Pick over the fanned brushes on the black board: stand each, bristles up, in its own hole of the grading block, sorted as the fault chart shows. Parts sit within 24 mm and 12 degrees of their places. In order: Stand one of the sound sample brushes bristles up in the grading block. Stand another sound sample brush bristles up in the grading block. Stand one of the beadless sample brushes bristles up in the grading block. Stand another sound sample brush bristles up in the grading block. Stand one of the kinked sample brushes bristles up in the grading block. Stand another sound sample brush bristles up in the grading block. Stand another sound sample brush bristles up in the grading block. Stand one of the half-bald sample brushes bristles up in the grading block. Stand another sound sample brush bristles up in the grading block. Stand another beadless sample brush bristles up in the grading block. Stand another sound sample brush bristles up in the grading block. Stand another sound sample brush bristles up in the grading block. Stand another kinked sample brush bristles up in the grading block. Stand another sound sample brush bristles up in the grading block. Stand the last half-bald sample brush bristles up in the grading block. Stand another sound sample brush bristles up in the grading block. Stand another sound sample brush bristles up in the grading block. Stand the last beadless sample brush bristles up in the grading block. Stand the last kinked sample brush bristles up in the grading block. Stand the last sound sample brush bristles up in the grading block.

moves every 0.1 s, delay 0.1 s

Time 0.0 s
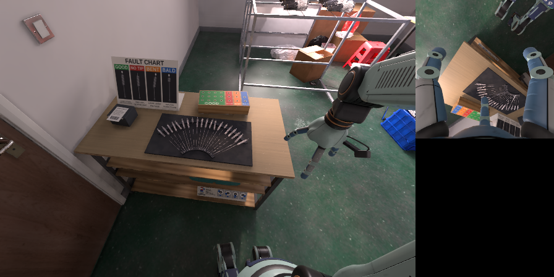C552 R582612321500600500400500494142t500418647i571541647m429541647e554508250

hold
B502502499
B507507498
B513514496
B519521494
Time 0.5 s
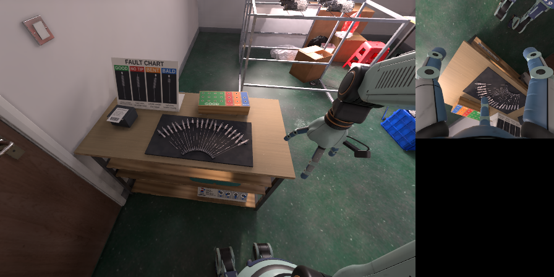C551 R582612321500600500400500494142t500418647i571541647m429541647e554508250

B524526492
B528530491
B530532491
B531533490
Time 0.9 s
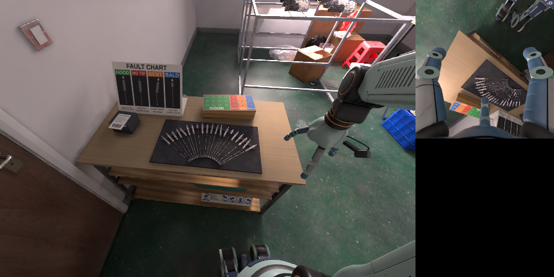C552 R582612321500600500400500494142t500418647i571541647m429541647e555508249

B531532490
B528530491
B525527492
B520522493
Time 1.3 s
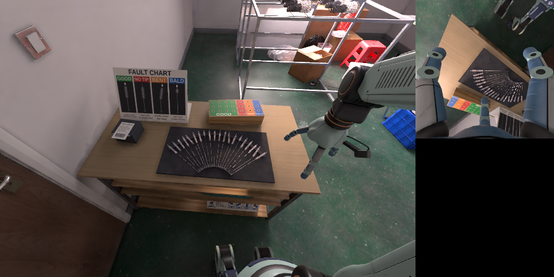C552 R582612321500600500400500494142t500418647i571541647m429541647e555508248

B514515495
B508508498
hold
hold
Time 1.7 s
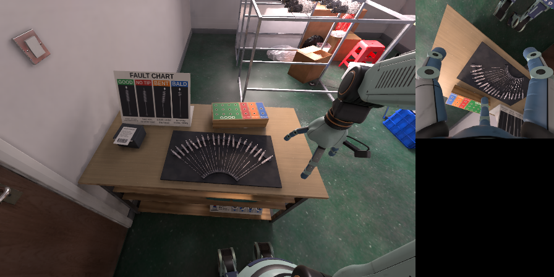C552 R582612321500600500400500494142t500418647i571541647m429541647e554508250

hold
hold
hold
hold
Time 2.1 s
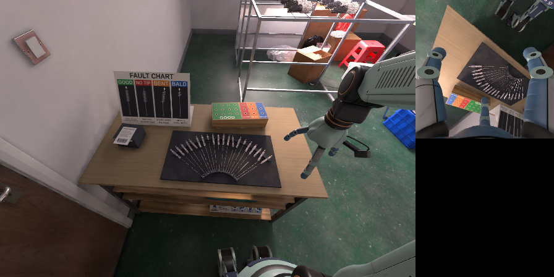C552 R582612321500600500400500494142t500418647i571541647m429541647e554508250

hold
hold
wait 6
R498501504500503500500t500509500i492495500m508495500
R495501508500506500500t500512500i490494500m510494500
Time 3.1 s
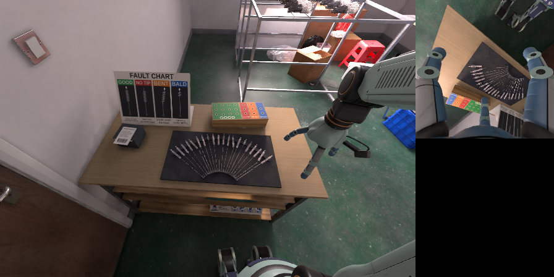C552 R582612321500600500400500495142t500419647i570541647m430541647e554508250

R492501511499509499500t500511500i491495500m509495500
R490502512499511499500t500508499i491495499m509495499
R488503515500513499500t500506500i491495500m509495500
R487503516500514499500t500505500i491495500m509495500
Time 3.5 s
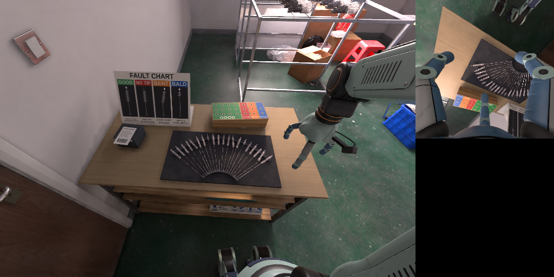C552 R578612326501600499400502509116t500433647i557533647m443533647e554509253

R486503517500514499500t500506500i490494500m510494500
R485503517500514499500t500507500i490494500m510494500
R485504516500514499500t500508500i490494500m510494500
R484503516500514499500t500508500i490494498m510494498
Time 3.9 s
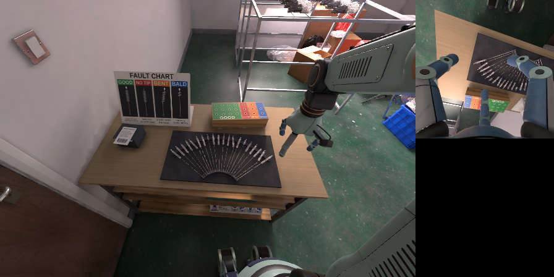C552 R572614333503600498405504530093t500441647i545526647m455526647e555510259

R483503516501514499500t500508500i490494494m510494494
R483504515501514498500t500508500i490494490m510494490
R482505514501514498500t500508500i489494488m511494488
R481505514501515499500t500512494i490495492m510495492
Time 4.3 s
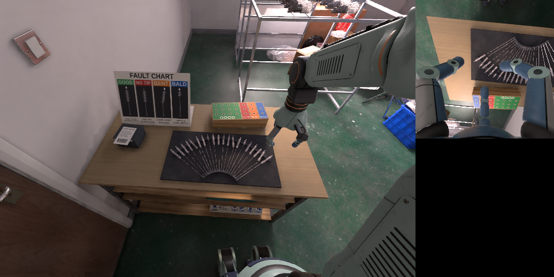C552 R564615340506600498414506550066t500451647i532518639m468518639e554512265

R481504514501514499500t500512490i491495495m509495495
R481504514501514499500t500512488i492495498m508495498
R480505513502514499500t500511491i489493499m511494499
R479505513502514498500t500509495i490494500m510494500
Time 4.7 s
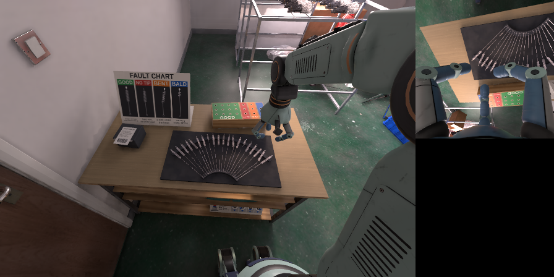C552 R556617346507600498427507568038t500467636i521512632m479512632e553515270

R478505512502514498500t500507498i496498500m504498500
R478505512502514499500t500505500i497498500m503498500
R477506511502514499500t500504500
R476506511503514499500t500507500i498499500
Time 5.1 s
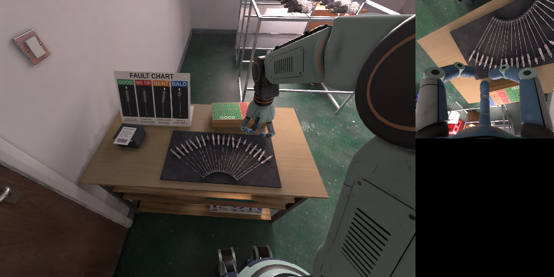C552 R546619352510600499444506583022t500475633i514508633m486508633e550517276

R476506510503514499500t500506500
R476506510503514499500t500506500
R476506509503513499500t500505500
R475506508503514499500t500501499i497499498m503498498
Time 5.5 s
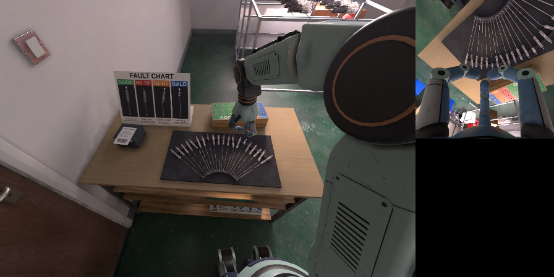C552 R536622356512599501463504593015t500483633i512507633m487507633e546520280

R474507507503514499500t500499500i499500500m501500500
R473507507503514500500t500501500i501500500
R473508507504514500500m499501501
R473508506504514500500
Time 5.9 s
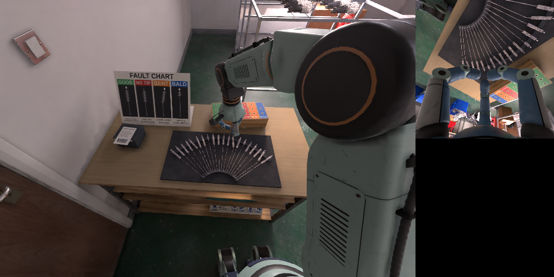C552 R524625360513599502484500599013t500484632i512507632m488507632e541524285

R472508505504514500500
R472508504504513500500
R472508503504513500500
R471509503504514500500
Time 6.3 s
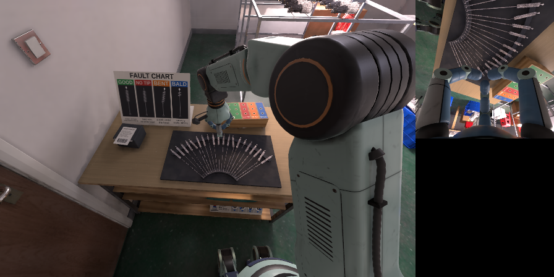C552 R512628362515599505505494600013t500485632i513507632m488507633e535527288

R471509502504514500500
R471510501504513501500
R471510500505513501500
R471511499505514501500
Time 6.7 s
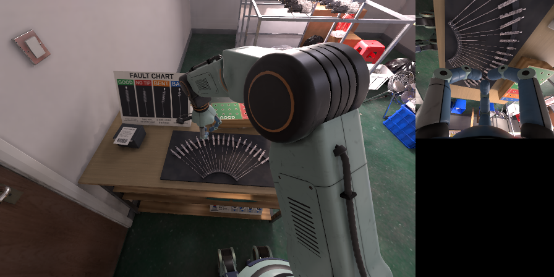C552 R499633363516598508526488596013t500485632i513507632m488507633e528532291

R470512499505514501500
R470513498505513501500
R470514496504513502500
R470515495505513502500
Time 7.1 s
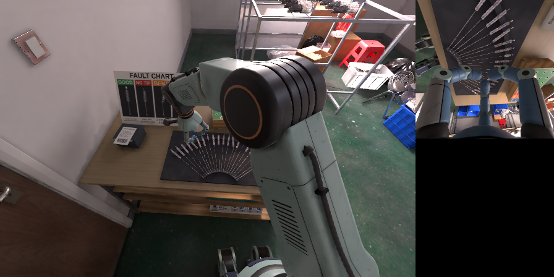C552 R486638362517598511545482587013t500485632i513507632m488507633e521536292

R470518495505513502500
R470521494505513503500
R475523494504511502500
R482522494503508502500
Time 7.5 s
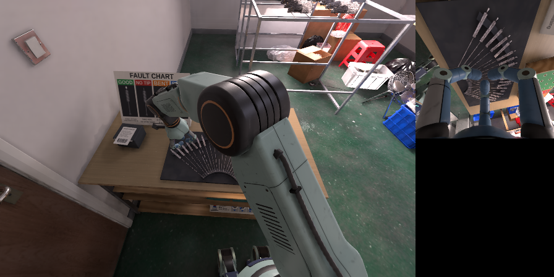C552 R475645360516598515561478577013t500485632i513507632m488507633e513542294

R489519496502505502500
R495514497
R499509499
R500505500500500500500
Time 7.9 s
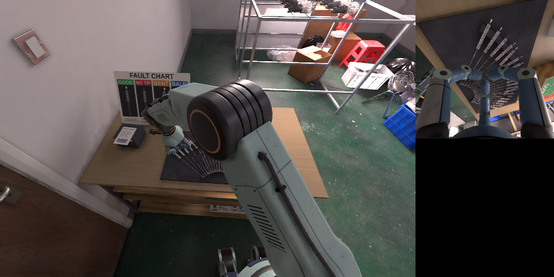C552 R469654358516597516567478571013t500485632i513507632m488507633e509546295

hold
hold
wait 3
R501500498
R503503496
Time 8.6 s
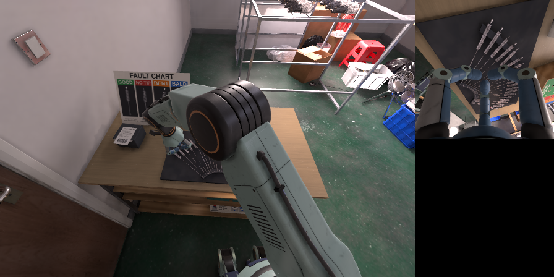C552 R469655358516597516567478571013t500485632i513507632m488507633e509547295

R506516493
R508531491
R508536491
R506534492500499500500
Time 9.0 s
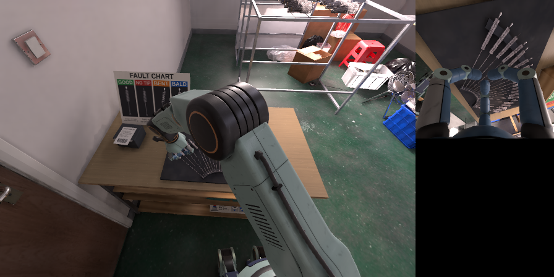C552 R472664355516597516567477571013t500485632i513507632m488507633e508548296

R504525494
R502518496
R501510499
R501506500
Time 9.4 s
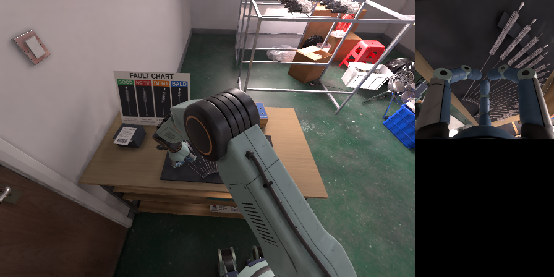C552 R473674353516597516567477571013t500485632i513507632m488507633e506553298

hold
hold
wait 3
R499503500
R499506501
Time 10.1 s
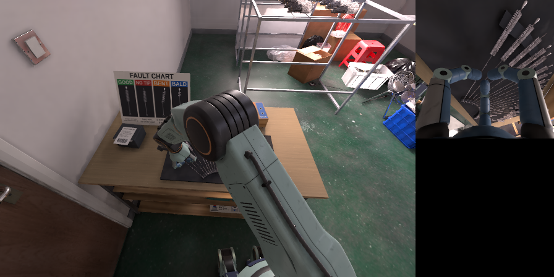C552 R473675353516597516566477571013t500485632i513507632m488507633e506553298

R499509501
R500510500
R500507500
R500502500
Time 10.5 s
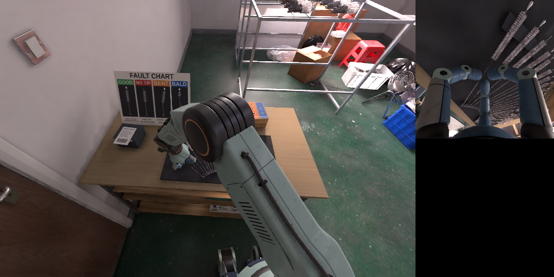C552 R473678353516597516566477571013t500485632i513507632m488507633e505556299

hold
hold
Rt500505500i496498500m504497500
hold
Rt500505500i496498500m504497500
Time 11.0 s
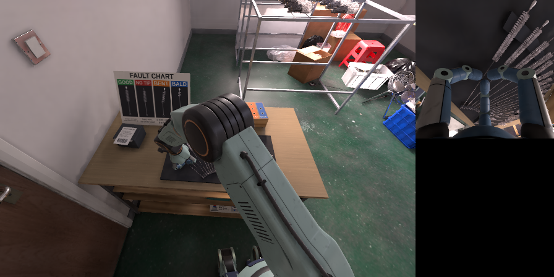C552 R473679353516597516566477571009t500488632i511506632m489506633e505556300

Rt500504500i496498500m505498500
Rt500504500i496498500m505498500
Rt500499500i496498500m504497500
Rt500501500i499499499m501498499
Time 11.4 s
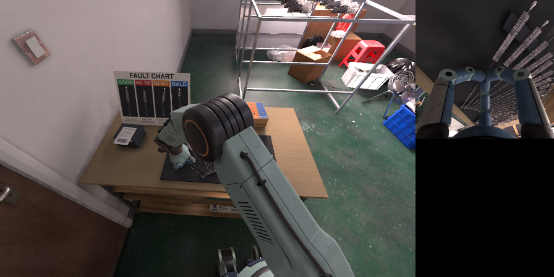C552 R473679353516597516566477571001t500492633i508505633m494505634e505556300

Rt500503497i496498496m504497496
R500500500t500504497m505497495
R501491501500501501500t500504498i495497496
R502481503501502503500t500504498
R504471507502503507500
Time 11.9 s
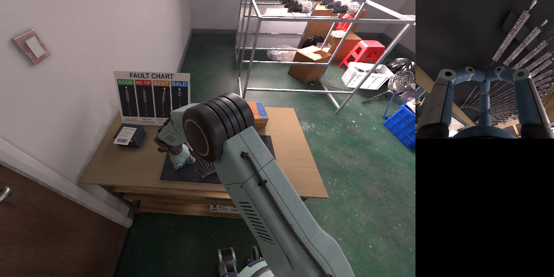C552 R473677353515598516567478571000t500492632i508504633m494504633e506555299

R505465512504504510500
R507466517505505513500
R507471520506506515500
R508475522508506515500
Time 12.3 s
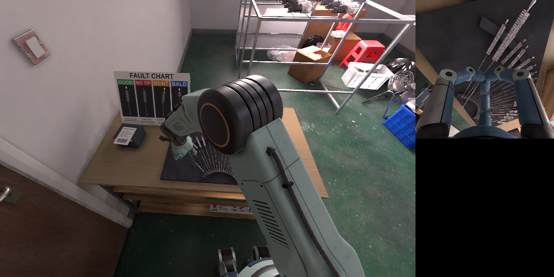C552 R475663359502598521574484566000t500492632i508504633m494504633e514544296

R508478524509506514500
R509480526510506514500
R511482527511506513500
R512483529512506512500
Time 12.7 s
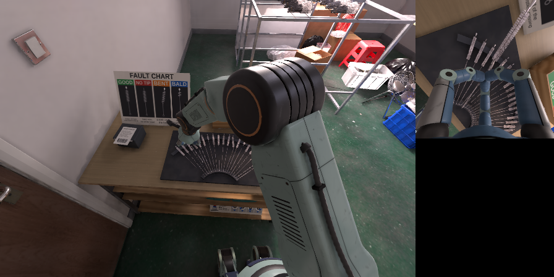C552 R478653369483592534582493557000t500492632i508504633m494504633e523537295

R514483530512507512500
R516483531513507511500
R518483532514507510500
R521484531514507509500
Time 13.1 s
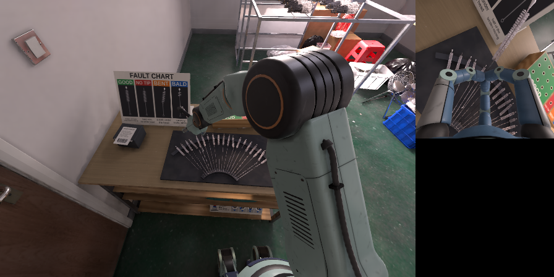C552 R484645383472580553588499547000t500492632i508504633m494504633e529535295

R525483533515508509500
R527483533516508508500
R529484532516508506500
R530485530515509505500
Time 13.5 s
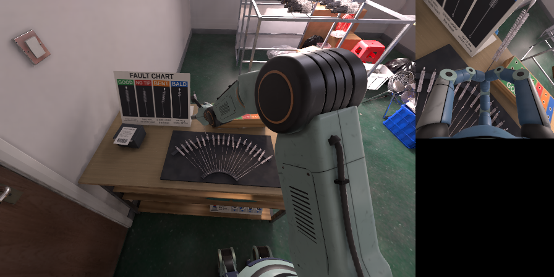C552 R494637398470563572593502537000t500492632i508504633m494504633e534535297

R533485530516509506500
R536485530517509505500
R538486529517509504500
R539487528517509503500
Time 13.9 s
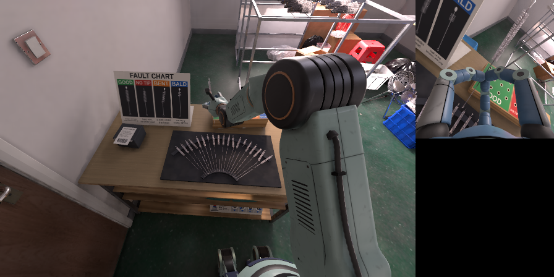C552 R508630411476542588597502526000t500492632i508504633m494504633e539539301

R541490527517509502500
R543492527517510502500
R544495528516509501500
R540500529514508500500
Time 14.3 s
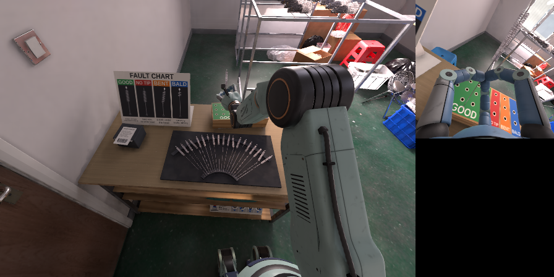C552 R527624424487518598599501512000t500492632i508504633m494504633e543547308

R536505528512506500500
R524507522507504500500
R514507517503502500500
R506504510502501500500
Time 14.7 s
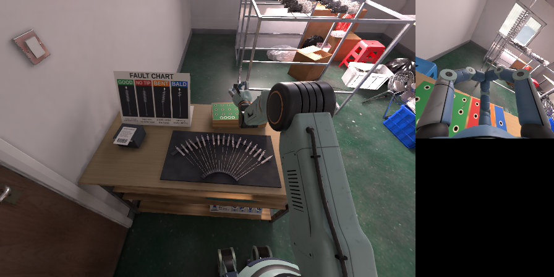C552 R542625436496502600600500504000t500492632i508504633m494504633e548559316

R503503505
hold
hold
hold
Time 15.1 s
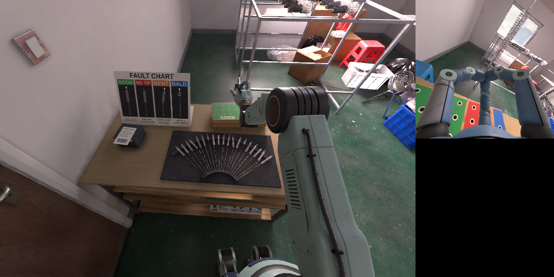C552 R544626439497500600600500503000t500492632i508504633m494504633e549563318

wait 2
R499501507499500501500
R498502514
R498504515499500502500
R499505513499500502500
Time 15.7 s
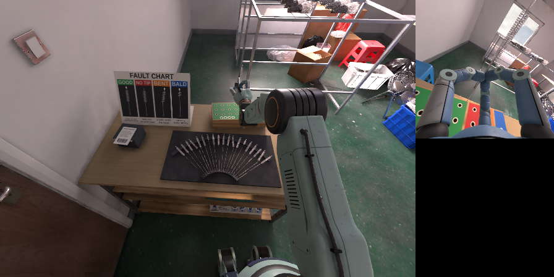C552 R543626442497501600600501503000t500492632i508504633m494504633e549565319

R500508509499500502500
R500509505499500501500
R500510502
R500509501
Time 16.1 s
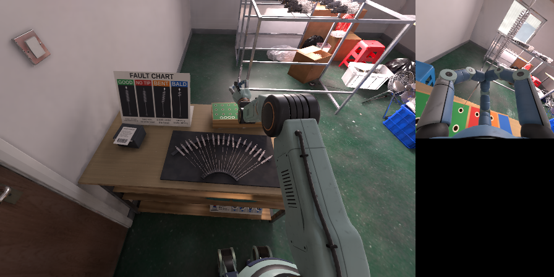C552 R543630446497502600600504503000t500492632i508504633m494504633e549569320

R500509500
R500511500
R500516500
R500520500499500500500
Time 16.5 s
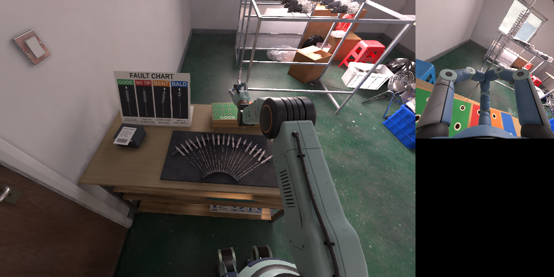C552 R543634446497502600600504503000t500492632i508504633m494504633e549573322

R500523501
R500524502499500500500
R500524502498500500500
R500519501
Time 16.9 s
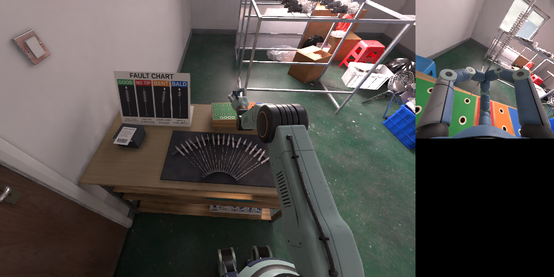C552 R543644447497504600600504503000t500492632i508504633m494504633e549580324

R500511500
hold
hold
hold
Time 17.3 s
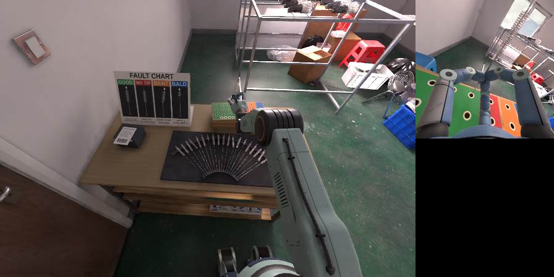C552 R543649447497505600600504503000t500492632i508504633m494504633e549584324

Rt500502498i496498497m504497497
Rt500499499i500500498m500500498
Rt500495500i504503500m495502500
Rt500494500i505504500m493503500
Rt500494501
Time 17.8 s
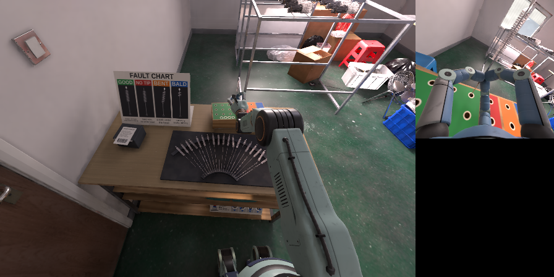C552 R543649447497505600600504503002t500491632i508504632m493504632e549584324

Rt500497500
Rt500499500m499501500
hold
R500499495
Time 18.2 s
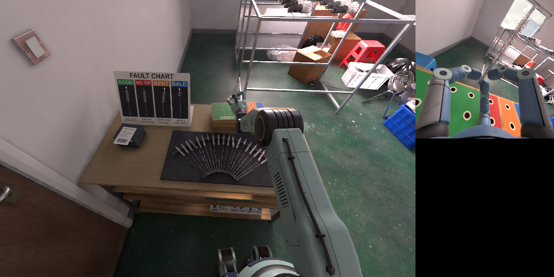C552 R543649447497505600600504503013t500485632i512507632m487507632e549584324

R500498486
R496495477498499500500
R490491470496499500500
R479489469492497499500
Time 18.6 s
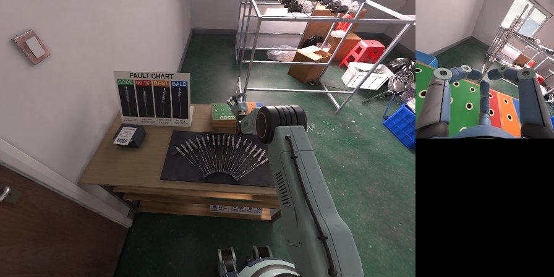C552 R543648441496506600600504503013t500485632i513507632m488507632e548578323

R467491472487495498500
R459494476485493497500
R456498479484492497500
R456501480483492497500
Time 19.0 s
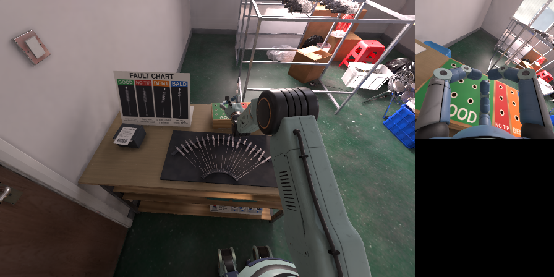C552 R529645429490522597600502510013t500485632i513507632m488507632e543562317

R457502480484491497500
R458503478484491496500
R460504477484491496500
R461504475484491496500
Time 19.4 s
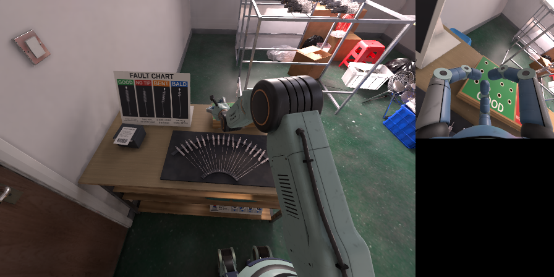C552 R510647419480545587598500522013t500485632i513507632m488507632e537552311

R463505473484491495500
R466505471485491495500
R467505469485491494500
R469506467484491493500
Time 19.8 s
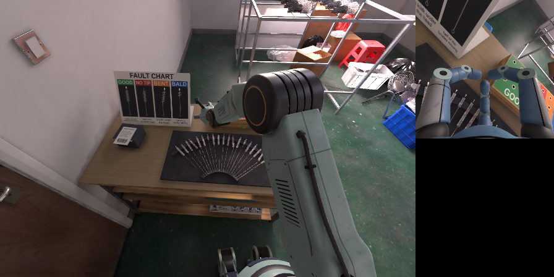C552 R494649407474565571594500534013t500485632i513507632m488507632e532547306

R471506466484491493500
R474505465485492492500
R477506464486492490500
R481506464486492489500
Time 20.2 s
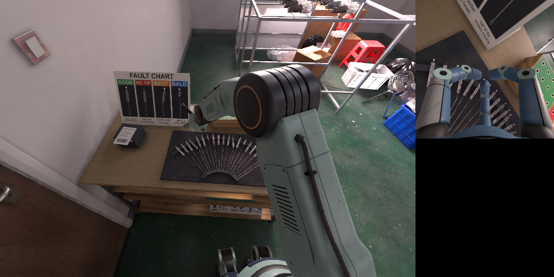C552 R482653391474582551589499546013t500485632i513507632m488507632e527543302

R485506464486493489500
R489507466487494488500
R493509467488495486500
R496511468489495485500
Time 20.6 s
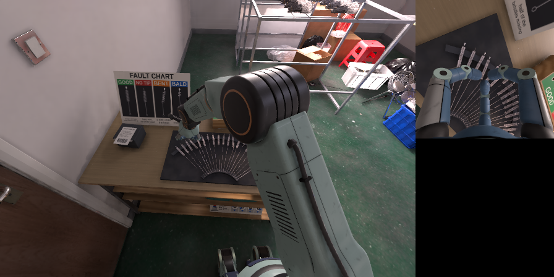C552 R476656375485594531583494556013t500485632i513507632m488507632e521543299

R498514470491496484500
R501521474492497484500
R503530479494498485500
R503532485497498489500
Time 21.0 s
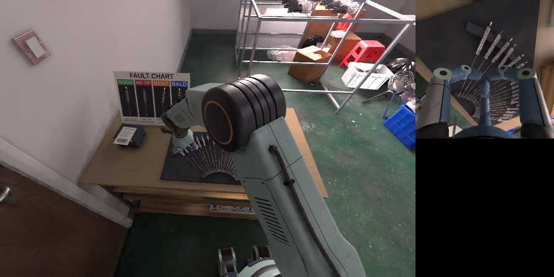C552 R475662362507598518576484563013t500485632i513507632m488507632e513547298

R501525492499499495500
R502517496
R501510498
R500504500500500500500
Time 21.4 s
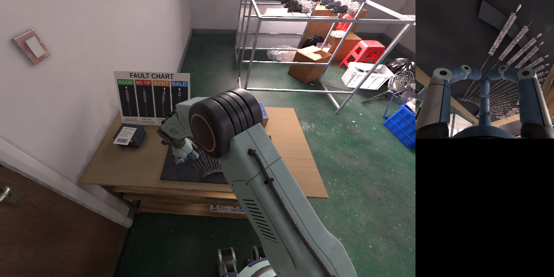C552 R477674357517597515573478564013t500485632i513507632m488507632e508554300

hold
hold
hold
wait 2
R500503499
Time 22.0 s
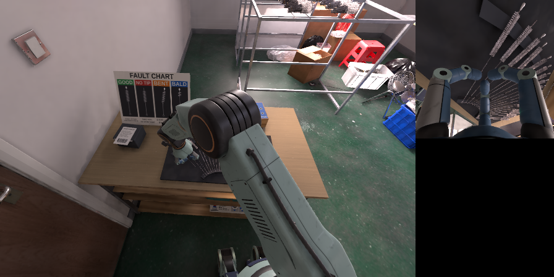C552 R477675357517597515573478564013t500485632i513507632m488507632e508555300

R501507499
R501510500
R500510500
hold
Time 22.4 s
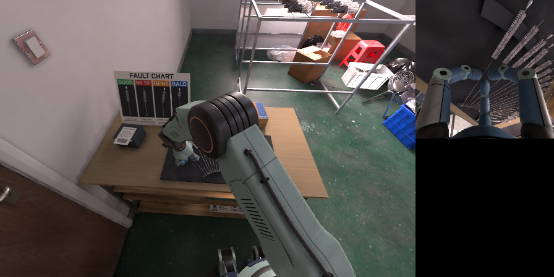C552 R477678357517597515573478564013t500485632i513507632m488507632e507556301

R500501500
hold
hold
Rt500505500i496498500m504498500
hold
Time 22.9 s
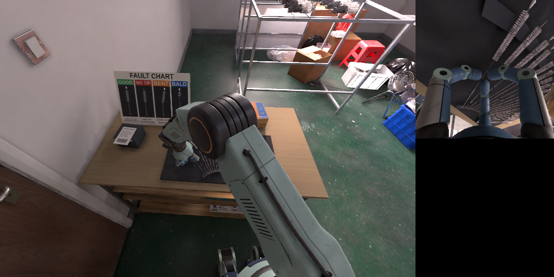C552 R477679357517597515573478564013t500485632i513507632m488507632e507557301

Rt500505500i496498500m504498500
Rt500504500i496497500m504497500
Rt500504500i496497500m504497500
Rt500500501i496497500m504497500
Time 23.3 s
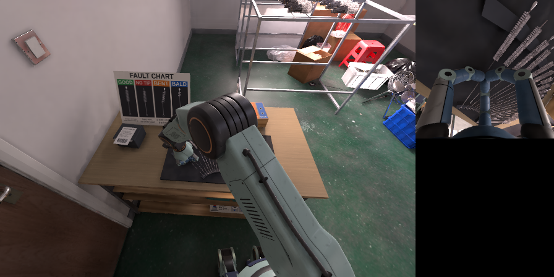C552 R477679357517597515573478564002t500491633i508505633m492505633e507557301

Rt500501499i499499498m502499498
R500501500t500503497i496498496m504498496
R500496500i496498495m504497495
R499486501t500504498i495497496m505497496
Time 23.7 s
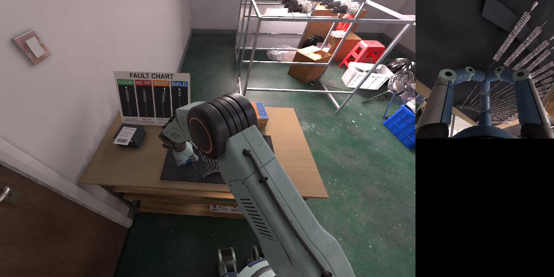C552 R477679357517597515573478564000t500492632i507504633m493504633e507557301

R497475501501500503500
R495467499502500508500
R493467498503500513500
R490473499505500516500
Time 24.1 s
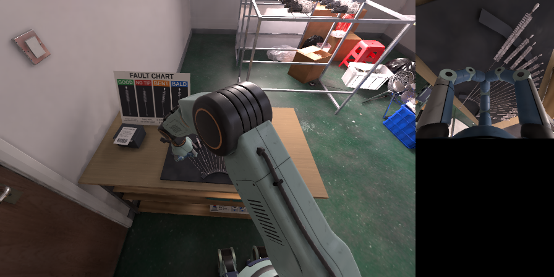C552 R475667357508598517575482564000t500492632i507505633m493505633e511549298

R489479501506501517500
R488483505507502517500
R488485509508503516500
R489486513509503516500
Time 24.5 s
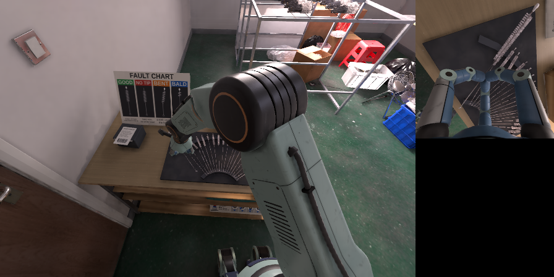C552 R469658358484595527579495561000t500492632i507505633m493505633e517539293

R492486516509504515500
R494484520510505514500
R496484523512506513500
R498484527513506512500
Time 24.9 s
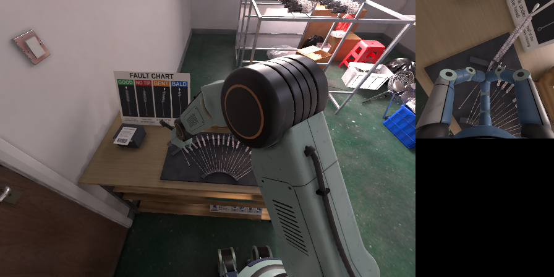C552 R465651367467585542583504556000t500492632i507505633m493505633e521536292

R500483529514507511500
R504483532514508509500
R508483533514509508500
R510483534514510507500
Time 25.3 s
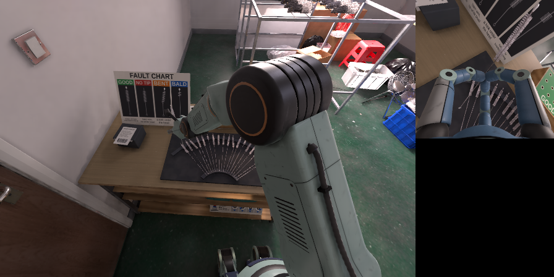C552 R466643380461569562588507548000t500492632i507505633m493505633e523536294

R513483535515511506500
R516484535515511505500
R520483535515511504500
R522485533514512502500
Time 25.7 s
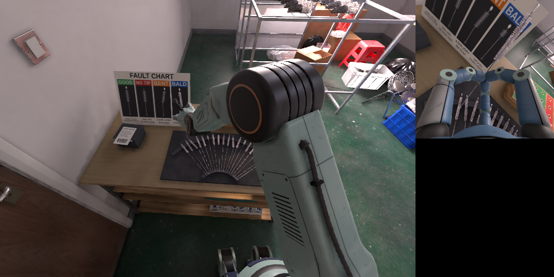C552 R472635396467550580594506534000t500492632i507505633m493505633e524539297

R524486534513513502500
R526487533513514501500
R528488531513514500500
R530490529512515499500
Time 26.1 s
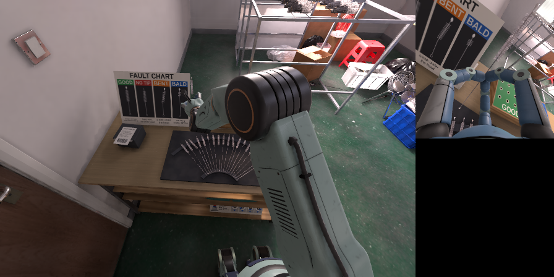C552 R484628411483532593599503516000t500492632i507505633m493505633e524544301

R532492528511515499500
R533494526511515498500
R534496524510516498500
R534498522509517498500
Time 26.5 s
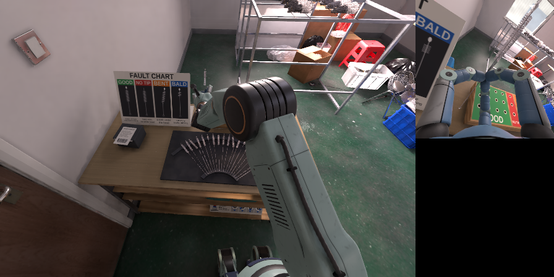C552 R499624424505517598600500494000t500492632i507505633m493505633e523552307

R536501521508517498500
R538504520508517498500
R537507518506517498500
R536510517505516498500
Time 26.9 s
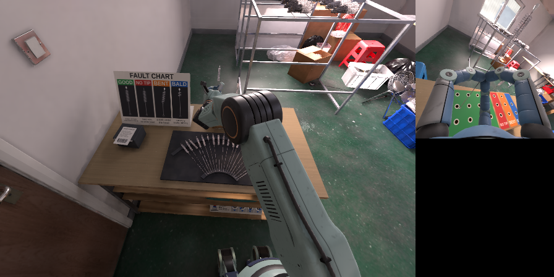C552 R516624433531505595595500469000t500492632i507505633m493505633e523563313

R531511514504512498500
R522510511502508499500
R513507507501504500500
R506504504
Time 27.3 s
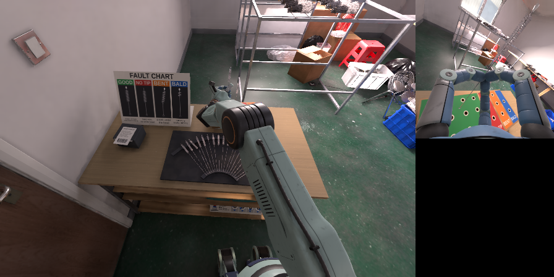C552 R529628438546500589589500454000t500492632i507505633m493505633e525575318

R503502502500501500500
hold
hold
hold
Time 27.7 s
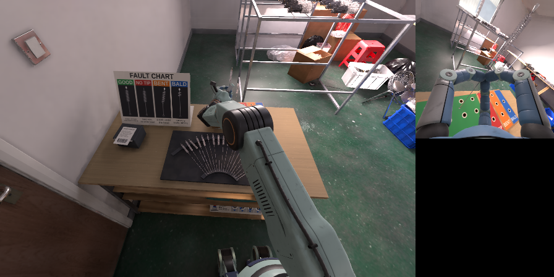C552 R530629439547500588588500453000t500492632i507505633m493505633e525578319

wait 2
R503500506
R506501512
R508503514500500499500
R507504513
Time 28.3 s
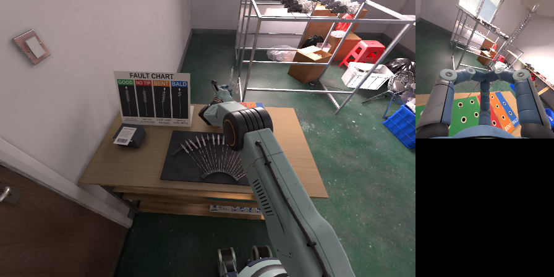C552 R532629442547500588588500453000t500492632i507505633m493505633e526580319

R504506509500499499500
R502507504
R501509502
R500511501
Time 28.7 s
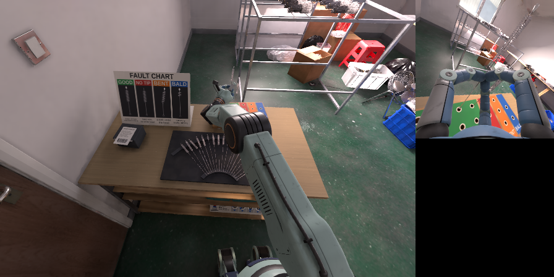C552 R533632446546499589589498454000t500492632i507505633m493505633e527585321

R500516500
R500520500499500500500
R501523501
R501525501499500501500
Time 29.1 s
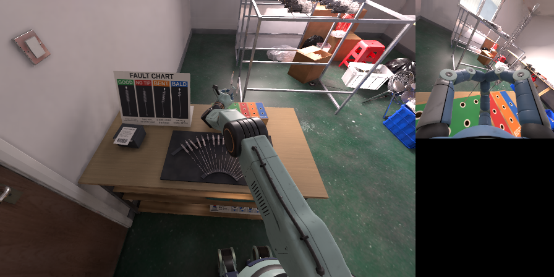C552 R533639446546500589589498454000t500492632i507505633m493505633e527591322

R501523501498500501500
R501519501
R501511501
R500504500
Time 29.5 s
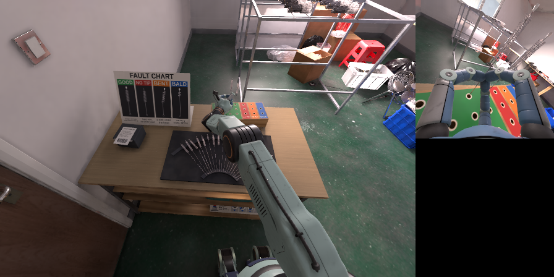C552 R534649447547502588588498453000t500492632i507505633m493505633e527599322

hold
hold
Rt500503498
Rt500501499i498498498m502498498
Rt500496500i502500499m498501499
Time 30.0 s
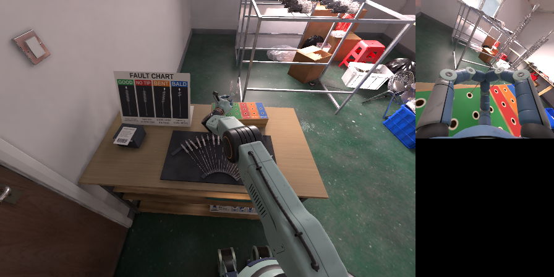C552 R534649447546502589589498454000t500492632i507505633m493505633e527600322

Rt500493500i505502500m494503500
Ri506503500
hold
R499500499i502501500
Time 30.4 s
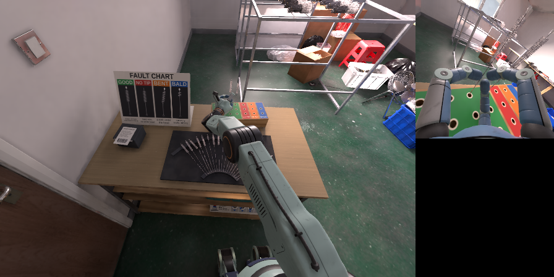C552 R534649447546502589589498454011t500486632i512507632m488507632e527600322

R496499492
R490497485500499501500
R480489483499495501500
R470482484497491501500
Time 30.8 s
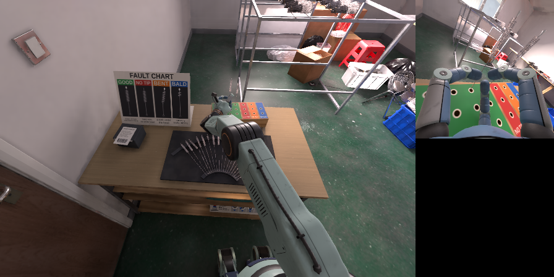C552 R531648442545503589589499455013t500486632i513507632m487507633e526596322

R464482485496487502500
R462484485495484503500
R462488484493483504500
R463492482492483504500
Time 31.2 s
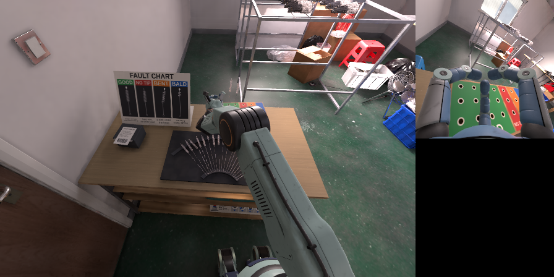C552 R514641435525509596597499475013t500485632i513507632m487507633e523578318

R464496480491483503500
R465499477490484503500
R467501475489485503500
R468503473488485503500
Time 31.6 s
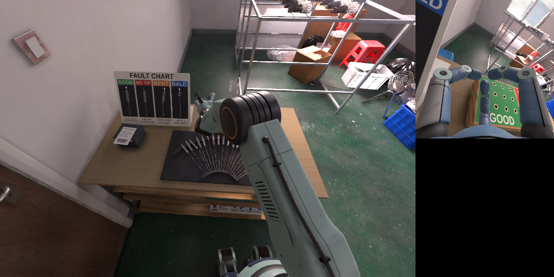C552 R498640426501523597600502498013t500485632i513507632m487507633e523563313

R471505471487485502500
R472506468486485501500
R475508467486487500500
R477509466486488499500
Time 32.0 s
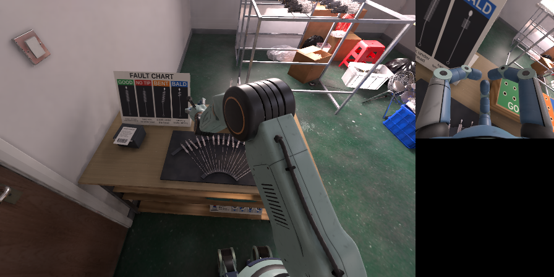C552 R485642412481541589598506519013t500485632i513507632m487507633e524553307

R478510464485488498500
R481511463485488498500
R485511463485489497500
R488511463484490495500
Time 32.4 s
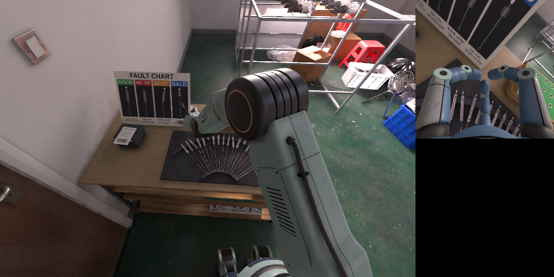C552 R476648396468559574594509534013t500485632i513507632m487507633e524545302

R490511464484490493500
R493512465485491492500
R496512466485492492500
R498510467485493491500
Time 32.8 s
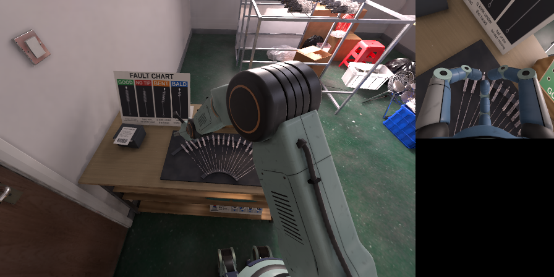C552 R473653379466577555589508544013t500485632i513507632m487507633e524540298

R501509471486493489500
R503509474487494487500
R506508478488495486500
R508507481489496486500
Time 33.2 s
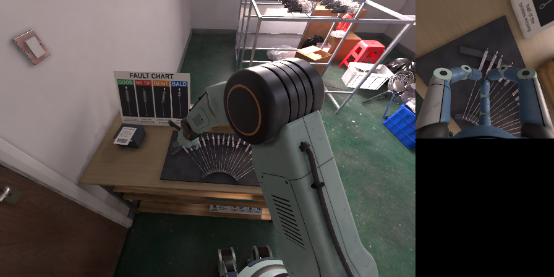C552 R474658366477590536586502551013t500485632i513507632m487507633e523538295

R509507486490497485500
R509507490491498484500
R508508495492498483500
R506511499493499484500
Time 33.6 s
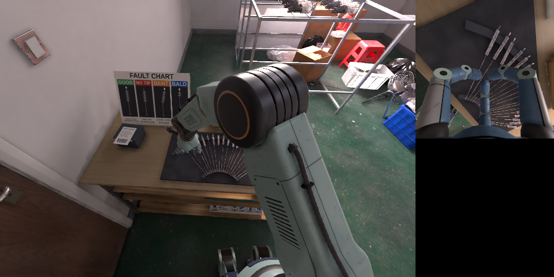C552 R479661360497598522583490555013t500485632i513507632m487507633e519540296

R504520501494500485500
R502528502496500488500
R500527502498500493500
R500520500499500497500
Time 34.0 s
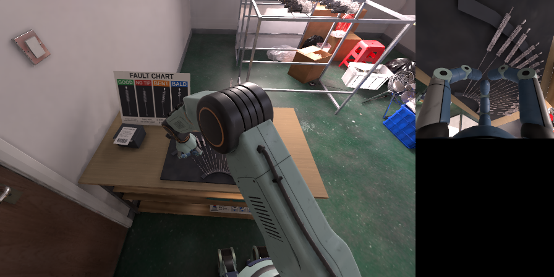C552 R481670360517598514579479557013t500485632i513507632m487507633e512551300

R501512499
R500506500
hold
hold
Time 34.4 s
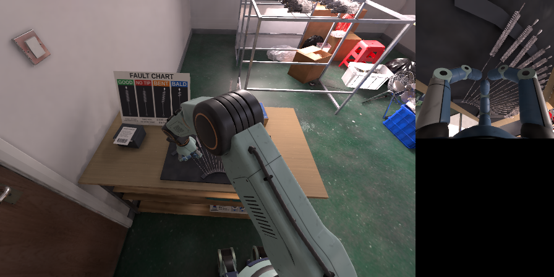C552 R481675361518597513579478557013t500485632i513507632m487507633e510556302

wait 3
R501503499
R501506499
R500509500
R500509500
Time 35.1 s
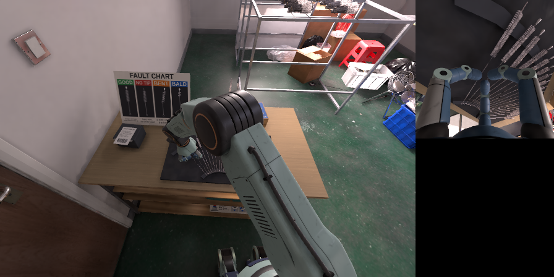C552 R481676360518597513579478557013t500485632i513507632m487507633e510556303

R500506500
hold
hold
hold
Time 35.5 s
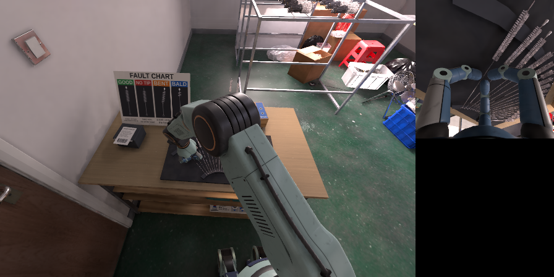C552 R481679360518597513579478557013t500485632i513507632m487507633e509558303

Rt500505500i496498500m504497500
hold
Rt500505500i496498500m504497500
Rt500504500i496498500m505497500
Rt500504500i496498500m505498500
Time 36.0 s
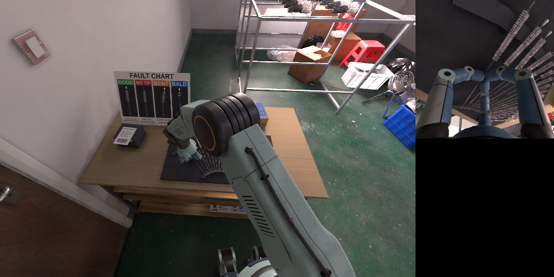C552 R481679360518597513579478557004t500491632i509505632m491505633e509558303

Rt500499500i496497500m505498499
Rt500501499i499499499m501499498
Rt500503498i497498497m504497497
Rt500504498i496498496m505497496
Rt500504498
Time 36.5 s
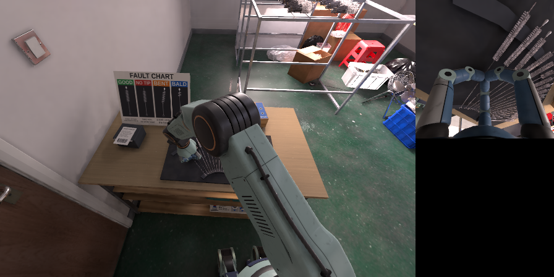C552 R481679360518597513579478557001t500491633i507504633m493504633e509558303

R501495501i495497496
R502486502
R506475506502500503500
R513466511505500506500
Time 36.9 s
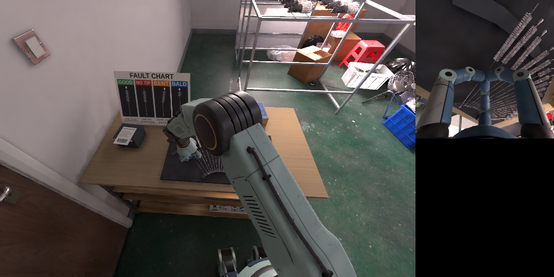C552 R481676361518597513579478557000t500492633i507505633m494504633e510556303

R521463516508501509500
R527467521511501511500
R530472524512501512500
R531476525513501513500
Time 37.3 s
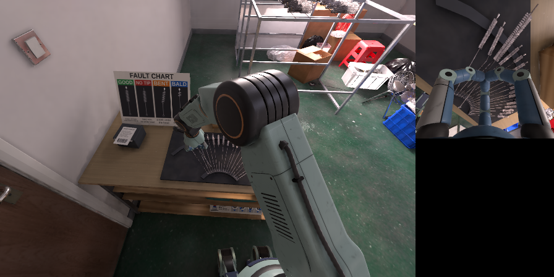C552 R489661368506597525582481554000t500492633i507505633m494504633e521543299

R529479525515501512500
R528481525515501511500
R528481526515502511500
R527482526515502511500
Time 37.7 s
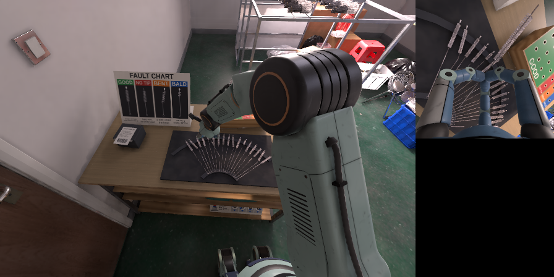C552 R502651379489589545586486549000t500492633i507505633m494504633e533534296

R527482527516501510500
R527482527516501510500
R528481527516501510500
R528481528516501510500
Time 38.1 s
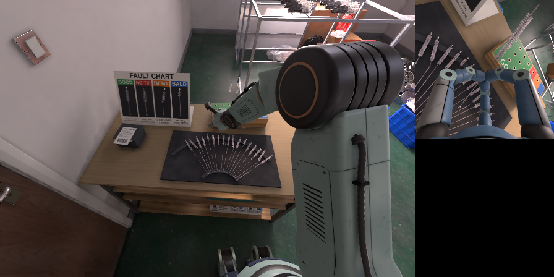C552 R513643391477573564589489545000t500492633i507505633m494504633e541533296

R528482528516501510500
R529483528516500510500
R531484528516500510500
R532485528516500510500
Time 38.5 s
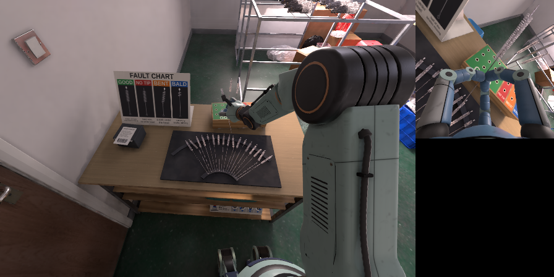C552 R526634404468552579591493542000t500492632i507504633m494504633e549535300

R533486528516499510500
R534489530517499510500
R536493532516498510500
R538498535515497510500
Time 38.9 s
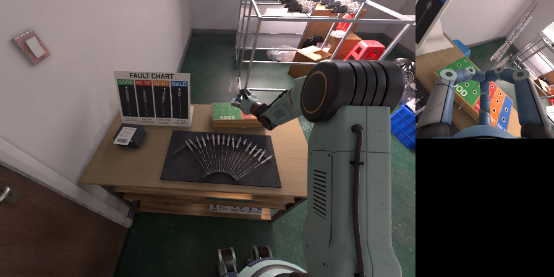C552 R540627417461526588591496541000t500492632i507504633m494503633e558544307

R536504537513497509500
R530508538511497507500
R521509533507498504500t500503498
R512507526504500502500
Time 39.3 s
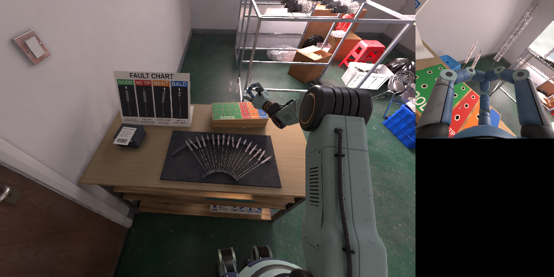C552 R554627433454504589589500546000t500493632i507504633m494503633e569564317

R505503516
R501502509
R500501505
hold
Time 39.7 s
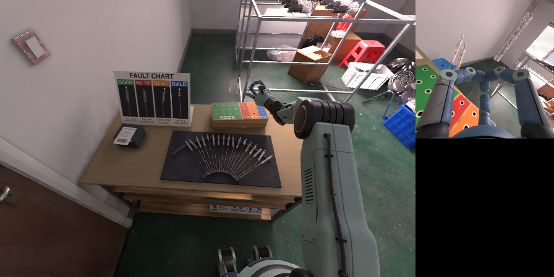C552 R558629441454500589589500546000t500493632i507504633m494503633e571574320

hold
hold
hold
hold
R497501506
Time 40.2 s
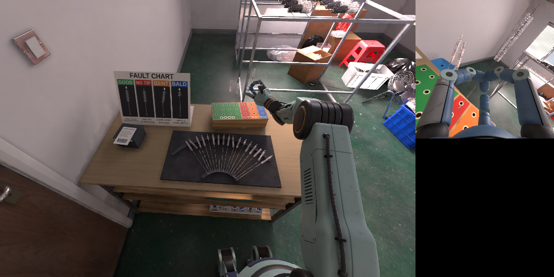C552 R558629441454500589589500546000t500493632i507504633m494503633e571574320

R495501512501500499500
R494504512
R495506509502500499500
R497507505
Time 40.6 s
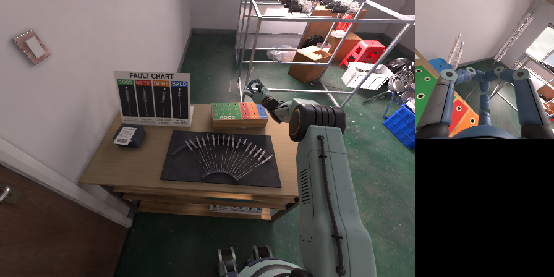C552 R556630446454500589589498546000t500493632i507504633m494503633e570578322

R499508502500500499500
R499509501
R500512500
R500517500
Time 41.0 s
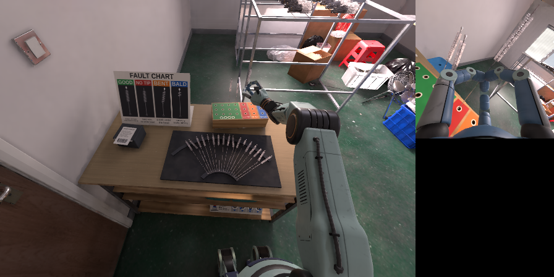C552 R555634447454500589589497546000t500493632i507504633m494503633e570583323

R500521501
R499524501499500499500
R499523501498500499500
R500520501
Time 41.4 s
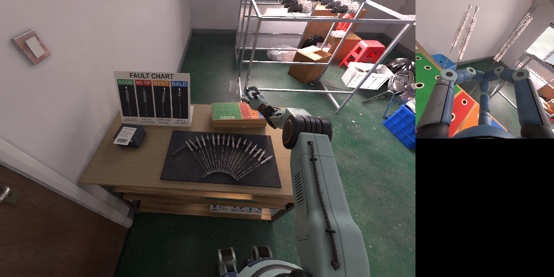C552 R555643447454501589589496546000t500493632i507504633m494503633e570590324

R500518501499500500500
R500510501
R500503500
hold
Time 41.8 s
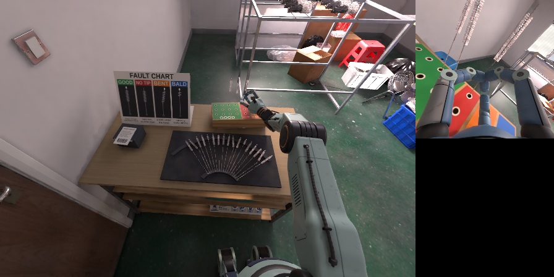C552 R555649448454502589589497546000t500493632i507504633m494503633e570596324

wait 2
Rt500500499i498499498m502499498
Rt500496500i502501499m497502499
Rt500493501i505503500m494504500
Rt500493501
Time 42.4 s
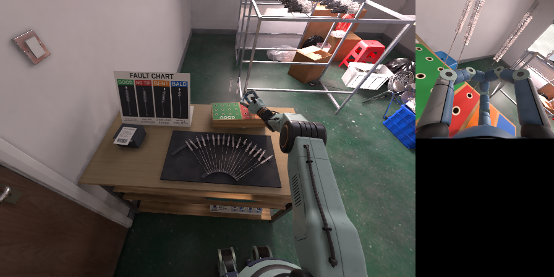C552 R555649448454502589589497546000t500492631i508504632m494503632e570596324

Rt500495501m496503501
Rt500498500
Ri501501500
R500500499
R504499492
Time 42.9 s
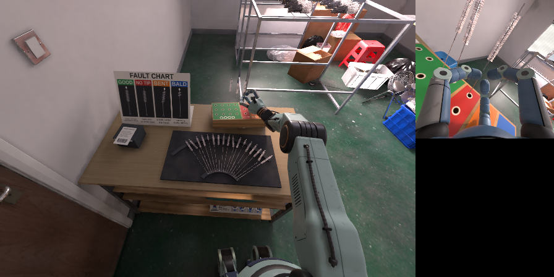C552 R555649448454502589589497546012t500485633i512507632m488507633e570596324

R506497484
R499492475498500499500
R486489469495501497500
R472486469491502494500
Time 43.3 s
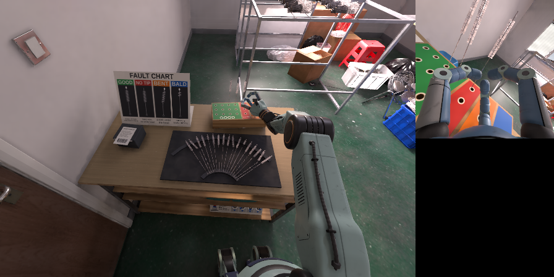C552 R556648441454503589589497546013t500485633i513507632m488507633e571587323

R463488471487503492500
R461492474485503491500
R462497477484502491500
R464501479484502491500
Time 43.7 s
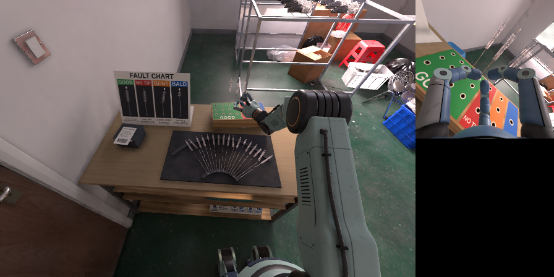C552 R543643428460523589590495542013t500485633i513507632m488507633e561563318

R466504478484502490500
R467506477484502490500
R469507476484502491500
R470507475483501490500
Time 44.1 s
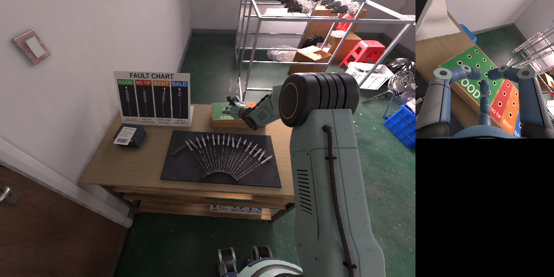C552 R528646418468548582591492541013t500485633i513507632m488507633e550550311

R472508473483501490500
R472509472483501490500
R473509471484501491500
R474509470484501490500
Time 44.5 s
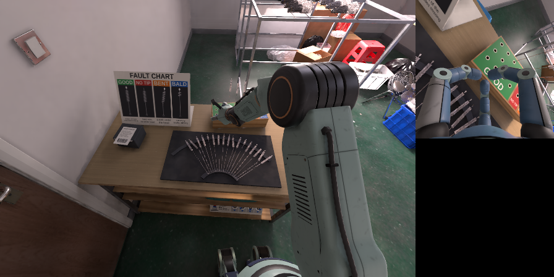C552 R516650406478570568590489542013t500485633i513507632m488507633e542543306

R473510468484501490500
R472510466483501490500
R473510465483501489500
R474510466484501489500
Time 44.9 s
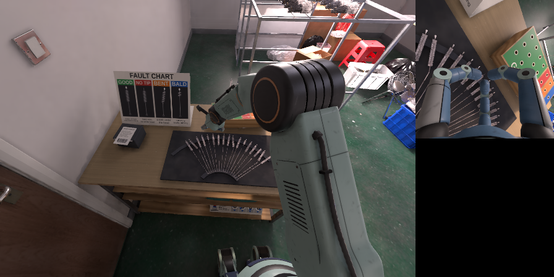C552 R506654394488585552589486543013t500485633i513507632m488507633e533541302

R474511466484500489500
R474514465484500489500
R474518465485500489500
R476525468487501489500
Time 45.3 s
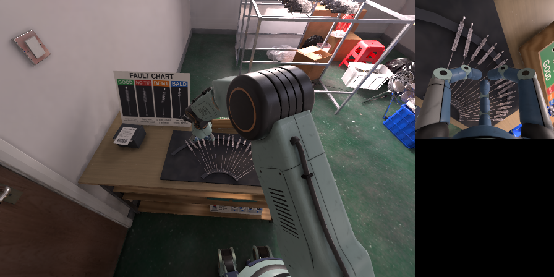C552 R494659376506596528587481546013t500485633i513507632m488507633e523544301

R480530473489501491500
R488527484493500495500
R495521492
R499513497499500499500
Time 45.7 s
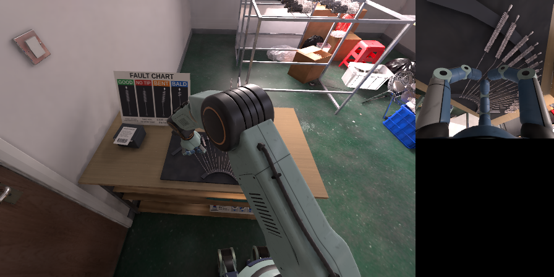C552 R486671364519597512584478549013t500485633i513507632m488507633e513554303

R500507499
hold
hold
hold
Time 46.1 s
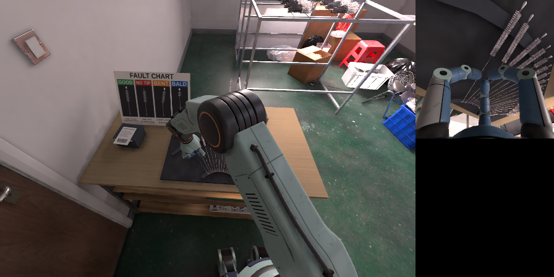C552 R485675363520597511584477549013t500485633i513507632m488507633e512557304

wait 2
R500503500
R500507500
R500509501
R500510500
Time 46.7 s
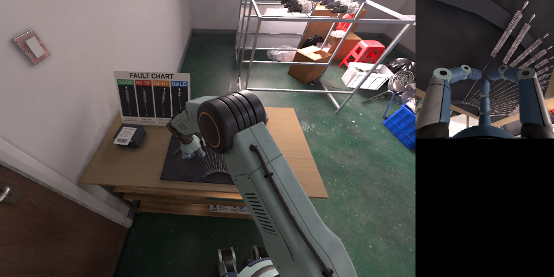C552 R485676363520597511584477549013t500485633i513507632m488507633e511558305

hold
R500502500
hold
hold
Rt500505500i496498500m505497500
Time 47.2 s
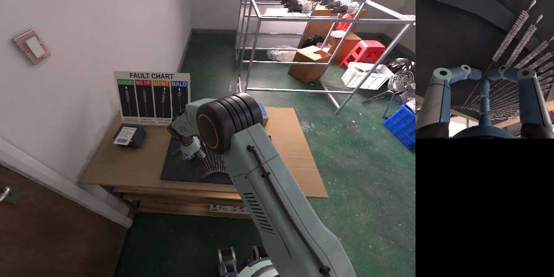C552 R485679364520597511584477549013t500485633i513507632m488507633e511559305

hold
Rt500505500i496498500m505497500
Rt500505500i496497500m505497499
Rt500505500i496497500m504497500
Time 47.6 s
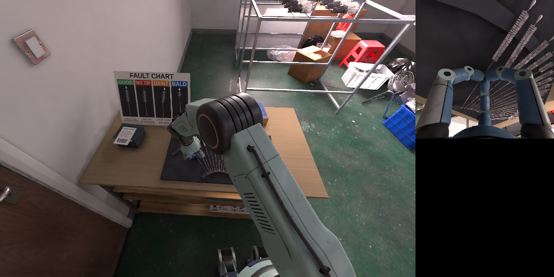C552 R485679364520597511584477549003t500490633i509505633m493504633e511559305

Rt500499500i496497500
Rt500501498i498499498m502498498
Rt500503497i496498495m504497495
R500500500t500505497i495498495m505497495
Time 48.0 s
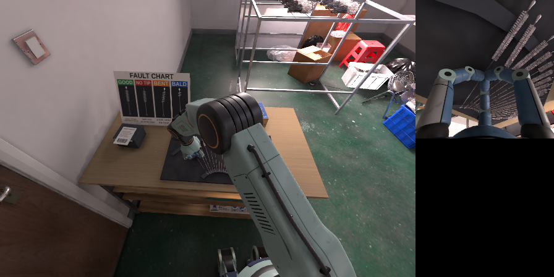C552 R485679364520597511584477549000t500491633i507503633m494503633e511559305

R500491500500500501500i495498496
R499481500501500502500
R496472498502499506500
R493468495503499511500
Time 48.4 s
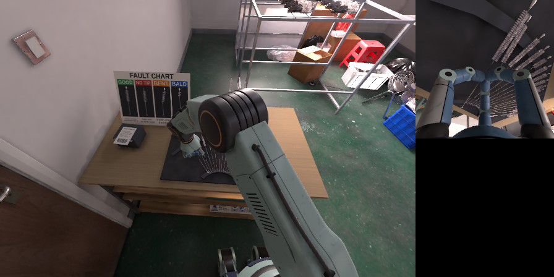C552 R485673363517598513585479549000t500492632i508504633m494504633e512556304

R491472495505500514500
R489479496506500516500
R488485499507501517500
R489486503508502516500
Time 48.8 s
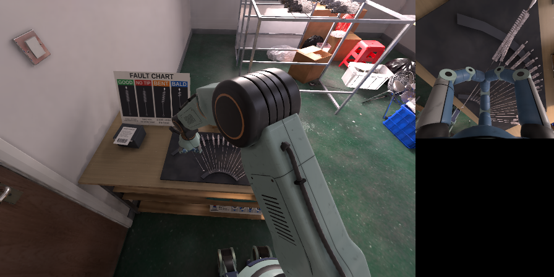C552 R480662362495598521587494548000t500492632i508504633m494504633e518543298

R490486508510503515500
R491487511511503515500
R493486515512504514500
R496485518512505512500
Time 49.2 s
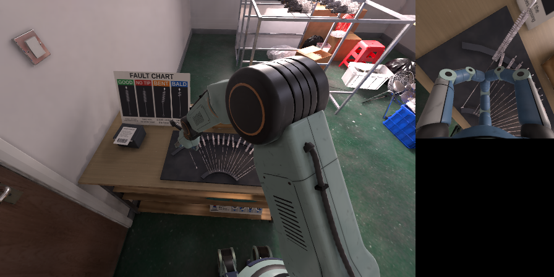C552 R475656366475590536589507545000t500492632i508504633m494504633e523537294

R498484521513506511500
R500483524514506510500
R503483525514507508500
R506482527515508507500
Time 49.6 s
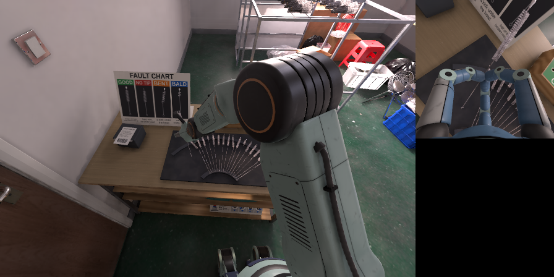C552 R474649375466578553591513539000t500492632i508504633m494504633e526535294

R510482529515509506500
R513483530515509505500
R515482531516510504500
R516482530515510502500
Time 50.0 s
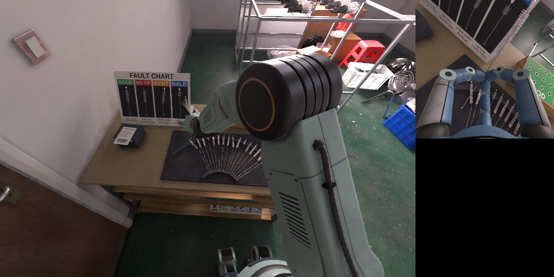C552 R479640390469559575595514529000t500492632i508504633m494504633e527536295

R518483530514511501500
R520484529514512500500
R523485529514512499500
R524486528514512499500
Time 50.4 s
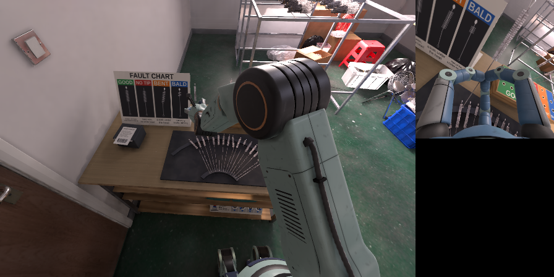C552 R486632402480543588598511517000t500492632i508504633m494504633e526539298

R525487527513513498500
R525488525512514497500
R525490524512514497500
R526492524511514497500
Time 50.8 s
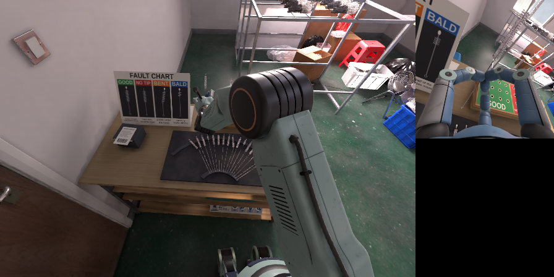C552 R499625415501524597600506498000t500492632i508504633m494504633e526545303

R526494523510515496500
R525496522509515496500
R524500521508515496500
R523503522507516496500
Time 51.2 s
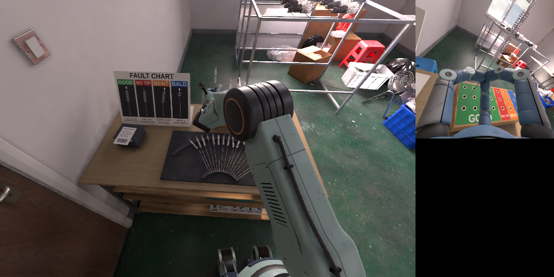C552 R512622425523509597597502476000t500492632i508504633m494504633e524554309

R519509523505516496500
R515513524504514497500
R507514520503509498500
R500512515502504499500
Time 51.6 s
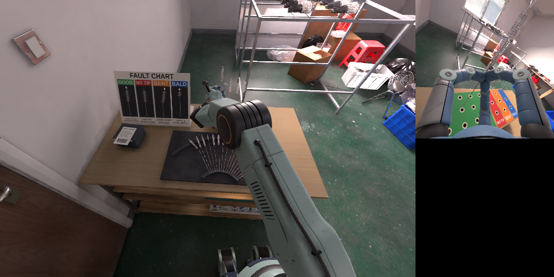C552 R520626435544501590590500456000t500492632i508504633m494504633e521571315

R498507509
R498504504500500500500
R499501502
hold
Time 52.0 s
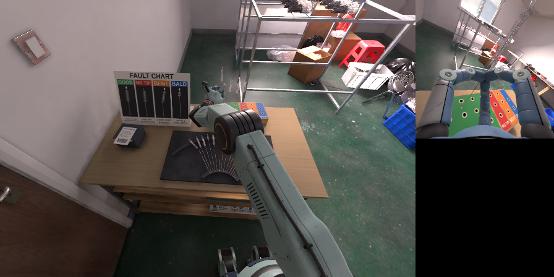C552 R520629439546500589589500454000t500492632i508504633m494504633e520580318

R500500500
hold
hold
R503500507500500501500
R506501513
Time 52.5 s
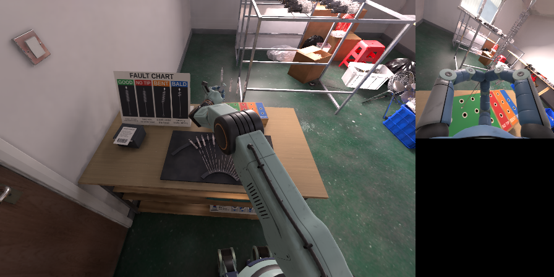C552 R520629439546500589589500454000t500492632i508504633m494504633e520581318

R508503514500500502500
R507504512500500503500
R504506508
R502507504
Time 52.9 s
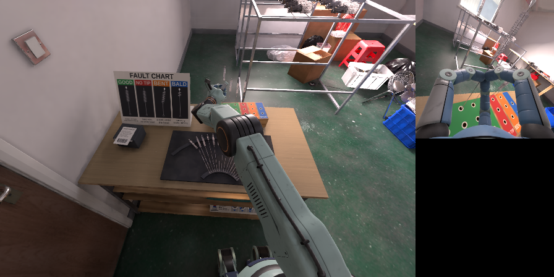C552 R523630445547502588588503453000t500492632i508504633m494504633e522586319

R501510501
R501511500
R500515500
R500521501
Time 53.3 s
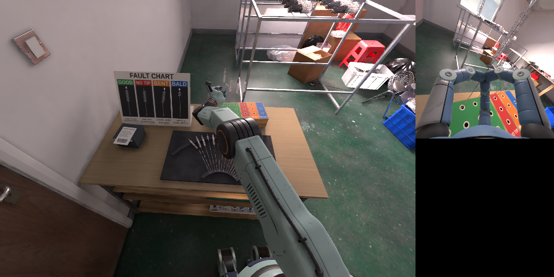C552 R523634445546502589588503453000t500492632i508504633m494504633e522590320

R501524501499500501500
R501524501
R501523501499499501500
R501520501
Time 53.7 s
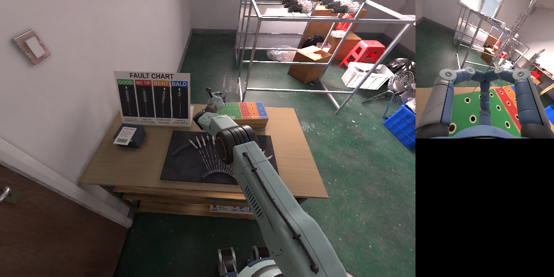C552 R524645446546503589588503453000t500492632i508504633m494504633e522598321

R500511501499500500500
hold
hold
hold
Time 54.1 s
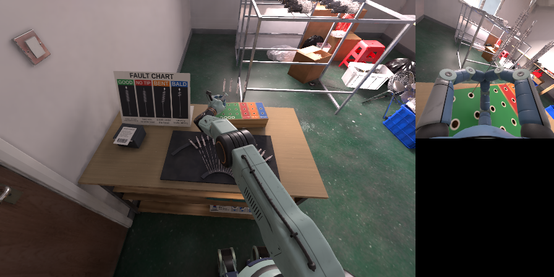C552 R524649446546505589589503454000t500492632i508504633m494504633e522603321

Rt500503498i496498497m504497497
Rt500499499i499500498m500500498
Rt500495500i503503500m495502500
Rt500494500i505503500m493503500
Rt500494501i505503501
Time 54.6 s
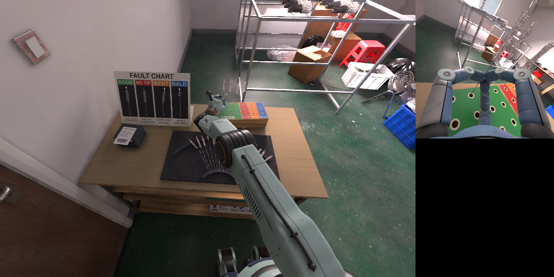C552 R524649446546505589589503454004t500489632i509505632m492505632e522603321

Rt500497500
Rt500499500i501501500m499501500
hold
R498499495
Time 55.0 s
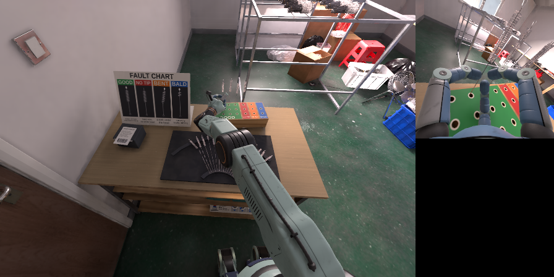C552 R524649446546505589589503454013t500485632i513507633m487507632e522603321

R494498488
R495491482500498501500
R501479480499495501500
R500473479497491502500
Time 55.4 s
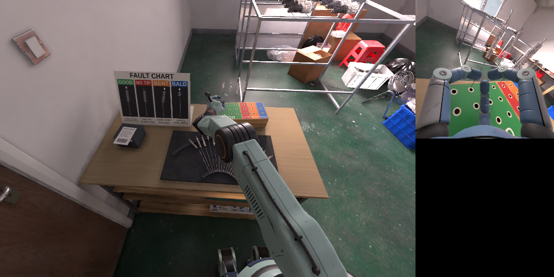C552 R522646441544505590590504456013t500485632i512507632m487507632e521595320

R491476479495487503500
R481483479494485504500
R476490479492484505500
R474495478491484506500
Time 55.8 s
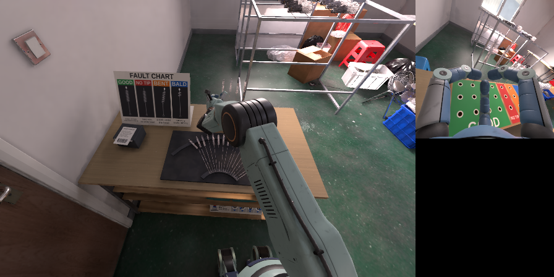C552 R516638431524513596597505475013t500485632i512507632m488507632e524570316

R474498477490485505500
R473501476489486505500
R473503474488486504500
R474505473488486504500
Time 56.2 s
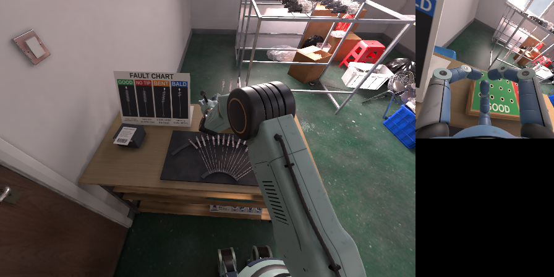C552 R504638421502528596599510495013t500485632i512507632m488507632e526556310

R474507471487487503500
R475509469486488502500
R475509468485487502500
R478510468485488501500
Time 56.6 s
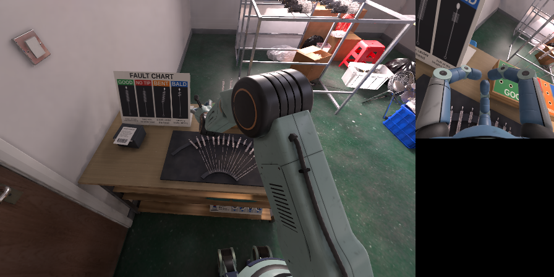C552 R492641407483546587598515511013t500485632i512507632m488507632e527547304

R480511467484489500500
R482512466484490498500
R485512467484490497500
R488512467484491496500
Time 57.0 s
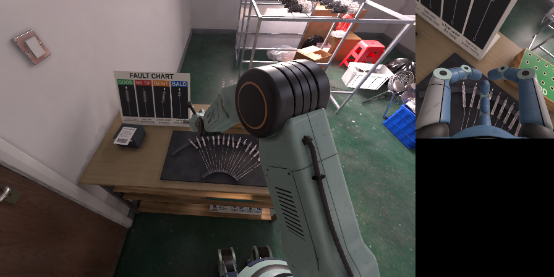C552 R484647392471564571596517523013t500485632i512507632m488507632e527540300

R491512468484491494500
R493512469484492493500
R497511472484494491500
R499510474485494489500
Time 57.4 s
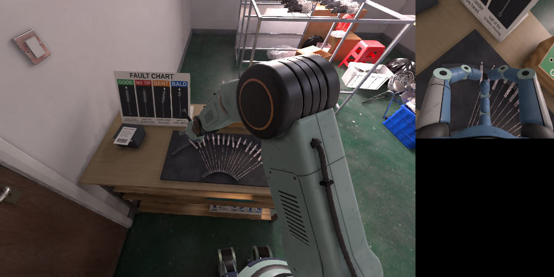C552 R480653378471581550594515531013t500485632i512507632m487507632e527537296

R502509478486495488500
R506508482486496487500
R509507485487497486500
R510506490489499485500
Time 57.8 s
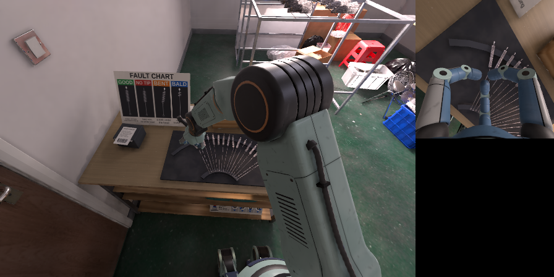C552 R483657368484594531593504535013t500485632i512507632m487507632e525537296

R511505495490500484500
R511506499492500483500
R511509502493501482500
R510517504494502483500
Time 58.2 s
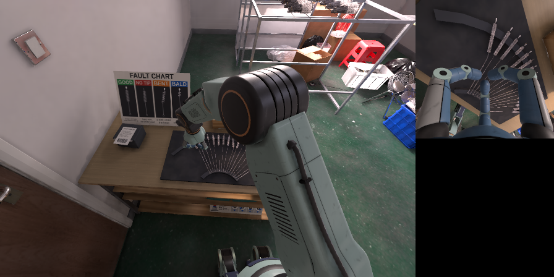C552 R489660366508598517592486536013t500485632i512507632m487507632e521542298

R507529505496502486500
R505532504497502490500
R503526501499501495500
R501518499500500498500
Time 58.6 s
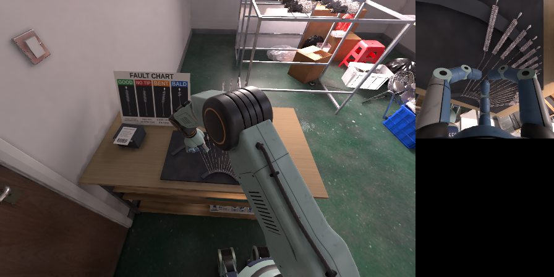C552 R492671367526596510589472535013t500485632i512507632m487507632e514555304

R500510498
R500504499
hold
hold
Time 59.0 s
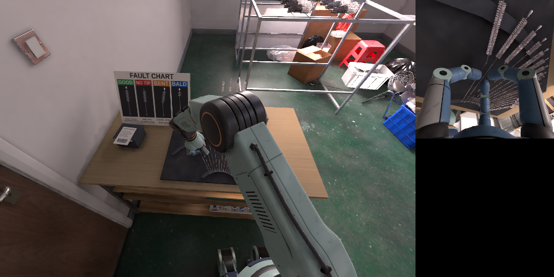C552 R492675367527596511589471535013t500485632i512507632m487507632e513559306

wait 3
R500504501
R500507501
R500509500
R500509500
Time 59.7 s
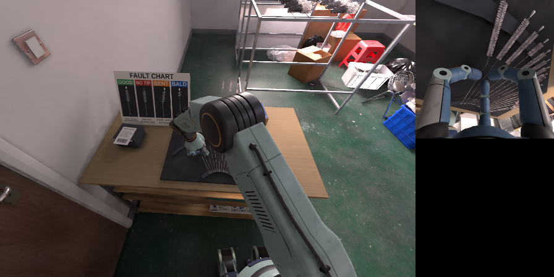C552 R492676367527596511589471535013t500485632i512507632m487507632e512560306

R500506500
hold
hold
Rt500505500i496497500m504498500
hold
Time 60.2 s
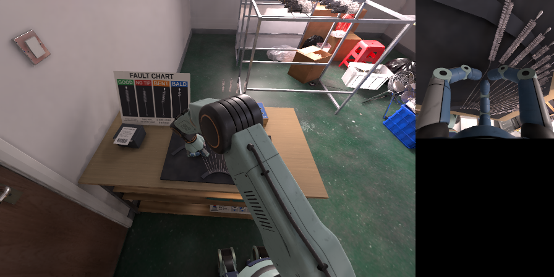C552 R492679367527596511589471535013t500485632i512507632m487507632e512562307

Rt500505500i496497500m504497500
Rt500504500i496498500m504497500
Rt500504500i496498500m504497500
Rt500500501i495498500m505498500
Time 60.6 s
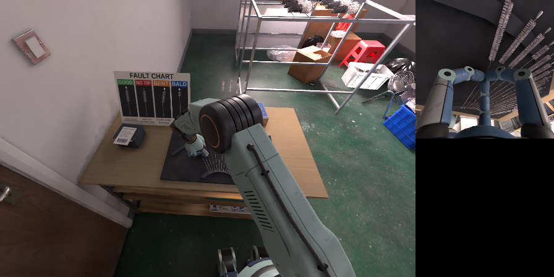C552 R492679367527596511589471535002t500491632i508504633m492505633e512562307

Rt500501499i498499498m502499498
Rt500503497i496497495m504498495
R500499500t500505497i494497495m506497495
R500491501
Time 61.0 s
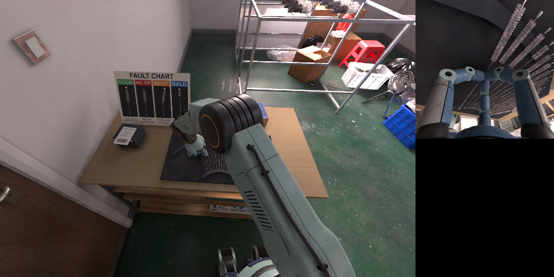C552 R492679367527596511589471535000t500492632i507504633m493504633e512562307

R502481504501500502500
R508473509504499505500
R515468514507498508500
R520469519509498511500
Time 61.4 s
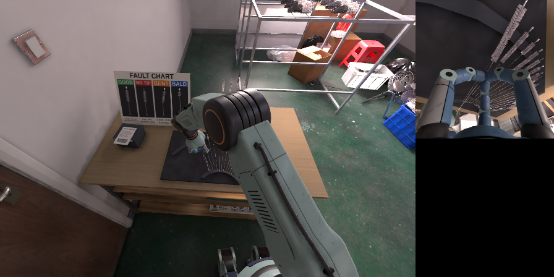C552 R494671369524596514590473535000t500492633i507504633m493504633e515556305

R523474522511498512500
R525478524513498512500
R525482524514499511500
R524483525514499511500
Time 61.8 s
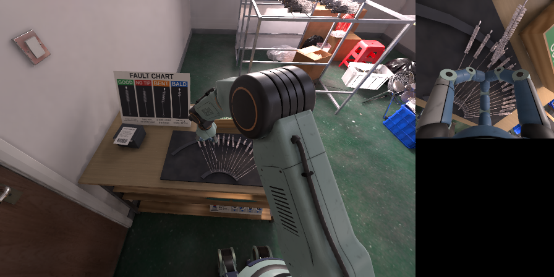C552 R503660378507595530593483534000t500492633i507504633m493504633e527543302

R523483525514499510500
R524483525515499509500
R524483524516499509500
R524482525516499509500
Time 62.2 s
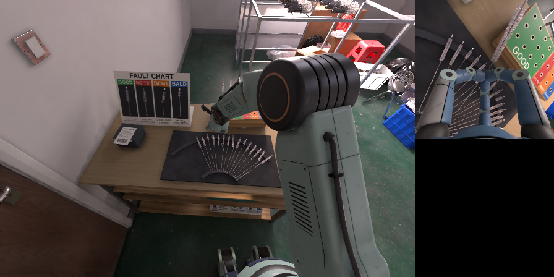C552 R513652390492586550594490532000t500492633i507504633m493504633e537538300

R524481525516499509500
R525480525516499508500
R526479526516499508500
R526480525516499508500
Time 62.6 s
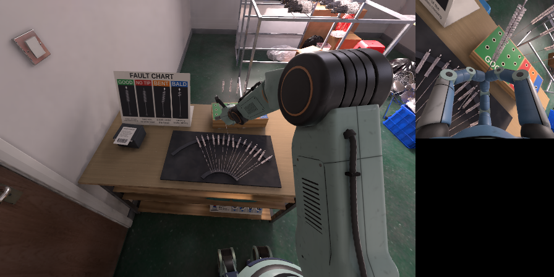C552 R523643401480570568595495532000t500493633i507504633m493504633e545536300

R527480524516499507500
R528480524516499507500
R528481524516498507500
R530482524517498508500
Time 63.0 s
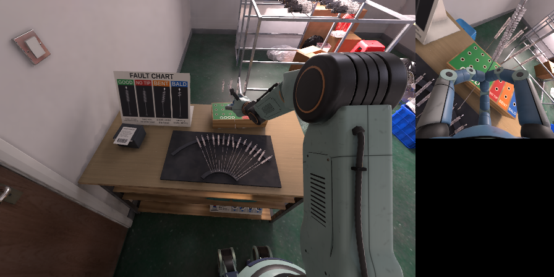C552 R534634412472550582594498533000t500493633i507504633m493504633e552539303

R532484524516497508500
R534487524516496507500
R536490525516496507500
R539495526515496507500
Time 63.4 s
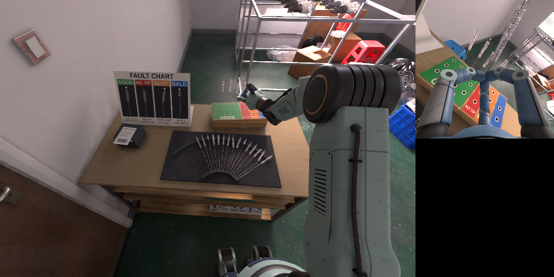C552 R548626423464526590593500537000t500493633i507504633m493504633e562547309

R541501527514495507500
R537508526511495505500
R530513524508496503500
R521512519
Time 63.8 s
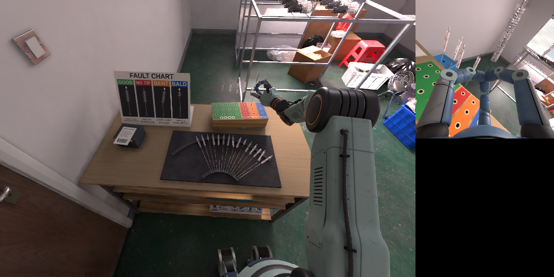C552 R564625435456505590590501544000t500493632i506504633m493503633e573565316

R512509513502500501500
R505505508
R502503504
R501501502
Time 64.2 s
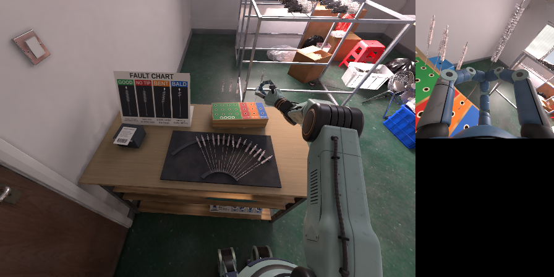C552 R571629441454500589589500546000t500493632i506504633m493503633e578577320

hold
hold
hold
hold
R497500506501500500500
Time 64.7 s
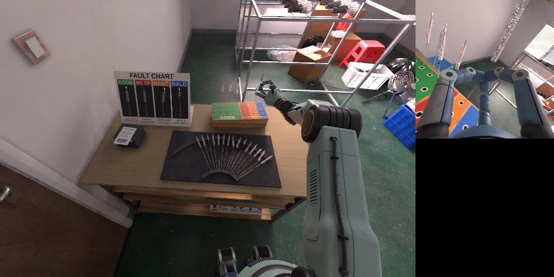C552 R571629442454500589589500546000t500493632i506504633m493503633e578578320

R494501512
R494504513502500499500
R495505510
R497508506501500499500
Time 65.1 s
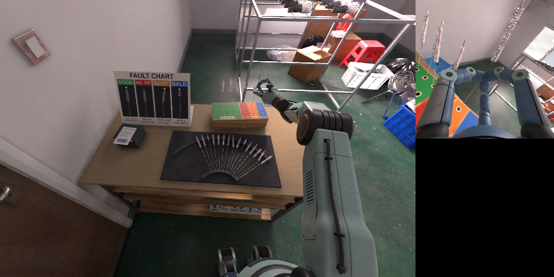C552 R569630446454499589589498546000t500493632i506504633m493503633e577582321

R499508503
R499510501
R499511500
R500516500
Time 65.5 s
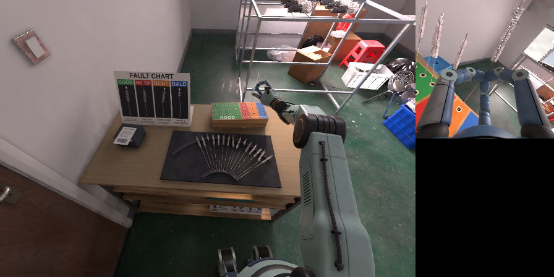C552 R568634447454498589589497546000t500493632i506504633m493503633e577587322

R500520501
R499523501499500500500
R499524501
R499522501499501499500
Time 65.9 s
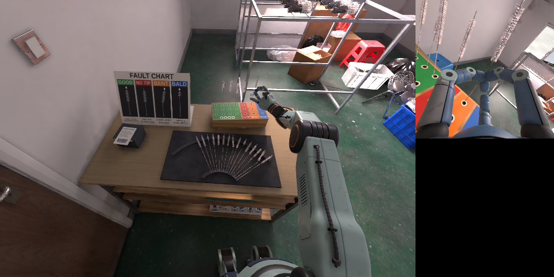C552 R568643448454499589589498546000t500493632i506504633m493503633e577594323

R500518501499501499500
R500510501
hold
hold
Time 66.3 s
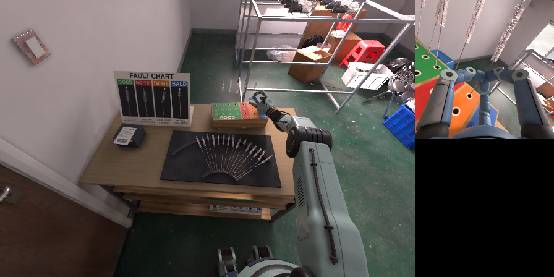C552 R568649448454500589589498546000t500493632i506504633m493503633e577601323

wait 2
Rt500501498i497498497m503499497
Rt500496500i502501499m498502499
Rt500493500i506503500m495504500
Rt500493501m494504500
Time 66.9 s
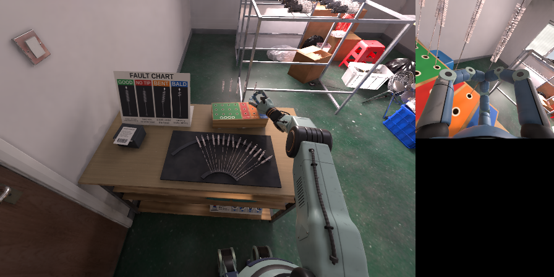C552 R568649448455500589589497545001t500491632i507504632m492504632e577601323

hold
Rm498501500
hold
R501500499
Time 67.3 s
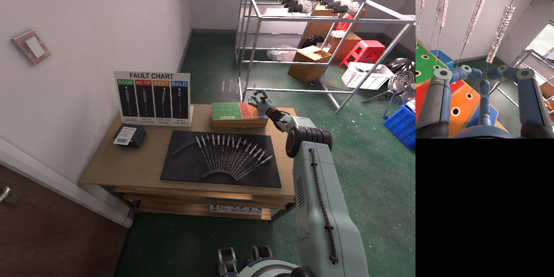C552 R568649448455500589589497545013t500485633i512507633m488507632e577601323

R504499492
R506498483499500500500
R500494472497500499500
R490490465495501497500
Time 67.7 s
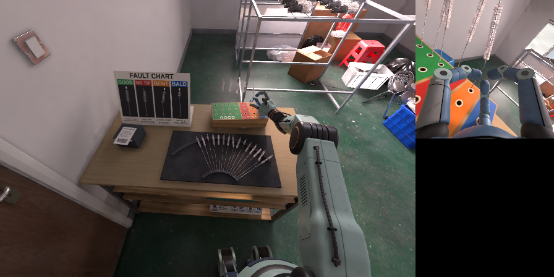C552 R569649443455502589589498545013t500485633i512507633m488507632e578596322

R477487466491504494500
R466487471487505492500
R463492476484505491500
R464497479483505491500
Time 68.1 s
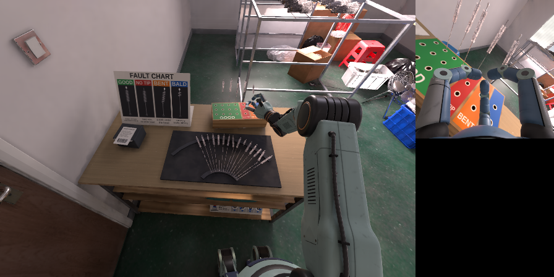C552 R559644429462518590592496540013t500485633i512507633m488507632e571570319

R466502480483505491500
R467504480483504492500
R469506479482504492500
R470508478482504492500
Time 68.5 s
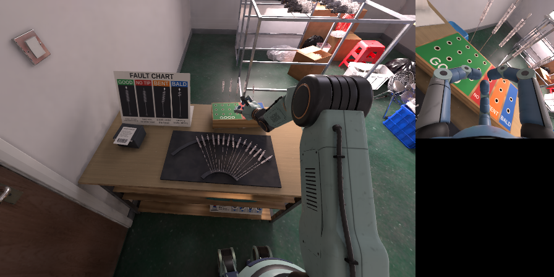C552 R545646420472545585594493534013t500485633i512507633m488507632e559553313

R470509477483503492500
R470509476482503492500
R471509475482503492500
R471510473482502492500
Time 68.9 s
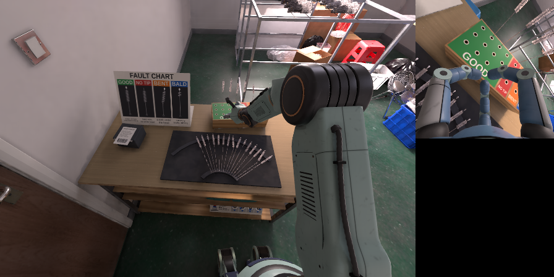C552 R532650409483568571594491531013t500485633i512507633m488507632e549545307

R471510472482502492500
R471509471483503493500
R469510469482503493500
R470510469482502492500
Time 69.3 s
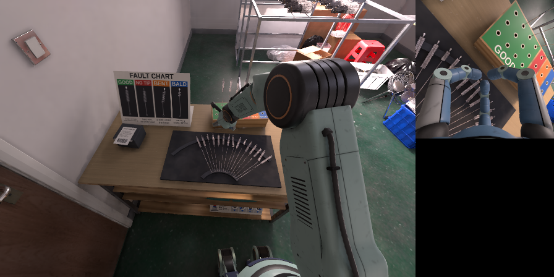C552 R520655396494585552595488530013t500485633i512507633m488507632e540542304

R469510468483502491500
R469510467483502491500
R469512468483502491500
R469516469483502491500
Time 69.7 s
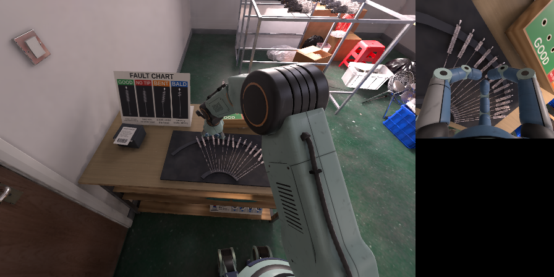C552 R507659382507596529594484531013t500485633i512507633m488507632e530543303

R471523471485502491500
R477528476489502492500
R486526485493501495500
R494520493497500498500
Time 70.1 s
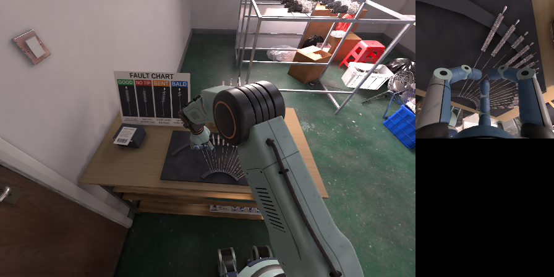C552 R496670369520597509592478532013t500485633i512507633m488507632e519553306

R499513497
R500507499
hold
hold
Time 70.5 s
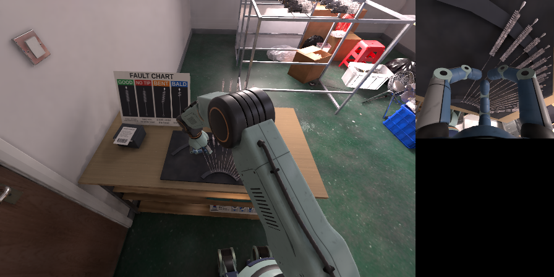C552 R495675368521597508592477532013t500485633i512507633m488507632e517558307

R500500500
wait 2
R499503500
R499506500
R500509500
R500510500
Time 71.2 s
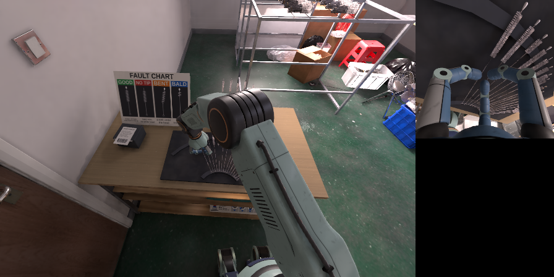C552 R495676368521597508592478532013t500485633i512507633m488507632e516559308

R500507500
hold
hold
Rt500505500i495497500m504498501
hold
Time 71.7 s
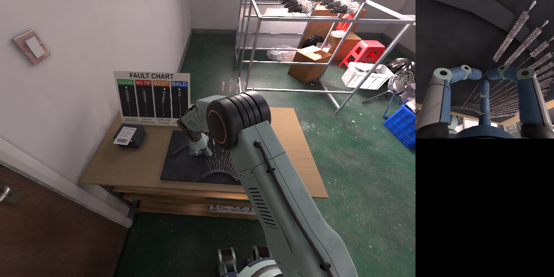C552 R495679368521597508592478532013t500485633i512507633m488507632e516560308

Rt500505500i495497500m504498500
Rt500505500i495497499m505497499
R500498500t500501500i495498500m505497500
R499490500i498499499m503498499
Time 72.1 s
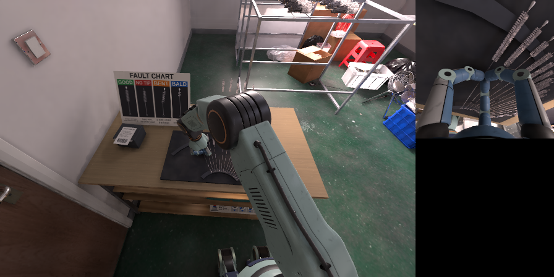C552 R495679368521597508592478532002t500491633i507504633m492505633e516560308

R498481500500500501500t500502498i497498497m503498497
R494472499502499505500t500506497i494497495m505497495
R490467498505498510500
R485471497507497513500
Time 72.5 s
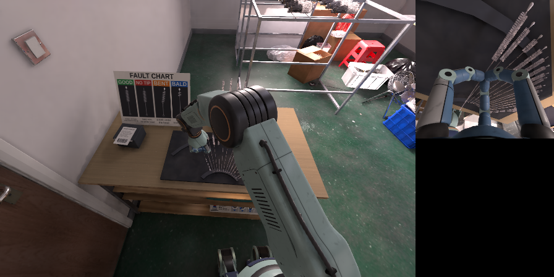C552 R494671368518598509592480533000t500492633i506503633m493504633e517554305

R482477498508497515500
R481483500509497515500
R482485503510498515500
R482487506511499515500
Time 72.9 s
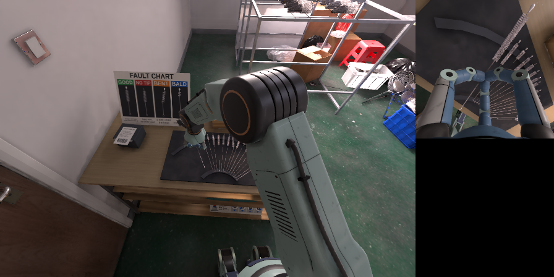C552 R486661368496597522593496536000t500493633i506504633m493504633e522542299

R483487510512499514500
R485485514513500513500
R486484516513501512500
R488483519514502512500
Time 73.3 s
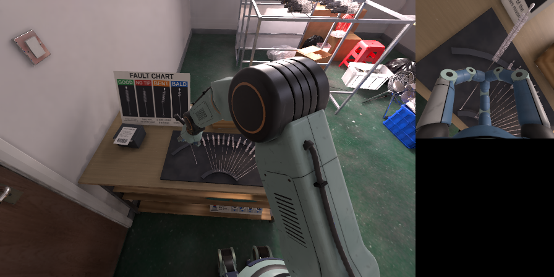C552 R478654372476589539593508537000t500493633i506503633m493504633e525538296

R490482522515503511500
R494482524516504509500
R496481527517505507500i494497496m506497496
R500481529517506506500
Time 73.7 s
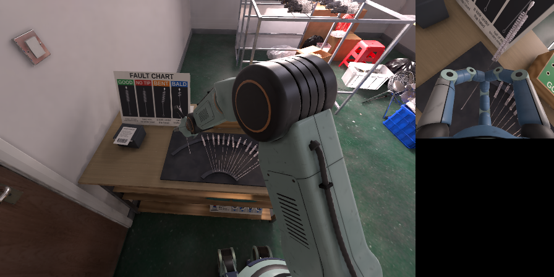C552 R473646382465574558592515536000t500493633i506503633m493504633e525537295

R503481530516507505500
R506481531517508504500
R509481531517509503500
R512483530516510502500
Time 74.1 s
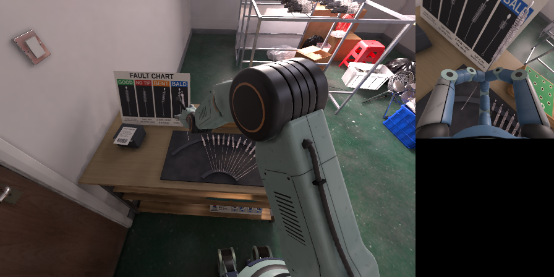C552 R474636396468554578594514530000t500493633i506503633m493504633e525539297

R514483531516511501500
R517485530515512499500
R518486529515513498500
R520489528514513498500
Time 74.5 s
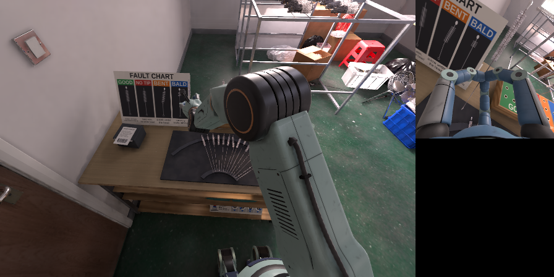C552 R481628410481534592598510517000t500494632i506503633m493504633e523544301

R522491527513514497500
R523493525512515497500
R523496524511516497500
R524500523509517496500
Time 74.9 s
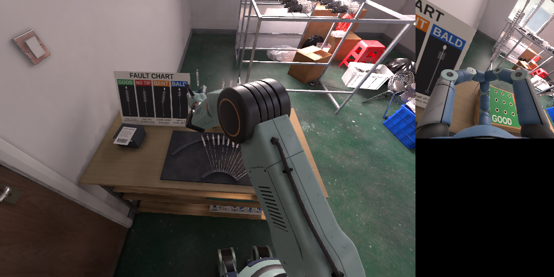C552 R491623422502516599600505497000t500494632i506503633m493504633e521553306

R526504522508517496500
R527509521507517496500
R525512519505515497500
R520513516503511498500
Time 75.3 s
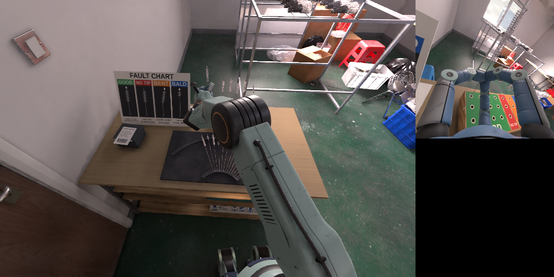C552 R503624432527503596596501473000t500494632i506503633m493504633e518568313

R513511513501506499500
R507507508501503500500
R503503504
R501502502
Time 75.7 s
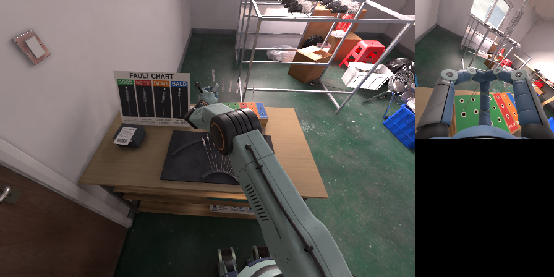C552 R510628438538500592592500462000t500494632i506503633m493504633e518579316

hold
hold
hold
hold
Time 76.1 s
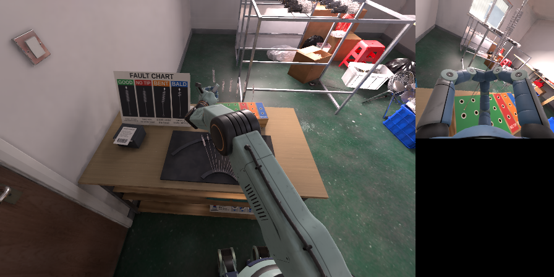C552 R510629438538500592592500462000t500494632i506503633m493504633e518580316

R502500507501500501500
R505501514501500503500
R506503514501500504500
R506503511502500504500
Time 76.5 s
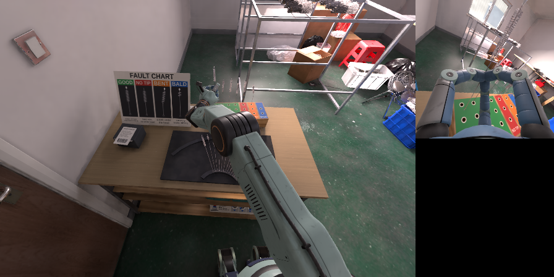C552 R511629441538500592592503462000t500494632i506503633m493504633e518583317

R504505508502500503500
R502507504501500502500
R501508502
R501511501
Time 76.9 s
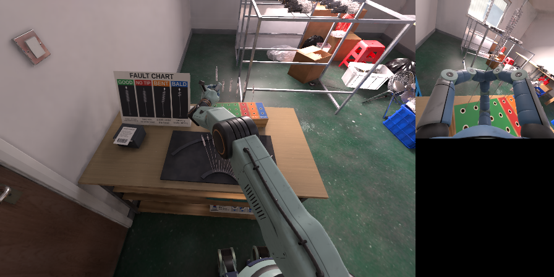C552 R513631445539500592592508461000t500494632i506503633m493504633e519588319

R501515500
R500520500
R500524501499499501500
R501526502
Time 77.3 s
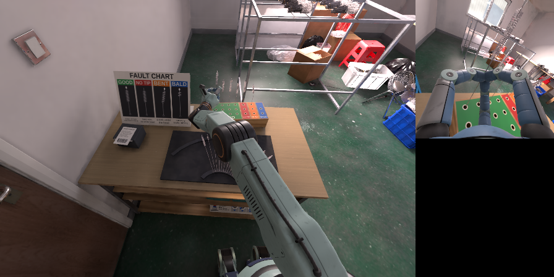C552 R513637445539500592592508461000t500494632i506503633m493504633e519593319

R501523501499500501500
R500521501
R500511501499500500500
hold
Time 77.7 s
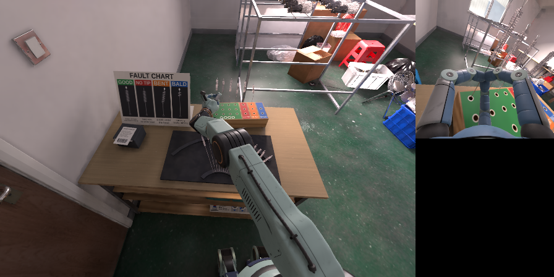C552 R514648446538502592592509462000t500494632i506503633m493504633e519602320

R500500500
hold
hold
Rt500500499i497499497m503498497
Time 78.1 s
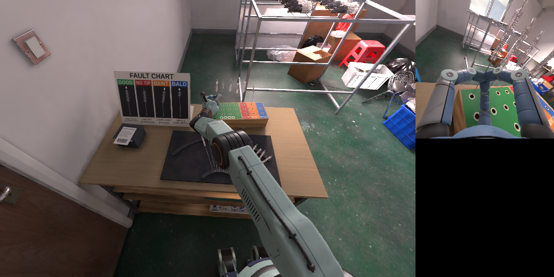C552 R514649446538503592592508462000t500494632i506503633m493504633e519603320

Rt500496500i503502499m498501499
Rt500492500i506504499m495503499
Ri506504500m495503500
hold
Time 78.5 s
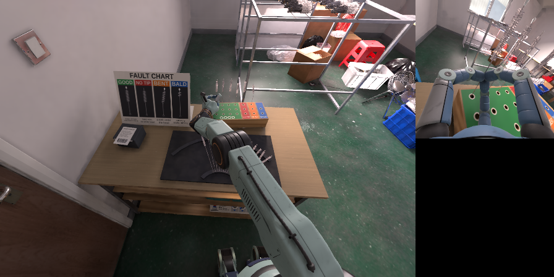C552 R514649446538503592592508462001t500491632i507503632m492504632e519603320

hold
Ri501501500
R500500498
R497499491
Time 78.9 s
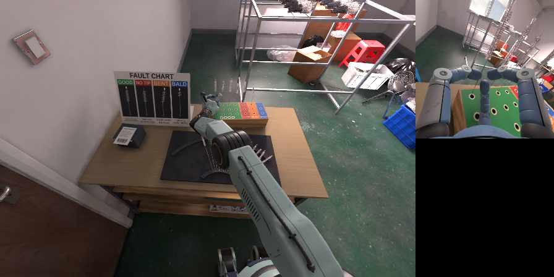C552 R514649446538503592592508462012t500486632i512507633m488507633e519603320

R495496484
R502491475499497500500
R509486469498493501500
R503484468496489503500
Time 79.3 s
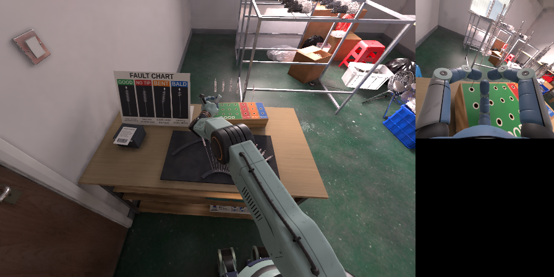C552 R513648441537503593592508463013t500485632i512507632m487507633e519592319

R492485469493486504500
R483489471491485505500
R479494474490485506500
R477498474489485506500
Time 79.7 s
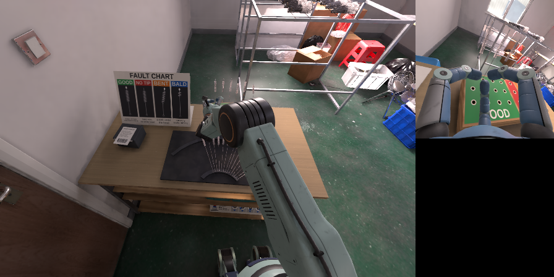C552 R510642426517513598598511482013t500485632i512507632m487507633e523567315

R477501474488486505500
R476503472486486504500
R476505472486487504500
R478507472485488503500
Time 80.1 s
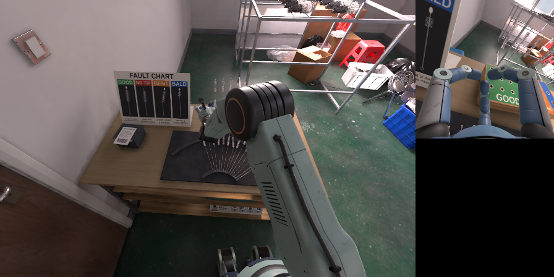C552 R499642413495530595599517500013t500485632i512507632m487507633e525553308

R478508472484488502500
R480508472484488501500
R481510471483489500500
R484511471483490499500
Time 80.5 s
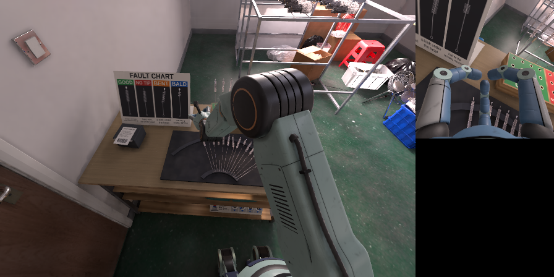C552 R490646401478549584597521513013t500485632i512507632m487507633e527545303

R487511472483491497500
R490511474483492496500
R493511475483492495500
R497509477483493493500
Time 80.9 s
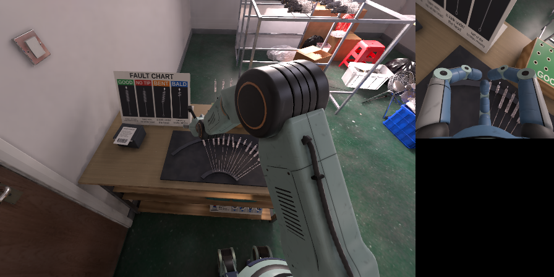C552 R484652388470569566595521521013t500485632i512507632m487507633e527540299

R500509478483494491500
R502509480484495490500
R505507482485496489500
R509506486486498488500
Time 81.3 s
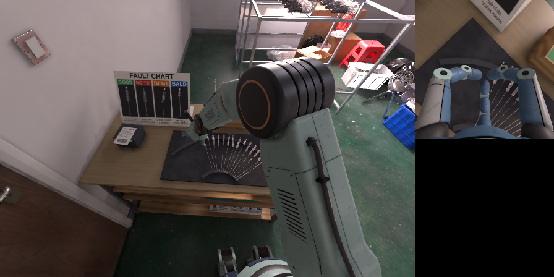C552 R484656377475586544596515525013t500485632i512507632m487507633e527539298

R512505489486499487500
R514505492487499486500
R516505495488500485500
R517507498489501484500
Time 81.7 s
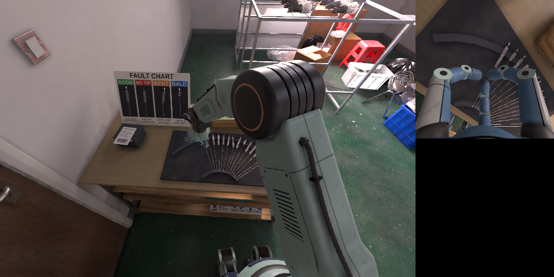C552 R489659371492597525597501526013t500485632i512507632m487507633e525541299

R517511499490502484500
R516522499491503486500
R513530500493502488500
R508529499496501492500
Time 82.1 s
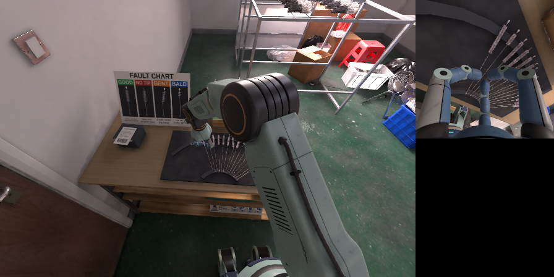C552 R498664370515598510596483524013t500485632i512507632m487507633e521550305

R503522498
R501513499
R501507499500500500500
hold
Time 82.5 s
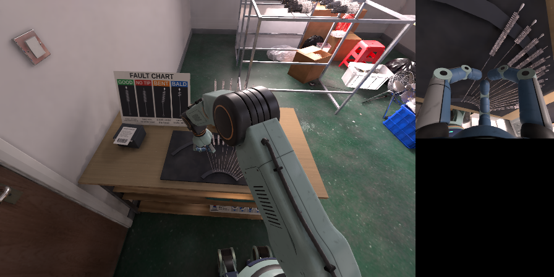C552 R500674370522597506595478524013t500485632i512507632m487507633e519558308

hold
hold
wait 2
R500503500500501500500
R500506500
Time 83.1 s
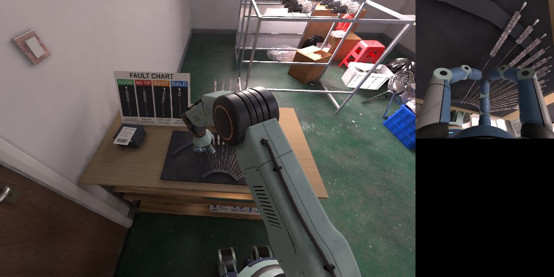C552 R500675370522597506595478524013t500485632i512507632m487507633e519558309

R500509500
R500509500
R500506500
hold
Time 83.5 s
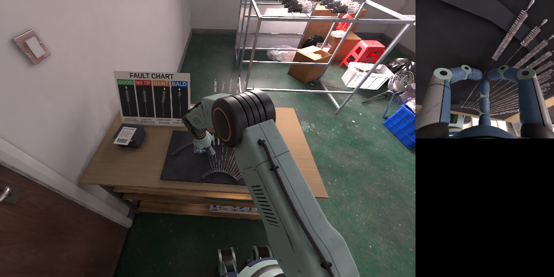C552 R500679369522597505595478523013t500485632i512507632m487507633e518560309

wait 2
Rt500505500i496497500m505498500
hold
Rt500505500i496497500m505497500
Rt500504500i495498500m505497500
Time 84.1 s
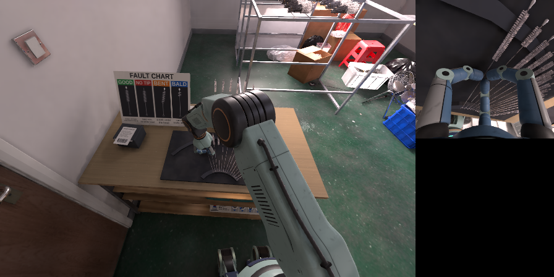C552 R500679370522597505595478523006t500489632i510505633m490506633e518561310

Rt500504500i495498500m504497500
Rt500500499i499500499m501499499
Rt500502498i497498497m503498497
Rt500503497i496498495m505497495
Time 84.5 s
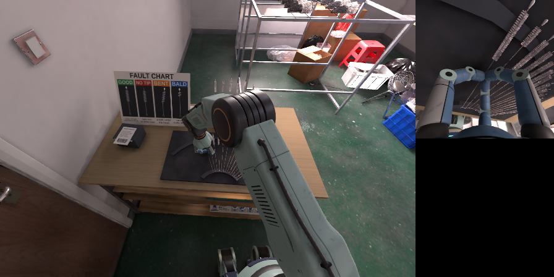C552 R500678370522597505595478523000t500492633i507504634m493504634e518561310

R500495501i496498496
R500486502501500501500
R501476504504499504500
R502468507507499508500
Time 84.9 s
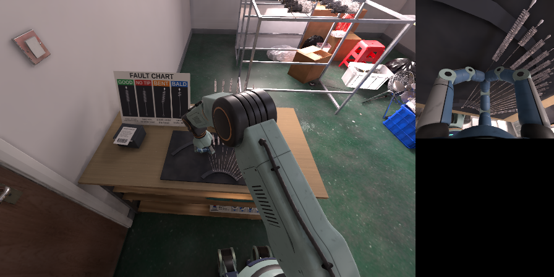C552 R500677370522597506595478523000t500492632i507504632m494504633e519559309

R503466511509499511500
R505470513511498513500
R505475514513498513500
R505477515514499512500
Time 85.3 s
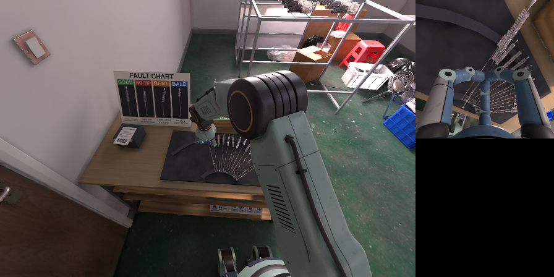C552 R501663374506598519597489523000t500492632i507504632m494504632e526545303

R505479515514500511500
R507480516515500510500
R508480517515500510500
R509481517515500509500i495498497
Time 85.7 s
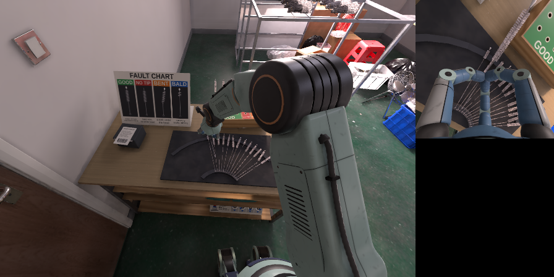C552 R503653382490591540597501523000t500492632i507504632m494504632e533537298

R511481518516501508500
R512481518517501507500
R514480519517502507500
R516481519517502506500
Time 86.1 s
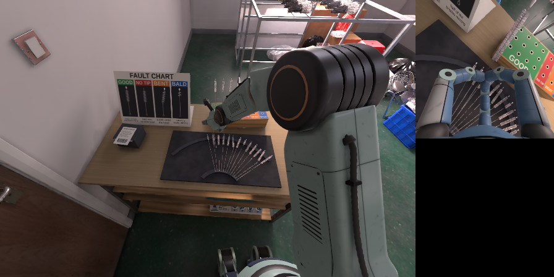C552 R507644390480577561597508523000t500492632i507504632m494504632e538533296

R517481519517503504500
R519481519517504504500
R521482519517504503500
R522483518517504502500
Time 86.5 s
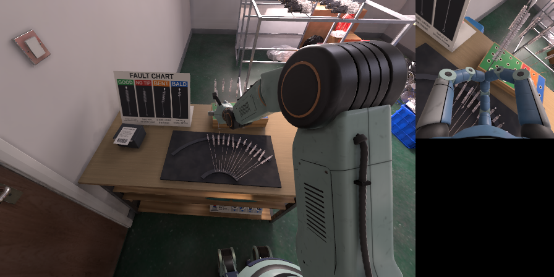C552 R514635399477558579597509521000t500492632i507504632m494504632e542533296

R523484518517504502500
R523485518516505501500
R526487519517505500500
R526490519517505500500
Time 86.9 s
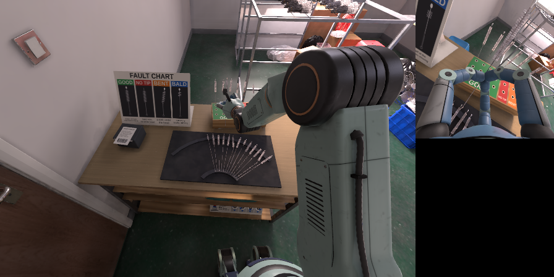C552 R525627407482536592598507517000t500492632i507504632m494504632e545535299

R527493521516506499500
R528498523516507498500
R526504525514506498500
R521512527511505499500
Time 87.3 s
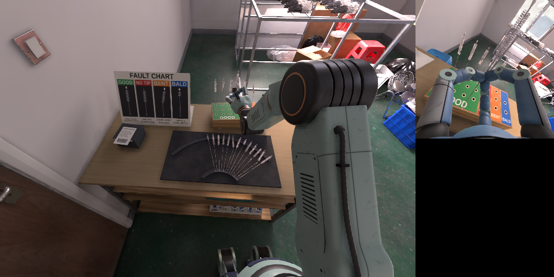C552 R537623417490513599599503510000t500492632i507503632m494504632e548544307

R514515524508504499500
R506513517505502499500
R502509511
R501506506
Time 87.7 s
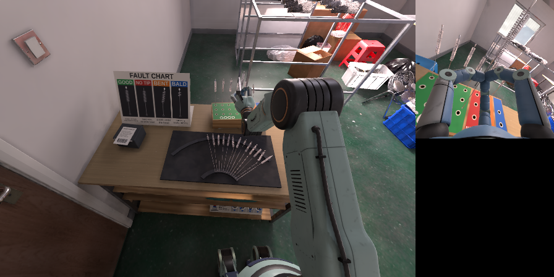C552 R544627427495501600600500505000t500492632i507503632m494504632e549556315

R500503502
R500501501500501500500
R500500500
hold
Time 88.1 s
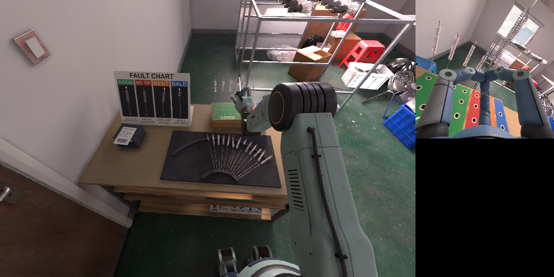C552 R544629429496500600600500504000t500492632i507503632m494504632e549559316

hold
hold
R499500507500500501500
R498501514
R498503516499500502500
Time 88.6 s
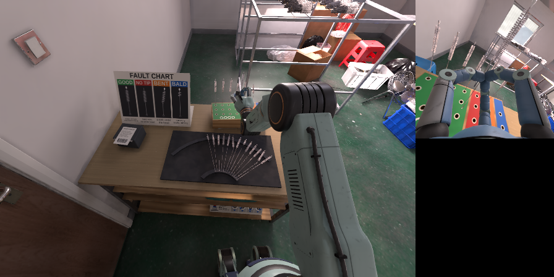C552 R544629430496500600600500504000t500492632i507503632m494504632e549559316

R499505514
R500506509499500501500
R500508504
R500508501500500501500
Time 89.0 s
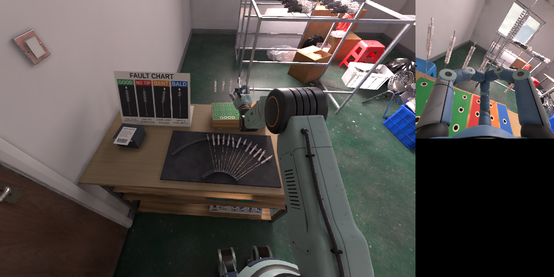C552 R543631436496501600600503504000t500492632i507503632m494504632e549564318

R500510500
R500516500
R500521501499500500500
R500524501
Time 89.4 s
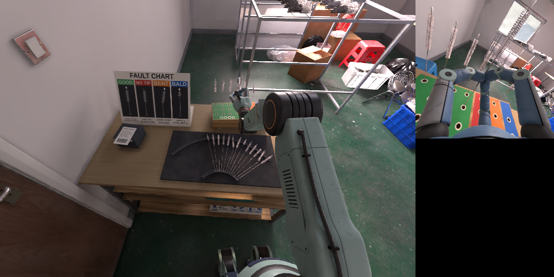C552 R543636436496501600600503504000t500492632i507503632m494504632e549568320

R500524501499500500500
R500523501498499500500
R500519502
R500511501499500500500
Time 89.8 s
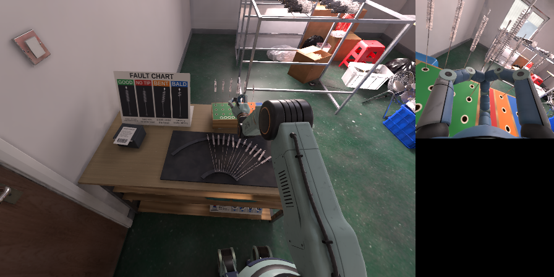C552 R543646437496503600600504504000t500492632i507503632m494504632e549575322

R500504500
hold
hold
Rt500502499i496499498m503498498
Rt500498500i500501499m500500499
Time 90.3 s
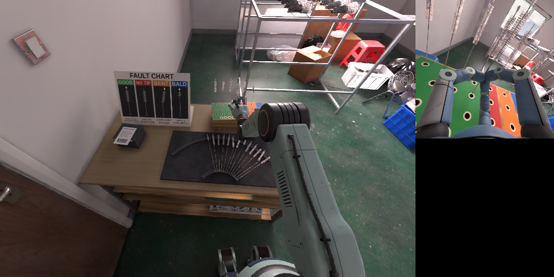C552 R543649437496504600600504504000t500492632i507503632m494504632e549577323

Rt500495501i504503500m495502500
Rt500494501i505504501m494503501
Rm495503501
hold
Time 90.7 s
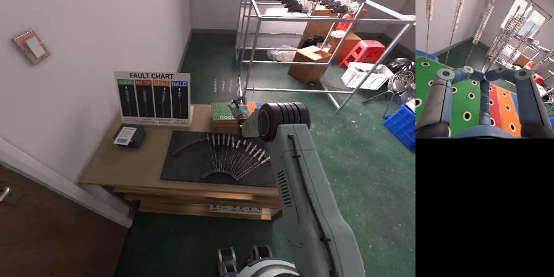C552 R543649437496504600600504504007t500488633i510506632m490505632e549577323

Rt500499500
hold
R500499495
R501498486
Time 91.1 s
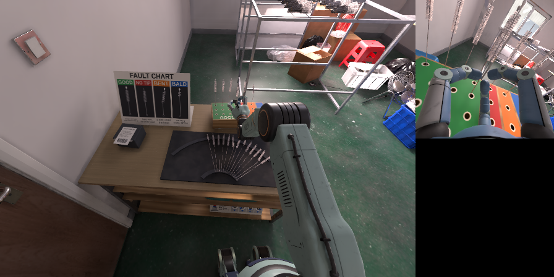C552 R543649437496504600600504504012t500486633i512507633m488507633e549577323

R500493477498499500500
R498484471496498500500
R491480470492497501500
R481483472487495502500
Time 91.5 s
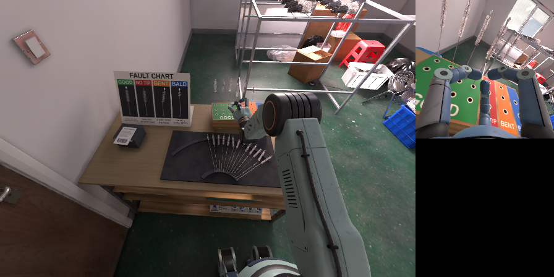C552 R543645426494509599600504506013t500486633i512507633m488507633e549568320

R474489475483494503500
R473496478482494502500
R473500479482494501500
R473503479482495500500
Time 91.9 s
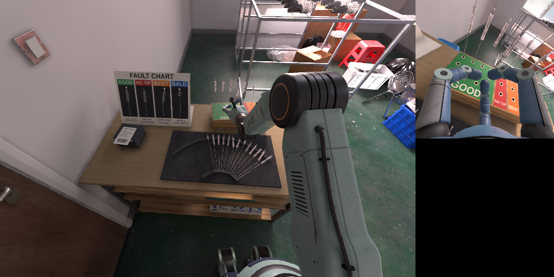C552 R531642415485532594599509513013t500486633i512507633m488507633e547551311

R475505480482495499500
R476506479482495499500
R479508479482496498500
R480509479482497497500
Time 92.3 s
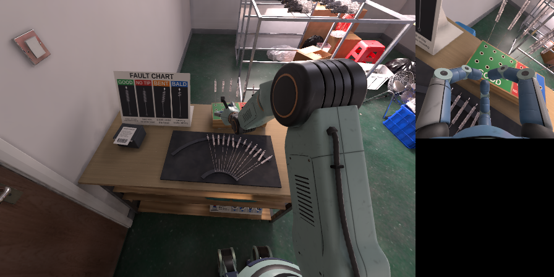C552 R521645406480555581598512517013t500486633i512507633m488507633e543542305

R483508479483498496500
R484509478482498495500
R486509479482498495500
R487509480483499494500
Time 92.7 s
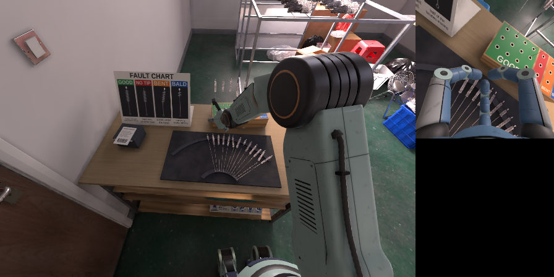C552 R513649396482575563598510517013t500486633i512507633m488507633e540538301

R488509479484499493500
R489509479484500492500
R491509480484501491500
R493509481485501491500
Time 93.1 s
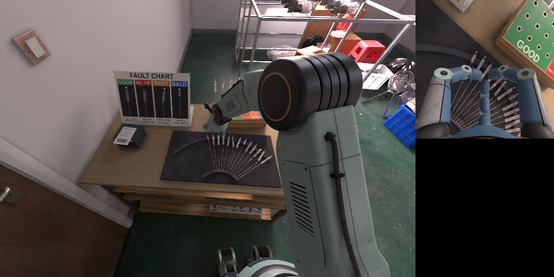C552 R509654386491590543599503515013t500486633i512507633m488507633e536538300

R494510482485501491500
R495511483485501490500
R494513484486501490500
R495516485487502489500
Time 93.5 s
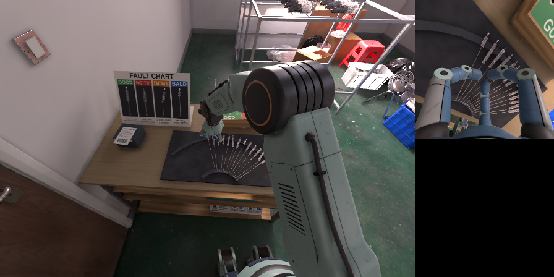C552 R507658378505597522599492514013t500486633i512507633m488507633e531542302

R495522486488502489500
R496529488490502490500
R497529491493501493500
R498523495496501497500
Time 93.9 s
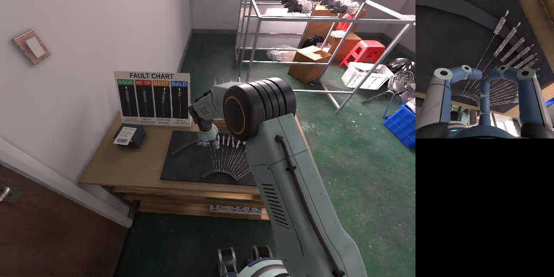C552 R505669371520598506597479514013t500486633i512507633m488507633e524552307

R500515498
R500508499500500500500
R500504500
hold
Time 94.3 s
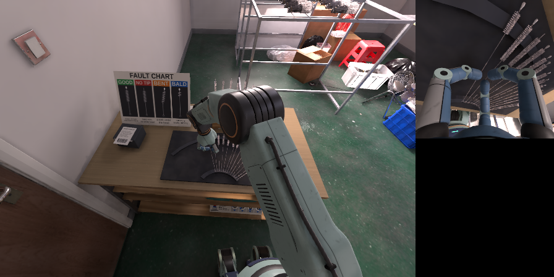C552 R505675371522598503597478514013t500486633i512507633m488507633e522558309

R500500500
hold
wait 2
R500503500
R501506500
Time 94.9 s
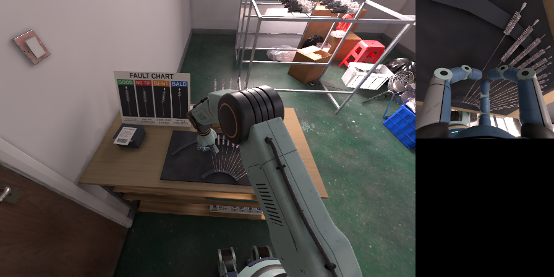C552 R505675371522598503597478514013t500486633i512507633m488507633e521558310

R501509500
R500510500
R500506500
hold
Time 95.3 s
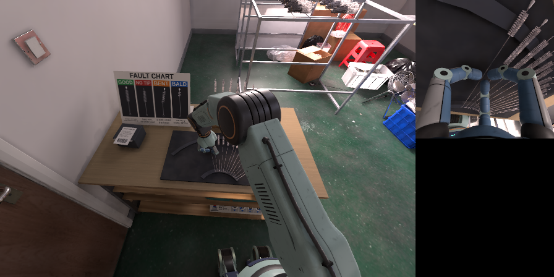C552 R505679370522597503596478514013t500486633i512507633m488507633e521560311

hold
Rt500505500i495497500m505497500
hold
Rt500505500
Rt500505500i495497499m505497499
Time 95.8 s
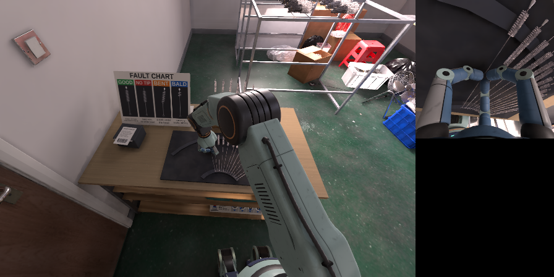C552 R505679371522598503597478514006t500489633i509506633m491505633e521560311

R500499500t500505500i495497500m505497500
R500490501t500501499i498499498m502499498
R501480503502499502500t500502497i496497496m504497496
R504470507505499506500i496497495m505497495
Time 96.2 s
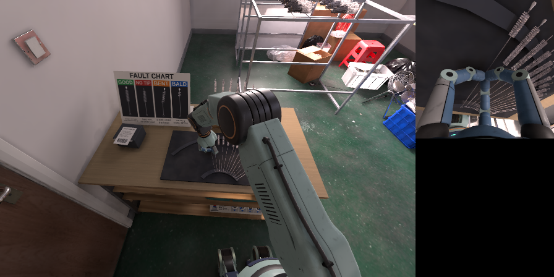C552 R505678371522598503597478514000t500492634i507504635m493504635e521559310

R508464512508500510500t500504498i494497496m506496496
R510467515511500512500t500504498
R511473517513500512500
R513477519515500511500
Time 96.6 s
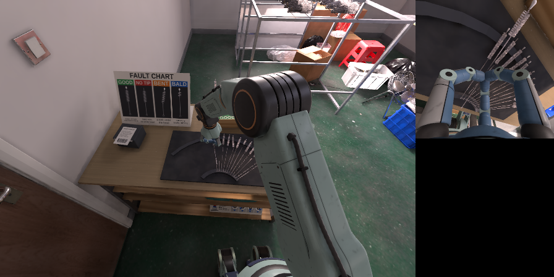C552 R508663376509598515599489513000t500492633i507504633m493504633e529547305

R514479522516500511500
R516481523516501510500
R518483523517502508500
R519483523518502507500
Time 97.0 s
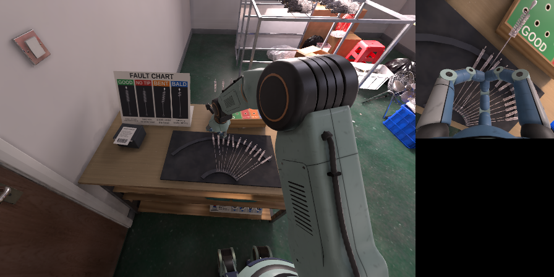C552 R514654385493592538599502511000t500492633i507503633m494504633e537538300

R521483524518503506500i494497496
R524482525518503505500
R527483524519503504500
R530483523519504502500
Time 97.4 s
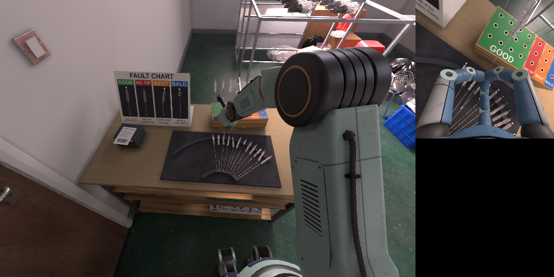C552 R522646397487578561599509509000t500493633i507503633m494503633e543535299

R532482523519505501500
R533483522519505500500
R534484520519505500500
R536484518519506499500
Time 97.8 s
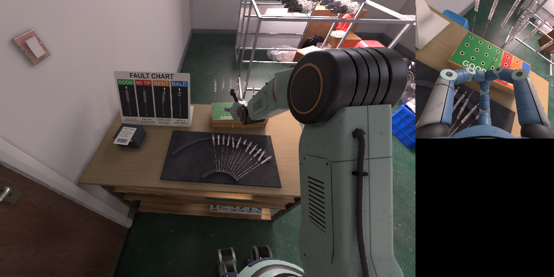C552 R536637407490558581599509506000t500493633i507503633m494503633e548536300

R537484517518507498500
R538486517518507497500
R540488516519507497500
R542491516518507496500
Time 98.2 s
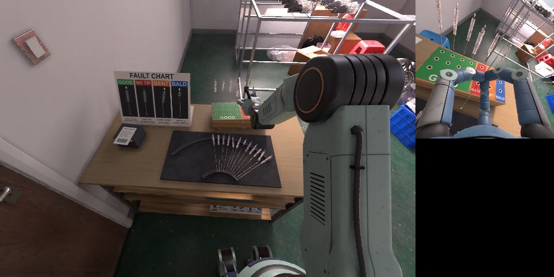C552 R552630415499534594600506498000t500493633i507503633m494503633e553540304

R542494516517507495500
R542499519516506495500
R539505521514505496500
R528508519509504498500
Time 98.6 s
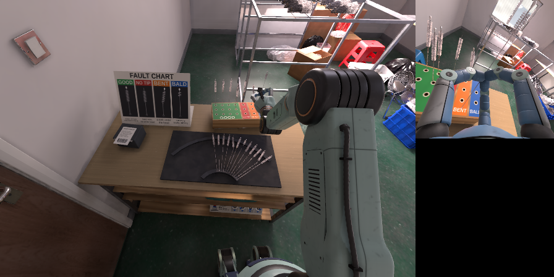C552 R571626423510509599599501490000t500493633i507503633m494503633e559550311

R515508514504502499500
R507505509
R504503505
hold
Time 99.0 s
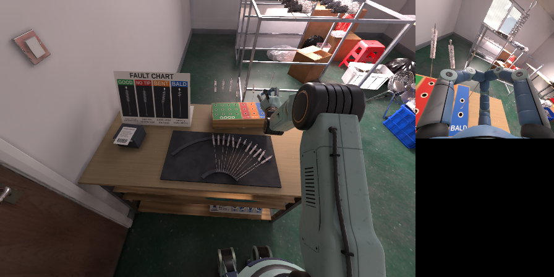C552 R580629429514500599599500486000t500493633i507503633m494503633e563560316

hold
hold
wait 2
R500500507
R501501514
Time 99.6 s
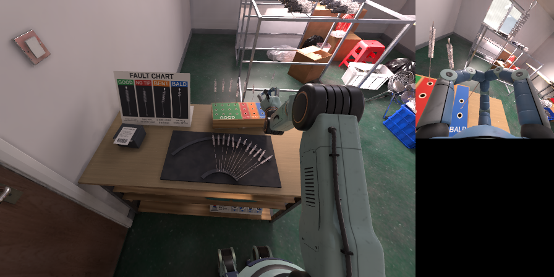C552 R580629430514501599599500486000t500493633i507503633m494503633e563560316

R502503516500500501500
R502504514
R501506509
R501508504
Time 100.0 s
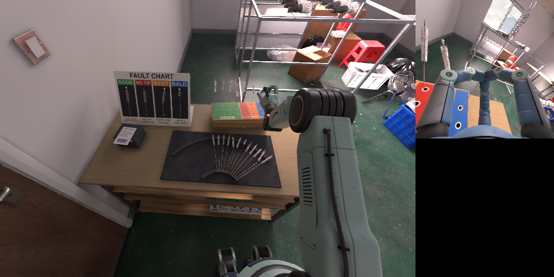C552 R581630435514501599599501486000t500493633i507503633m494503633e564565318

R500509502
R500510501
R500515500
R500521500500500501500
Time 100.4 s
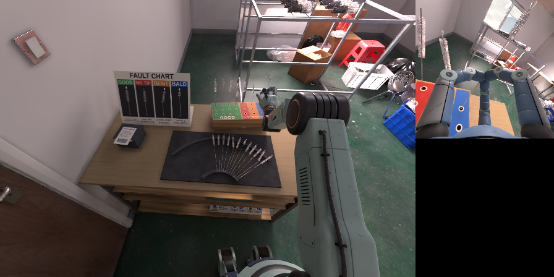C552 R581634438514501599599501486000t500493633i507503633m494503633e564568320

R500524501499500501500
R500525501
R501523501498500500500
R501519501
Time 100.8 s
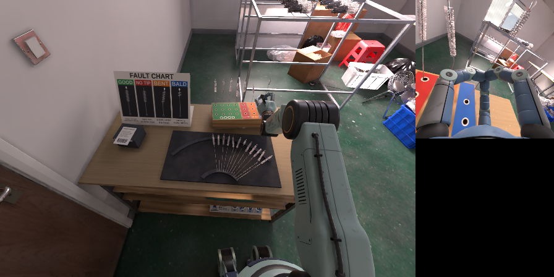C552 R581644438514502599599502486000t500493633i507503633m494503633e564576322

R500511501
hold
hold
hold
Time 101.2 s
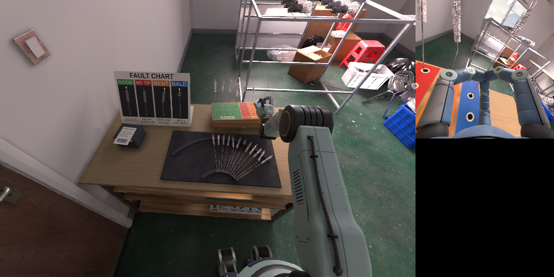C552 R581649438514503599599502486000t500493633i507503633m494503633e564580323

Rt500503498i495498496m504498496
Rt500499499i499501498m500500498
Rt500494500i504503499m496503499
Rt500493500i506504500m494504500
Rt500494501
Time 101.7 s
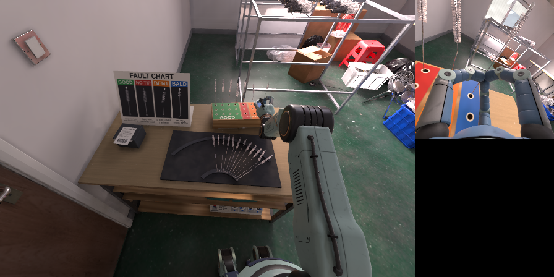C552 R581649438514503599599502486004t500489632i509504632m492505632e564580323

hold
Ri501501500
hold
R500500495
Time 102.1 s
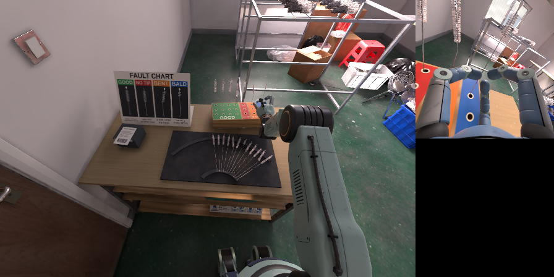C552 R581649438514503599599502486013t500485633i513507633m488507633e564580323

R498499486
R493495478499499501500
R485490472496498502500
R475489472493496503500
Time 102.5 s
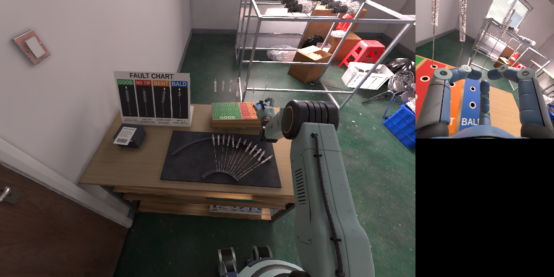C552 R579648431513505599599502487013t500485633i513507633m487507633e564575322

R464491476489493505500
R459496482486492506500
R457499485484492506500
R459502486483493505500
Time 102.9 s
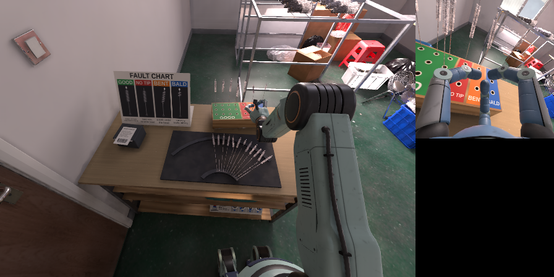C552 R563645421502522598600508496013t500485633i513507633m487507633e559559316

R461505487483494504500
R463506486483494503500
R465507484482494502500
R467507483482495501500
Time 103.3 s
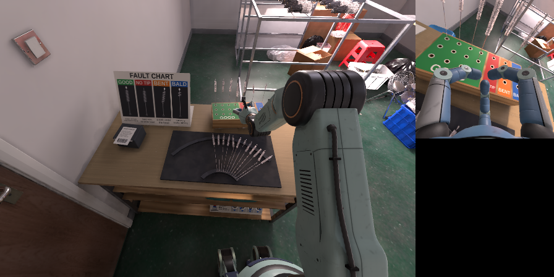C552 R546648415492545589599513502013t500485633i513507633m487507633e552549311

R468508483482496500500
R471508482482496499500
R473508480481497498500
R475508479481498496500
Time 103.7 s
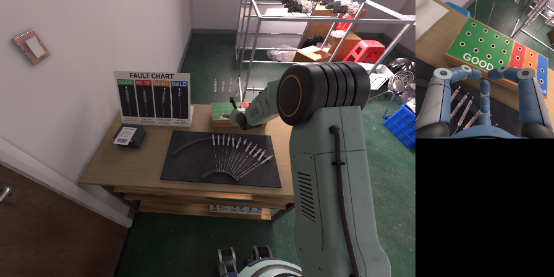C552 R533652406487567573599513505013t500485633i513507633m487507633e547544307

R477507479482498495500
R479507477482498495500
R480506476483499494500
R483506476483500493500
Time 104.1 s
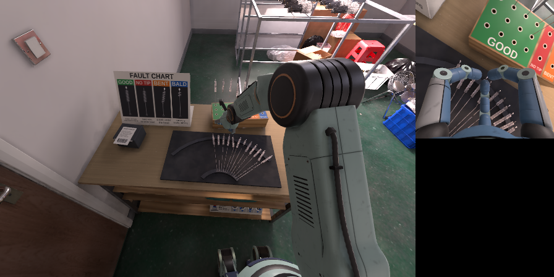C552 R523656396492585552600507504013t500485633i513507633m487507633e542541304

R485506477483501492500
R485506477483501491500
R486507477484501491500
R487509477484501490500
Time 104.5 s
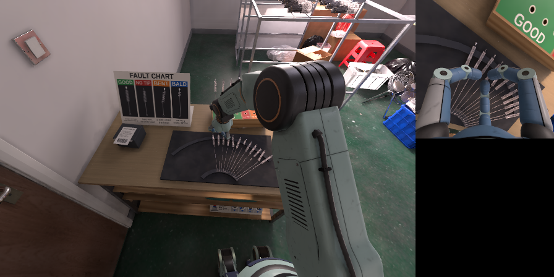C552 R517659385504596529600495503013t500485633i513507633m487507633e536543304

R488511477485501490500
R488517479486501491500
R489525481487501491500
R492528485491500493500
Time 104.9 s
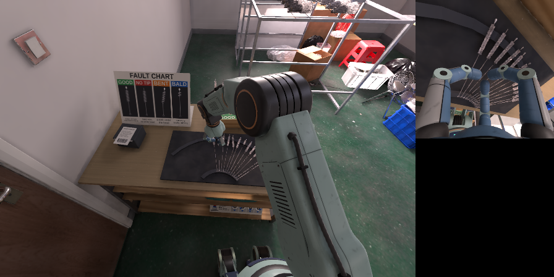C552 R512665375518598508598482504013t500485633i513507633m487507633e529549307

R496524491495500497500
R499516496
R500508499
R500504500500500500500
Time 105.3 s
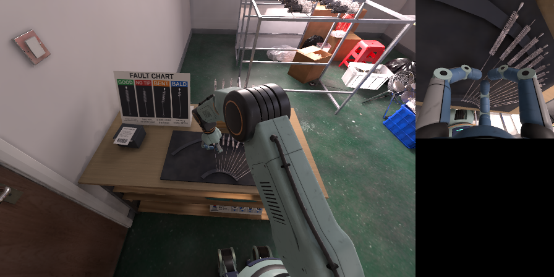C552 R511674371522597501597478505013t500485633i513507633m487507633e524557310

hold
hold
R500500500
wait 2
R500503500
R500507500
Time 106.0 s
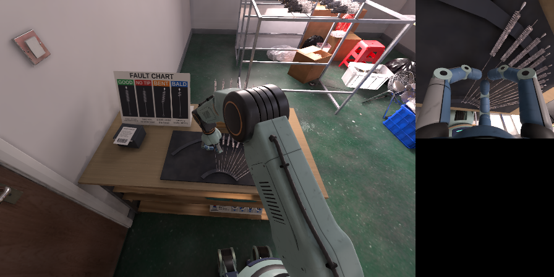C552 R511675371522597501597478505013t500485633i513507633m487507633e524558310

R500509500
R500510500
R500507500
hold
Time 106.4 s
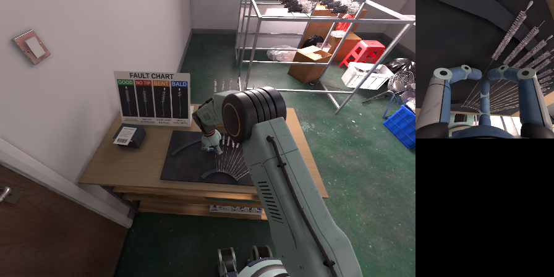C552 R511678371522597501597478505013t500485633i513507633m487507633e524560312

hold
Rt500505500i496498500m505497500
hold
Rt500505500i496498500
Rt500505500i496497500m505497500
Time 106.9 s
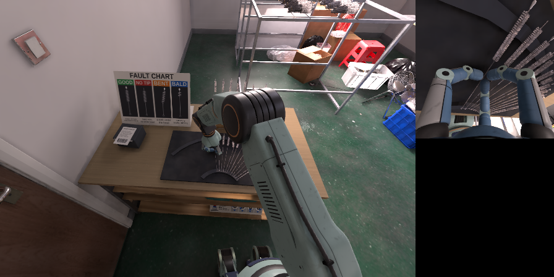C552 R511679371522597501597478505007t500489633i510506633m490506633e524561312

Rt500505500i496497500m505497500
Rt500500499i496497500
Rt500502498i498499498m502498497
Rt500504497i496497496m504496495
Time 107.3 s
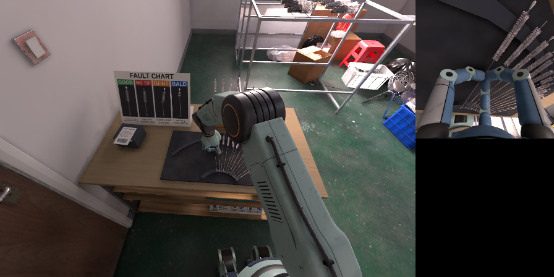C552 R510678371522597501597478505000t500491633i507504634m494504634e524560312

R500499500i496498496
R499490500i495497496m505497496
R497481501501499502500
R492474500504498506500
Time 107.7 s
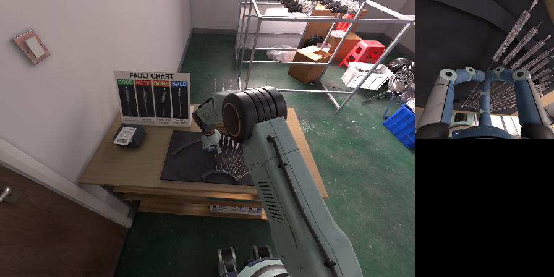C552 R510676371522598502597478505000t500492633i507504633m494504633e524559311

R487471499507497510500
R483475499510496513500
R481481500511496514500
R481484502512497514500
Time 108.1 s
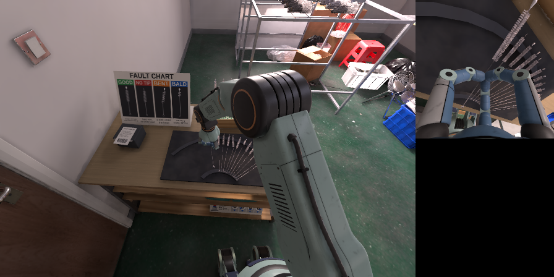C552 R504665371506599514599493508000t500492633i507504633m494504633e527547305

R481486505513497514500
R482486508514498513500
R484485510514499512500
R487485513515500511500
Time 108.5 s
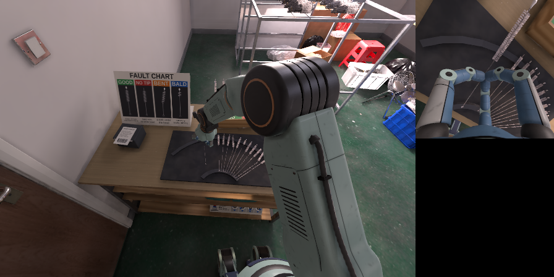C552 R495658375486593534599510512000t500492633i507504633m494504633e529539299

R489484515516500510500
R491483517516501510500
R494482519517503508500
R498480522518504506500
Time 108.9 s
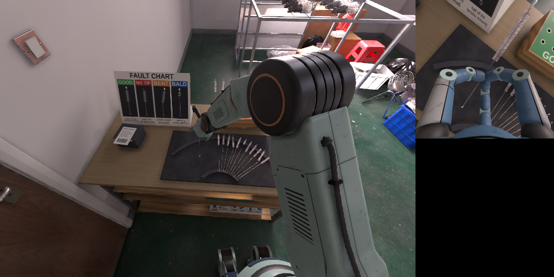C552 R490650382474580555596522515000t500492633i507504633m494505633e531536297

R502480523518505504500
R504480525517506503500
R507481525517506502500
R511481524517507500500
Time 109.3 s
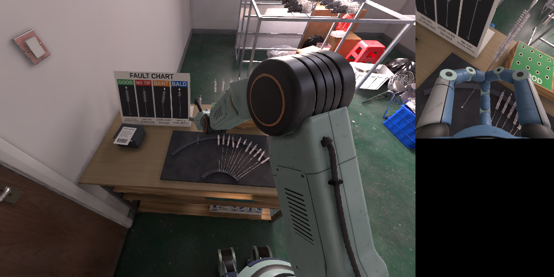C552 R491641393475561575596524513000t500492633i507504633m494505633e531536297

R514482524517509499500
R516483524516510498500
R518484524516510497500
R520485522515511496500
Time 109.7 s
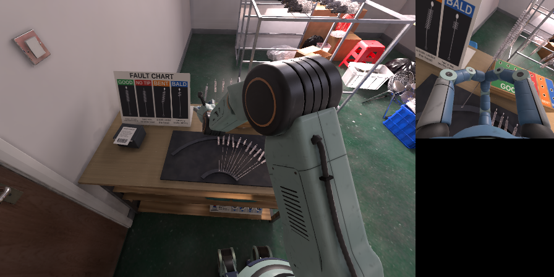C552 R497633403484544589598520507000t500492633i507504633m494505633e530539299

R521487521514512495500
R521488520513512494500
R523490519512513494500
R524493517510514494500
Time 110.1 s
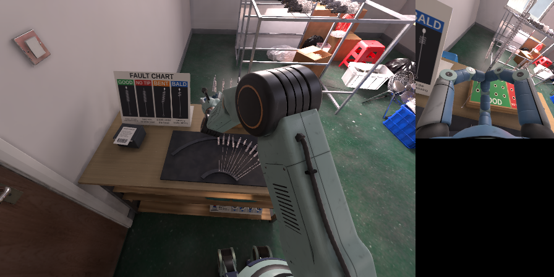C552 R508626414505522597599512492000t500492633i507504633m494505633e528544303

R524496517509515493500
R524499516509515493500
R524502515507515493500
R525506515506515494500
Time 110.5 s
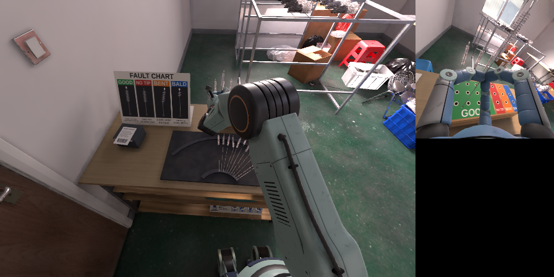C552 R519624421528508596596505472000t500492633i507504633m494505633e526553308

R522510515504514495500
R517511513502510496500
R511509511501506498500
R507506508501503499500
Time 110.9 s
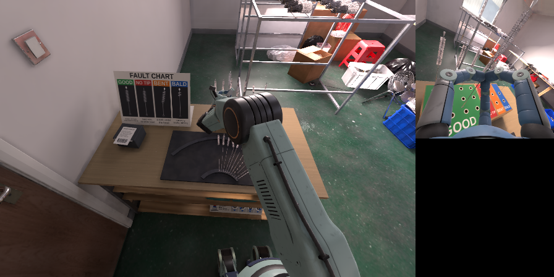C552 R529628427545501589589500455000t500492633i507504633m494505633e525565314

R503503504
hold
R501500500
hold
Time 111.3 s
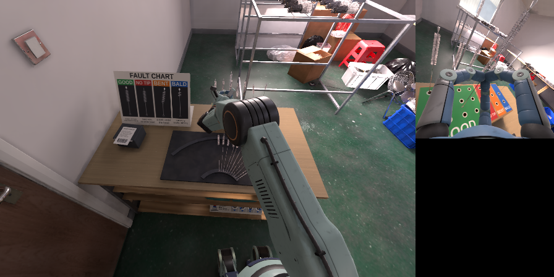C552 R530629429546500589589500454000t500492633i507504633m494505633e525569316

hold
hold
R502500507500500501500
R506501513
R508503514499500502500
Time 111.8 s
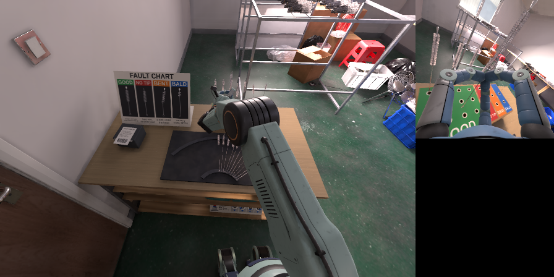C552 R531629430546500589589500454000t500492633i507504633m494505633e525569316

R507504512499500503500
R505505508
R503507505500500501500
R501510502
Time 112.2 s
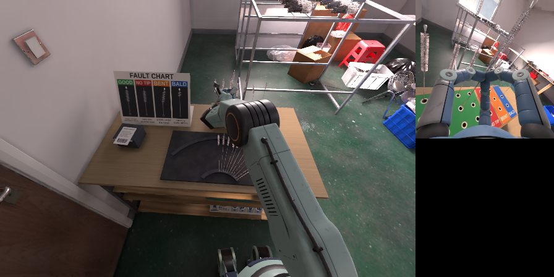C552 R534630435547502588588503453000t500492633i507504633m494505633e527573318

R500511500
R500515500
R500520501499500500500
R500524501499500501500
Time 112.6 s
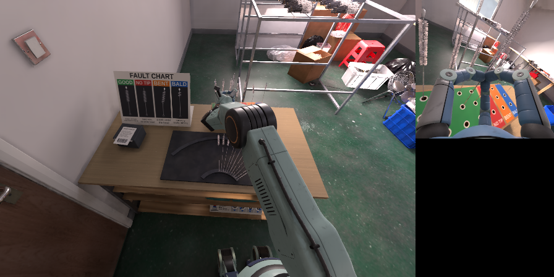C552 R534636436547503588588503453000t500492633i507504633m494505633e527577319

R501525501499500501500
R501523501498499501500
R501519501
R500511500
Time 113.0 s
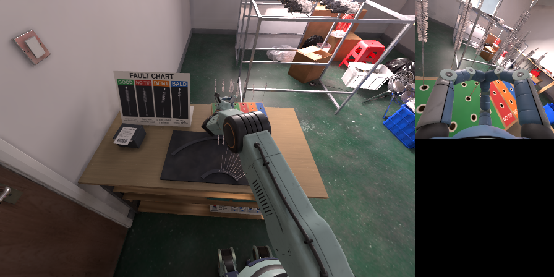C552 R534646436546505588588503454000t500492633i507504633m494505633e527585321

R500504500
hold
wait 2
Rt500501498i498499497m502498497
Rt500497500i502501499m497501499
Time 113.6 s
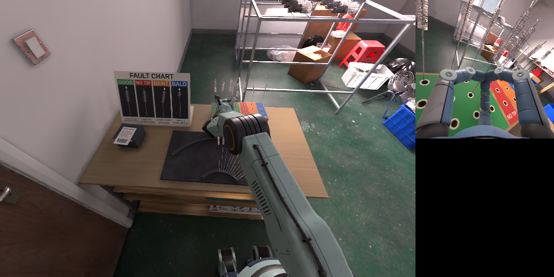C552 R534649436546506589589503454000t500492633i507504633m494505633e527587321

Rt500494500i505503500m494503500
Rt500493501i506503501m494503500
hold
Rt500498500
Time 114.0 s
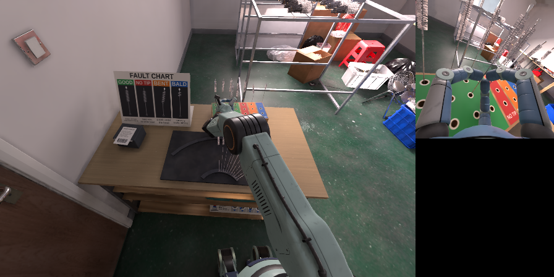C552 R534649436546506589589503454009t500487632i511506632m490507632e527587321

hold
R499500499
R495498492
R494495484
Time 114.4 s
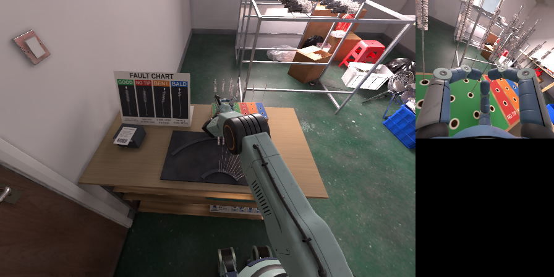C552 R534649436546506589589503454013t500485633i513507633m488508632e527587321

R502486480499498501500
R511478478498494503500
R507477477497490505500
R496481477495487507500
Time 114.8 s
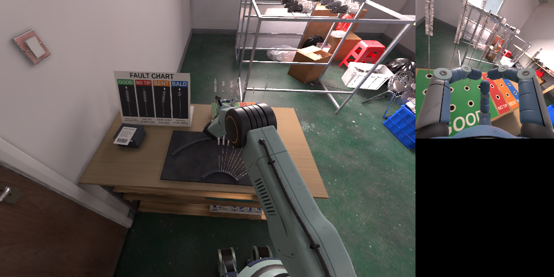C552 R535643428542508591591504458014t500485632i513507633m488508632e528573318

R487487479492486508500
R483493480491487509500
R481498480490487509500
R479502479489487508500
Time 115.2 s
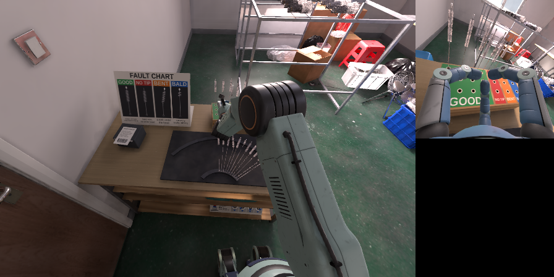C552 R529638419521520595596512476014t500485632i513507633m488508632e532555311

R478504479488488507500
R478506478486489507500
R478508477485490507500
R479509476485490506500
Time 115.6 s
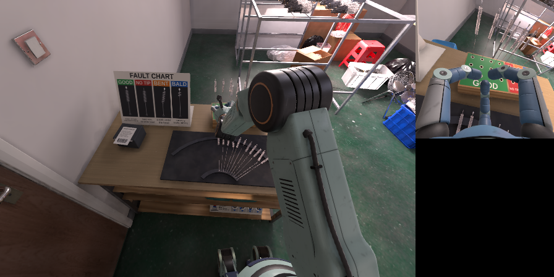C552 R519640409501539592598520490014t500485632i513507633m488508632e535545305

R481510476485490504500
R483512476484491503500
R484513475483492502500
R485513475482493501500
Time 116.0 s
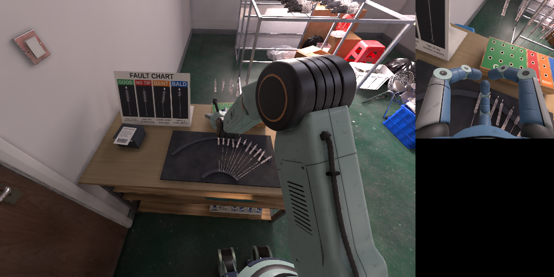C552 R510645398486557581597525499014t500485632i513507633m488508632e536539301

R489513476482494500500
R492513477482494498500
R494512477482495496500
R496511479483496495500
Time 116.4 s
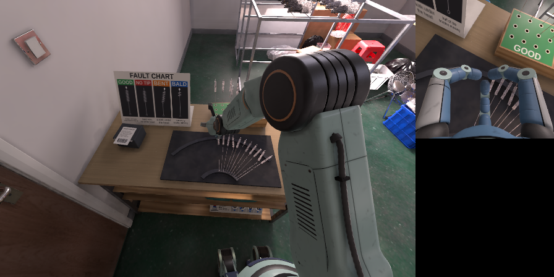C552 R505652386480576561597524501014t500485632i513507633m488508632e536536298

R499510481483497494500
R502510483483498492500
R505509486484499491500
R508508489485500490500
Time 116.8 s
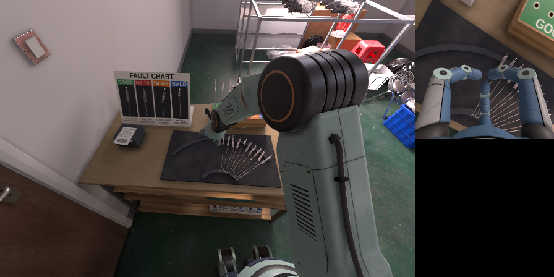C552 R505657377485591539599515501014t500485632i513507633m488508632e535536298

R510508491485501489500
R511508494486501488500
R512509496487502487500
R511512498488503487500
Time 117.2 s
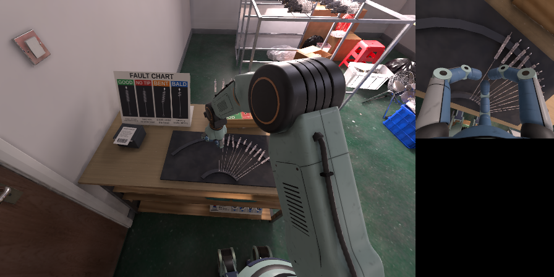C552 R510661372501598518600499498014t500485633i513507633m488508632e532541302

R510519500489503488500
R509526500491502489500
R505525500495502493500
R502520499498501497500
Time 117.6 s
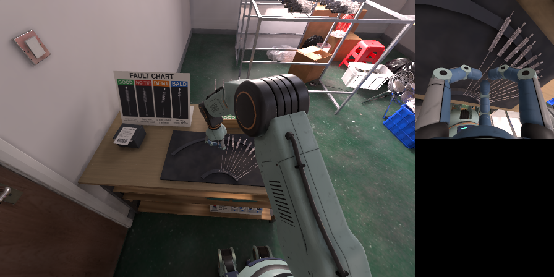C552 R515668371519598501598481496014t500485633i513507633m488508632e528552309

R501512499
R501506500
R500503500
hold
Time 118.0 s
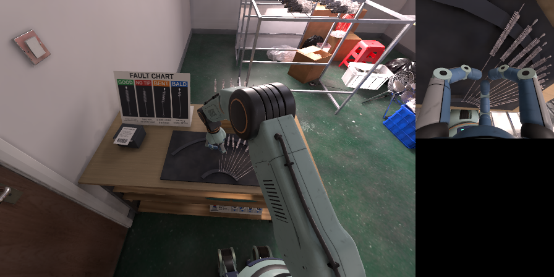C552 R516674371522598499597478495014t500485633i513507633m488508632e527557311

hold
hold
hold
R500503500
R500506500
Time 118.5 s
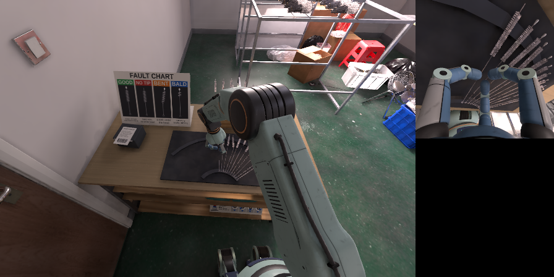C552 R516675371522598499597478495014t500485633i513507633m488508632e527557311

R500509500
R500509500
R501506500
hold
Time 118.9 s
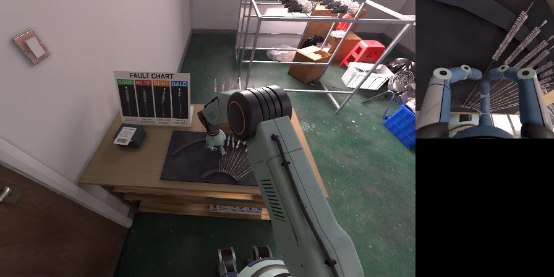C552 R516678371522598499597478496014t500485633i513507633m488508632e527559312

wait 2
Rt500505500i495497500m504497500
hold
Rt500505500m504497500
Rt500505500i495497499m504498500
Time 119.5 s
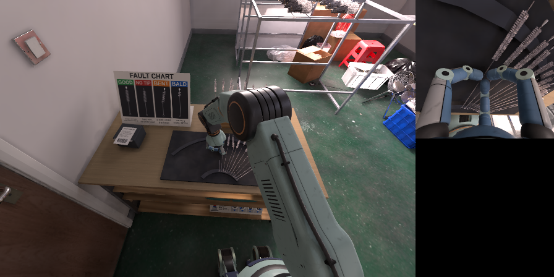C552 R516679371522598499597478496007t500489633i510506633m490506633e527560312

Rt500505500i495497499m504498500
Rt500500499m504497500
Rt500501499i498498498m502498498
Rt500503497i495497495m504497495
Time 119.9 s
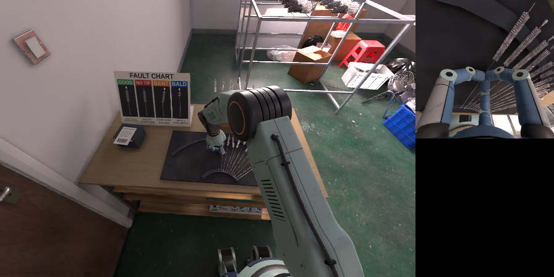C552 R516678371522598499597478495000t500492633i507504634m493504634e527560312

R500496501
R500486502t500505498m505497496
R504475503503499501500t500504498
R509465505506497504500
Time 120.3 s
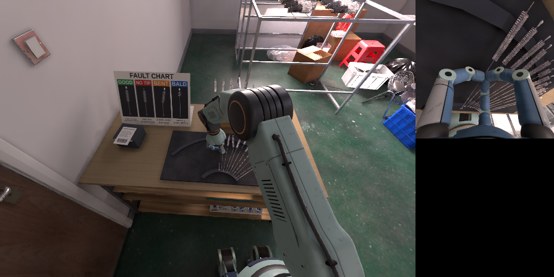C552 R516676372522598499597478495000t500492632i507504633m493504633e527558312

R515463508510496506500
R518466510513495507500
R519474511514495507500
R519479512515494507500
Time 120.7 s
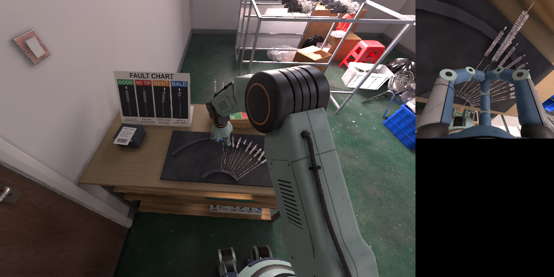C552 R521661375514598514599486499000t500492632i507504633m493505633e534544304

R518482512516494507500
R516483512517495507500
R515484513517495506500
R514485513516495505500
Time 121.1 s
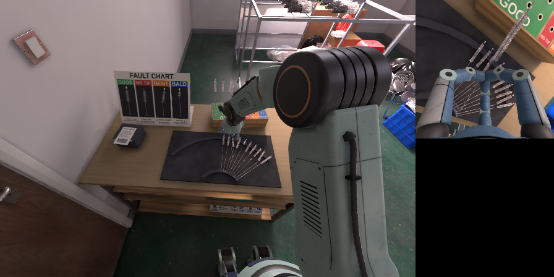C552 R529653381501592538600496505000t500492632i507504633m493505633e542534297

R513485514516495505500
R512485515517495505500
R512484515517495505500
R512483516517496504500
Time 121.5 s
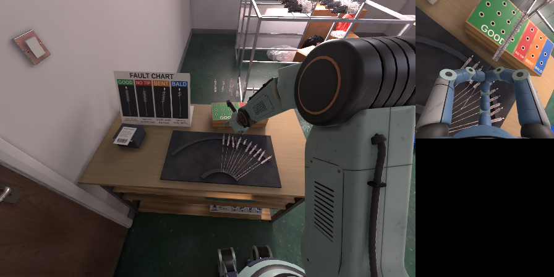C552 R534646388491580559599502513000t500492632i507504633m493505633e547531294

R512483516517496504500
R512484517517496504500
R511484517517496504500
R511485518517496504500
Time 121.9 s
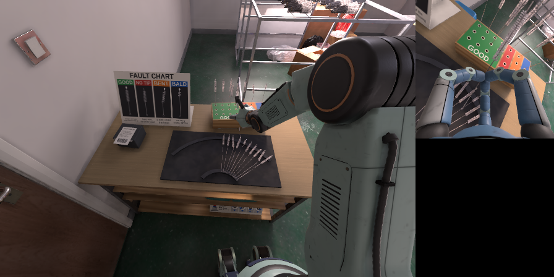C552 R539638396482562577598504520000t500492632i507504633m493505633e552531295

R512485519518496504500
R513486519517496504500
R514488520517496504500
R515490522517496504500
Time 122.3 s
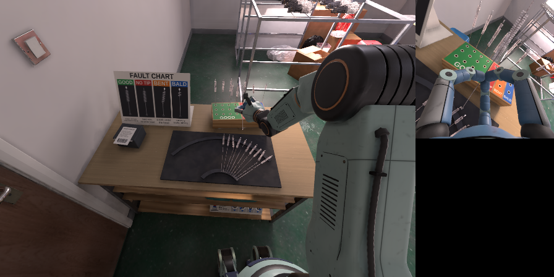C552 R544630404474539588596504527000t500492632i507504633m493505633e556535299

R516494526517495504500
R518497530517495504500
R520502532516496504500
R520507534513497504500
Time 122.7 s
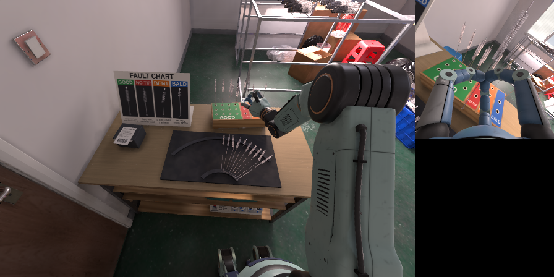C552 R551626415466515593594502534000t500492632i507504633m493505633e563546308

R516508531508498502500
R510506523504499501500
R505504514502500501500
R503502508
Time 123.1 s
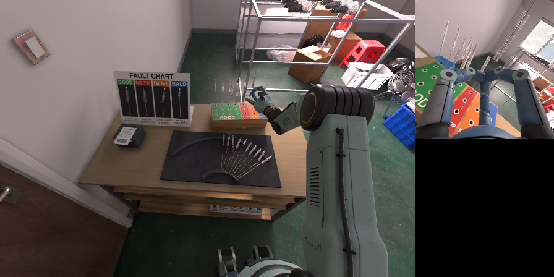C552 R557628427462501593593500538000t500493632i507504633m493504633e568562316

R501501504
hold
hold
R500500500
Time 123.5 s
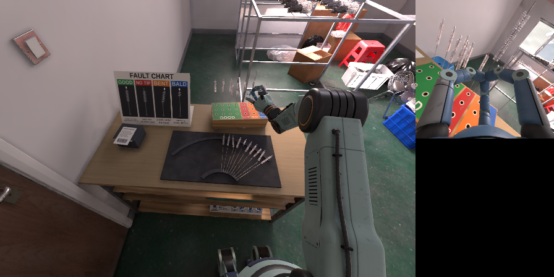C552 R558629430462500593593500538000t500493632i507503633m493504633e569564317

hold
hold
R498501506
R495502513
R495503514500500501500
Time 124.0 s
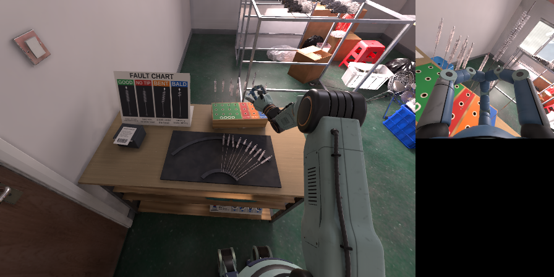C552 R557629432462500593593500538000t500493632i507503633m493504633e569564317

R497505512
R498506507500500501500
R499509503
R500509501
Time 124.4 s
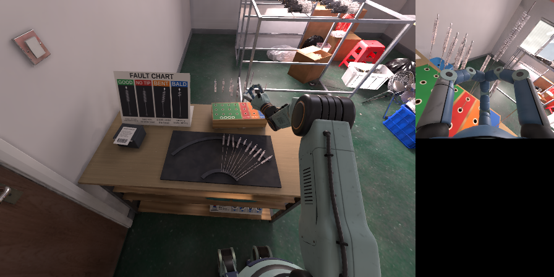C552 R556631437462500593593502538000t500493632i507503633m493504633e568569319

R500511500
R500515500
R499520501499500500500
R499525501
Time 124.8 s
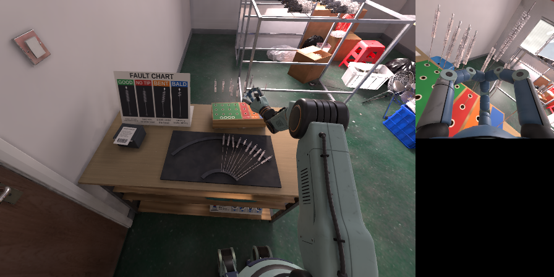C552 R556637437462500593593502538000t500493632i507503633m493504633e568573321

R499525501498500499500
R500522501
R500518501
R500511501
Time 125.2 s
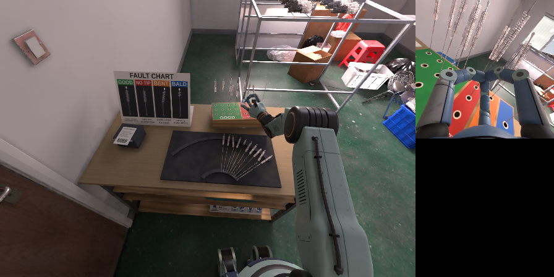C552 R556647438462502592593502538000t500493632i507503633m493504633e568581323

R499504500499500500500
hold
hold
hold
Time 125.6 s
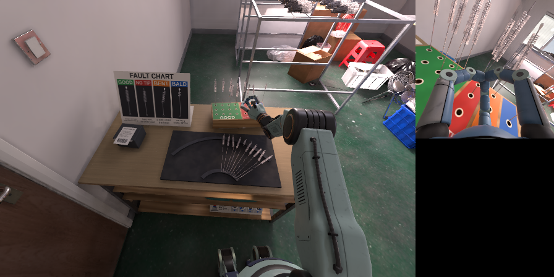C552 R556649438462503592593502538000t500493632i507503633m493504633e568583323

Rt500500499i497499498m502499498
Rt500496500i502502499m498501499
Rt500493501i505504500m495503500
Ri506504500m495503500
hold
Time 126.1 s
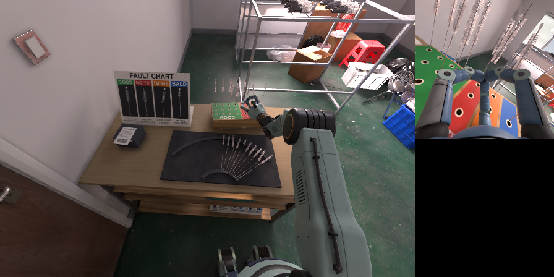C552 R556649438462503592593502538004t500489632i508505632m492505632e568583323

hold
hold
R501500499
R504499491
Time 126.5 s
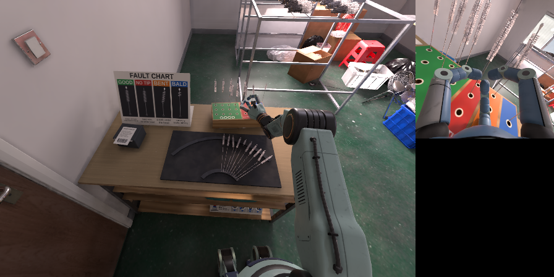C552 R556649438462503592593502538012t500486633i513508632m488507632e568583323

R505497482
R497492473497500500500
R487488466494500499500
R478489464489500498500
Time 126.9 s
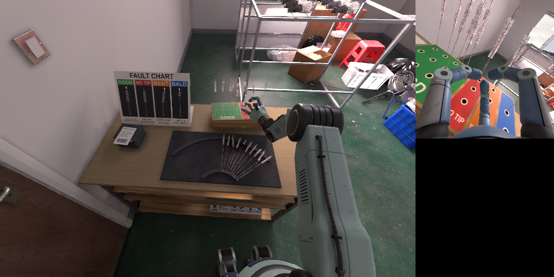C552 R556648430462505593593503538013t500486633i513508632m488507632e568576321

R473492464484500498500
R474496468481501497500
R478500473481502496500
R481503474481502496500
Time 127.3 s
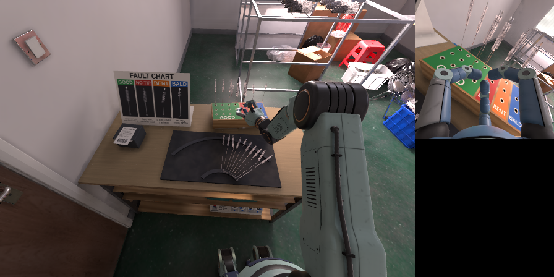C552 R546645415464525590593507535013t500486633i513508632m488507632e562556314

R484505475481503496500
R487506476481504495500
R489506477482504494500
R491507478482505494500
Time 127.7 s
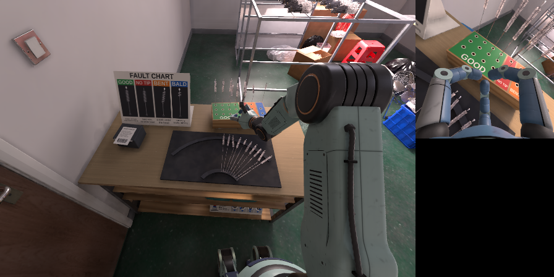C552 R539648404471551581595510528013t500486633i513508632m488507632e555543306

R494507478482506494500
R495507479483506494500
R495507480484506493500
R496506481484507493500
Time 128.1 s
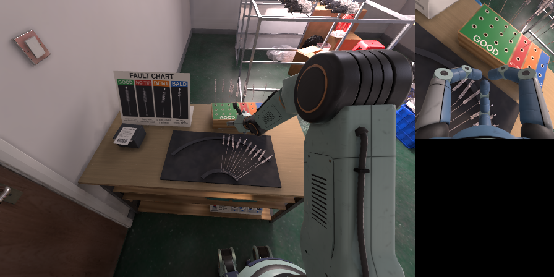C552 R537651394482572567598508518013t500486633i513508632m488507632e550536301

R496506482484508493500
R496506482484508493500
R495506483485508493500
R493505484485508493500
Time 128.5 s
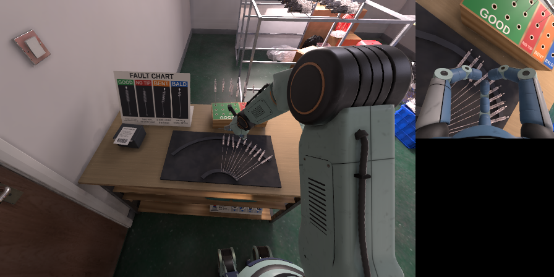C552 R536654385497587549600500505013t500486633i513508632m488507632e546534298

R492505485485508493500
R490507485484508493500
R488510487484508494500
R484513489485507494500
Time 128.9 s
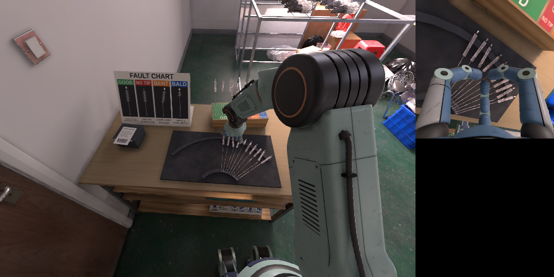C552 R533657377512595528599490494013t500486633i513508632m488507632e540537300

R480517489485507494500
R478525491486506496500
R481530494488505497500
R488527497492503498500
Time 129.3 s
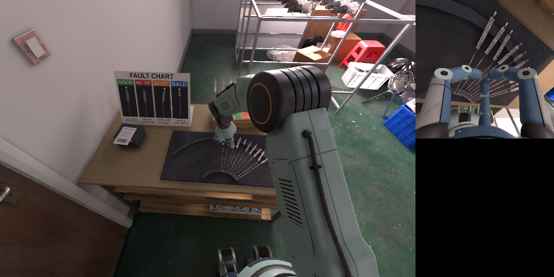C552 R525665372521598505597480487013t500486633i513508632m488507632e533548307

R494520498
R498512499
R499506499500500501500
R500503500
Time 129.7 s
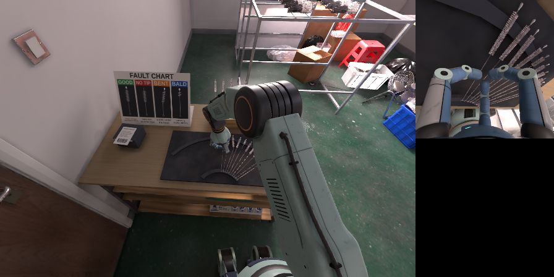C552 R521674371523597497596477486013t500486633i513508632m488507632e530556312

hold
hold
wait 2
R500503500
R500507500
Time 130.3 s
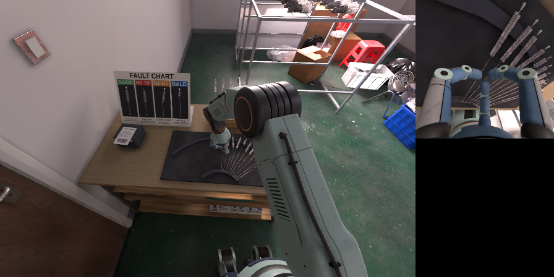C552 R521675371522598497597478486013t500486633i513508632m488507632e530557312

R500509500
R500509500
R500506500
hold
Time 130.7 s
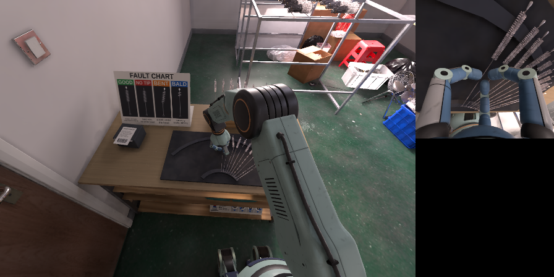C552 R521678371522598497597478486013t500486633i513508632m488507632e529559313

hold
Rt500506499i496498500m504498500
hold
Ri496498500m504498500
Rt500504500i496497500m504498500
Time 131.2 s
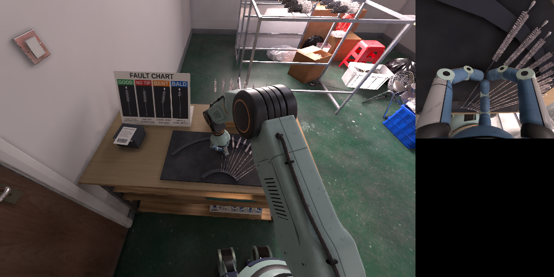C552 R521679371522598497597478486006t500490632i510506632m490506632e529559313

Rt500502500i496497500m504497500
Rt500499500i496497500m504497500
Rt500501499i499499499m501499499
Rt500503498i497498497m503498497
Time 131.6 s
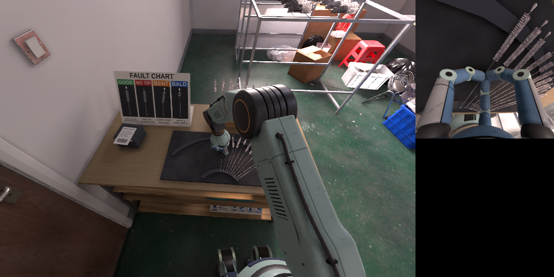C552 R521679371522598497597478486001t500491633i507504633m493504634e529559313

R500499500t500505498i496498496m504497496
R499490501t500504498
R496480502502499501500t500504498
R489472503505498505500
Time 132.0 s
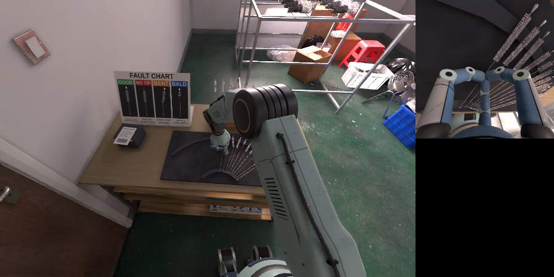C552 R521677371522598497597478486000t500492633i507505633m493504633e529558312

R482469503508496509500
R477472503510495512500
R475478503512495513500
R475483505513496513500
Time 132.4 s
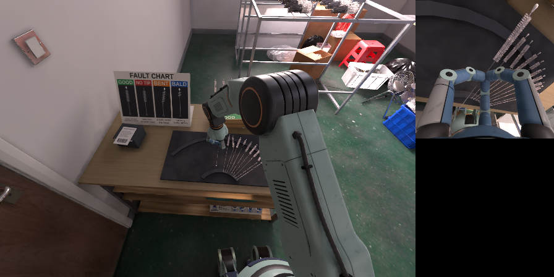C552 R514665373510599509599491490000t500492633i507505633m494504633e531547306

R474484507514496513500
R476484508514496512500
R478484510515497511500
R481484511516498510500
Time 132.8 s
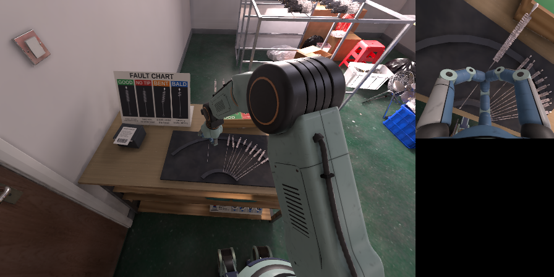C552 R502657376490595529599511497000t500493632i507504633m494504633e532539299

R482482513517498510500
R484481515517499509500
R487480517518500508500
R491479518518502506500
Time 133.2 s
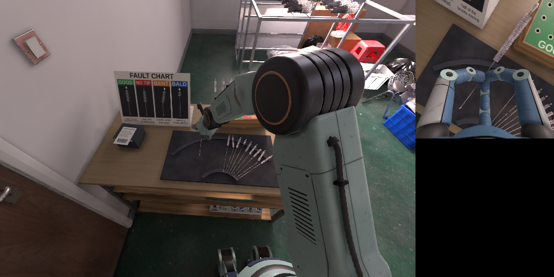C552 R494649382477583551597525504000t500493632i507504633m494504633e533535296

R494478520518503504500
R498478521519504502500i495497497
R501478521519505502500m505497497
R505479521518506500500t500503498
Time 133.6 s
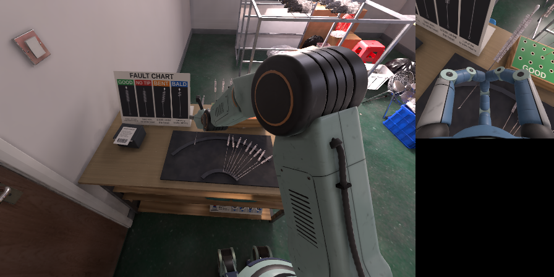C552 R491639392474564572595530508000t500493632i507504633m494503633e532534295

R508479522518507499500m505498496
R511480522517508497500
R513482521517509496500
R515484520516510495500
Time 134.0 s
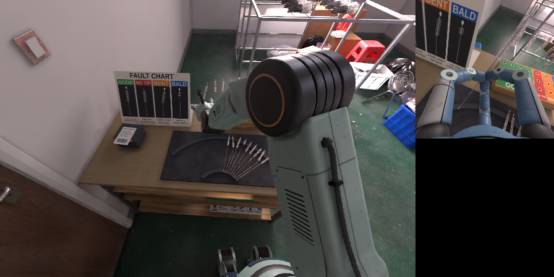C552 R495629402483543589596527505000t500493632i507504633m494503633e530536296

R517486520515512494500
R518488519513513493500
R519491518512513493500
R520494517511514492500
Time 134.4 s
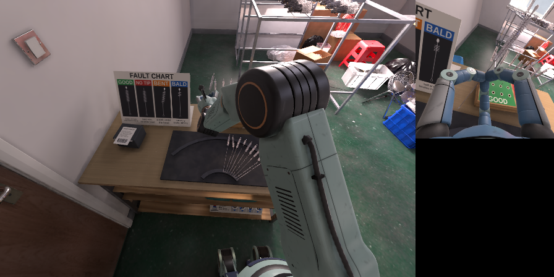C552 R502622411502523597598518494000t500493632i507504633m494503633e527541300

R520497517509515492500
R519502517508515491500
R519507517506516491500
R518513518504516492500
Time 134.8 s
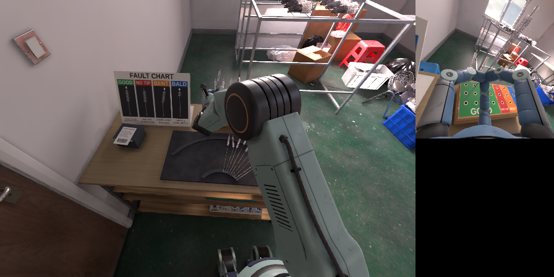C552 R512620418524508597596508475000t500494632i507504633m494503633e524551306

R516518519503515493500
R511518517502510496500
R507515514501505498500
R503508509500502499500
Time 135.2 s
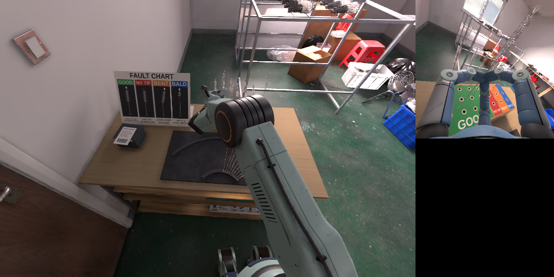C552 R519626426544500590590501456000t500494632i507504633m494503633e520567313

R501504505
R500502502
R500501500500500500500
hold
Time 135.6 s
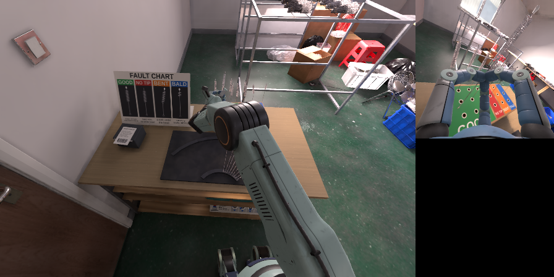C552 R520629429546500589589500454000t500494632i507504633m494503633e520572315

hold
hold
R503500506
R507501512499500499500
R508503514499500497500
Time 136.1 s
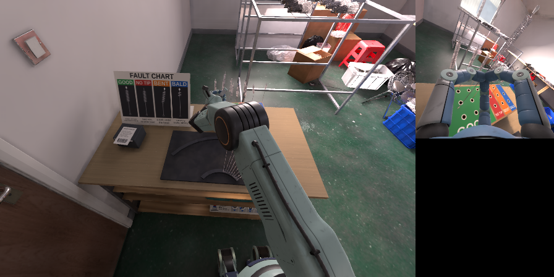C552 R521629431546500589589500454000t500494632i507504633m494503633e520572315

R506505512499500497500
R504506509
R502508504500500499500
R501509501
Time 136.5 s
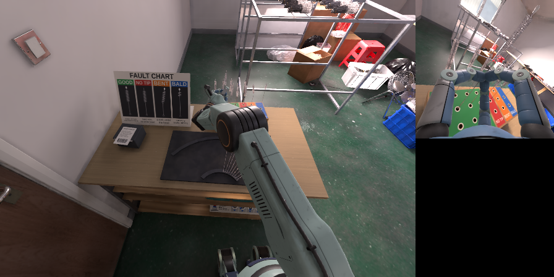C552 R524631435547500588588496453000t500494632i507504633m494503633e522577317

R500511500
R500516501
R500520501
R500524501499500501500
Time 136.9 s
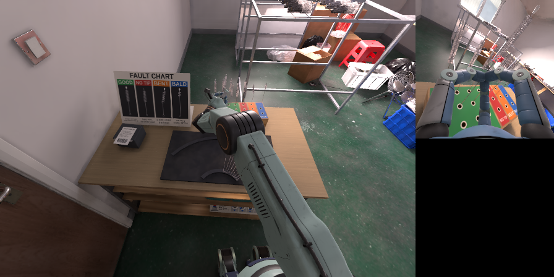C552 R524637436547499588588496453000t500494632i507504633m494503633e521582318

R500524501498500501500
R501523501
R501519501499499500500
R500511500
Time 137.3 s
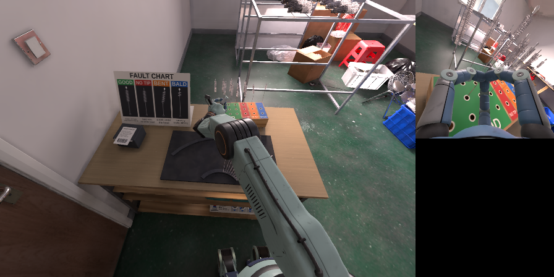C552 R524647436547501588588496453000t500494632i507504633m494503633e521590320

R500503500
hold
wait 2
Rt500500499i498499497m502499497
Rt500496500i502501499m497502499
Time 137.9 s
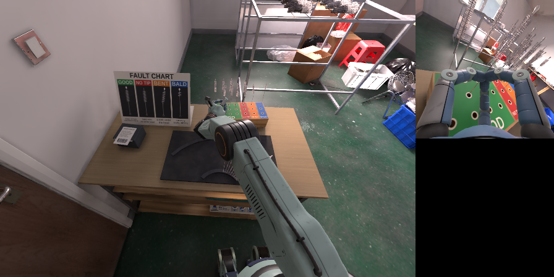C552 R524649436546502589589495454000t500494632i507504633m494503633e521592320

Rt500492501i505503500m494504500
Ri506503501m494504501
Rt500494501i504502501
Rt500498500
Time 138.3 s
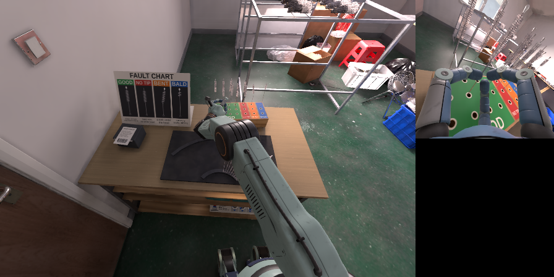C552 R524649436546502589589495454011t500486633i511507633m488507633e521592320

hold
R500500499t500501500
R496499492
R493496484500500501500
R496485479499496502500
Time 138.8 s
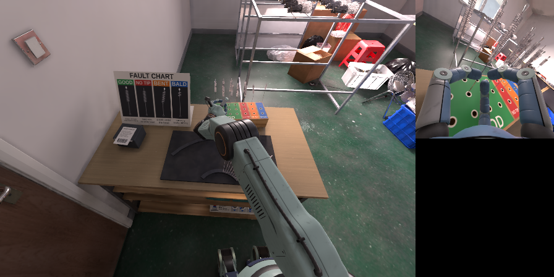C552 R523649435546502589589495454013t500485633i512507633m487507633e521590319

R501474478499492504500
R499472479498488507500
R492478482496486509500
R486486483493486510500
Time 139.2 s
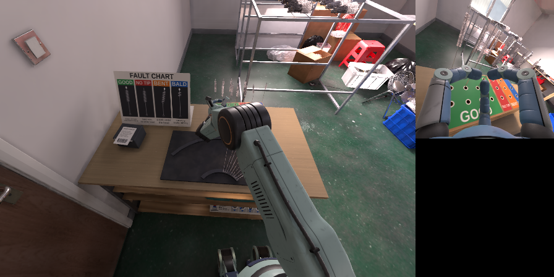C552 R522640425535506593594501465013t500486633i512507633m487507633e523571316

R484492483492486510500
R483496482490487510500
R483499481489487510500
R483503480488488509500
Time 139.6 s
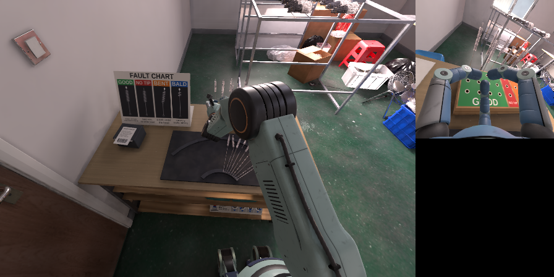C552 R514636417513520597598512484013t500486633i512507633m487507633e527554309

R483506480486489509500
R484508479485490508500
R486509477484490507500
R487511476483491506500
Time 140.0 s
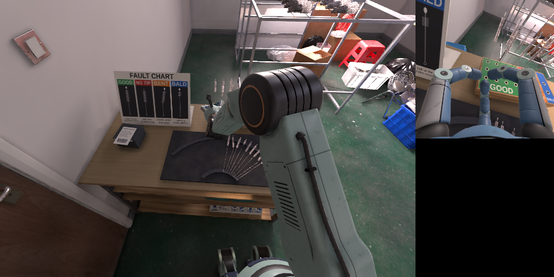C552 R506639408494539592597523497013t500486633i512507633m487507633e530545304

R489512476482492504500
R492513476481493503500
R494513476481495502500
R498514476481496500500
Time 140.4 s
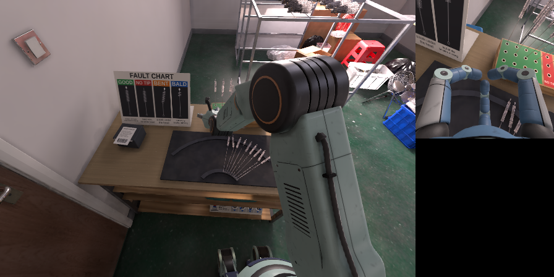C552 R501645397480561577596529501013t500486633i512507633m487507633e533539300

R501514477480497498500
R505513478480498497500
R508511479481499496500
R511511481481500494500
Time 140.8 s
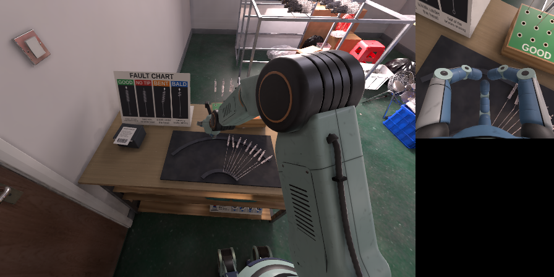C552 R501651386479580556596527497013t500486633i512507633m487507633e535536298

R514510483482501492500
R517509485483502491500
R519507487484503490500
R521507490484504489500
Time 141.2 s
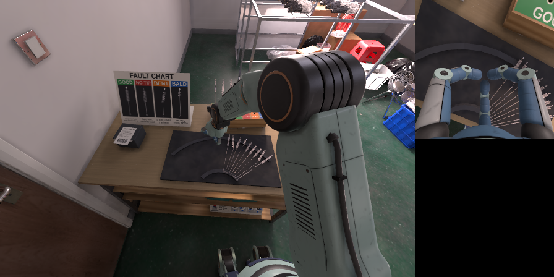C552 R508656377489594533598515490013t500486633i512507633m487507633e535537299

R522508491485505488500
R523510493486506488500
R523514494486506488500
R521522495487505488500
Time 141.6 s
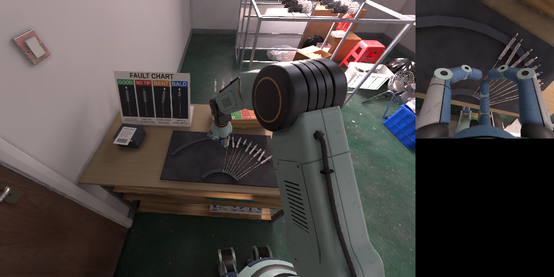C552 R518660373507599511598495482013t500486633i512507633m487507633e535542303

R518530496490504490500
R511528497494503494500
R504521498
R501514498
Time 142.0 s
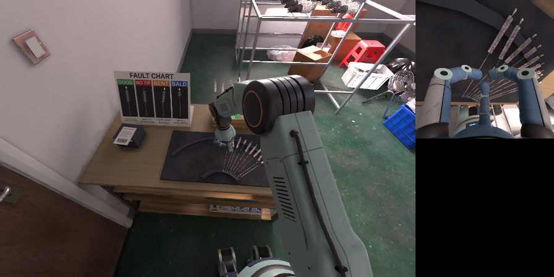C552 R526671370521598495595479477013t500486633i512507633m487507633e533553311

R500508498500500499500
hold
hold
hold
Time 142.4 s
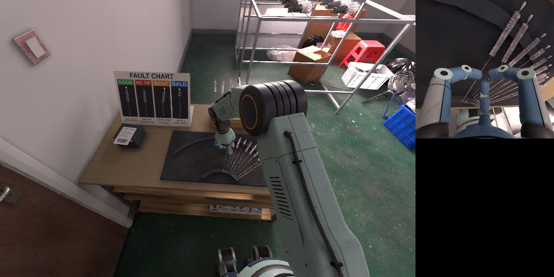C552 R527675370522597494595477477013t500486633i512507633m487507633e532556312

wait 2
R500503501
R500507501
R500510500
R500510500
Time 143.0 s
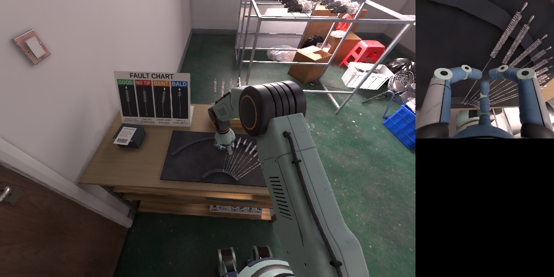C552 R527676370522597494595477477013t500486633i512507633m487507633e532557313

R500506500
hold
hold
Rt500505500i495497500m505497500
hold
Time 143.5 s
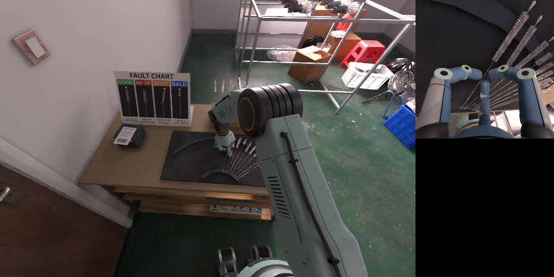C552 R527679370522597495595477477013t500486633i512507633m487507633e532559313

Rt500505500i495497500m505497500
Rt500505500i495497500m505497500
R500498500t500505500i495497500m505497500
R498491501501500501500t500502498i498499497m502498497
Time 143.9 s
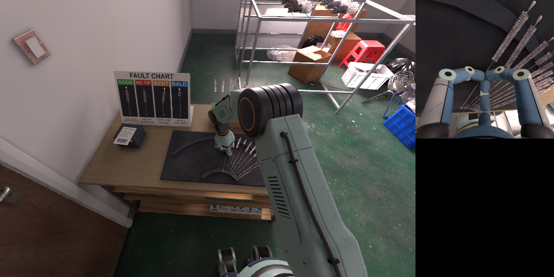C552 R527679370522597495595477477001t500491633i507504633m492505633e532559313

R495482502502499502500t500502497i496497495m504497495
R488475502505497506500
R480474502508495509500t500505498i494496496m506496496
R474478503511495511500t500505498
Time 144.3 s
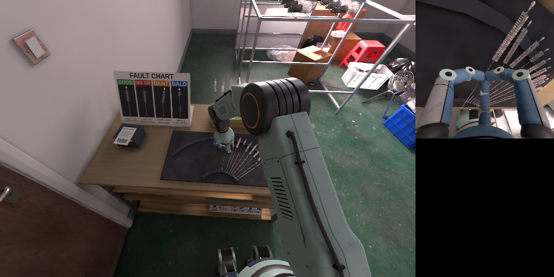C552 R525673371519598497596480478000t500492632i507504633m493504633e533553310

R472483505512495512500
R472485506513494512500
R472486507513495512500
R473486508514496511500
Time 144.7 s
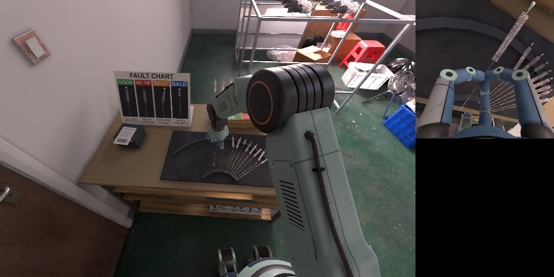C552 R511663373500598518599502486000t500492633i507504633m493504633e533543303

R474485510515496510500
R476484512515496510500
R478484513516497509500
R481482515517498508500
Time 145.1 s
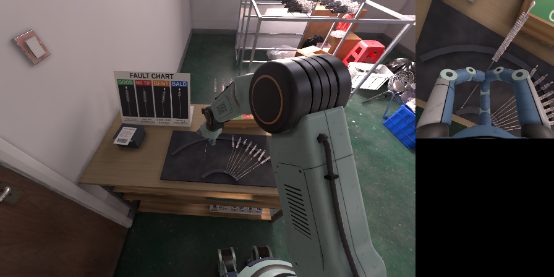C552 R499657378484591538598520494000t500493633i507504633m493504633e533538299

R482480516517499507500
R485479517518500506500
R487479518518501505500
R491479519518502503500
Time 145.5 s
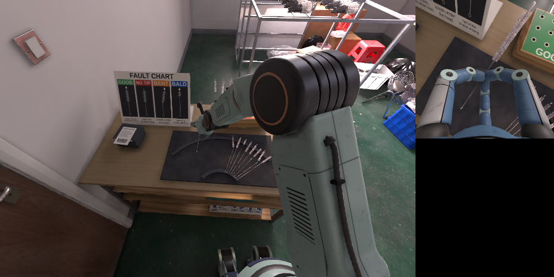C552 R491648386474576559595531503000t500493633i507504633m493504633e532536296

R495478521518503502500
R498477521518504501500
R500478521518505499500
R503479521518507498500
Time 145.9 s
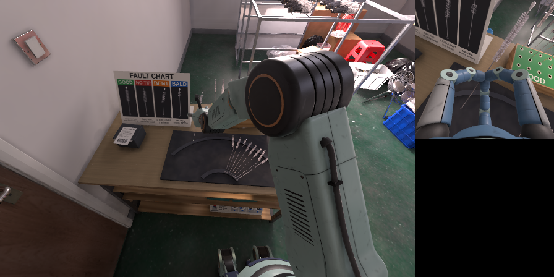C552 R489637395475557578594532507000t500493633i507503633m493504633e530536296

R506480520517508497500
R508481519516508496500
R509482519515509495500
R511484519514510494500
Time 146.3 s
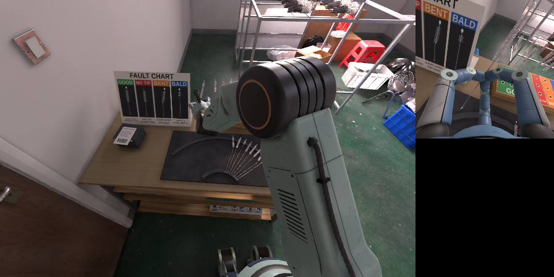C552 R491627405486536592596527504000t500493633i507503633m493504633e527539298

R512486518513511494500
R513489516512512493500
R514491516511514492500
R514495515509514492500
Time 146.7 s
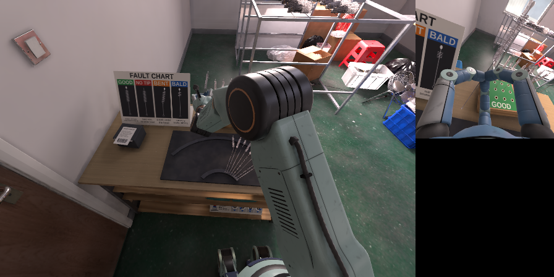C552 R497620413504518598598518493000t500493633i506503633m493504633e523545302

R513499514507514492500
R514503514506515492500
R513508515505516492500
R512515516503515493500
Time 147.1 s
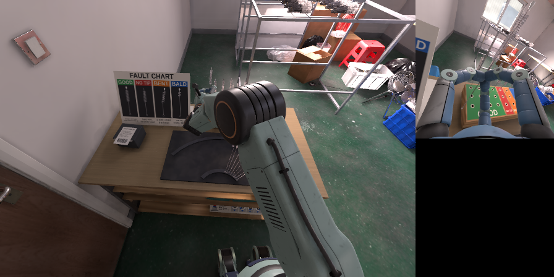C552 R504619419527505596596508473000t500493633i506503633m493504633e519555307

R511520516501513494500
R508518514500509496500
R505514512500505498500
R503509508
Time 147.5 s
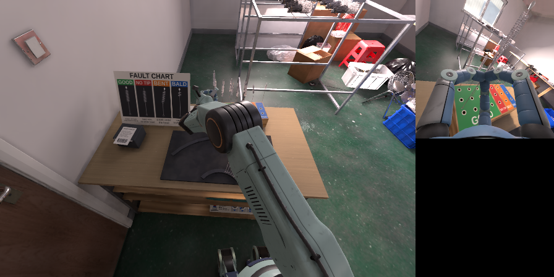C552 R509626426545500589589500455000t500493633i506503633m493504633e515571312

R501505504
R500501501500500500500
hold
hold
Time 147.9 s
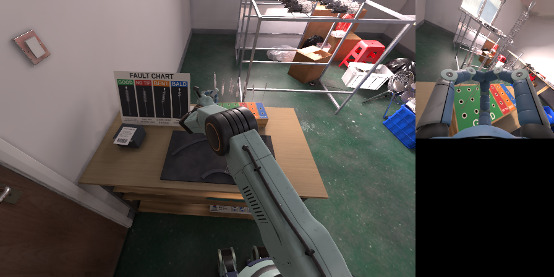C552 R510629428547500589589500453000t500493633i506503633m493504633e515575314

hold
hold
R503501507500500501500
R506501513500500502500
R507503514500500502500
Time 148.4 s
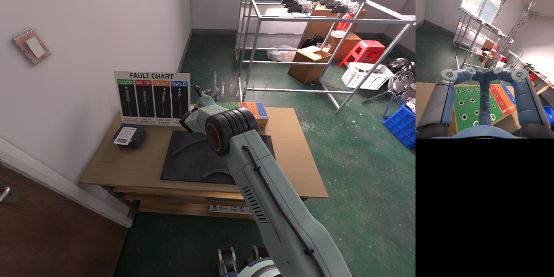C552 R511629430547500588588501453000t500493633i506503633m493504633e515576314

R507504512501500502500
R505506508
R502508504500499501500
R500509501
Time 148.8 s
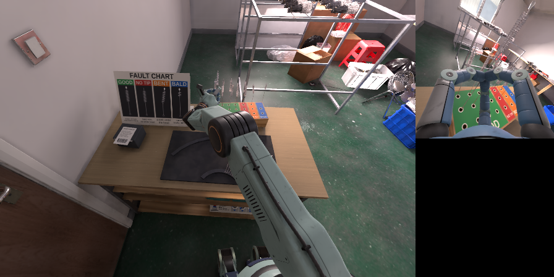C552 R513631435547501588588503453000t500493633i506503633m493504633e516581316

R500511500
R500516500
R501520501
R501524501499500501500
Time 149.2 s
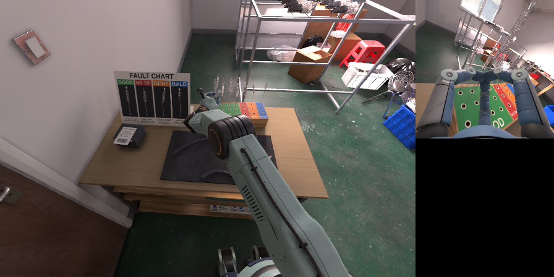C552 R514637435546501589589503454000t500493633i506503633m493504633e516584317

R501525501
R501522501499500501500
R501519501498500500500
R500511501499500500500
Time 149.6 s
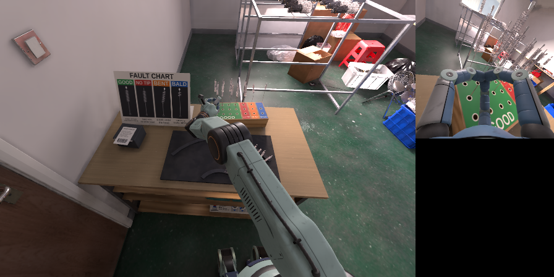C552 R514647436546503589589504454000t500493633i506503633m493504633e516593318

hold
R500500500
hold
hold
Rt500501498i497499497m503498497
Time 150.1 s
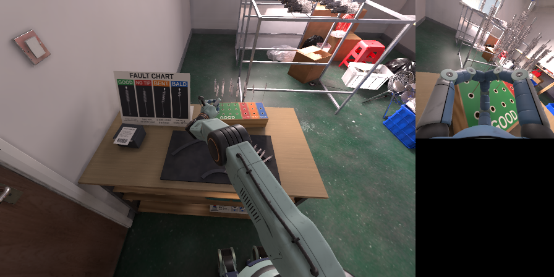C552 R514649436546504589589504454000t500493633i506503633m493504633e516595318

Rt500496499i502502498m498501498
Rt500493500i506504499m495503499
Rt500493501i506504500m494503500
hold
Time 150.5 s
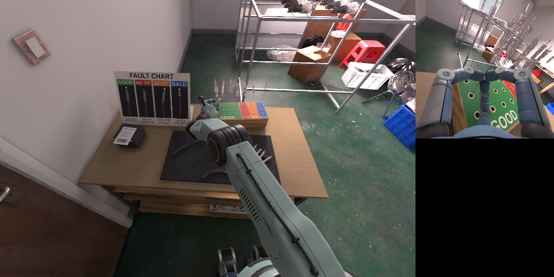C552 R514649436546504589589504454006t500488632i510505632m491505632e516595318

hold
hold
R499500498
R496499492
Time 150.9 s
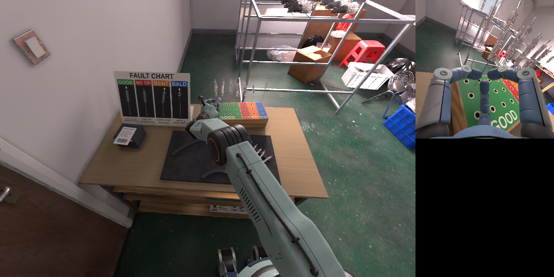C552 R514649436546504589589504454013t500485633i513507632m487507632e516595318

R492496485
R488488481500496502500
R486481481499491505500
R486481484497487507500
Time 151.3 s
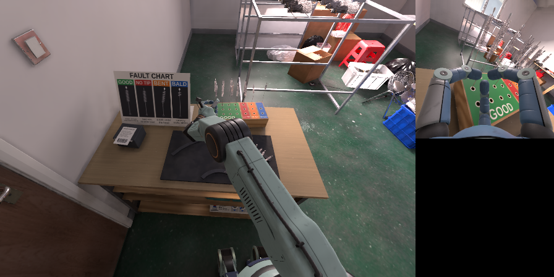C552 R510646429542505591591505458013t500485633i513507632m487507632e515588316

R485488488495485508500
R485494490494485509500
R484498490493486510500
R485502488491487510500
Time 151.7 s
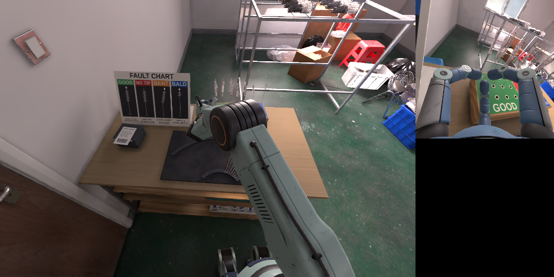C552 R502641424520515597596515478013t500485633i513507632m487507632e517569313

R485504486489487509500
R486506484488488509500
R487508483487489508500
R488510481486489507500
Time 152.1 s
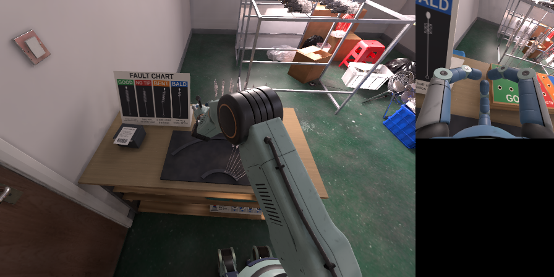C552 R495644417499532595596526492013t500485633i513507632m487507632e521558310

R491511480485490507500
R493512479484492506500
R494513477483493505500
R497514475482494504500
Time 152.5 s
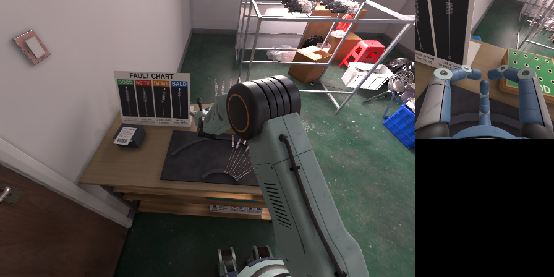C552 R491650407483552584594534498013t500485633i513507632m487507632e525551307

R500513475481495502500
R504513475481496500500
R507513476482497500500
R511513475481498498500
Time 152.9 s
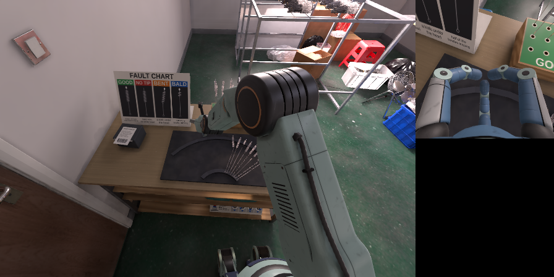C552 R491657396477572566594535495013t500485633i513507632m487507632e528546304

R513511476481499497500
R516509477482500495500
R520508478482501493500
R524507480483503492500
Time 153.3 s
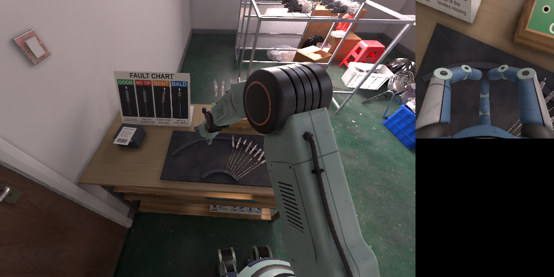C552 R498662384481588543595527487013t500485633i513507632m487507632e531543303

R525505482484504492500
R528504484484504490500
R528502486484505489500
R529501487485506489500
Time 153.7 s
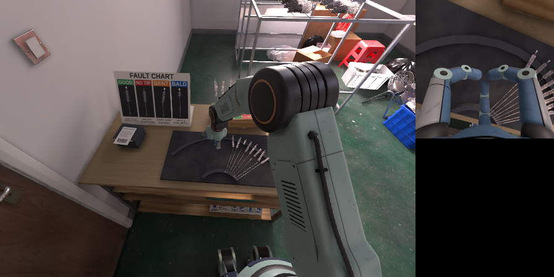C552 R510664375495598521597510477013t500485633i513507632m487507632e534543303

R530501490487506488500
R531502492488506487500
R530504493488507487500
R527511494489507488500
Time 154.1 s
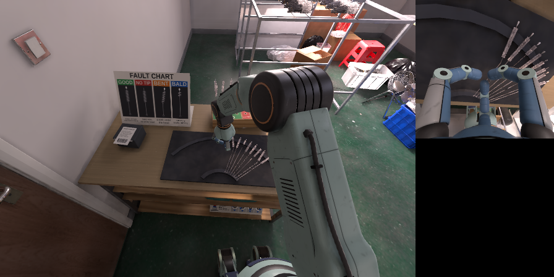C552 R524665370514599502594487468013t500485633i513507632m487507632e535546306

R523518496491506489500
R515520497494504493500
R506518498498502497500
R502513498
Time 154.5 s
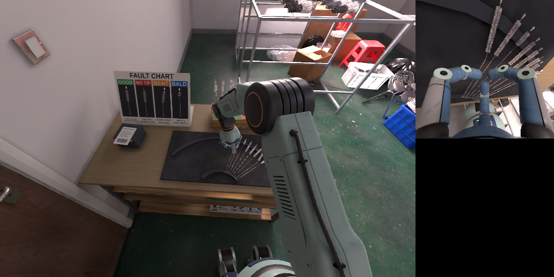C552 R533672368526596489589472463013t500485633i513507632m487507632e535555312

R501507500
hold
R500501500
hold
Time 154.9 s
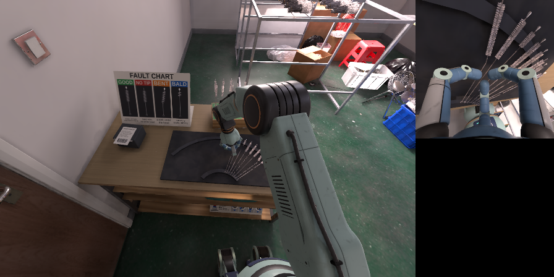C552 R534675368527596489588471463013t500485633i513507632m487507632e535557313

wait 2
R499503500
R499507500
R499509500
R500509500
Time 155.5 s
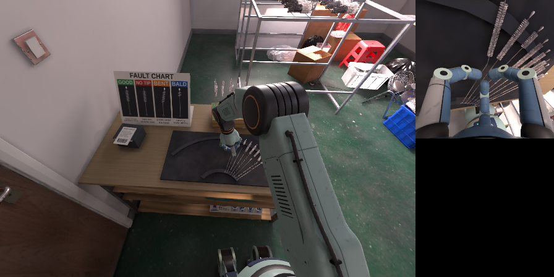C552 R533676368527596489588471463013t500485633i513507632m487507632e534558314

R500506500
hold
hold
hold
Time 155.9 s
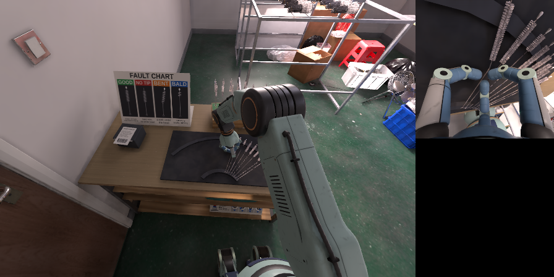C552 R533679368527596489588471463013t500485633i513507632m487507632e534560314

Rt500506500i496498500m504498500
hold
Rt500505500i496498500m504498500
Rt500505500i496498500m505498500
Rt500505500i496498500m504498500
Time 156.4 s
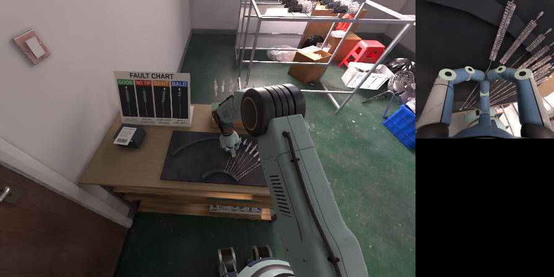C552 R533679368527596489588471463004t500491633i509505633m491505633e534560314

Rt500500499i496497500m505497500
Rt500501498i498498498m502498498
Rt500504497i496497496m504497496
R501495501500499500500t500505497i496498495m504498495
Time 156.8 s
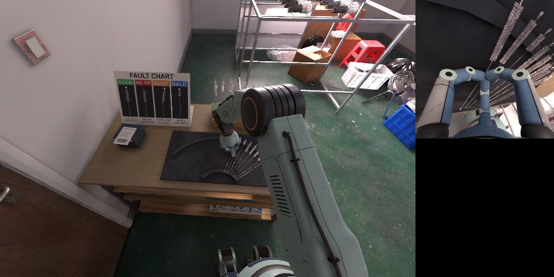C552 R533679368527596489588471463000t500492633i507504633m493504633e534560314

R502486502501499501500
R505477503504498503500
R509470505508496505500t500504498
R512468507512494506500
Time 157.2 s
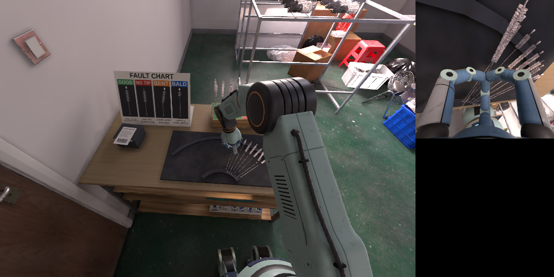C552 R535671369524597494590476464000t500493632i507505633m493505633e536554312

R514471508514494507500
R515476510514493507500
R515479511515493506500
R513480511516493505500
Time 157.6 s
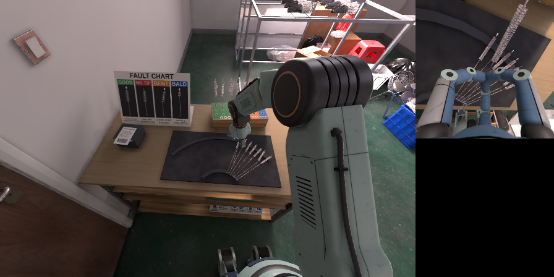C552 R541660374514598516595492471000t500494632i507505633m493505633e542540303

R513480511517493505500
R514481512516494504500
R513482513516494503500
R512482514517493503500
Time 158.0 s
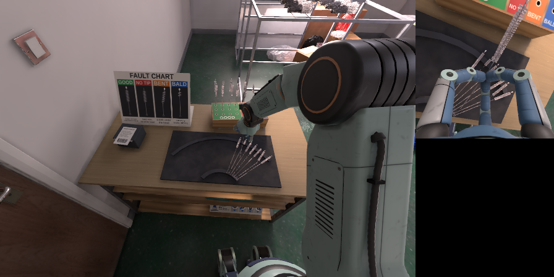C552 R546651380504591541598504480000t500494632i507506633m493505633e548532296

R512482514518494502500
R513482515518494501500
R513482516518494501500
R512481517518495501500
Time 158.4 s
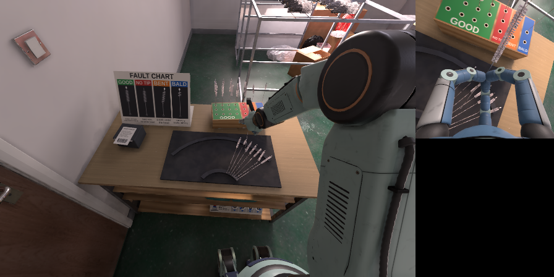C552 R551642386497577564599511492000t500494632i507506633m493505633e552528292

R512482517518495500500
R513482518518495499500
R513483518518495499500
R513483519519495499500
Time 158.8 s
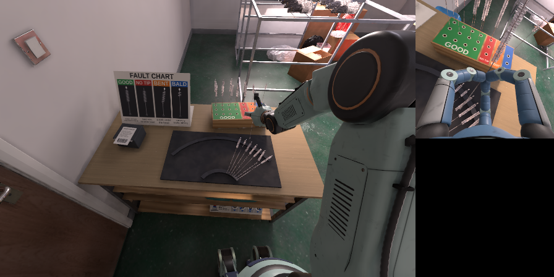C552 R557634395491558581599511503000t500494632i507506633m493505633e556528292

R514485520519496499500
R515487522519496499500
R515489523519496499500
R515493527519496499500
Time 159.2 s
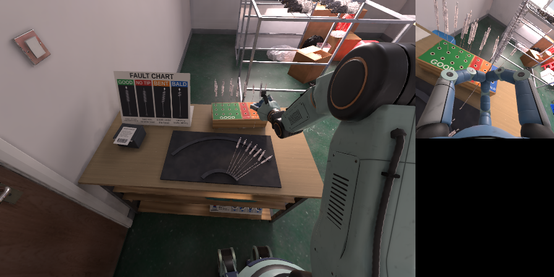C552 R563626404486533593599508512000t500494632i507506633m493505633e561533297

R516498531519496499500
R516505534517496499500
R513511539515496499500
R508512536511498500500
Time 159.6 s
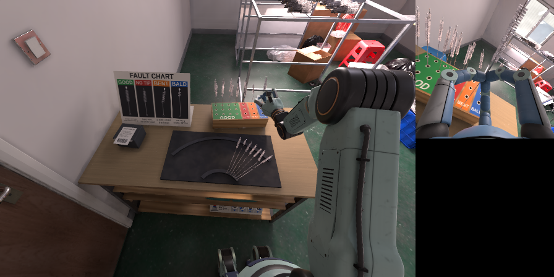C552 R569626419480509598598502519000t500494632i507506633m493505633e567547308

R502510527506499500500
R499505517503500500500
R499502510
R499501505
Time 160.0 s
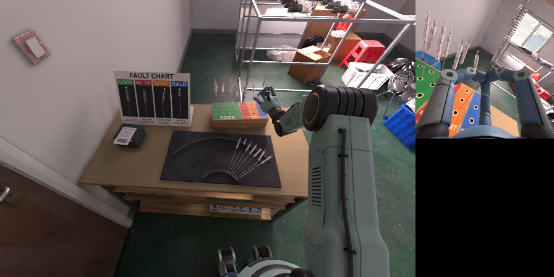C552 R570629429479500598598500521000t500494632i507506633m493505633e570561315

hold
R500501500
hold
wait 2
R499500507
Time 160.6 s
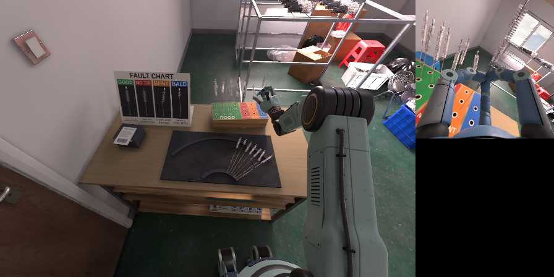C552 R570629430479500598598500521000t500494632i507506633m493505633e570562316

R497501514
R496503515
R497504513
R498506508501500501500
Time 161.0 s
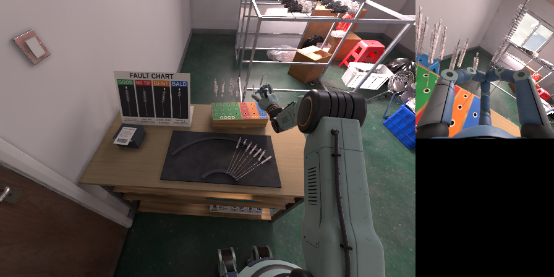C552 R569630435479500598598500521000t500494632i507506633m493505633e569565317

R499508504
R500510502500500500500
R500511501
R500515500
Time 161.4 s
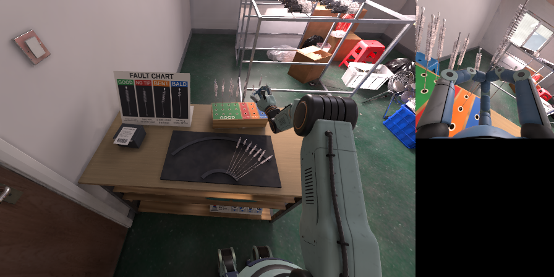C552 R569633437479500598598501521000t500494632i507506633m493505633e569569319

R500520500499500500500
R500523501
R500525501499500499500
R499523501498500499500
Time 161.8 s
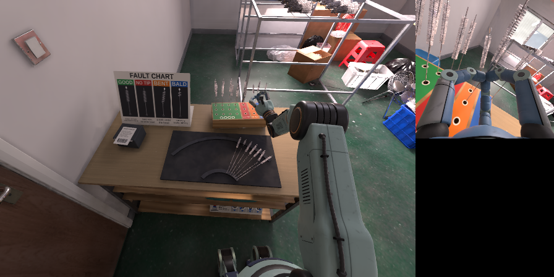C552 R569643437479501598598501521000t500494632i507506633m493505633e569576321

R499519502
R500512501
hold
hold
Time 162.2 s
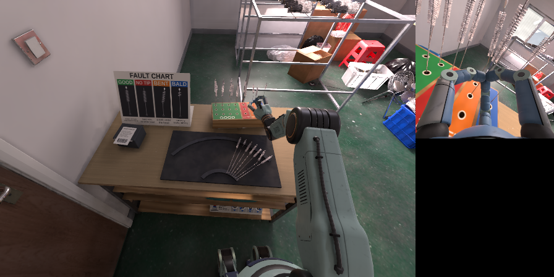C552 R568649438479502598598500521000t500494632i507506633m493505633e569582322

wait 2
Rt500501499i498497498m502497498
Rt500496500i502500499m497500499
Rt500492500i505502500m494502500
Ri506502500
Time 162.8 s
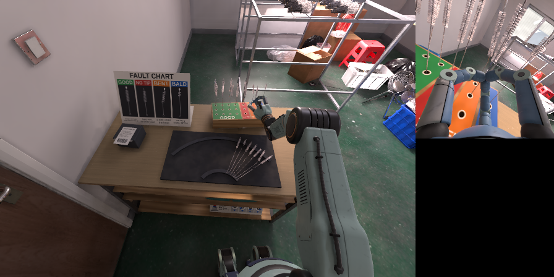C552 R568649438479502598598500521002t500491632i508505632m492505632e570582323

Ri504502501
hold
hold
R500500498
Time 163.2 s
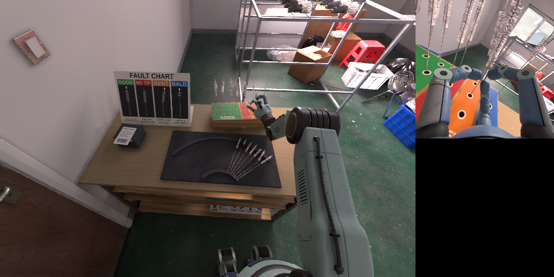C552 R568649438479502598598500521013t500486632i513507633m488507633e570582323

R502499491
R503498482499500500500
R497495471496499501500
R489492464493499502500
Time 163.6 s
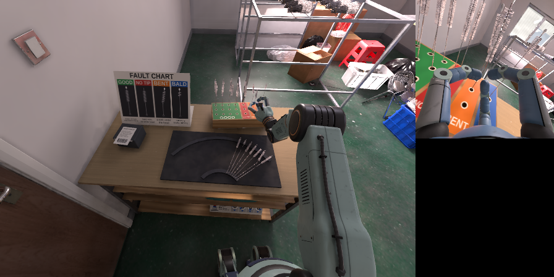C552 R569649434479503598598500521013t500486632i513507633m487507633e570578322

R482491466488499502500
R478493471483499503500
R478497476481500503500
R480500480481501502500
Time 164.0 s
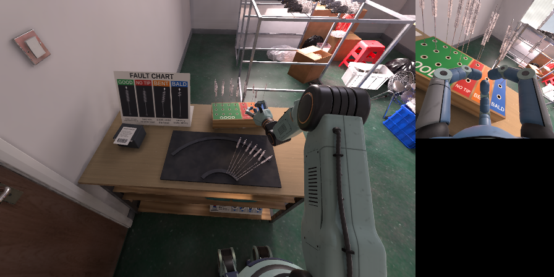C552 R561646418478522595597509521013t500486632i513507633m487507633e567561316

R483502482481502501500
R486503482480503500500
R488504482481504500500
R491505482482506499500
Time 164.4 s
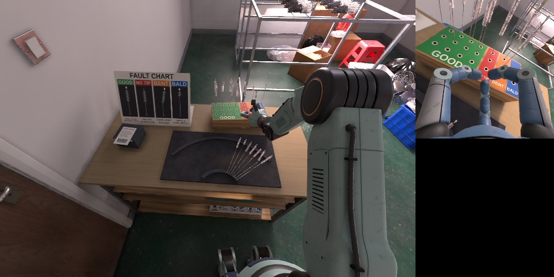C552 R555648410481547586598515514013t500486632i513507633m487507633e561548309

R492506482482506499500
R494506482482507498500
R495506482482508497500
R495506482483508497500
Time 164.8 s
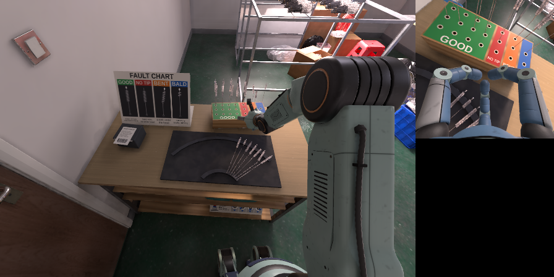C552 R552651401490569572599514499013t500486632i513507633m487507633e556540304

R495507481483508497500
R495506480483509497500
R495506479483509497500
R494506480484509496500
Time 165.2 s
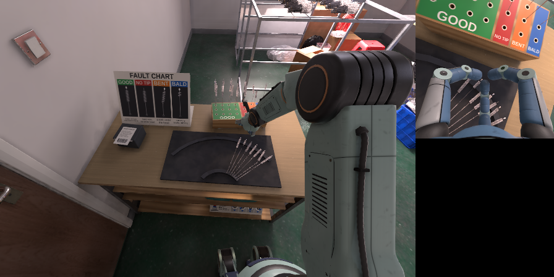C552 R550655392502585553598508484013t500486632i513507633m487507633e552537301

R493507480484509496500
R492507479483509496500
R490508478483509496500
R488509479483509496500
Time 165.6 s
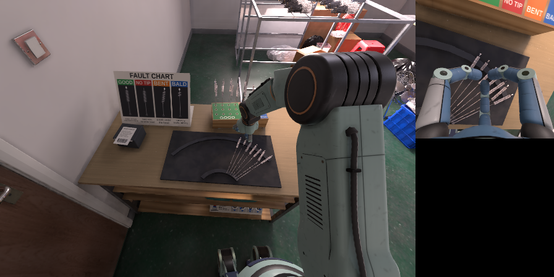C552 R548658382512595530595497470013t500486632i513507633m487507633e547538302

R485512478483508497500
R483515479483507497500
R482522480484507497500
R483528482485506498500
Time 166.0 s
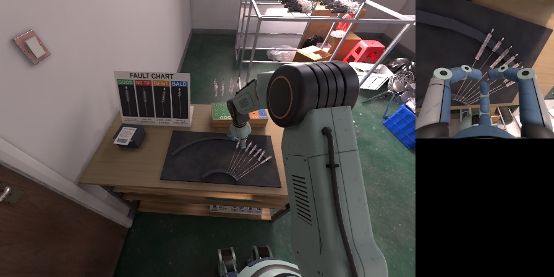C552 R541664372519598504591483461013t500486632i513507633m487507633e542543306

R488525488490503499500
R495519494496501500500
R498512497
R499507499
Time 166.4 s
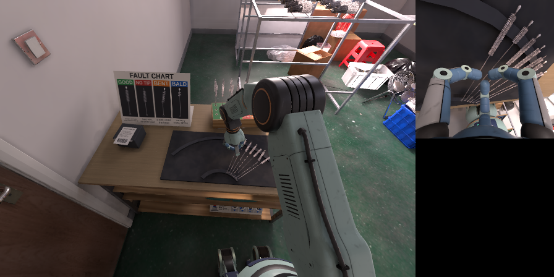C552 R537674367521597491589477459013t500486632i513507633m487507633e538553311

hold
hold
R500500500499500500500
hold
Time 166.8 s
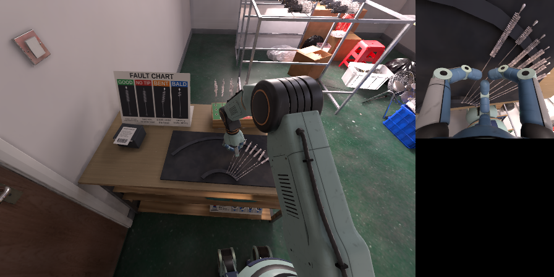C552 R537675367521597491589478459013t500486632i513507633m487507633e538554312

hold
hold
R500503499
R501506499
R501509500
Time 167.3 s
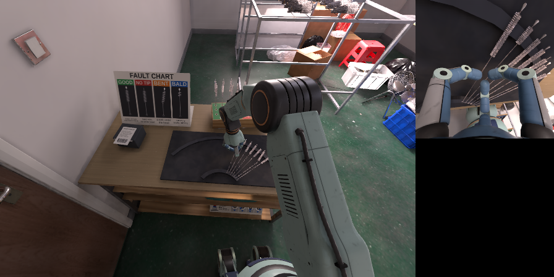C552 R536675367521597490589477460013t500486632i513507633m487507633e538554312

R500510500
R500506500
hold
R500500500
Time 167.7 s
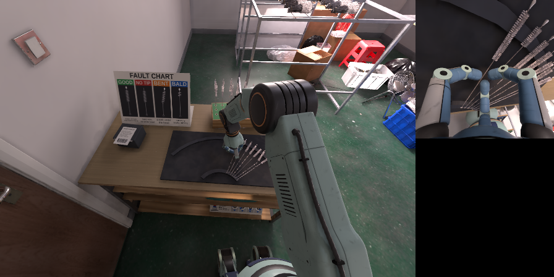C552 R537679366521597490589477460013t500486632i513507633m487507633e538556313

hold
Rt500505500i495497500m504497500
hold
Rt500505500m505497500
Rt500504500i495497499m505498499
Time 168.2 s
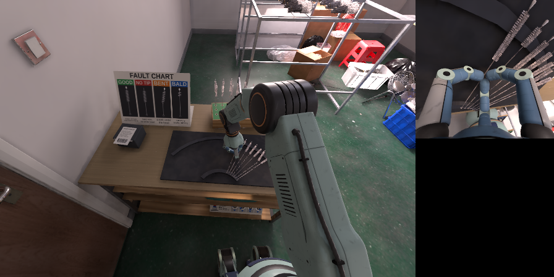C552 R537679366521597490589477460005t500490632i509505633m490505633e538556313

Rt500504501i495497500m505498500
Rt500500499i499499499m501499499
Rt500502498i497498497m503498497
Rt500503497i496497495m504497495
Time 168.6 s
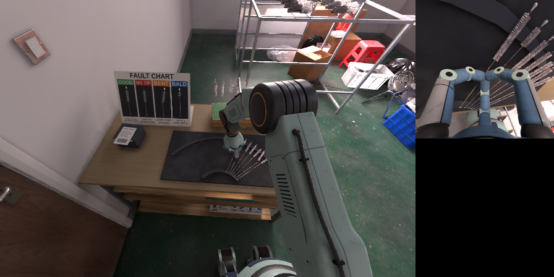C552 R537679366521597490589477460001t500491633i507504633m493504633e538556313

R500499500i495497496m505497496
R499491501502500501500
R497481502503499502500
R495473502506496504500
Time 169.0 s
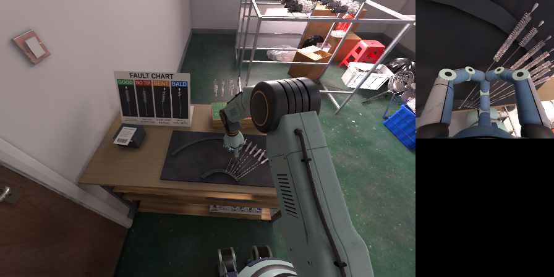C552 R536676367520598492589479459000t500492632i507504633m493504633e538555313

R492470503509494507500
R490471503512493508500
R490475505513493508500
R490478506514493507500
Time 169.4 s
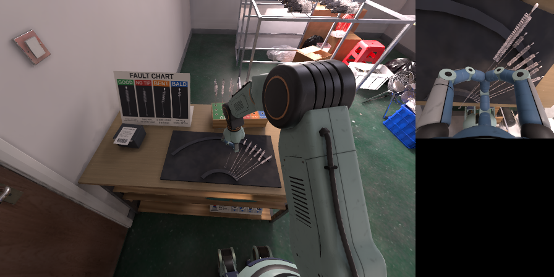C552 R532664369510599509594494466000t500492632i507504633m493504633e540542305

R490479508515493507500
R490481508515493507500
R491481509516493506500
R492482510516493505500
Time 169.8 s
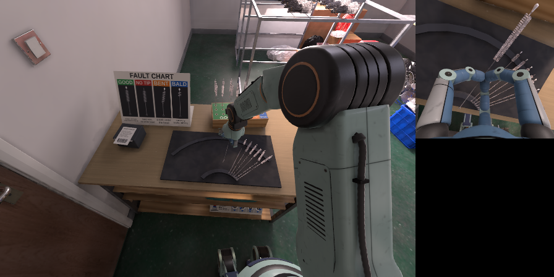C552 R528655373498595531597510477000t500492632i507504633m493504633e542533296

R493481512516494504500
R494482513517494504500
R494482513517494503500
R495481514518495502500
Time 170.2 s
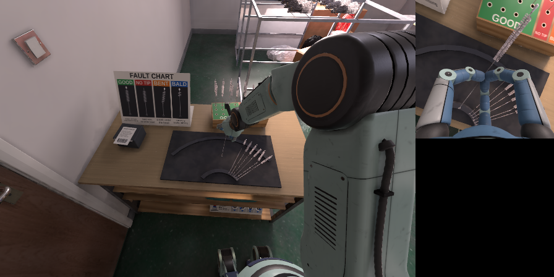C552 R525647378489586550597519488000t500492632i507504633m493504633e543528291

R495481515518496502500
R497482517518496501500
R498482518518497500500
R499482518519497499500
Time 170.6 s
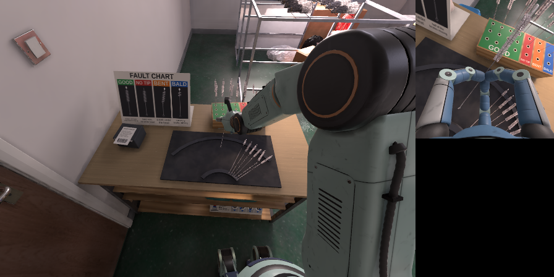C552 R522637386483567572597523502000t500492632i507504633m493504633e544527290

R499483519519498498500
R501484520519498498500
R502485521519499498500
R502487522519500497500
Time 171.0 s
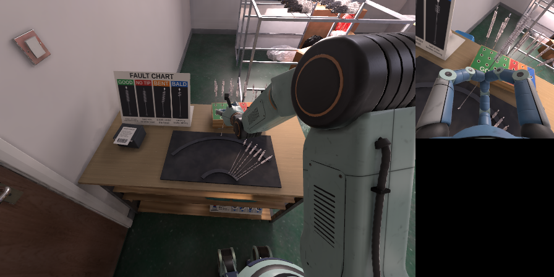C552 R522629395482545588598518511000t500492632i507504633m493504633e544529292

R502490523519500496500
R503494524519501496500
R504499526518501496500
R503505529517502495500
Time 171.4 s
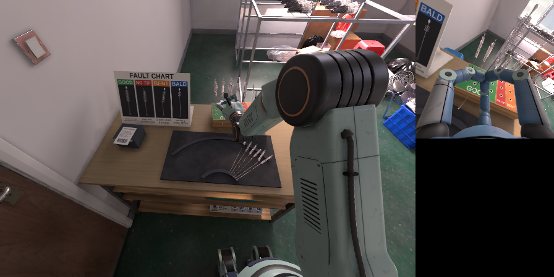C552 R524624406484520597599509514000t500492632i507504633m493504633e543537300

R502510530516502495500
R501511525511501497500
R500510518506501499500
R500506511
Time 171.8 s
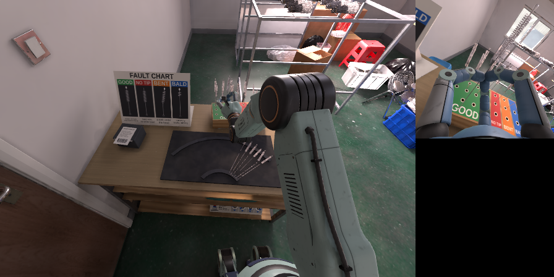C552 R524627418487502599599501513000t500492632i507504633m493504633e541551311

R500504506501500500500
hold
hold
hold
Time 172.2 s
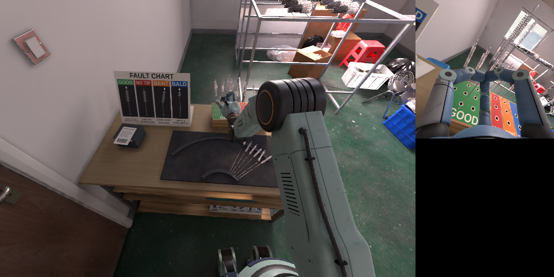C552 R524629420487500599599500513000t500492632i507504633m493504633e541555313

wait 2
R500501507501500499500
R499501513501500498500
R499504513501500498500
R499506509501500498500
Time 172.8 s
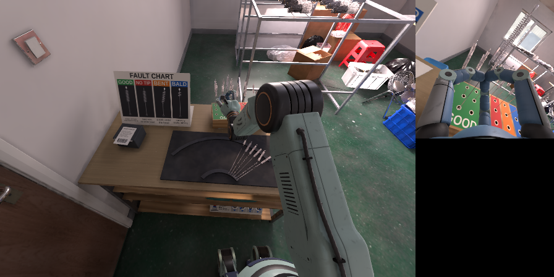C552 R524629424487499599599498513000t500492632i507504633m493504633e541557314

R499507505
R499508502
R500510500
R500512500
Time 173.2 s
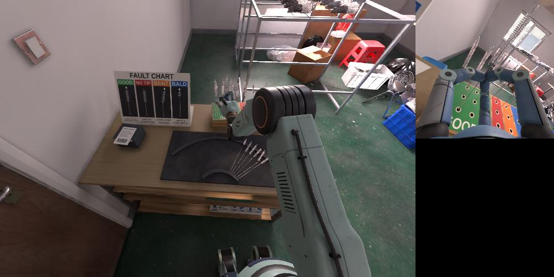C552 R524633426487499599599497513000t500492632i507504633m493504633e541561316

R500516501
R500520501499500500500
R500522501
R500524501499500500500
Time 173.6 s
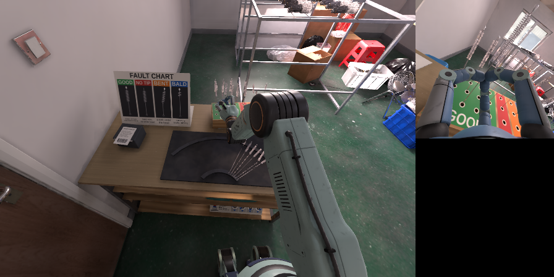C552 R524639426487499599599497513000t500492632i507504633m493504633e540566319

R500521501498500500500
R500518501
R500510501
hold
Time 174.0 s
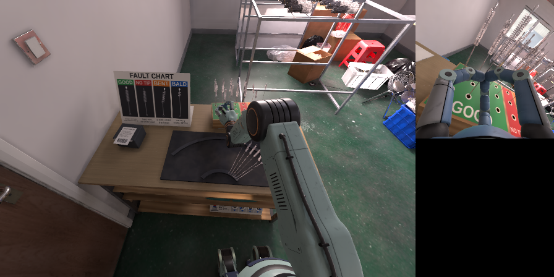C552 R524649427487501599599497513000t500492632i507504633m493504633e540573321

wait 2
Rt500501499i498498498m502499498
Rt500497500i503501499m498501499
Rt500494500i506503500m495503500
Rt500494501m494503500
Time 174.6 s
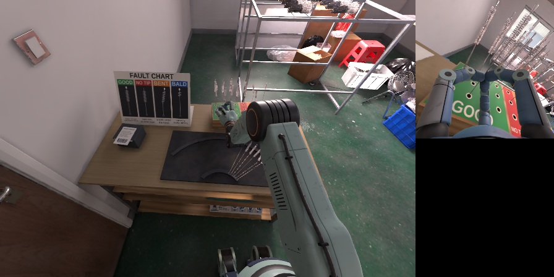C552 R524649427487501599599497513001t500491632i507504632m493504632e540574321

hold
R500500498m498501500
R501499491
R502497482499500500500
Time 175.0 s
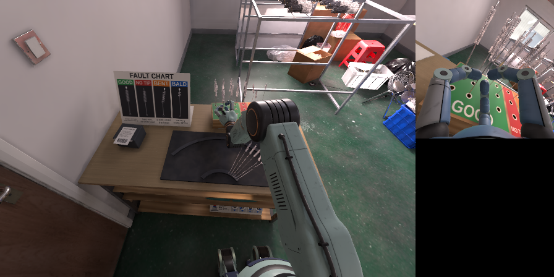C552 R524649426487501599599497513013t500486633i512507633m487507632e540574321

R504488476496500501500
R506480474492500502500
R505481475488499504500
R502484475485499505500
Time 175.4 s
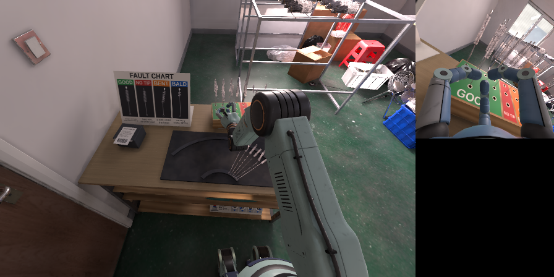C552 R525645417487508599599499513013t500485633i512507633m487507632e541563317

R500490477483499505500
R499494477482500504500
R500498477482501504500
R500500477482501504500
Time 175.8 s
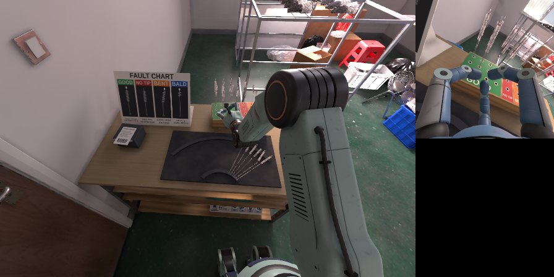C552 R526641407485527595599509513013t500485633i513507633m487507632e543546308

R500503478483501504500
R501505478483502503500
R501506478482502503500
R501506478482503503500
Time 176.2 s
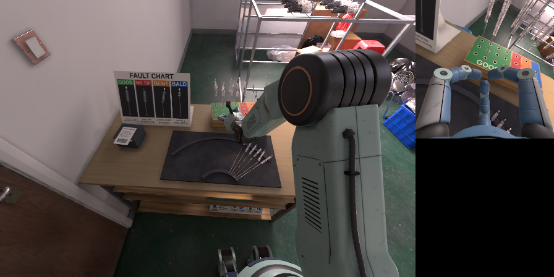C552 R526642395485552584598518507013t500485633i513507633m487507632e544536299

R503507479482504502500
R503508479482504501500
R504508480482504500500
R504508481482505500500
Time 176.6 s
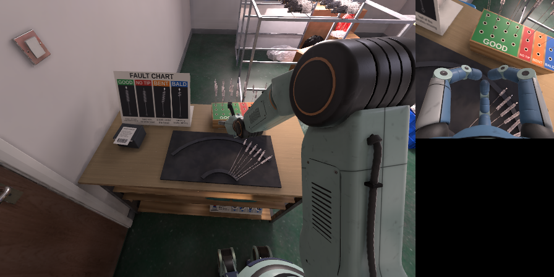C552 R527646385487572568598522496013t500485633i513507633m487507632e545530294

R505508481482506500500
R506508482483506499500
R507508483483506497500
R508508485482507497500
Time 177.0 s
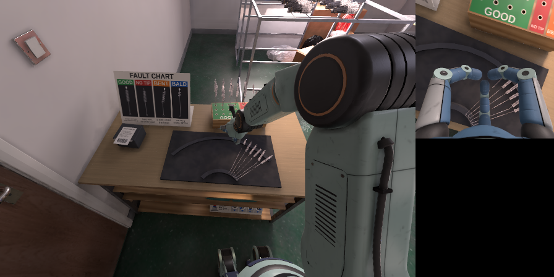C552 R530650376492587548597519483013t500485633i513507633m487507632e545529292

R508508486482508496500
R509509488483508495500
R510509490484509495500
R510511491484509494500
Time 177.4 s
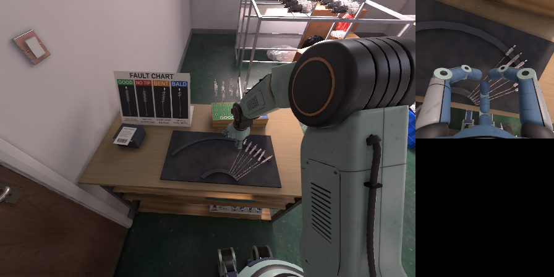C552 R534654369501597525595507469013t500485633i513507633m487507632e544531295

R510514493485509493500
R510519495486509492500
R509527497487509492500
R508534498489508493500
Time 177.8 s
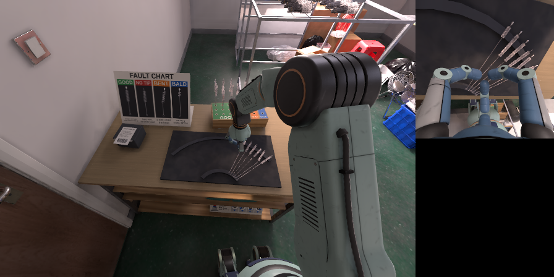C552 R539660365513599501589489456013t500485633i513507633m487507632e542540303

R505531499494504496500
R503523499498501498500
R501513498
R500506499
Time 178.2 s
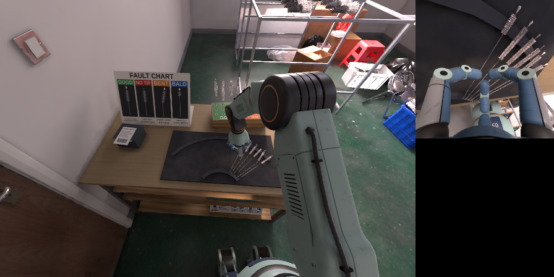C552 R541673364519597489585478451013t500485633i513507633m487507632e541551311

R500503500500500500500
hold
hold
hold
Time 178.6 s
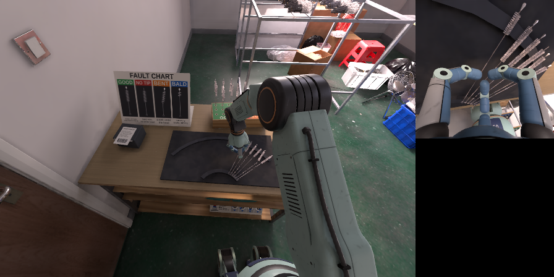C552 R541675364519597489584478451013t500485633i513507633m487507632e541552312

hold
R500503500
R500507500
R500509500
R500509500
R500506499
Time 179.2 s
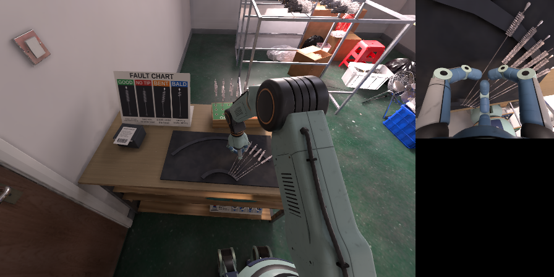C552 R541677364519597489584478451013t500485633i513507633m487507632e541554313

hold
hold
hold
Rt500505500i496497500m504498500
hold
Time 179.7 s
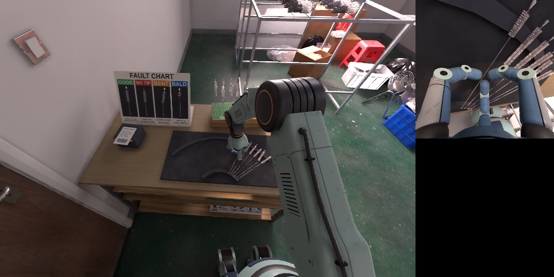C552 R541679364519597489584478451013t500485633i513507633m487507632e540555313

Rt500505500i495497500m504498500
Rt500505500i495498500m504498500
Rt500505500i495498500m504498500
Rt500500499i496498500m504497500
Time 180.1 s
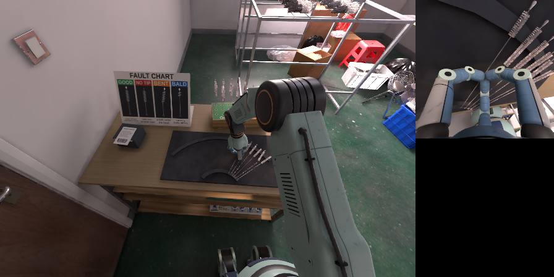C552 R541679364519597489584478451002t500491633i508504633m491505633e540555313

R500501500t500501499i499498499m501499499
Rt500503497i496497496m504497496
Rt500505497i495497495m505497495
hold
R500495500
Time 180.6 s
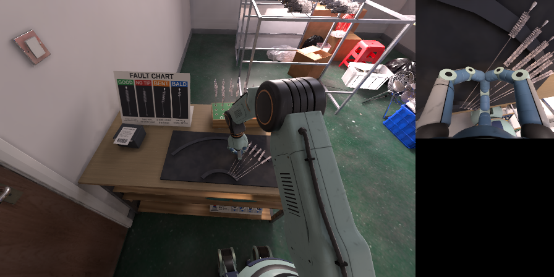C552 R541679364519597489584478451000t500492633i506504633m493505633e540555313

R500486501501500500500
R500476502503499502500
R501467502507497504500
R502465503510495506500
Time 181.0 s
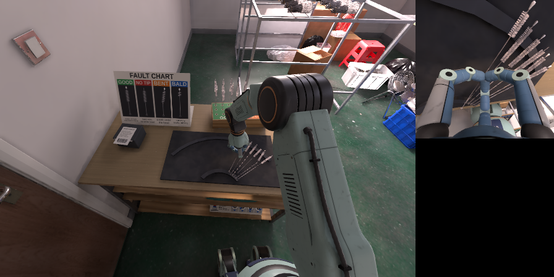C552 R541673364518598491585480451000t500492633i506504633m493505633e541550310

R502469505513494507500
R503475507514494507500
R503480509515494506500
R504484511516494505500
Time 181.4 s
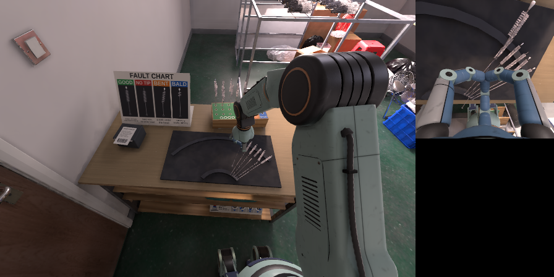C552 R542660367509599511590497457000t500492633i506504633m493505633e545536300

R504485512517495504500
R505485514517495503500
R507486516517495502500
R508486518518496501500
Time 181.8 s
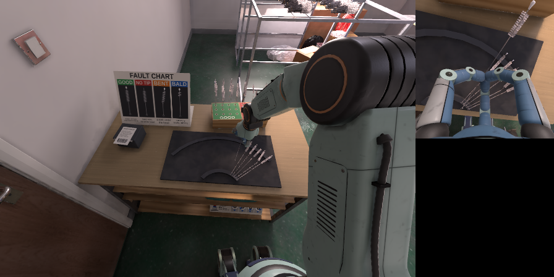C552 R543653373501594535593512466000t500492633i506504633m493505633e548530294

R508486518518496501500
R509485519518496499500
R512484521518497498500
R515484521518498497500
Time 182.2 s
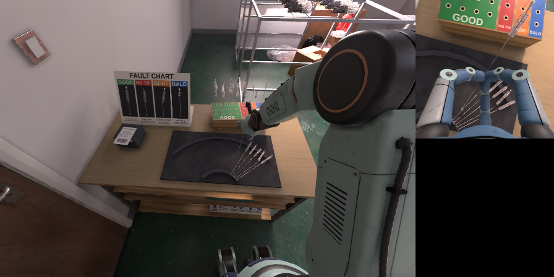C552 R547646382497581559595521476000t500492633i506504633m493505633e551528291

R515485522518498496500
R515485522518499496500
R517485523519499495500
R518485522518500494500
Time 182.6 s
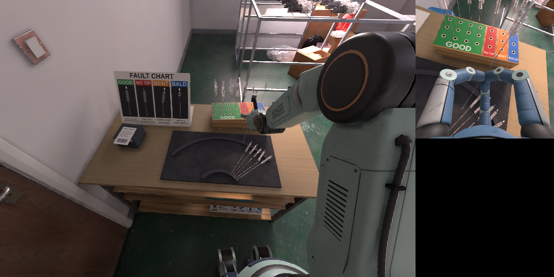C552 R553638392499562578597521484000t500492633i506504633m493505633e553529293

R519486522518501494500
R520487522518501493500
R522489522518501492500
R524491523517502492500
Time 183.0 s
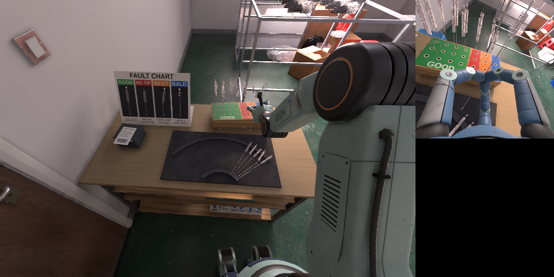C552 R562631402504539592598515489000t500492633i506504633m493505633e556534298

R524493523517502492500
R525497524517503492500
R526501524516503492500
R522505522512503493500
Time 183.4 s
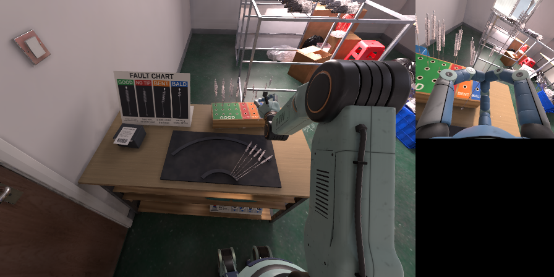C552 R573627413510514598599506489000t500492633i506504633m493505633e560544307

R516506518507502496500
R510505512504501498500
R505503507
R502502503501500499500
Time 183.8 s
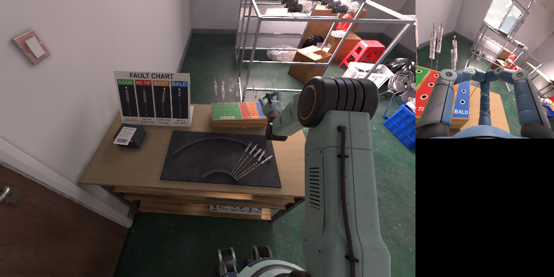C552 R580628421514502599599501486000t500492633i506504633m493505633e563555313

hold
hold
R500500500
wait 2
R501501507501500501500
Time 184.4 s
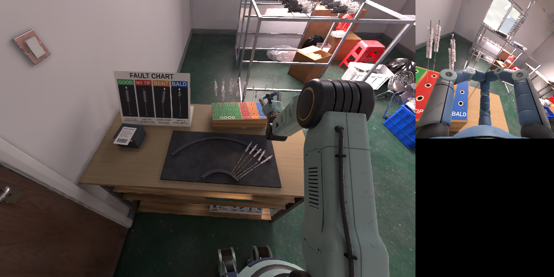C552 R581629422514500599599500486000t500492633i506504633m493505633e564556314

R501502513501500502500
R501504513500500502500
R501505510500500502500
R501507505
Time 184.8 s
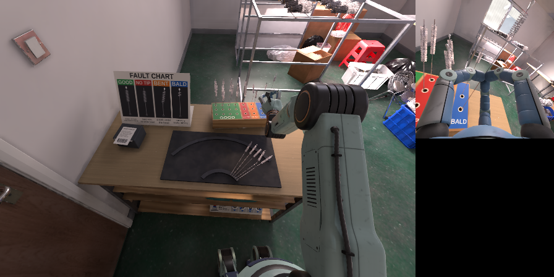C552 R581630427514500599599502486000t500492633i506504633m493505633e564559316

R501509502500500501500
R500509500
R500511500
R500516500
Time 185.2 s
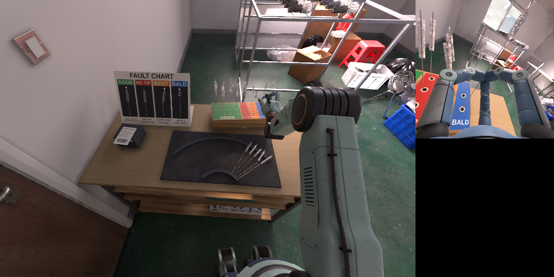C552 R581634427514500599599504486000t500492633i506504633m493505633e564562317

R500521501499500500500
R500524501
R500523501499500500500
R500521501498500500500
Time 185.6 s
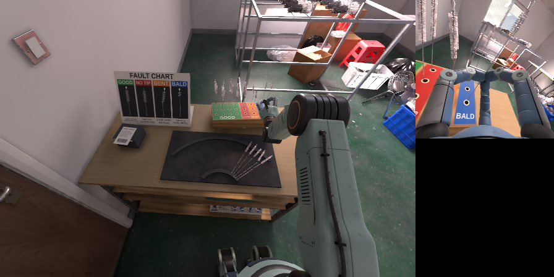C552 R582643428514501599599503486000t500492633i506504633m493505633e565569320

R500517501
R500509501
hold
R500500500
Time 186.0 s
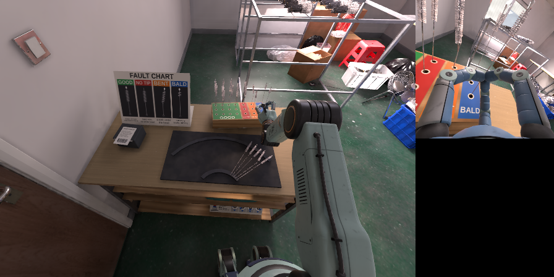C552 R582649428514502599599503486000t500492633i506504633m493505633e565574321

hold
Rm504497496
Rt500501498i498498497m502498497
Rt500497500i503501499m498501499
Rt500494500i506503500m495502500
Rt500493501i507503501
hold
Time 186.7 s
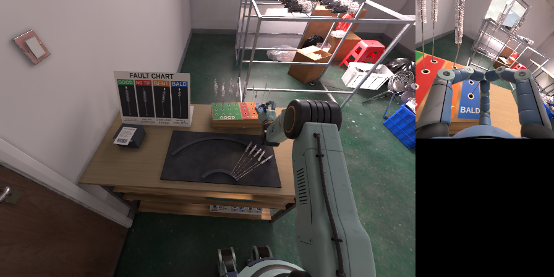C552 R582649428514502599599503486007t500488632i510506632m490506632e565574321

Rt500498500i502501500
hold
R500500498
R499499491
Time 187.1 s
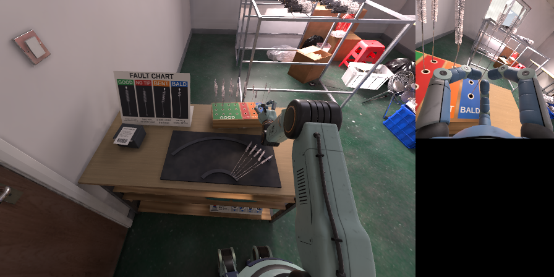C552 R582649428514502599599503486013t500485632i513507633m488507633e565574321

R497496483499500501500
R491487478496499503500
R485479476492498505500
R480480476487498507500
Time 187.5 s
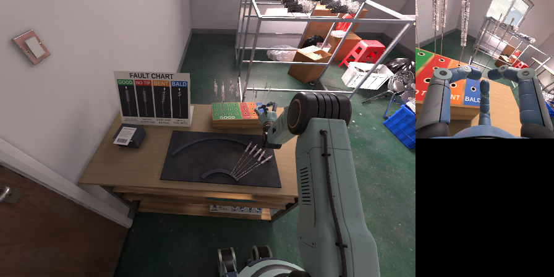C552 R579645420513507599599506487013t500485632i513507633m488507633e564567319

R477485478484498509500
R478492479483498509500
R479497479483498508500
R479500479482499508500
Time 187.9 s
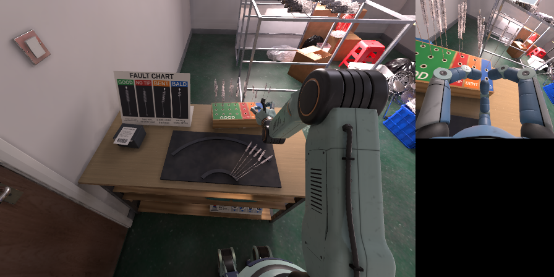C552 R569641410507531595598515488013t500485632i513507633m488507633e560548310

R480502479482500508500
R480504477482500507500
R481506477482501507500
R483507476481501506500
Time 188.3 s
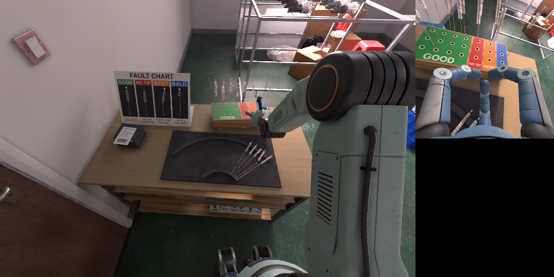C552 R560643400503555584596522483013t500485632i513507633m488507633e556537302

R484507475481501505500
R486507476481502504500
R487508476481503504500
R487508476481504503500
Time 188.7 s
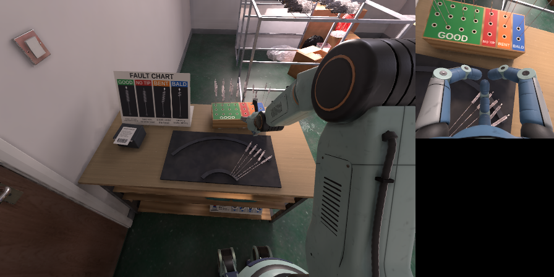C552 R554647389500576565594523474013t500485632i513507633m488507633e553531296

R488508476481504502500
R490507477481505501500
R491507477481505500500
R492507479481506499500
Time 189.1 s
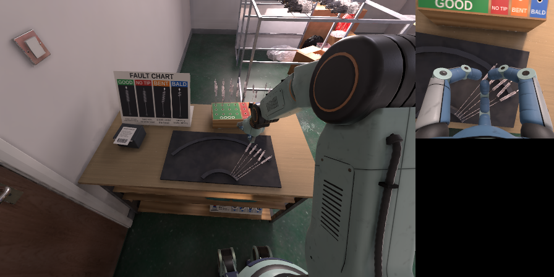C552 R549651377501591541591516461013t500485632i513507633m488507633e551530294

R494508481482506498500
R495509482482506497500
R496511484482507496500
R496515486483507495500
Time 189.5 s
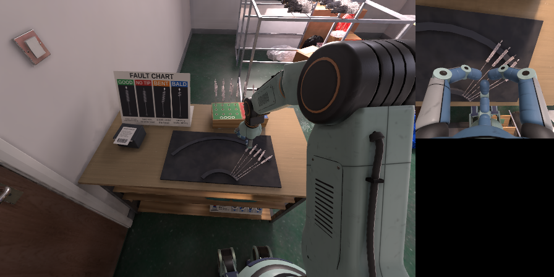C552 R547655368507599515587501451013t500485632i513507633m488507633e548532296

R496521488484507494500
R497531491486506494500
R498538494489505495500
R499533496493503497500
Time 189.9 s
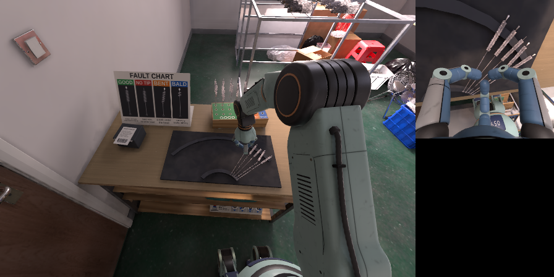C552 R546666363516598491581482444013t500485632i513507633m488507633e545542305

R500522497
R500513498500500499500
R500507499
hold
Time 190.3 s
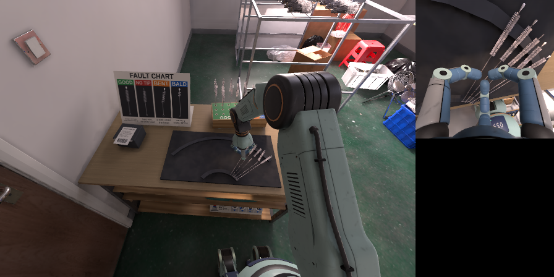C552 R546675361519597487579477443013t500485632i513507633m488507633e543551311

hold
hold
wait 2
R501503500
R501506499
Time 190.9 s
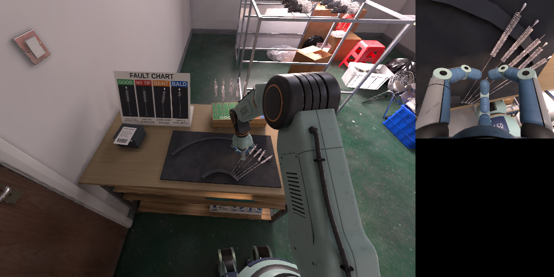C552 R546675361519597487579478443013t500485632i513507633m488507633e543551311

R500509499
R500510500
R500507500
hold
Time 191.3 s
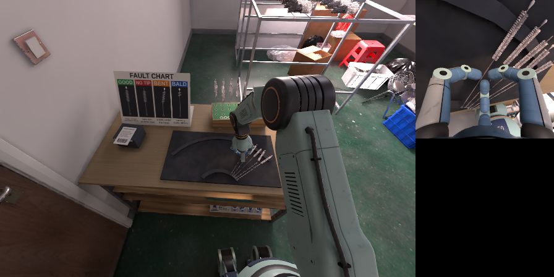C552 R546679361519597487579477443013t500485632i513507633m488507633e543553312

hold
hold
Rt500505500i496498500m505498500
hold
Rt500505500i496497500m505497500
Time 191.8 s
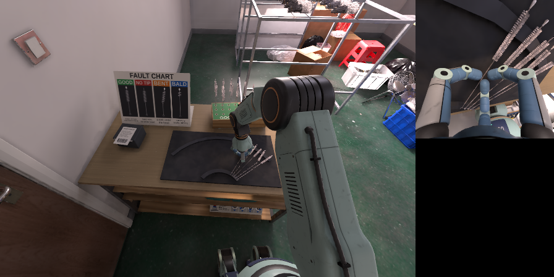C552 R546679361519597487579477443009t500488633i511507633m490506633e543553313

Rt500505500i496497500m505497500
Rt500505500i496497500m505497500
Rt500499500i495498500
Rt500501498i498499498m502498497
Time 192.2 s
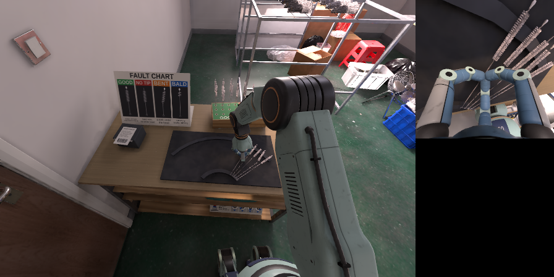C552 R546679361519597487579478443000t500492633i508504634m494505634e543553313

Rt500503497i495498495m505496495
R501496501
R501486502501500501500t500504498i495498496
R504476503504498501500
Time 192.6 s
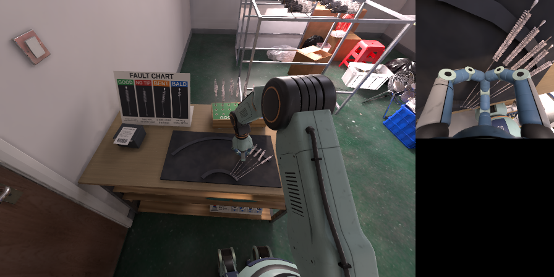C552 R546677361518597487579478443000t500491632i507504633m494504633e543553312

R510470505508494502500
R513469507511492503500
R514475509513491502500
R514480510514490502500
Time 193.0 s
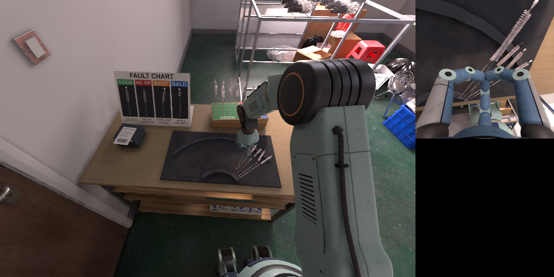C552 R550665364515599502585488448000t500492632i507504633m494504633e546542305

R513484511515489502500
R511486512515489501500
R509487513515489501500
R507487513515490501500
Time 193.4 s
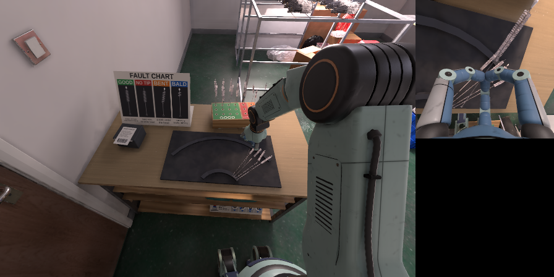C552 R555659369512597523592499460000t500492632i507504633m494504633e550533298

R506487514515490501500
R504488514515489500500
R504487515515489500500
R501487515515489501500
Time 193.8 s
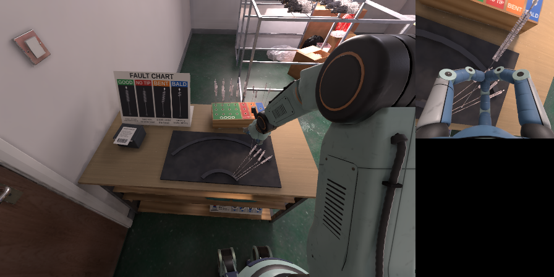C552 R557652377504588548597507478000t500492632i507504633m494504633e553530294

R500487516515489501500
R499486516515490501500
R497486515515490501500
R496485515515489500500
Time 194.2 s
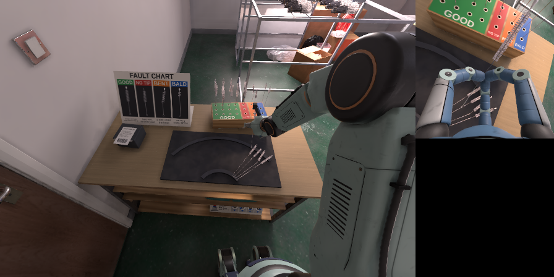C552 R557646384494575566599511496000t500492632i507504633m494504633e556529293

R495485515516489501500
R494485515516490502500
R493486515515490502500
R492485515515489501500
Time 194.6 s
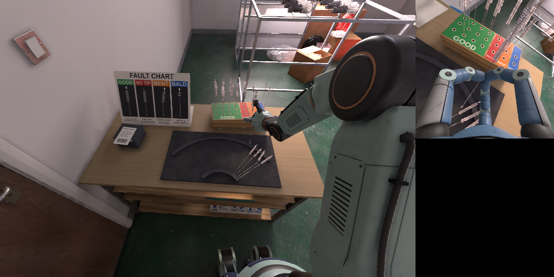C552 R554638391481557580598511515000t500492632i507504633m494504633e558530294

R492486515515489502500
R491487515516489503500
R491487516516489503500
R491489516515490503500
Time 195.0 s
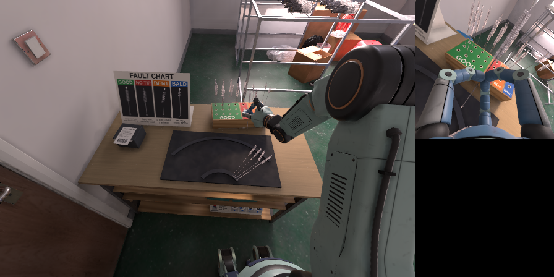C552 R549632398466538586594508533000t500492632i507504633m494504633e561534298

R491491515515490504500
R490493517515489504500
R490496520514489504500
R489500525513489504500
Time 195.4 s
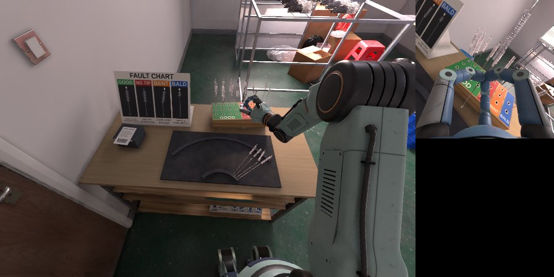C552 R545627406451517586587504549000t500492632i507504633m495504633e564543305

R487505530512490504500
R486506529509493504500
R489505522505497502500
R493503514502499501500
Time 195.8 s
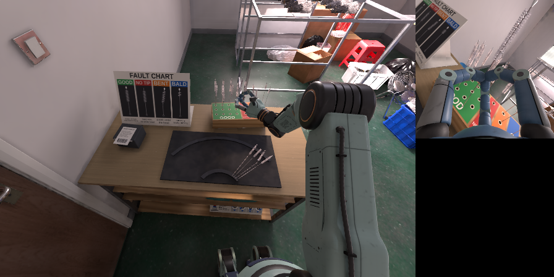C552 R539628417440501580580500560000t500492632i507504632m495504633e566558314

R496502508
R498500504
R500500502
hold
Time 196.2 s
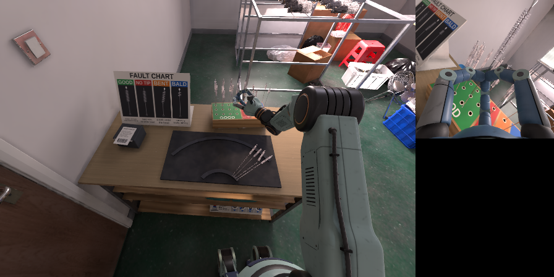C552 R537629421439500580580500561000t500492632i507504632m495504633e565562317

hold
hold
hold
R496500505499500500500
R492501511498500500500
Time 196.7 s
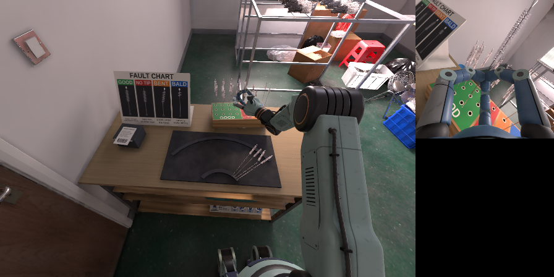C552 R537629421440500580580500560000t500492632i507504632m495504633e565562317

R491503512497500500500
R493505510497500499500
R496506506498500499500
R498508502499500500500
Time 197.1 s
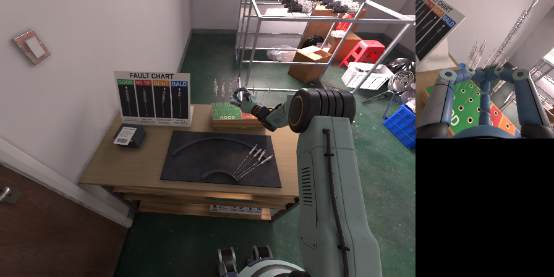C552 R534630426439504579580502561000t500492632i507504632m495504633e563564318

R499510501
R500511500
R500515500
R500521500499500499500
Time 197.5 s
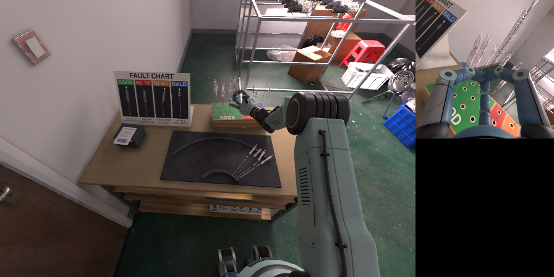C552 R534635426439504579579503561000t500492632i507504632m495504633e563567319

R499524501
R499524502499500499500
R499522501498500499500
R500518501
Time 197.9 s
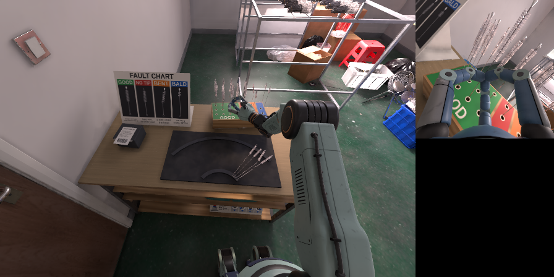C552 R533645427439506579579503561000t500492632i507504632m495504633e563575322

R500510500
R500503500
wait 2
Ri496498497m503497496
Rt500499499i500500498m499500498
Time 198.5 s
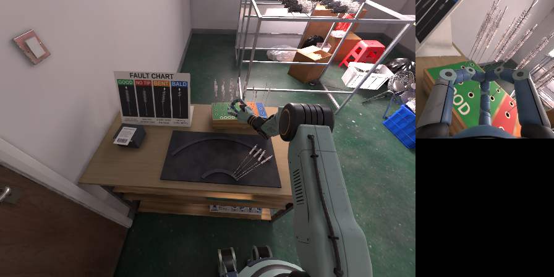C552 R533649427439507579579503561000t500492632i507504632m495504633e563578323

Rt500495500i504503500m494503499
Rt500493501i505503501m493503501
Rm495503501
hold
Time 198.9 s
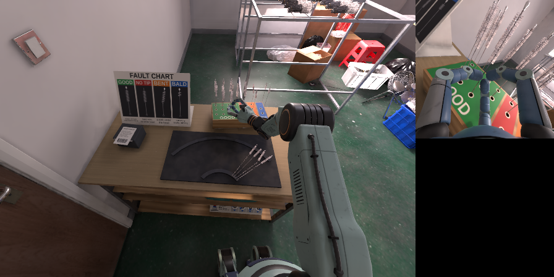C552 R533649427439507579579503561009t500487633i511506632m489506632e563578323

hold
hold
R503499496
R508498489
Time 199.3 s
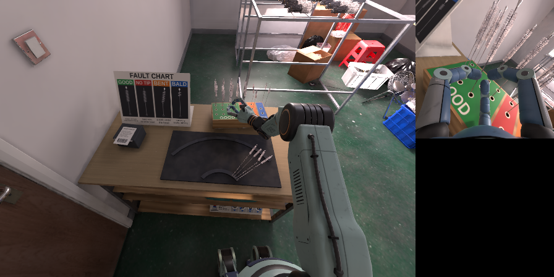C552 R533649427439507579579503561012t500485633i512507633m488507633e563578323

R512492481499502499500
R514483473496503498500
R513478471493505498500
R513479474489509496500
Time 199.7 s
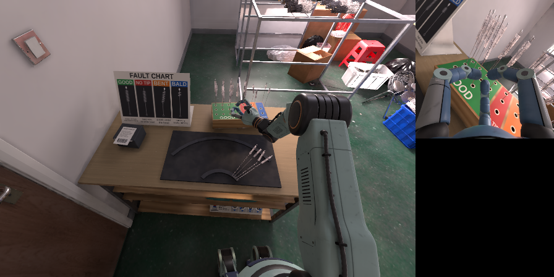C552 R539644417443511581582504557013t500485633i512507633m488507633e565569319

R513485478486511495500
R512490481485511496500
R512495483485511496500
R512499484486512496500
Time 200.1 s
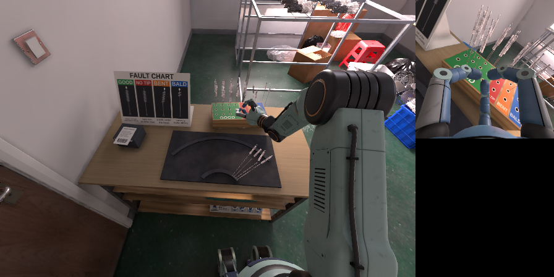C552 R545639408457531585590509542013t500485633i512507633m488507633e563549310

R511502484486512497500
R510503484485511497500
R510504484485511498500
R511505484486512498500
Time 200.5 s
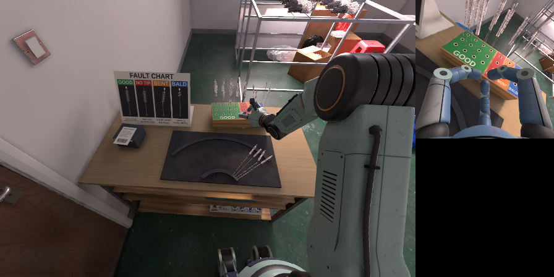C552 R550640401473550582596512524013t500485633i512507633m488507633e560538302

R511507483486512498500
R509508482485511499500
R508507482485511499500
R508507482486512498500
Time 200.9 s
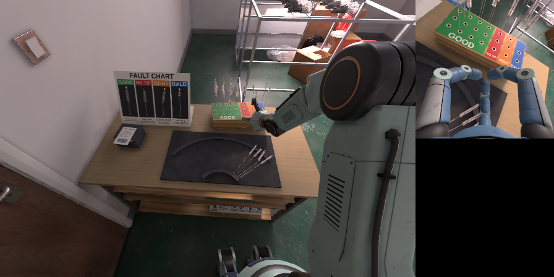C552 R555644393488567573599513504013t500485633i512507633m488507633e558533297

R507508482486512499500
R505509482486511500500
R504508482486511499500
R503508482486511499500
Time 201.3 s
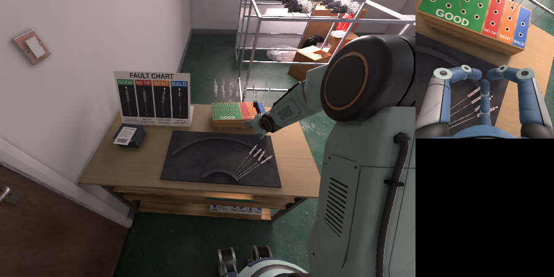C552 R558648384500581559598511485013t500485633i512507633m488507633e555530294

R501508482487511500500
R500509482486512500500
R499509482486511500500
R497509483487511500500
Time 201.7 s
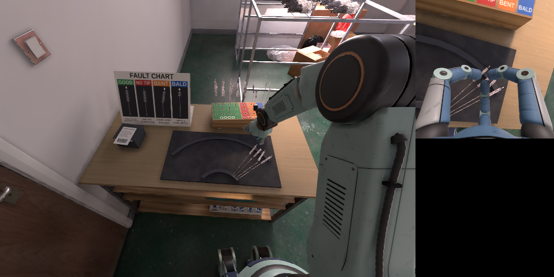C552 R559652376509591540594506466013t500485633i512507633m488507633e553530294

R496509483486511500500
R495509484486511499500
R493510485486510499500
R491511485486510500500
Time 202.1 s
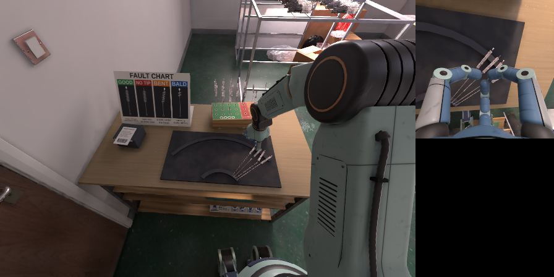C552 R558655369514597522588498452013t500485633i512507633m488507633e551532296

R490513486486511500500
R489517487486510499500
R489522489488509499500
R490528491489508499500
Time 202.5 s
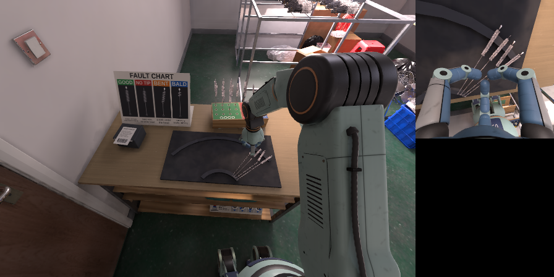C552 R553663361516599497578485440013t500485633i512507633m488507633e548538302

R492528493492506499500
R495523496496503499500
R498515498
R500508499
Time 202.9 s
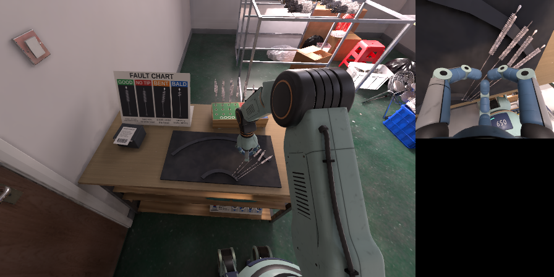C552 R550673358517597485573477436013t500485633i512507633m488507633e546548309

R500503499500500500500
hold
R500500500
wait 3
R501504500
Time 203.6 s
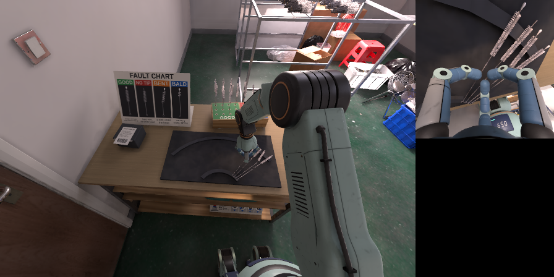C552 R550675358517597485573477436013t500485633i512507633m488507633e546549310

R501507500
R500509500
R500509500
R500506500
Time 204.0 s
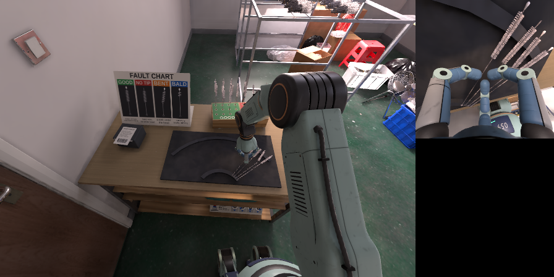C552 R550677358517597485573477436013t500485633i512507633m488507633e546551311

hold
hold
hold
Rt500506500i495497500m504497500
hold
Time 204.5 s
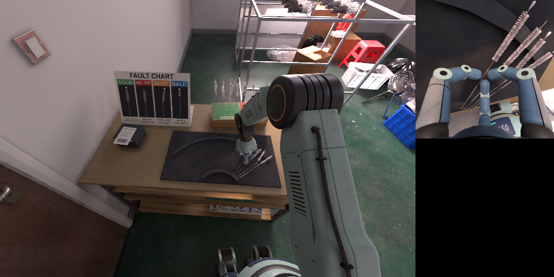C552 R550679358517597485573477436012t500485633i512507633m488507633e546552312

Rt500505500i495497500m505497500
Rt500505500i495497500m505497500
Rt500501500m505497500
Rt500502499i498498498m502499498
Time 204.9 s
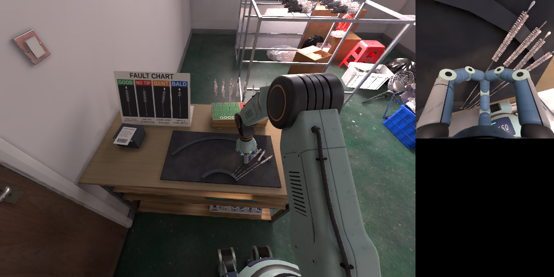C552 R550679358517597486573477436001t500491634i507504634m493504634e546552312

Rt500503496i495497495m504497495
hold
R501496501t500505498i494497496m505497496
R501486503501499501500t500505498
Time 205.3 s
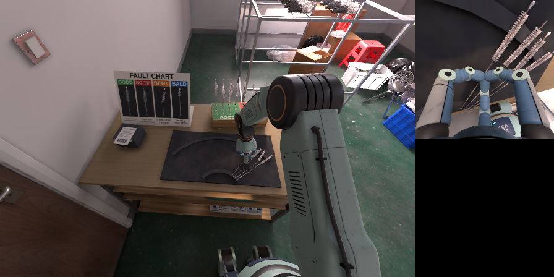C552 R550679358517597485573477436000t500491632i506504633m493504633e546552312

R503477506504497502500
R507472511509495503500
R510473515513494503500
R512477517515492503500
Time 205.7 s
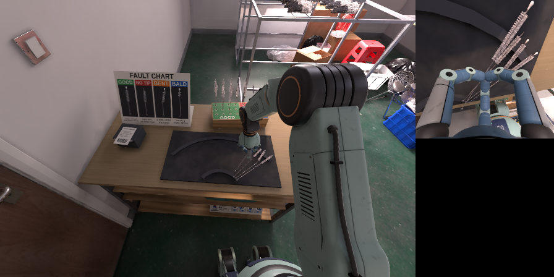C552 R552669362515599496578486438000t500492633i506504633m493505633e548545307

R512482517515491502500
R511485518516491501500
R511486519516491501500
R511485519516491501500
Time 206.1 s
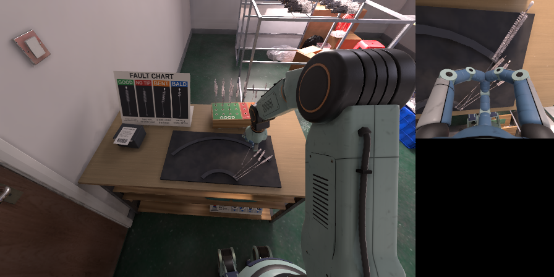C552 R557661370511597521585502448000t500492633i506504633m493505633e551536301

R510485518516491500500
R509484519517491499500
R508484518516491499500
R508483518516491498500
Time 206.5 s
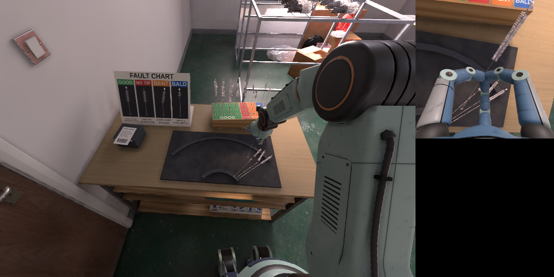C552 R561654379506589545592512462000t500492633i506504633m493505633e554532296

R507483519517491498500
R506483518517490498500
R504482517516490498500
R503481517516491498500
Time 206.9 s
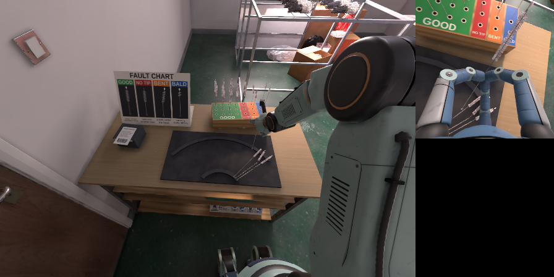C552 R564647387502577564596516478000t500492633i506504633m493505633e557530294

R502480517516491498500
R501481516516490498500
R500481516517490499500
R498481515517490499500
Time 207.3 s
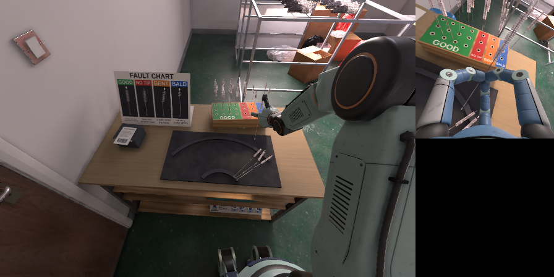C552 R564637396492558581599516498000t500492633i506504633m493505633e560531294

R497482515516489499500
R495483514516489499500
R494484514516489499500
R494485514516489499500
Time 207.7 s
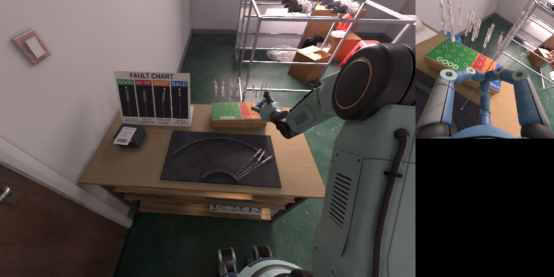C552 R562628402479537590598513517000t500492633i506504633m493505633e563533297

R493487513515488500500
R491491513515487501500
R490496514514486502500
R489500515513486502500
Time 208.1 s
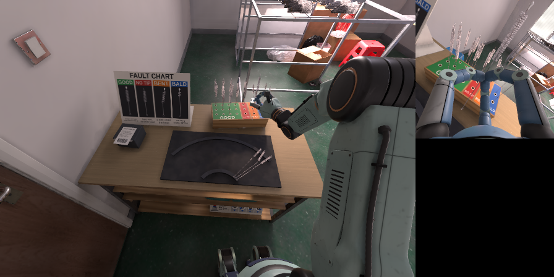C552 R558622408462517591593507537000t500492633i506504633m493505633e567540303

R487507518512486501500
R483515522510485501500
R484517521506488501500
R487513518503493501500
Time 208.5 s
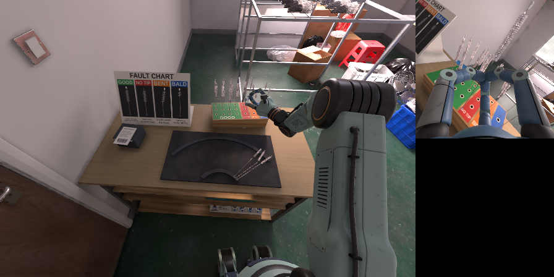C552 R551626417443502582582501557000t500492633i506504633m493505633e571555312

R490507513
R494504507
R498502503501500500500
hold
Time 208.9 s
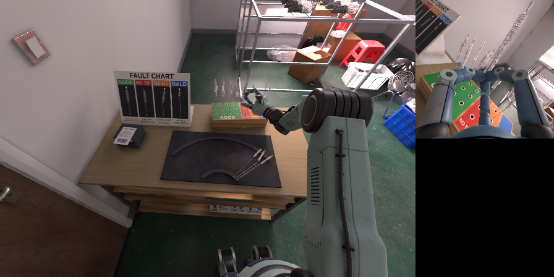C552 R547629421440500580580500560000t500492633i506504633m493505633e571563317

hold
R500500500
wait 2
R496500505499500501500
R492501510
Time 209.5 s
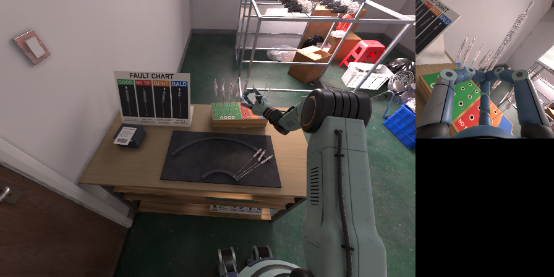C552 R547629422440500580580500560000t500492633i506504633m493505633e571564317

R491504511499500501500
R493506509499500502500
R496507505
R499508501
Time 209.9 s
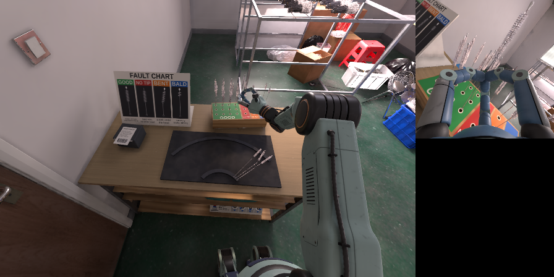C552 R544631426439500580580503561000t500492633i506504633m493505633e569567319

R500510500
R500512500
R500516500
R500520501499500500500
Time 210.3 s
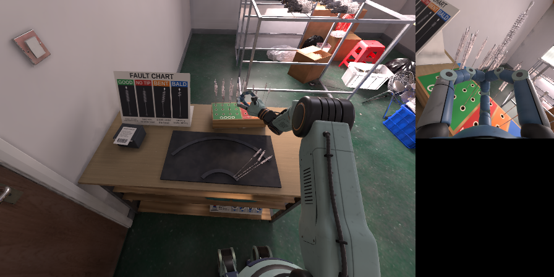C552 R543636426439500580580503561000t500492633i506504633m493505633e569571320

R499523501499500499500
R499524501499500499500
R499521501499500499500
R499517501499500499500
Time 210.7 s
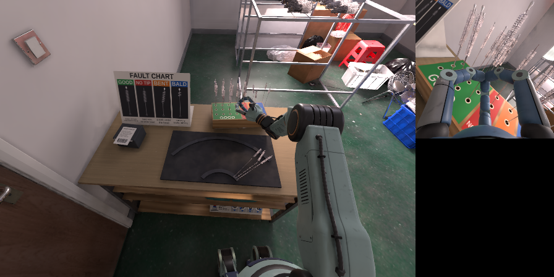C552 R543645427439501579579503561000t500492633i506504633m493505633e569578322

R500510501
R500504500
hold
hold
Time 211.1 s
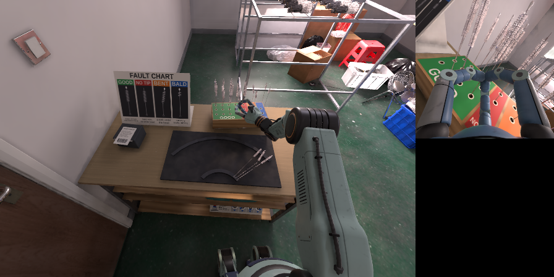C552 R543649427439502579579503561000t500492633i506504633m493505633e569582323

hold
Rt500501498i497498497m503498497
Rt500497499i502501498m498500498
Rt500494500i506503499m495502499
Rt500494501i507503500m494503500
Ri505502501
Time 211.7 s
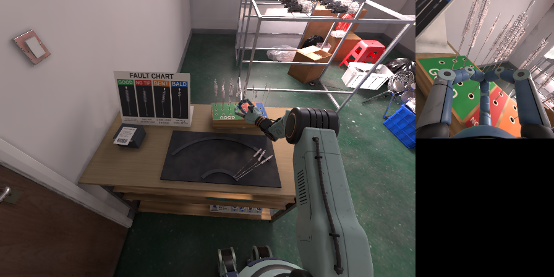C552 R543649427439502579579503561004t500489632i508505632m491505632e569582323

Rm498501501
hold
R501500499
R506499493
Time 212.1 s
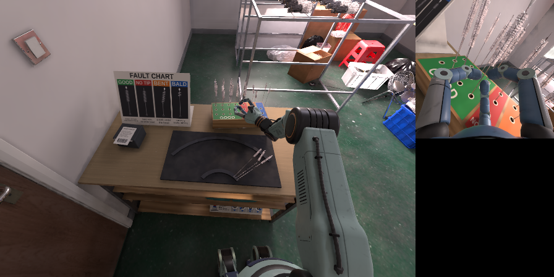C552 R543649427439502579579503561013t500486633i513507632m487507633e569582323

R511496485499501500500
R511486479496503499500
R510476475493506498500
R509477476490509497500
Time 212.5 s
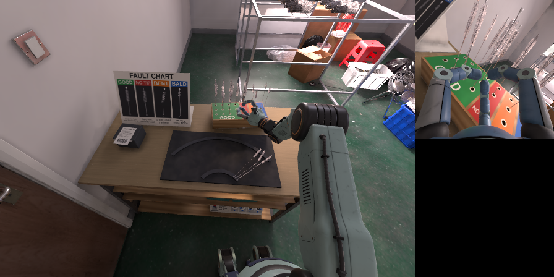C552 R547647421441505581581504559013t500486633i513507633m487507633e571574320

R509482480487511497500
R509488483486511497500
R509494484485511497500
R510497484485512498500
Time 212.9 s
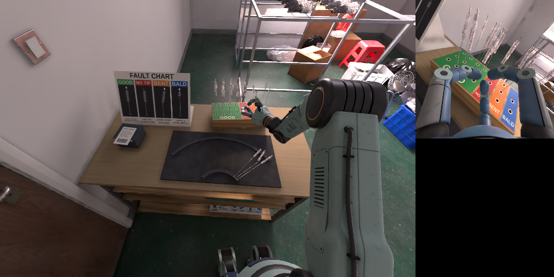C552 R551639412455521587589509544013t500486633i513507633m487507633e568554312

R510500484485512498500
R509503484485512498500
R509504483485512498500
R509506482485512499500
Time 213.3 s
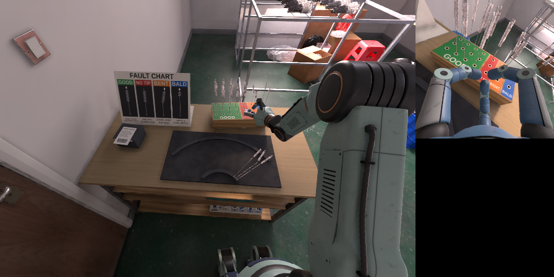C552 R556640405471542586596514525013t500486633i513507633m487507633e564542304

R509507481485512500500
R508508481485511500500
R508509481485511499500
R507510480485512499500
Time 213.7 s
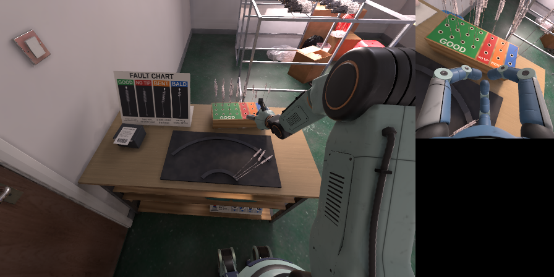C552 R561643396486560579598517504013t500486633i513507633m487507633e561535299

R505509480485512500500
R504509479485511500500
R504509479486511500500
R503510479486512501500
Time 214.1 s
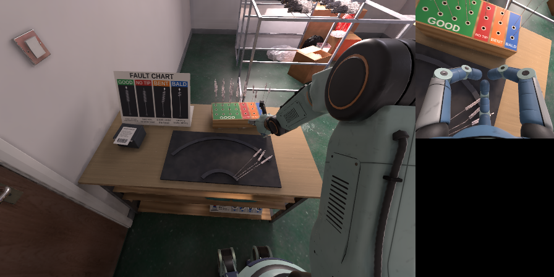C552 R564648387499576565597516483013t500486633i513507633m487507633e558531295

R501510480485512501500
R500509480485511500500
R498509480486511500500
R497509480486511501500
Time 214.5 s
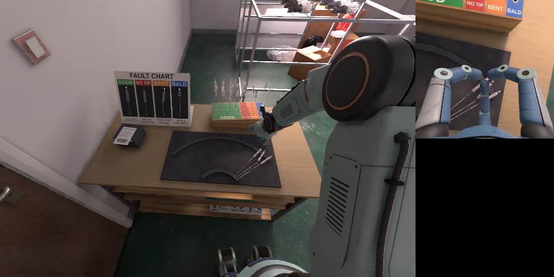C552 R565652378507587549593512466013t500486633i513507633m487507633e556530294

R496509480486511501500
R494509481486511500500
R493509482486511500500
R492510483485511500500
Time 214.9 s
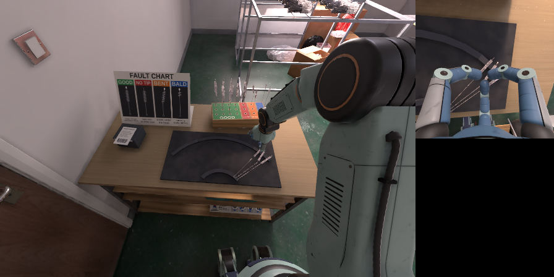C552 R563657368513596526585503447013t500486633i513507633m487507633e554531295

R490511484485510500500
R488513485486510500500
R488515486486510500500
R488521487487509499500
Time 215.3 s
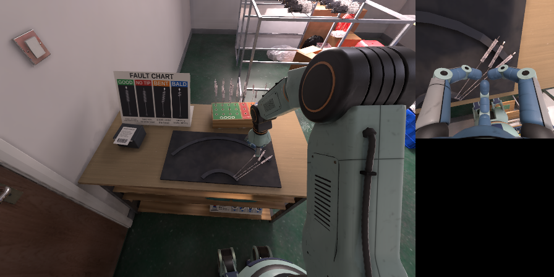C552 R559662360515599503575490435013t500486633i513507633m487507633e551536300

R489526490489508499500
R492524494493505499500
R497518497497502500500
R499511498
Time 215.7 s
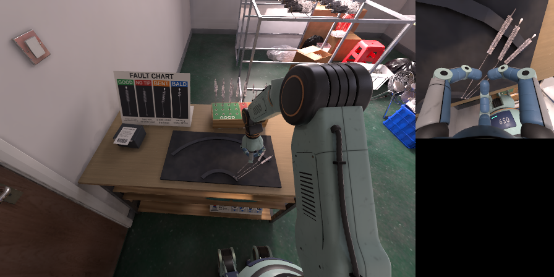C552 R554672355516598485567478429013t500486633i513507633m487507633e549545308

R500505499
R500502500500500500500
R500501500
hold
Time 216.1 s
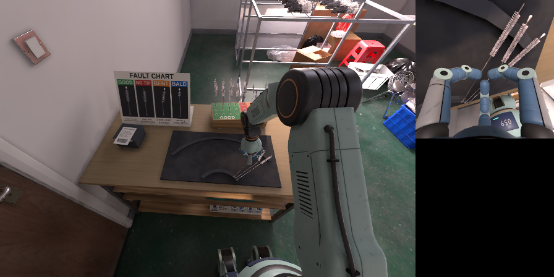C552 R554675354515597484567478429013t500486633i513507633m487507633e548547309

hold
hold
R500503500
R500507500
R500509500
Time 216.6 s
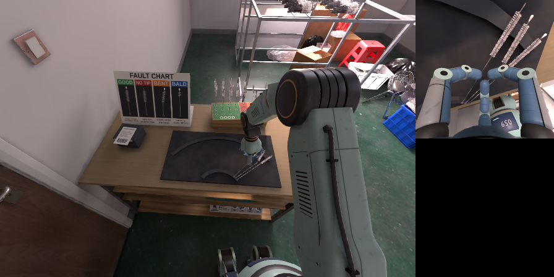C552 R554676354515597484567478429013t500486633i513507633m487507633e548548310

R500509500
R500506500
hold
R500500500
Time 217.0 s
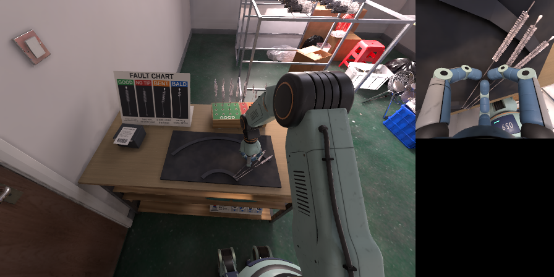C552 R554679354515597484567478429013t500486633i513507633m487507633e548550311

hold
Rt500506500i496498500m505498500
hold
Rt500505500i495498500m505497500
Rt500505500i495498500m505497500
R500498500t500505500i495498500m505497500
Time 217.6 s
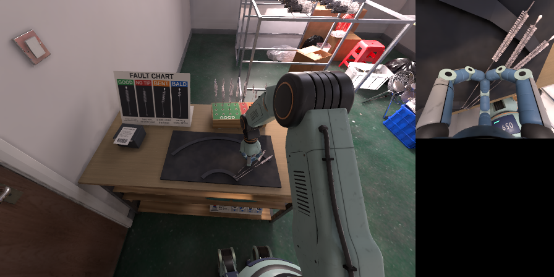C552 R554679354515597484567478429003t500491633i509505633m492505633e548550311

R501490501501499500500t500500499i495497499
R504480503502498500500t500502497i497498496m503497496
R509472505507495501500t500504496i495497494m505496494
R513468507511493501500i496498495
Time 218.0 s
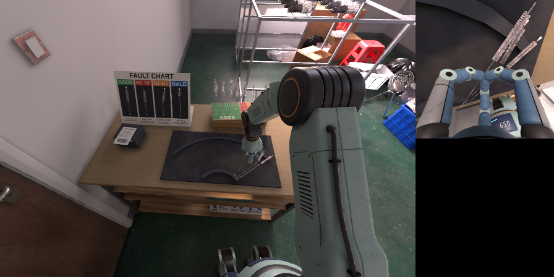C552 R555673355516598487569480430000t500492633i507504633m494504634e549547309

R514469510514491501500i495497496
R514475511515490501500
R513480512516489501500
R512482513516489500500
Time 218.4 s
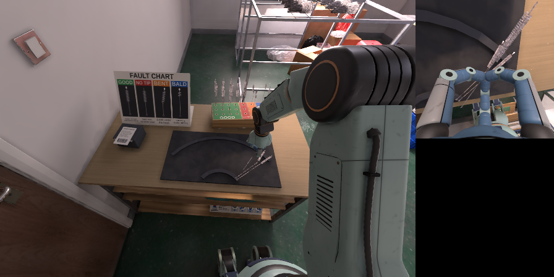C552 R561661360514598511578496438000t500493632i507505633m494504633e552534299

R510483514516489500500
R508484514516489500500
R507485515516489499500
R505485516516489499500
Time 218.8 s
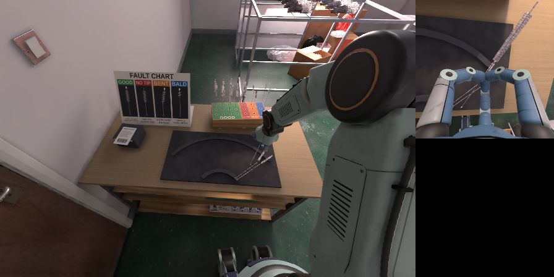C552 R565653367510593536588509453000t500493632i507505633m494504633e555528292

R504485516515489499500
R503484517515489499500
R502485516516489499500
R500485516516489499500
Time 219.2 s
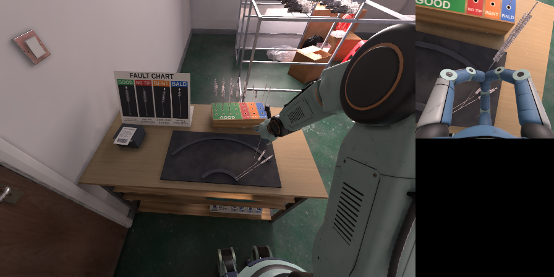C552 R566646375504582558594516471000t500493632i507505633m494504633e557526289

R499484517516489498500
R499484518516489498500
R498485518517489498500
R497485517516490499500
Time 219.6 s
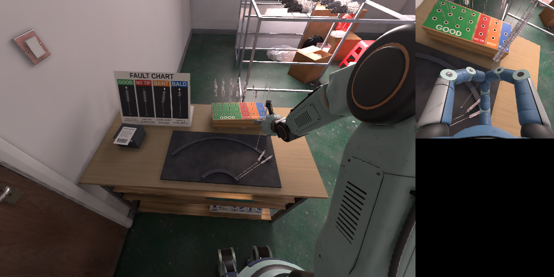C552 R566639383494566575598518492000t500493632i507505633m494504633e559526289

R496485518517490499500
R496486519517490498500
R497487519517491498500
R497488519517491499500
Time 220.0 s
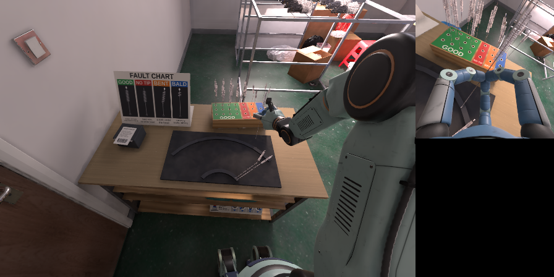C552 R564631392484546588598515511000t500493632i507505633m494504633e562529292

R497490520517491499500
R497492522517491499500
R497495525518492499500
R497499529518492500500
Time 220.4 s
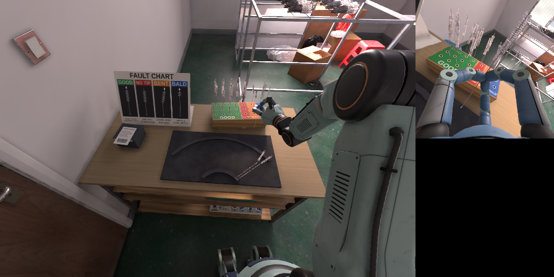C552 R562626401472523593596508527000t500493632i507505633m494504633e566536299

R496505534516493500500
R495509537514494500500
R494508532509496500500
R495506523504499500500
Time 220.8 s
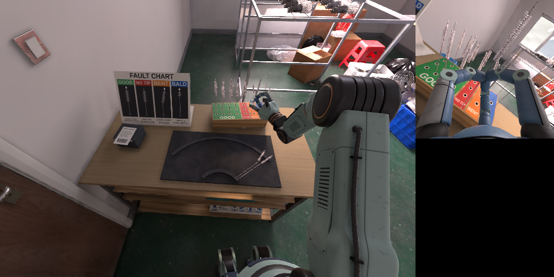C552 R560628416463503593593501537000t500493632i507505633m494504633e570552311

R497503512
R499502506501500500500
R500500503
hold
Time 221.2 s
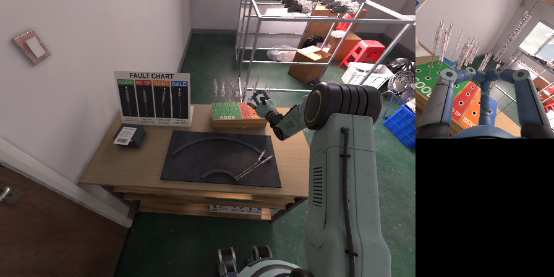C552 R559629421462500593593499538000t500493632i507505633m494504633e569559315

hold
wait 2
R497501506499500501500
R495501512498500501500
R495504512498500500500
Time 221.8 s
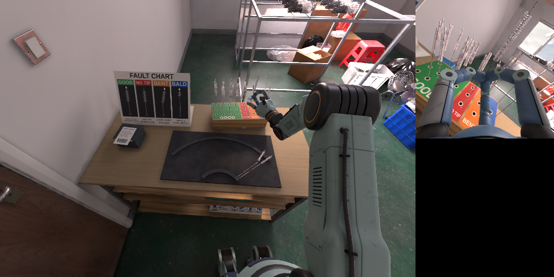C552 R558629422462500593593500538000t500493632i507505633m494504633e569559315

R495505509498500500500
R497507506
R499508503
R500510500
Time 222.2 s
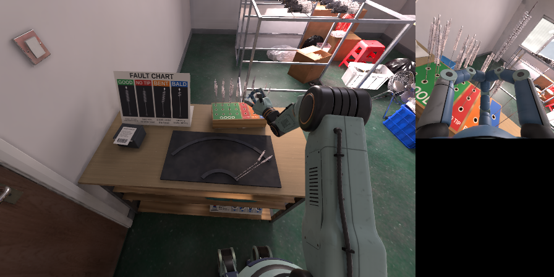C552 R556631427462503592592502538000t500493632i507505633m494504633e568562316

R500511500
R500515500
R500520501499500500500
R499523501498500499500
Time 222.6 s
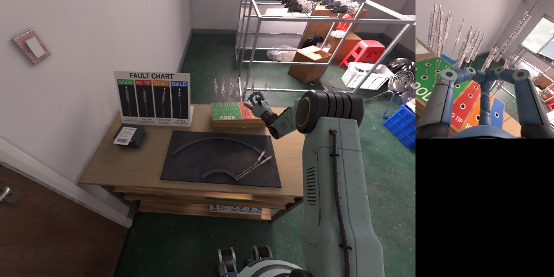C552 R556637427462503592593502538000t500493632i507505633m494504633e568566318

R499524501
R499521501499500499500
R500519501
R500510501499500500500
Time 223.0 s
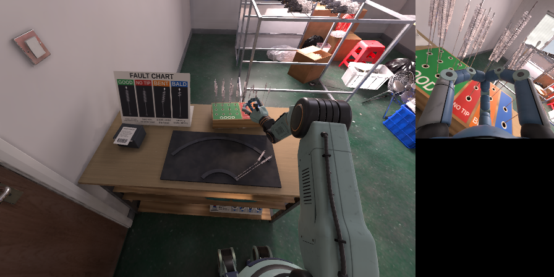C552 R556646427462505592592501538000t500493632i507505633m494504633e569573320

R500503500
hold
hold
hold
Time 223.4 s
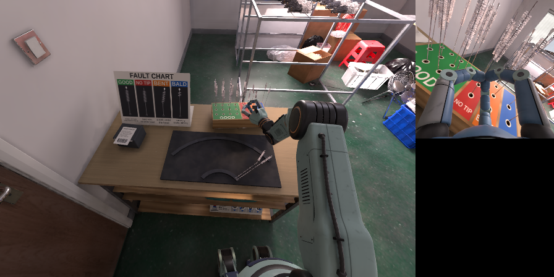C552 R556649428462506592592502538000t500493632i507505633m494504633e569575321

Rt500502498i498498497m502498497
Rt500497500i502501499m497501499
Rt500493500i505502500m494503500
Rt500493501i506503501m493503500
Ri504502501
Rm498501500
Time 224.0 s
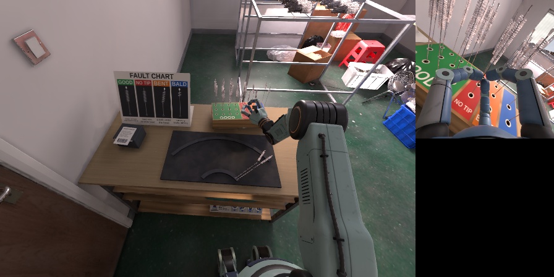C552 R556649428462506592592502538009t500487632i511506632m489507632e569575321

hold
R501500499
R504499491
R506497482500501500500
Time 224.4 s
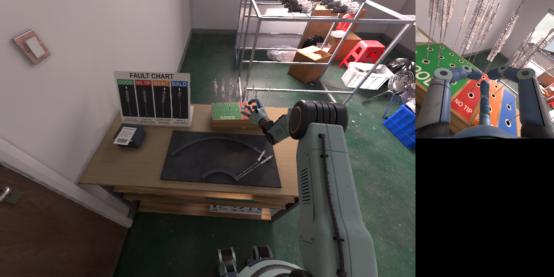C552 R556649427462506592592502538013t500486633i513507633m487508632e569575321

R504493473497502500500
R501489467494503500500
R502485467490505500500
R503484471486507500500
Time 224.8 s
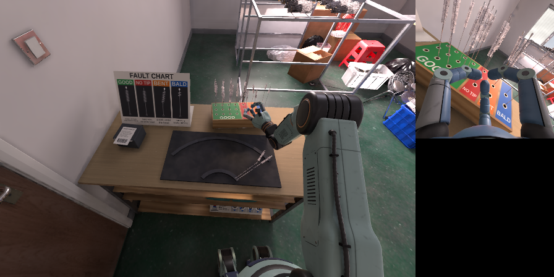C552 R558646416465510593594503535013t500486633i513507633m487508632e569565317

R503486475484508500500
R503490478484508500500
R504494480485508501500
R505497480485509502500
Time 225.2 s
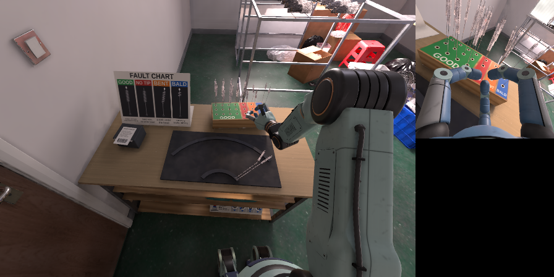C552 R560641405476530592597510523013t500486633i513507633m487508632e565546308

R505499480484509502500
R504500480484509501500
R504502480485509501500
R505503480485510502500
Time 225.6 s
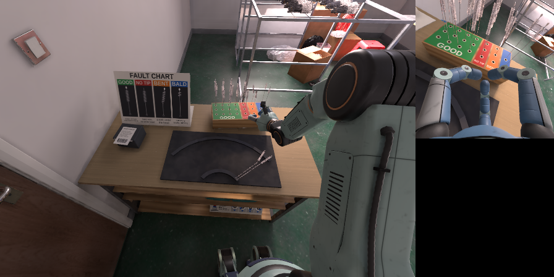C552 R562641395487550585599516506013t500486633i513507633m487508632e562535299

R505504480485510502500
R504505479485510502500
R503505479485511503500
R503505480485511503500
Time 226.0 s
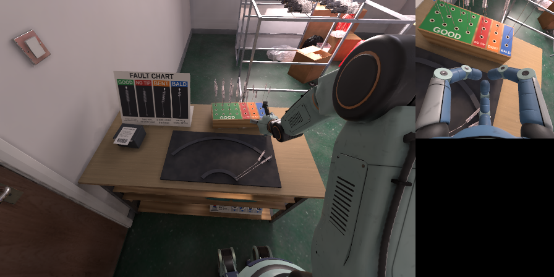C552 R565644386497567574598518488013t500486633i513507633m487508632e559529293

R503506480485511502500
R502507480485511502500
R500506479485511502500
R500506480485511502500
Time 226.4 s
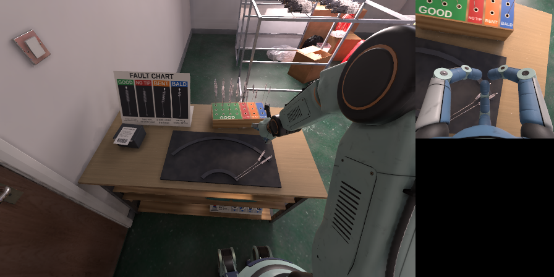C552 R566647376505582557593517467013t500486633i513507633m487508632e557526289

R500506481485512502500
R499506481485512501500
R497507481485511501500
R496507482486511501500
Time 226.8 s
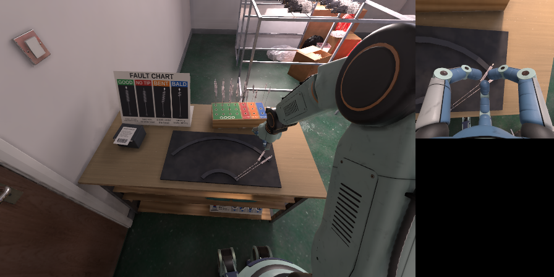C552 R566650367510593536585511448013t500486633i513507633m487508632e555525289

R496507483486512501500
R495508484485512500500
R494510486485512499500
R493512486485512499500
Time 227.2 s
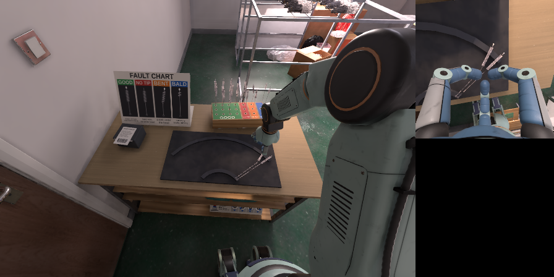C552 R564653358514598513574499433013t500486633i513507633m487508632e554528292

R492515488485511499500
R491521489485511498500
R492531490486511498500
R493536492489508498500
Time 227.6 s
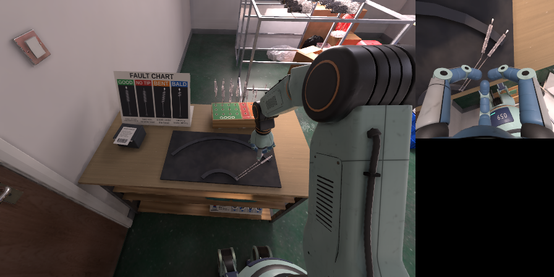C552 R561660352516598488561481423013t500486633i513507633m487508632e552536300

R495531494493505498500
R498523496
R500514498
R500506499
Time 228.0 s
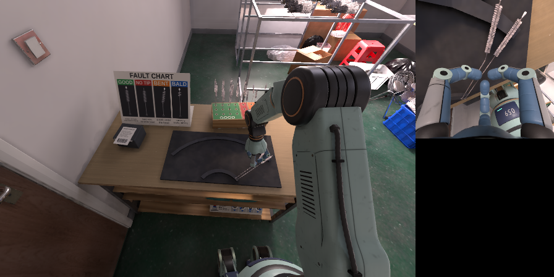C552 R559673349517596476554470421013t500486633i513507633m487508632e550547309

R500502499
hold
hold
hold
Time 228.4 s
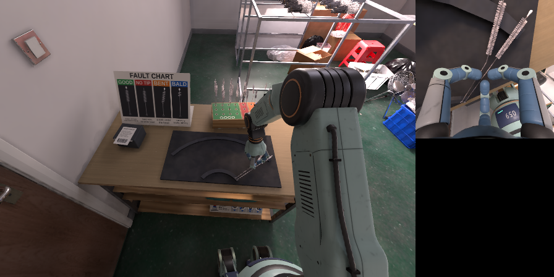C552 R559675348517596476554471421013t500486633i513507633m487508632e550548310

hold
R500503501
R500507501
R500509500
R500509500
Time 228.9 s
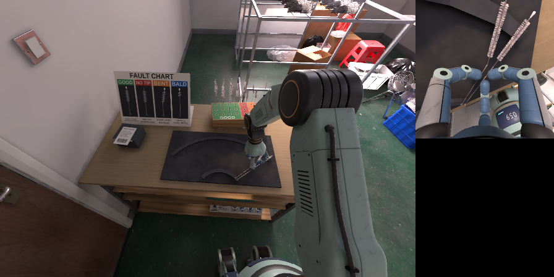C552 R559677349517596476554471421013t500486633i513507633m487508632e550549310

R500507500
hold
hold
hold
Rt500505500i495497500m504498500
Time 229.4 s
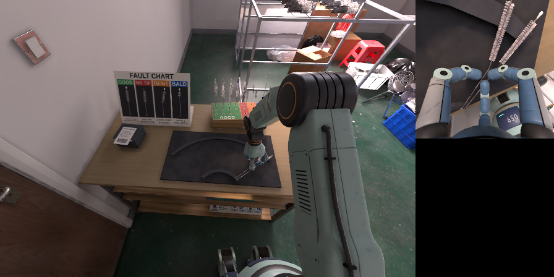C552 R559679349517596476554471421013t500486633i513507633m487508632e550551312

hold
Rt500505500i495497500m504497500
Rt500505500i495497500m504497500
Rt500505500i495497500m504497500
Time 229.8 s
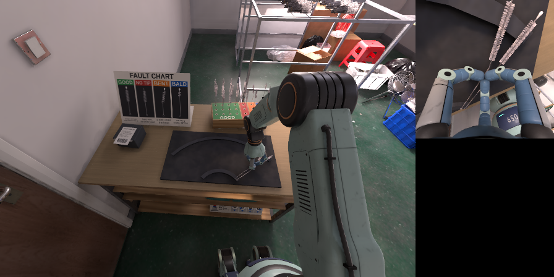C552 R559679349517596476554471421003t500491633i508504633m491505632e550551311

Rt500500499m504497500
Rt500502498i497498497m502499498
Rt500504497i495497495m504498496
R500495500t500505497i495497495m505498496
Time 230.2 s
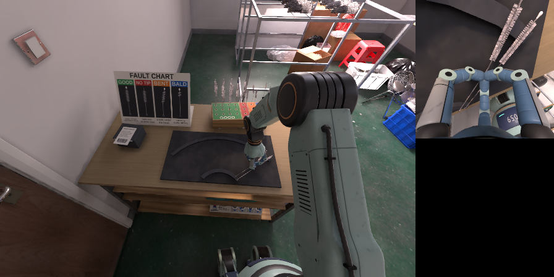C552 R559679349517596476554471421000t500492633i506503634m493504633e550550311

R501486501501499501500
R504479503504498501500
R508474506509495502500
R510473508512492502500
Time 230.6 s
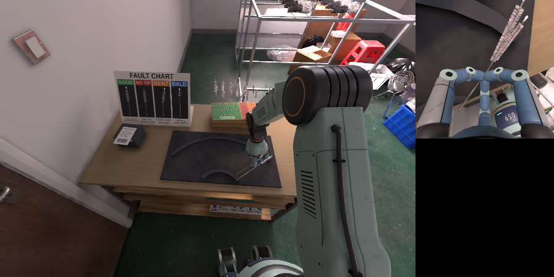C552 R560672350516597481556475421000t500492633i506504633m493504633e551546308

R510476509513491502500
R510479511514491502500
R509482512514491501500
R508484513515490500500
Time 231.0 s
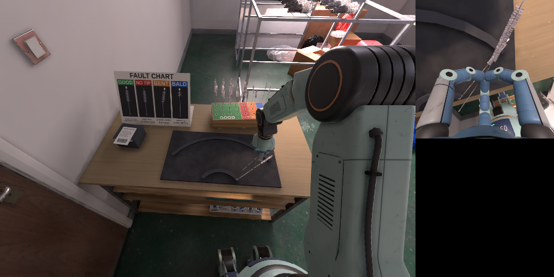C552 R564662355514599503567493426000t500492633i506504633m493504633e554535299

R507485514515490500500
R506486515514490500500
R505486516515490500500
R505486516515490499500
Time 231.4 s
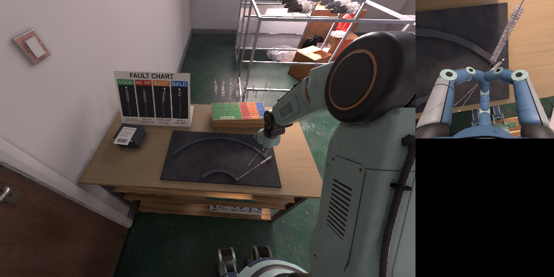C552 R567656362512596527578508438000t500492633i506504633m493504633e555528292

R505486517515490499500
R504486518515490499500
R503485518515490498500
R502485518515490498500
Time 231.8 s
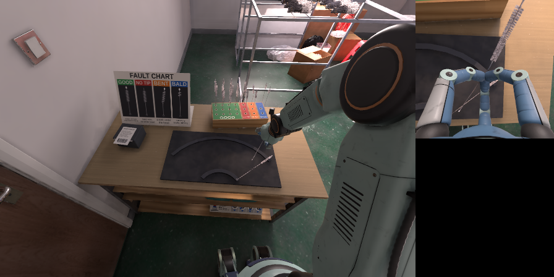C552 R569649370508587549586519453000t500492633i506504633m493504633e557526289

R502484518515490497500
R502484519516490497500
R501484520516491497500
R501484520516491497500
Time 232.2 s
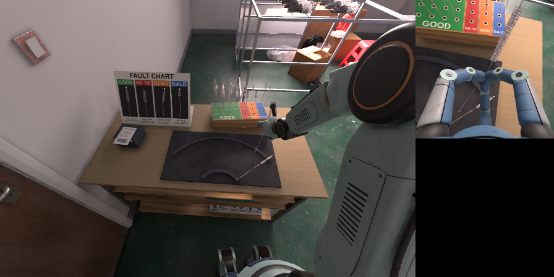C552 R569642379502573569593524472000t500492633i506504633m493504633e559525288

R501484520516491496500
R501484521516491496500
R500485521516492496500
R501485521517492496500
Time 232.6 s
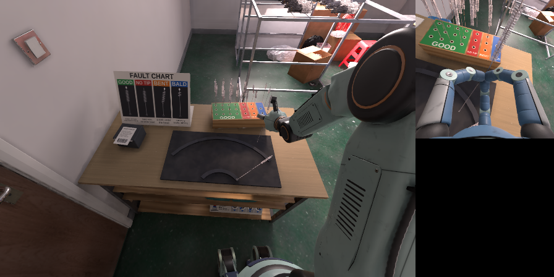C552 R569634389495555584597522491000t500492633i506504633m493504633e561527290

R501486522517492495500
R501487523517493495500
R502489523517493495500
R503492524518493495500
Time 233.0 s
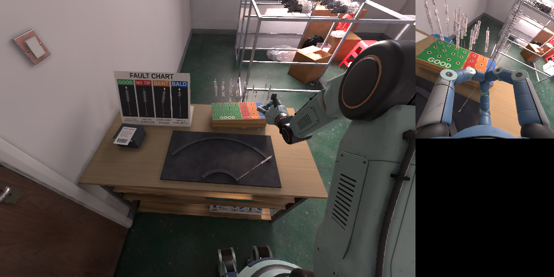C552 R569627399489533594599515507000t500492633i506504633m493504633e564532295

R503496526518494495500
R503501529517495495500
R502507534516495496500
R501511532513496497500
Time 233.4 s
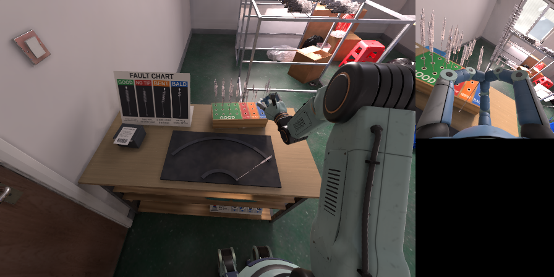C552 R570625411482510598598504518000t500492633i506504633m493504633e568543305

R500511524507498498500
R499508515503500499500
R498505508
R499502504
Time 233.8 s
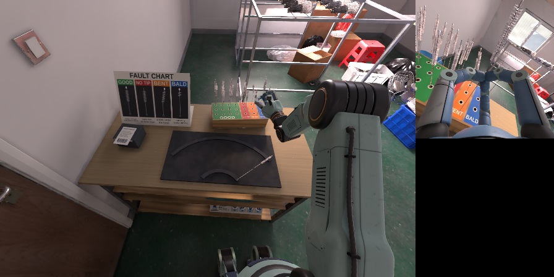C552 R570629421479501598598500521000t500492633i506504633m493504633e570556313

hold
hold
hold
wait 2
R498501506502500501500
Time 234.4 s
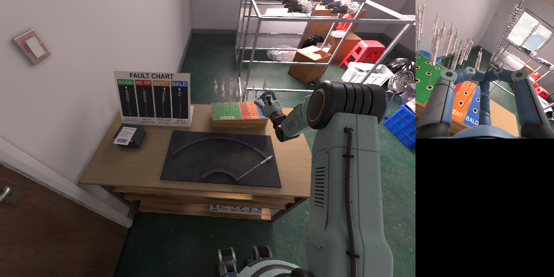C552 R570629422479501598598500521000t500492633i506504633m493504633e570557314

R497501512503500501500
R497503513504500500500
R498506509504500500500
R499507505
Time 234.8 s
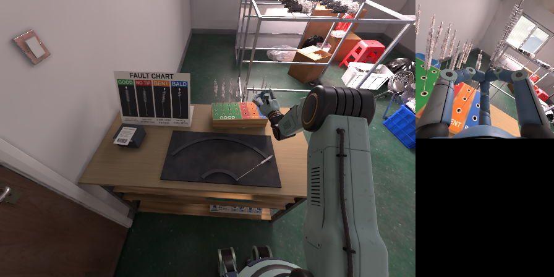C552 R569630426479496598598500521000t500492633i506504633m493504633e569561316

R500508502501500501500
R500509501
R500511501
R499515500
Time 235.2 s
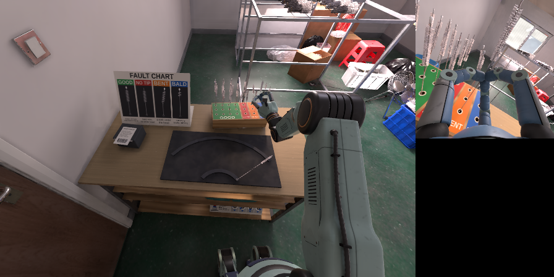C552 R569634427479494598598500521000t500492633i506504633m493504633e570566318

R499521500499500500500
R500524501
R500524502498500499500
R500522501
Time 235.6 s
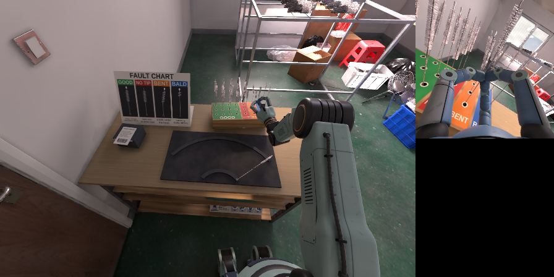C552 R569643428479495598598500521000t500492633i506504633m493504633e570573320

R499518501
R499511501499500500500
hold
hold
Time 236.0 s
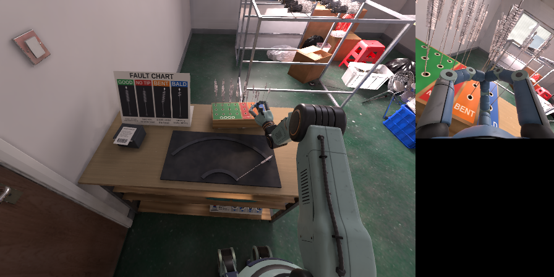C552 R568649428479497598598500521000t500492633i506504633m493504633e570578322

hold
Rt500501498i498498497m502499497
Rt500497499i503501498m498501499
Rt500494500i506503499m495503500
Rt500493501i506503500
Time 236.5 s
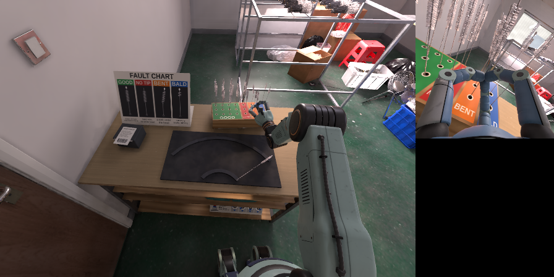C552 R568649428479497598598500521002t500491632i507504632m492505632e570578322

hold
Rt500498500m498501500
hold
R501500498
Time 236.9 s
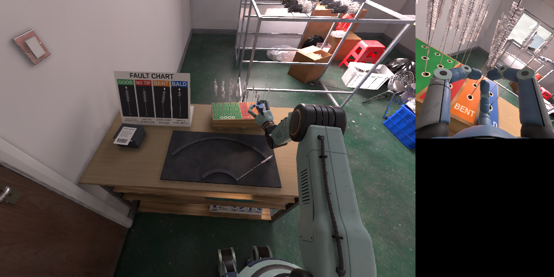C552 R568649428479497598598500521013t500485633i512507632m488507633e570578322

R502500491
R503498481
R502493471497501501500
R500488464492502502500
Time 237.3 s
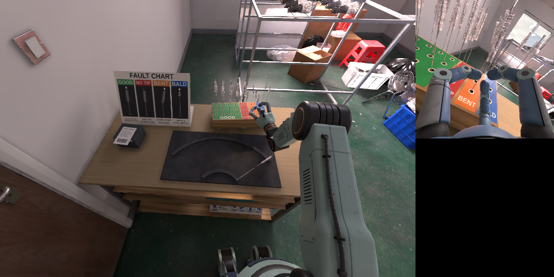C552 R569649422479498598598500521013t500485633i512507632m487507633e571576321

R498485465487503503500
R497485469484504504500
R497488473482505504500
R499492476482506505500
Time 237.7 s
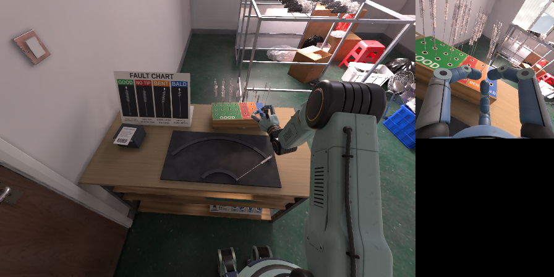C552 R569643408484516597599509514013t500485633i512507632m487507633e569557314

R499496477482506505500
R499499477482506505500
R499501478482507504500
R500503478482508504500
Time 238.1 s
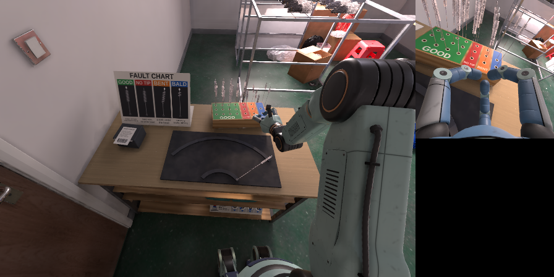C552 R569643397491540591598518502013t500485633i512507632m487507633e565541304

R500504477483508505500
R500505477483509505500
R500506477483509504500
R500506477483509504500
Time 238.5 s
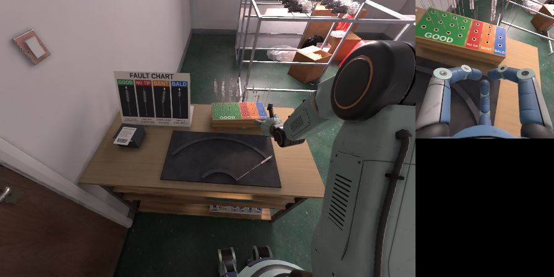C552 R569645387498562579596523484013t500485633i512507632m487507633e561532296

R500506477484509504500
R500506477484510504500
R499507477484510503500
R498507477484510503500
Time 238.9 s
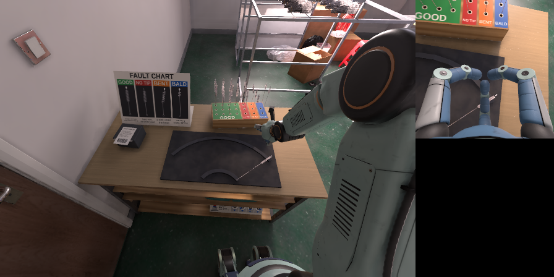C552 R569648376504579561591523464013t500485633i512507632m487507633e559527291

R498506478484511503500
R497505479484511503500
R496506479484511502500
R496507480484511502500
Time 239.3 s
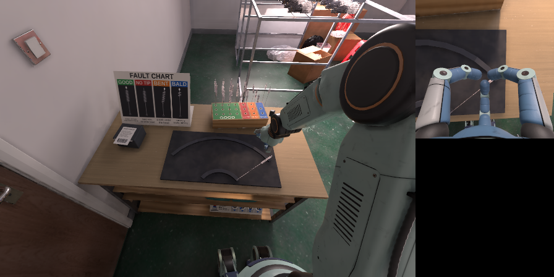C552 R568652365509591540582516446013t500485633i512507632m487507633e557525288

R496507481484511502500
R494507482485511501500
R493508483485511500500
R493510483484511500500
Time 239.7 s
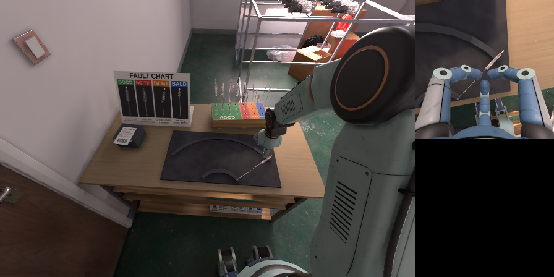C552 R566655356511598516571503430013t500485633i512507632m487507633e555527290

R492514485484511500500
R492518487484511500500
R492528488486509499500
R493534491488507499500
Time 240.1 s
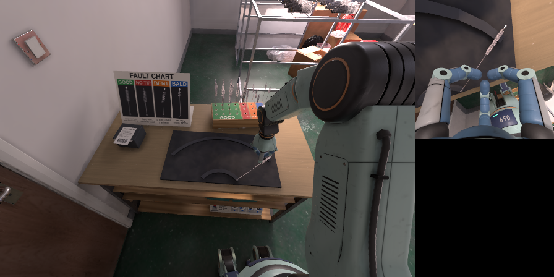C552 R563662349512599491559485420013t500485633i512507632m487507633e554533297

R495530494493505499500
R498523496497502500500
R499513498
R500506499
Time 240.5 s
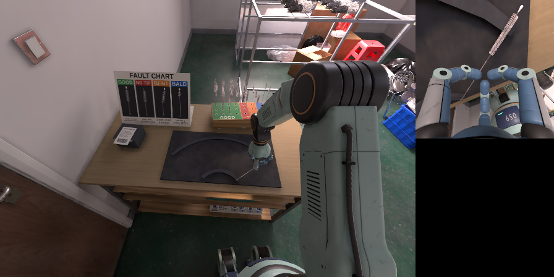C552 R561674346512597481554477419013t500485633i512507632m487507633e553543306

R500502500
R500501500
hold
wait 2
R500503500500501500500
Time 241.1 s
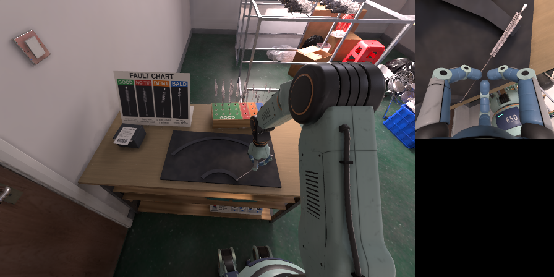C552 R561675346512597481554478419013t500485633i512507632m487507633e553544307

R500506500
R500509501
R500510500
R500506500
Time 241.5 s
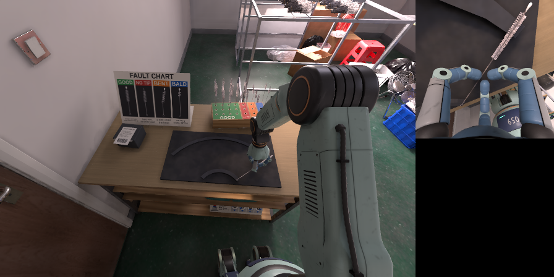C552 R561678346512597481553477419013t500485633i512507632m487507633e553546308

R500502500
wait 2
Rt500505500i496498500m504498500
hold
Rt500505500i496497500m504497500
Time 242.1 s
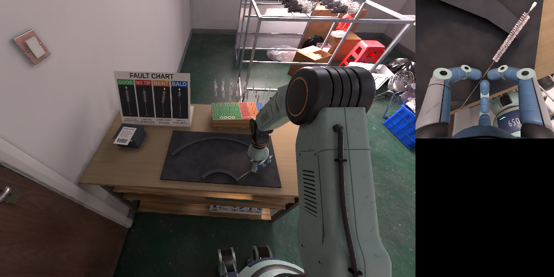C552 R561679346512597481554478419011t500486633i511507633m488507633e553547309

Rt500505500i496497500m504497500
Rt500505500i496497500m504497500
Rt500499500i496497500m505497500
Rt500501498i498498497m502498497
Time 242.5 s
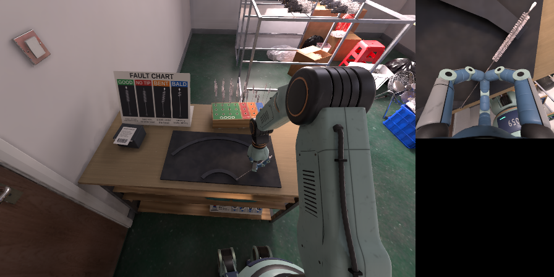C552 R561679346512597481554478419001t500492633i507504634m492505634e553547309

Rt500503497i495497495m504497495
R499496501
R497486502501499500500t500504498m505497496
R491476504504498502500t500504498
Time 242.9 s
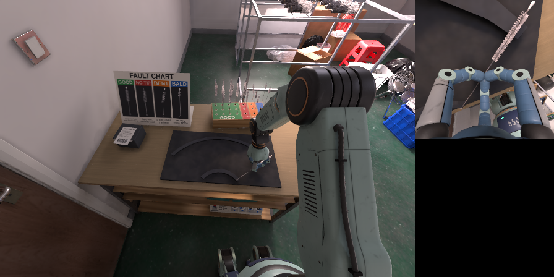C552 R560678346512597481554477419000t500491632i507504633m493504633e553546309

R482468506507495505500
R475467509510493507500
R471471510513492508500
R471475512514492508500
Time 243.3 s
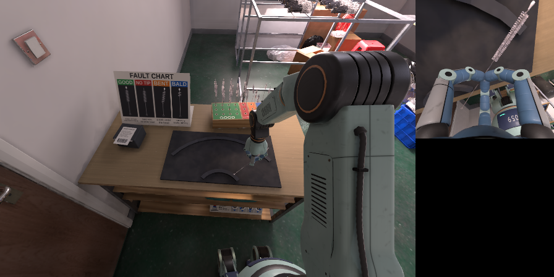C552 R553666349507599492560490421000t500492632i507504633m493504633e551536300

R471478514515492507500
R472480515516492506500
R474481516516492505500
R476481518517492504500
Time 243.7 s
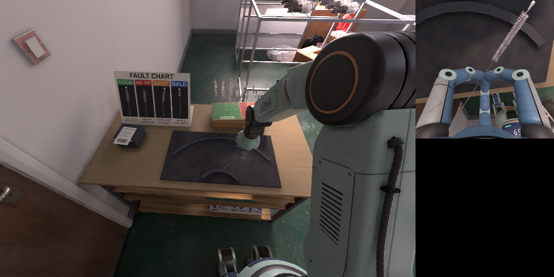C552 R540656356496599515570513430000t500492632i507504633m493504633e548528291

R478481519517493503500
R480481520517494502500
R482480521518494501500
R486483519516495499500
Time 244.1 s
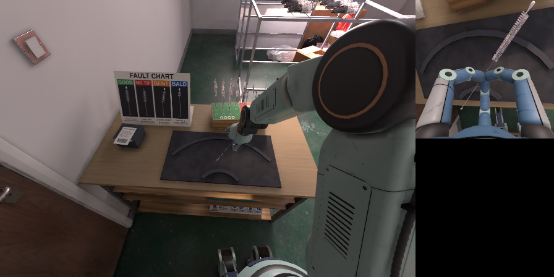C552 R530647365489592539576532444000t500492632i507504633m493504633e546524286

R489487515512497499500
R491489512510498499500
R493490511509499498500
R493488514511499497500
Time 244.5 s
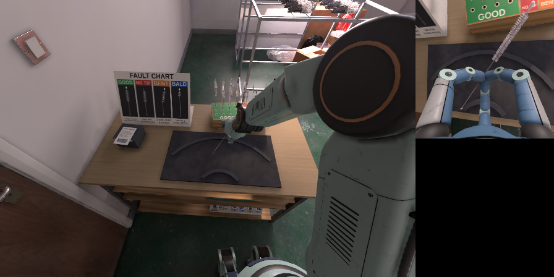C552 R525640372488582555579542455000t500492632i507504633m493504633e545522284

R492484519515499495500
R493482522516499494500
R495481523516500493500
R496482523517501491500
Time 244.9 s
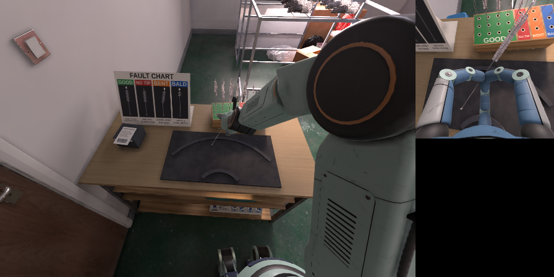C552 R522633380492570571583544465000t500492632i507504633m493504633e543523284

R497482523517502490500
R498484523516502490500
R499485522515503489500
R500487520514504488500
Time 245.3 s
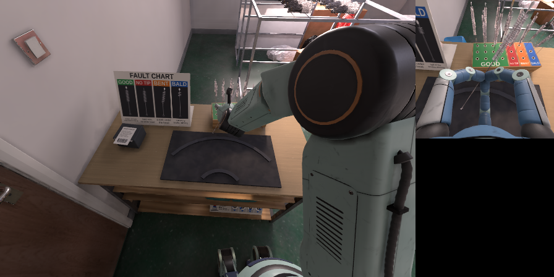C552 R521625391502552585588539474000t500492632i507504633m493504633e539525287

R500489519513505488500
R499491519512506487500
R499494518511507487500
R497497517510508487500
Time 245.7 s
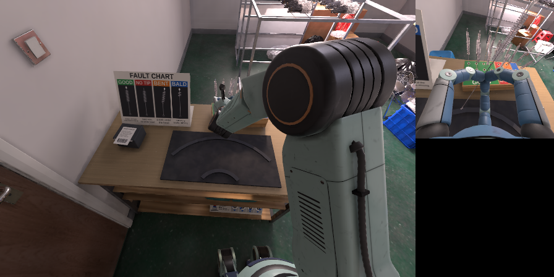C552 R522619400517533593592528474000t500492632i507504633m493504633e534531293

R495499516510508486500
R493503516509508486500
R490509517508509486500
R486515518507510487500
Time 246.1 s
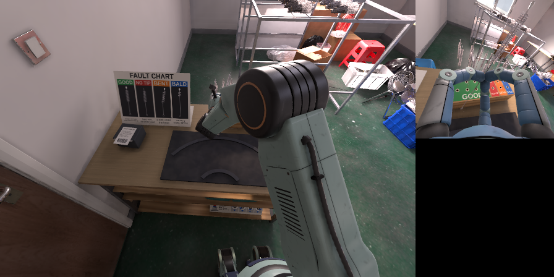C552 R521618407531517594593515467000t500492632i507504633m493504633e526543301

R481522520505509489500
R481522518503506492500
R485517513502503496500
R491510508
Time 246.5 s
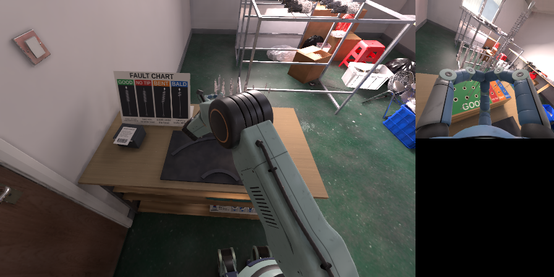C552 R514626416546502589589501454000t500492632i507504633m493504633e516562309

R495505505
R497503503
hold
hold
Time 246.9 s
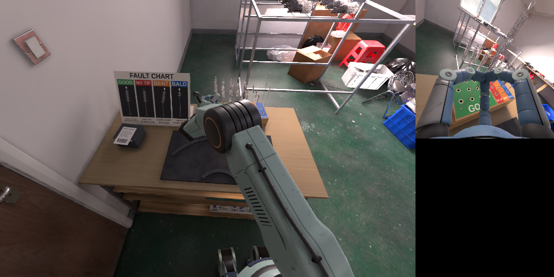C552 R511629418547500588588500453000t500492632i507504633m493504633e514568311

R500500500500500499500
hold
R500500500
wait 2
R503500506500500501500
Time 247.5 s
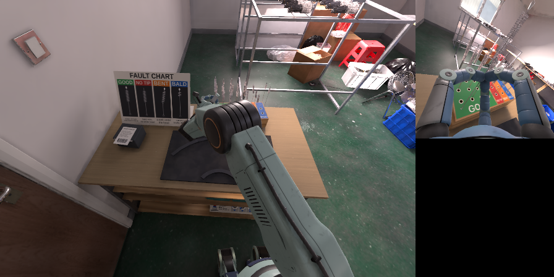C552 R511629419547500588588500453000t500492632i507504633m493504633e514568311

R506501512501500501500
R508502514501500501500
R507504512501500501500
R505506508
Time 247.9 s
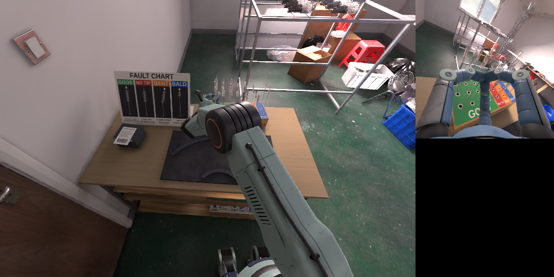C552 R513629423547500588588501453000t500492632i507504633m493504633e515571313

R502508504
R501510502500500501500
R500511501
R500515500
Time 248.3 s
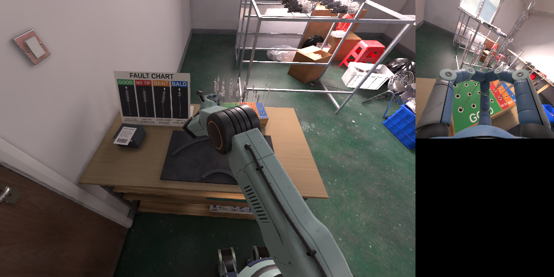C552 R514633425547500588588502453000t500492632i507504633m493504633e516574314

R501520500
R501524501499499500500
R501525501498499501500
R501522501
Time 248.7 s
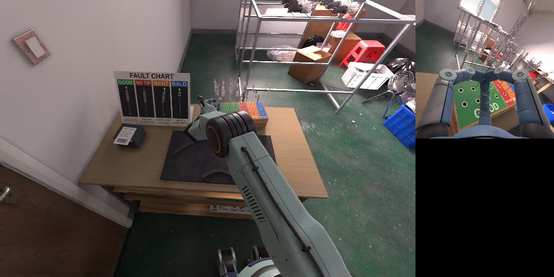C552 R514641425546501589589502454000t500492632i507504633m493504633e515581316

R501519501499500501500
R500511501
R500504500
hold
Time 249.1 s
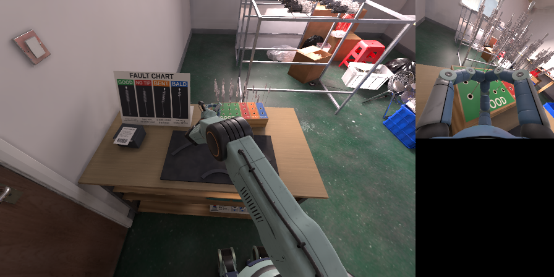C552 R515649426546503589589503454000t500492632i507504633m493504633e515586317

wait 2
Rt500501499i498499498m502498498
Rt500497500i502501499m498501499
Rt500494500i506503500m495503500
Rt500494501m494503500
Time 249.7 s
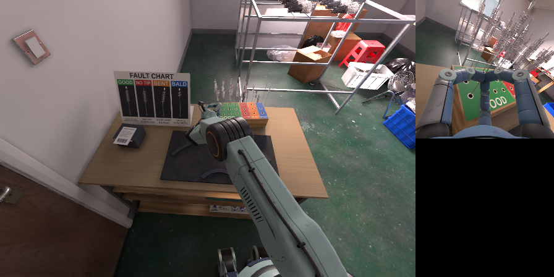C552 R515649426546503589589503454001t500491632i507504632m493504632e515586317

Rm496502501
Rm498501500
hold
R499500499
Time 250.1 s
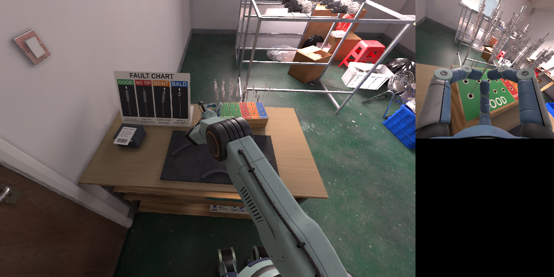C552 R514649426546503589589503454012t500486633i512507633m488507633e515586317

R496499493
R492498485
R488496476
R484494470
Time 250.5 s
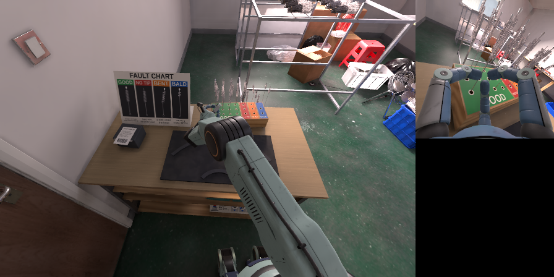C552 R513649423546503589589503454013t500486633i512507633m487507632e514584316

R482489466
R481484464
R482480466
R485479471
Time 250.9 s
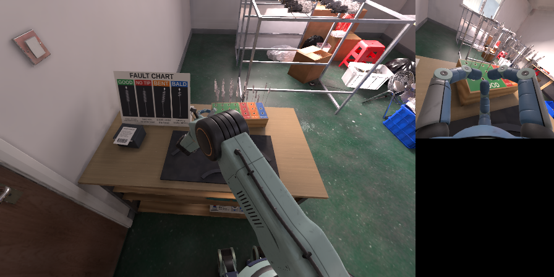C552 R505644408546503589589503454013t500486633i512507633m487507632e508574310

R488481478
R491485484
R495492492500501499500
hold
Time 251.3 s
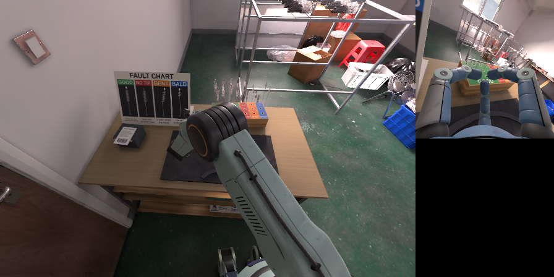C552 R500636398546503589589503454013t500486633i512507633m487507632e505565305

hold
hold
R500499500
hold
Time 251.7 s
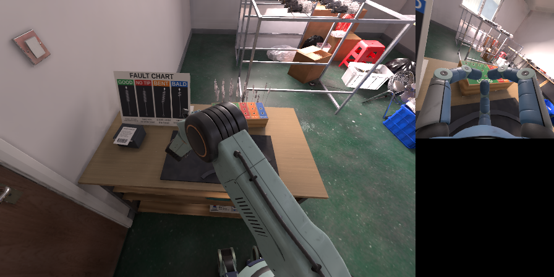C552 R499636397546503589588502453013t500486633i512507633m487507632e505565304

hold
hold
hold
hold
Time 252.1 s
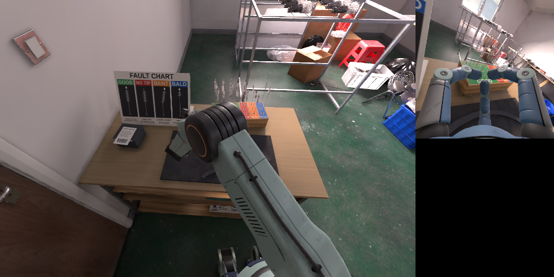C552 R499636397546502588588502453013t500486633i512507633m487507632e505565304

hold
hold
hold
hold
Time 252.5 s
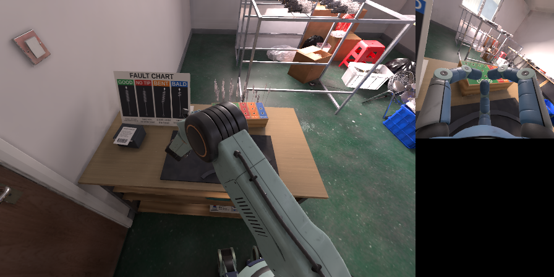C552 R499636397546502588588502453013t500486633i512507633m487507632e505565304

done
